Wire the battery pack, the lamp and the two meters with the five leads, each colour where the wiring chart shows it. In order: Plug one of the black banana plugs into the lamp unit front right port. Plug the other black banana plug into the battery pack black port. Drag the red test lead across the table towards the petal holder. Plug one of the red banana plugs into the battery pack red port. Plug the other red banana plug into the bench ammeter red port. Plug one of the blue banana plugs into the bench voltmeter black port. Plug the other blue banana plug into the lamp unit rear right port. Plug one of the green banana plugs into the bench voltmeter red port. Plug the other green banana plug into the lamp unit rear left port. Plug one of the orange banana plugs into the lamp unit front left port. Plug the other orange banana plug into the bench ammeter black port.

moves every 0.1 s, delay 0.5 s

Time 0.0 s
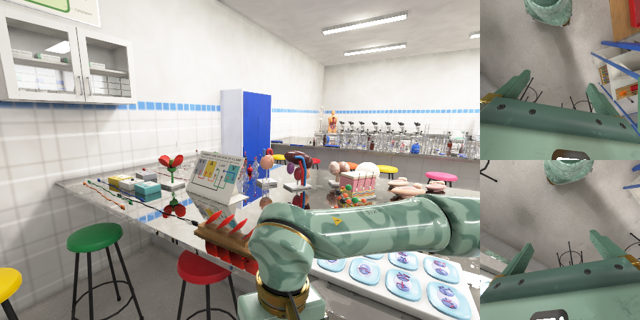C512 R517596317501600500405501470110e588538317 L435587289500600501405500470110e376543247 E483511

hold
L501500499
L502501499499499498500
R500499499 L505503498498497496500e499502499
R500499499 L508504496498494494500e498499496
L512505495497492491500e497501495
L516506493494489487500e496504494
L520506493492485484500e495503492
L524504493491481481500e496502491
L528501493489478479500e493505488
L531496495486474477500e494505489
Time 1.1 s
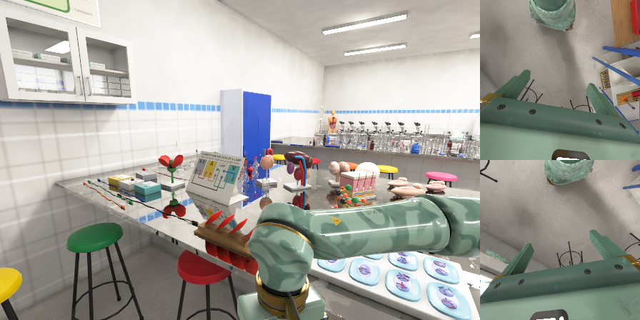C512 R517596317501600500405501470110e588538317 L437589288506600499406505465110e376544246 E483511

L531491501482468474500e495506489
L530486507478464472500e494508487
L526481515474460470500e493506484
L519477524471457469500e493506483
L509478533468454469500e494509484
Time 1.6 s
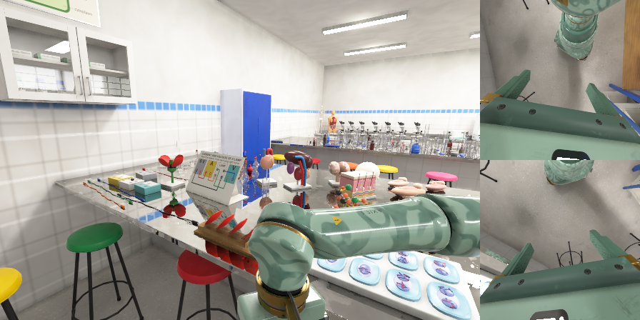C512 R517596317501600500405501470110e588538317 L447591285533594491423522441110e374545242 E483511

L496481542465453469500e493508482
L482486549462451468500e494507482
L467496551461450467500e495508482
L454508549461450467500e495507482
L444519543462452469500
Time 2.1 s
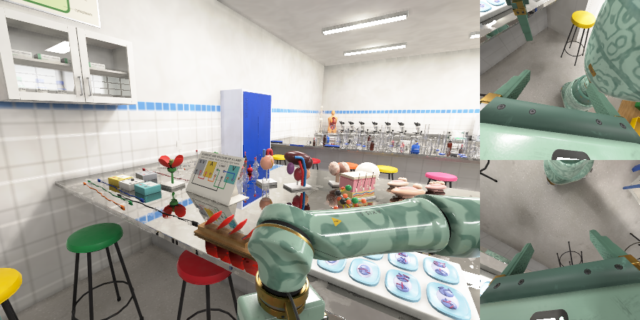C512 R517596317501600500405501470110e588538317 L463585289579561497488511401110e371548235 E483511

L436530534462452470500
L432539522464453471500
L434545509468456474500
L438549498471458477500
L444548489473461480500
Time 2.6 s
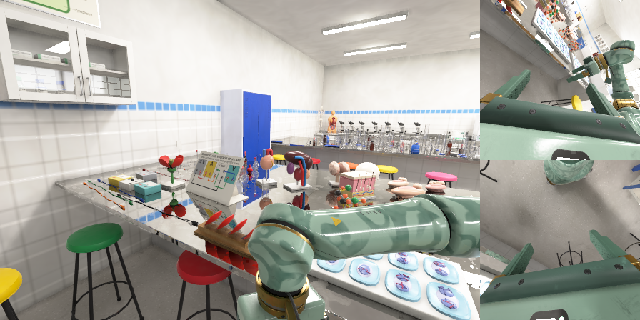C512 R517596317501600500405501470110e588538317 L451579316581522554551427454110e368551227 E483511

L451545482476466483500
L460540478480470486500
L468534477483475489500
L476526480487480492500
L483519484490485495500e500498499
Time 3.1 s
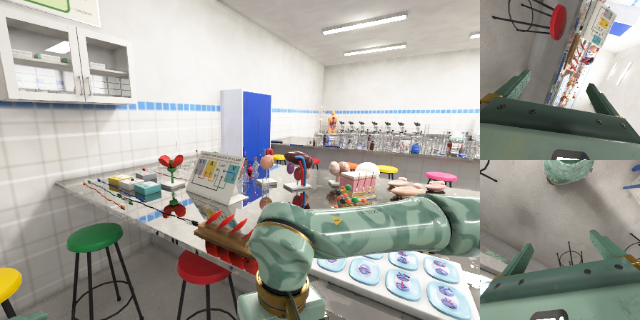C512 R517596317501600500405501470110e588538317 L417600326533539586503409541110e367554219 E483511

L491511489494491498500
L496504495497496499500
hold
L500500500
hold
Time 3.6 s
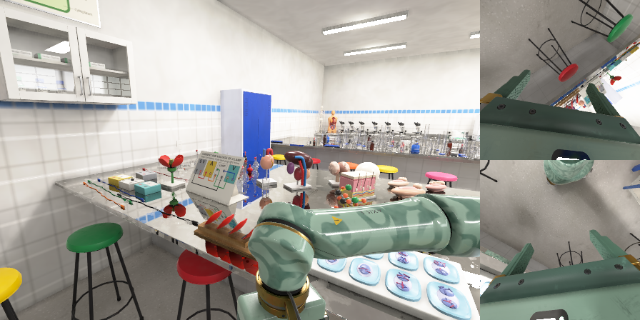C512 R517596317501600500405501470110e588538317 L396620316504564576454433559110e366557213 E483511

hold
R500500499
R499501497498502502500
R496503493495505504500e503502499
R494504490492508506500e504501498
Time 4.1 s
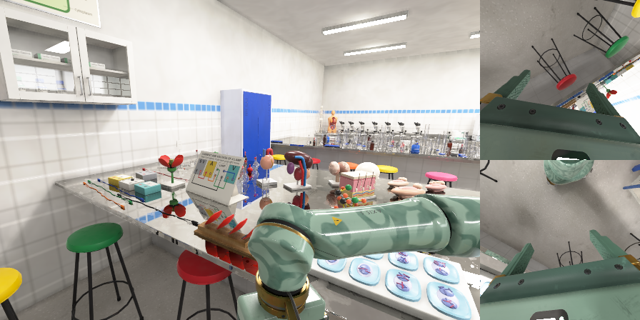C512 R517596317501600500405501470110e588538317 L393624313499569573448438558110e366556213 E483511

R491504486490511508500e506504498
R488503483486515509500e507508498
R484502480482519511500e510508498
R480499478478524513500e513508496
R477494479475528513500e515508495
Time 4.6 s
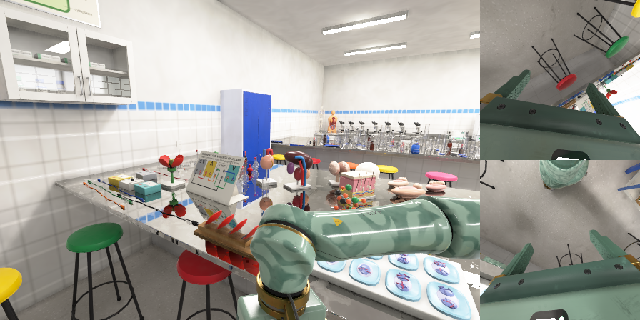C512 R515597315497600495403496475110e589539317 L393624313499569573448438558110e366556213 E483511

R474488483471532513500e514510495
R471483489467537514500e517512493
R471477500463541513500e517513492
R473474512459544511500e519513491
R477474525455547511500e517511490
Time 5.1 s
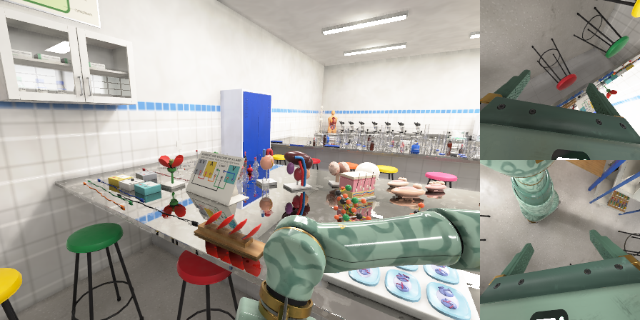C512 R507598305471591470404475515110e593542316 L393624314499569573448438558110e366556214 E483511

R484477540452549510500e520511488
R493484554450551509500e518513488
R505495563449551508500e517513488
R518506568449551508500e519512486
R531518567451550508500
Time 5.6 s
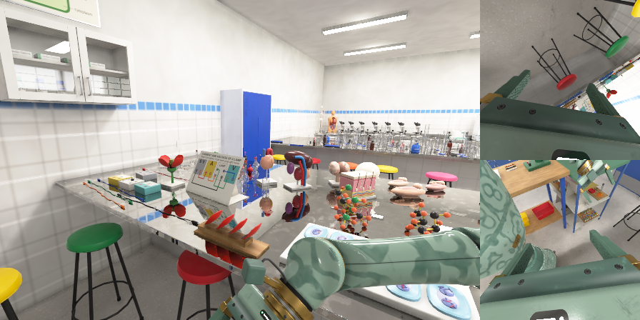C512 R491587304425553460451496587110e601547312 L393623313499569573448438558110e366556213 E483511

R542528562454549508500
R551539554456548507500e514508487
R556545542460545506500e513509487
R559548530463542504500
R557545518468539503500
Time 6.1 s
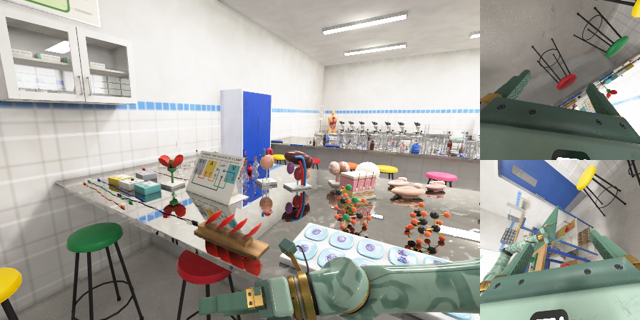C512 R491582332403524507522571567110e610553306 L393624313499569572448438558110e366556213 E483511

R554543508473535502500
R548538501478530501500
R541532497482525500500
R532524495486520499500
R523516494490514499500
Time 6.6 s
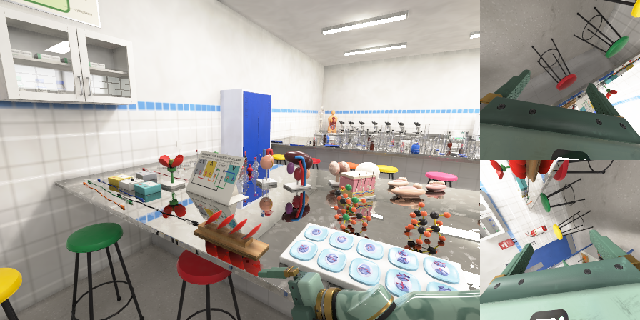C512 R520605360434545560525588461110e618557299 L393624313499569573448438558110e366556213 E483511

R513509496494508499500
R505504498
hold
hold
R500495499497500500500 L500495499498500499500
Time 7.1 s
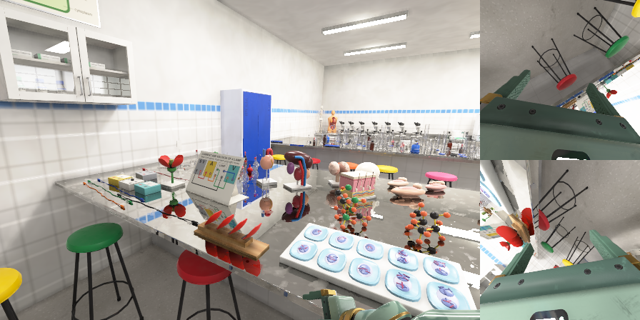C512 R542623360463567564496568427110e622559294 L393624313499569573448438558110e366556214 E483511

R500490498494501500460 L501489499496500497460
R498485497491501499460 L503485498494500495460e500496497
R496483496489501499462 L504483497492501494460e500497498
R494482495488501498500 L505482497491501493483
R493482494488502498500e492484510 L507481497490500494500
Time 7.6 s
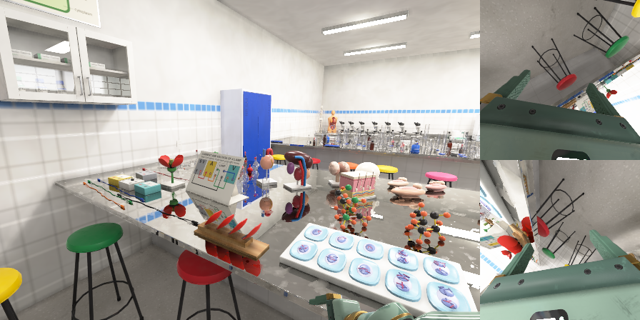C512 R544624359467570563493564424110e622559294 L393624313499569572448438559110e366556213 E483511

R492483493488502498500 L508481497490500495500
R491483493488502498500 L509482496490500495500
R490484492488502498500 L510482496490499495500
R489484491488503498500 L512482495489499495500
R488485490488503498500 L513484494489499495500
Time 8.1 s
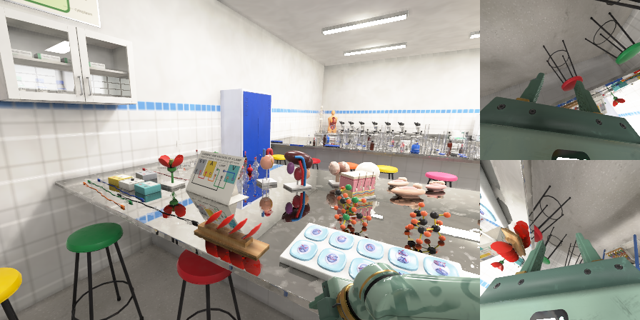C512 R542616357469582549492549413060e621554296 L395614312507578562442453567060e366553212 E483511

R488486490488503498500 L513484494489499496500
R487486490488504498500 L514484494489499496500
R487486490488504498500 L515485494489499496500
R487486490488504498500 L515487494489498496500
R488488490489504499500 L514488494490498497500
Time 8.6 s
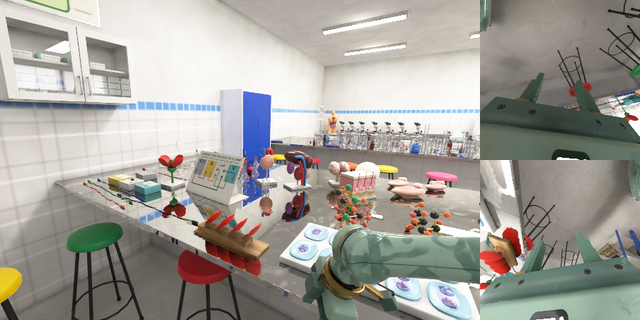C512 R538608353474591533490531405060e615546302 L400605310514587548438470573060e367547217 E483511

R490490492492503499500 L512490495491498498500
R492493494494502499500 L509493496493499498500
R496496497 L505496498
hold
R500499499500500500500
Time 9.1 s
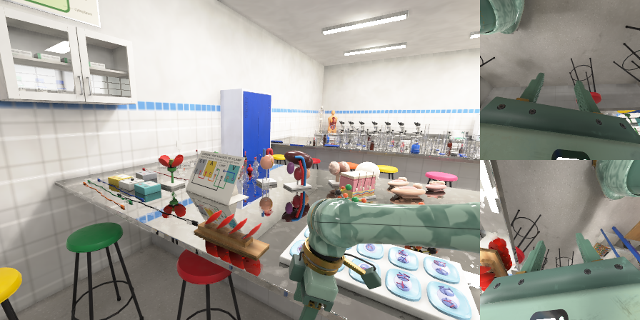C512 R531600347480597511483507402060e606539308 L409597306521594528435492575060e369540224 E483511

L500500499
hold
hold
B501501500
R501500500 B503501500
B504502500
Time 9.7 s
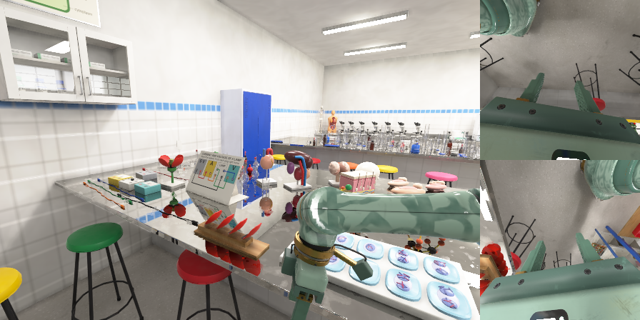C512 R528597345481598504480500402060e601536310 L412594305522595520434499575060e370537228 E483511

B504503499
B505503499
R500499499 B506503499
B507504499
B508505499
B509505499
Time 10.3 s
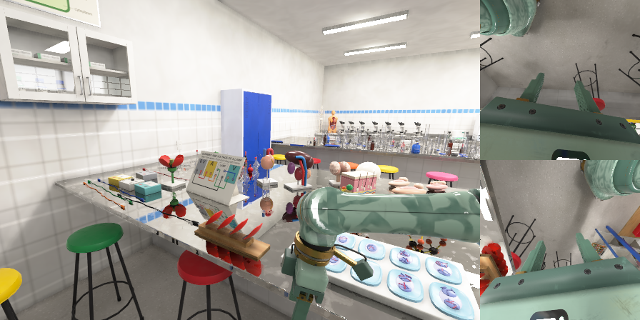C512 R528597345481598504480500402060e601536309 L412595305522595520434500575060e370537227 E483511

B509505499
B510506499
B511507499
B512507499
B514507499
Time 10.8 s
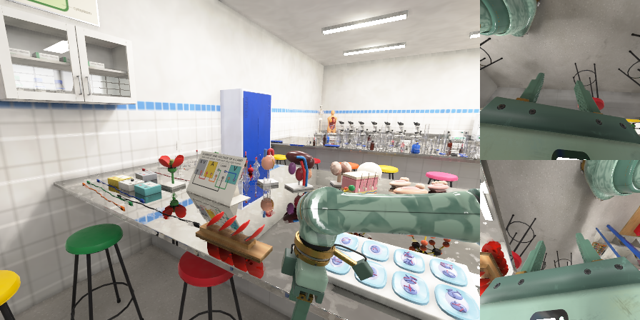C512 R528597345481598504480500402060e602536309 L412595305522595520434500575060e371537227 E483511

B515508498
B515509498
B515509498
B516509498
B517510498
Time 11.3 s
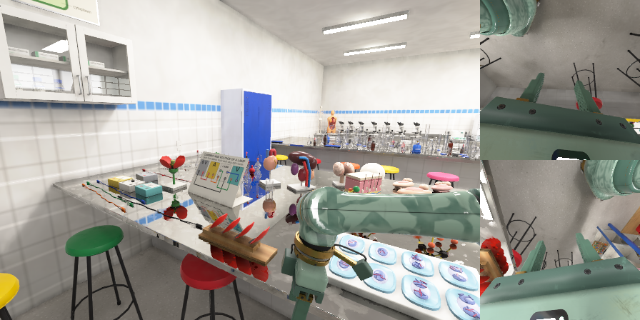C512 R528597345481598504480500402060e602536309 L412595305522595520434499575060e371537227 E483511

B518511498
B519511498
B520511498
B521511498
B521512498
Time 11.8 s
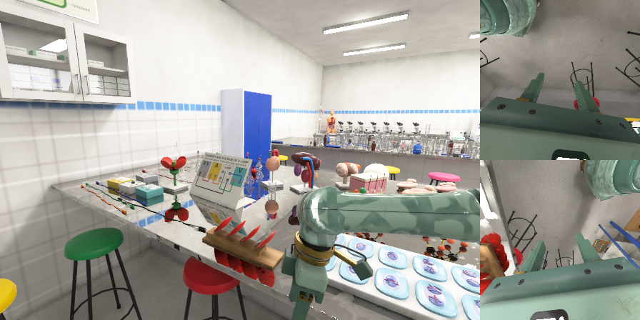C512 R528597345481598504480500402060e601536310 L412594305522595520434499575060e370537228 E483511

B521513498
B522513497
B523513497
B524513497
B524513497
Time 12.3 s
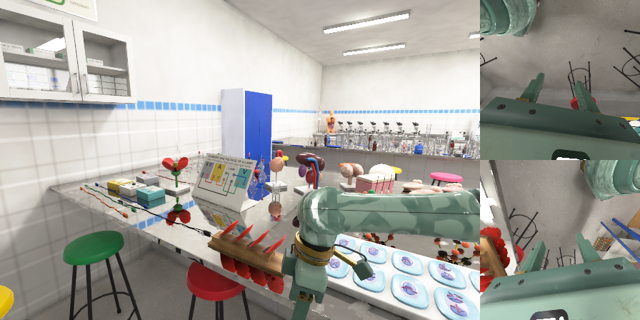C512 R528597345481598504480500402060e602536309 L412595305522595520434500575060e371537226 E483511

B524514498
B525515498
B526515497
B526515497
B527515497
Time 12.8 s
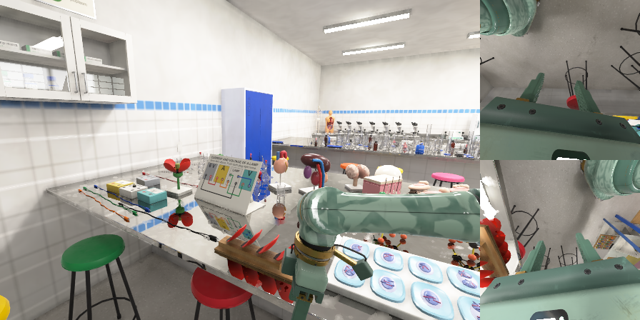C512 R528597345481598504480500402060e601536310 L412594305522595520434499575060e370537227 E483511

B527515497
B528516497
B528516497
B528516497
B529517496
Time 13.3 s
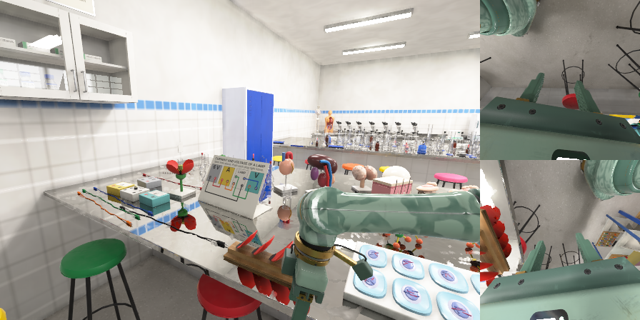C512 R528597345481598504480500402060e601536310 L412595305522595520434500575060e370537227 E483511

B529516496
B529516497
B529517497
B530517497
B530517497
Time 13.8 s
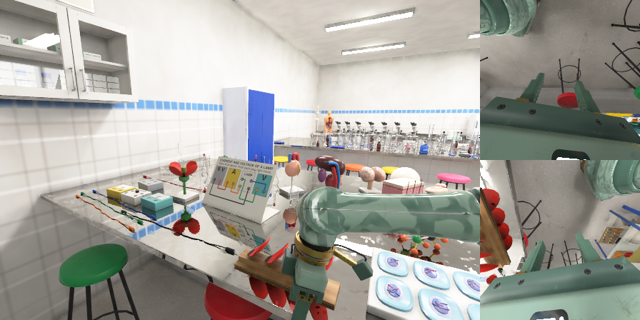C512 R528597345481598504480500402060e602536309 L412594305522595520434499575060e372537226 E483511

B530517496
B530517496
B530517497
B530517497
B530518497
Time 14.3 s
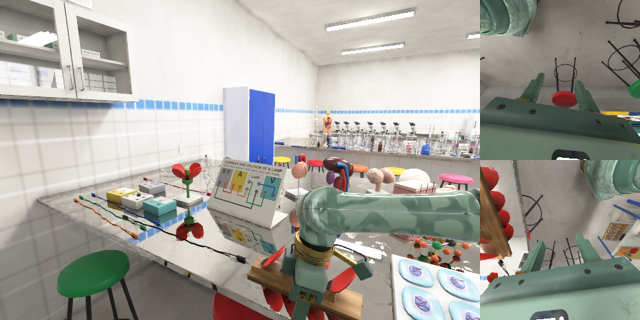C512 R528597345481598504480500402060e603536309 L412595305522595520434499575060e372537226 E483511

B530518496
B530517496
B531517497
B530517497
B530517497
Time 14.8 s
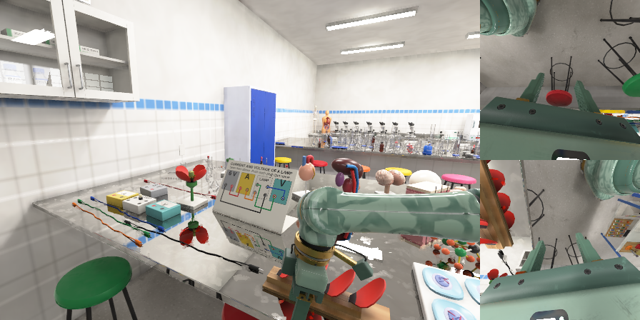C512 R528597345481598504480500402060e603536309 L412594305522595520434499575060e372537226 E483511

B530517497
B529517496
B529517496
B529516497
B529516497
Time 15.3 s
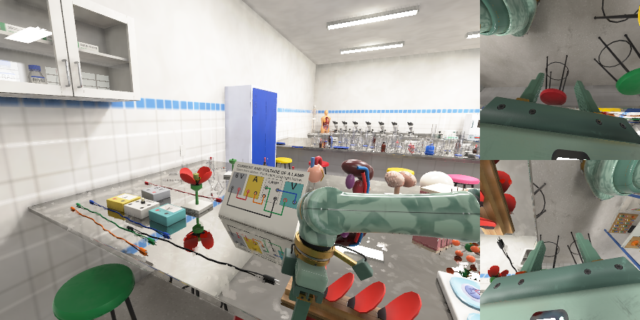C512 R528597345481598504480500402060e603536308 L412595305522595520434500575060e372537226 E483511

B528516497
B528517497
B528516497
B528516497
B527515497
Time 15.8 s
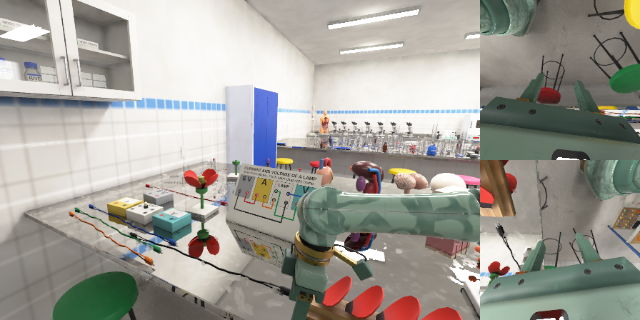C512 R528597345481598504480500402060e603536309 L412595305522595520434500575060e372537226 E483511

B527515497
B526515497
B526515497
B525514497
B525514497
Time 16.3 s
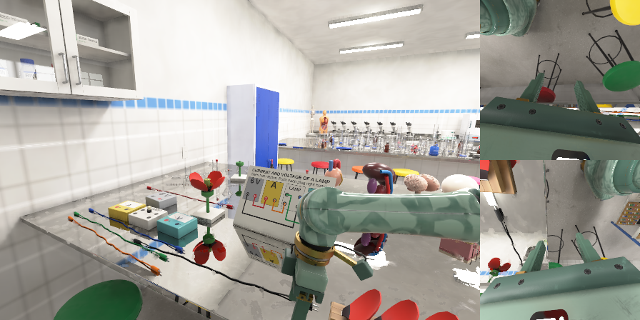C512 R528597345481598504480500402060e602536309 L412595305522595520434500575060e372537226 E483511

B524514497
B523514497
B523513498
B523513498
B522512497
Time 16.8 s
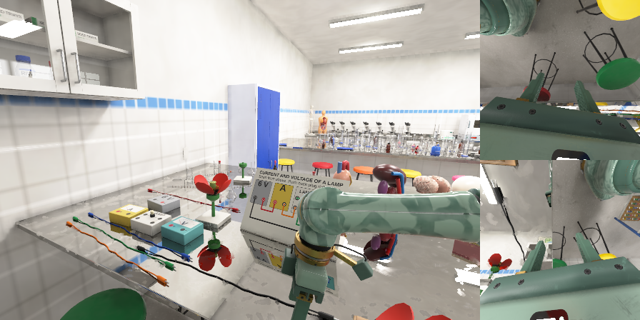C512 R528597345481598504480500402060e602536309 L412595305522595520434500575060e372537226 E483511

B521512497
B520512498
B519511498
B519511498
B518510498
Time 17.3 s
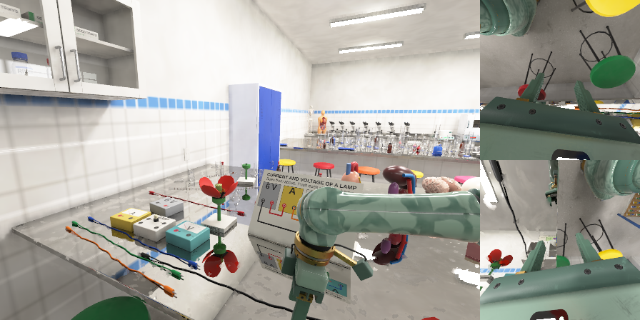C512 R528597345481598504480500402060e602536309 L412595305522595520434500575060e371537226 E483511

B517510498
B517510498
B516509498
B515508498
B514508499
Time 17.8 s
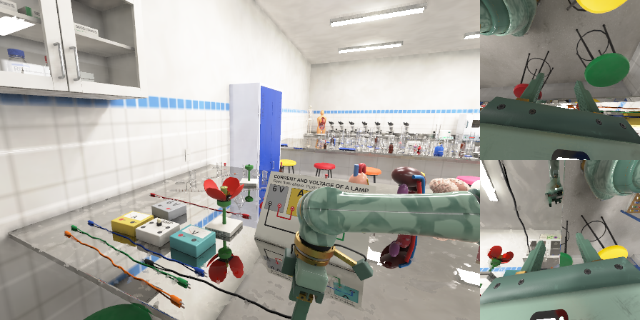C512 R528597345481598504480500402060e602536309 L412595305522595520434500575060e371537226 E483511

B514508499
B513507498
B512507498
B510506499
B509505499
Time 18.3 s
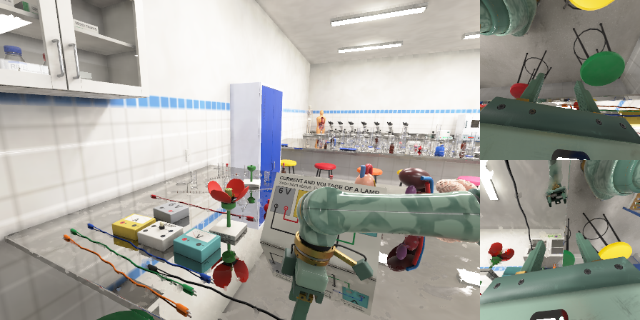C512 R528597345481598504480500402060e601536310 L412595305522595520434500575060e371537227 E483511

B509505499
B508505499
B508505499
B507504500
B505503500
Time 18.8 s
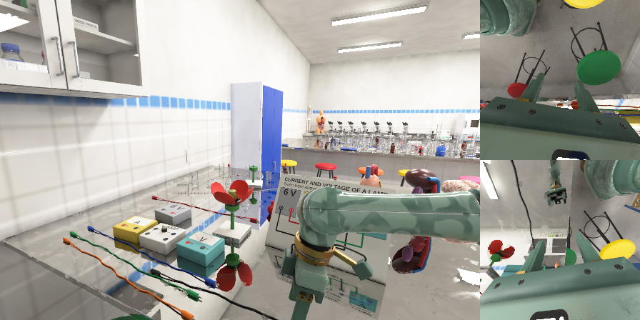C512 R528597345481598504480500402060e601536309 L412595305522595520434500575060e371537227 E483511

B504502499
B503502499
B503502500
hold
hold
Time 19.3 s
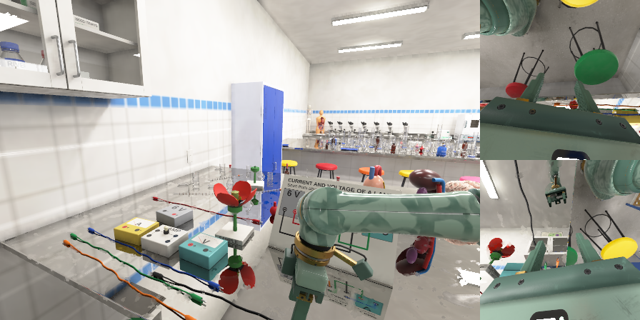C512 R528597345481598504480500402060e601536310 L412595305522595520434500575060e371537227 E483511

hold
E501501
E512517
E531544
E551572
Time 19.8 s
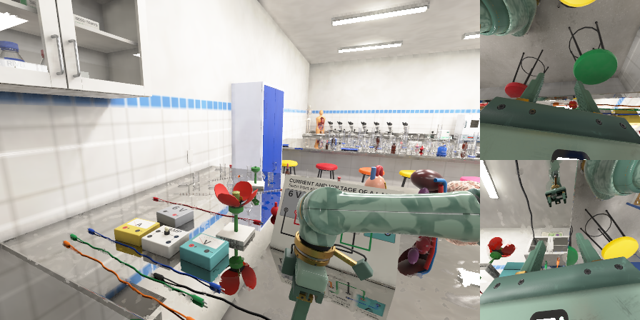C512 R528597345481598504480500402060e602536309 L412595305522595520434500575060e371537227 E483511

E560585
E554577
E535550
hold
hold
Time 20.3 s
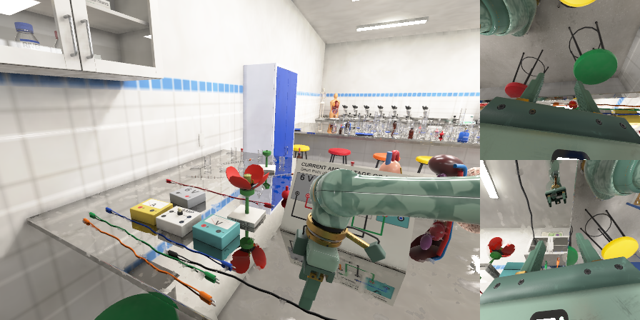C516 R534596344482598505475500403060e605534305 L416593309523595519437500578060e371535233 E486515

hold
hold
hold
hold
R500499499 L500499499e499503500
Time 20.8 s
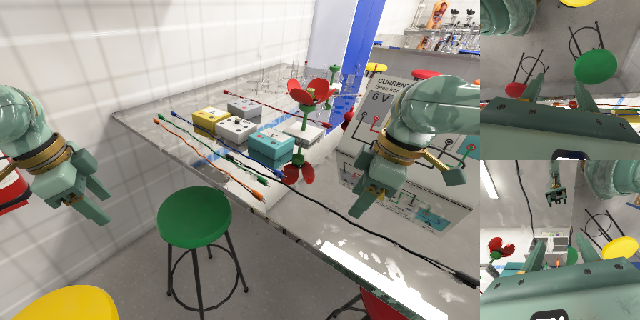C536 R561588333483598509452500412060e621526277 L438585328527595513458500591060e376528266 E500535

R499494499e503512501 L501494499e496516502
R499488499e505519502 L501488499e496522503
R500489499 L500488500
R500495499 L500494500
R500498500
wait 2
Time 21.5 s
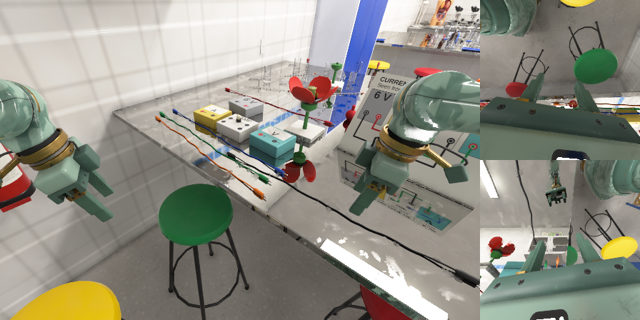C536 R561588333483598509452500412060e621530278 L438585328527595513459500591060e375532267 E500536

hold
B501500498
B504501492
B509502484
B513502476
B515502470
B518502464
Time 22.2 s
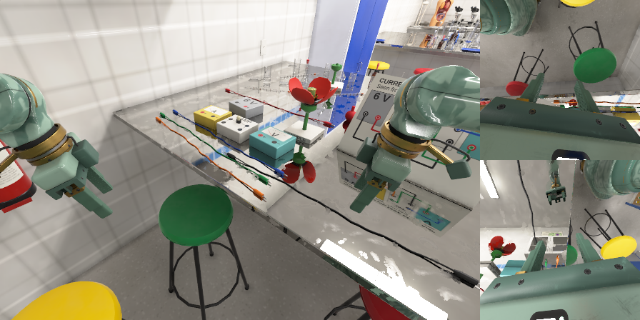C536 R561586333484598509452500412060e622533278 L438583329527595513459499591060e375535268 E500536

B521503459
B524503454
B525503452
B526503449
B527503449
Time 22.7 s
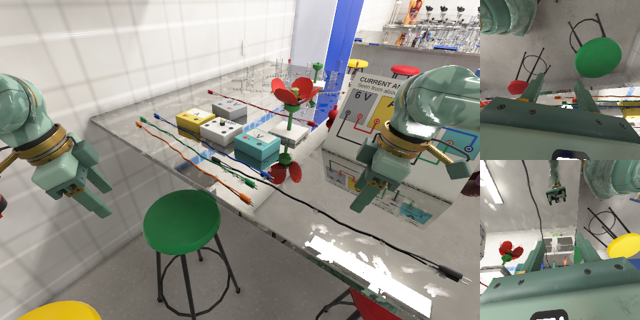C536 R561586333484598509452500412060e621533278 L438583329527595513459499591060e374535265 E500536

B527504449
B525504451
B524503454
B522502458
B520502462
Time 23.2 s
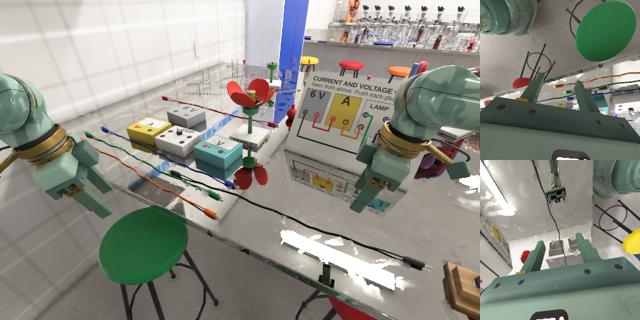C536 R561586333484598509452500412060e621533279 L438583329527595513459499591060e374535264 E500536

B516503469
B513502475
B509501482
B505501490
hold
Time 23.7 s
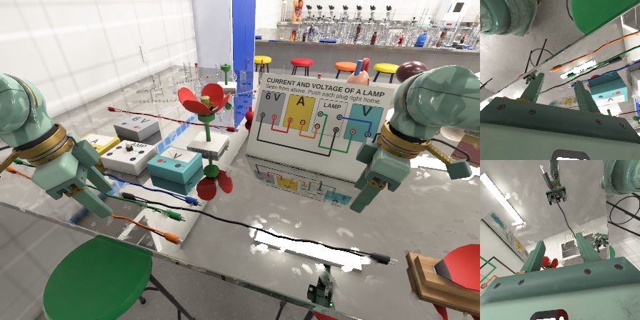C536 R561586333484598509452500412060e622533278 L438583329527595513459499591060e375535268 E500536

hold
hold
R500497499e501500500 L501497499e500509502
R500493499 L501493500e500518503
R500492499e501518503 L500492500e501519503
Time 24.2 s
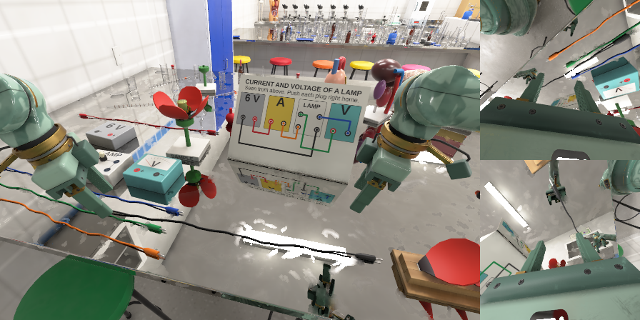C536 R561586333483598509452500412060e621533278 L438583329527595513459500591060e375535267 E500536

Re500526504 Le501516503
hold
hold
hold
hold
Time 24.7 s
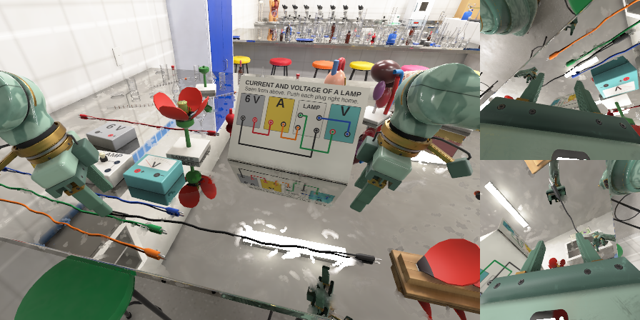C536 R561585333484598510452501412060e622533278 L438582329527595513459499591060e375540269 E500536

R502497498498498497500 L500496502498503504500
R504496496496497493500 L501494506497505507500
R507505493494496489500 L502495512496507510500
R508515490493495486500 L503496516495508513500
R507521489493494484500 L503497519495509515500
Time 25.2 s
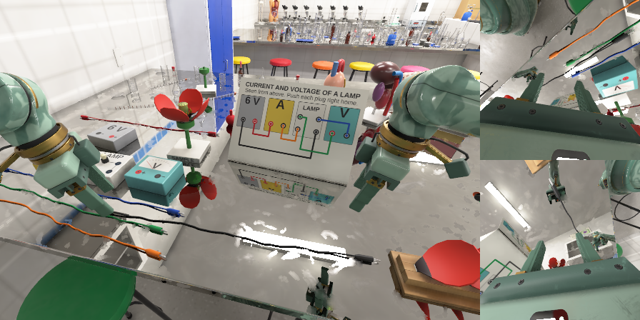C536 R561586334484598510452501412060e622541280 L438583329527595513458499591060e375545270 E500536

R506522489493494484500 L504498521496509516500
R504521489493494484500 L504499522497509515500
R503519489494495484500 L503499522497509515500
R501516490494495484500 L503499523498509516500
R500514491494495483500 L504499524499510516500
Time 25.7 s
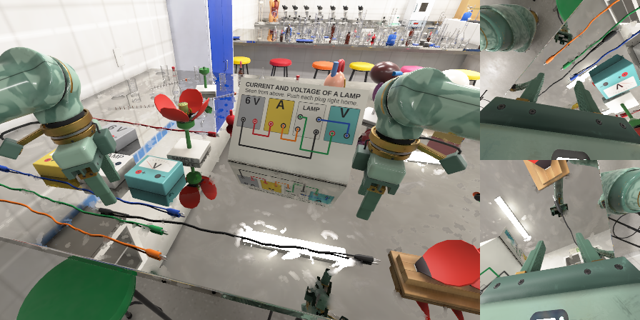C536 R564590330502600499458500409060e619539283 L439581335511599504470500595060e383541280 E500536

R500513492495495483500 L504500524499510516500
R499512493495495484500 L504500524499509516500
R499512495496496484500 L504500524500509515500
R499512496496496485500 L504500524501509514500
R499511497497496488500 L503500519501507512500
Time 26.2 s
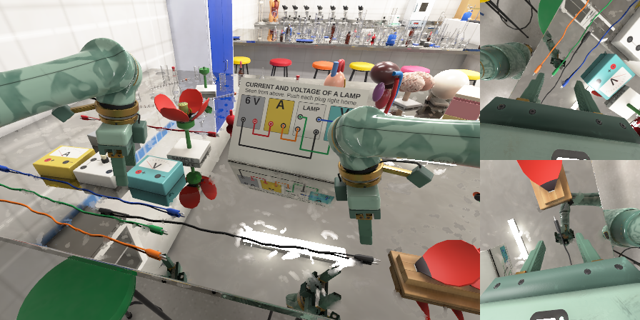C536 R566600325530595490467500405060e609538291 L441581347485599497485500599060e401535295 E500536

R499510498498497491500 L503500513501505509500
R500506498 L502500506
L500500501501501501500
R500499499500500500500
hold
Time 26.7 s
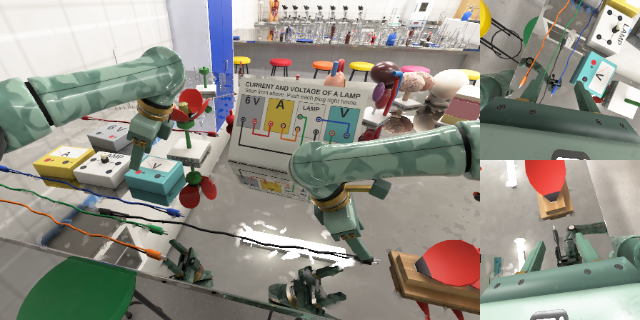C536 R566607322558580485476500403060e593536300 L443581360457591500502501600060e422535303 E500536

hold
hold
hold
R500500499
L501499499
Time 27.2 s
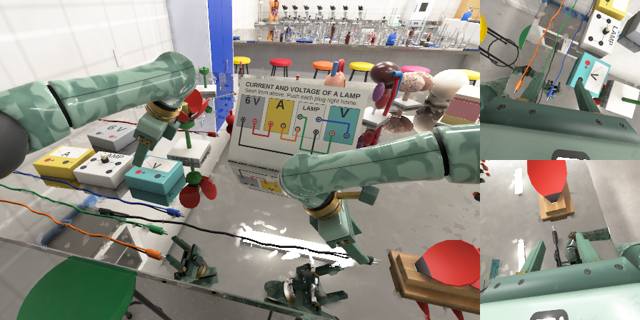C536 R566610321565574485478500402060e588538302 L444581364450587503507500600060e427536305 E500536

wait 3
R507505501500500500463
R514512503500499500500e512515497
R517516505
R516516505500499500500
R510515503
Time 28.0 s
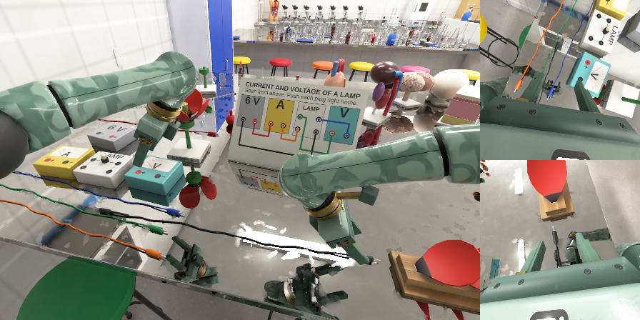C536 R566610321565574485478500402060e588538302 L444581364450587503507500600060e427536305 E500536

R505513501
R502513500
R500512499
hold
R500502499
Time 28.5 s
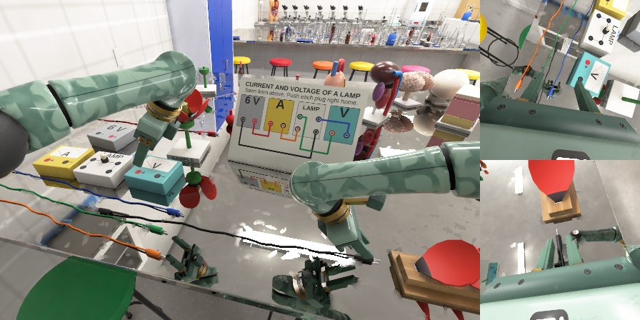C536 R572617323565574486479499402023e593544301 L444581364450587503507500600060e427536305 E500536

hold
hold
R500499500
hold
hold
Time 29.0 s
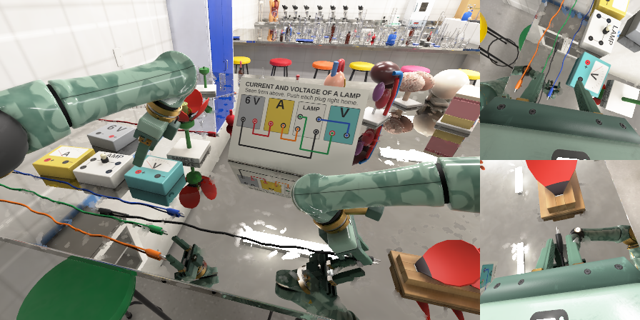C536 R574623324565574486479500402023e594549301 L444581364450587503507500600060e427536305 E500536

hold
R500501499
R500503499
hold
R499501500
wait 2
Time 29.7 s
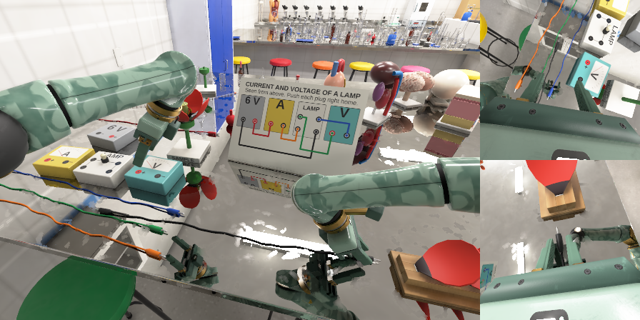C536 R574623324565575486479500402023e594549301 L444581364450587503507500600060e427536305 E500536

hold
R501501499
R501503499
hold
hold
hold
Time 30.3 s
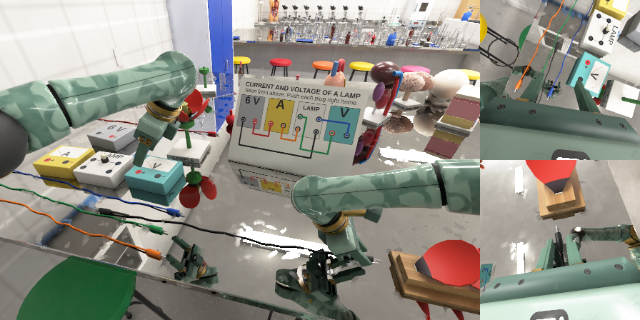C536 R573624324565574486480500402023e593550301 L444581364450587503507500600060e427536305 E500536

R499502500
R500504500
hold
hold
R500502499
hold
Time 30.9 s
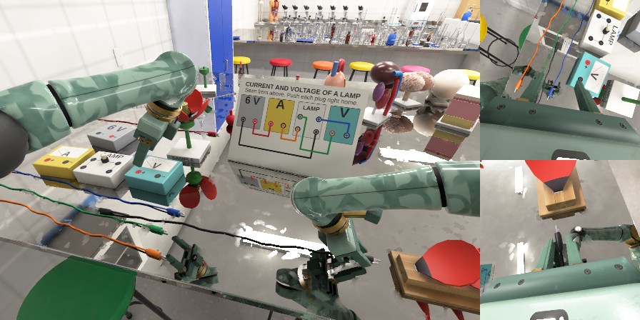C536 R574625324565575486480500402023e594551301 L444581364450587503507500600060e427536305 E500536

hold
R503501500
R505500500500500500477
hold
hold
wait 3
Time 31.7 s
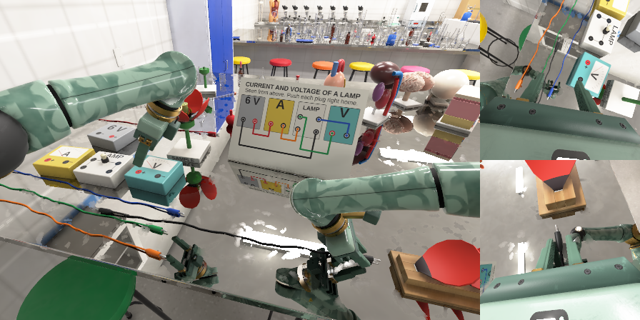C536 R574626324565574486480500402023e593551301 L444581364451587503507500600060e427536305 E500536

hold
hold
hold
hold
hold
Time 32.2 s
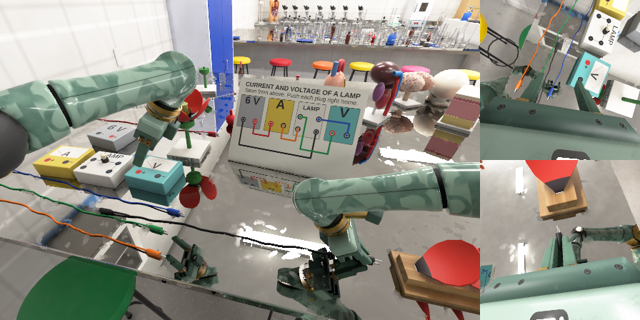C536 R575626324566574486479500402011e594551300 L444581364450587503507500600060e427536305 E500536

R496489502500498502500 L497501499500502501500
R490478505500495504500 L494503498500505502500
R480472512501492507500 L490510496501507503500
R473472518501490509500e497492501 L487517495501507504500
R482466522501491510500 L485522495501507506500e483520497
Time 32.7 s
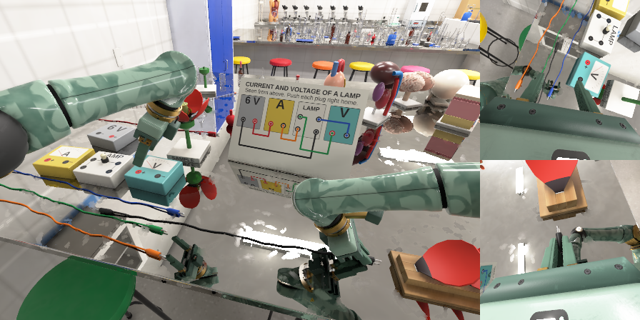C536 R575626324566574486479500402011e594551301 L444581364450587503507500600060e427536305 E500536

R497460521501493509500 L486525494501506508500
R510456518500496507500 L489524493502505510500
R518455514500499505500 L492523493502503511500
R522455511500500504500 L494522494502501511500
R524457509500501503500 L496519495503499511500
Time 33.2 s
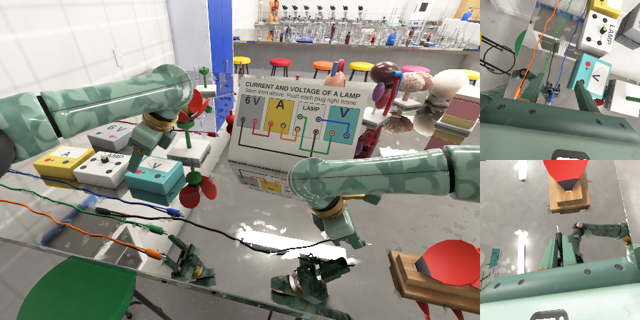C536 R567615329559580494491500400011e594546301 L440585363447584509516500599060e421539304 E500536

R526458509500502503500 L498518495503498511500
R529460508500503503500 L499518496502497510500
R532465507501504503500e512481486 L500518496502497508500
R532474506501504502500 L501517497501498507500
R525492504500504501500 L501515498501498505500
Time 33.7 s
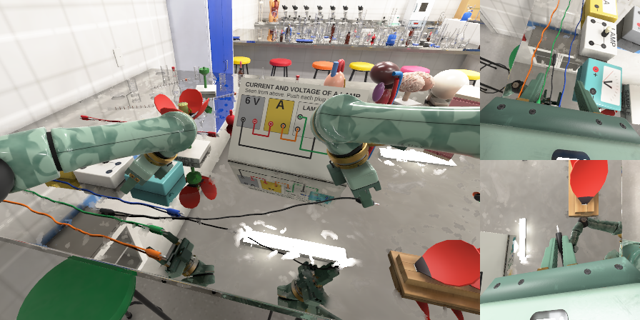C536 R572591339549587499498500400011e602535296 L435599360433573516523500597060e418548303 E500536

R516508502500504501500 L500512499501498503500
R507509501 L500506500
hold
hold
hold
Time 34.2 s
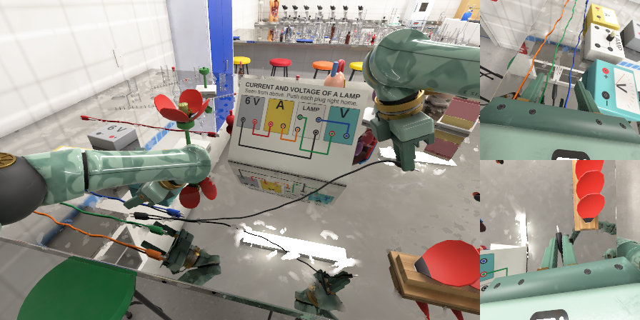C536 R586573343543590497493500400011e608525289 L434609358422561515519500598060e425554305 E500536

hold
hold
hold
hold
L506506498500499500463
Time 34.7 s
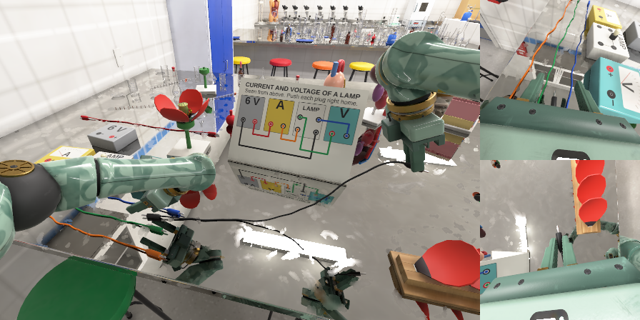C536 R592575344542591495488500401011e610527288 L434613358419557514517500599060e427557305 E500536

R500500499 L513512497500498500500
L516515497500497500500
L515516497500497500500
L510516497
L505513498
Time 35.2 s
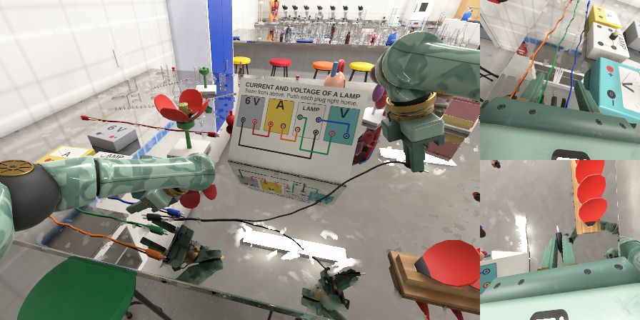C536 R592574344542591495489500401011e610527288 L434613358419557514516500599059e427557305 E500536

L501512499
L500511500
L500507500
hold
hold
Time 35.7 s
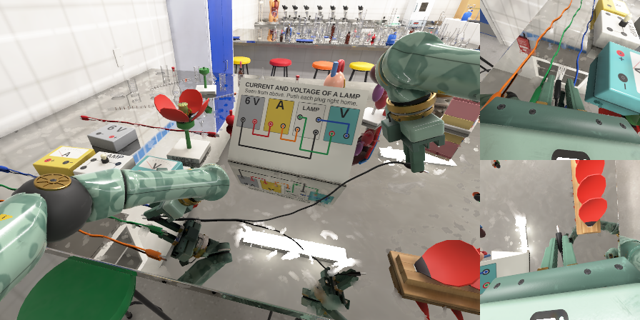C536 R592575344542591495489500401011e610527288 L441622356419557510512500599023e436563305 E500536

hold
hold
L500502499
L500503499
hold
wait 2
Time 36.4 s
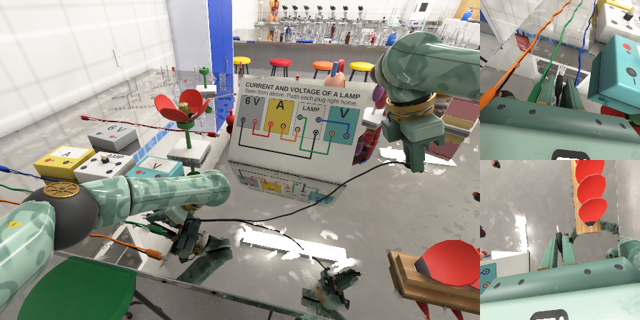C536 R592575344542591495489500401011e610527288 L441626356419557510512500599023e438566304 E500536

L500502500
L500500500499499499477
hold
L500500499500500500500
hold
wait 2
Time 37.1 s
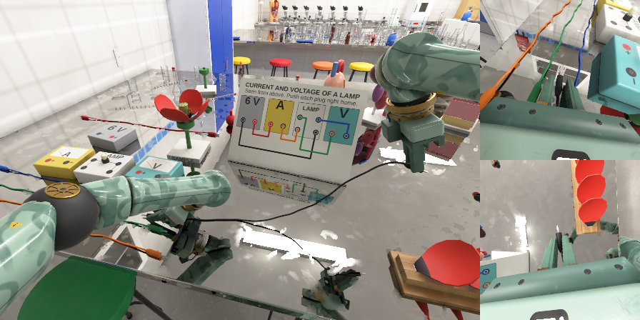C536 R592575344542591495489500401011e610527288 L441626357418557510512500599022e438566305 E500536

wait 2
R498500500501503504500 L499489499500498496500
R495500500501506507500 L498479499499495492500
R491500501502509510500 L497472499499492488500
R487501503503511513500 L496470500499490486500
R482501505504512514500 L495470500500489485500
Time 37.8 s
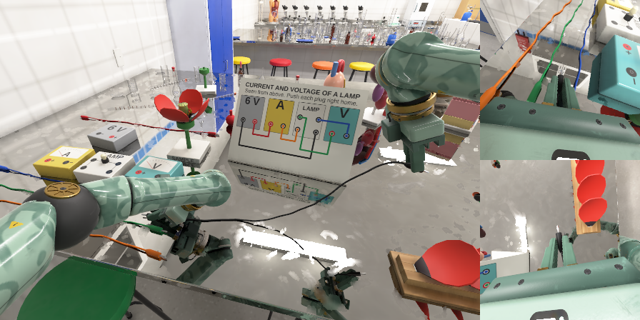C536 R592575344542591495489500401011e610527288 L441626356418557510512500599011e438566304 E500536

R479501507504512513500 L495472500501489485500
R475501509505512513500 L494473501501489485500
R472500511506512513500 L494473501501489484500
R470500512506512513500 L494474501502489484500
R467500513507512513500 L495475501503489485500
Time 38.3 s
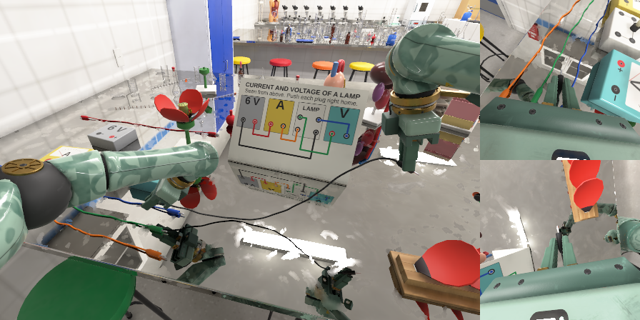C536 R588575345525597493474500404011e611528288 L440613356430572500499500600011e431557306 E500536

R465500515508512512500 L495475502504490485500
R463500516508512512500 L495475503504490485500
R461500516508512512500 L494476502505490486500
R461500517509512511500 L495476503505489486500
R460499518510511510500 L495476503505490486500
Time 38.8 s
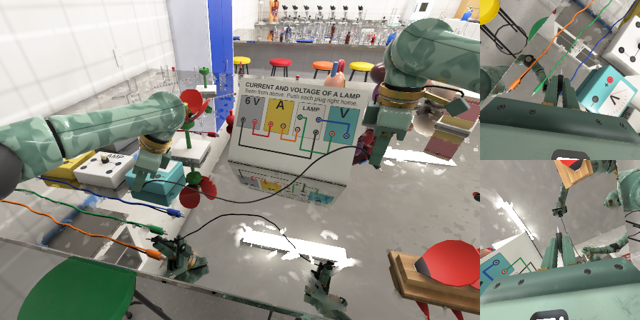C536 R575575350502600499454500411011e609530290 L438600357453588491481500598011e420546304 E500536

R461499518510511510500 L495477503506491487500
R467499514508509508500 L495482502505492490500
R476499510506506505500 L497487502504494493500
R488500505504503503500 L499493501
R497500502
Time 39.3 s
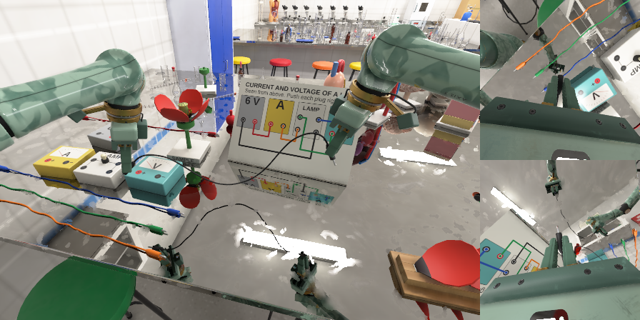C536 R552575361480596517434500425011e605533293 L435585359484598493460500592011e410539300 E500536

L501499499500500500500
R500499499
hold
hold
hold
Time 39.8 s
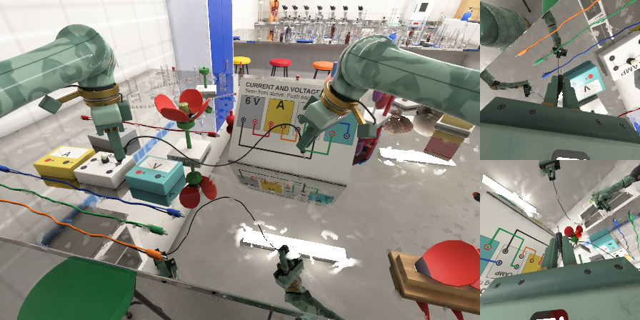C536 R539575367473591530425500434011e601536296 L433578360498600499451500587011e404537296 E500536

hold
B501500503
B503499512
B504498523
B506497534
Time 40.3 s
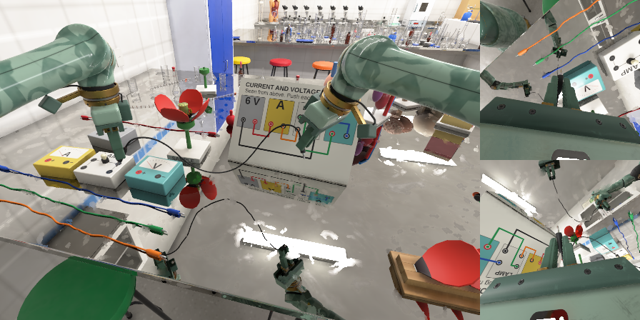C536 R539575367473591530425500434011e601536296 L433578360498600499451500587011e403537296 E500536

B508496545
B510496554
B511496562
B512495568
B513494572
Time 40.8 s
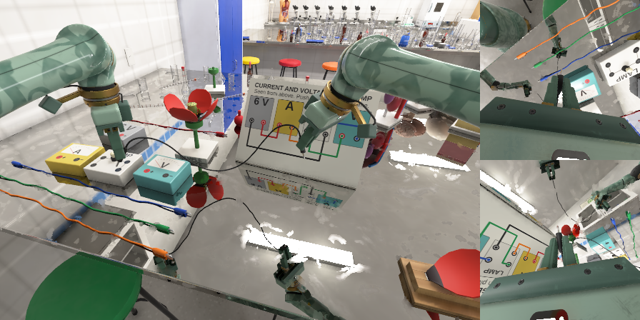C536 R539575367473591530425500434011e601536296 L433578360497600499451500587011e403537296 E500536

B514494576
B515495578
B515495577
B514494575
B513495571
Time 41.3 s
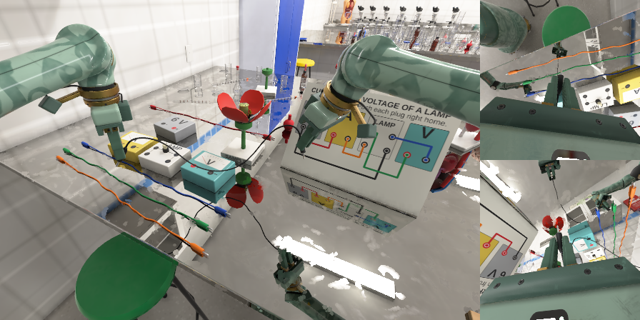C536 R539575367473591530425500434011e603536293 L433578360498600499451500587011e405537298 E500536

B512495567
B510495558
B509496550
B508497543
B506498531
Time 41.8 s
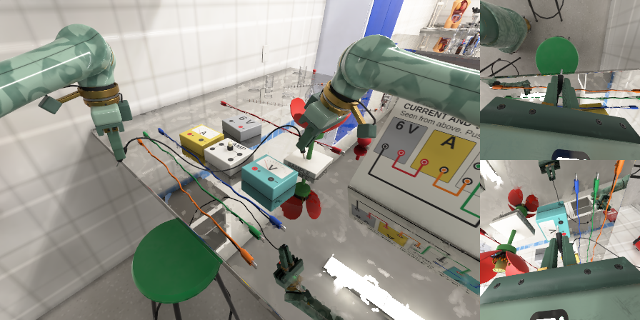C536 R539575366473591530425500434011e603536292 L433578360498600499451500587011e406537298 E500536

B504499520
B502499510
hold
hold
hold
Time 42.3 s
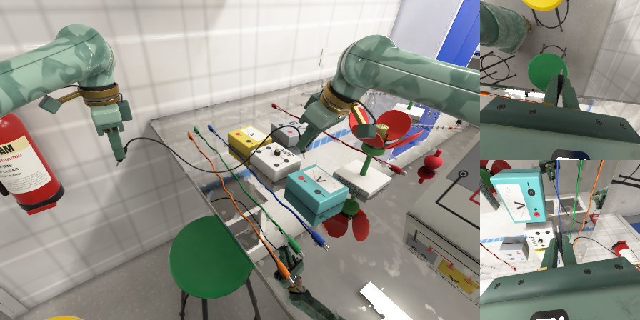C536 R539575366473591530425500434011e602536295 L433578360498600499451500587011e404537297 E500536

hold
hold
hold
R502509499502503502500
R504518501504506503500
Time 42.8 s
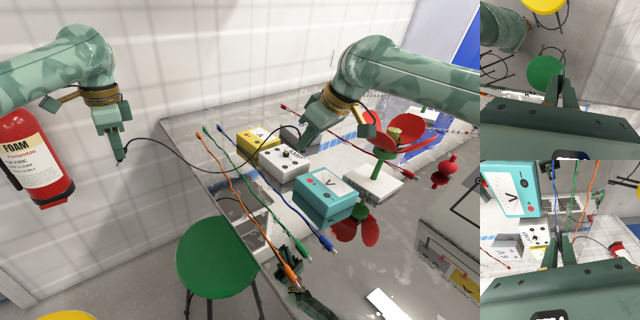C536 R539575367473591530425500434011e601536296 L433578360498600499451500587011e403537296 E500536

R504520514507509505500
R501516529509511506500
R498513540509512506500
R497511546510512506500
R497513545511513505500
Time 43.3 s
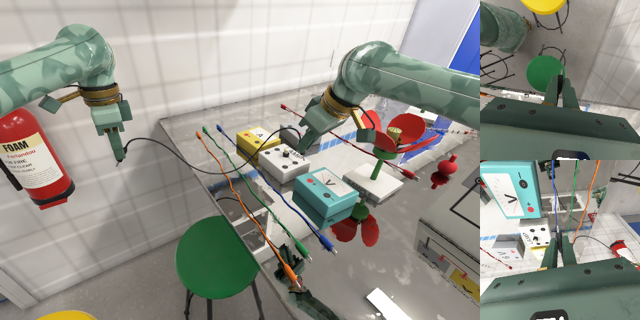C536 R540578367472590533423500436011e602537296 L433578360498600499451500587011e404537296 E500536

R498516540512513504500
R498522532512512504500
R499526523511511503500
R500524513509509502500
R500519506506507502500
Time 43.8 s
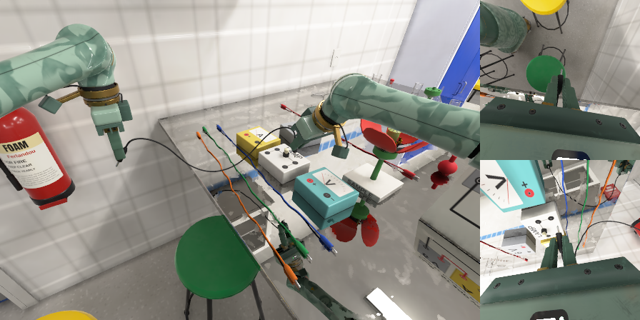C536 R539586386472581552412499453011e599545298 L433578360498600499451500587011e403537296 E500536

R500511501
R500502500502501500500
hold
R500500499500500500500
hold
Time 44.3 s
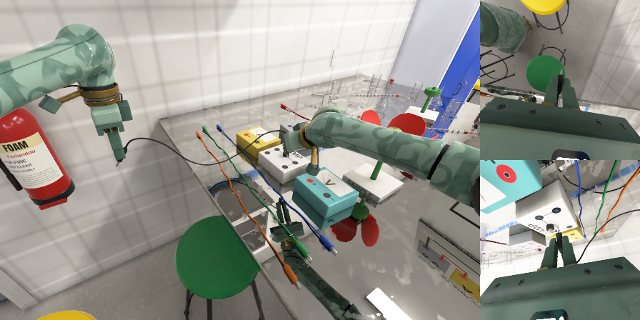C536 R538598399478569569405500470011e591555301 L433578360498600499451500587011e403537296 E500536

hold
hold
hold
hold
R500499500
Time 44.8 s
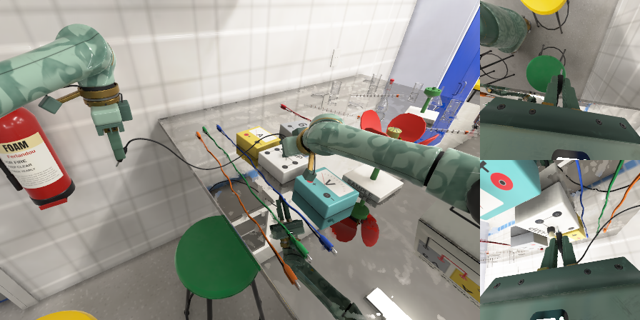C536 R538601399480567572404500473011e590557301 L433578360498600499451500587011e403537296 E500536

hold
hold
hold
hold
hold
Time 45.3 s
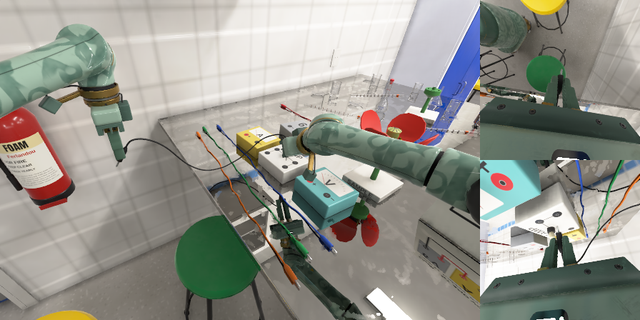C536 R538601399480567572404500473011e590557301 L433578360498600499451500587011e403537296 E500536

R500503493e504498500
R499507489
R499508492
R499508498
R499508502
R499507504
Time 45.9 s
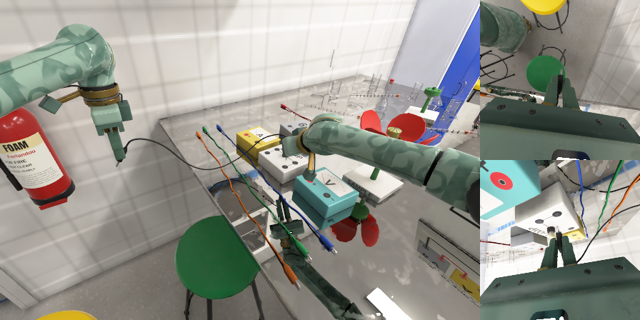C536 R538601399480567572404500473011e590557301 L433578360498600499451500587011e403537296 E500536

R500506502
R500505500
R500505499
R500502500
hold
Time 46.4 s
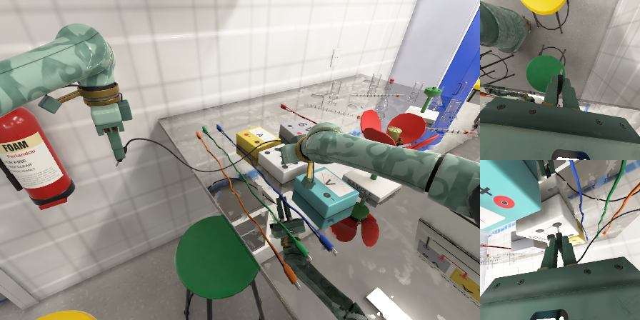C536 R538605397480567572404500473011e592558301 L433578360498600499451500587011e403536296 E500536

hold
R500506500
R500510500
R500514500
R500513500
R500513500
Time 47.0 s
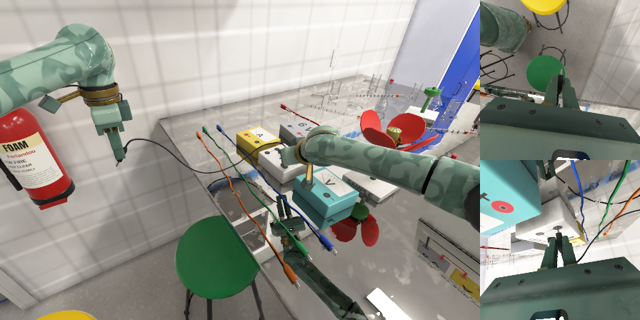C536 R538607398480567572404500473011e591559301 L433578360498600499451500587011e403537296 E500536

hold
hold
hold
hold
hold
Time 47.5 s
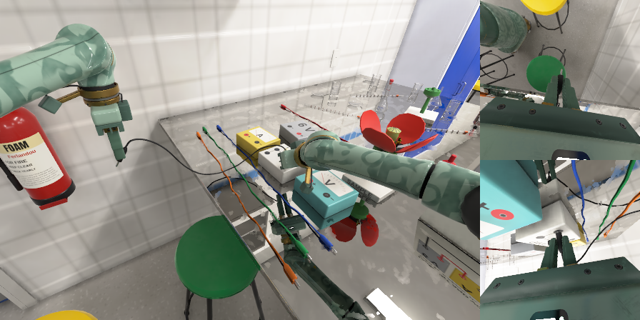C536 R538610398480566573404500473011e590561301 L433577360498600499451500587011e403537297 E500536

hold
R500505500
R500501500498500499514
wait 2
R500498499
R500497497 L500497498
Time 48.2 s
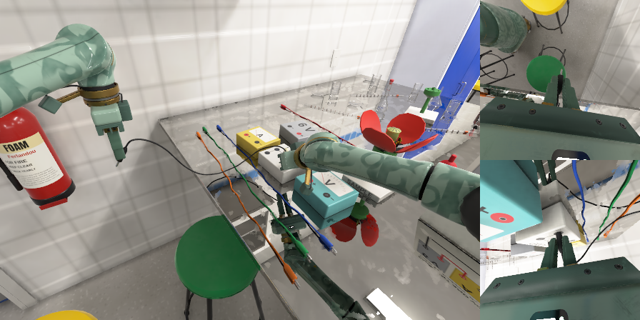C536 R538610398480566573404500473011e590562301 L433577360498600499451500587011e403537297 E500536

R502491491 L501490497500499500500
R505483484 L503481493500497499500
R507476476 L508475481501494499500
R508471471500501500535e528482488 L511475471501491498500
R505463473498503500500 L513480463501489498500
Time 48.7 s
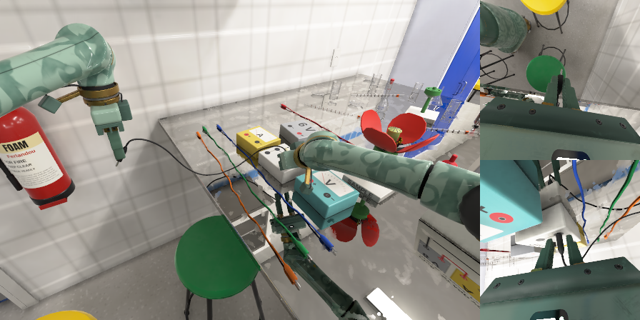C536 R538610398480567572404501473025e590561301 L433577360498600499451500587011e403536296 E500536

R501459479497505500500 L515486460501489498500
R498458479496506499500 L516491458501488497500
R497458477496506499500 L517494457501487497500
R497459474497506499500 L517496456501488497500
R497460472497505499500 L517497457501488498500
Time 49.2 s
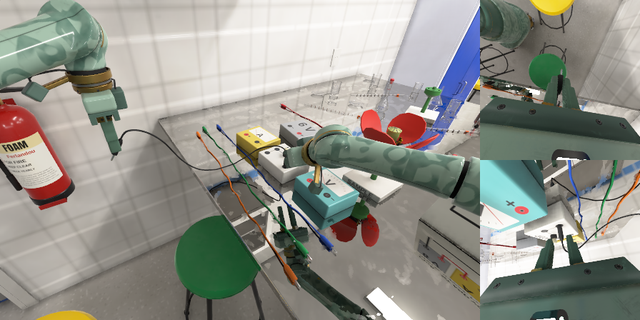C536 R540602389480567572404500473025e600556297 L435569354499600500445499584011e399530292 E500536

R496462473497505499500 L516499459501488498500
R496465475497505500500e498471497 L514500462501489498500
R497472480497504500500 L511501470501491498500
R498481485 L508501479500494499500
R499490492499501500500 L505500489
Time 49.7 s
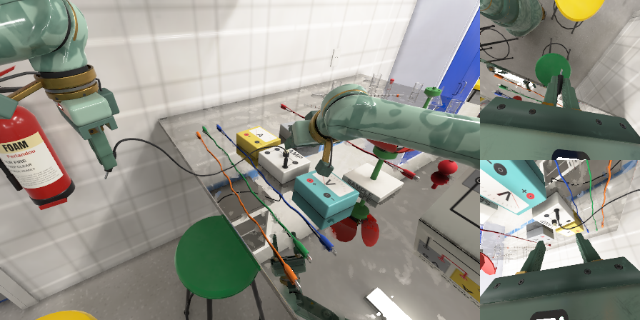C536 R540581377488570570401500483060e605543295 L444563332502600504428499569011e389524282 E500536

hold
hold
hold
hold
L500500499
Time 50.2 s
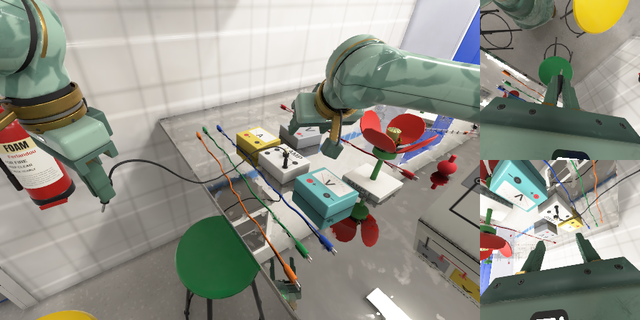C536 R539563363494574567400500491060e605531293 L451564312504600508415499553011e385520276 E500536

hold
hold
B498499496
B492495483
B483491467
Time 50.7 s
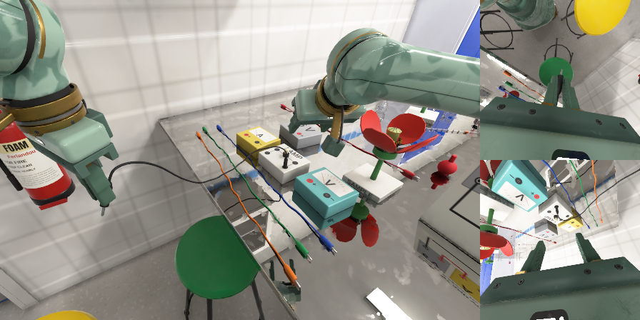C536 R539562363494574567400500492060e605530293 L452564311504600508415500553011e385520276 E500536

R504498497500500500500 B476488453
R503498496 B471486442
B468484435
B467484434
B468485437
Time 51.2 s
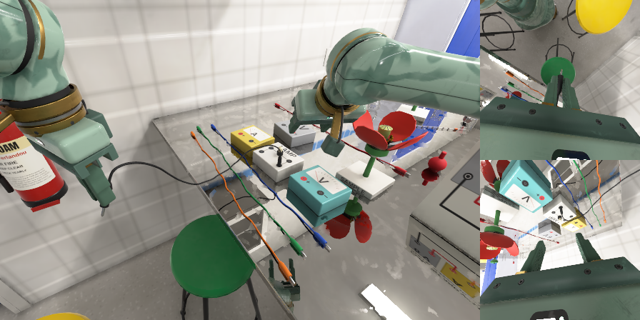C536 R539562362495574567400500492060e604530294 L452564311505600507415500553011e385520274 E500536

B473487445
B479489457
B487493474
L498501502500500499500 B495497488
B501502492
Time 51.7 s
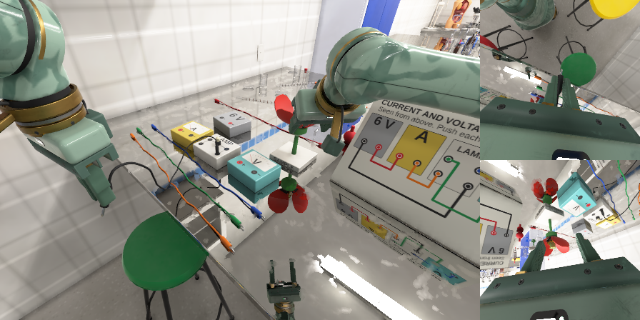C536 R538562363495574567400500492060e602530297 L452564311504600507415500553011e382520274 E500536

B505506486
B509509477
B512512467
B515515458
B518518449
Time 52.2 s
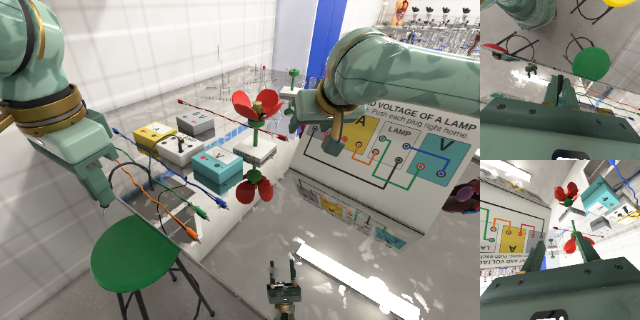C536 R538562363494574567400500491060e604530293 L452564311505600508415500553011e385520276 E500536

B521521441
B523523437
L500499500 B525525430
B526526427
B527527425
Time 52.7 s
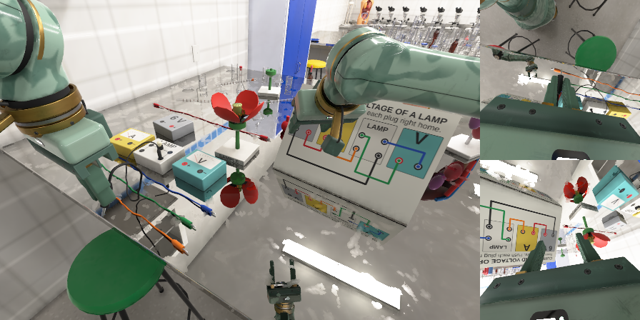C536 R538562363495574567400500492060e604530294 L452564311505600508415500553011e384520272 E500536

B528527424
B528527423
B527526426
B527526427
B525524432
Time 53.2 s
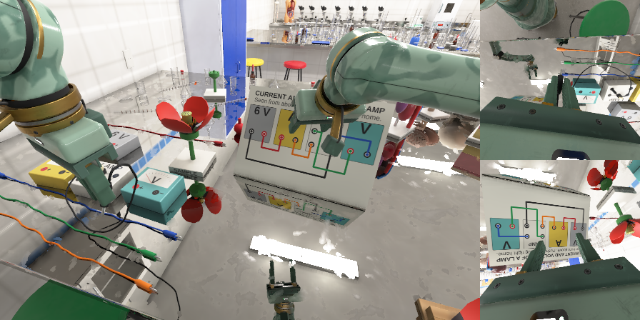C536 R539562363495574567400500492060e605530293 L452564311505600508415500553011e385520276 E500536

B522522437
B520520442
B518518450
B515516458
B511512468
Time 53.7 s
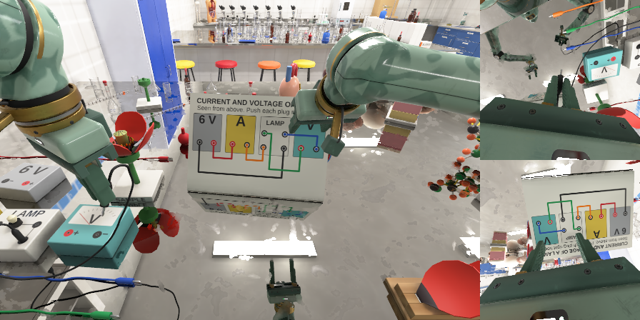C536 R539562363495574567400500492060e604530294 L452564311505600508415500553011e385520271 E500536

B508508477
B505505487
hold
hold
hold
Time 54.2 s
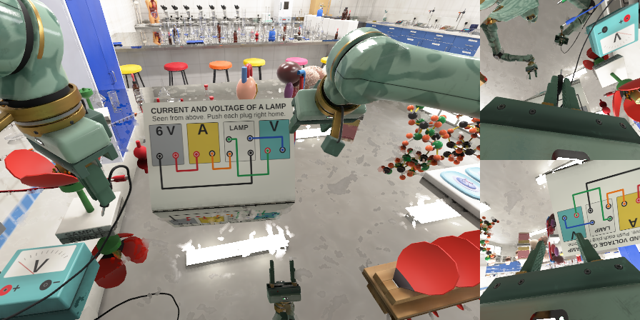C536 R539562363495574567400500492060e605530293 L452564311505600507415500553011e385520273 E500536

hold
hold
L488505496498497501500
L475512491497494502500
L465519488496492502500
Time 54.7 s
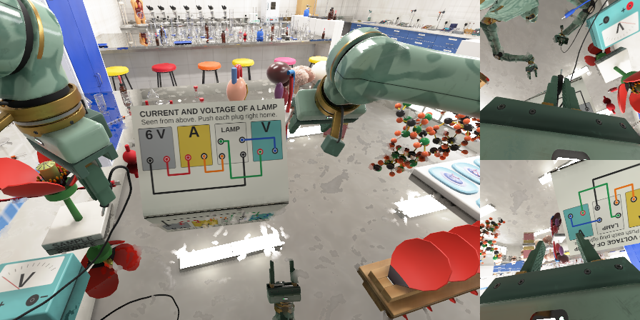C536 R539562363495574567400500492060e605530293 L452564311505600508415500553011e385520276 E500536

L457524488496491502500
L453525489496490502500
L452524490497490502500
L452522492497491502500
L450520494498491502500
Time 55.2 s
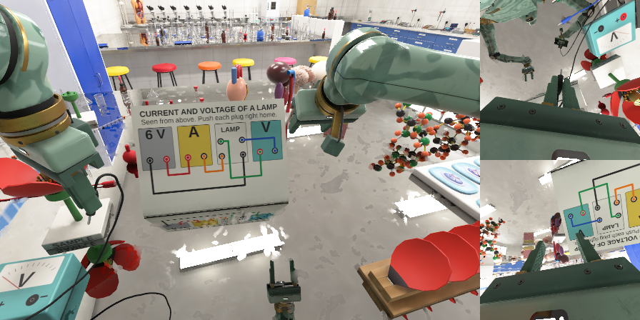C536 R538562363495574567400500492060e604530293 L446566309503600506413500549011e381522272 E500536

L450518495499490501500
L449517496500490501500
L448514498500491501500
L448513500501491501500
L448511502502490501500
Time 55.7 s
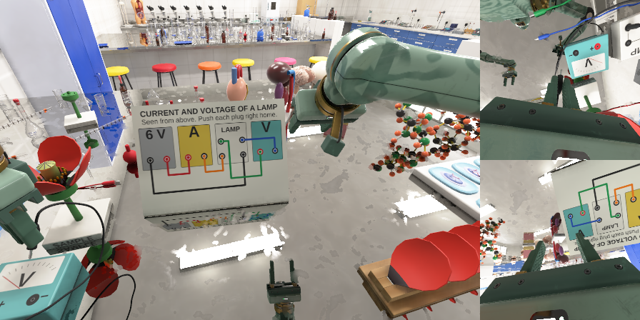C536 R539562363495574567400500492060e605530293 L419581304500600499405501531011e369535255 E500536

L446509502503490501500
L446507503504491500500
L446505505504491501500
L445504507505491501500
L446503508506491501500
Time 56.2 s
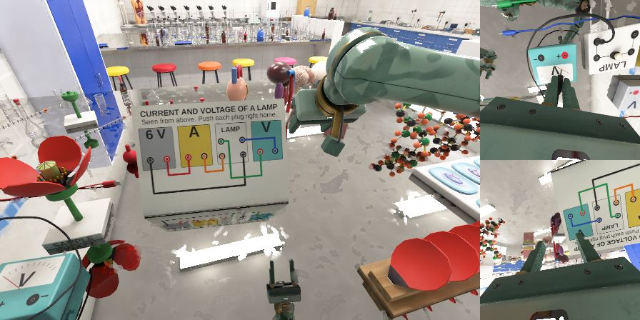C536 R539562363495574567400500492060e605530293 L390589303501600499401501513011e364544238 E500536

L446501509507490502500
L446499510508490502500
L444498511509490503500
L445498513511490504500
L446498514512489504500
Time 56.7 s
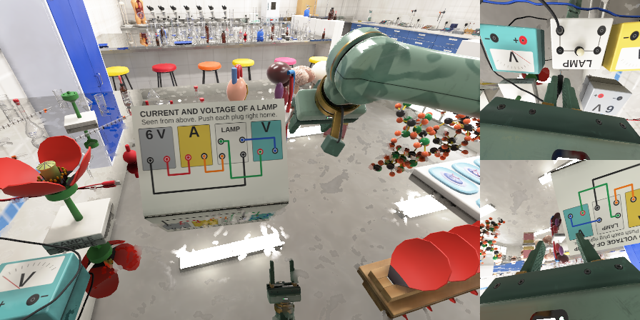C536 R539562363495574567400500492060e605530293 L361593305501600506400501495011e363547231 E500536

L447499515513489505500
L451502516515489506500
L456504515516489507500
L465508512515489508500
L475512510514490508500
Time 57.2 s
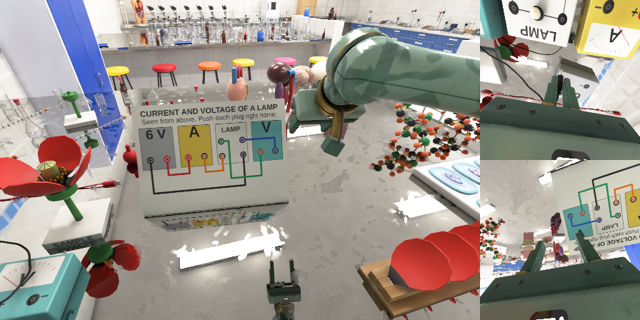C536 R539562363495574567400500492060e605530293 L334593310497598519402501478011e364546233 E500536

L484512507512493507500
L492510504509495505500
L497506502
hold
L501499501501500500500
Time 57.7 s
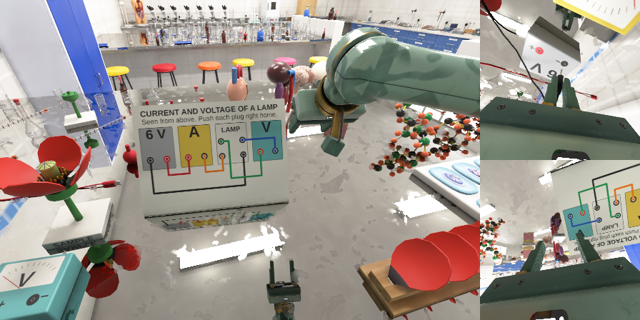C536 R539562363495574567400500492060e605530293 L308597318480588542410500457011e364546238 E500536

hold
hold
hold
hold
hold
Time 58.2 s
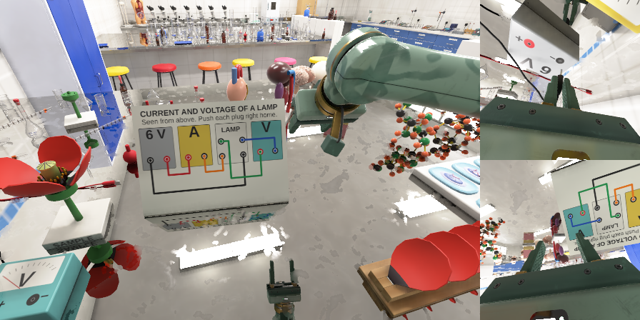C536 R539562363495574567400500492060e605530293 L305601320472582550413500451011e364548235 E500536

hold
L499499500
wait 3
E508501
E530503
E563507
E596510
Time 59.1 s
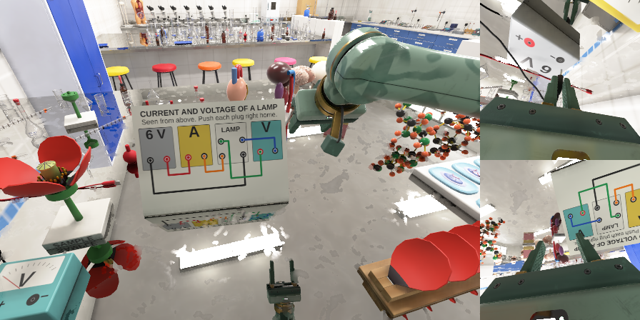C536 R539562363495574567400500492060e605530293 L304601320472582550413500451011e364548235 E500536

E620513
E632514
E627514
E608512
E577509
hold
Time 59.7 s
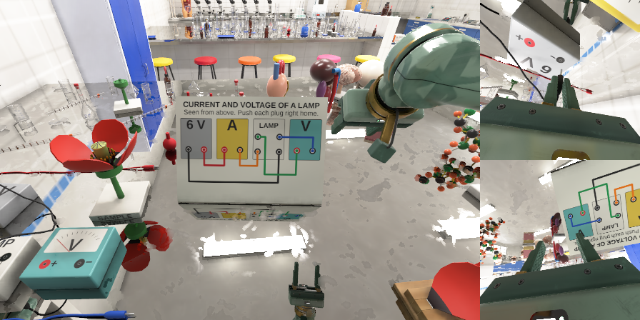C537 R567561352509574566401500514060e616529269 L329600361484582555404500471011e368547265 E513537

hold
hold
hold
hold
hold
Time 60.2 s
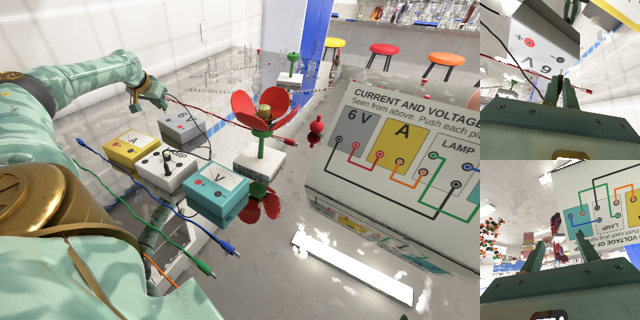C541 R627560289547574548428500570060e618528194 L442599438520582554406500534011e416546338 E549541

hold
L502505497
L504511495
L502512497
L501509500
L501508503
L502507504
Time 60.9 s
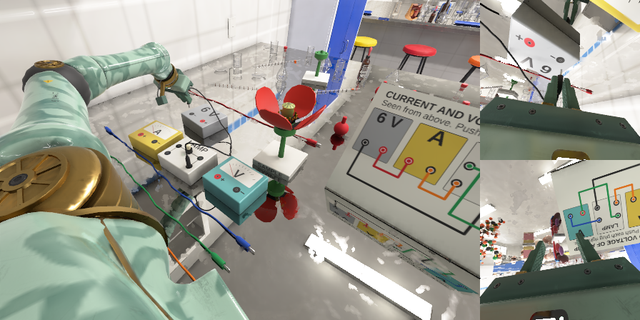C542 R631560281550574545433500574060e615528187 L455599442523582553408500540011e424545343 E553541

L501506502
L500505500
hold
L500503500
hold
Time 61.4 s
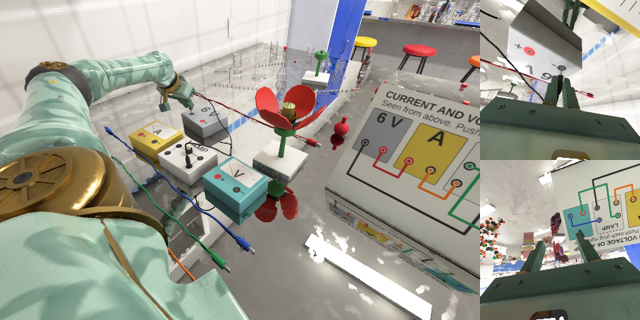C542 R631560281550574545433500574060e615528187 L457604441523582552408501540011e425546344 E553541

hold
L500506500
L500511500
L500513500500500501500
L500513500
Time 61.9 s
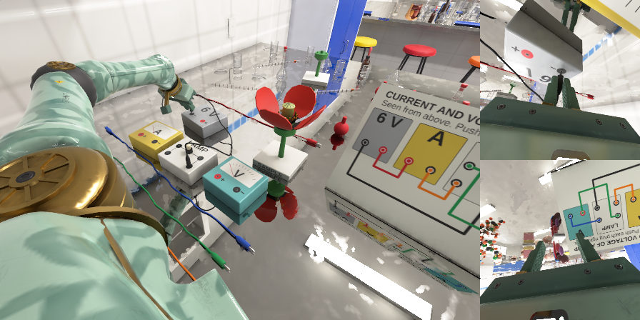C542 R631560281550574545433500574060e615528187 L457606442523582553408500540011e425546345 E553541

L500513500
hold
hold
hold
hold
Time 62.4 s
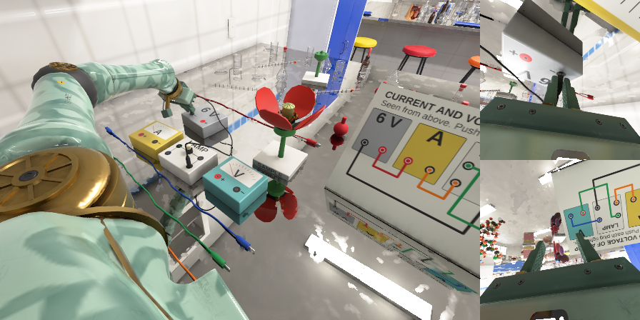C542 R631560282550574545433500574060e615528187 L457609443523581554408500540011e426547346 E553541

L500505500
L500502500497500501514
L500501500
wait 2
L499497498
L497491494
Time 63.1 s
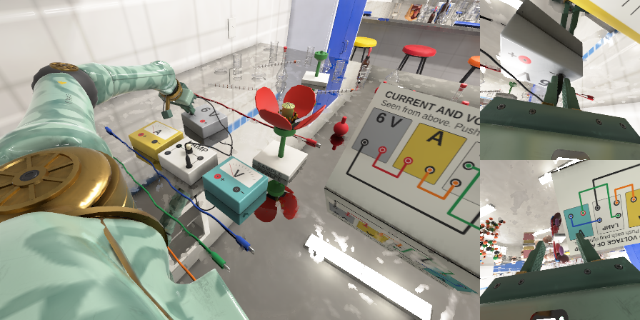C542 R631560281550574545433500574060e615528187 L457609442523581554408500540017e426547345 E553541

L495482488
L493473482
L492467481500501499535
L495461490502502499500
L499457502504503498500
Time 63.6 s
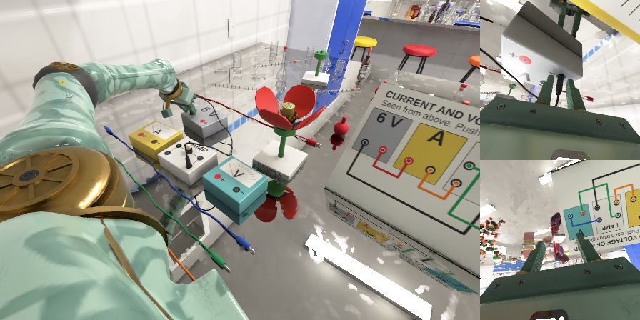C542 R631560281550574545433500574060e615528187 L457609442523582552408500539025e426547345 E553541

L502459515507505496500
L502465524510507495500
L503472527511507494500
L503479526511507494500
L502487521509506495500
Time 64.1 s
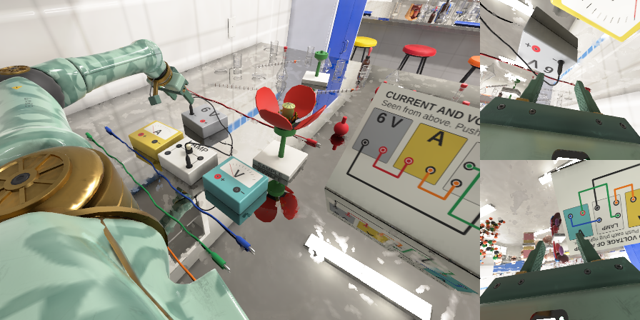C542 R631560281550574545433500574060e615528187 L454591435524580554409500541060e415546337 E553541

L501491515506504496500
L500495507504502498500
L500498502
hold
hold
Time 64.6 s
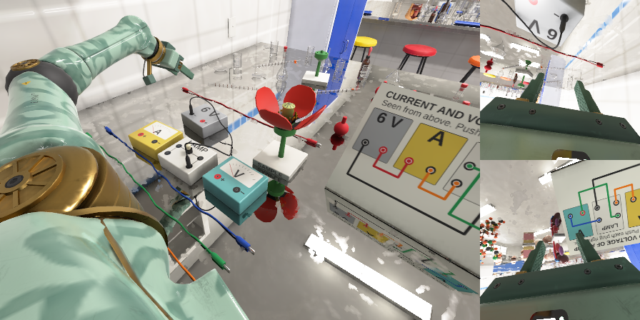C542 R631560281550574545433500574060e615528187 L455576446538568563414500551060e420544341 E553541

hold
B501501497
B502503492
B502504489
B502504487
B502504487
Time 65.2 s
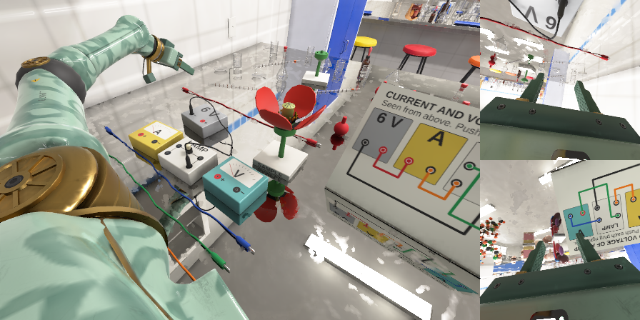C542 R631560281550574545433500574060e615528187 L455574450543563565416500555060e422544343 E553541

B502503490
B501502495
hold
B500500499
B500500498
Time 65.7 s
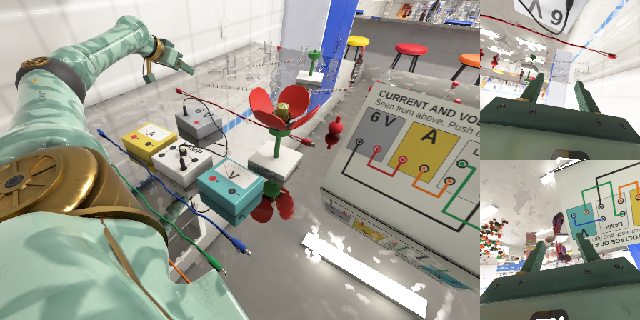C542 R631560281550574545433500574060e615528186 L455574450543563565416500555060e422544342 E553541

B501501498
B501501498
B500501497
B500501496
B501501496
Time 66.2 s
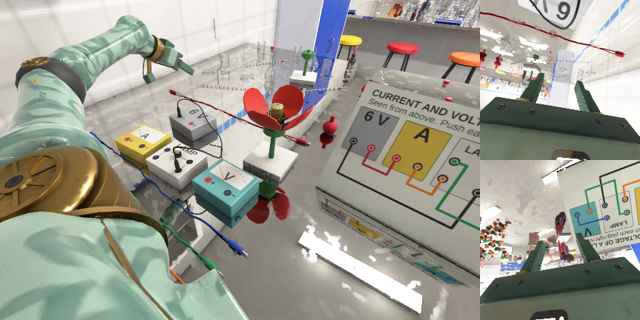C542 R631560281550574545433500574060e616528186 L455574450543563565416500555060e423544343 E553541

B501502496
B501502495
B501502494
B501502494
B501502494
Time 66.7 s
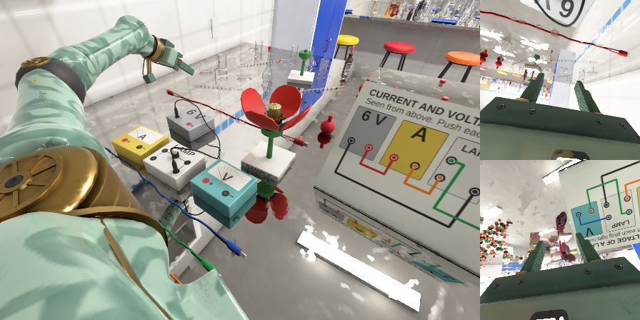C542 R631560281550574545433500574060e615528187 L455574450543563565416500555060e422544343 E553541

B502502493
B502502493
B501503493
B501503492
B502503491
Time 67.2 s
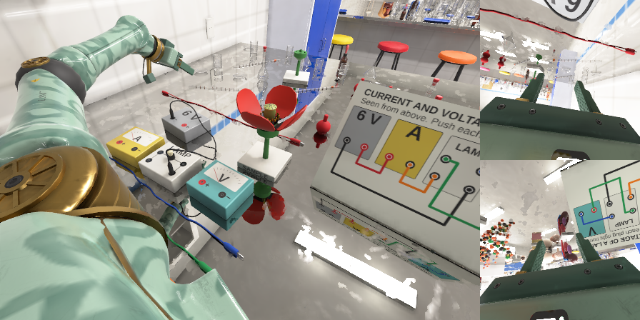C542 R631560281550574545433500574060e615528186 L455574450543563565416500555060e423544343 E553541

B502503491
B501502492
B501502492
B502503491
B502503491
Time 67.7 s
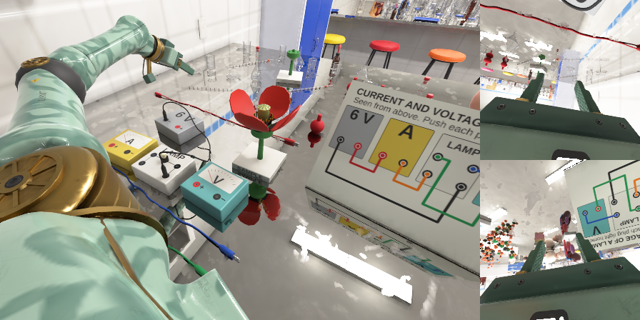C542 R631560281550574545433500574060e615528187 L455574450543563565416500555060e422544343 E553541

B502503491
B502503491
B501503491
B501503492
B502503492
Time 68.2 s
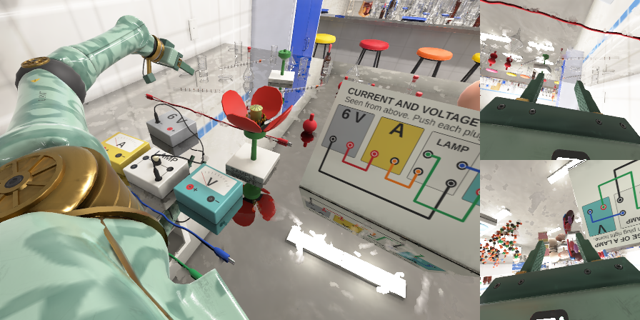C542 R631560281550574545433500574060e615528187 L455574450543563565416500555060e422544343 E553541

B502503492
B501503492
B500499503
hold
hold
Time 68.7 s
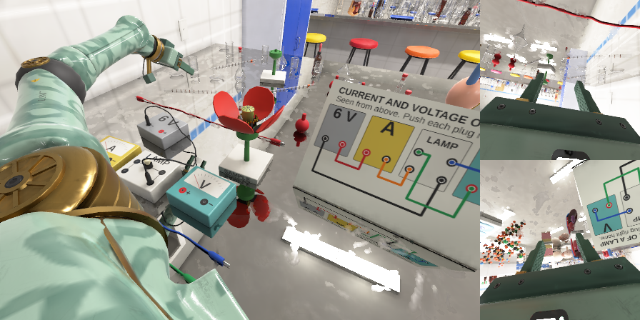C542 R631560281550574545433500574060e615528186 L455574450543563565416500555060e423544343 E553541

hold
hold
hold
hold
hold
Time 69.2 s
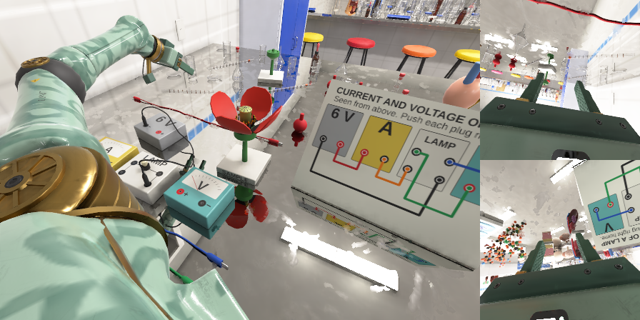C542 R631560281550574545433500574060e615528187 L455574450542563565416500555060e422544343 E553541

hold
hold
hold
hold
hold
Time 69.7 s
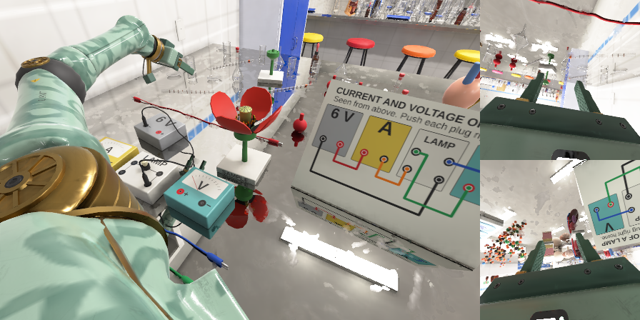C542 R631560281550574545433500574060e615528187 L455574450543563565416500555060e422544343 E553541

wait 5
B499499502
B499499504
B500501499
hold
hold
B500499501
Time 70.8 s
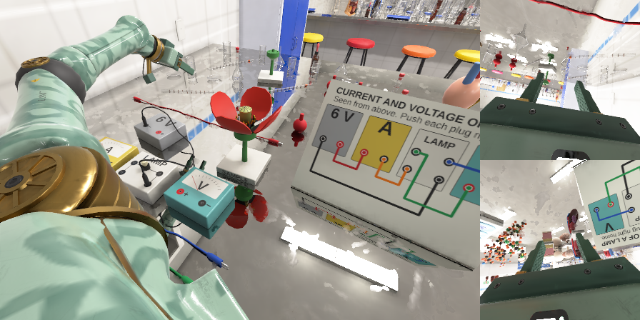C542 R631560281550574545433500574060e615528186 L455574450543563565416500555060e422544343 E553541

B499498505
L500499499 B500500500
R505499493499498502500 L505503500501501500500
R513500484496496504500 L516510502501502499500
R520503473494494506500 L522519499501503499500
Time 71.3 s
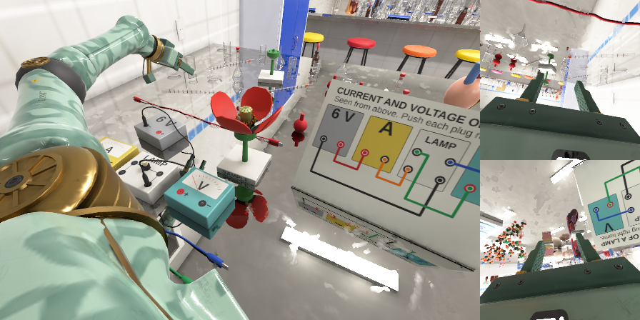C542 R631560281550574545433500574060e615528186 L455574450543563565416500555060e422544342 E553541

R524506463494492507500 L525528496502504499500
R524508458493490507500 L527534495501504499500
R524508456493490507500 L529537495500505500500
R523507456493491506500 L530536492500507501500
R521506454494491505500 L532534488499508501500
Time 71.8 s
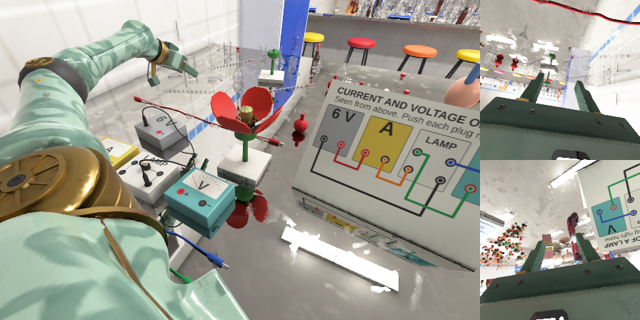C542 R633560278546577544431501572060e616528183 L458576450544562565417500556060e423544343 E553541

R518504452495491504500 L533530484498510502500
R517502451495491503500 L535526479497513503500
R513500452496491502500 L532519478495513504500
R510499453498491501500 L525514479495513505500
R506499460499493500500 L516511483496512505500
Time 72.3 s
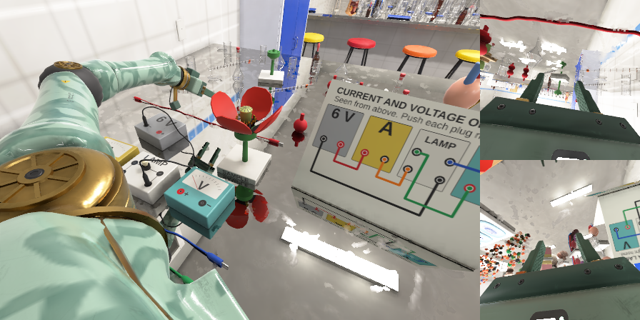C542 R646564256529587540419500559060e615534166 L474595448550561561423500564060e428547346 E553541

R502500470500495500500 L508511489497509504500
R500500483500497500500 L503508495498505503500
L501503499
R500500500 L500500500
R500500500500500500500
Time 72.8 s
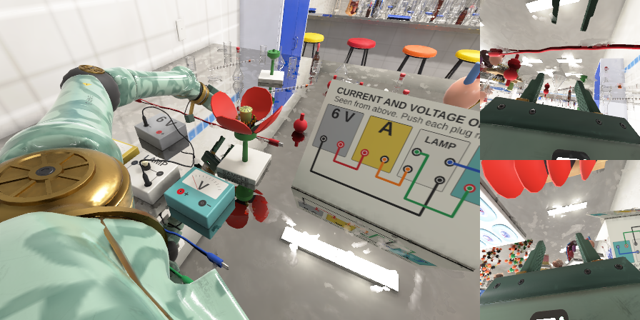C542 R655565230518591538410500544060e610537150 L491608438558568545439500579060e434549349 E553541

hold
hold
hold
hold
hold
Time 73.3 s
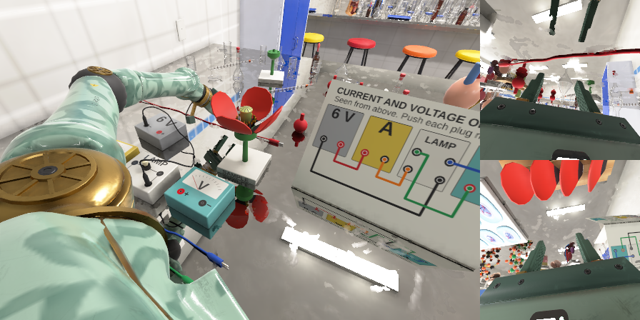C542 R656565221517591539408500539060e608538144 L493611435558572538446500584060e436550350 E553541

L499500500
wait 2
L503510501500500500484
L506520503
L505523503
L503520502
L501516500
L499514499e504512499
L499508499
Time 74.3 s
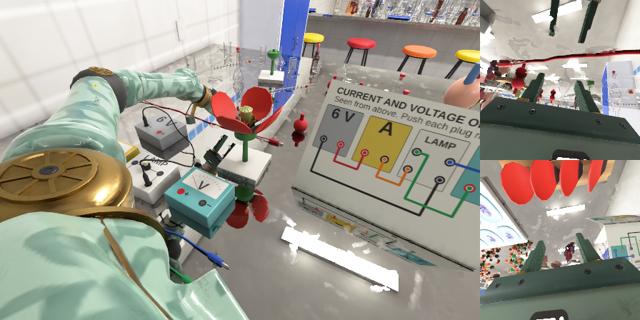C542 R656565222517591539408500539060e608538144 L494613435558572538446500584046e437551350 E553541

L499506500
L499506500
hold
hold
L498504499
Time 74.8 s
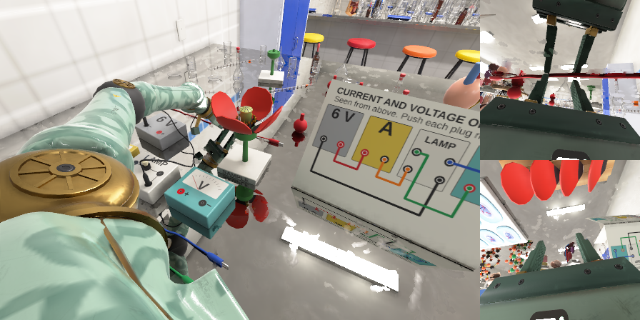C542 R656565222517591539408500539060e608538145 L496623436559571538446500584044e443557351 E553541

L496503498500500502460
L496502498500500502460
L496502498500501502460
L498502501500501501489
hold
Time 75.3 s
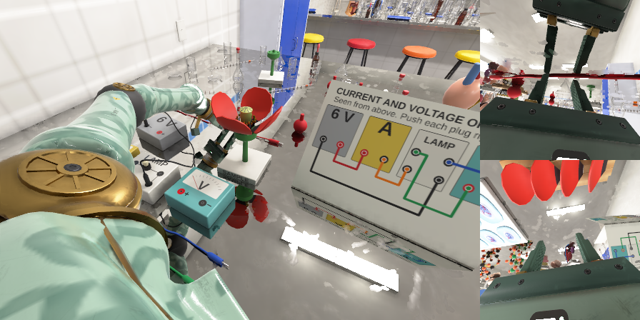C542 R656565222517591539408500539060e608538145 L495623437559571538445501584044e443558352 E553541

hold
hold
hold
L499493501
L499484501e492495498
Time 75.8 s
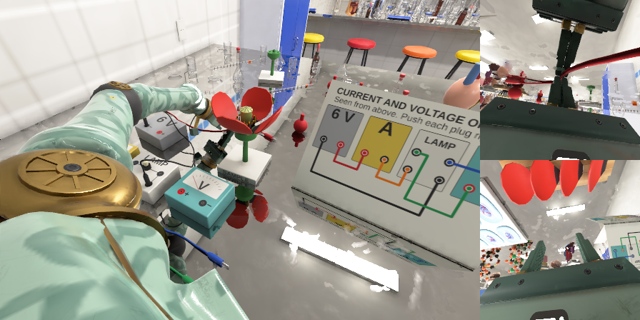C542 R656565222517591539408500539060e608538145 L495623436559571538446500584002e442557351 E553541

L500475500500499499500
L499470500501499498500
L499463500502500496500
L499459500502501495500
L500458500503501495500
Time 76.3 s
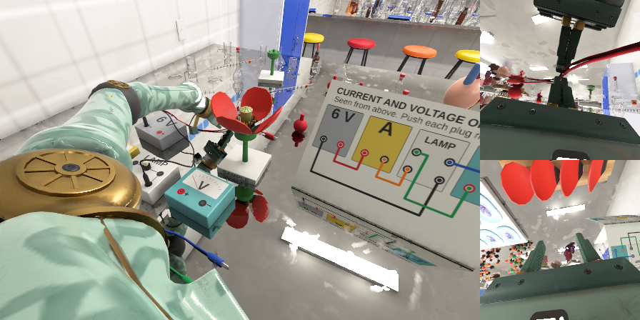C542 R656565222517591539408500539060e608538144 L494623436558572538446500584002e441557351 E553541

L500461500503500496500
L500468500502500496500
L500478500501500497500
L500488500
hold
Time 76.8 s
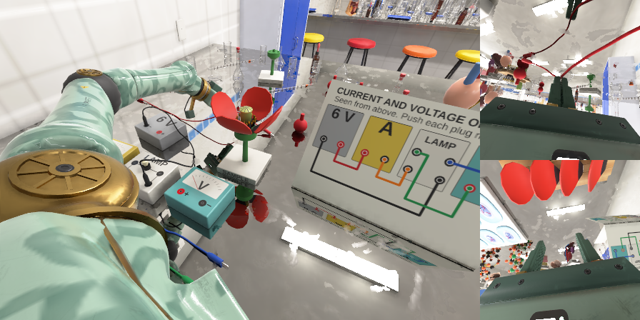C542 R656565221517591539408500539060e608538144 L494602436562567540446500584002e434551349 E553541

L500499500
hold
hold
hold
hold
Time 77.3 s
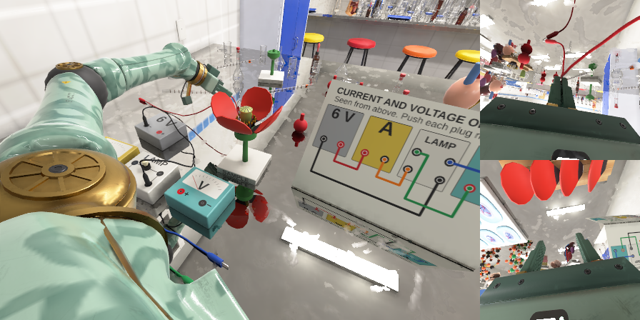C542 R656565222517591539408500539060e608538144 L494590436565563542446500584002e429547347 E553541

hold
hold
hold
hold
hold
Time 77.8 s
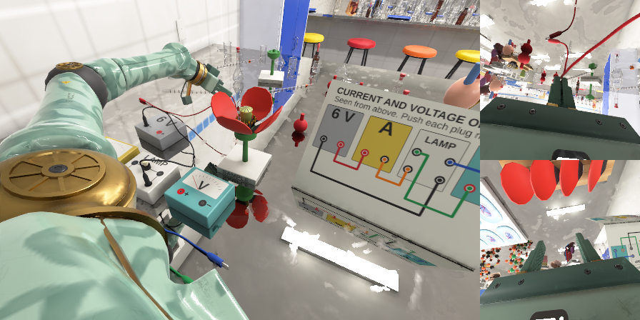C542 R656565221517591539408500539060e608538144 L494590436565563542446500584002e429547347 E553541

hold
hold
hold
hold
hold
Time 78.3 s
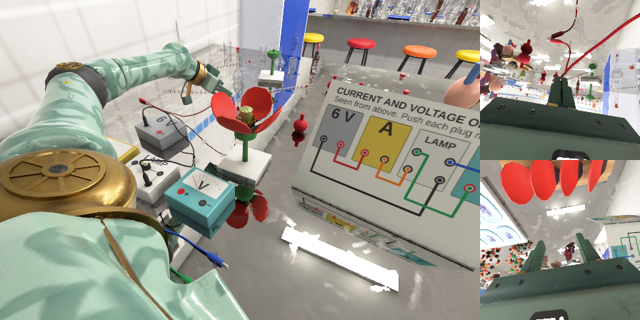C542 R656565221517591539408500539060e608538144 L494590436565563542446500584002e429547347 E553541

hold
hold
hold
hold
hold
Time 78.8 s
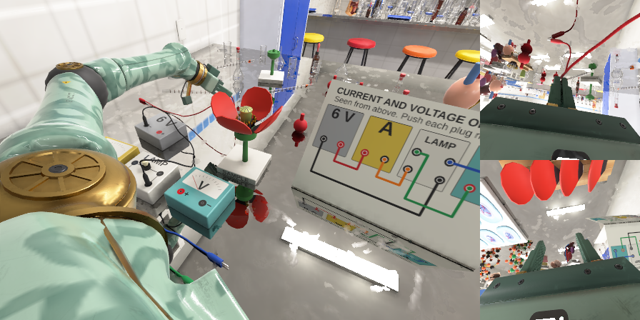C542 R656565221517591539408500539060e608538144 L494590436565563542446500584002e429547347 E553541

hold
hold
hold
hold
hold
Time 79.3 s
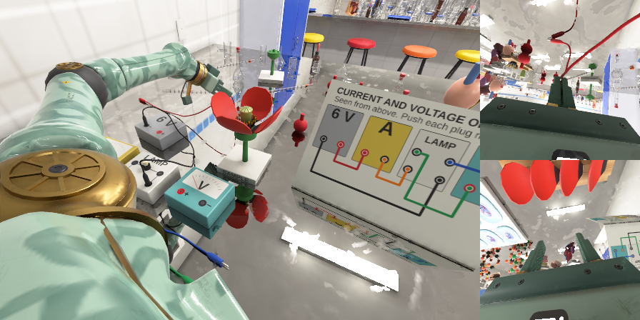C542 R656565221517591539408500539060e608538144 L494590436565563542446500584002e429547347 E553541

hold
hold
hold
hold
hold
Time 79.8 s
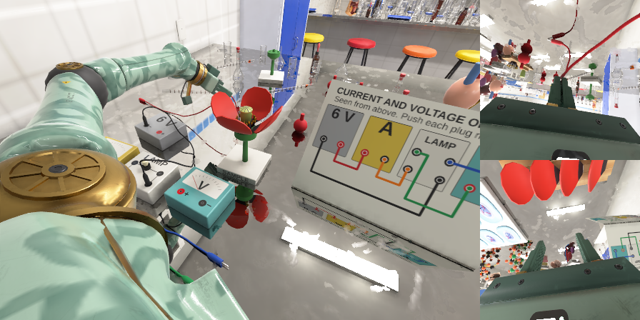C542 R656565222517591539408500539060e608538144 L494590436565563542446500584002e429547347 E553541

hold
hold
hold
hold
hold
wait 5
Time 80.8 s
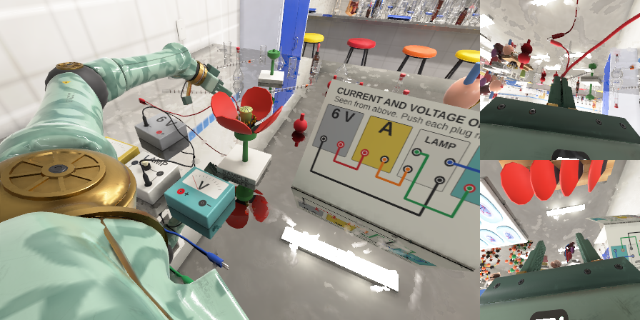C542 R656565221517591539408500539060e608538144 L494590436565563542446500584002e429547347 E553541

hold
hold
hold
hold
hold
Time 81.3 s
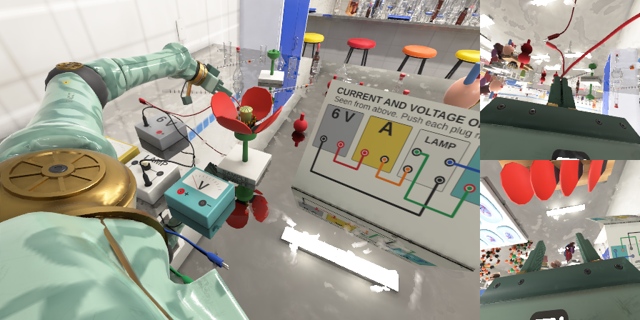C542 R656565221517591539408500539060e608538144 L494590436565563542446500584002e429547347 E553541

hold
L499485500502499498500
L498470500503498495500
L496458500504497493500
L495450500505496492500
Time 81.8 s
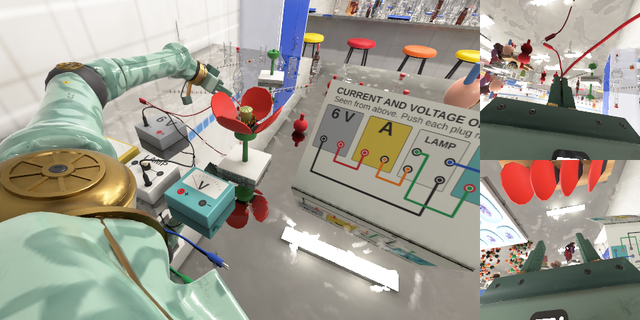C542 R656565221517591539408500539060e608538144 L494590436565563542446500584002e429547347 E553541

L495446500506495492500
L495444501507493492500
L495446501507492492500
L494446501507492492500
L493445501507492492500
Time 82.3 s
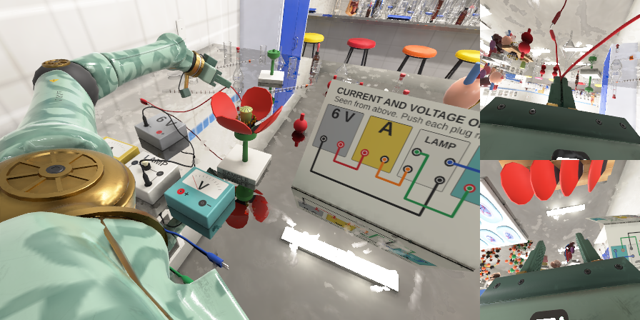C542 R656565221517591539408500539060e608538144 L493578436567557547443500582002e426545345 E553541

L493446501507492492500
L493450500507493493500
L494455499507495494500
L494458500506496495500
L494460500506496495500
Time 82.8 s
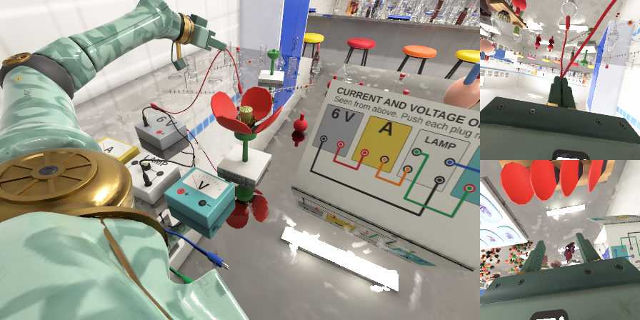C542 R656565222517591539408500539060e608538144 L490548436568541562433500574002e419541340 E553541

L493461498506497495500
L494461497505497496500
L495464496504498497500
L496467495504499497500
L496472495503499497500
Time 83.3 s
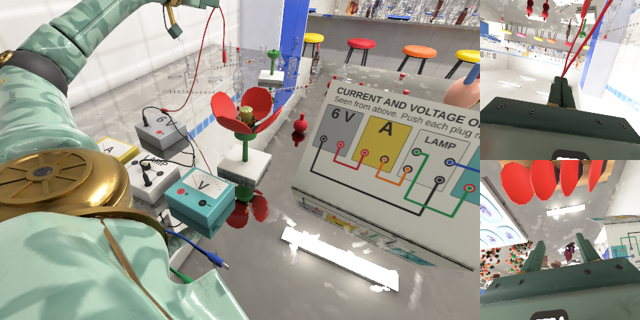C542 R656565222517591539408500539060e608538144 L486522436564524573425500566002e418540340 E553541

L496476495503499498500
L497477494503500498500
L497478494502500498500
L497478493
L497478492502500499500
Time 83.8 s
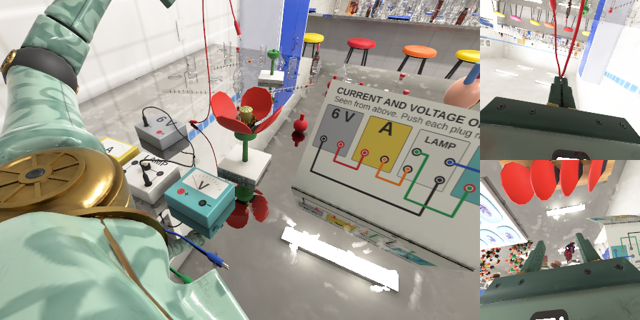C542 R656565222517591539408500539060e608538144 L483502434562513577422500563002e421540342 E553541

L496478490502500499500e504495500
L495479488502500499500
L495479485
L495480484501500499500
L495481482
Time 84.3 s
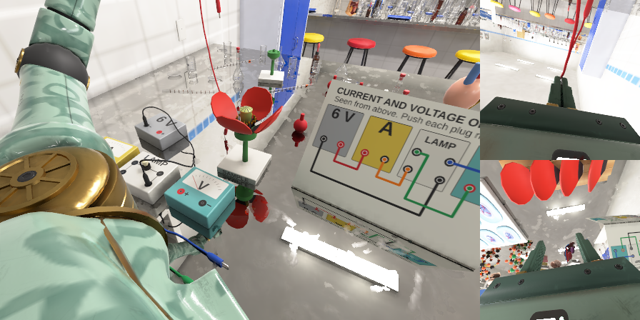C542 R656565221517591539408500539060e608538144 L481490432562508578422500562002e426539345 E553541

L494481480
L493483479
L492485478
L492487475499500501500
L492489473
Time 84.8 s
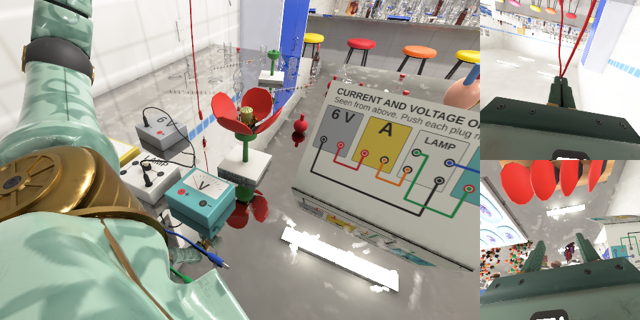C542 R656565222517591539408500539060e608538144 L478478424562505578421500562002e428537346 E553541

L492490471498500501500
L492492471498501502500
L493493470498501502500
L493494470497502502500
L494495469497502502500e500492498
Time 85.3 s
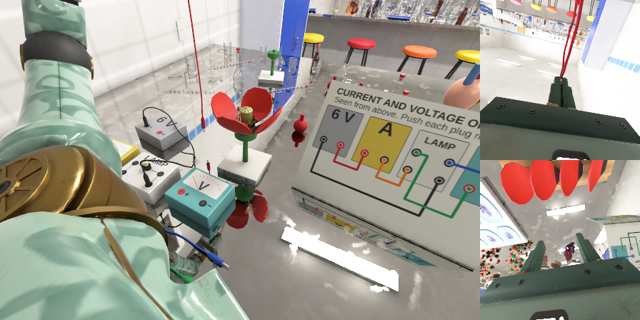C542 R656565222517591539408500539060e608538144 L474470412562505579421500562002e428535346 E553541

L496496469497502502500
L496497468497503503500
L498498468496504503500
L500499469496504503500
L503499468497505503500
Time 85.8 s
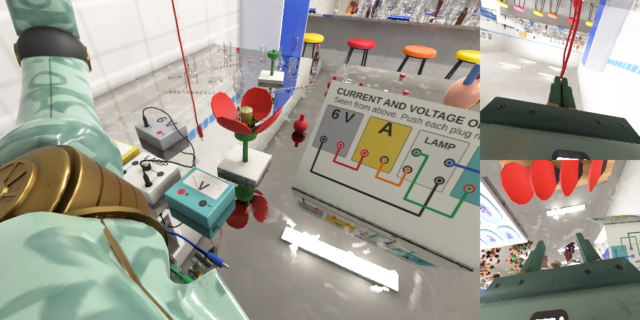C542 R656565222517591539408500539060e608538144 L470466398562509578422500562002e428532345 E553541

L505500468497506504500
L507500468496507504500
L510501469496507503500
L513502469496507503500
L515502470497508504500
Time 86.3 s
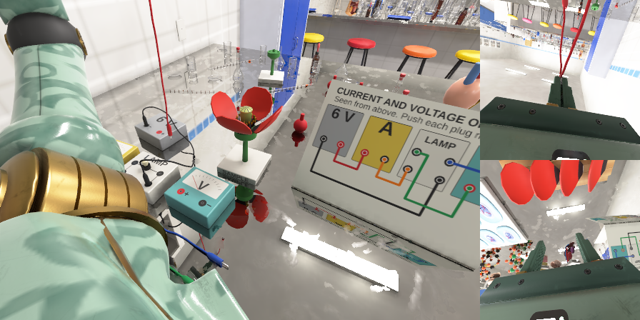C542 R656565222517591539408500539060e608538144 L468465380565516574425500566002e429527344 E553541

L516503471497509504500
L518505472497509504500
L519506473497509504500
L520507475496508504500
L520508477496508505500
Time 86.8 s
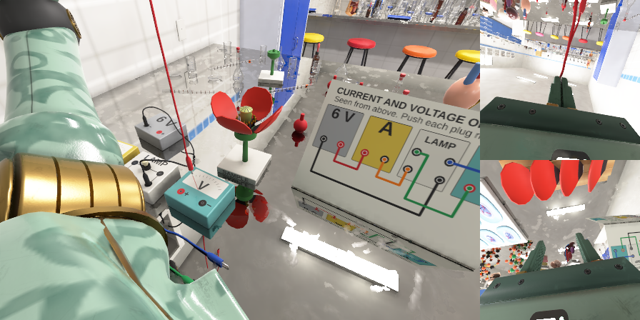C542 R656565222517591539408500539060e608538144 L472465363572525565433500574002e430521343 E553541

L521509478497508505500
L522510480497507505500
L522511482497506505500
L522512483497506505500
L522512483498507505500
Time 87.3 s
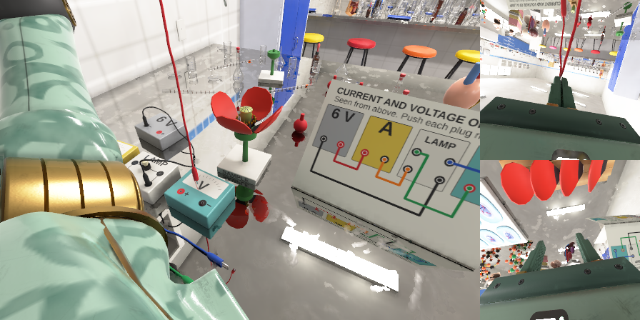C542 R656565222517591539408500539060e608538144 L483468346579535550446500584002e431517342 E553541

L521512483498507505500
L519511485498506505500
L515508488498504504500
L509504493
hold
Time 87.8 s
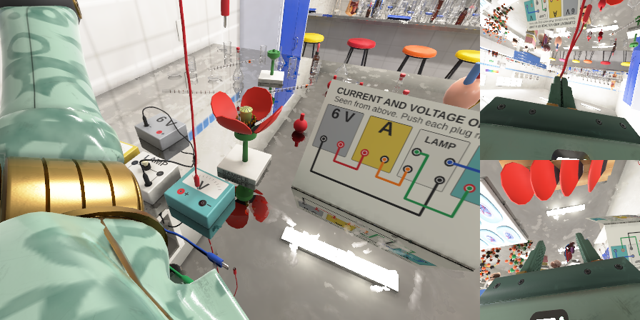C542 R656565222517591539408500539060e608538144 L495474335580546538457500590002e434514343 E553541

L499500500500501500500
hold
hold
hold
hold
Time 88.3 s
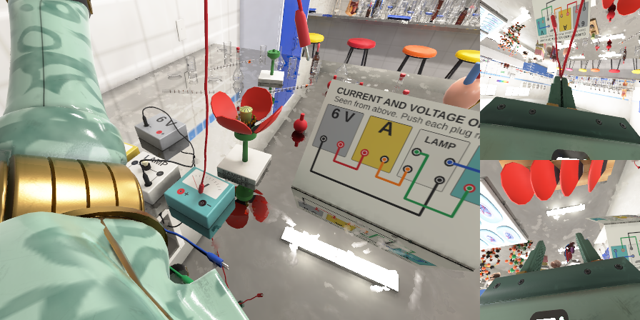C542 R656565222517591539408500539060e608538144 L505480328580553530465500594002e438512343 E553541

hold
hold
hold
hold
hold
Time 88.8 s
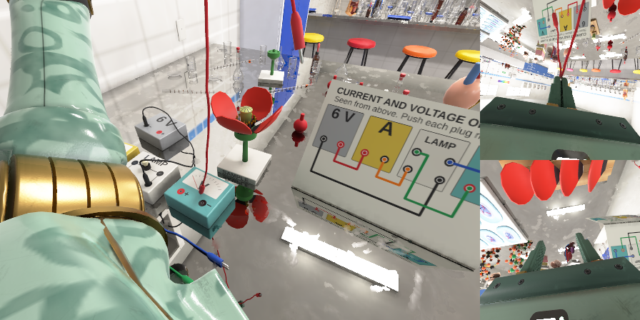C542 R656565221517591539408500539060e608538144 L505480328580553529466500594002e438512343 E553541

hold
hold
hold
hold
hold
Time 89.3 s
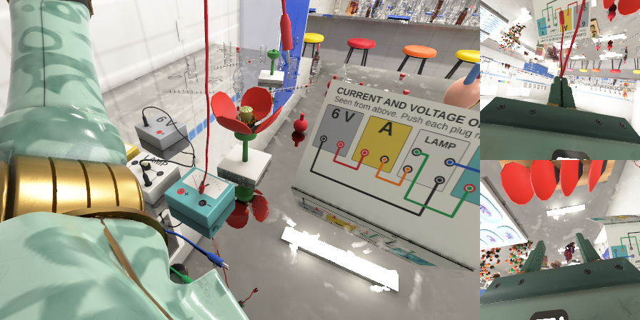C542 R656565222517591539408500539060e608538144 L505480329580553529466500594002e438512344 E553541

hold
hold
hold
hold
hold
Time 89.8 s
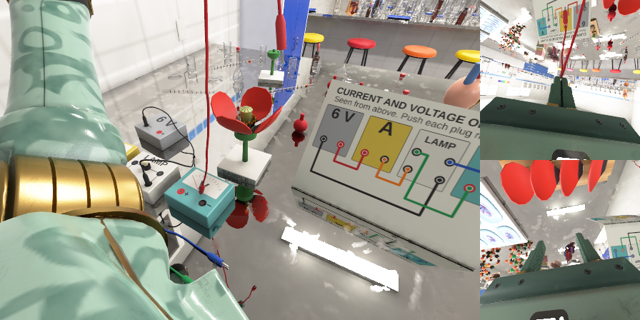C542 R656565222517591539408500539060e608538144 L505480329580553529466500594002e438512344 E553541

hold
hold
hold
L510502492499503501500
L521506484499506503500
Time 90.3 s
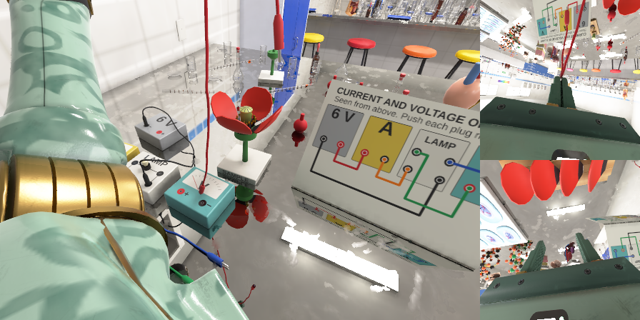C542 R656565222517591539408500539060e608538144 L505480329580553529466500594002e438512344 E553541

L529508479499508504500e522493504
L532509476499509504500e526493504
L532510476499509504500e527494504
L531509476499510504500
L530510475499511504500
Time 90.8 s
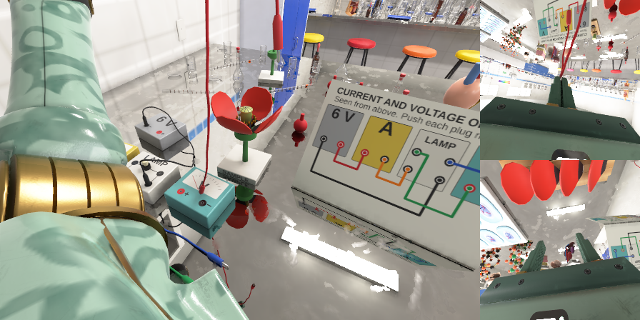C542 R656565222517591539408500539060e608538144 L505480328580553528467500594002e440512344 E553541

L530511475499511504500
L530512474500511504500
L529513474500511504500
L528514474500512504500
L526515474500512505500
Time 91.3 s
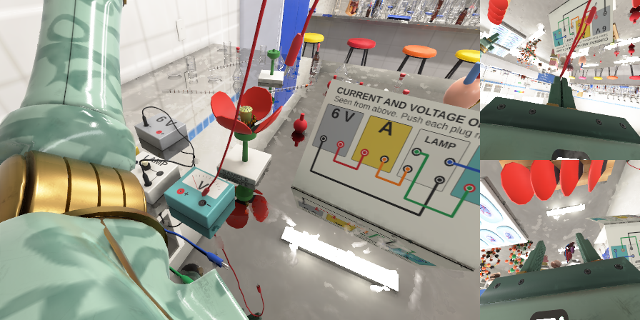C542 R656565221517591539408500539060e608538144 L523485315579561513484500599001e453507345 E553541

L524518475500512505500e533506499
L521520475500513505500e532510500
L517522476501513504500e528511500
L514524477501513504500
L511525478501513505500
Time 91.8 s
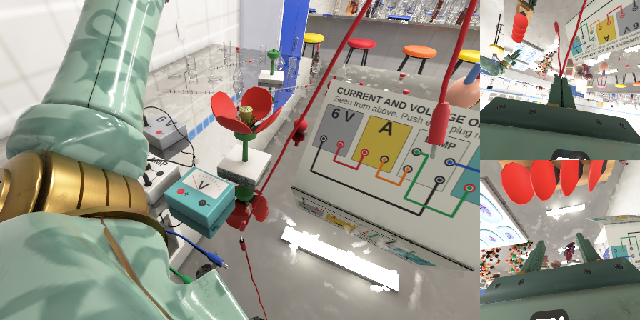C542 R656565221517591539408500539060e608538144 L538491302575567498503500600001e470506346 E553541

L509526479502513505500
L508527480502513505500
L507525481502513504500
L506522483502511503500
L504517487501509503500
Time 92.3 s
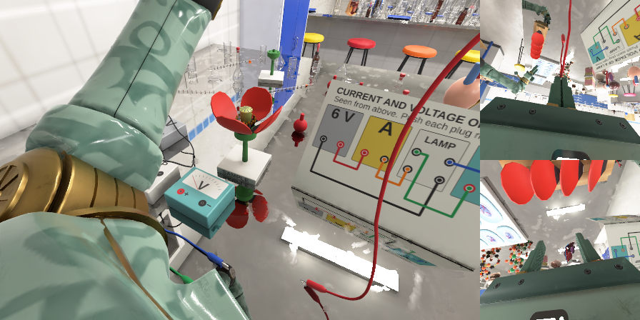C542 R656565222517591539408500539060e608538144 L551504287564574480529500596001e486510345 E553541

L502510493
hold
L499500500500500500500
hold
hold
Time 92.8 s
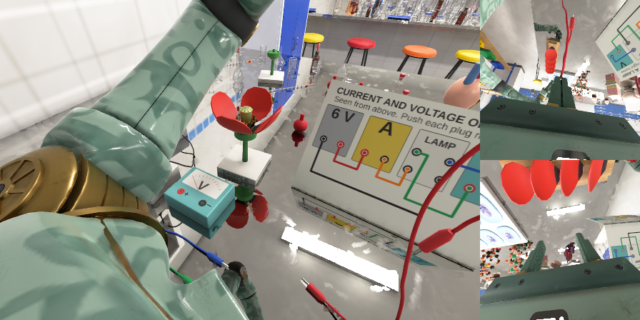C542 R656565222517591539408500539060e608538144 L556518277552580470551499586001e498517343 E553541

hold
hold
L499499500
hold
hold
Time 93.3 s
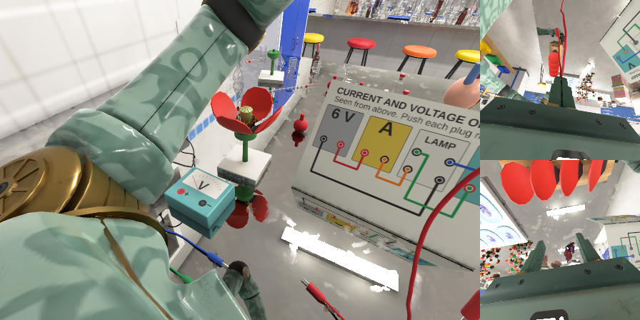C542 R656565222517591539408500539060e608538144 L556521275549581468555500584001e500519343 E553541

hold
hold
hold
hold
hold
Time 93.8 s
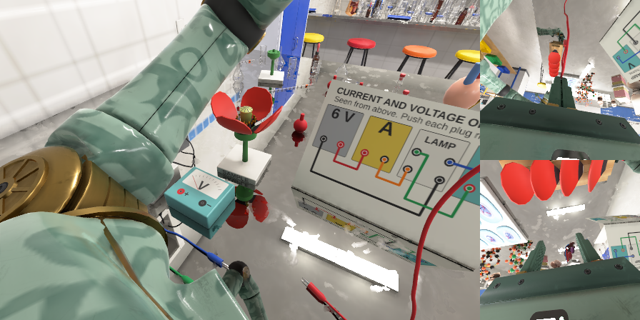C542 R656565222517591539408500539060e608538144 L556520275549581468555500584001e500519343 E553541

hold
hold
hold
hold
hold
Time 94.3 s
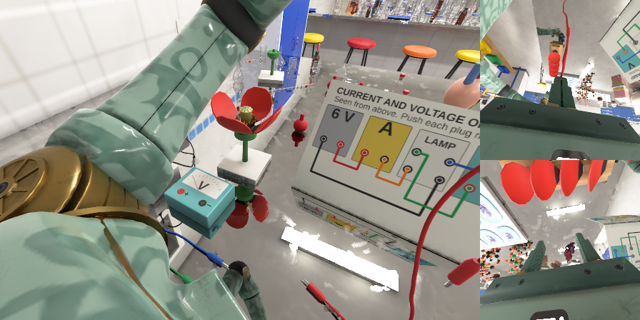C542 R656565222517591539408500539060e608538144 L556520275549581468555500584001e500519343 E553541

hold
hold
hold
hold
hold
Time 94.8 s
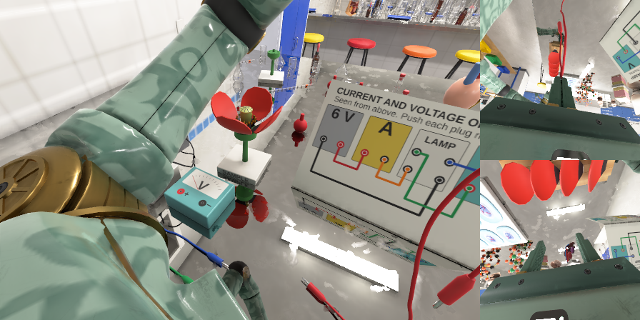C542 R656565222517591539408500539060e608538144 L556520275549581468555500584001e500519343 E553541

hold
hold
hold
hold
hold
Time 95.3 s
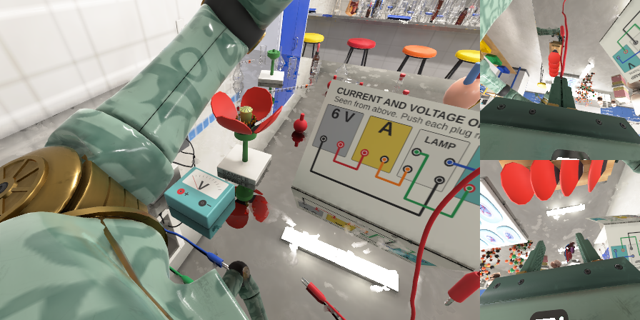C542 R656565222517591539408500539060e608538144 L556520275549581468555500584001e500519343 E553541

hold
hold
hold
hold
hold
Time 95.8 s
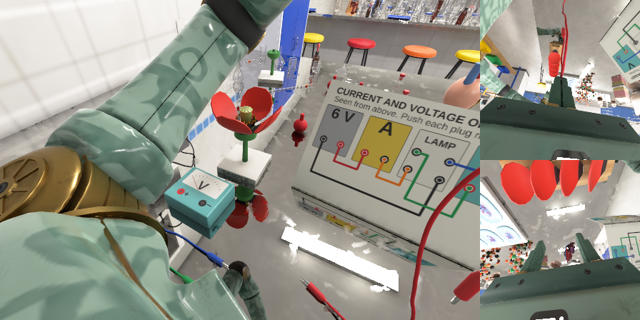C542 R656565222517591539408500539060e608538144 L556520275549581468555500584001e500519343 E553541

L502511494501504501500e509510499
L504523487502509502500e517518497
L507532481502512503500e522524495
L508537479503513503500e523527493
L508541478503514503500e525531490
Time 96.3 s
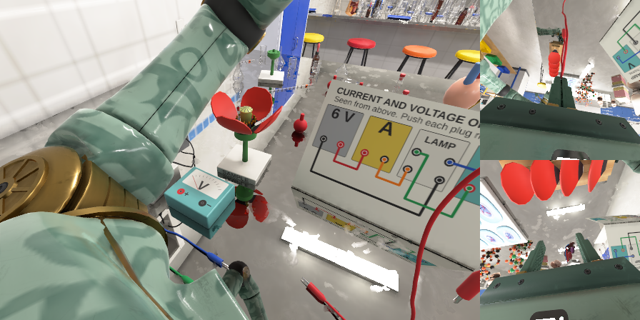C542 R656565222517591539408500539060e608538144 L556520275549581468555500584001e500519343 E553541

L509541479503513503500
L511541482503512503500
L512539485502510502500
L513539487502508501500
L514538490502506501500e513533486
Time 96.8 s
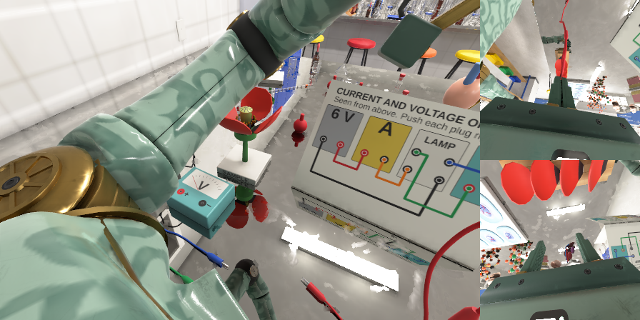C542 R656565222517591539408500539060e608538144 L559534268540584463568500574001e509529341 E553541

L516538492502505501500
L517538493501504501500
L519537495501502500500
L520535498502500500500
L521534501e503527487
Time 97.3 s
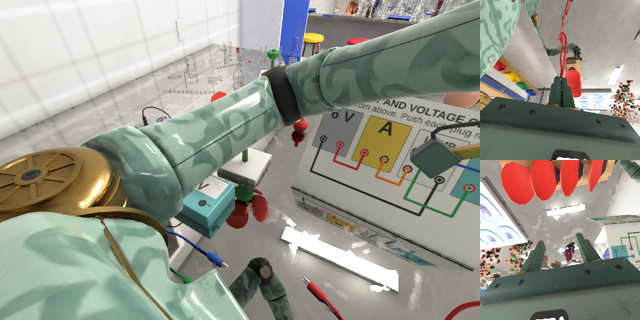C542 R656565221517591539408500539060e608538144 L566556259528587460582500558001e519545334 E553541

L522531503501497500500e501527487
L524530505500495500500
L525528507500495499500
L524527509501494499500
L525527510501493499500
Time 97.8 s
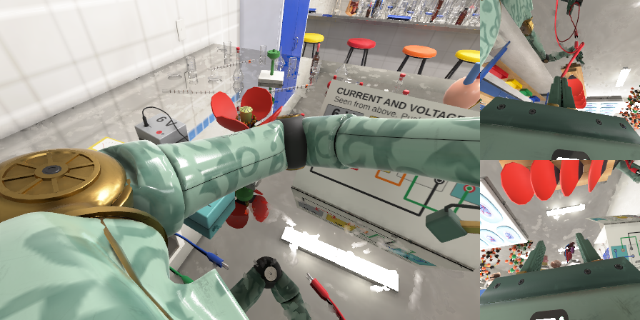C542 R656565222517591539408500539060e608538144 L575575255524589460585500553001e524562327 E553541

L525526510500493499500
L525526511500493499500
L523524511500493499500
L521522512500493499500
L521521512500493499500
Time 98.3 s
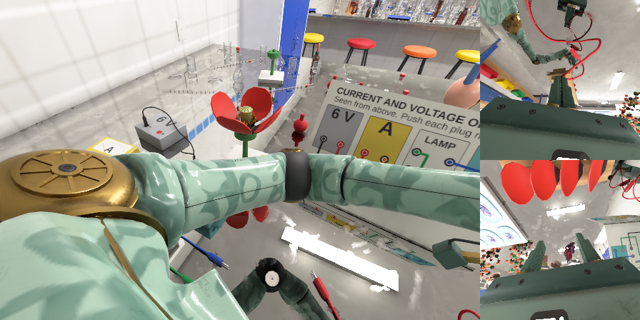C542 R656565222517591539408500539060e608538144 L590594258526589463581500559001e524574320 E553541

L521521512500492499500
L521521513500492499500
L520521513500493499500
L518518512500493499500
L515514510500494499500
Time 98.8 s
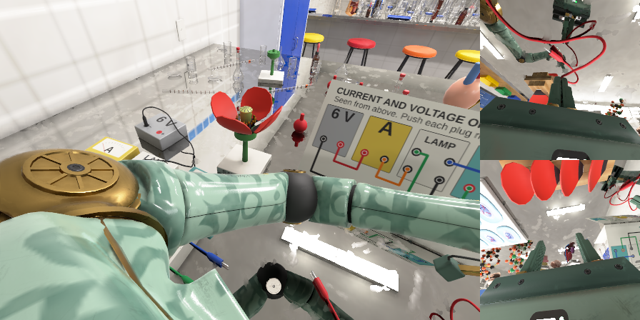C542 R656565222517591539408500539060e608538144 L603608264531589466573500568001e525581314 E553541

L509508507500496499500
hold
hold
hold
hold
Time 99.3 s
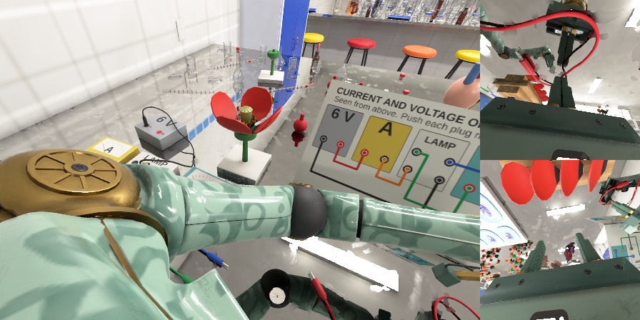C542 R656565222517591539408500539060e608538144 L614620269535589470564501576001e527583308 E553541

hold
hold
L500499500500500500529
hold
hold
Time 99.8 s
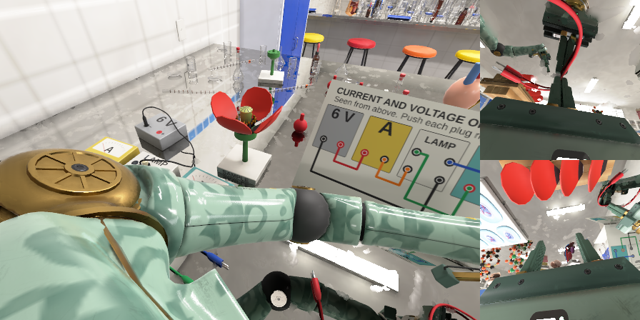C542 R656565222517591539408500539060e608538144 L616622271536589471562500579001e527583307 E553541

hold
hold
hold
hold
L500489500
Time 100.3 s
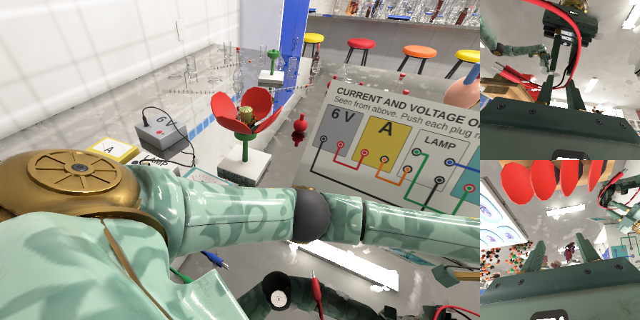C542 R656565222517591539408500539060e608538144 L616622271536589471562500579030e527583307 E553541

L500476500
L500464500
L499456500500501500530
L494458502503505503500
L488465505506510507500
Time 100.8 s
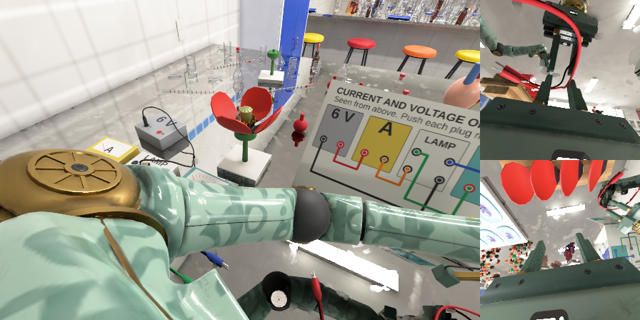C542 R656565222517591539408500539060e608538144 L616622271536589471562500579030e527583307 E553541

L483473507508513509500
L479478509509514509500
L477482510509514508500
L475484511509514508500
L473485512510515508500
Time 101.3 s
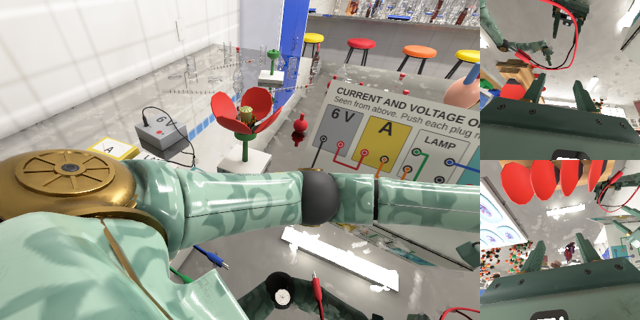C542 R656565222517591539408500539060e608538144 L615603272534590472564500577060e530573310 E553541

L473486513510514508500
L473487513510514507500
L472487514511514506500
L473488514511514505500
L474490514510513505500
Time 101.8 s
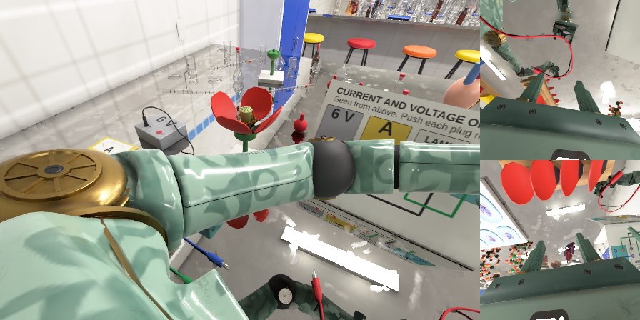C542 R656565222517591539408500539060e608538144 L604591276515597481582499558060e533561314 E553541

L478492511508510504500
L483493509506508503500
L490496505504505502500
hold
hold
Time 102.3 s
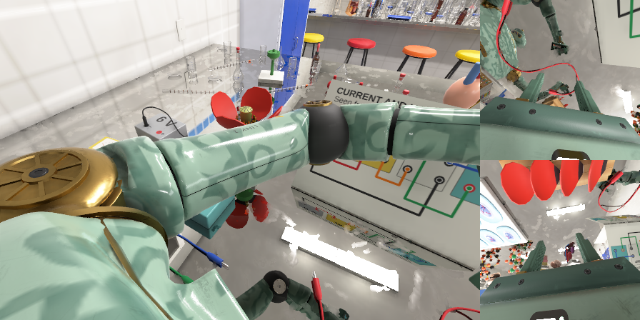C542 R656565222517591539408500539060e608538144 L591585283502600497593499536060e530550321 E553541

hold
hold
B499499502
B497497511
B494493526
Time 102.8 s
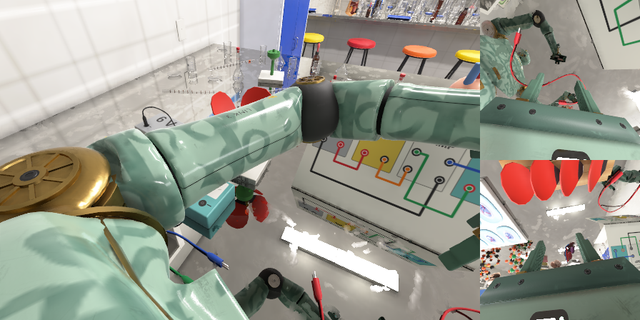C542 R656565222517591539408500539060e608538144 L582581287499600509598499522060e528545325 E553541

B491489540
B488486551
B485483561
B484481567
B483480570
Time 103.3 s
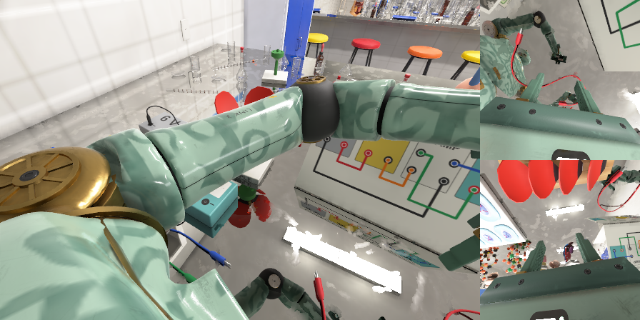C542 R656565221517591539408500539060e607538144 L582581287498600509598500522060e529545325 E553541

B483480569
B485482565
B487484556
B489487544
B492491532
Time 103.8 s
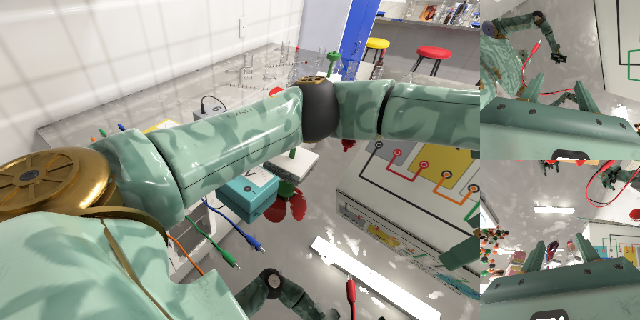C542 R656565222517591539408500539060e606538143 L582581287498600509598500522060e531545326 E553541

B496496516
hold
hold
hold
hold
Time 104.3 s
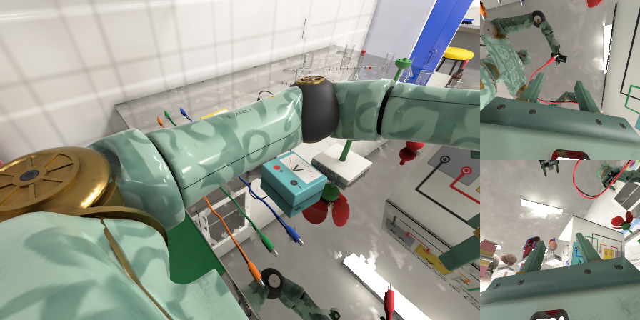C542 R656565222517591539408500539060e607538144 L582581287498600509598500522060e529545325 E553541

E497500
E478500
E449500
E420500
E408500
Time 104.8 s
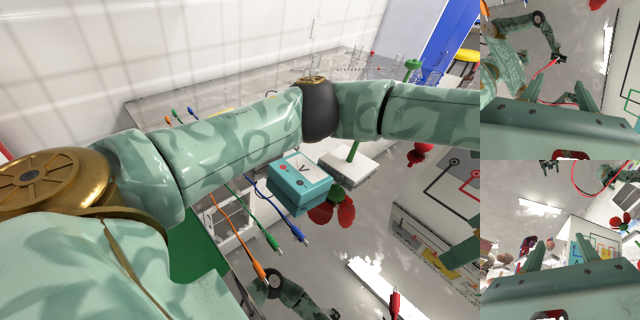C542 R656565222517591539408500539060e608538144 L582581287498600509598500522060e528545325 E553541

E417500
E446500
hold
hold
hold
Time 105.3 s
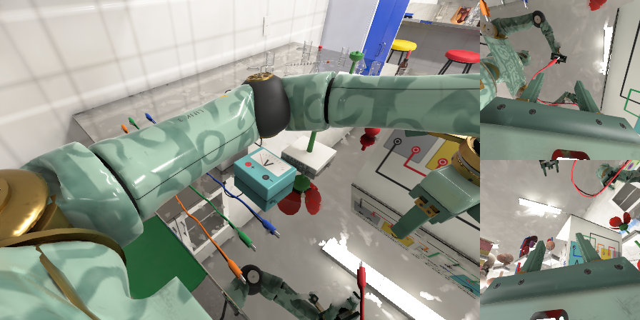C542 R655565248510591541403500523060e621538164 L571581300497600509592500538060e511545328 E543541

hold
hold
hold
L493502501502503502500e496496502
L487505503505507504500e491492504
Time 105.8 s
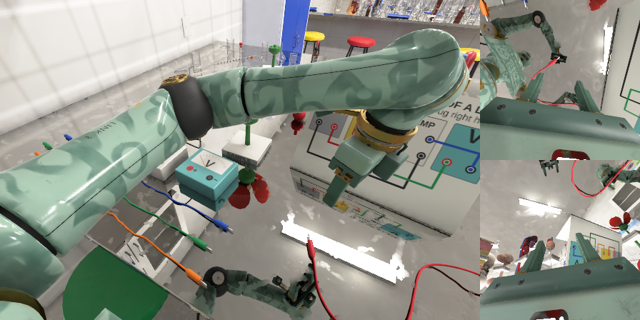C542 R643565292497591542400500494060e635538201 L547581317494600508577500564060e481545326 E526541

L482510503507511505500e491496504
L481515502509512506500e490500504
L484518500510513506500e495500502
L488518498510514506500e498502501
L492518495511514505500
L496518493511514505500
L500517492511513504500
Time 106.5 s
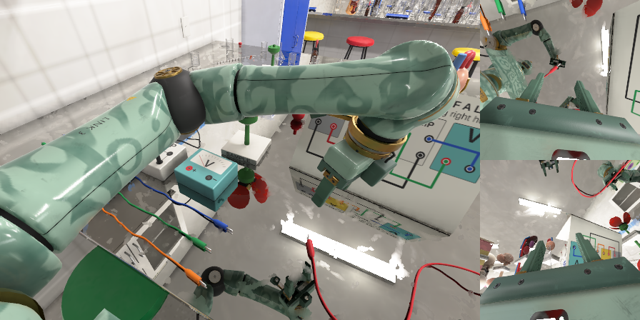C542 R642565292497591542400500493060e635538201 L542584318490598515583500556060e478543328 E526541

L503517491511513503500e513502494
L506518490511514503500
L508518490512514502500
L509519490512513501500e515511491
L509520492511512501500e516506490
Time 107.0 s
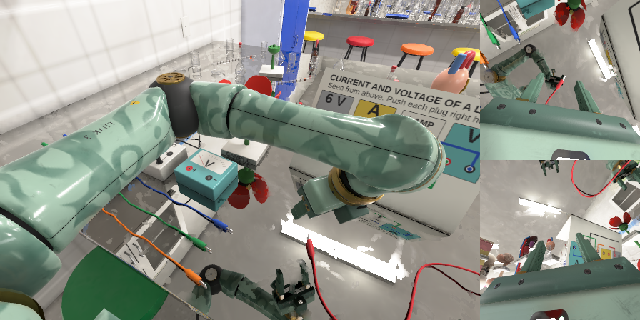C542 R643565292497591542400500493060e635538201 L537594317487592538595500532060e479545327 E526541

L507518494508510500500
L504514496506507500500
L501508498503504500500
hold
L499500500
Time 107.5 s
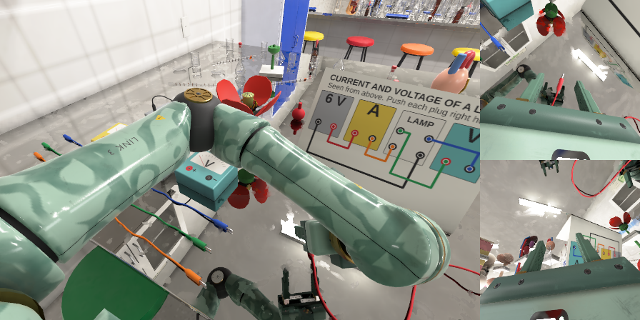C542 R643565292497591542400500493060e635538202 L540605312496580559600500508060e487549323 E526541

hold
hold
L500510506500501500463
L499521510500502500500
L499523509
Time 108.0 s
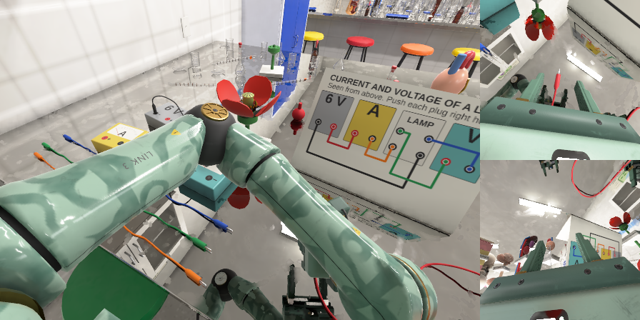C542 R643565292497591542400500493060e635538202 L542611310502574567600500496060e490553321 E526541

L499520506
L499517502e495519498
L500515499
L500509499
L499505500500501500500
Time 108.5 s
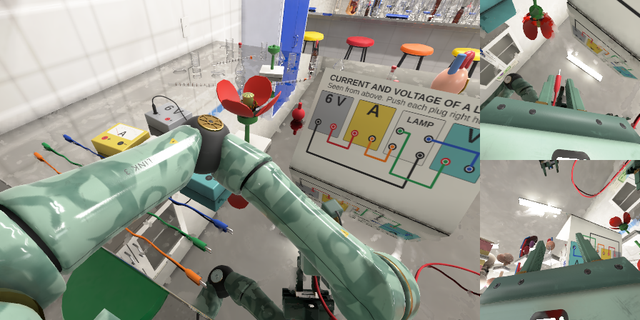C542 R643565292497591542400500493060e635538202 L542616312503574567600500495023e487558322 E526541

hold
hold
hold
L499503500
L500501500499500501477
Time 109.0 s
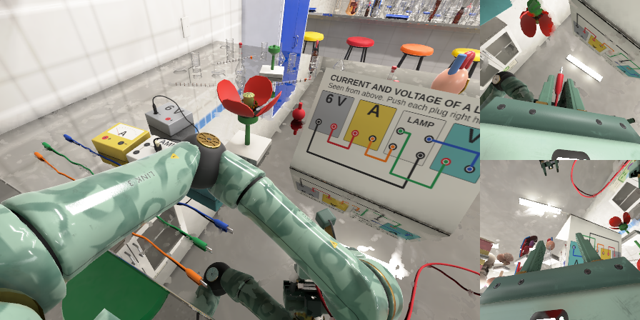C542 R643564292497591542400500493060e635538202 L543623314504574568600500495023e486566321 E526541

hold
hold
L499500500
hold
hold
hold
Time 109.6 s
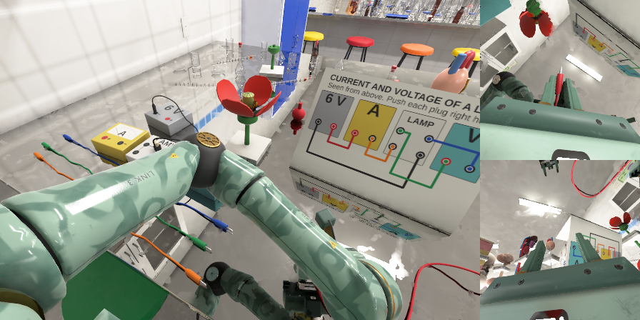C542 R642565292497591542400500493060e635538202 L543623314504574567600500494011e485566321 E526541

hold
L495490500498495500500
L490479501496490500500
L486469501495486500500
L483464502494484500500
L481466503493483499500
L480472504493482499500
L479480506492482498500e483478508
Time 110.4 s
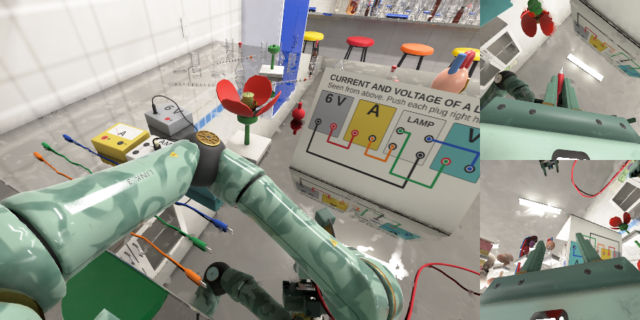C542 R642565292497591542400500493060e635538202 L542622314502575566600500497011e485564321 E526541

L478485507491483497500e477486510
L477489508491483497500e473490511
L477491508491483496500e471492510
L477491508492484496500e470494509
L478492507492484495500
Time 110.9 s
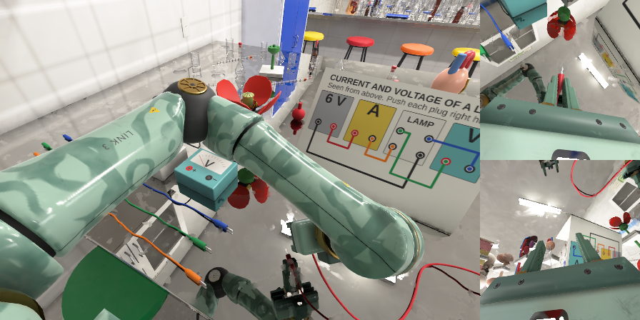C542 R642565292497591542400500493060e635538202 L534607315488581557598499522011e483544326 E526541

L479492508492484494500
L479491509493484494500
L479491508493484494500
L479491508494484494500
L478491510495483494500
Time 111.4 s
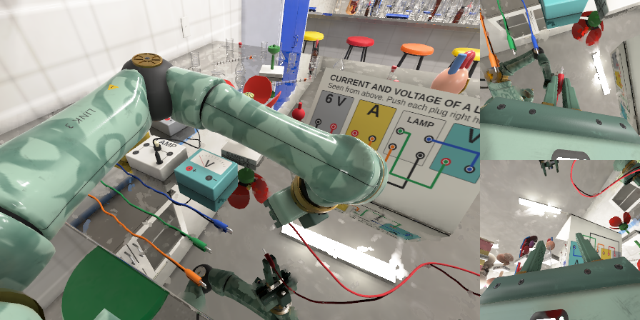C542 R643565292497591542400500493060e635538201 L520599320478591535584500554011e468539331 E526541

L477492512495483494500
L477492513496483494500
L475491514497482495500
L474491516499482496500
L473492517499481497500e468499492
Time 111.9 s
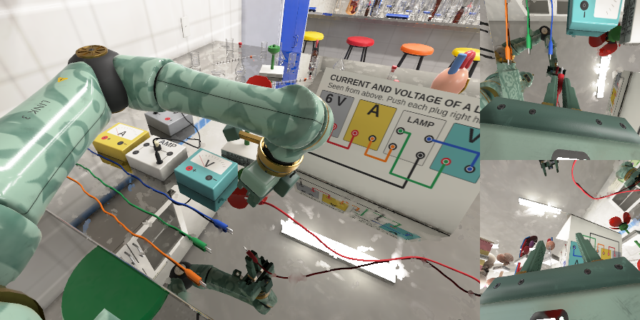C542 R642565292497591542400500493060e635538201 L509595324482597516564500577011e449537334 E526541

L472492518499481498500e473501492
L472492520500482500500
L471492521500482501500
L470492521500482501500
L470492521501481501500
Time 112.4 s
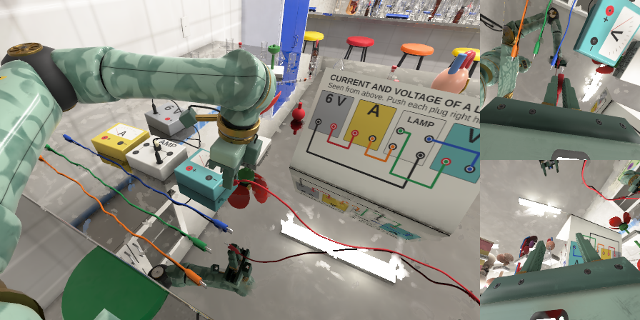C542 R643565292497591542400500493060e635538201 L496590332489599504534500594011e429536331 E526541

L470492522501481502500
L470493522500482502500
L470494523500482501500
L471493524501481500500
L471494525501481499500
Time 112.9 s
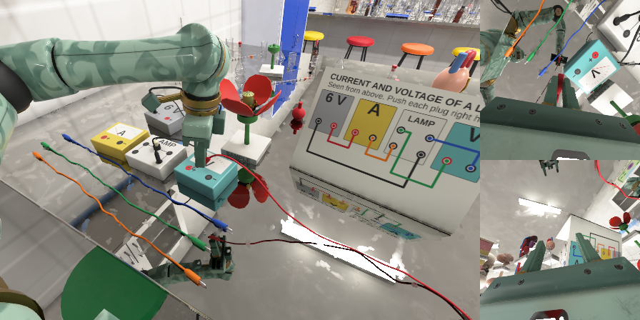C542 R642564292497591542400500493060e635538201 L480585343490600499499501600011e415534326 E526541

L472495527502482497500
L473495529503482497500
L474496529504483496500
L474496531505483496500
L476497532505483495500
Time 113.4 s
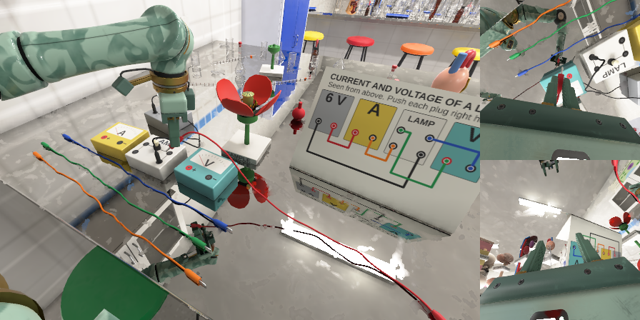C542 R642564292497591542400500493060e635538201 L463581356490599496463500593011e407533321 E526541

L477497533507483495500
L477498533508483495500
L477498533508484495500
L478498533509484495500
L480499533510484496500
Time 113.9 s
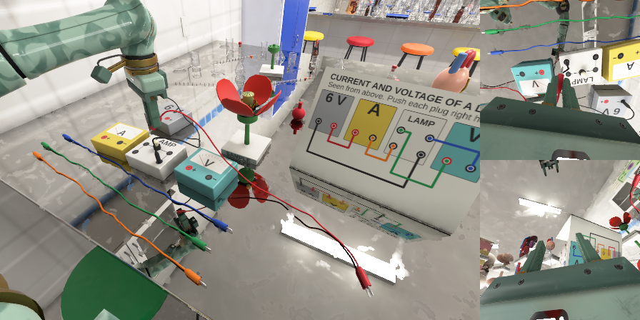C542 R642564292497591542400500493060e635538201 L450579370497600497437500577011e403534319 E526541

L483501531510484496500
L487503530511484496500
L490504528512485497500
L493505526512486497500
L497507524513486498500
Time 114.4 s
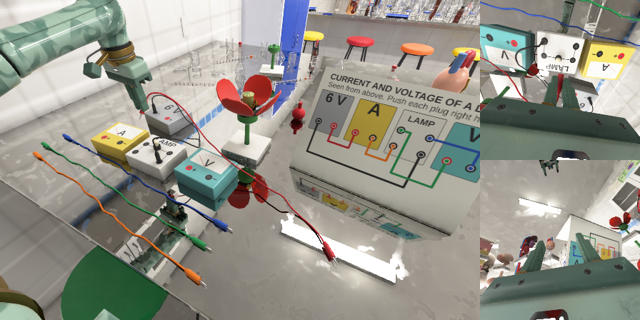C542 R642564292497591542400500493060e635538201 L436578391507599511414501551011e403536319 E526541

L500509522514486499500
L503511520514486499500e498503499
L505511518514487499500
L507512517514488500500
L508513517514487501500
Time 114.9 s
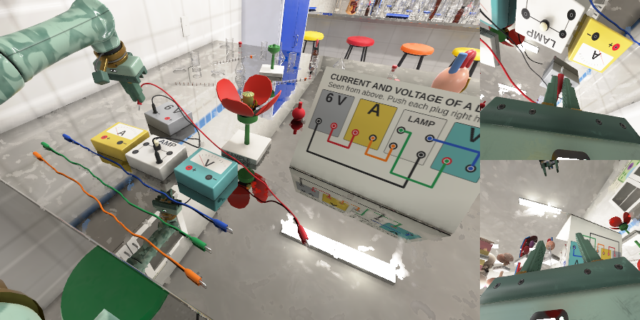C542 R642564292497591542400500493060e635538201 L428580407508595532403500523011e404538320 E526541

L508512517514487501500
L508512516514488502500
L510514518514489503500
L512515521512490503500
L513515522507494502500
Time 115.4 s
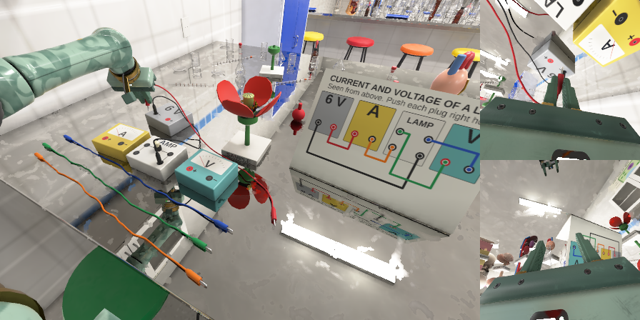C542 R643565292497591542400500493060e635538202 L429587418498584555400500496011e404542321 E526541

L512513518
L509507510
hold
hold
hold
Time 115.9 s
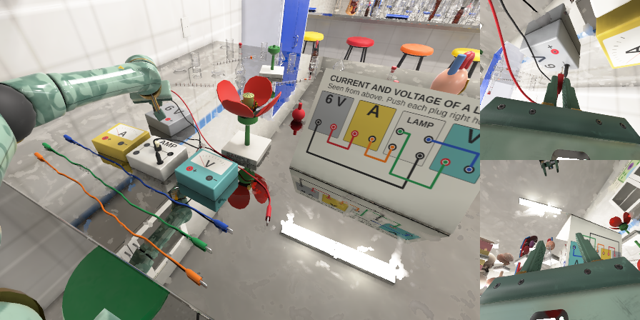C542 R643565292497591542400500493060e635538202 L433594427482570569403500475011e412547325 E526541

hold
hold
hold
hold
hold
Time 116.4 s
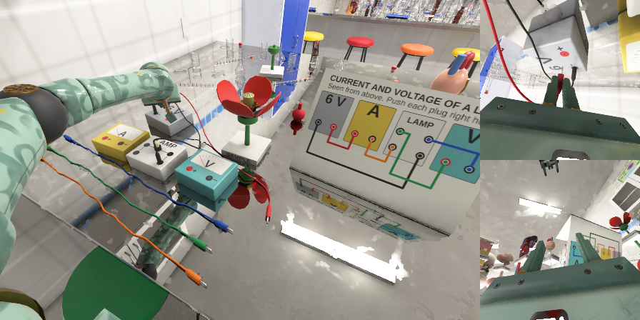C542 R643565292497591542400500493060e635538202 L436598433479567571404500471011e420549329 E526541

hold
L499500499
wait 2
L500499500
hold
L501503498
L501510496
L500513496
L500511499
L500509501
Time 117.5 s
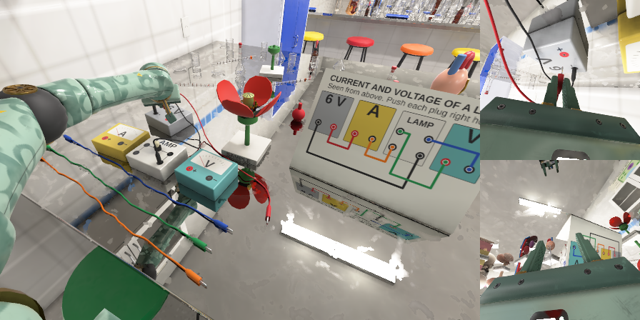C542 R643565292497591542400500493060e635538201 L436599433479567571404500472011e420549328 E526541

L499507503
L499506503
L500506501
L500506500
hold
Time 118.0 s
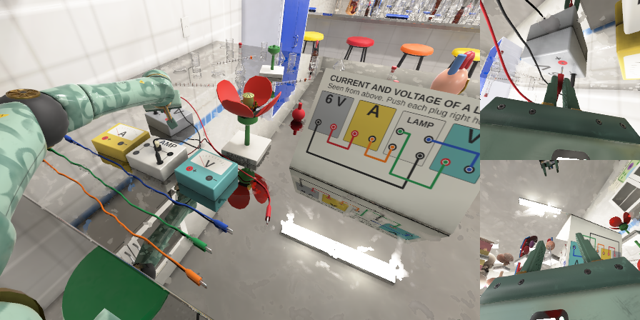C542 R643565292497591542400500493060e635538201 L436603432479567571404500471011e419551328 E526541

hold
hold
L500506500
L500511500
L500514500
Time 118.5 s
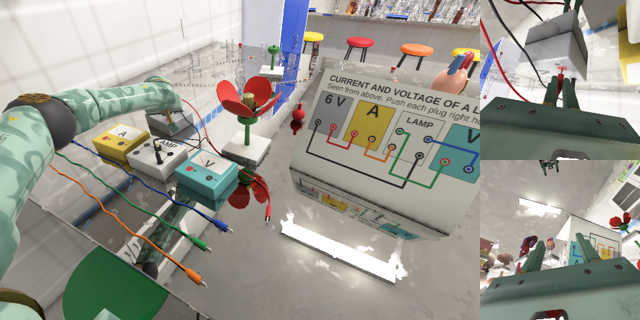C542 R643565292497591542400500493060e635538202 L436607433478567571404500471011e421553329 E526541

L500514500
L500514500
hold
L500509501
hold
hold
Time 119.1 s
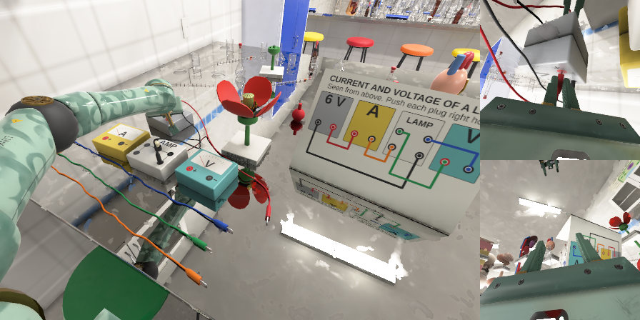C542 R643565292497591542400500493060e635538202 L436608434478566572404500471011e422555329 E526541

hold
hold
hold
L500505500e500497500
L500501500498500499514e499495501
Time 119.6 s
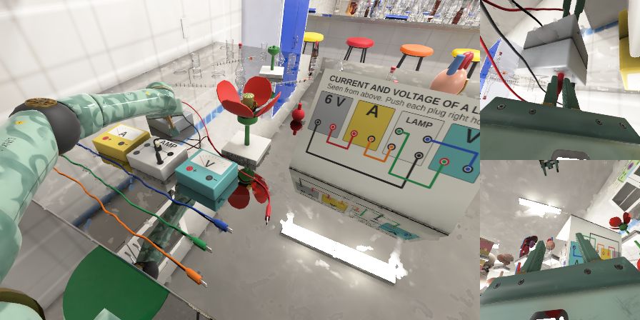C542 R643565292497591542400500493060e635538202 L436610434478566572404500471011e422555330 E526541

hold
L500499500
L500498499
L500497498
L502491490
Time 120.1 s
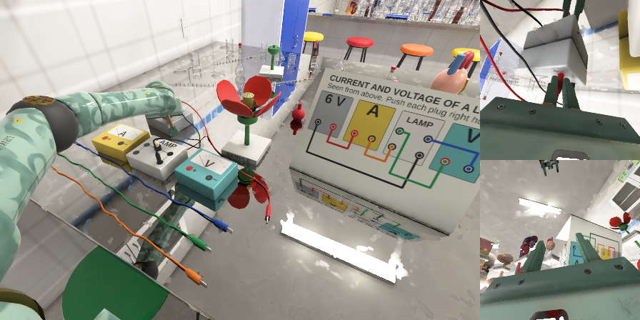C542 R643565292497591542400500493060e635538202 L436609434478566572404500471011e422554329 E526541

L505482481
L508471473499502500500
L511464469497503499535
L514462470492507498500
L517464472488511497500
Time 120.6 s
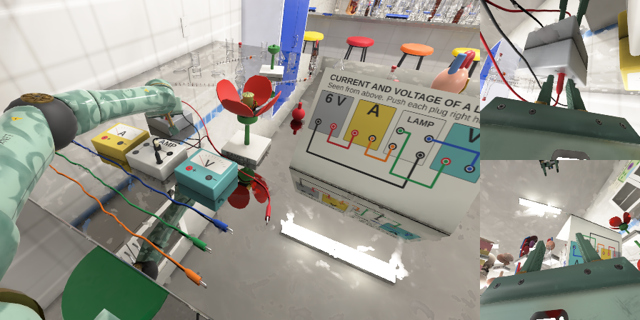C542 R642565292497591542400500493060e635538202 L436609433479567571404500471025e422553329 E526541

L523471467486512497500
L528480459485512498500e492484494
L531487455486512499500
L532492454486511499500
L534497454486510500500
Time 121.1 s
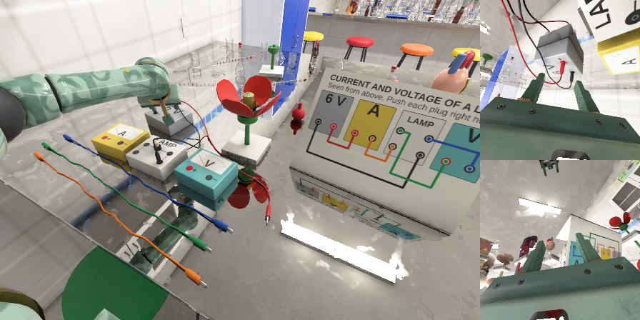C542 R642565292497591542400500493060e635538202 L442591418486572568402500479060e408545323 E526541

L535500454486510501500
L535502455486510501500
L536504455486509501500
L536506456486509502500
L538508457485509502500
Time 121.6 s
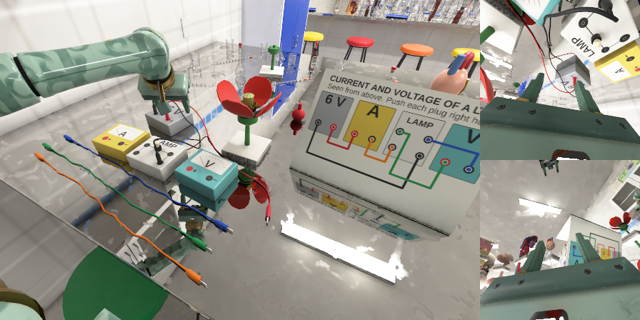C542 R643565292497591542400500493060e635538202 L458583395501587549400500501060e403539320 E526541

L539509458485509503500e529490514
L539510460485508504500
L540511462484508504500
L541513464483508505500
L541515468483508505500
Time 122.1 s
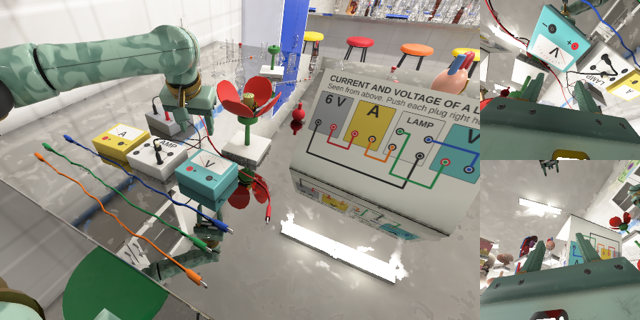C542 R643565292497591542400500493060e635538202 L476585373505596528402499518060e409536323 E526541

L539516473484507506500
L537518479484507506500
L535520484484506507500
L529524491484505507500
L524527496485504507500
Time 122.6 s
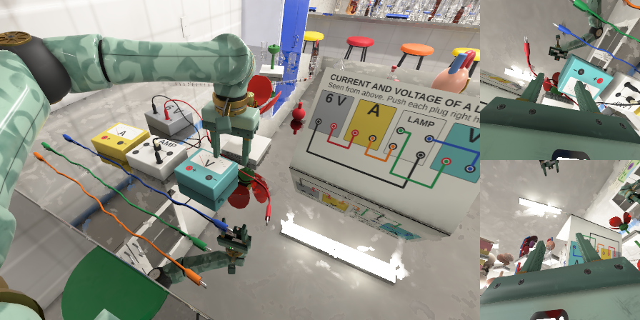C542 R642564292497591542400500493060e635538202 L499592350498600496406499535060e429532331 E526541

L515526499489503505500
L507522500493502504500
L502513500497501502500
hold
hold
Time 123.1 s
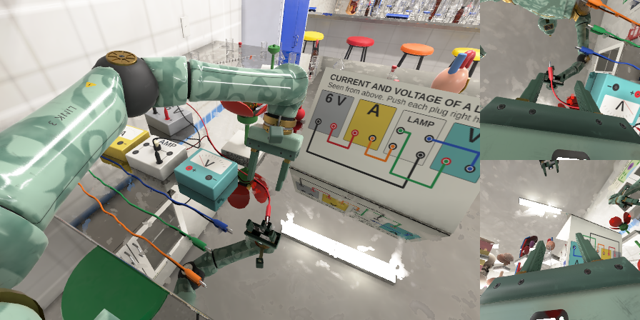C542 R642565292497591542400500494060e635538202 L518604341482592466411500546060e459539333 E526541

hold
hold
hold
L498510494500499500473e495509501
L497520488
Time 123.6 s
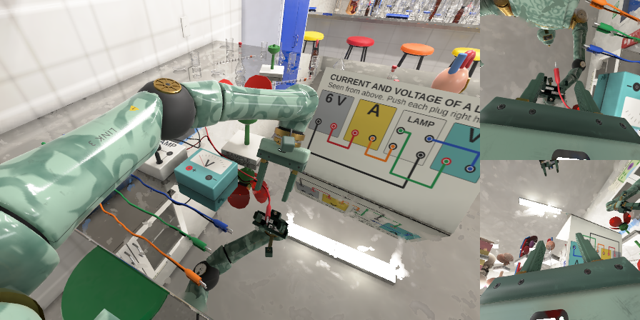C542 R642564292497591542400500493060e635538201 L522611341477587457412500548060e473547330 E526541

L497522489
L497519494
L499517497
L500515499
L499509500
hold
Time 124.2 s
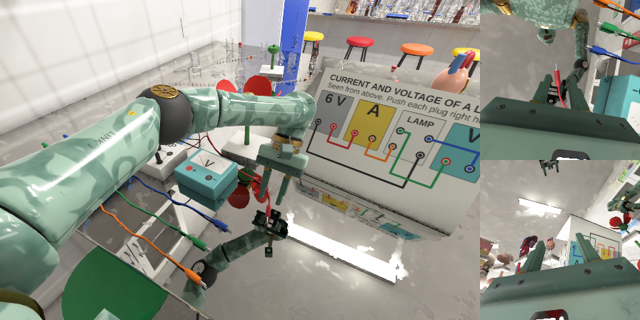C542 R642565292497591542400500493060e635538202 L521616338477588457412500547033e471551330 E526541

L499502500
hold
hold
L499501499
L499500499500500501467
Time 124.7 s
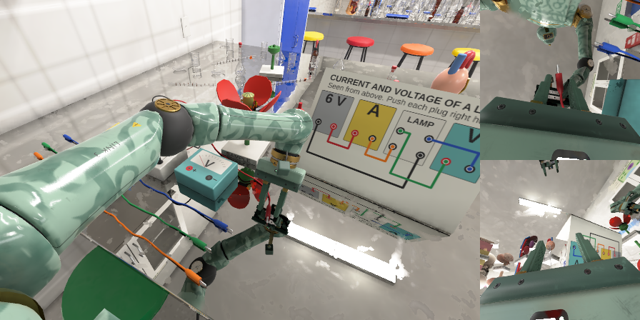C542 R643565292497591542400500493060e635538202 L521624337478588457412500547033e471556330 E526541

hold
L499500499
hold
hold
hold
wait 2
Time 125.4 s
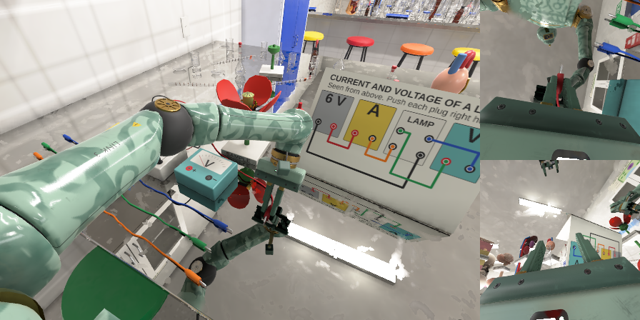C542 R642565292497591542400500493060e635538201 L521624337477587457412500547011e471556330 E526541

L498489499501500499500
L497477499502500499500
L497466500503500498500
L497459500505501497500
L498457504508501496500
L498458509510501494500
L499463512512502493500
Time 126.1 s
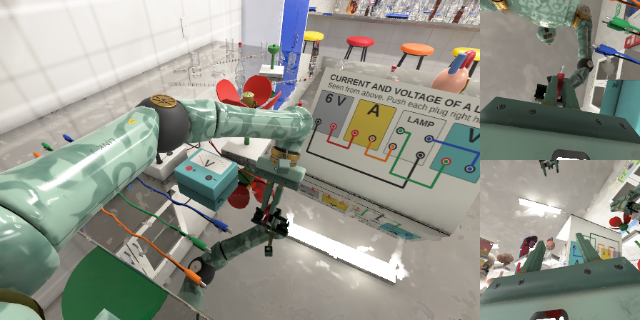C542 R642565292497591542400500493060e634538201 L520622337477588458412500547011e469554330 E526541

L500468514514502492500
L502470514514502492500
L501471514514502492500
L501471514513501492500
L501474513512501493500
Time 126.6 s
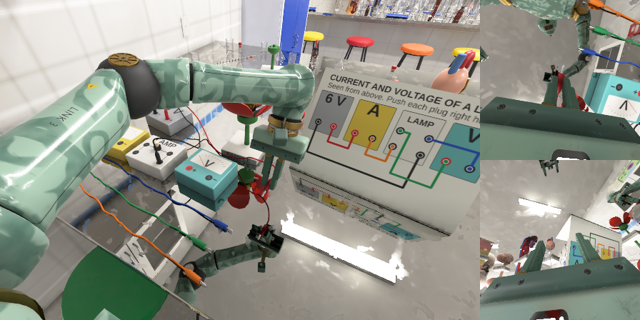C542 R642565292497591542400500493060e635538202 L519601339484594470412500548011e459540333 E526541

L501479510510501494500
L500485507507501496500
L500492504504501498500
hold
hold
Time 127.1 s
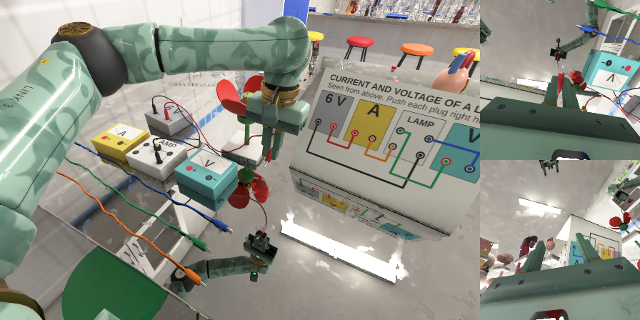C542 R642565292497591542400500493060e635538202 L519584346498600496414500551011e450530333 E526541

hold
hold
B500500501
B499499507
B497499520
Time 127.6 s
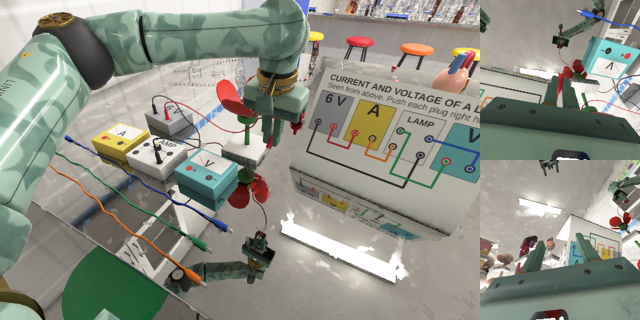C542 R642565292497591542400500493060e635538201 L520578350505600508415500552011e446527332 E526541

B494498535
B492497549
B491496559
B490496565
B490496564
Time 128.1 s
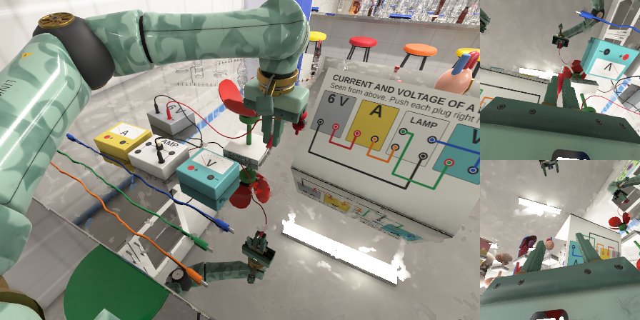C542 R642565292497591542400500493060e634538201 L520578350504600508415500552011e447527332 E526541

B490496558
B492497547
B495498532
B498499516
hold
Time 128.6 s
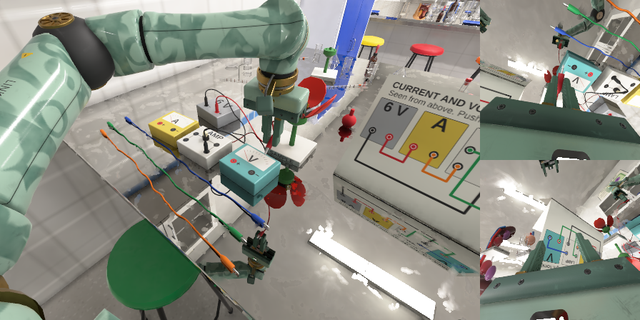C542 R642565292497591542400500493060e635538201 L520578350505600508415500552011e446527332 E526541

hold
hold
hold
hold
hold
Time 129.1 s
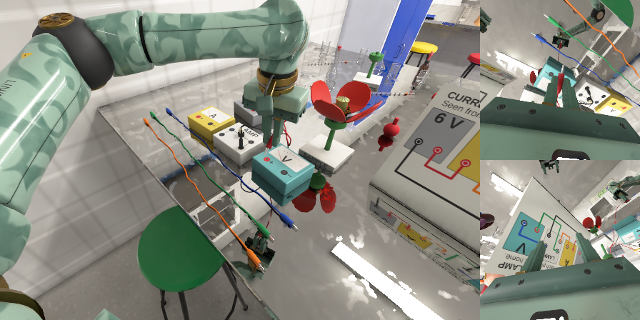C542 R643565292497591542400500493060e635538202 L520578350505600508415500552011e446527332 E526541

L499498513502498499500
L498497528505496497500
L496496541508494495500
L495496550510493495500
L495495554511492495500
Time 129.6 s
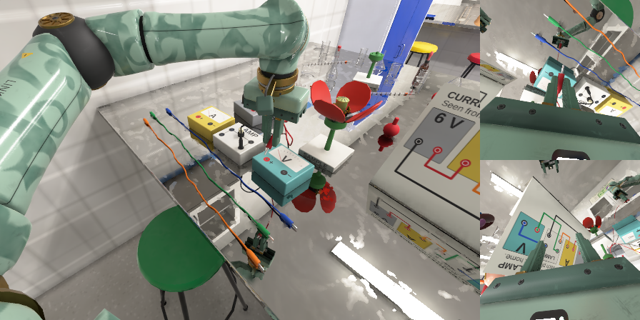C542 R642565292497591542400500493060e635538201 L520578350505600508415500552011e446527332 E526541

L495494555512492495500
L493494556513493495500
L491494556515493494500
L488495555516493494500
L486495554517494494500
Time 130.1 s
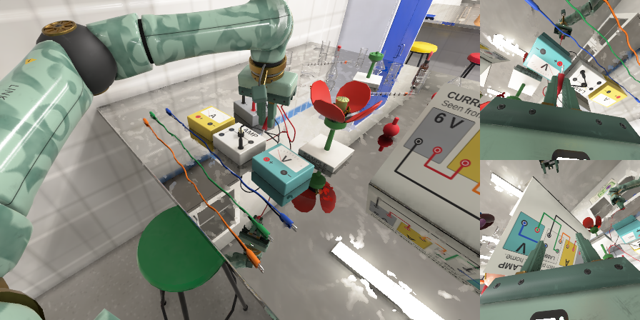C542 R643565292497591542400500493060e635538201 L518576370510598520410500544011e446530332 E526541

L484495550518496495500
L482495547519497495500
L480495545520497495500
L479496542519497495500
L477497539519498495500
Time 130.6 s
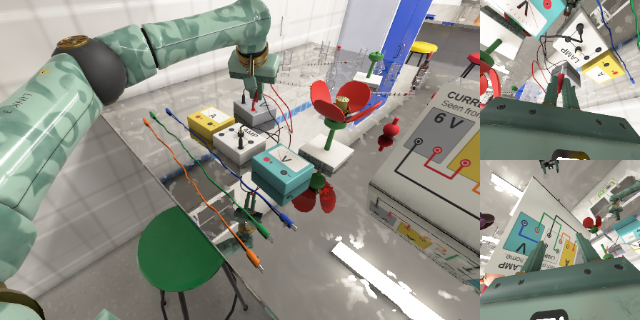C542 R642565292497591542400500493060e635538201 L513573400515588544405500531011e448534333 E526541

L471499538519498495500e484510500
L464504531516497496500
L456508524513496497500
L451514514508496498500
L450517506504495499500
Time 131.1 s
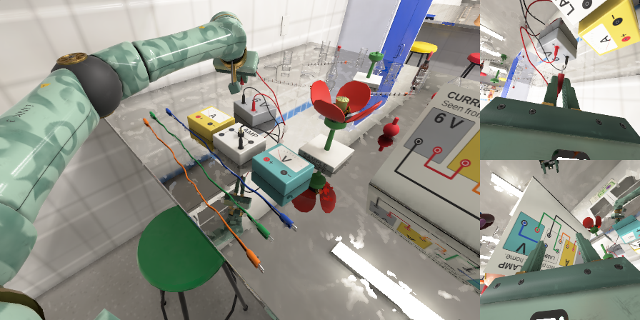C542 R643565292497591542400500493060e635538201 L503571425518567572403500525011e444540334 E526541

L450520501501495500500
L452523498500495500500
L464531498e481509493
L478538499500498500500
L490535499
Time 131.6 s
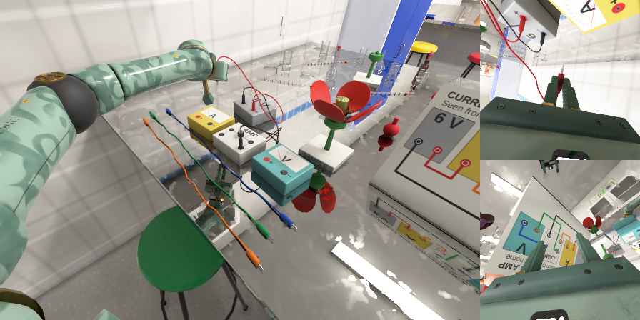C542 R642565292497591542400500493060e635538201 L484575438516549586402500519011e432546332 E526541

L498526499
L500514499
hold
hold
hold
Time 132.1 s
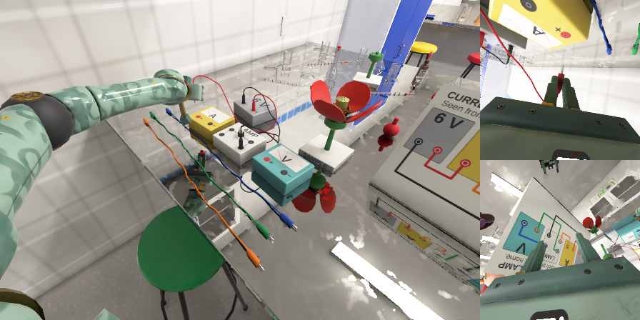C542 R643565292497591542400500493060e635538201 L462593438510548587401500511011e421552329 E526541

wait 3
L503505495
L506510491
L505511494
L502509499
L501508503
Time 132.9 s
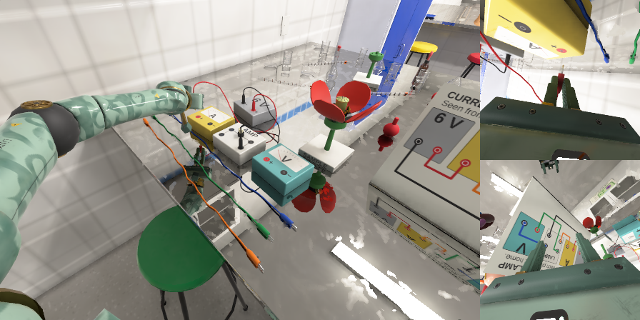C542 R642565292497591542400500493060e635538201 L462598438510548587401500511011e422556328 E526541

L500507504
L500506502
L500505500
L499503499
hold
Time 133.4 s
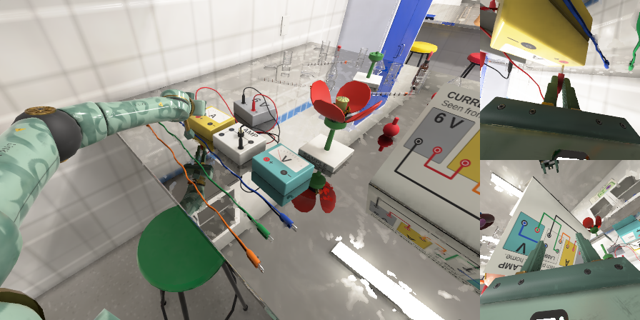C542 R642565292497591542400500493060e635538202 L464602436510548587401500511011e422558328 E526541

hold
hold
L499506499
L499511499
L499513499
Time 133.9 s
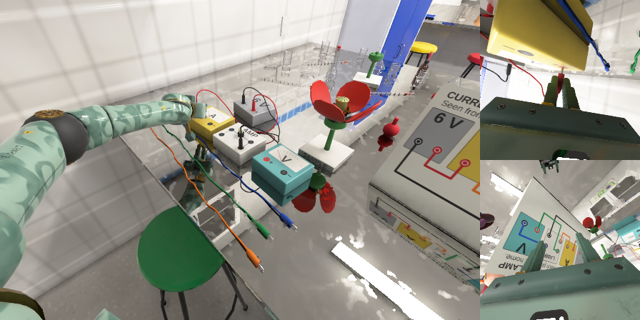C542 R642565292497591542400500493060e635538202 L464605437510548587401500511011e424560329 E526541

L500514499
L500514499
hold
hold
hold
hold
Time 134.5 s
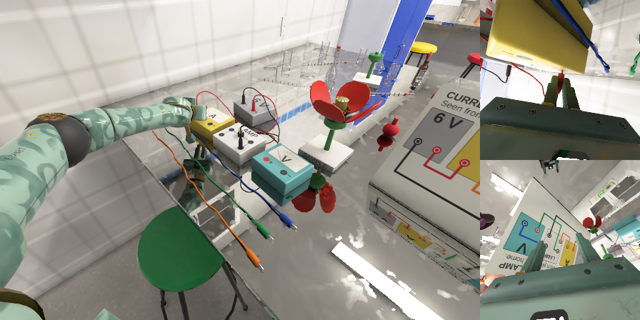C542 R642565292497591542400500493060e635538202 L464607438510547588401500511011e424562329 E526541

hold
L500505500
L500502500497500501514
L500501500
L500498500
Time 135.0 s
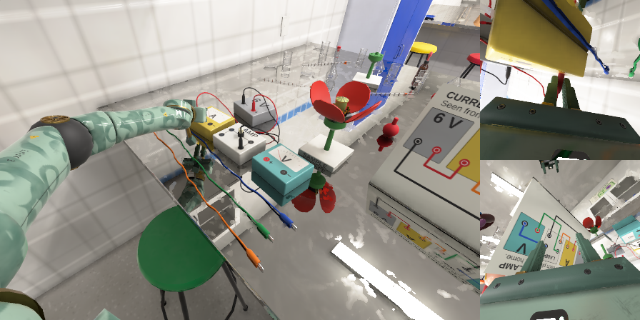C542 R642565292497591542400500493060e635538202 L464608438510546588401500511011e425563329 E526541

hold
L499498497
L498494489
L497488478e473491492
L496481467499500500500e466486489
L497476460497499500535
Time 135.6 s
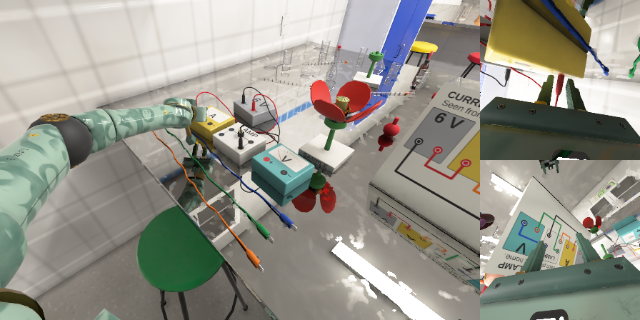C542 R642565292497591542400500493060e635538201 L464609437509548587401500511025e425562328 E526541

L500476459491497500500
L504479460485495501500
L509483458483494501500
L513488456482493501500
L516490454482493501500
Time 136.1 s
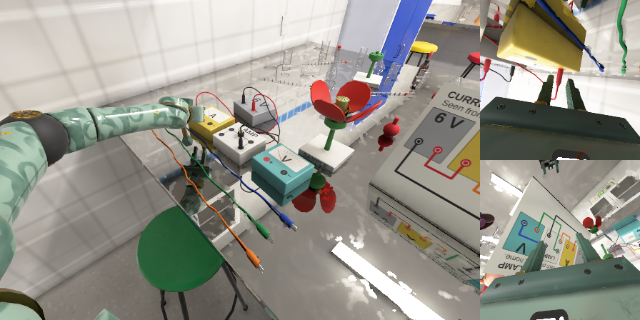C542 R642565292497591542400500493060e635538201 L463605430509549587401499511025e415558325 E526541

L519492454482494500500e509487506
L522494454482493500500e513486508
L525495455482493499500e518487510
L527497457482493499500
L529498457482493499500
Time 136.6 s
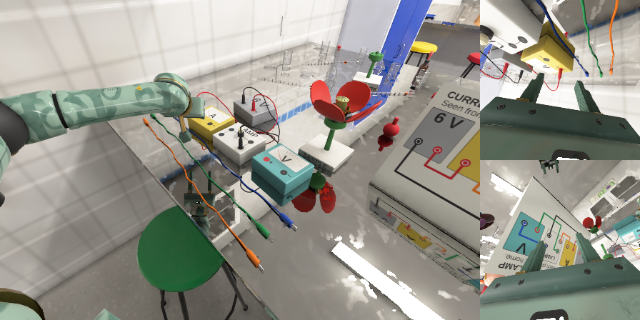C542 R642565292497591542400500493060e635538201 L466593405502569573400500502060e407550322 E526541

L531500458482494498500
L533501460483493498500
L534503462483493497500
L537504463482493496500
L538506465483493496500
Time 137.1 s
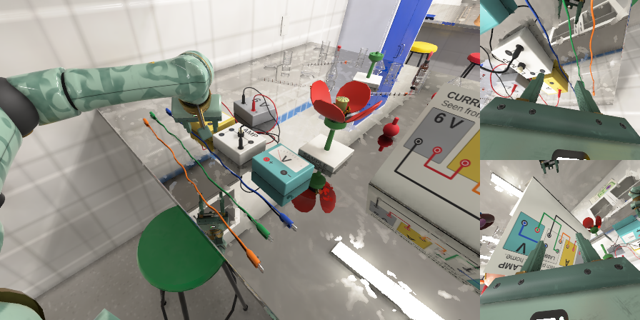C542 R643565292497591542400500493060e635538202 L478591381496588547401500490060e414544326 E526541

L538508467483494496500
L538510470483494495500
L538513473484494495500
L537516475484494494500
L535519477484493494500
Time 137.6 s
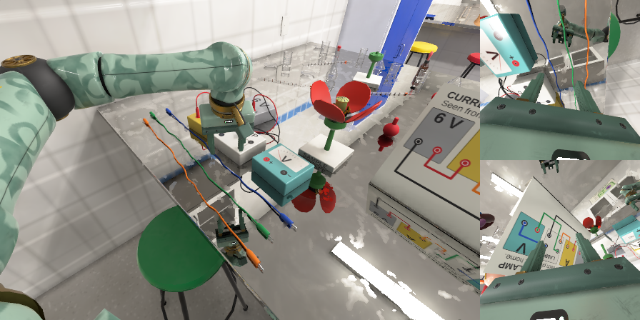C542 R642565292497591542400500493060e635538202 L496592359497599516402500478060e428539331 E526541

L531523482485493494500
L526526486486494493500
L516524490489495494500
L508519494493497495500
L503511498497498497500
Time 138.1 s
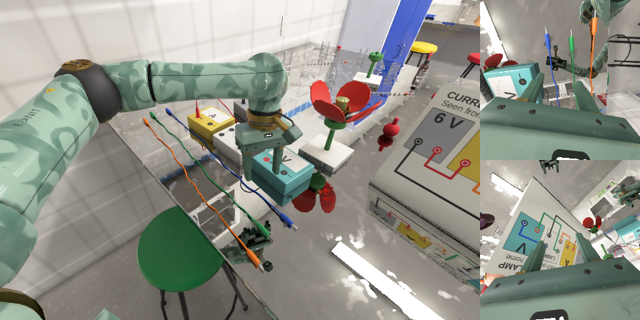C542 R642565292497591542400500493060e635538202 L517599343505599484406499467060e445543334 E526541

L501504500499499499500
hold
hold
hold
L502509492500501500471
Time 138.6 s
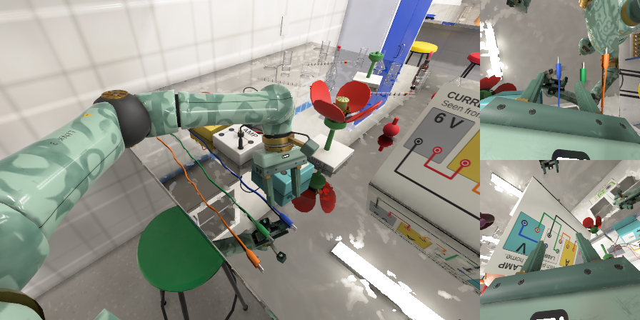C542 R642565292497591542400500493060e635538201 L529611336517591462409500458060e452555333 E526541

L506518486
L506521487500501500500
L503519492
L500518496
L500515499
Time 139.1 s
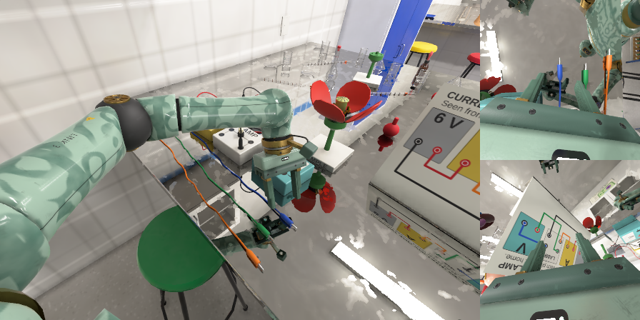C542 R643565292497591542400500493060e635538201 L530612336518591462410500457060e452556333 E526541

L500509499
L500505499
hold
hold
hold
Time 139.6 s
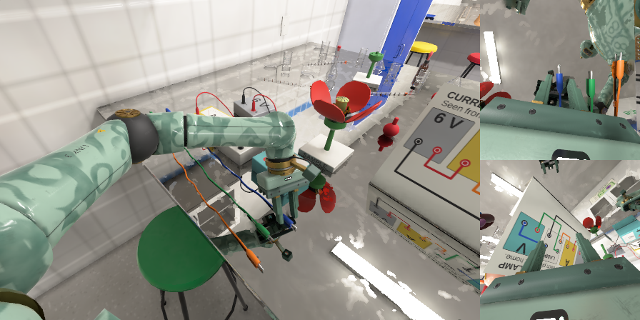C542 R643565292497591542400500493060e635538201 L532623331517591461409500458031e454562332 E526541

L499503500
L499501500500501501469
L499500501
hold
hold
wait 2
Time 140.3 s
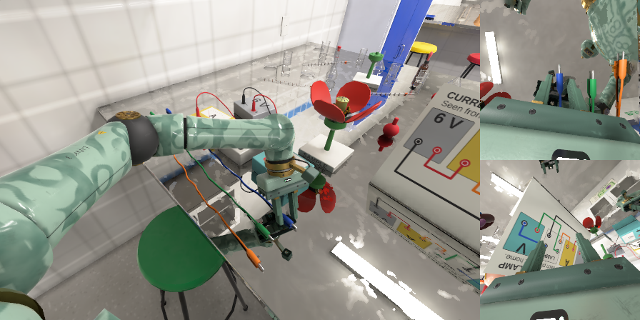C542 R643565292497591542400500493060e635538202 L532624332518591462409501458031e454562332 E526541

hold
hold
L500489495
L501476490
L502465484501501500500
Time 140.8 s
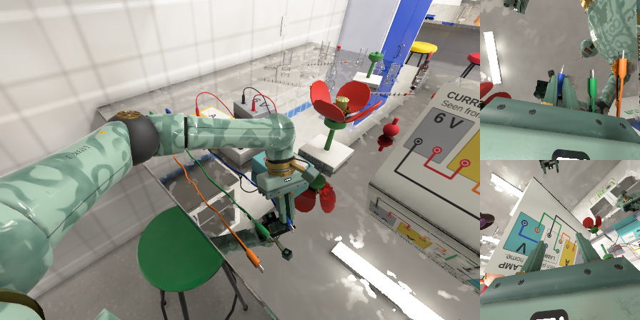C542 R642565292497591542400500493060e635538202 L532624332517591461409500459011e454562332 E526541

L504460477500502500500
L508464467498503500500
L511471459497503499500
L512476455497504499500
L513478453496504499500
L515480453495503498500
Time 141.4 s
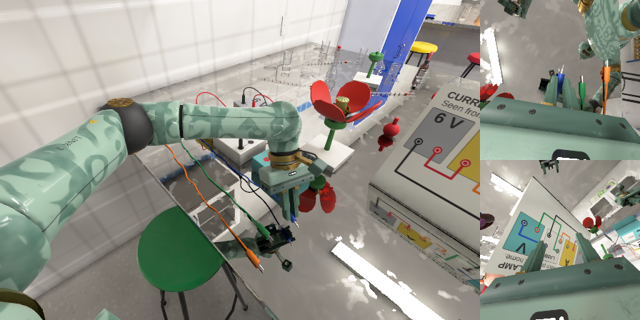C542 R643565292497591542400500493060e635538201 L533612326517591463408501460011e453557333 E526541

L516480454494503498500
L518479455493502498500e521499496
L520479455493501497500
L522480456492501497500
L523479457491500497500
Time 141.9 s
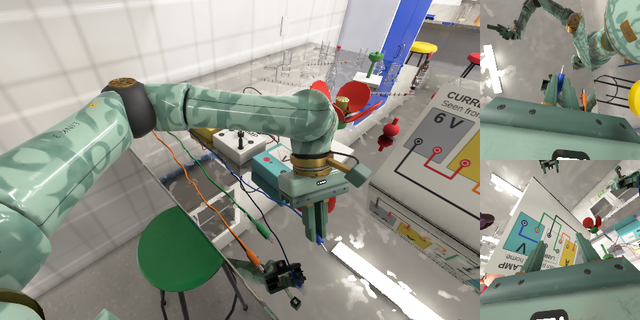C542 R643565292497591542400500493060e635538202 L538599306515589458406500465011e457549333 E526541

L526479458490499496500
L527479458490498496500
L528479458490497496500
L528479460490498495500
L528479461489498495500
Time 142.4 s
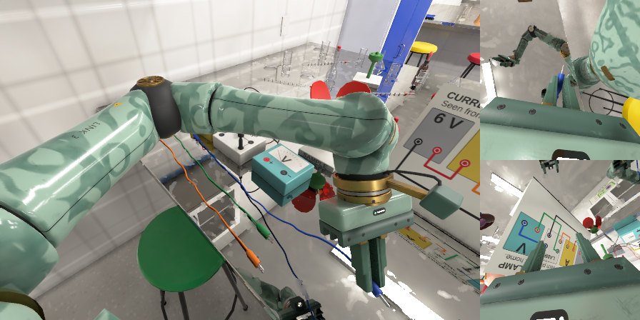C542 R643565292497591542400500493060e635538202 L550587278517582445405499469011e470547331 E526541

L526481463490497496500
L521484471492498496500e519508487
L515488479494499497500e514508490
L507494489
L502498497499499499500
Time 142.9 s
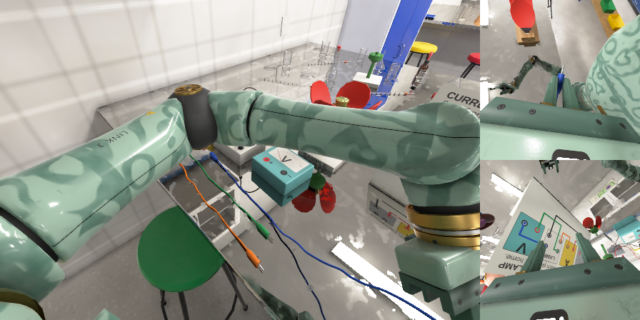C542 R643565292497591542400500493060e635538202 L565575255524568431406500467011e485548325 E526541

hold
hold
L499503514505501502500
L499506529509501504500
L498508542513502505500
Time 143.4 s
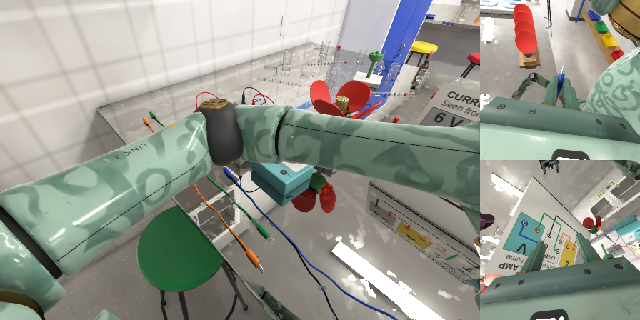C542 R642565292497591542400500493060e634538202 L573569244528559425407500464011e494550318 E526541

L498510551517503506500
L497511555518503506500
L496510555518503506500
L495509555519505506500
L493509552518506505500
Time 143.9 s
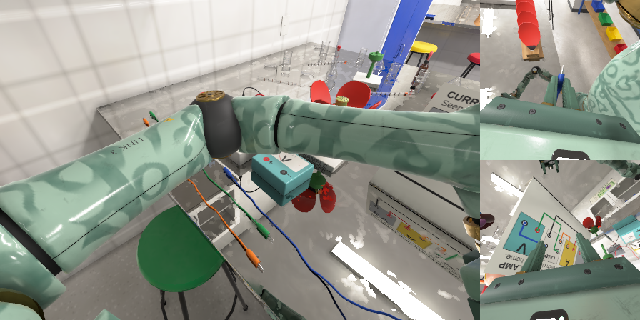C542 R642565292497591542400500493060e635538202 L573571252526566430406500465011e493548319 E526541

L491509550518508505500
L489508547517509504500
L488506544516510503500
L487506542516512503500
L486506541516513502500
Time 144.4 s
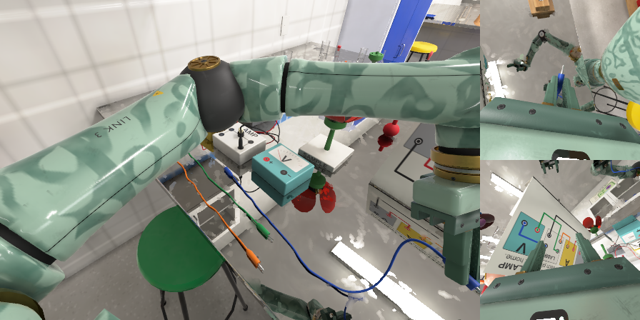C542 R642565292497591542400500493060e635538201 L571576279515586451404500471011e492537319 E526541

L486506541515513501500
L487505540515512500500
L487505540515512500500
L487505537515512499500
L487505535515512498500e484508511
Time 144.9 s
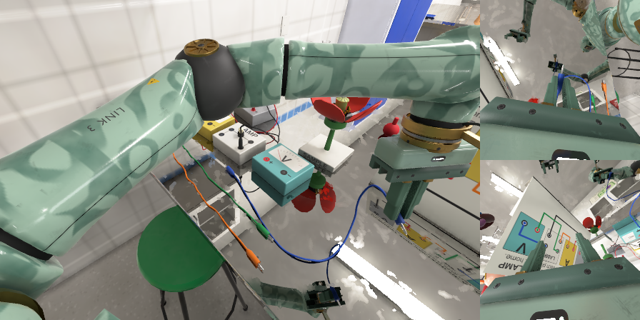C542 R642565292497591542400500493060e635538201 L565581306502598481400500491011e492532319 E526541

L488504533515512498500e481510511
L488504530515511497500e481510511
L488504528516510496500
L488503525516510495500
L487503521515510495500
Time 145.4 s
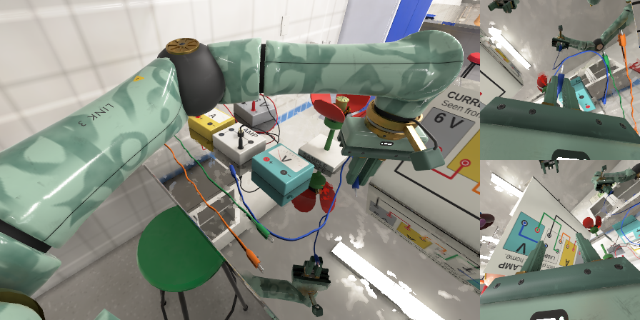C542 R642565292497591542400500493060e635538201 L559584326501600506401500512011e485533323 E526541

L488503518515509494500
L488503517515509493500
L488503515515508493500
L488502513515508493500
L488502512515508492500
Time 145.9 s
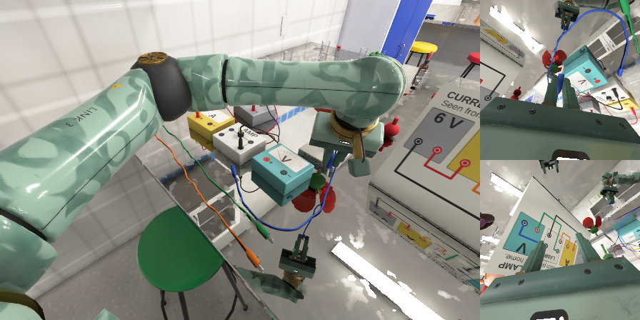C542 R642565292497591542400500493060e635538201 L552586343512593534405500532011e473538329 E526541

L488502512515508491500
L489502512515508491500
L489501512514508490500
L488502511514508490500
L485509511512507491500
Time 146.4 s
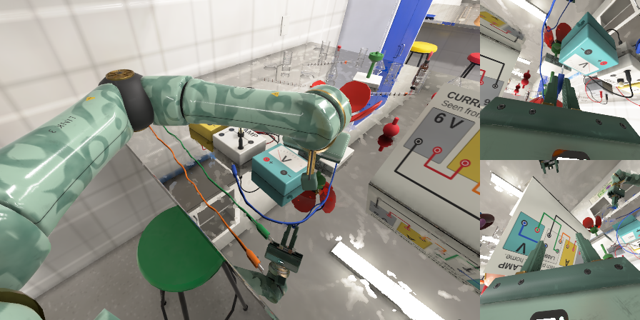C542 R642565292497591542400500493060e635538201 L545588353532575557413500549011e458546333 E526541

L482518511510506492500
L483522508506504495500
L486520505
L493512503
L498504501
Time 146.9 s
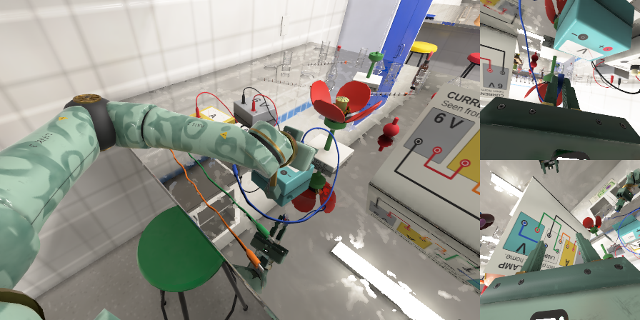C542 R643565292497591542400500493060e635538201 L539589359551553568420500560011e440555333 E526541

hold
hold
hold
hold
hold
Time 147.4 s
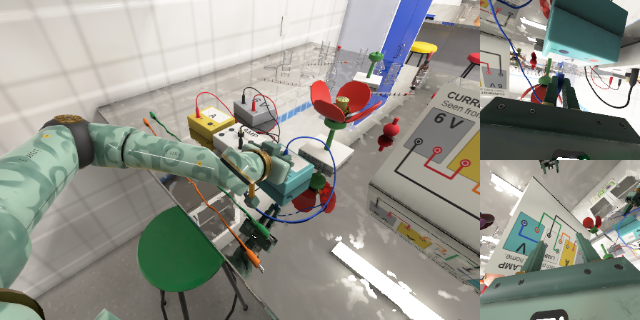C542 R643565292497591542400500493060e635538201 L532598363559542569424500565011e429563329 E526541

hold
hold
hold
hold
hold
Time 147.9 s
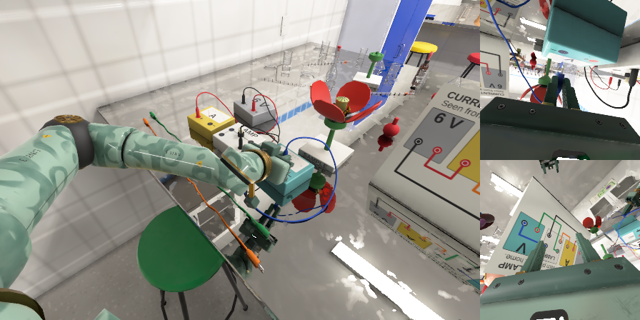C542 R643565292497591542400500493060e635538201 L532598363559542569424500565011e428563329 E526541

L500505497
L501510494
L501510496
L501509500
L502508502e503501501
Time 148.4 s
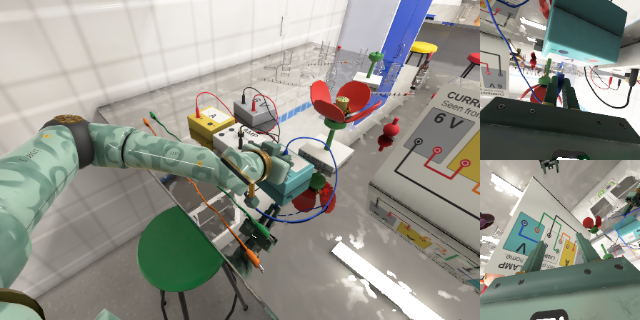C542 R643565292497591542400500493060e635538201 L532598363559542569424500565011e428563329 E526541

L503507503
L502506502
L500505500
L500504500
hold
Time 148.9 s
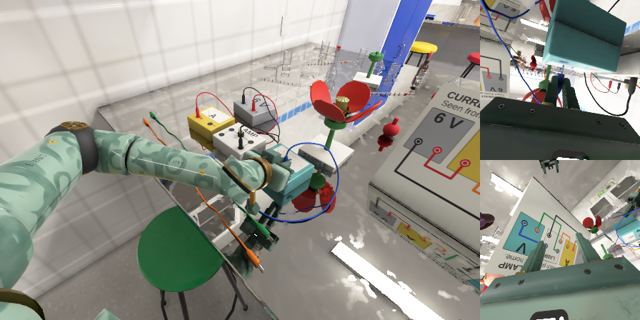C542 R642565292497591542400500493060e635538202 L533602362558542569424500565011e429566329 E526541

hold
L500506499
L499511499
L499514499
L500514499
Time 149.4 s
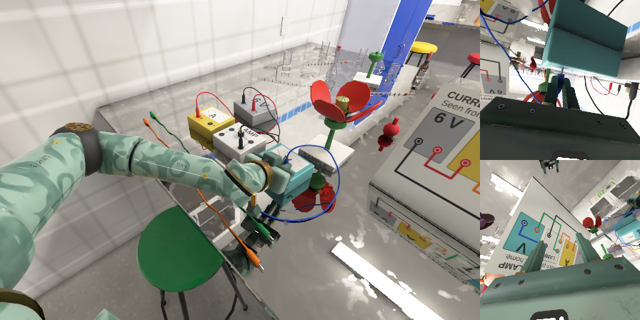C542 R642564292497591542400500493060e635538202 L533605363559542569424500565011e431567329 E526541

L500513500
hold
hold
hold
hold
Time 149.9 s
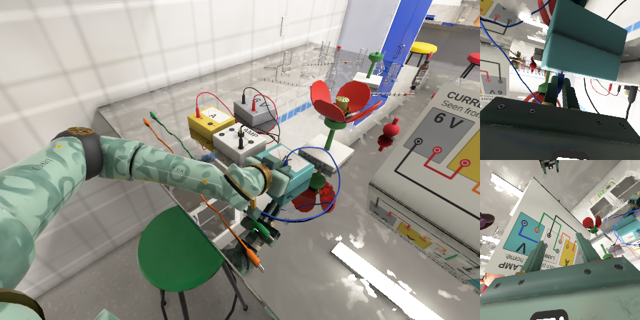C542 R643564292497591542400500493060e635538202 L533607363559540570424500565011e431568329 E526541

L500505500
L500502500498501502514
hold
L500500500499500501500
hold
L498498497
L492494490
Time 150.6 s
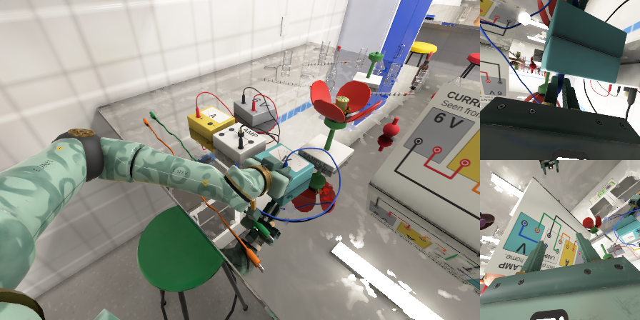C542 R643564292497591542400500493060e635538202 L533608363559540570424500565011e431569328 E526541

L485489482499500500510e485493498
L479485475498502501500e478487497
L478484473497505503500
L486490482494509506500
L495498492492513508500
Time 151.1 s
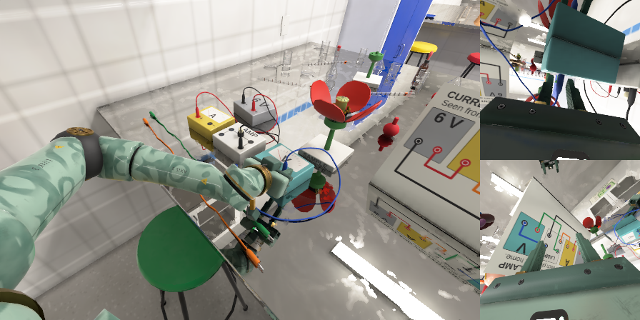C542 R642564292497591542400500493060e635538201 L533608361559542569424500565025e430568328 E526541

L499501496491514509500
L498500496492514510500
L498499495492515511500
L497499495493514511500
L496499496494514511500
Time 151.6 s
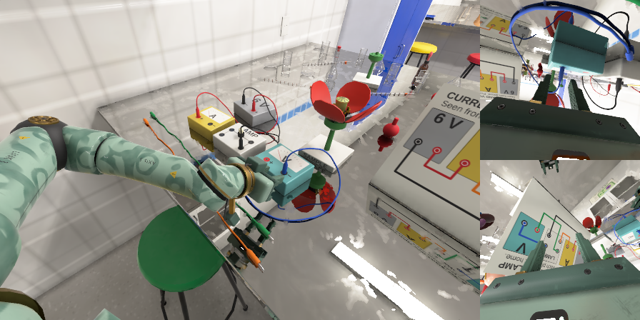C542 R643565292497591542400500493060e635538202 L524602351562551559431500573035e420562327 E526541

L496500496494514511500
L495499495494514511500
L495498495495514512500e510478503
L494499495496514512500
L494499496497515513500
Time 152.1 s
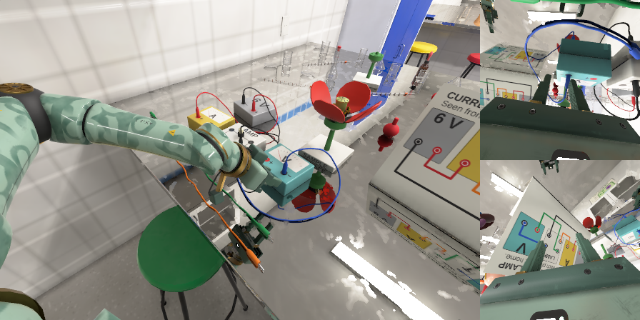C542 R643565292497591542400500493060e635538202 L523602348564568536451499587035e418549328 E526541

L493499496497515513500
L492498496498514513500
L492498497499514513500
L492499498499514512500
L492499499500514512500
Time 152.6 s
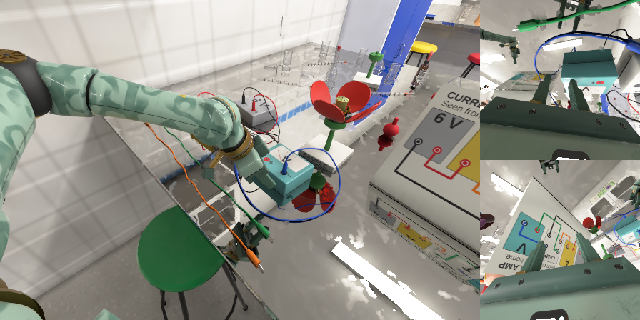C542 R643565292497591542400500493060e635538202 L520602346554583514476500597035e421538329 E526541

L491498499501514513500
L491498500502514513500
L491498501503514512500
L490499502503514512500
L490499503504514512500
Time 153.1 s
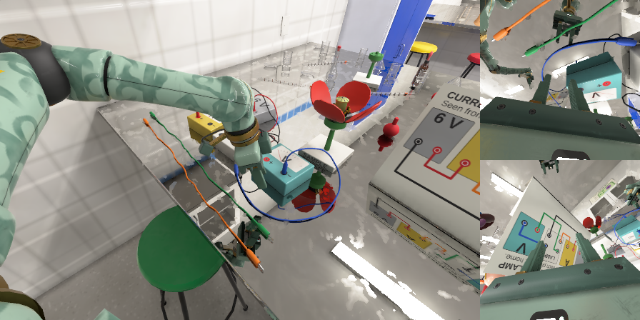C542 R643565292497591542400500493060e635538202 L516602344532595498506500600035e429533331 E526541

L491498503505514512500
L491498504505514512500
L491498505505513511500
L491498506506514511500e512490498
L491499507507514511500
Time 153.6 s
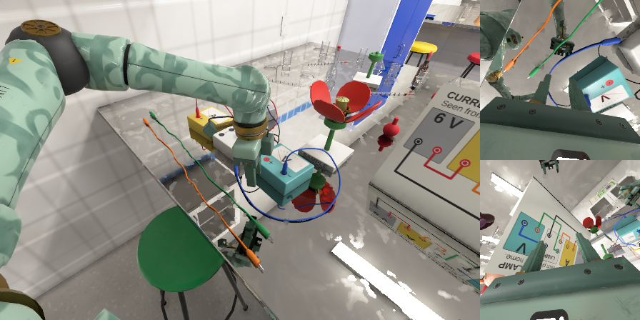C542 R643565292497591542400500493060e635538202 L511601345508600497533500594035e437529332 E526541

L492499508508514511500
L493498509508514510500
L492499510509514509500
L493499511509514508500
L494499511509514508500
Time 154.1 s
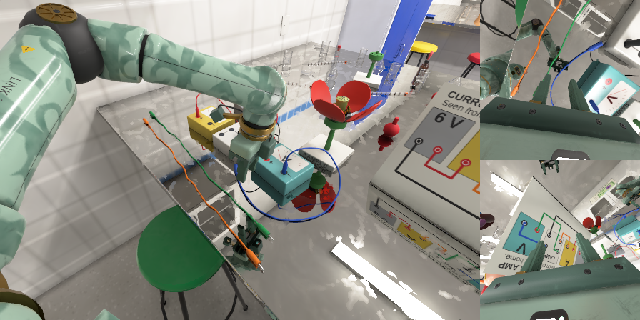C542 R642564292497591542400500493060e635538201 L506600347489599507555500584035e444525331 E526541

L494500512510514508500
L495501513510514507500
L495501514510514506500
L495501515511514506500
L497502516512514506500
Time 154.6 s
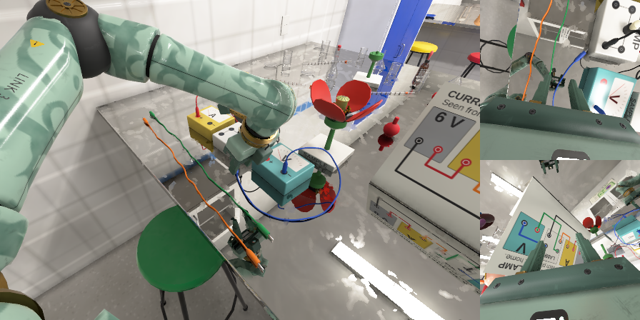C542 R642564292497591542400500493060e635538201 L502600354475592530577500564035e448523331 E526541

L498503517512514505500
L499505517512514504500
L499507516512515503500
L499509515512515503500e488518503
L500511513511513502500e487524503
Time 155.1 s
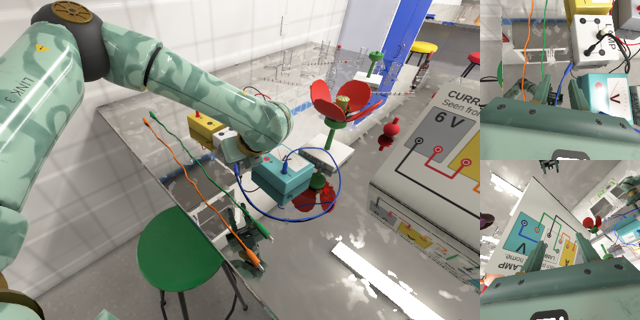C542 R642564292497591542400500493060e635538201 L500600360475582552590500544035e448524331 E526541

L501511510509510501500e488525502
L501509506507508500500e491520501
L500505503e494510501
Le497504500
L500499500
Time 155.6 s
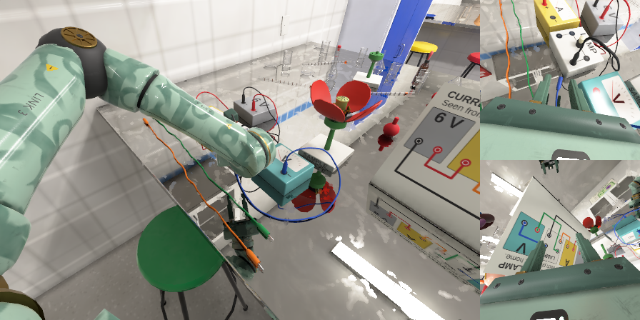C542 R642564292497591542400500493060e635538201 L499604370486566574598501518035e444531333 E526541

hold
hold
hold
L500508503500501500490
L500517506
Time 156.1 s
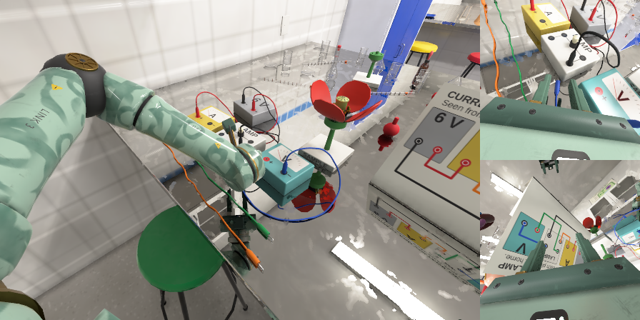C542 R643565292497591542400500493060e635539201 L500608373495558582600500506035e440540333 E526541

L500522507e502518501
L501521506500501500500e499522500
L500518504e499520499
L499515502e501512499
L499514499e504508500
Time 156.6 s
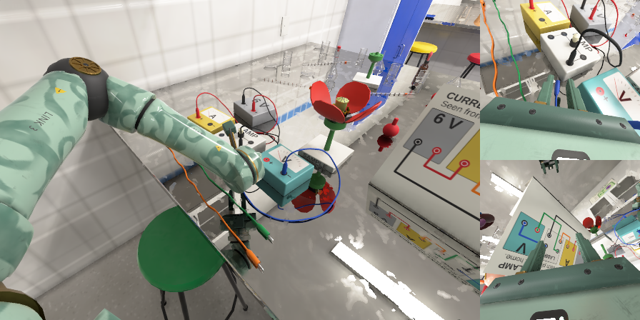C542 R643565292497591542400500493060e635538202 L500611374495558582600500506025e441541334 E526541

L500512499
hold
L500502500
hold
hold
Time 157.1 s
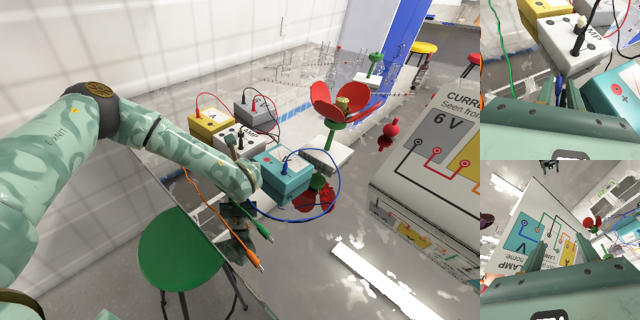C542 R643565292497591542400500493060e635538202 L500621377496558582600500505025e441550334 E526541

hold
L500501500
L500500501500500500475
hold
hold
hold
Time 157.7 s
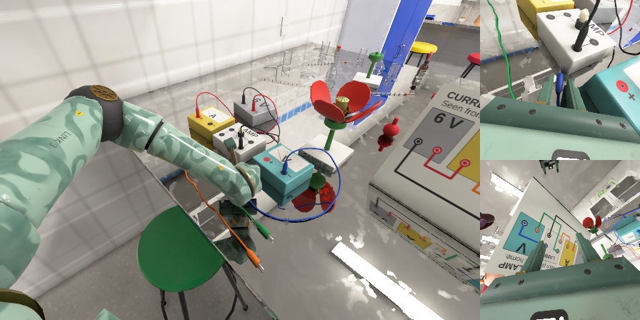C542 R643565292497591542400500493060e635538202 L500623377496557582600500505025e442551334 E526541

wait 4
L499488498499499500500
L499474495497497500500
L499462491495494500500
L499456489494490499500
L499463490493487499500
L498473492491484499500e512478500
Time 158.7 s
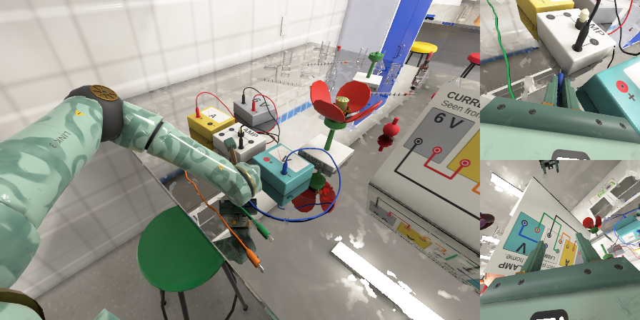C542 R642565292497591542400500493060e635538202 L500623377496557582600500505011e442551333 E526541

L498480493490483498500e513478499
L499481493491483497500
L499482493491483496500
L499483493491483496500
L499483493492484496500
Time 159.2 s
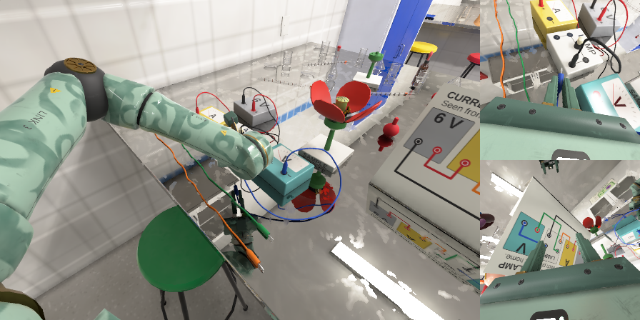C542 R643565292497591542400500493060e635538202 L500606373488563576599499516011e441540334 E526541

L500483493492484495500
L500483494492483494500
L501484495493483494500
L503486497494484494500
L504487498494484493500
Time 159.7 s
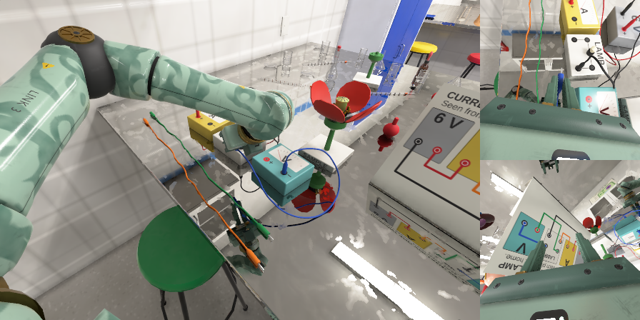C542 R643565292497591542400500493060e635538202 L499595369470578555588500548011e447530333 E526541

L505489499494485492500
L507489500494485492500
L508491502495484491500
L509493504496484491500
L510494505496484491500
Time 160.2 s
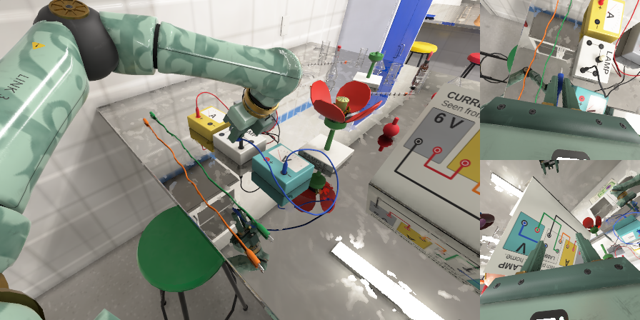C542 R643565292497591542400500493060e635538202 L499586366465588533569500573011e450523331 E526541

L511495506497485491500
L512496508497485490500
L513496509498484490500
L513496509499484490500
L513497509499485490500
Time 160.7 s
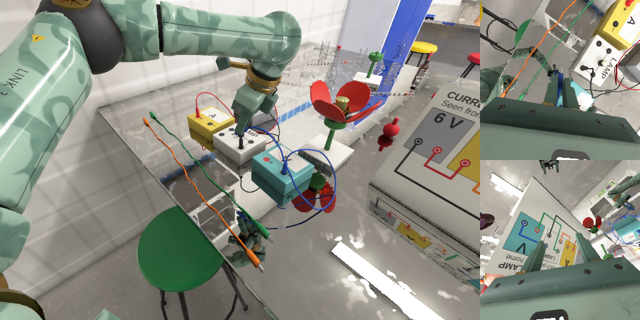C542 R642565292497591542400500493060e635538202 L504581367473595513544500590011e453521330 E526541

L513497509499485490500
L514496510500484490500
L513495510501484490500
L513496510502485490500
L513496511503485490500
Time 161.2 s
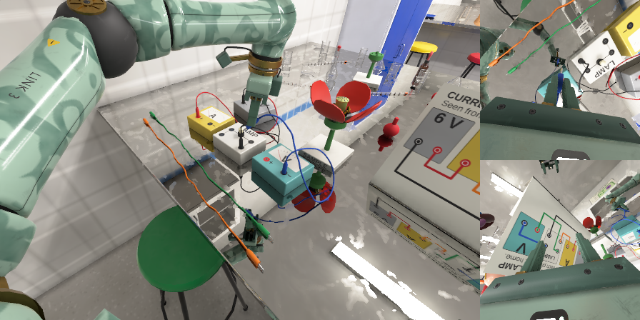C542 R642565292497591542400500493060e635538201 L511579371488599502515500599011e456523330 E526541

L513495511503484490500
L512495511503484490500
L511496511504484490500
L509497511504484491500
L507497511504484492500e495494499
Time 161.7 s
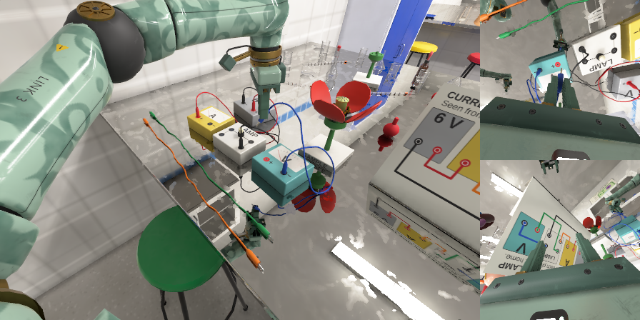C542 R642565292497591542400500493060e635538201 L517577376505600500488500599011e458524331 E526541

L505497511505483493500
L503497510505483494500
L500499509504483495500
L498500509504483495500
L496500508505483496500
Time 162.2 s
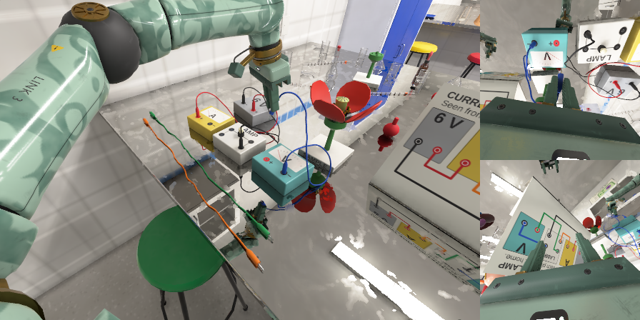C542 R643565292497591542400500493060e635538201 L525575383523597511456500590011e456525331 E526541

L494500507504482497500
L492501506503482498500
L491502506504482498500
L490502506504482499500
L490501506504482499500
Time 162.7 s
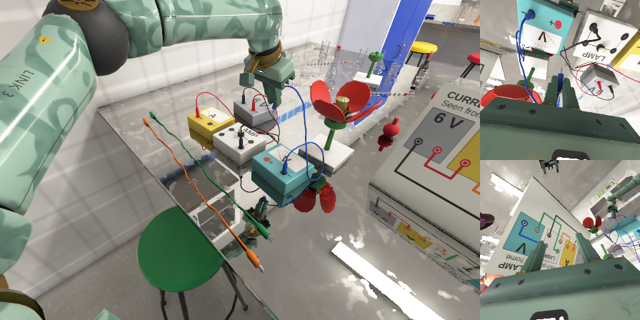C542 R642565292497591542400500493060e635538201 L526574389527592527429500570011e453521330 E526541

L490502506504482499500e502498499
L490502506504482499500e502503501
L489502506504482499500e503503501
L489502506504482499500e505501500
L489502505504482500500e508505502
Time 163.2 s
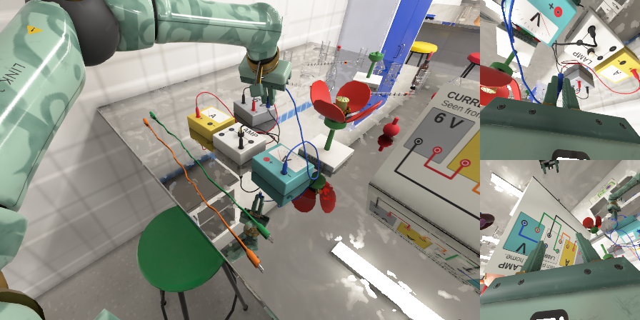C542 R642565292497591542400500493060e635538201 L522575393519589542409500542011e452518329 E526541

L490503504504482500500e509506502
L490509504504482500500e510506501
L490518502504483501500e512510502
L494532498502488501500e509520505
L498541494501495500500
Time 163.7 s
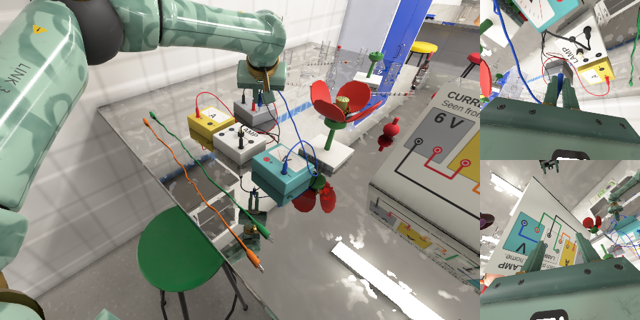C542 R642565292497591542400500493060e635538201 L516577396505585552400500509011e454518329 E526541

L499538494
L500527495
L500514496500500500500
L500504498
hold
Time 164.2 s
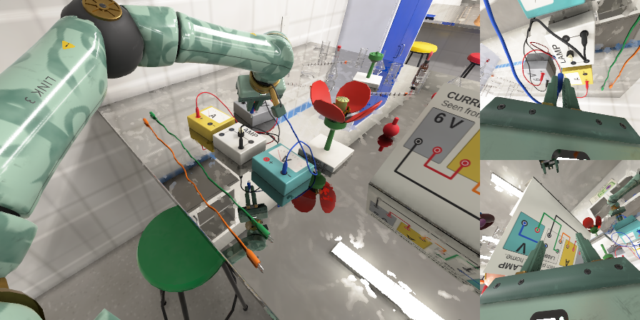C542 R642565292497591542400500493060e635538202 L512586398487582556402500478011e459524330 E526541

hold
hold
hold
hold
hold
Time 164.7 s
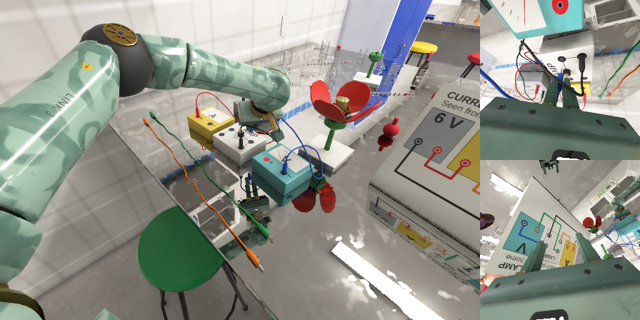C542 R642565292497591542400500493060e635538201 L512599396486582556403500477011e459530332 E526541

L502505498
L503510496
L502511498
L500509500
L499508503
L499507504
L500507502
L500505500
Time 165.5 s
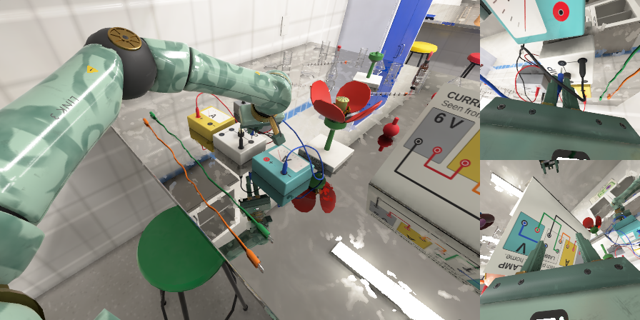C542 R642565292497591542400500493060e635538201 L513601395486582556403500477011e460531332 E526541

L500503499
L500502499
hold
hold
L500506499
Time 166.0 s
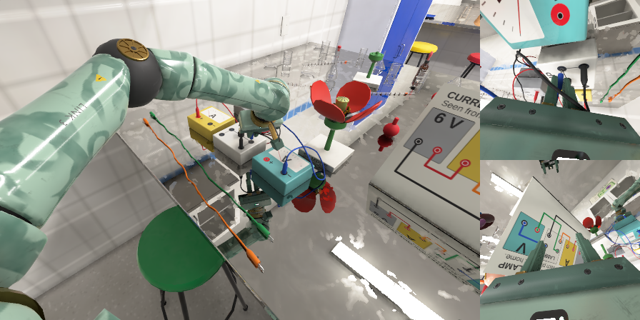C542 R643565292497591542400500493060e635538202 L512606397486582556403500477011e461534332 E526541

L500511499
L500514499
L500513499
L500513499
hold
hold
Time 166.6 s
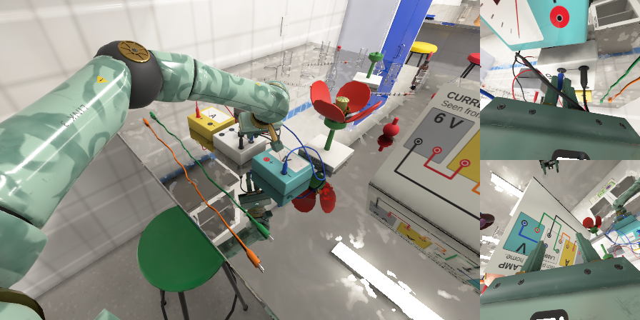C542 R643565292497591542400500493060e635538202 L512607397486581556403500477011e461535332 E526541

hold
hold
L500504499
L500502499498500499514
L501501499
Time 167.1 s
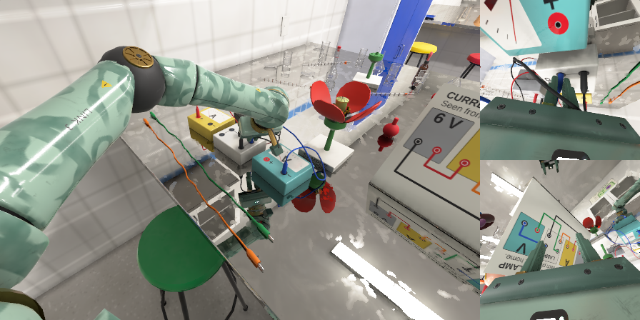C542 R643565292497591542400500493060e635538202 L512609397486581557403500476011e462537333 E526541

L500500500499500500500
hold
L500497498
L501489493
L503478486500500500506
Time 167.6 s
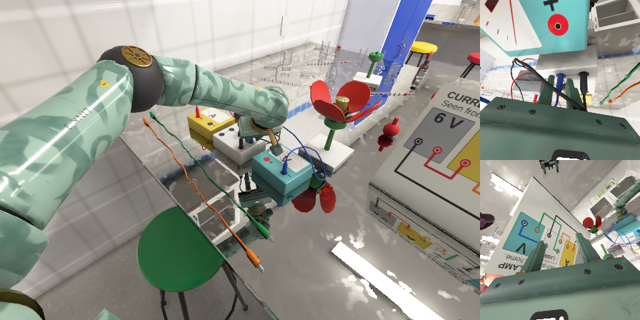C542 R642565292497591542400500493060e635538201 L512610396486582556403500476025e462537332 E526541

L504467480
L505458478
L504452482499500500500
L502453484497499499529
L499465478492498498500
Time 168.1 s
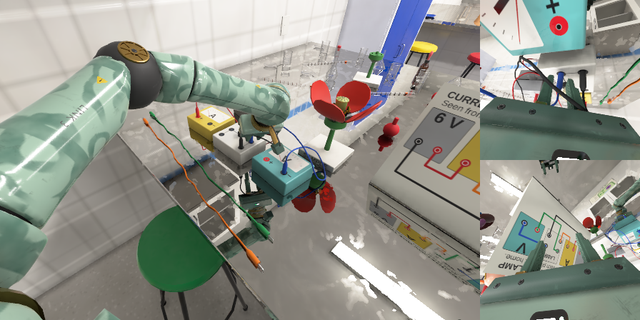C542 R642565292497591542400500493060e635538201 L513608395486582556403500477025e461535332 E526541

L497480470486497497500
L497493466483497496500
L497501465482497496500
L496504465482497495500
L496505465481497495500
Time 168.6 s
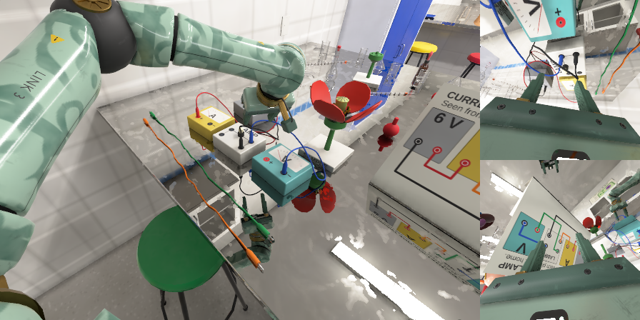C542 R642565292497591542400500493060e635538201 L515583384488584554403501476060e457521330 E526541

L496505466481497495500
L497507467481497494500
L498508469482496494500
L498509472482496494500
L499511474482497494500
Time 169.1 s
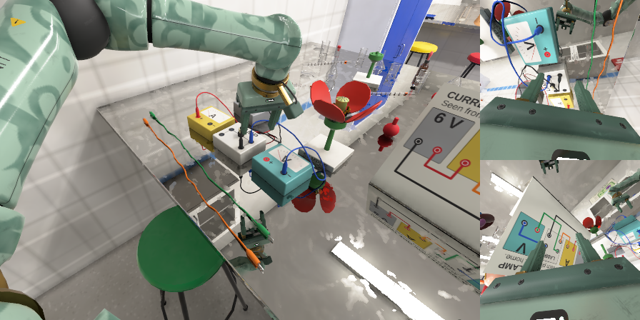C542 R642565292497591542400500493060e635538201 L513581365493597525404500472060e450516329 E526541

L499513476482497494500
L500514479482496493500
L501515481483496493500
L501516483483497493500
L501517484483497493500
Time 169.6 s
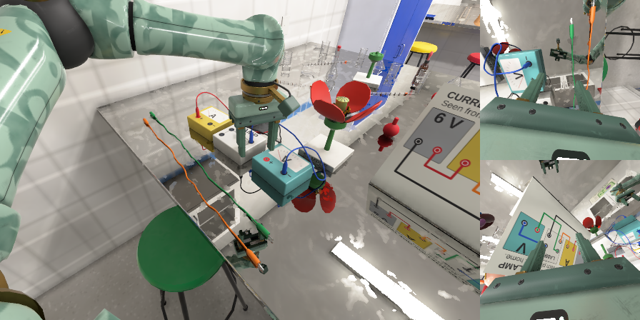C542 R643565292497591542400500493060e635538202 L512585349503600492406500466060e443519330 E526541

L501518485483496492500
L502519485483496492500e490536502
L502523484486497494500e492540501
L503529484489498495500e495538499
L504529487494499497500e498532498
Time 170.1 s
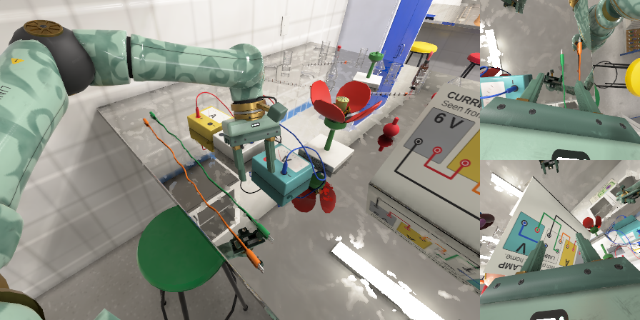C542 R643565292497591542400500493060e635538202 L512594338517590461408500461060e438529332 E526541

L504523491
L502513494
hold
hold
hold
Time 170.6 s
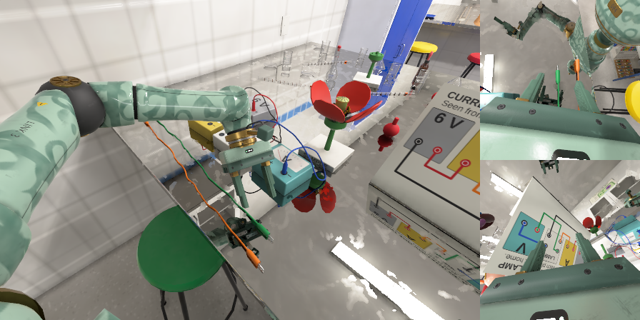C542 R643565292497591542400500493060e635538201 L514607330529575440410500456060e434548333 E526541

hold
L503509493500499500469
L506518487500498500500
L505520488500498500500
L503518492
L502517496
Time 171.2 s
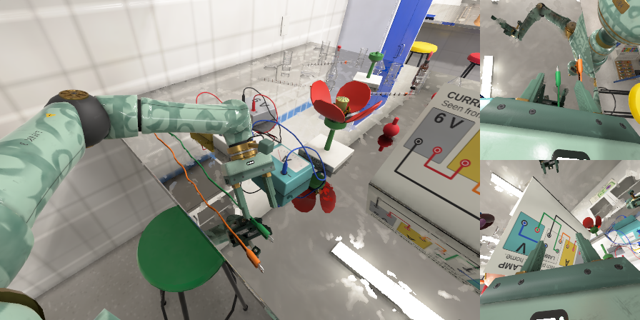C542 R643565292497591542400500493060e635538202 L515611328529575440410500456060e434553332 E526541

L500516499
L499510499
hold
hold
hold
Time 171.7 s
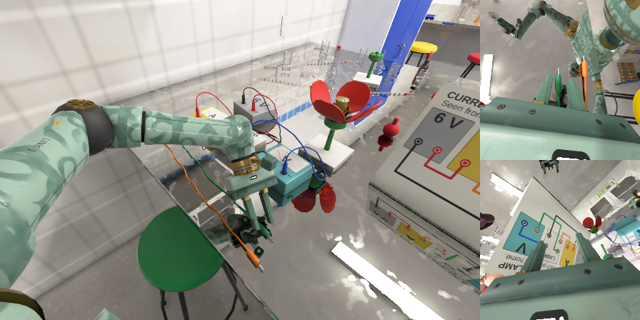C542 R642565292497591542400500493060e635538202 L517620324531574441411499454029e435558332 E526541

hold
L499502500
L499501500500500501471
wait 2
L499501499
hold
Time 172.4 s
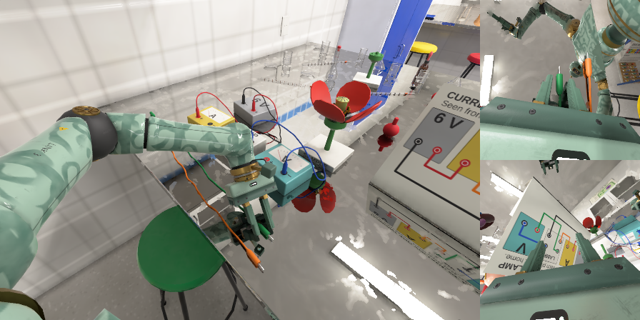C542 R643565292497591542400500493060e635538202 L517623324532574441412500453029e436560332 E526541

hold
hold
hold
L504490494501501501500
L509477489503502501500
L514466483505503502500
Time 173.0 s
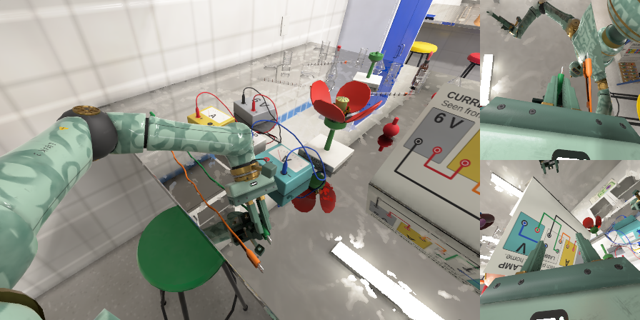C542 R643565292497591542400500493060e635538202 L517623324531574441412500453011e436560331 E526541

L517461478505504503500
L520462473508506504500
L521467468510508504500
L522470465512510504500
L522473464513511504500
L520475467514511504500
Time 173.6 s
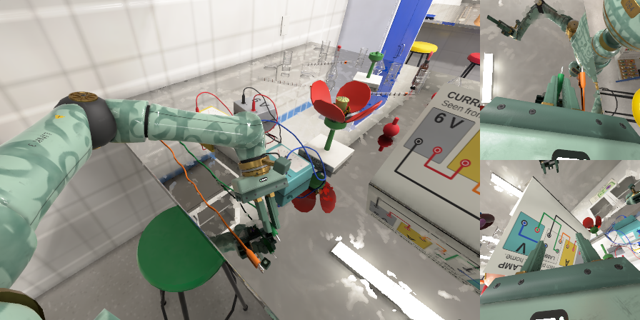C542 R643565292497591542400500493060e635538202 L522612318527578444410500456011e437554333 E526541

L518477472514511504500
L514481482514511503500
L509486492514511502500
L502491504515511502500
L497495515516511501500
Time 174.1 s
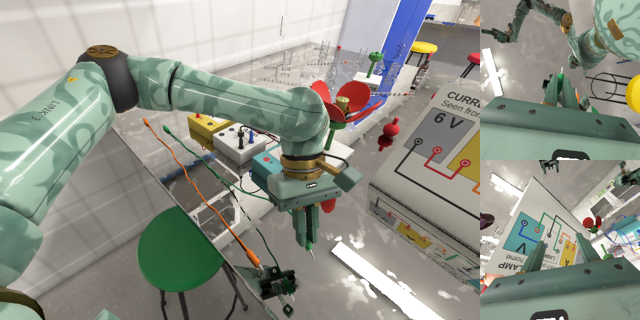C542 R642565292497591542400500493060e635538202 L533596300512591459404500473011e454537333 E526541

L491501527516510500500
L487506536515510500500
L484508542515510500500
L482510546516511500500
L482510546516511498500
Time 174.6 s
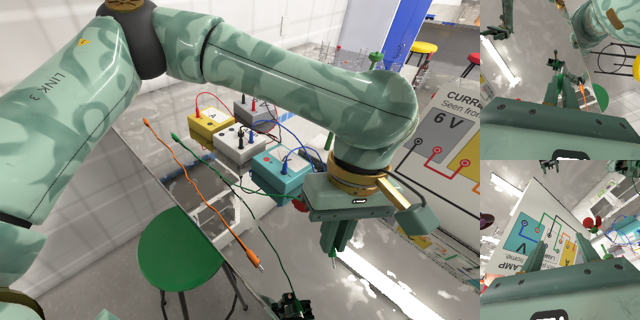C542 R642565292497591542400500493060e635538202 L538588295501599485400500493011e470522327 E526541

L482509546516510497500
L483508546516510497500
L485506545516510497500
L487503545516510496500
L489500545515510495500
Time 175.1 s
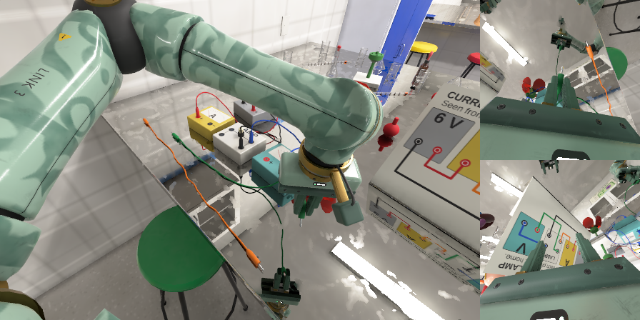C542 R642565292497591542400500493060e635538201 L531592317502599515401500514011e463520328 E526541

L491496545515510494500
L492493545515511494500
L494491543514511493500
L495490543514511492500
L499497541513510492500
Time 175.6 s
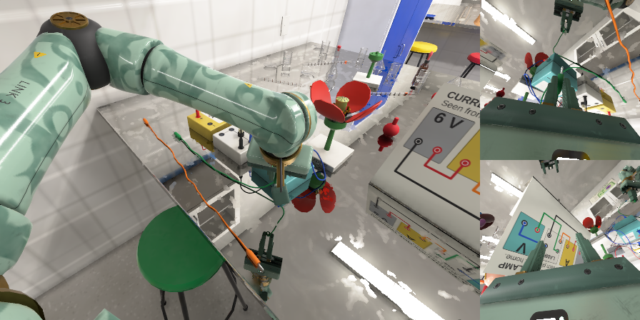C542 R642565292497591542400500493060e635538201 L524595340513591539405500530011e448527332 E526541

L502508536510508494500
L505516524506504496500
L507519512
L505513504
hold
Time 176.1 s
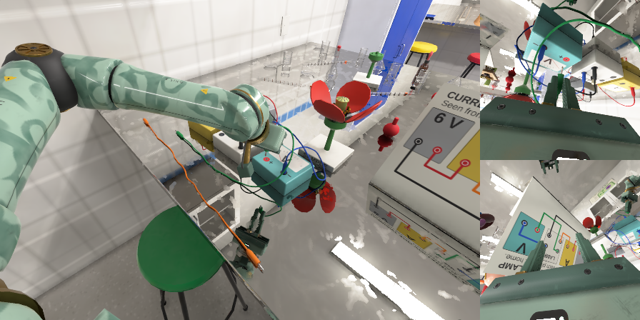C542 R642565292497591542400500493060e635538202 L520591364532575558413500549011e431536332 E526541

hold
hold
hold
hold
hold
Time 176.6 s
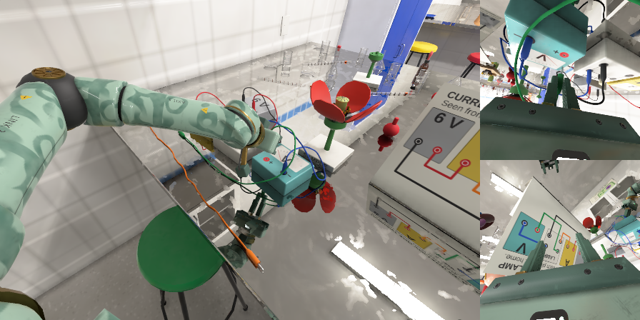C542 R642565292497591542400500493060e635538201 L522598376541567562416500555011e430544332 E526541

hold
L499506497
L498512494
L499512496
L500510500
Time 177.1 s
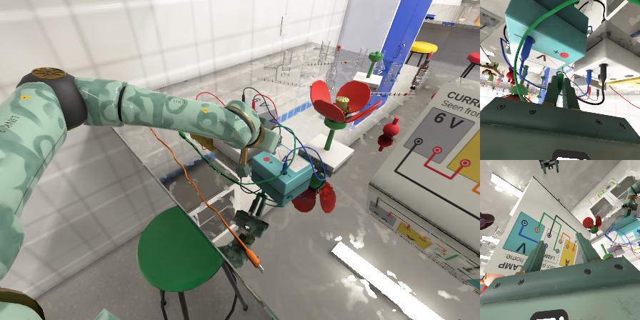C542 R642565292497591542400500493060e635538201 L522598376541567562416500555011e430544332 E526541

L502508502
L502508503e504501501
L501506502
L500506500
L500506499
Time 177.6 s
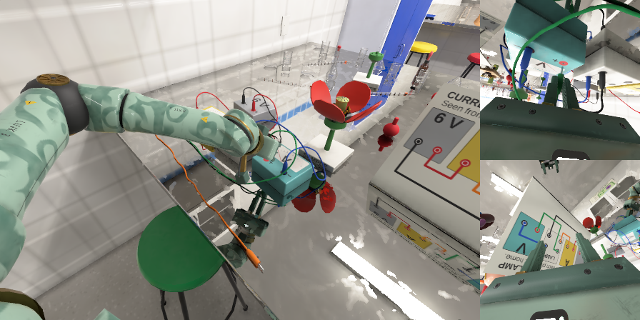C542 R643565292497591542400500493060e635538202 L522602374541567562416500555011e430547332 E526541

L500503498499501500500
hold
hold
hold
L500506498
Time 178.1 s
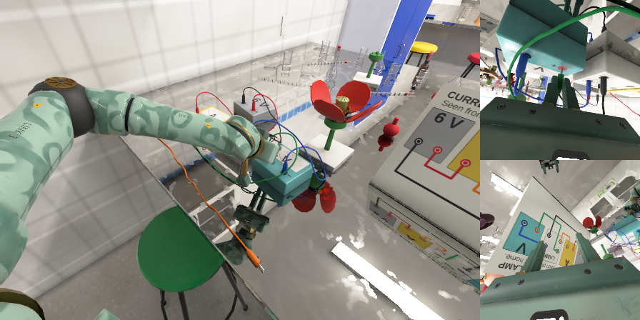C542 R642565292497591542400500493060e635538201 L523605376541567563416500555011e432548332 E526541

L500511498
L500514498
L500515498
L500516498
hold
hold
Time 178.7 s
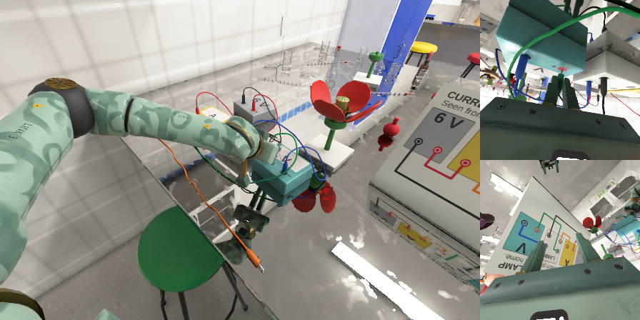C542 R642565292497591542400500493060e635538202 L523606376541566563417499555011e431549332 E526541

hold
hold
hold
L501506498
L501503498497500501514
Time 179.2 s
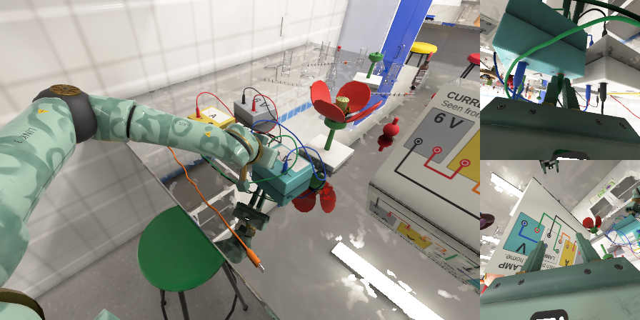C542 R643565292497591542400500493060e635538202 L523609376541565564416500555011e432551332 E526541

L501502498
hold
hold
L498497498
L494490492
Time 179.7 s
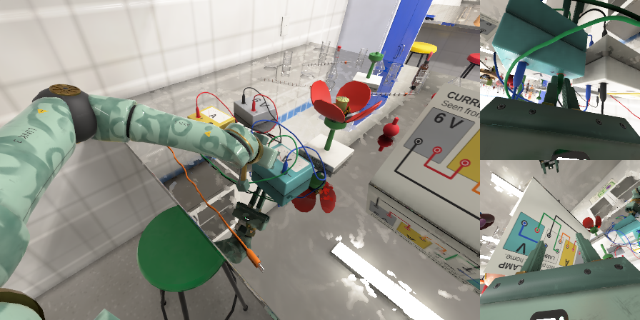C542 R643564292497591542400500493060e635538202 L523608376541565564416500555011e432551332 E526541

L489482484500501500515
L484474477499502501500
L480470476496504503500e475477493
L481476483493509505500e477476492
L482485492491513507500e478480491
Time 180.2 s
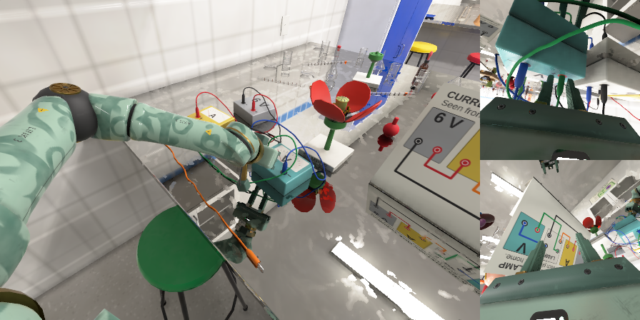C542 R642564292497591542400500493060e635538202 L523609375541567562416500555025e431550332 E526541

L480491496490514508500
L477492498491514508500
L475494498491514509500
L474496499491514509500
L474497500492515509500
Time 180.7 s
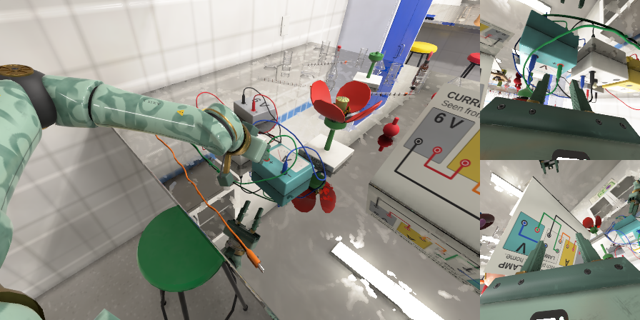C542 R642564292497591542400500493060e635538202 L514596365543571555421500561040e420541329 E526541

L473497502493515510500
L473498503493515511500
L474499504494514511500
L474499505495514511500
L474499507496514512500
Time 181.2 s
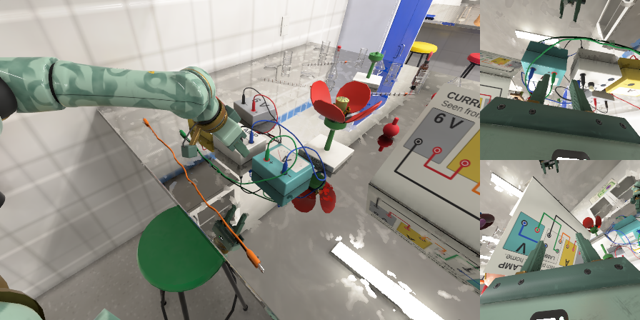C542 R643565292497591542400500493060e635538202 L503593364542584534438500578040e410536324 E526541

L474500508496515512500
L475501509496515512500
L476501510498514512500
L476500511499514513500
L477500513499514513500
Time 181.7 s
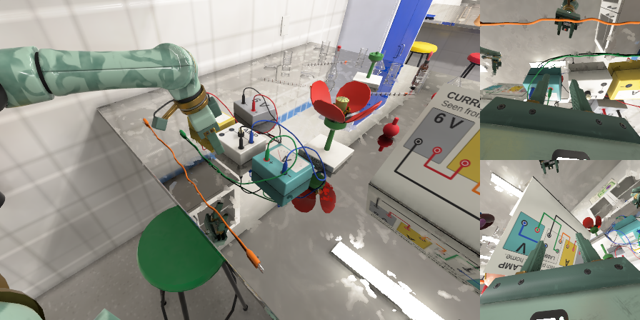C542 R643565292497591542400500493060e635538201 L487592366530595511464500593040e408535323 E526541

L478501514500514512500e513495504
L479502515500514512500
L480501516501514512500
L481502517502515512500
L482502518503514512500
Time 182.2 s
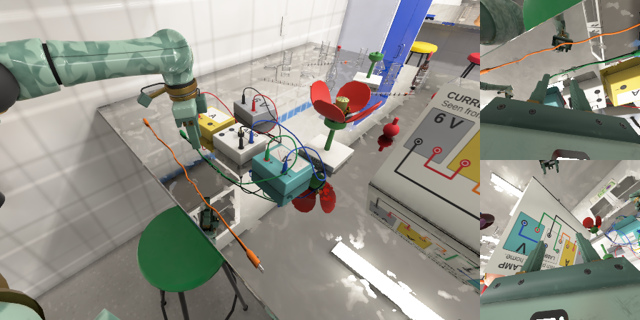C542 R643565292497591542400500493060e635538201 L473592371509600501492500600040e412533325 E526541

L483502519503514512500
L484502520504514511500
L486502521505514511500
L487503523506515511500
L488503524506515511500
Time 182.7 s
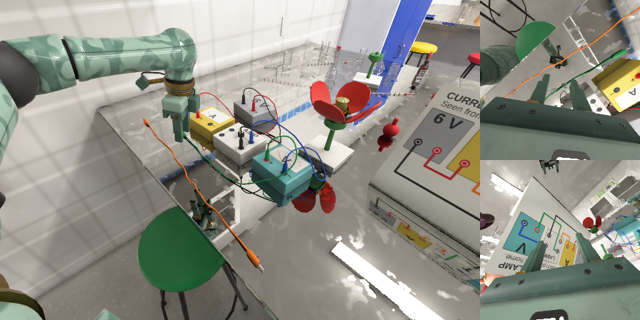C542 R643565292497591542400500493060e635538202 L463594379489599501516500599040e419533327 E526541

L489504524506514510500
L491504524507514510500
L492505525508515509500
L493505526509515509500
L494506526509515508500
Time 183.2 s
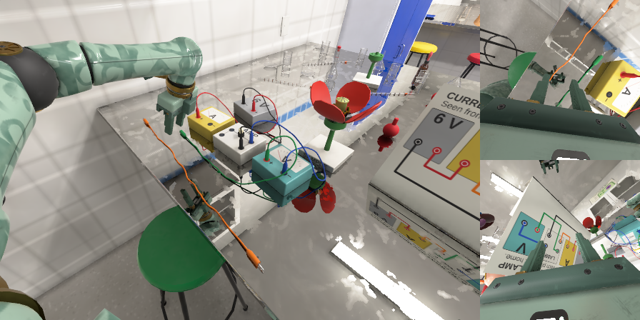C542 R643565292497591542400500493060e635538201 L454595390470594514542500591040e423535329 E526541

L497507526509515508500
L498508527510515507500
L500510526510515507500e501506500
L500512524511515506500
L502514522511515505500
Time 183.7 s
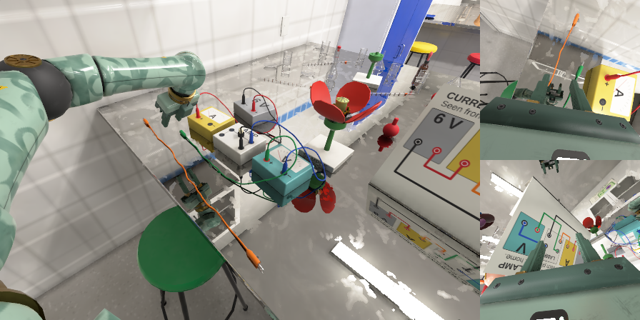C542 R643565292497591542400500493060e635538201 L449598404459584535565501576040e425540331 E526541

L502516518510514504500
L502514513509512503500
L502512508507509502500
L502507503503505501500
L501502500501502500500
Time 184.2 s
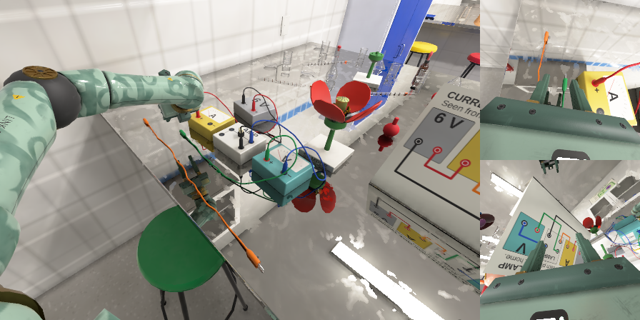C542 R642565292497591542400500493060e635538201 L448603419461569561585501553040e426544331 E526541

hold
hold
hold
L502511501500499500490
L504521503500498500500
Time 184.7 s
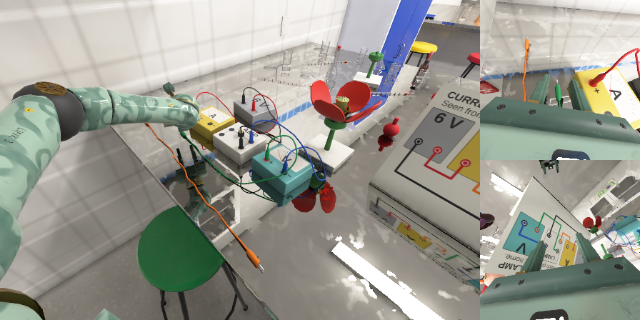C542 R643565292497591542400500493060e635538201 L448610426469558576593501537040e426549331 E526541

L503523502
L502519501501499500500
L501517500
L500515499
L500509499
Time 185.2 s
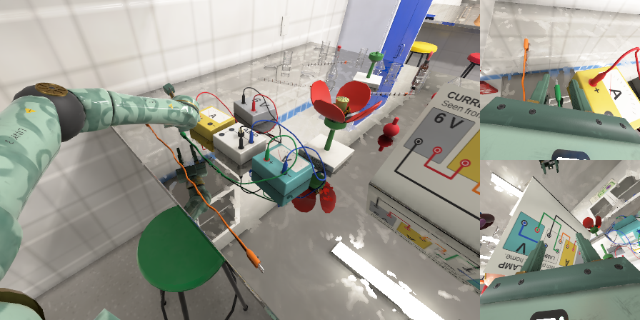C542 R643565292497591542400500493060e635538202 L449612426470557576593500537040e427551331 E526541

hold
hold
hold
hold
L499502500
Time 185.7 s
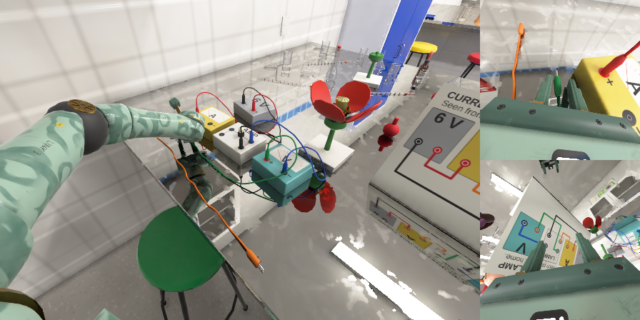C542 R643565292497591542400500493060e635538202 L450623427468557576592500539030e433558331 E526541

L499503500
L499503500499500500500
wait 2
L499502500
L499501500499500500470
hold
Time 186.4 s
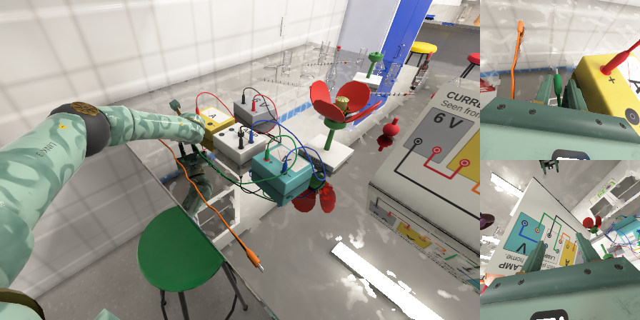C542 R642565292497591542400500493060e635538202 L450623427468557576592500539030e433558332 E526541

hold
hold
hold
hold
hold
hold
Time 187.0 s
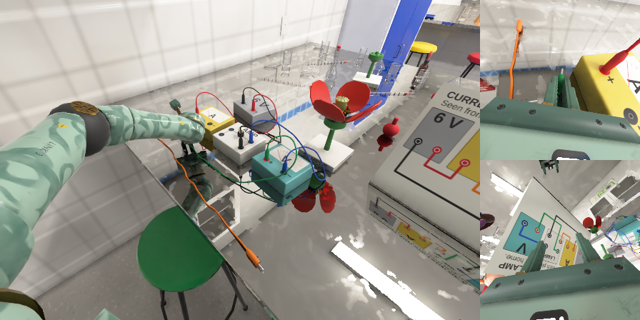C542 R642565292497591542400500493060e634538202 L450623427469557576592500539011e433558331 E526541

L496488498499498500500
L493474495497495499500
L494462491494492497500
L495459487492490496500e490474500
L499470485490488495500e500478501
L503484484489486493500
L506491484489486492500
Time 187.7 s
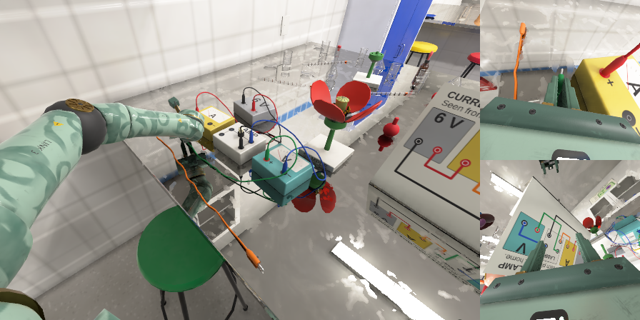C542 R642565292497591542400500493060e635538201 L449622427468558575592500540011e432557331 E526541

L507494483489486492500
L507494483490486492500
L508494483491486491500
L508493483491486490500
L508493483491486490500
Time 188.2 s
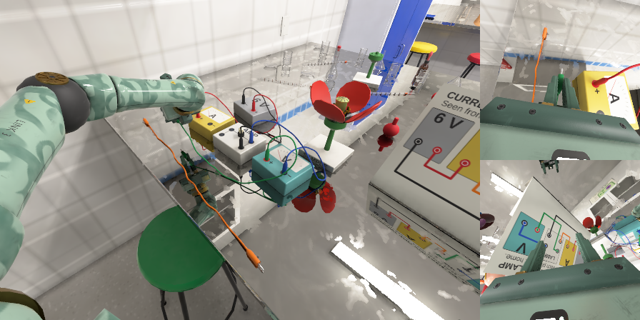C542 R643565292497591542400500493060e635538202 L448606420461571558583499556011e429546332 E526541

L509494483492486490500
L509494483492486489500
L508494484493486488500
L509493484494486488500
L509493484494486488500
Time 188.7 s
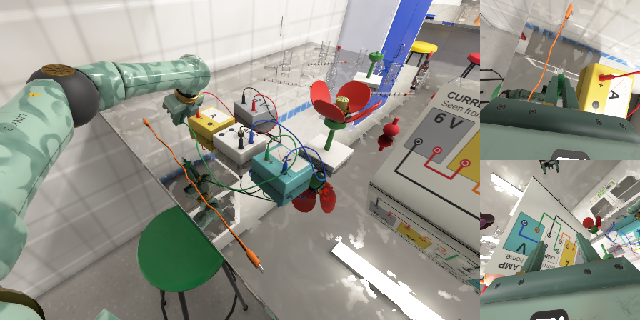C542 R643565292497591542400500493060e635538201 L452602410463588531563499577011e434543333 E526541

L509493485495486488500
L511493488495486488500
L512494490496486488500
L513493493497486488500
L514492496498485488500
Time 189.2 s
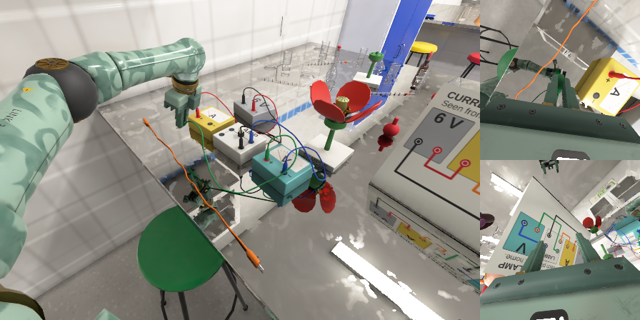C542 R643565292497591542400500493060e635538201 L457599401477597511541499591011e434541333 E526541

L515492499499485489500
L516492502500485489500e499495500
L518492505500484489500
L519492507501484490500
L519492508502485490500
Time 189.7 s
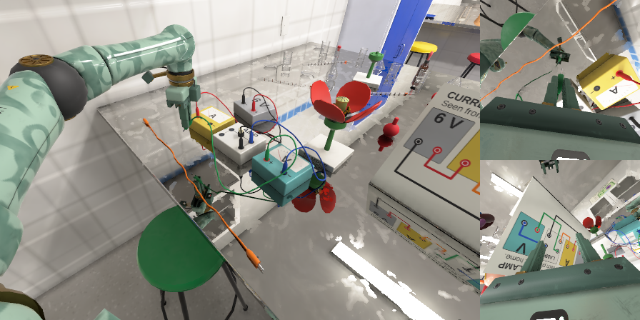C542 R643565292497591542400500493060e635538201 L464595396499600500515500599011e430540332 E526541

L518491510502485490500
L519491510503484490500
L519492510504484491500
L518491511504484491500
L518491511505484490500
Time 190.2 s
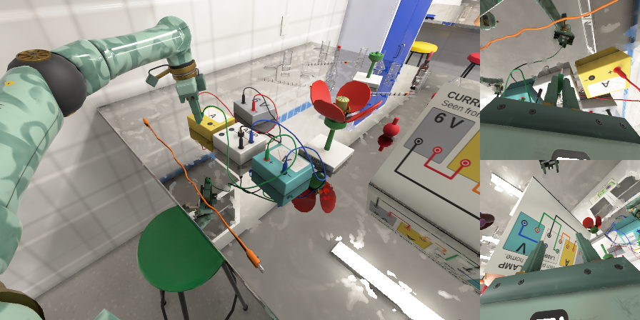C542 R642565292497591542400500493060e635538201 L473591398518598503485500599011e431538332 E526541

L518495512506484491500
L518500513506485491500
L519515515506486491500
L519529516507488492500e505514502
L515531513506491494500e506514502
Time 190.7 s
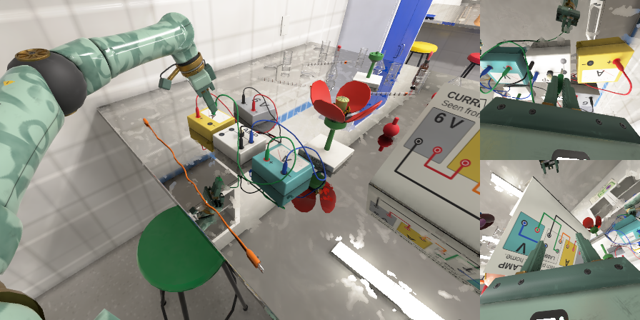C542 R642565292497591542400500493060e635538201 L484586404533593516456500590011e431538332 E526541

L509524509505494496500e504512501
L504513504
L501504501
hold
hold
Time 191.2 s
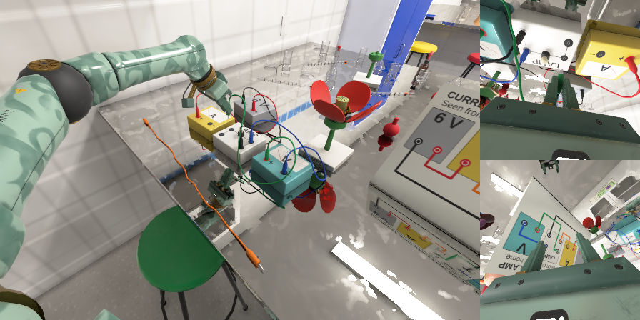C542 R642565292497591542400500493060e635538202 L493592411540585534435501576011e432542332 E526541

hold
hold
hold
L497504498
L495508498
L496509499
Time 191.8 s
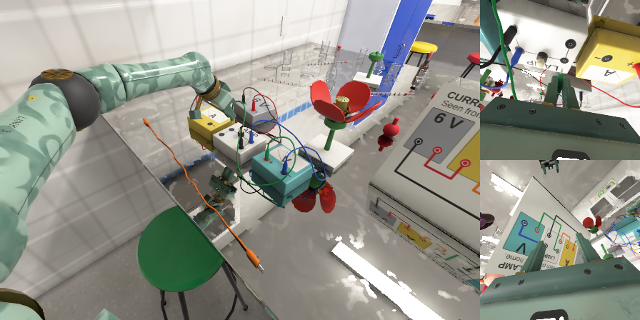C542 R643565292497591542400500493060e635538201 L496599414541582539431500573011e433545333 E526541

L499509500
L502509502
L503507503
L502506501
L500506500
hold
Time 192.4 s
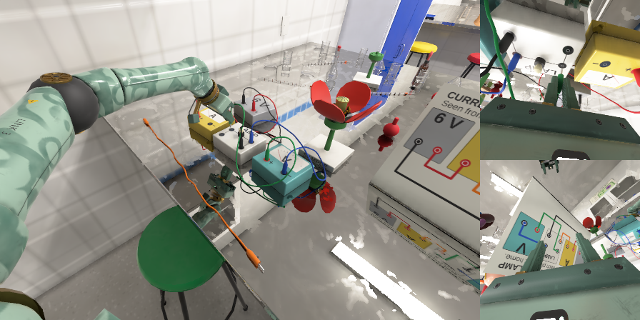C542 R643565292497591542400500493060e635538201 L495602414541582539431500573011e432546332 E526541

hold
L500502499500500500500
hold
hold
L500506499
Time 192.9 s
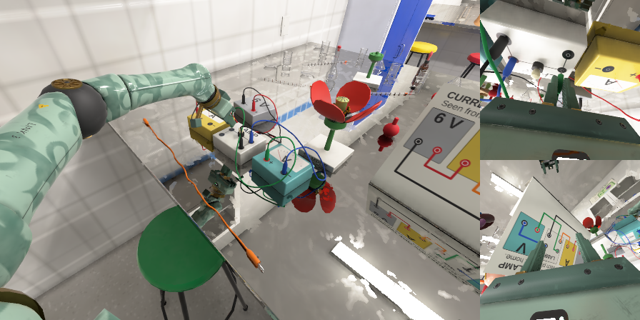C542 R643565292497591542400500493060e635538202 L496606415541582539431500573011e434549333 E526541

L499511499
L500514499
L500514499
L500515499
hold
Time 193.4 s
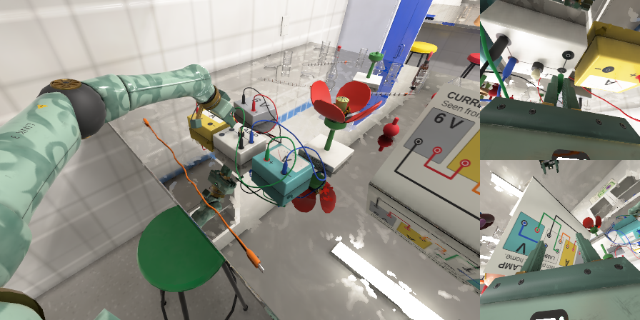C542 R643565292497591542400500493060e635538202 L496606415542582540431500572011e434549333 E526541

hold
hold
L500509499
hold
hold
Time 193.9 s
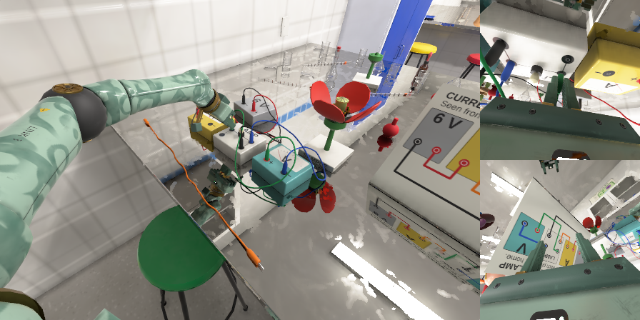C542 R643565292497591542400500493060e635538202 L496608415543580541431500572011e434551333 E526541

L500505499
L500502499498501502514
L500501499
hold
hold
L499497499
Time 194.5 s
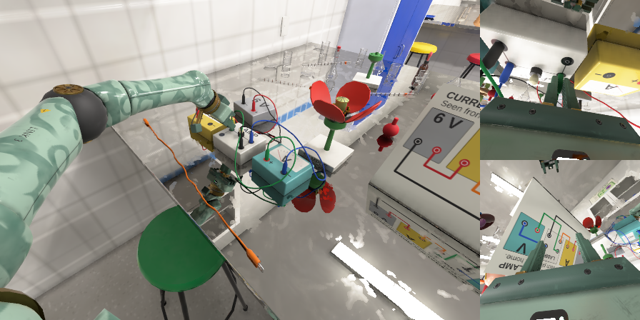C542 R643565292497591542400500493060e635538202 L496609415543581541431500572011e434551333 E526541

L495489495
L489479490500499500516
L481469483e468479494
L476465478498498501500e465476490
L472465474496495503500e465475486
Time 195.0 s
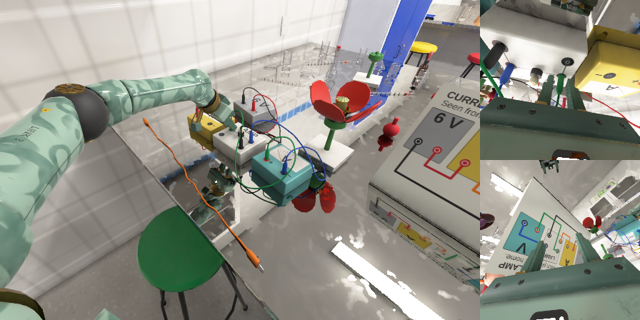C542 R642565292497591542400500493060e635538202 L496609415542582539432500573025e435551333 E526541

L470470470495492505519
L476478466492490506500
L484487463490488507500
L494493462489487508500
L501498463488487508500
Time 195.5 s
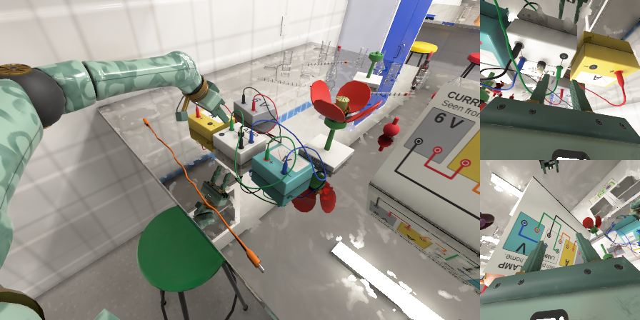C542 R642565292497591542400500493060e635538202 L488596408540582540430500571041e422542329 E526541

L504500462488487508500
L504500462487488507500e509484501
L504499462487488506500
L504499462487487506500
L506500462487487505500
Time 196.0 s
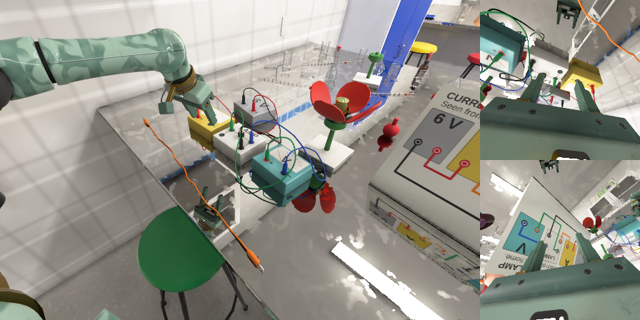C542 R643565292497591542400500493060e635538202 L478586387521592533416500554060e410533324 E526541

L507501463486487504500
L508503463486487504500
L510505464486488503500
L512507465486488502500
L513508466486487502500
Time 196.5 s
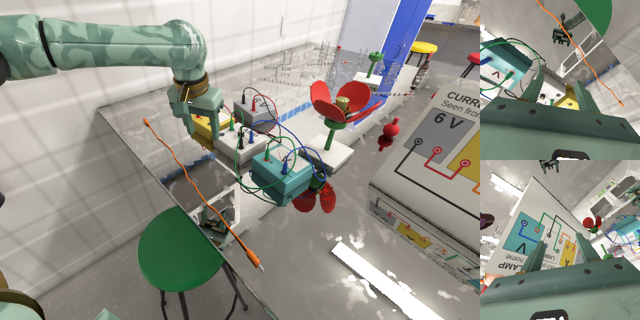C542 R643565292497591542400500493060e635538202 L480586367505599514405500532060e414525324 E526541

L514509467486487501500
L516511468485488500500e508510506
L517513469485488499500e508515507
L518513470486488498500
L519514471486488498500
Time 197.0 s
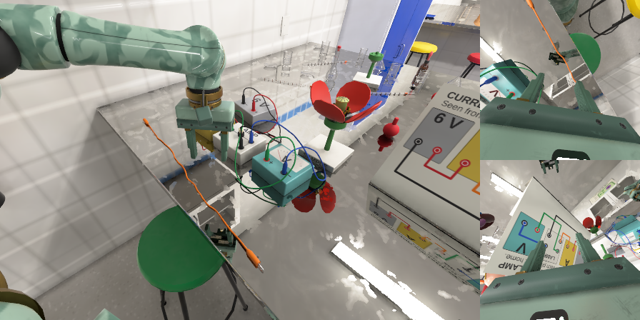C542 R643565292497591542400500493060e635538202 L485589349499600491401500512060e420521325 E526541

L520515471486488497500e505519506
L520515472487488496500e502525505
L520516472487488496500
L519518473487489495500
L518521474488489495500
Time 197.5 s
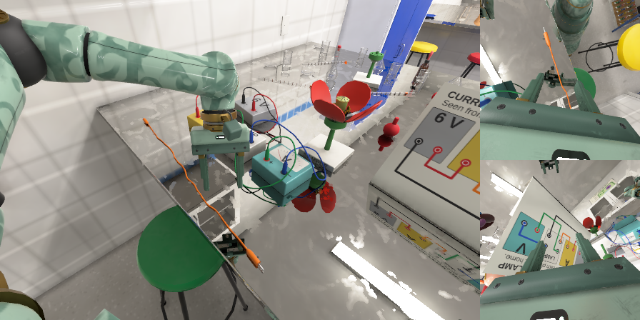C542 R642565292497591542400500493060e635538201 L495595330505593463401500486060e425525328 E526541

L513521479491491496500
L508519485494493497500
L504511492
hold
L500500500
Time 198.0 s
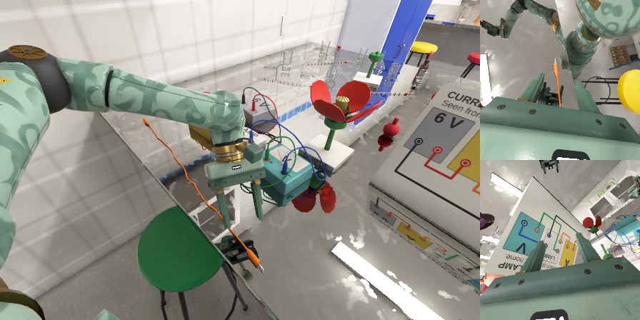C542 R642565292497591542400500493060e635538202 L505604317519581445406500467060e427537331 E526541

hold
hold
hold
L502509494500499499469
L503519490
L502521491500499500500
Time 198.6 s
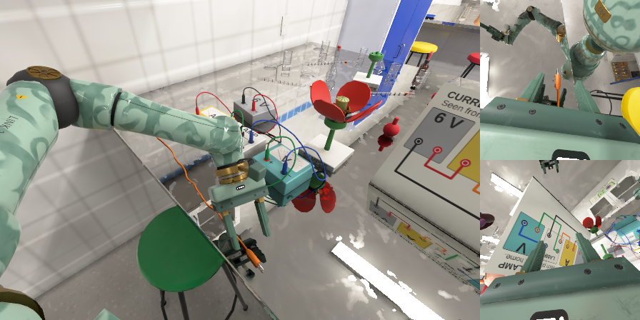C542 R642565292497591542400500493060e635538202 L509611310528574439410500457060e427544331 E526541

L502519495
L501517498
L499515499
L499508499
hold
hold
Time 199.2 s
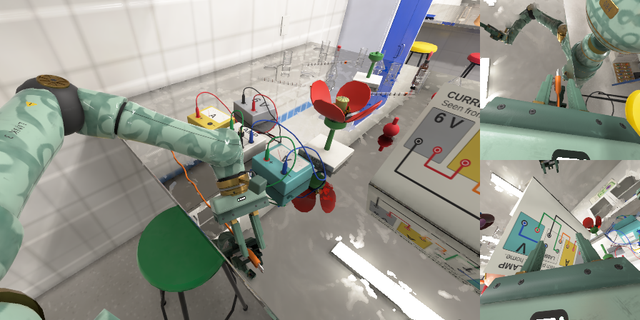C542 R642565292497591542400500493060e635538201 L510618307529574440410500456029e428548331 E526541

hold
hold
hold
L500501500500500501471
hold
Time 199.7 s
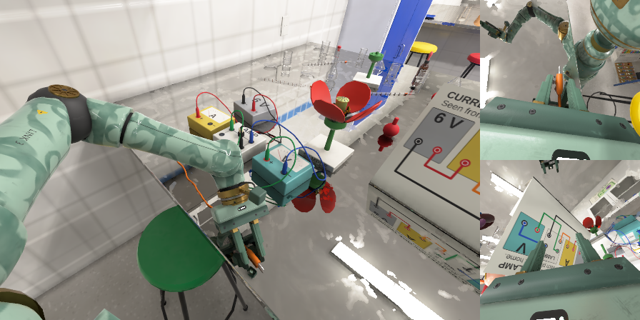C542 R643565292497591542400500493060e635538202 L510623307530574440410501456029e429551332 E526541

L499501499
hold
hold
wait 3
L505491495501500501500
L513479490502501501500
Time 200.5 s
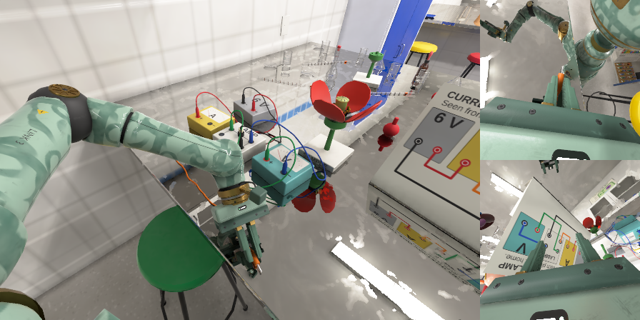C542 R642565292497591542400500493060e635538202 L511623307530574440410500456011e429551332 E526541

L521469487504503502500
L526465486505504502500
L532466485507506503500e537469503
L536470485509508503500e548468500
L540475486510511503500e557471495
L541479488511513503500
L539482491512513503500
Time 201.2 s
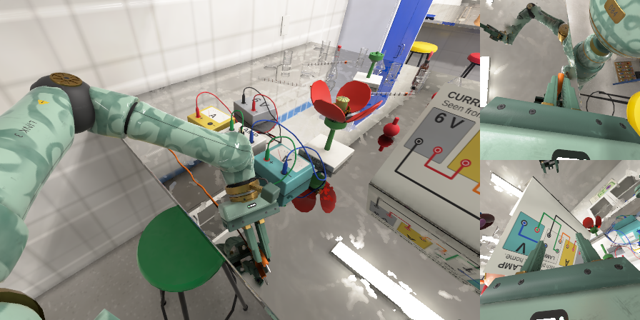C542 R642564292497591542400500493060e635538201 L516615303527577442410500457011e434545333 E526541

L534483494513513502500
L525484500513513501500
L514487507513512501500
L501490517513512500500
L490492525513512500500
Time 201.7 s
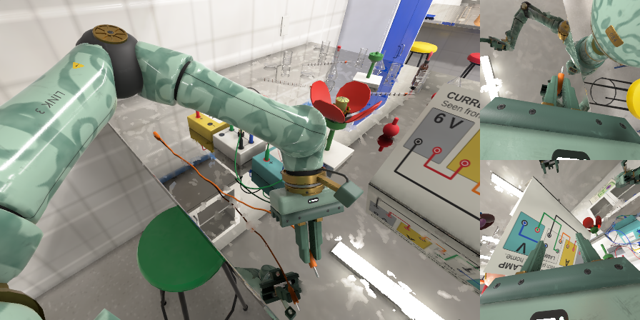C542 R643565292497591542400500493060e635538202 L534601296514586451404500472011e461529331 E526541

L477494532513512499500
L468497537513512499500
L464498540513511499500
L463499540512510499500
L463499539511510498500
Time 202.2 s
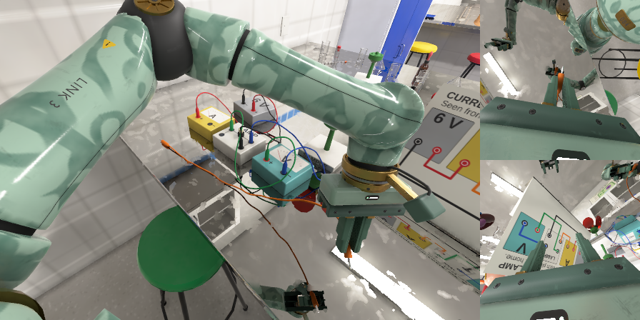C542 R642565292497591542400500493060e634538202 L547593298501596474400500499011e478520324 E526541

L463499540511510498500
L463499540512510497500
L464499539512510497500
L464499539511510496500
L464498539511510496500
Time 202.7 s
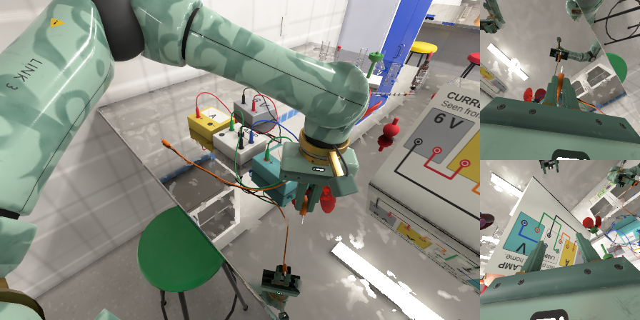C542 R643565292497591542400500493060e635538201 L531591318500600498402501520011e462516327 E526541

L464498539511510496500
L466499539511510495500
L469499540511510494500
L470499541511510493500
L472500544511510492500
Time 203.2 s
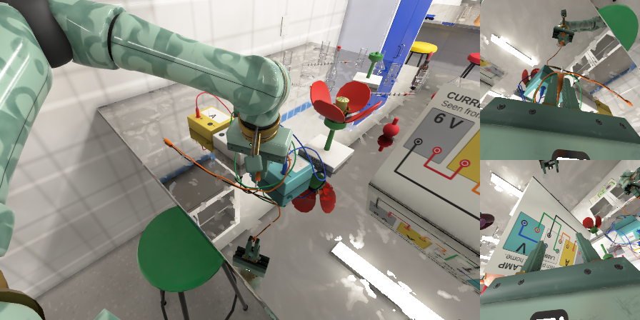C542 R643565292497591542400500493060e635538202 L511591340509598519408501539011e436520329 E526541

L475500546512510491500
L478500547512509490500
L480501548511509489500
L484502548511509489500
L489503547511509489500
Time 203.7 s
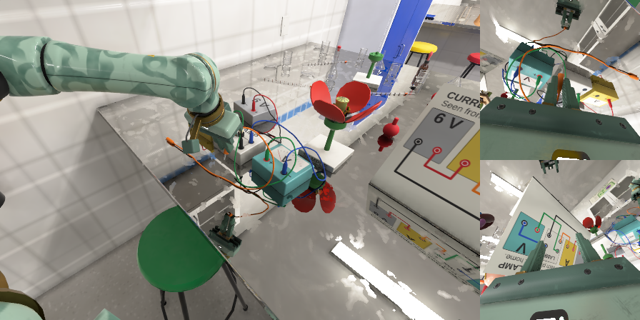C542 R643565292497591542400500493060e635538202 L495590361523591534416500555011e411531323 E526541

L502510543508506492500e515508511
L515516537505503495500
L521516527
L519513517
L511506507
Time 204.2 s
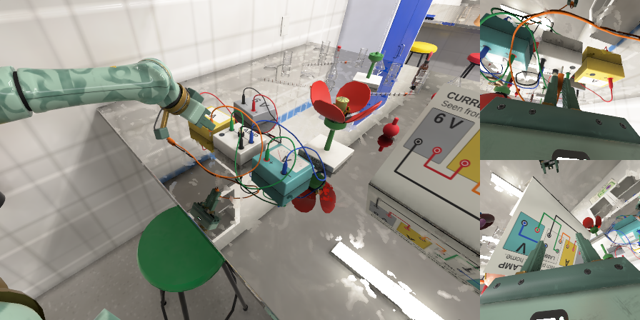C542 R643565292497591542400500493060e635538202 L481590389547575546429501571011e400541318 E526541

hold
hold
hold
hold
L501499500
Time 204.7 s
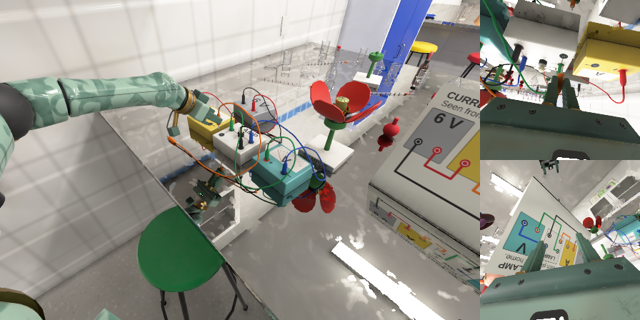C542 R643565292497591542400500493060e634538201 L486597406556567549434500575011e411546325 E526541

hold
hold
hold
hold
hold
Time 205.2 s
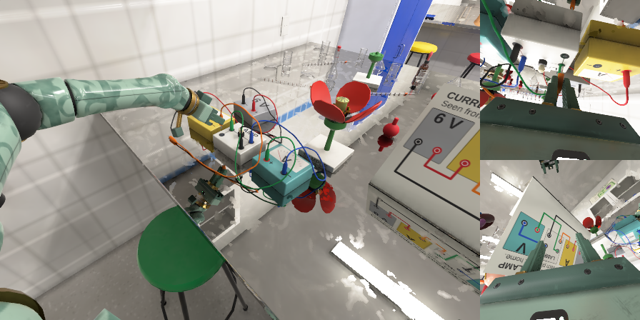C542 R643565292497591542400500493060e635538201 L488598407556567549434500575011e412546325 E526541

hold
hold
L498505498
L496510498
L497511499
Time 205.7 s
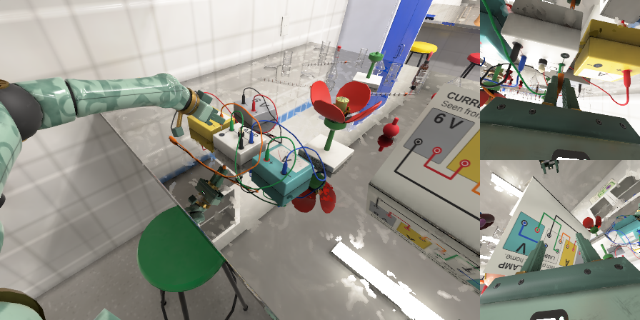C542 R643565292497591542400500493060e635538201 L488598408556567549434500575011e412546326 E526541

L499509500
L502508501
L504508502
L502506502
L500505500
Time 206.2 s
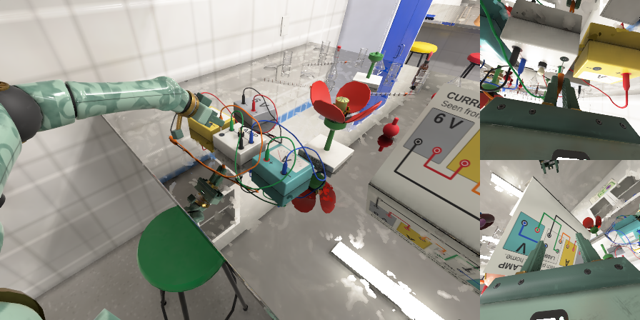C542 R643565292497591542400500493060e635538202 L487601407556567549434500575011e412547325 E526541

hold
hold
L500502500
hold
L500503500
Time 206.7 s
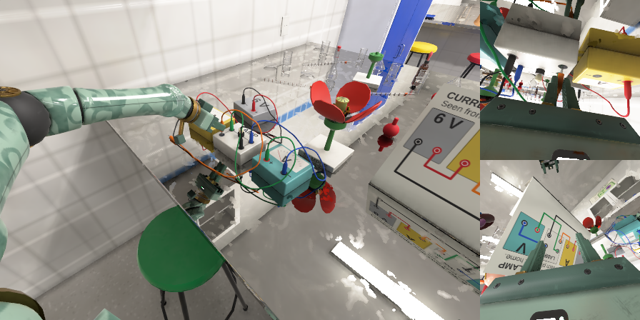C542 R643565292497591542400500493060e635538202 L488605408556567549434500575011e414549326 E526541

L500507499
L500511499
L500514499
L500515499
L500516499
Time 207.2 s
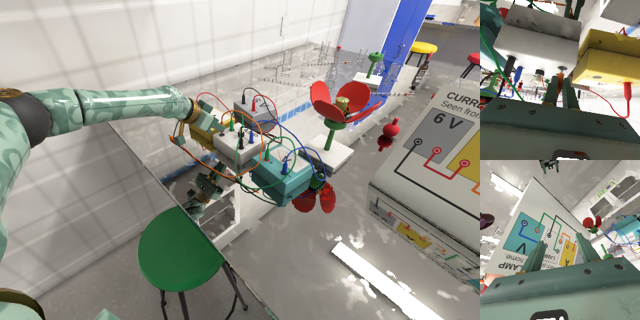C542 R643565292497591542400500493060e635538202 L488605408556567549434500575011e414550326 E526541

hold
hold
L500513500
hold
hold
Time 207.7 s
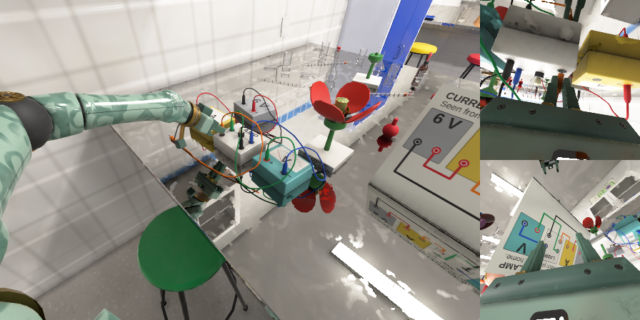C542 R643565292497591542400500493060e635538202 L488607409557565551434500575011e414552327 E526541

L500512500
L501514500
hold
hold
hold
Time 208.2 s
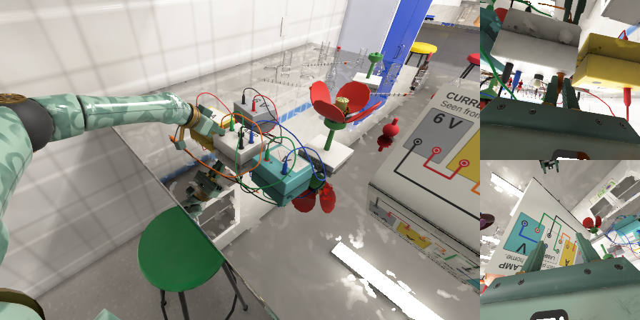C542 R643565292497591542400500493060e635538202 L488609408557565550434500575011e414552326 E526541

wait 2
L500508500
L500503500498500503514
L501502500
L502497500
hold
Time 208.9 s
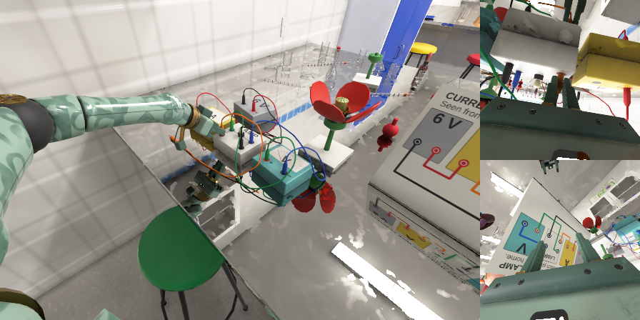C542 R643565292497591542400500493060e635538202 L488609409557565551434500575011e414552327 E526541

L498497498
L492491494
L485483487499501500525
L477474480498502501500e472484485
L473471477497504503500
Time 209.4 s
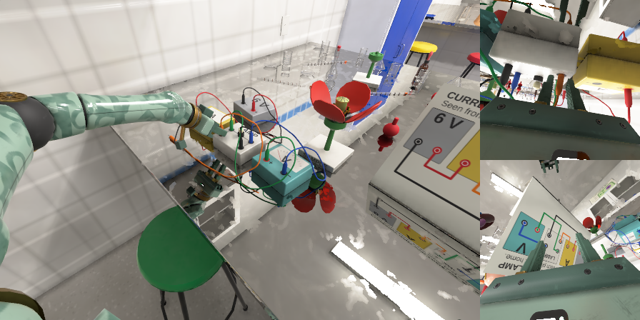C542 R643565292497591542400500493060e635538201 L488609408555567550434500575025e414551326 E526541

L474478481495507506500
L478488486492511509500
L478493488491513511500
L477496488492513512500
L476497488493513512500
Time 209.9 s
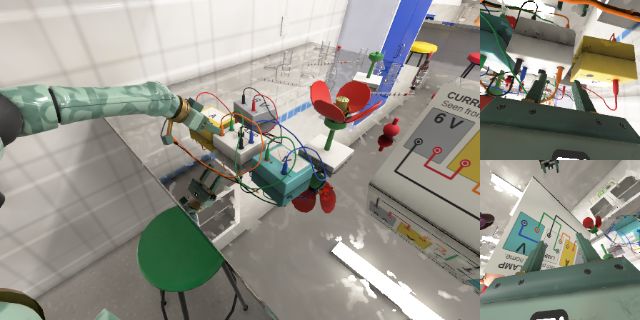C542 R643565292497591542400500493060e635538201 L482602403555568548434500576050e406547322 E526541

L475498489493513512500
L476499491494512513500
L477500492494513514500
L478500493495513514500
L478500494495513514500
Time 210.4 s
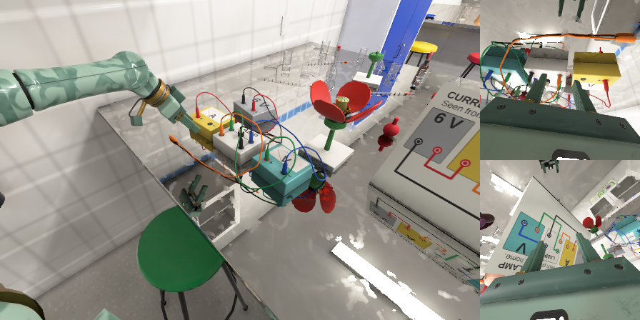C542 R643565292497591542400500493060e635538201 L467595394548583527452499588050e401543318 E526541

L479501496496512514500
L481501497497512514500
L482501498498513514500e511493507
L482501499499513515500
L484502500499512514500
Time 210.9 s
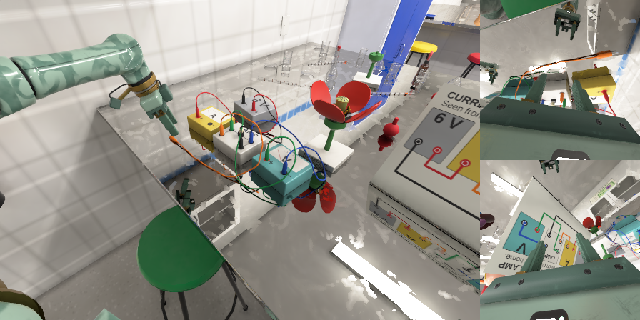C542 R643565292497591542400500493060e635538201 L454595389530595509474500597050e404540320 E526541

L485503502500512514500
L487503503501512514500
L488502504501512515500
L490502506502512515500
L492503508503513514500
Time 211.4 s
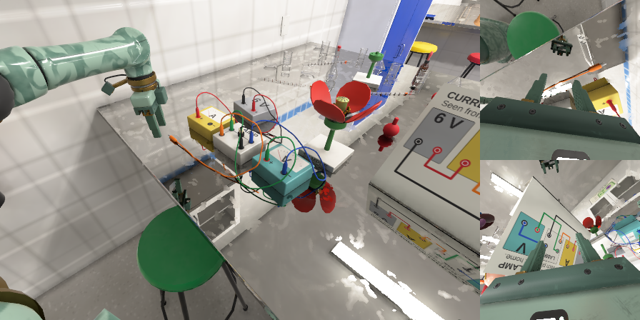C542 R643565292497591542400500493060e635538202 L444596388505600500498500600050e409537323 E526541

L493503509503513513500
L494503510504512513500
L496504512505512513500
L498504513505512513500
L501505514506512513500
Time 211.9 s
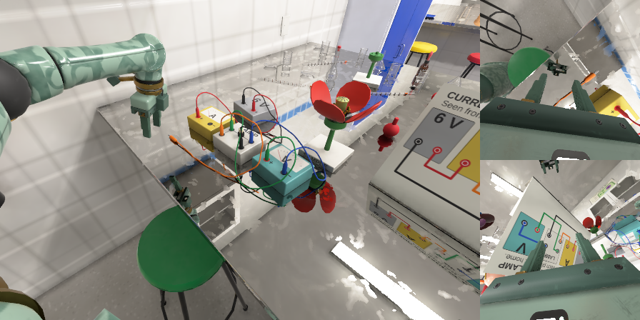C542 R643565292497591542400500493060e635538201 L437598391478597505521500598050e413537326 E526541

L502505516507512513500
L504506517508513512500e511502505
L506507518508513511500e511505505
L509507520508513511500e513508505
L510510521509512511500
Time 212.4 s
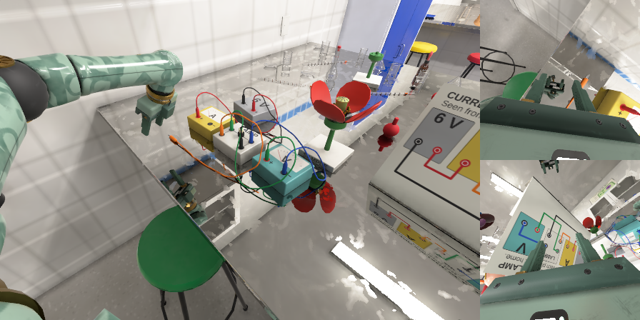C542 R643565292497591542400500493060e635538202 L435600397459590518541500591050e418539328 E526541

L511512520510512511500
L511513518510511509500
L509513514508510507500
L507511509506507505500
L503507504
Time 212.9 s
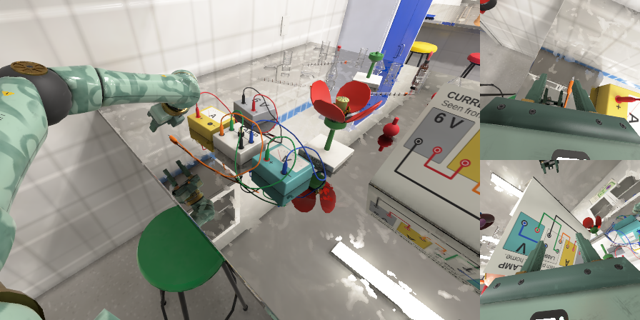C542 R642565292497591542400500493060e635538202 L439604408447573543563501577050e424542330 E526541

L501502501501501500500
hold
hold
hold
L497509502500499500473
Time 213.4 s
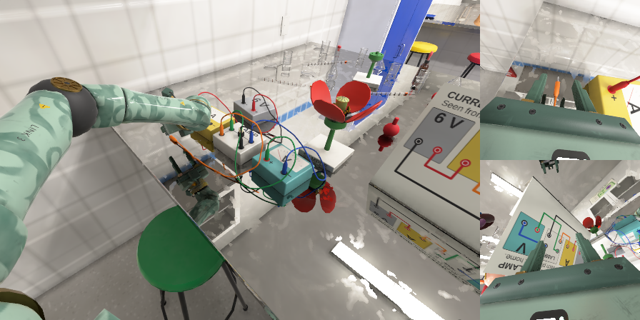C542 R642565292497591542400500493060e635538201 L444611416446558561575500566050e431548332 E526541

L495519504501497500500
L496521504
L498518502500499500500
L499515500
L500513499
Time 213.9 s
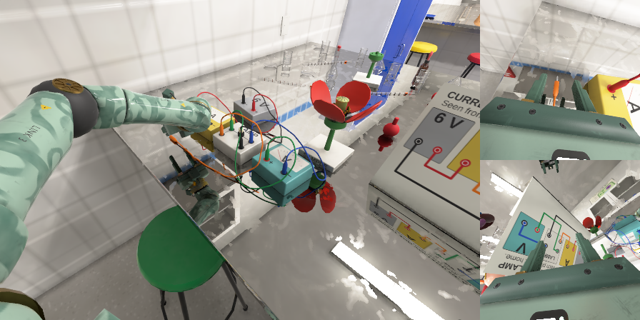C542 R642565292497591542400500493060e635538202 L444611416446558561575500566049e431548332 E526541

L500509499
hold
hold
hold
hold
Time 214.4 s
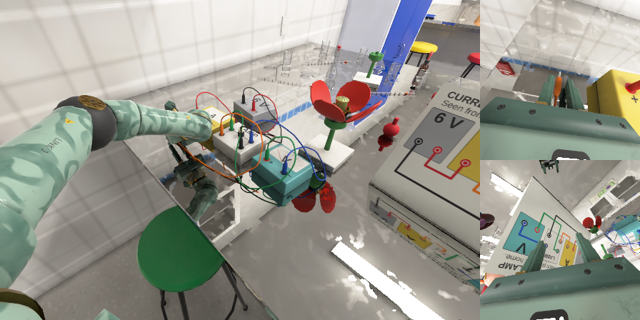C542 R642565292497591542400500493060e635538202 L442622418444558560573500568023e436555332 E526541

L500501500
L500502500
L499503500
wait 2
L499502500
L499501500499500500477
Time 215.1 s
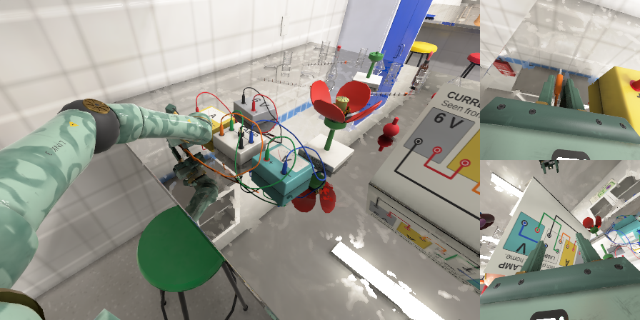C542 R642565292497591542400500493060e635538202 L442623418444557560573500568023e437557332 E526541

hold
hold
L499500499
hold
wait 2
L499501500
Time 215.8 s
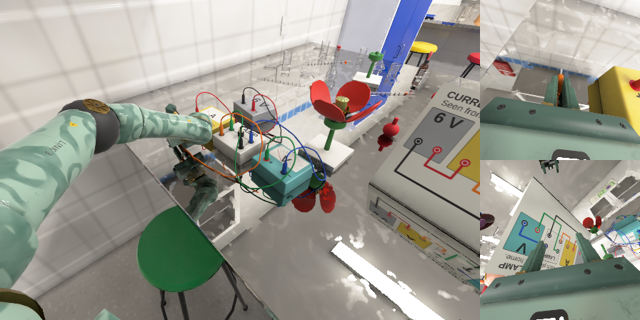C542 R642565292497591542400500493060e635538202 L442623418444557560573500568011e437557332 E526541

hold
hold
L502489496498497498500
L505476492496494496500e497481502
L508466488494491494500
L509466484493489492500
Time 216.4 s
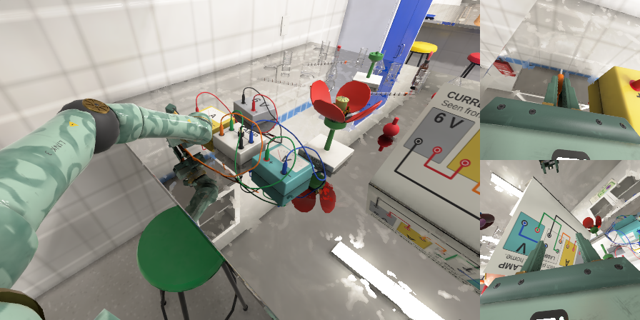C542 R642565292497591542400500493060e635538202 L442623418444557560573500568011e437557332 E526541

L508476484491488490500
L507489485490488488500
L507496485491489487500
L507496485492489486500
L507496485492489486500
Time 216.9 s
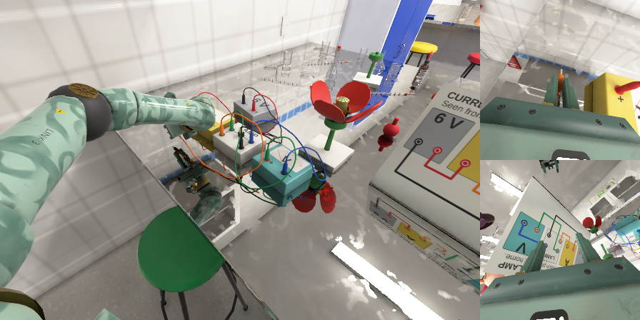C542 R643565292497591542400500493060e635538202 L445613414443565551566500575011e436551333 E526541

L507496486492489486500
L507497486493490486500
L507497486493490485500
L508496486494489485500
L508495487495489485500
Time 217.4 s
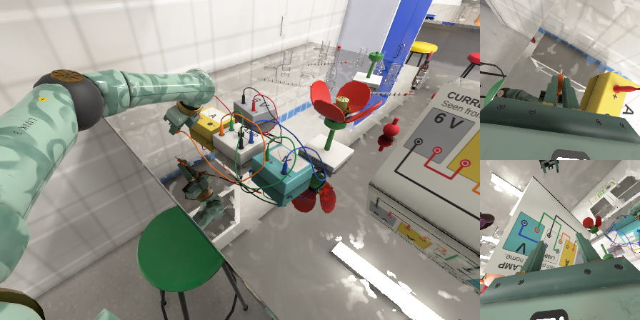C542 R643565292497591542400500493060e635538201 L449608405453584527549499587011e434546333 E526541

L508496487496490485500
L508496488496490485500
L509495490496489485500
L509495492497488485500e487496496
L508494496499486486500
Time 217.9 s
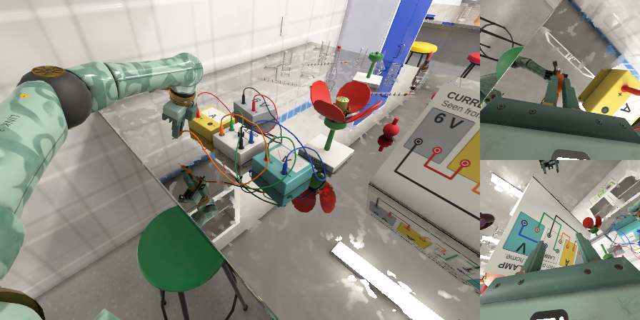C542 R643565292497591542400500493060e635538201 L453606398475596508531500595011e431544332 E526541

L507494499499486488500
L507494503500485489500
L507494507501484489500
L507493510501484490500
L507493512502484492500
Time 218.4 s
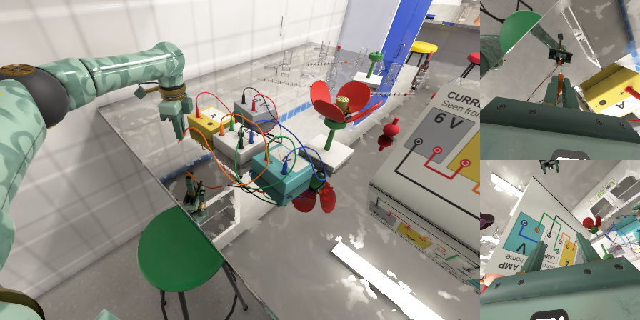C542 R643565292497591542400500493060e635538201 L458604393499600500512500599011e423543330 E526541

L506493513503483493500
L505493514503483493500
L505492515503483493500
L505493516504483493500
L506493515504483494500
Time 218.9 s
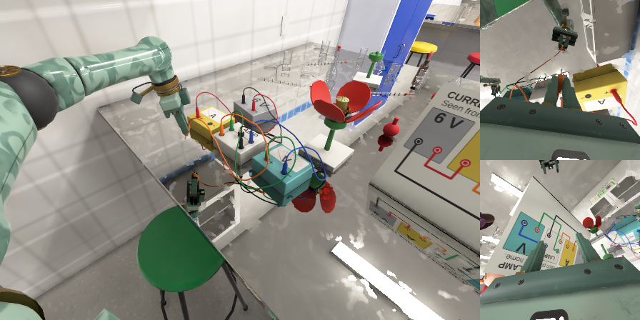C542 R643565292497591542400500493060e635538201 L462600395521598503483500599011e419543328 E526541

L505492515504482494500
L505492515505483494500
L504492516506483494500
L504492516506483495500e499493499
L505494516506483495500
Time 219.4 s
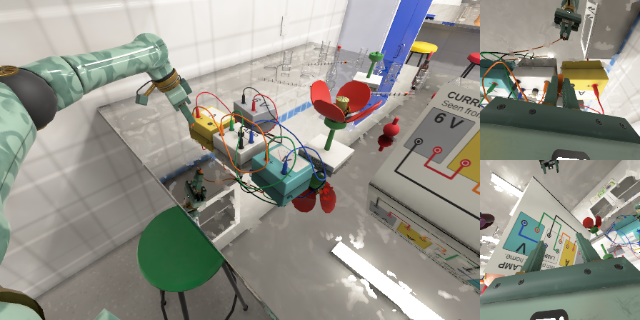C542 R642565292497591542400500493060e635538201 L465596405531593518449500586011e419543328 E526541

L511501520507485495500
L517509523507487496500
L517514521505492498500
L515514515503496499500
L508508508502498499500
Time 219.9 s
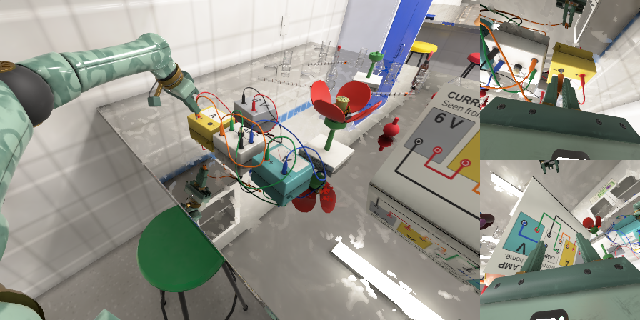C542 R643565292497591542400500493060e635538201 L468592413532587537424500565011e419541328 E526541

L502502502
hold
hold
hold
hold
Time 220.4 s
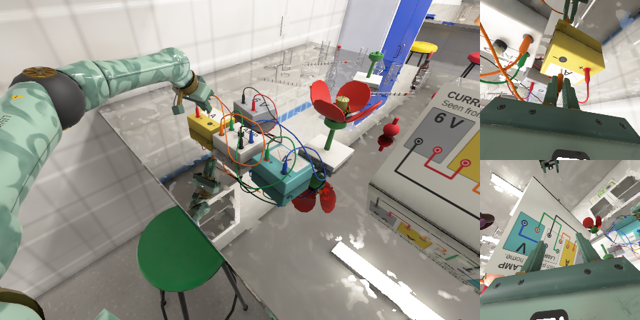C542 R642565292497591542400500493060e635538201 L476598423529582549414500551011e428544331 E526541

hold
L498505497
L497511495
L498512497
L500509500
L502507502
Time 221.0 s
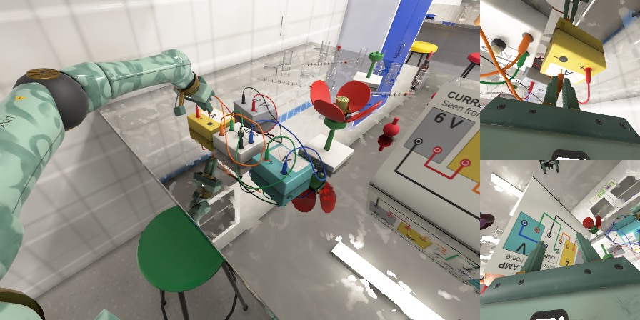C542 R642565292497591542400500493060e635538201 L476598424529582549414500551011e429545332 E526541

L502507503
L501507502
L500506500
L500507500
hold
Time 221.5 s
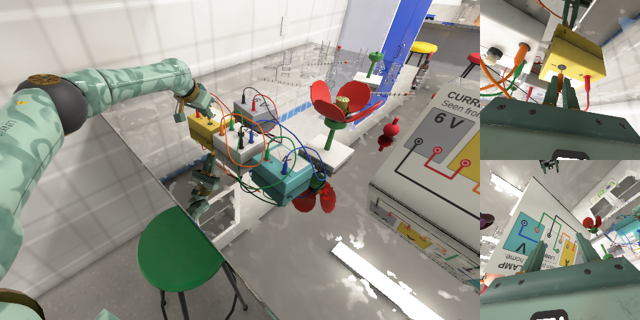C542 R642565292497591542400500493060e635538201 L476603423529582549414500551011e428547331 E526541

hold
L500507500
L500511500
L501513500
L500515500
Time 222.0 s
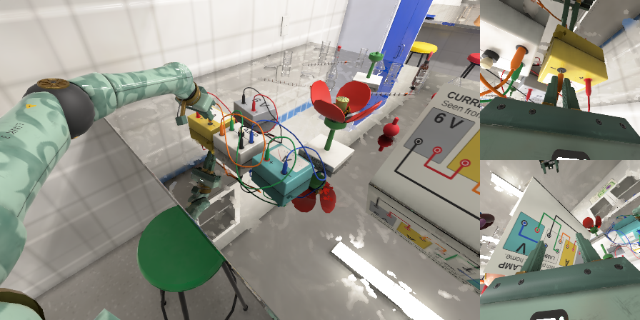C542 R643565292497591542400500493060e635538202 L476606424529582550414500551011e430548332 E526541

L500514500
hold
hold
hold
L501510499
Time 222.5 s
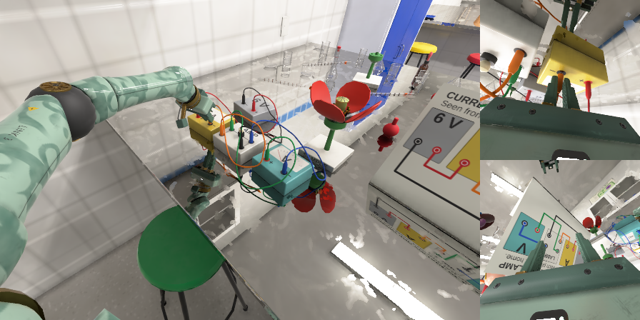C542 R643565292497591542400500493060e635538202 L476608424530581551414500550011e430550332 E526541

hold
hold
L501506500
L501502500498501501514
L501501499
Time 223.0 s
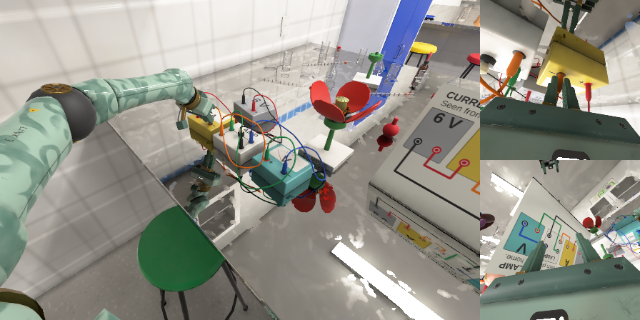C542 R643565292497591542400500493060e635538202 L476608424530581551414500550011e430551332 E526541

hold
hold
L499497498
L496490495
L492481489500500501540
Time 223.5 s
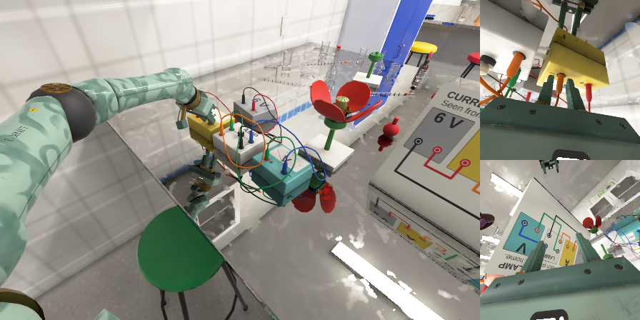C542 R642565292497591542400500493060e635538201 L476609424530582550414500551025e430550332 E526541

L488472481499500501540e471478491
L485468474498502500540e466478488
L482470469497504501512e464481484
L479475465495506503500
L477478462494507503500
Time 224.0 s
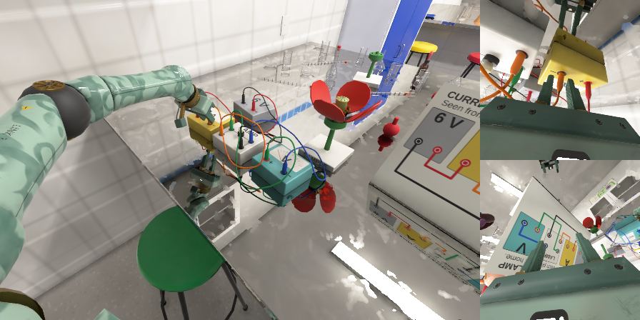C542 R642565292497591542400500493060e635538201 L475606422529582550414500551025e428549331 E526541

L476479461494508503500
L477480462494508504500
L479481465494508504500
L484485472495506503500
L488490480496505502500
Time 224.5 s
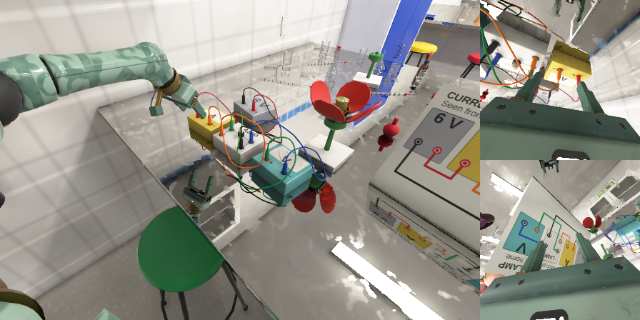C542 R643565292497591542400500493060e635538201 L466591406529585544417499556070e410539324 E526541

L494494489
hold
L500500500499500501500
hold
hold
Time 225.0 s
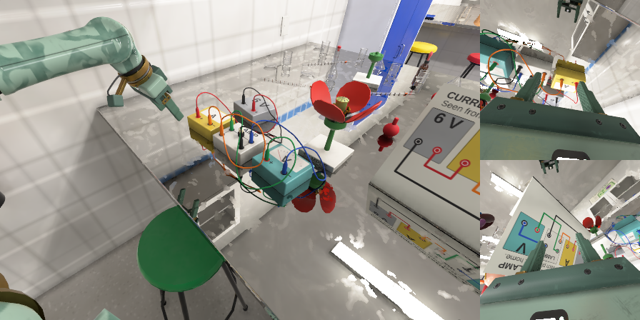C542 R643565292497591542400500493060e635538202 L455581389529590533425500566070e395537314 E526541

hold
hold
hold
hold
hold
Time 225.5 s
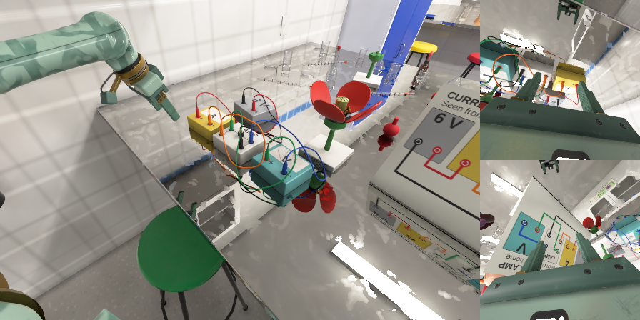C542 R643565292497591542400500493060e635538201 L454580387528591531426500568070e394537312 E526541

hold
hold
hold
hold
hold
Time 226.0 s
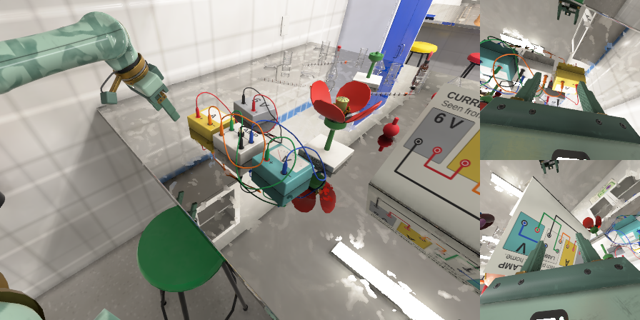C542 R643565292497591542400500493060e635538201 L454580387528591531426500568070e394537312 E526541

hold
hold
hold
hold
hold
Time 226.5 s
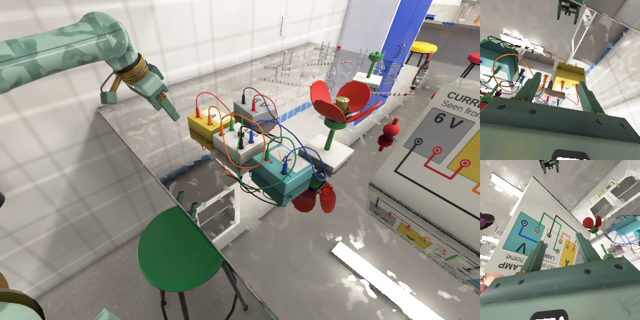C542 R643565292497591542400500493060e635538202 L454580387528591531426500568070e394537312 E526541

done
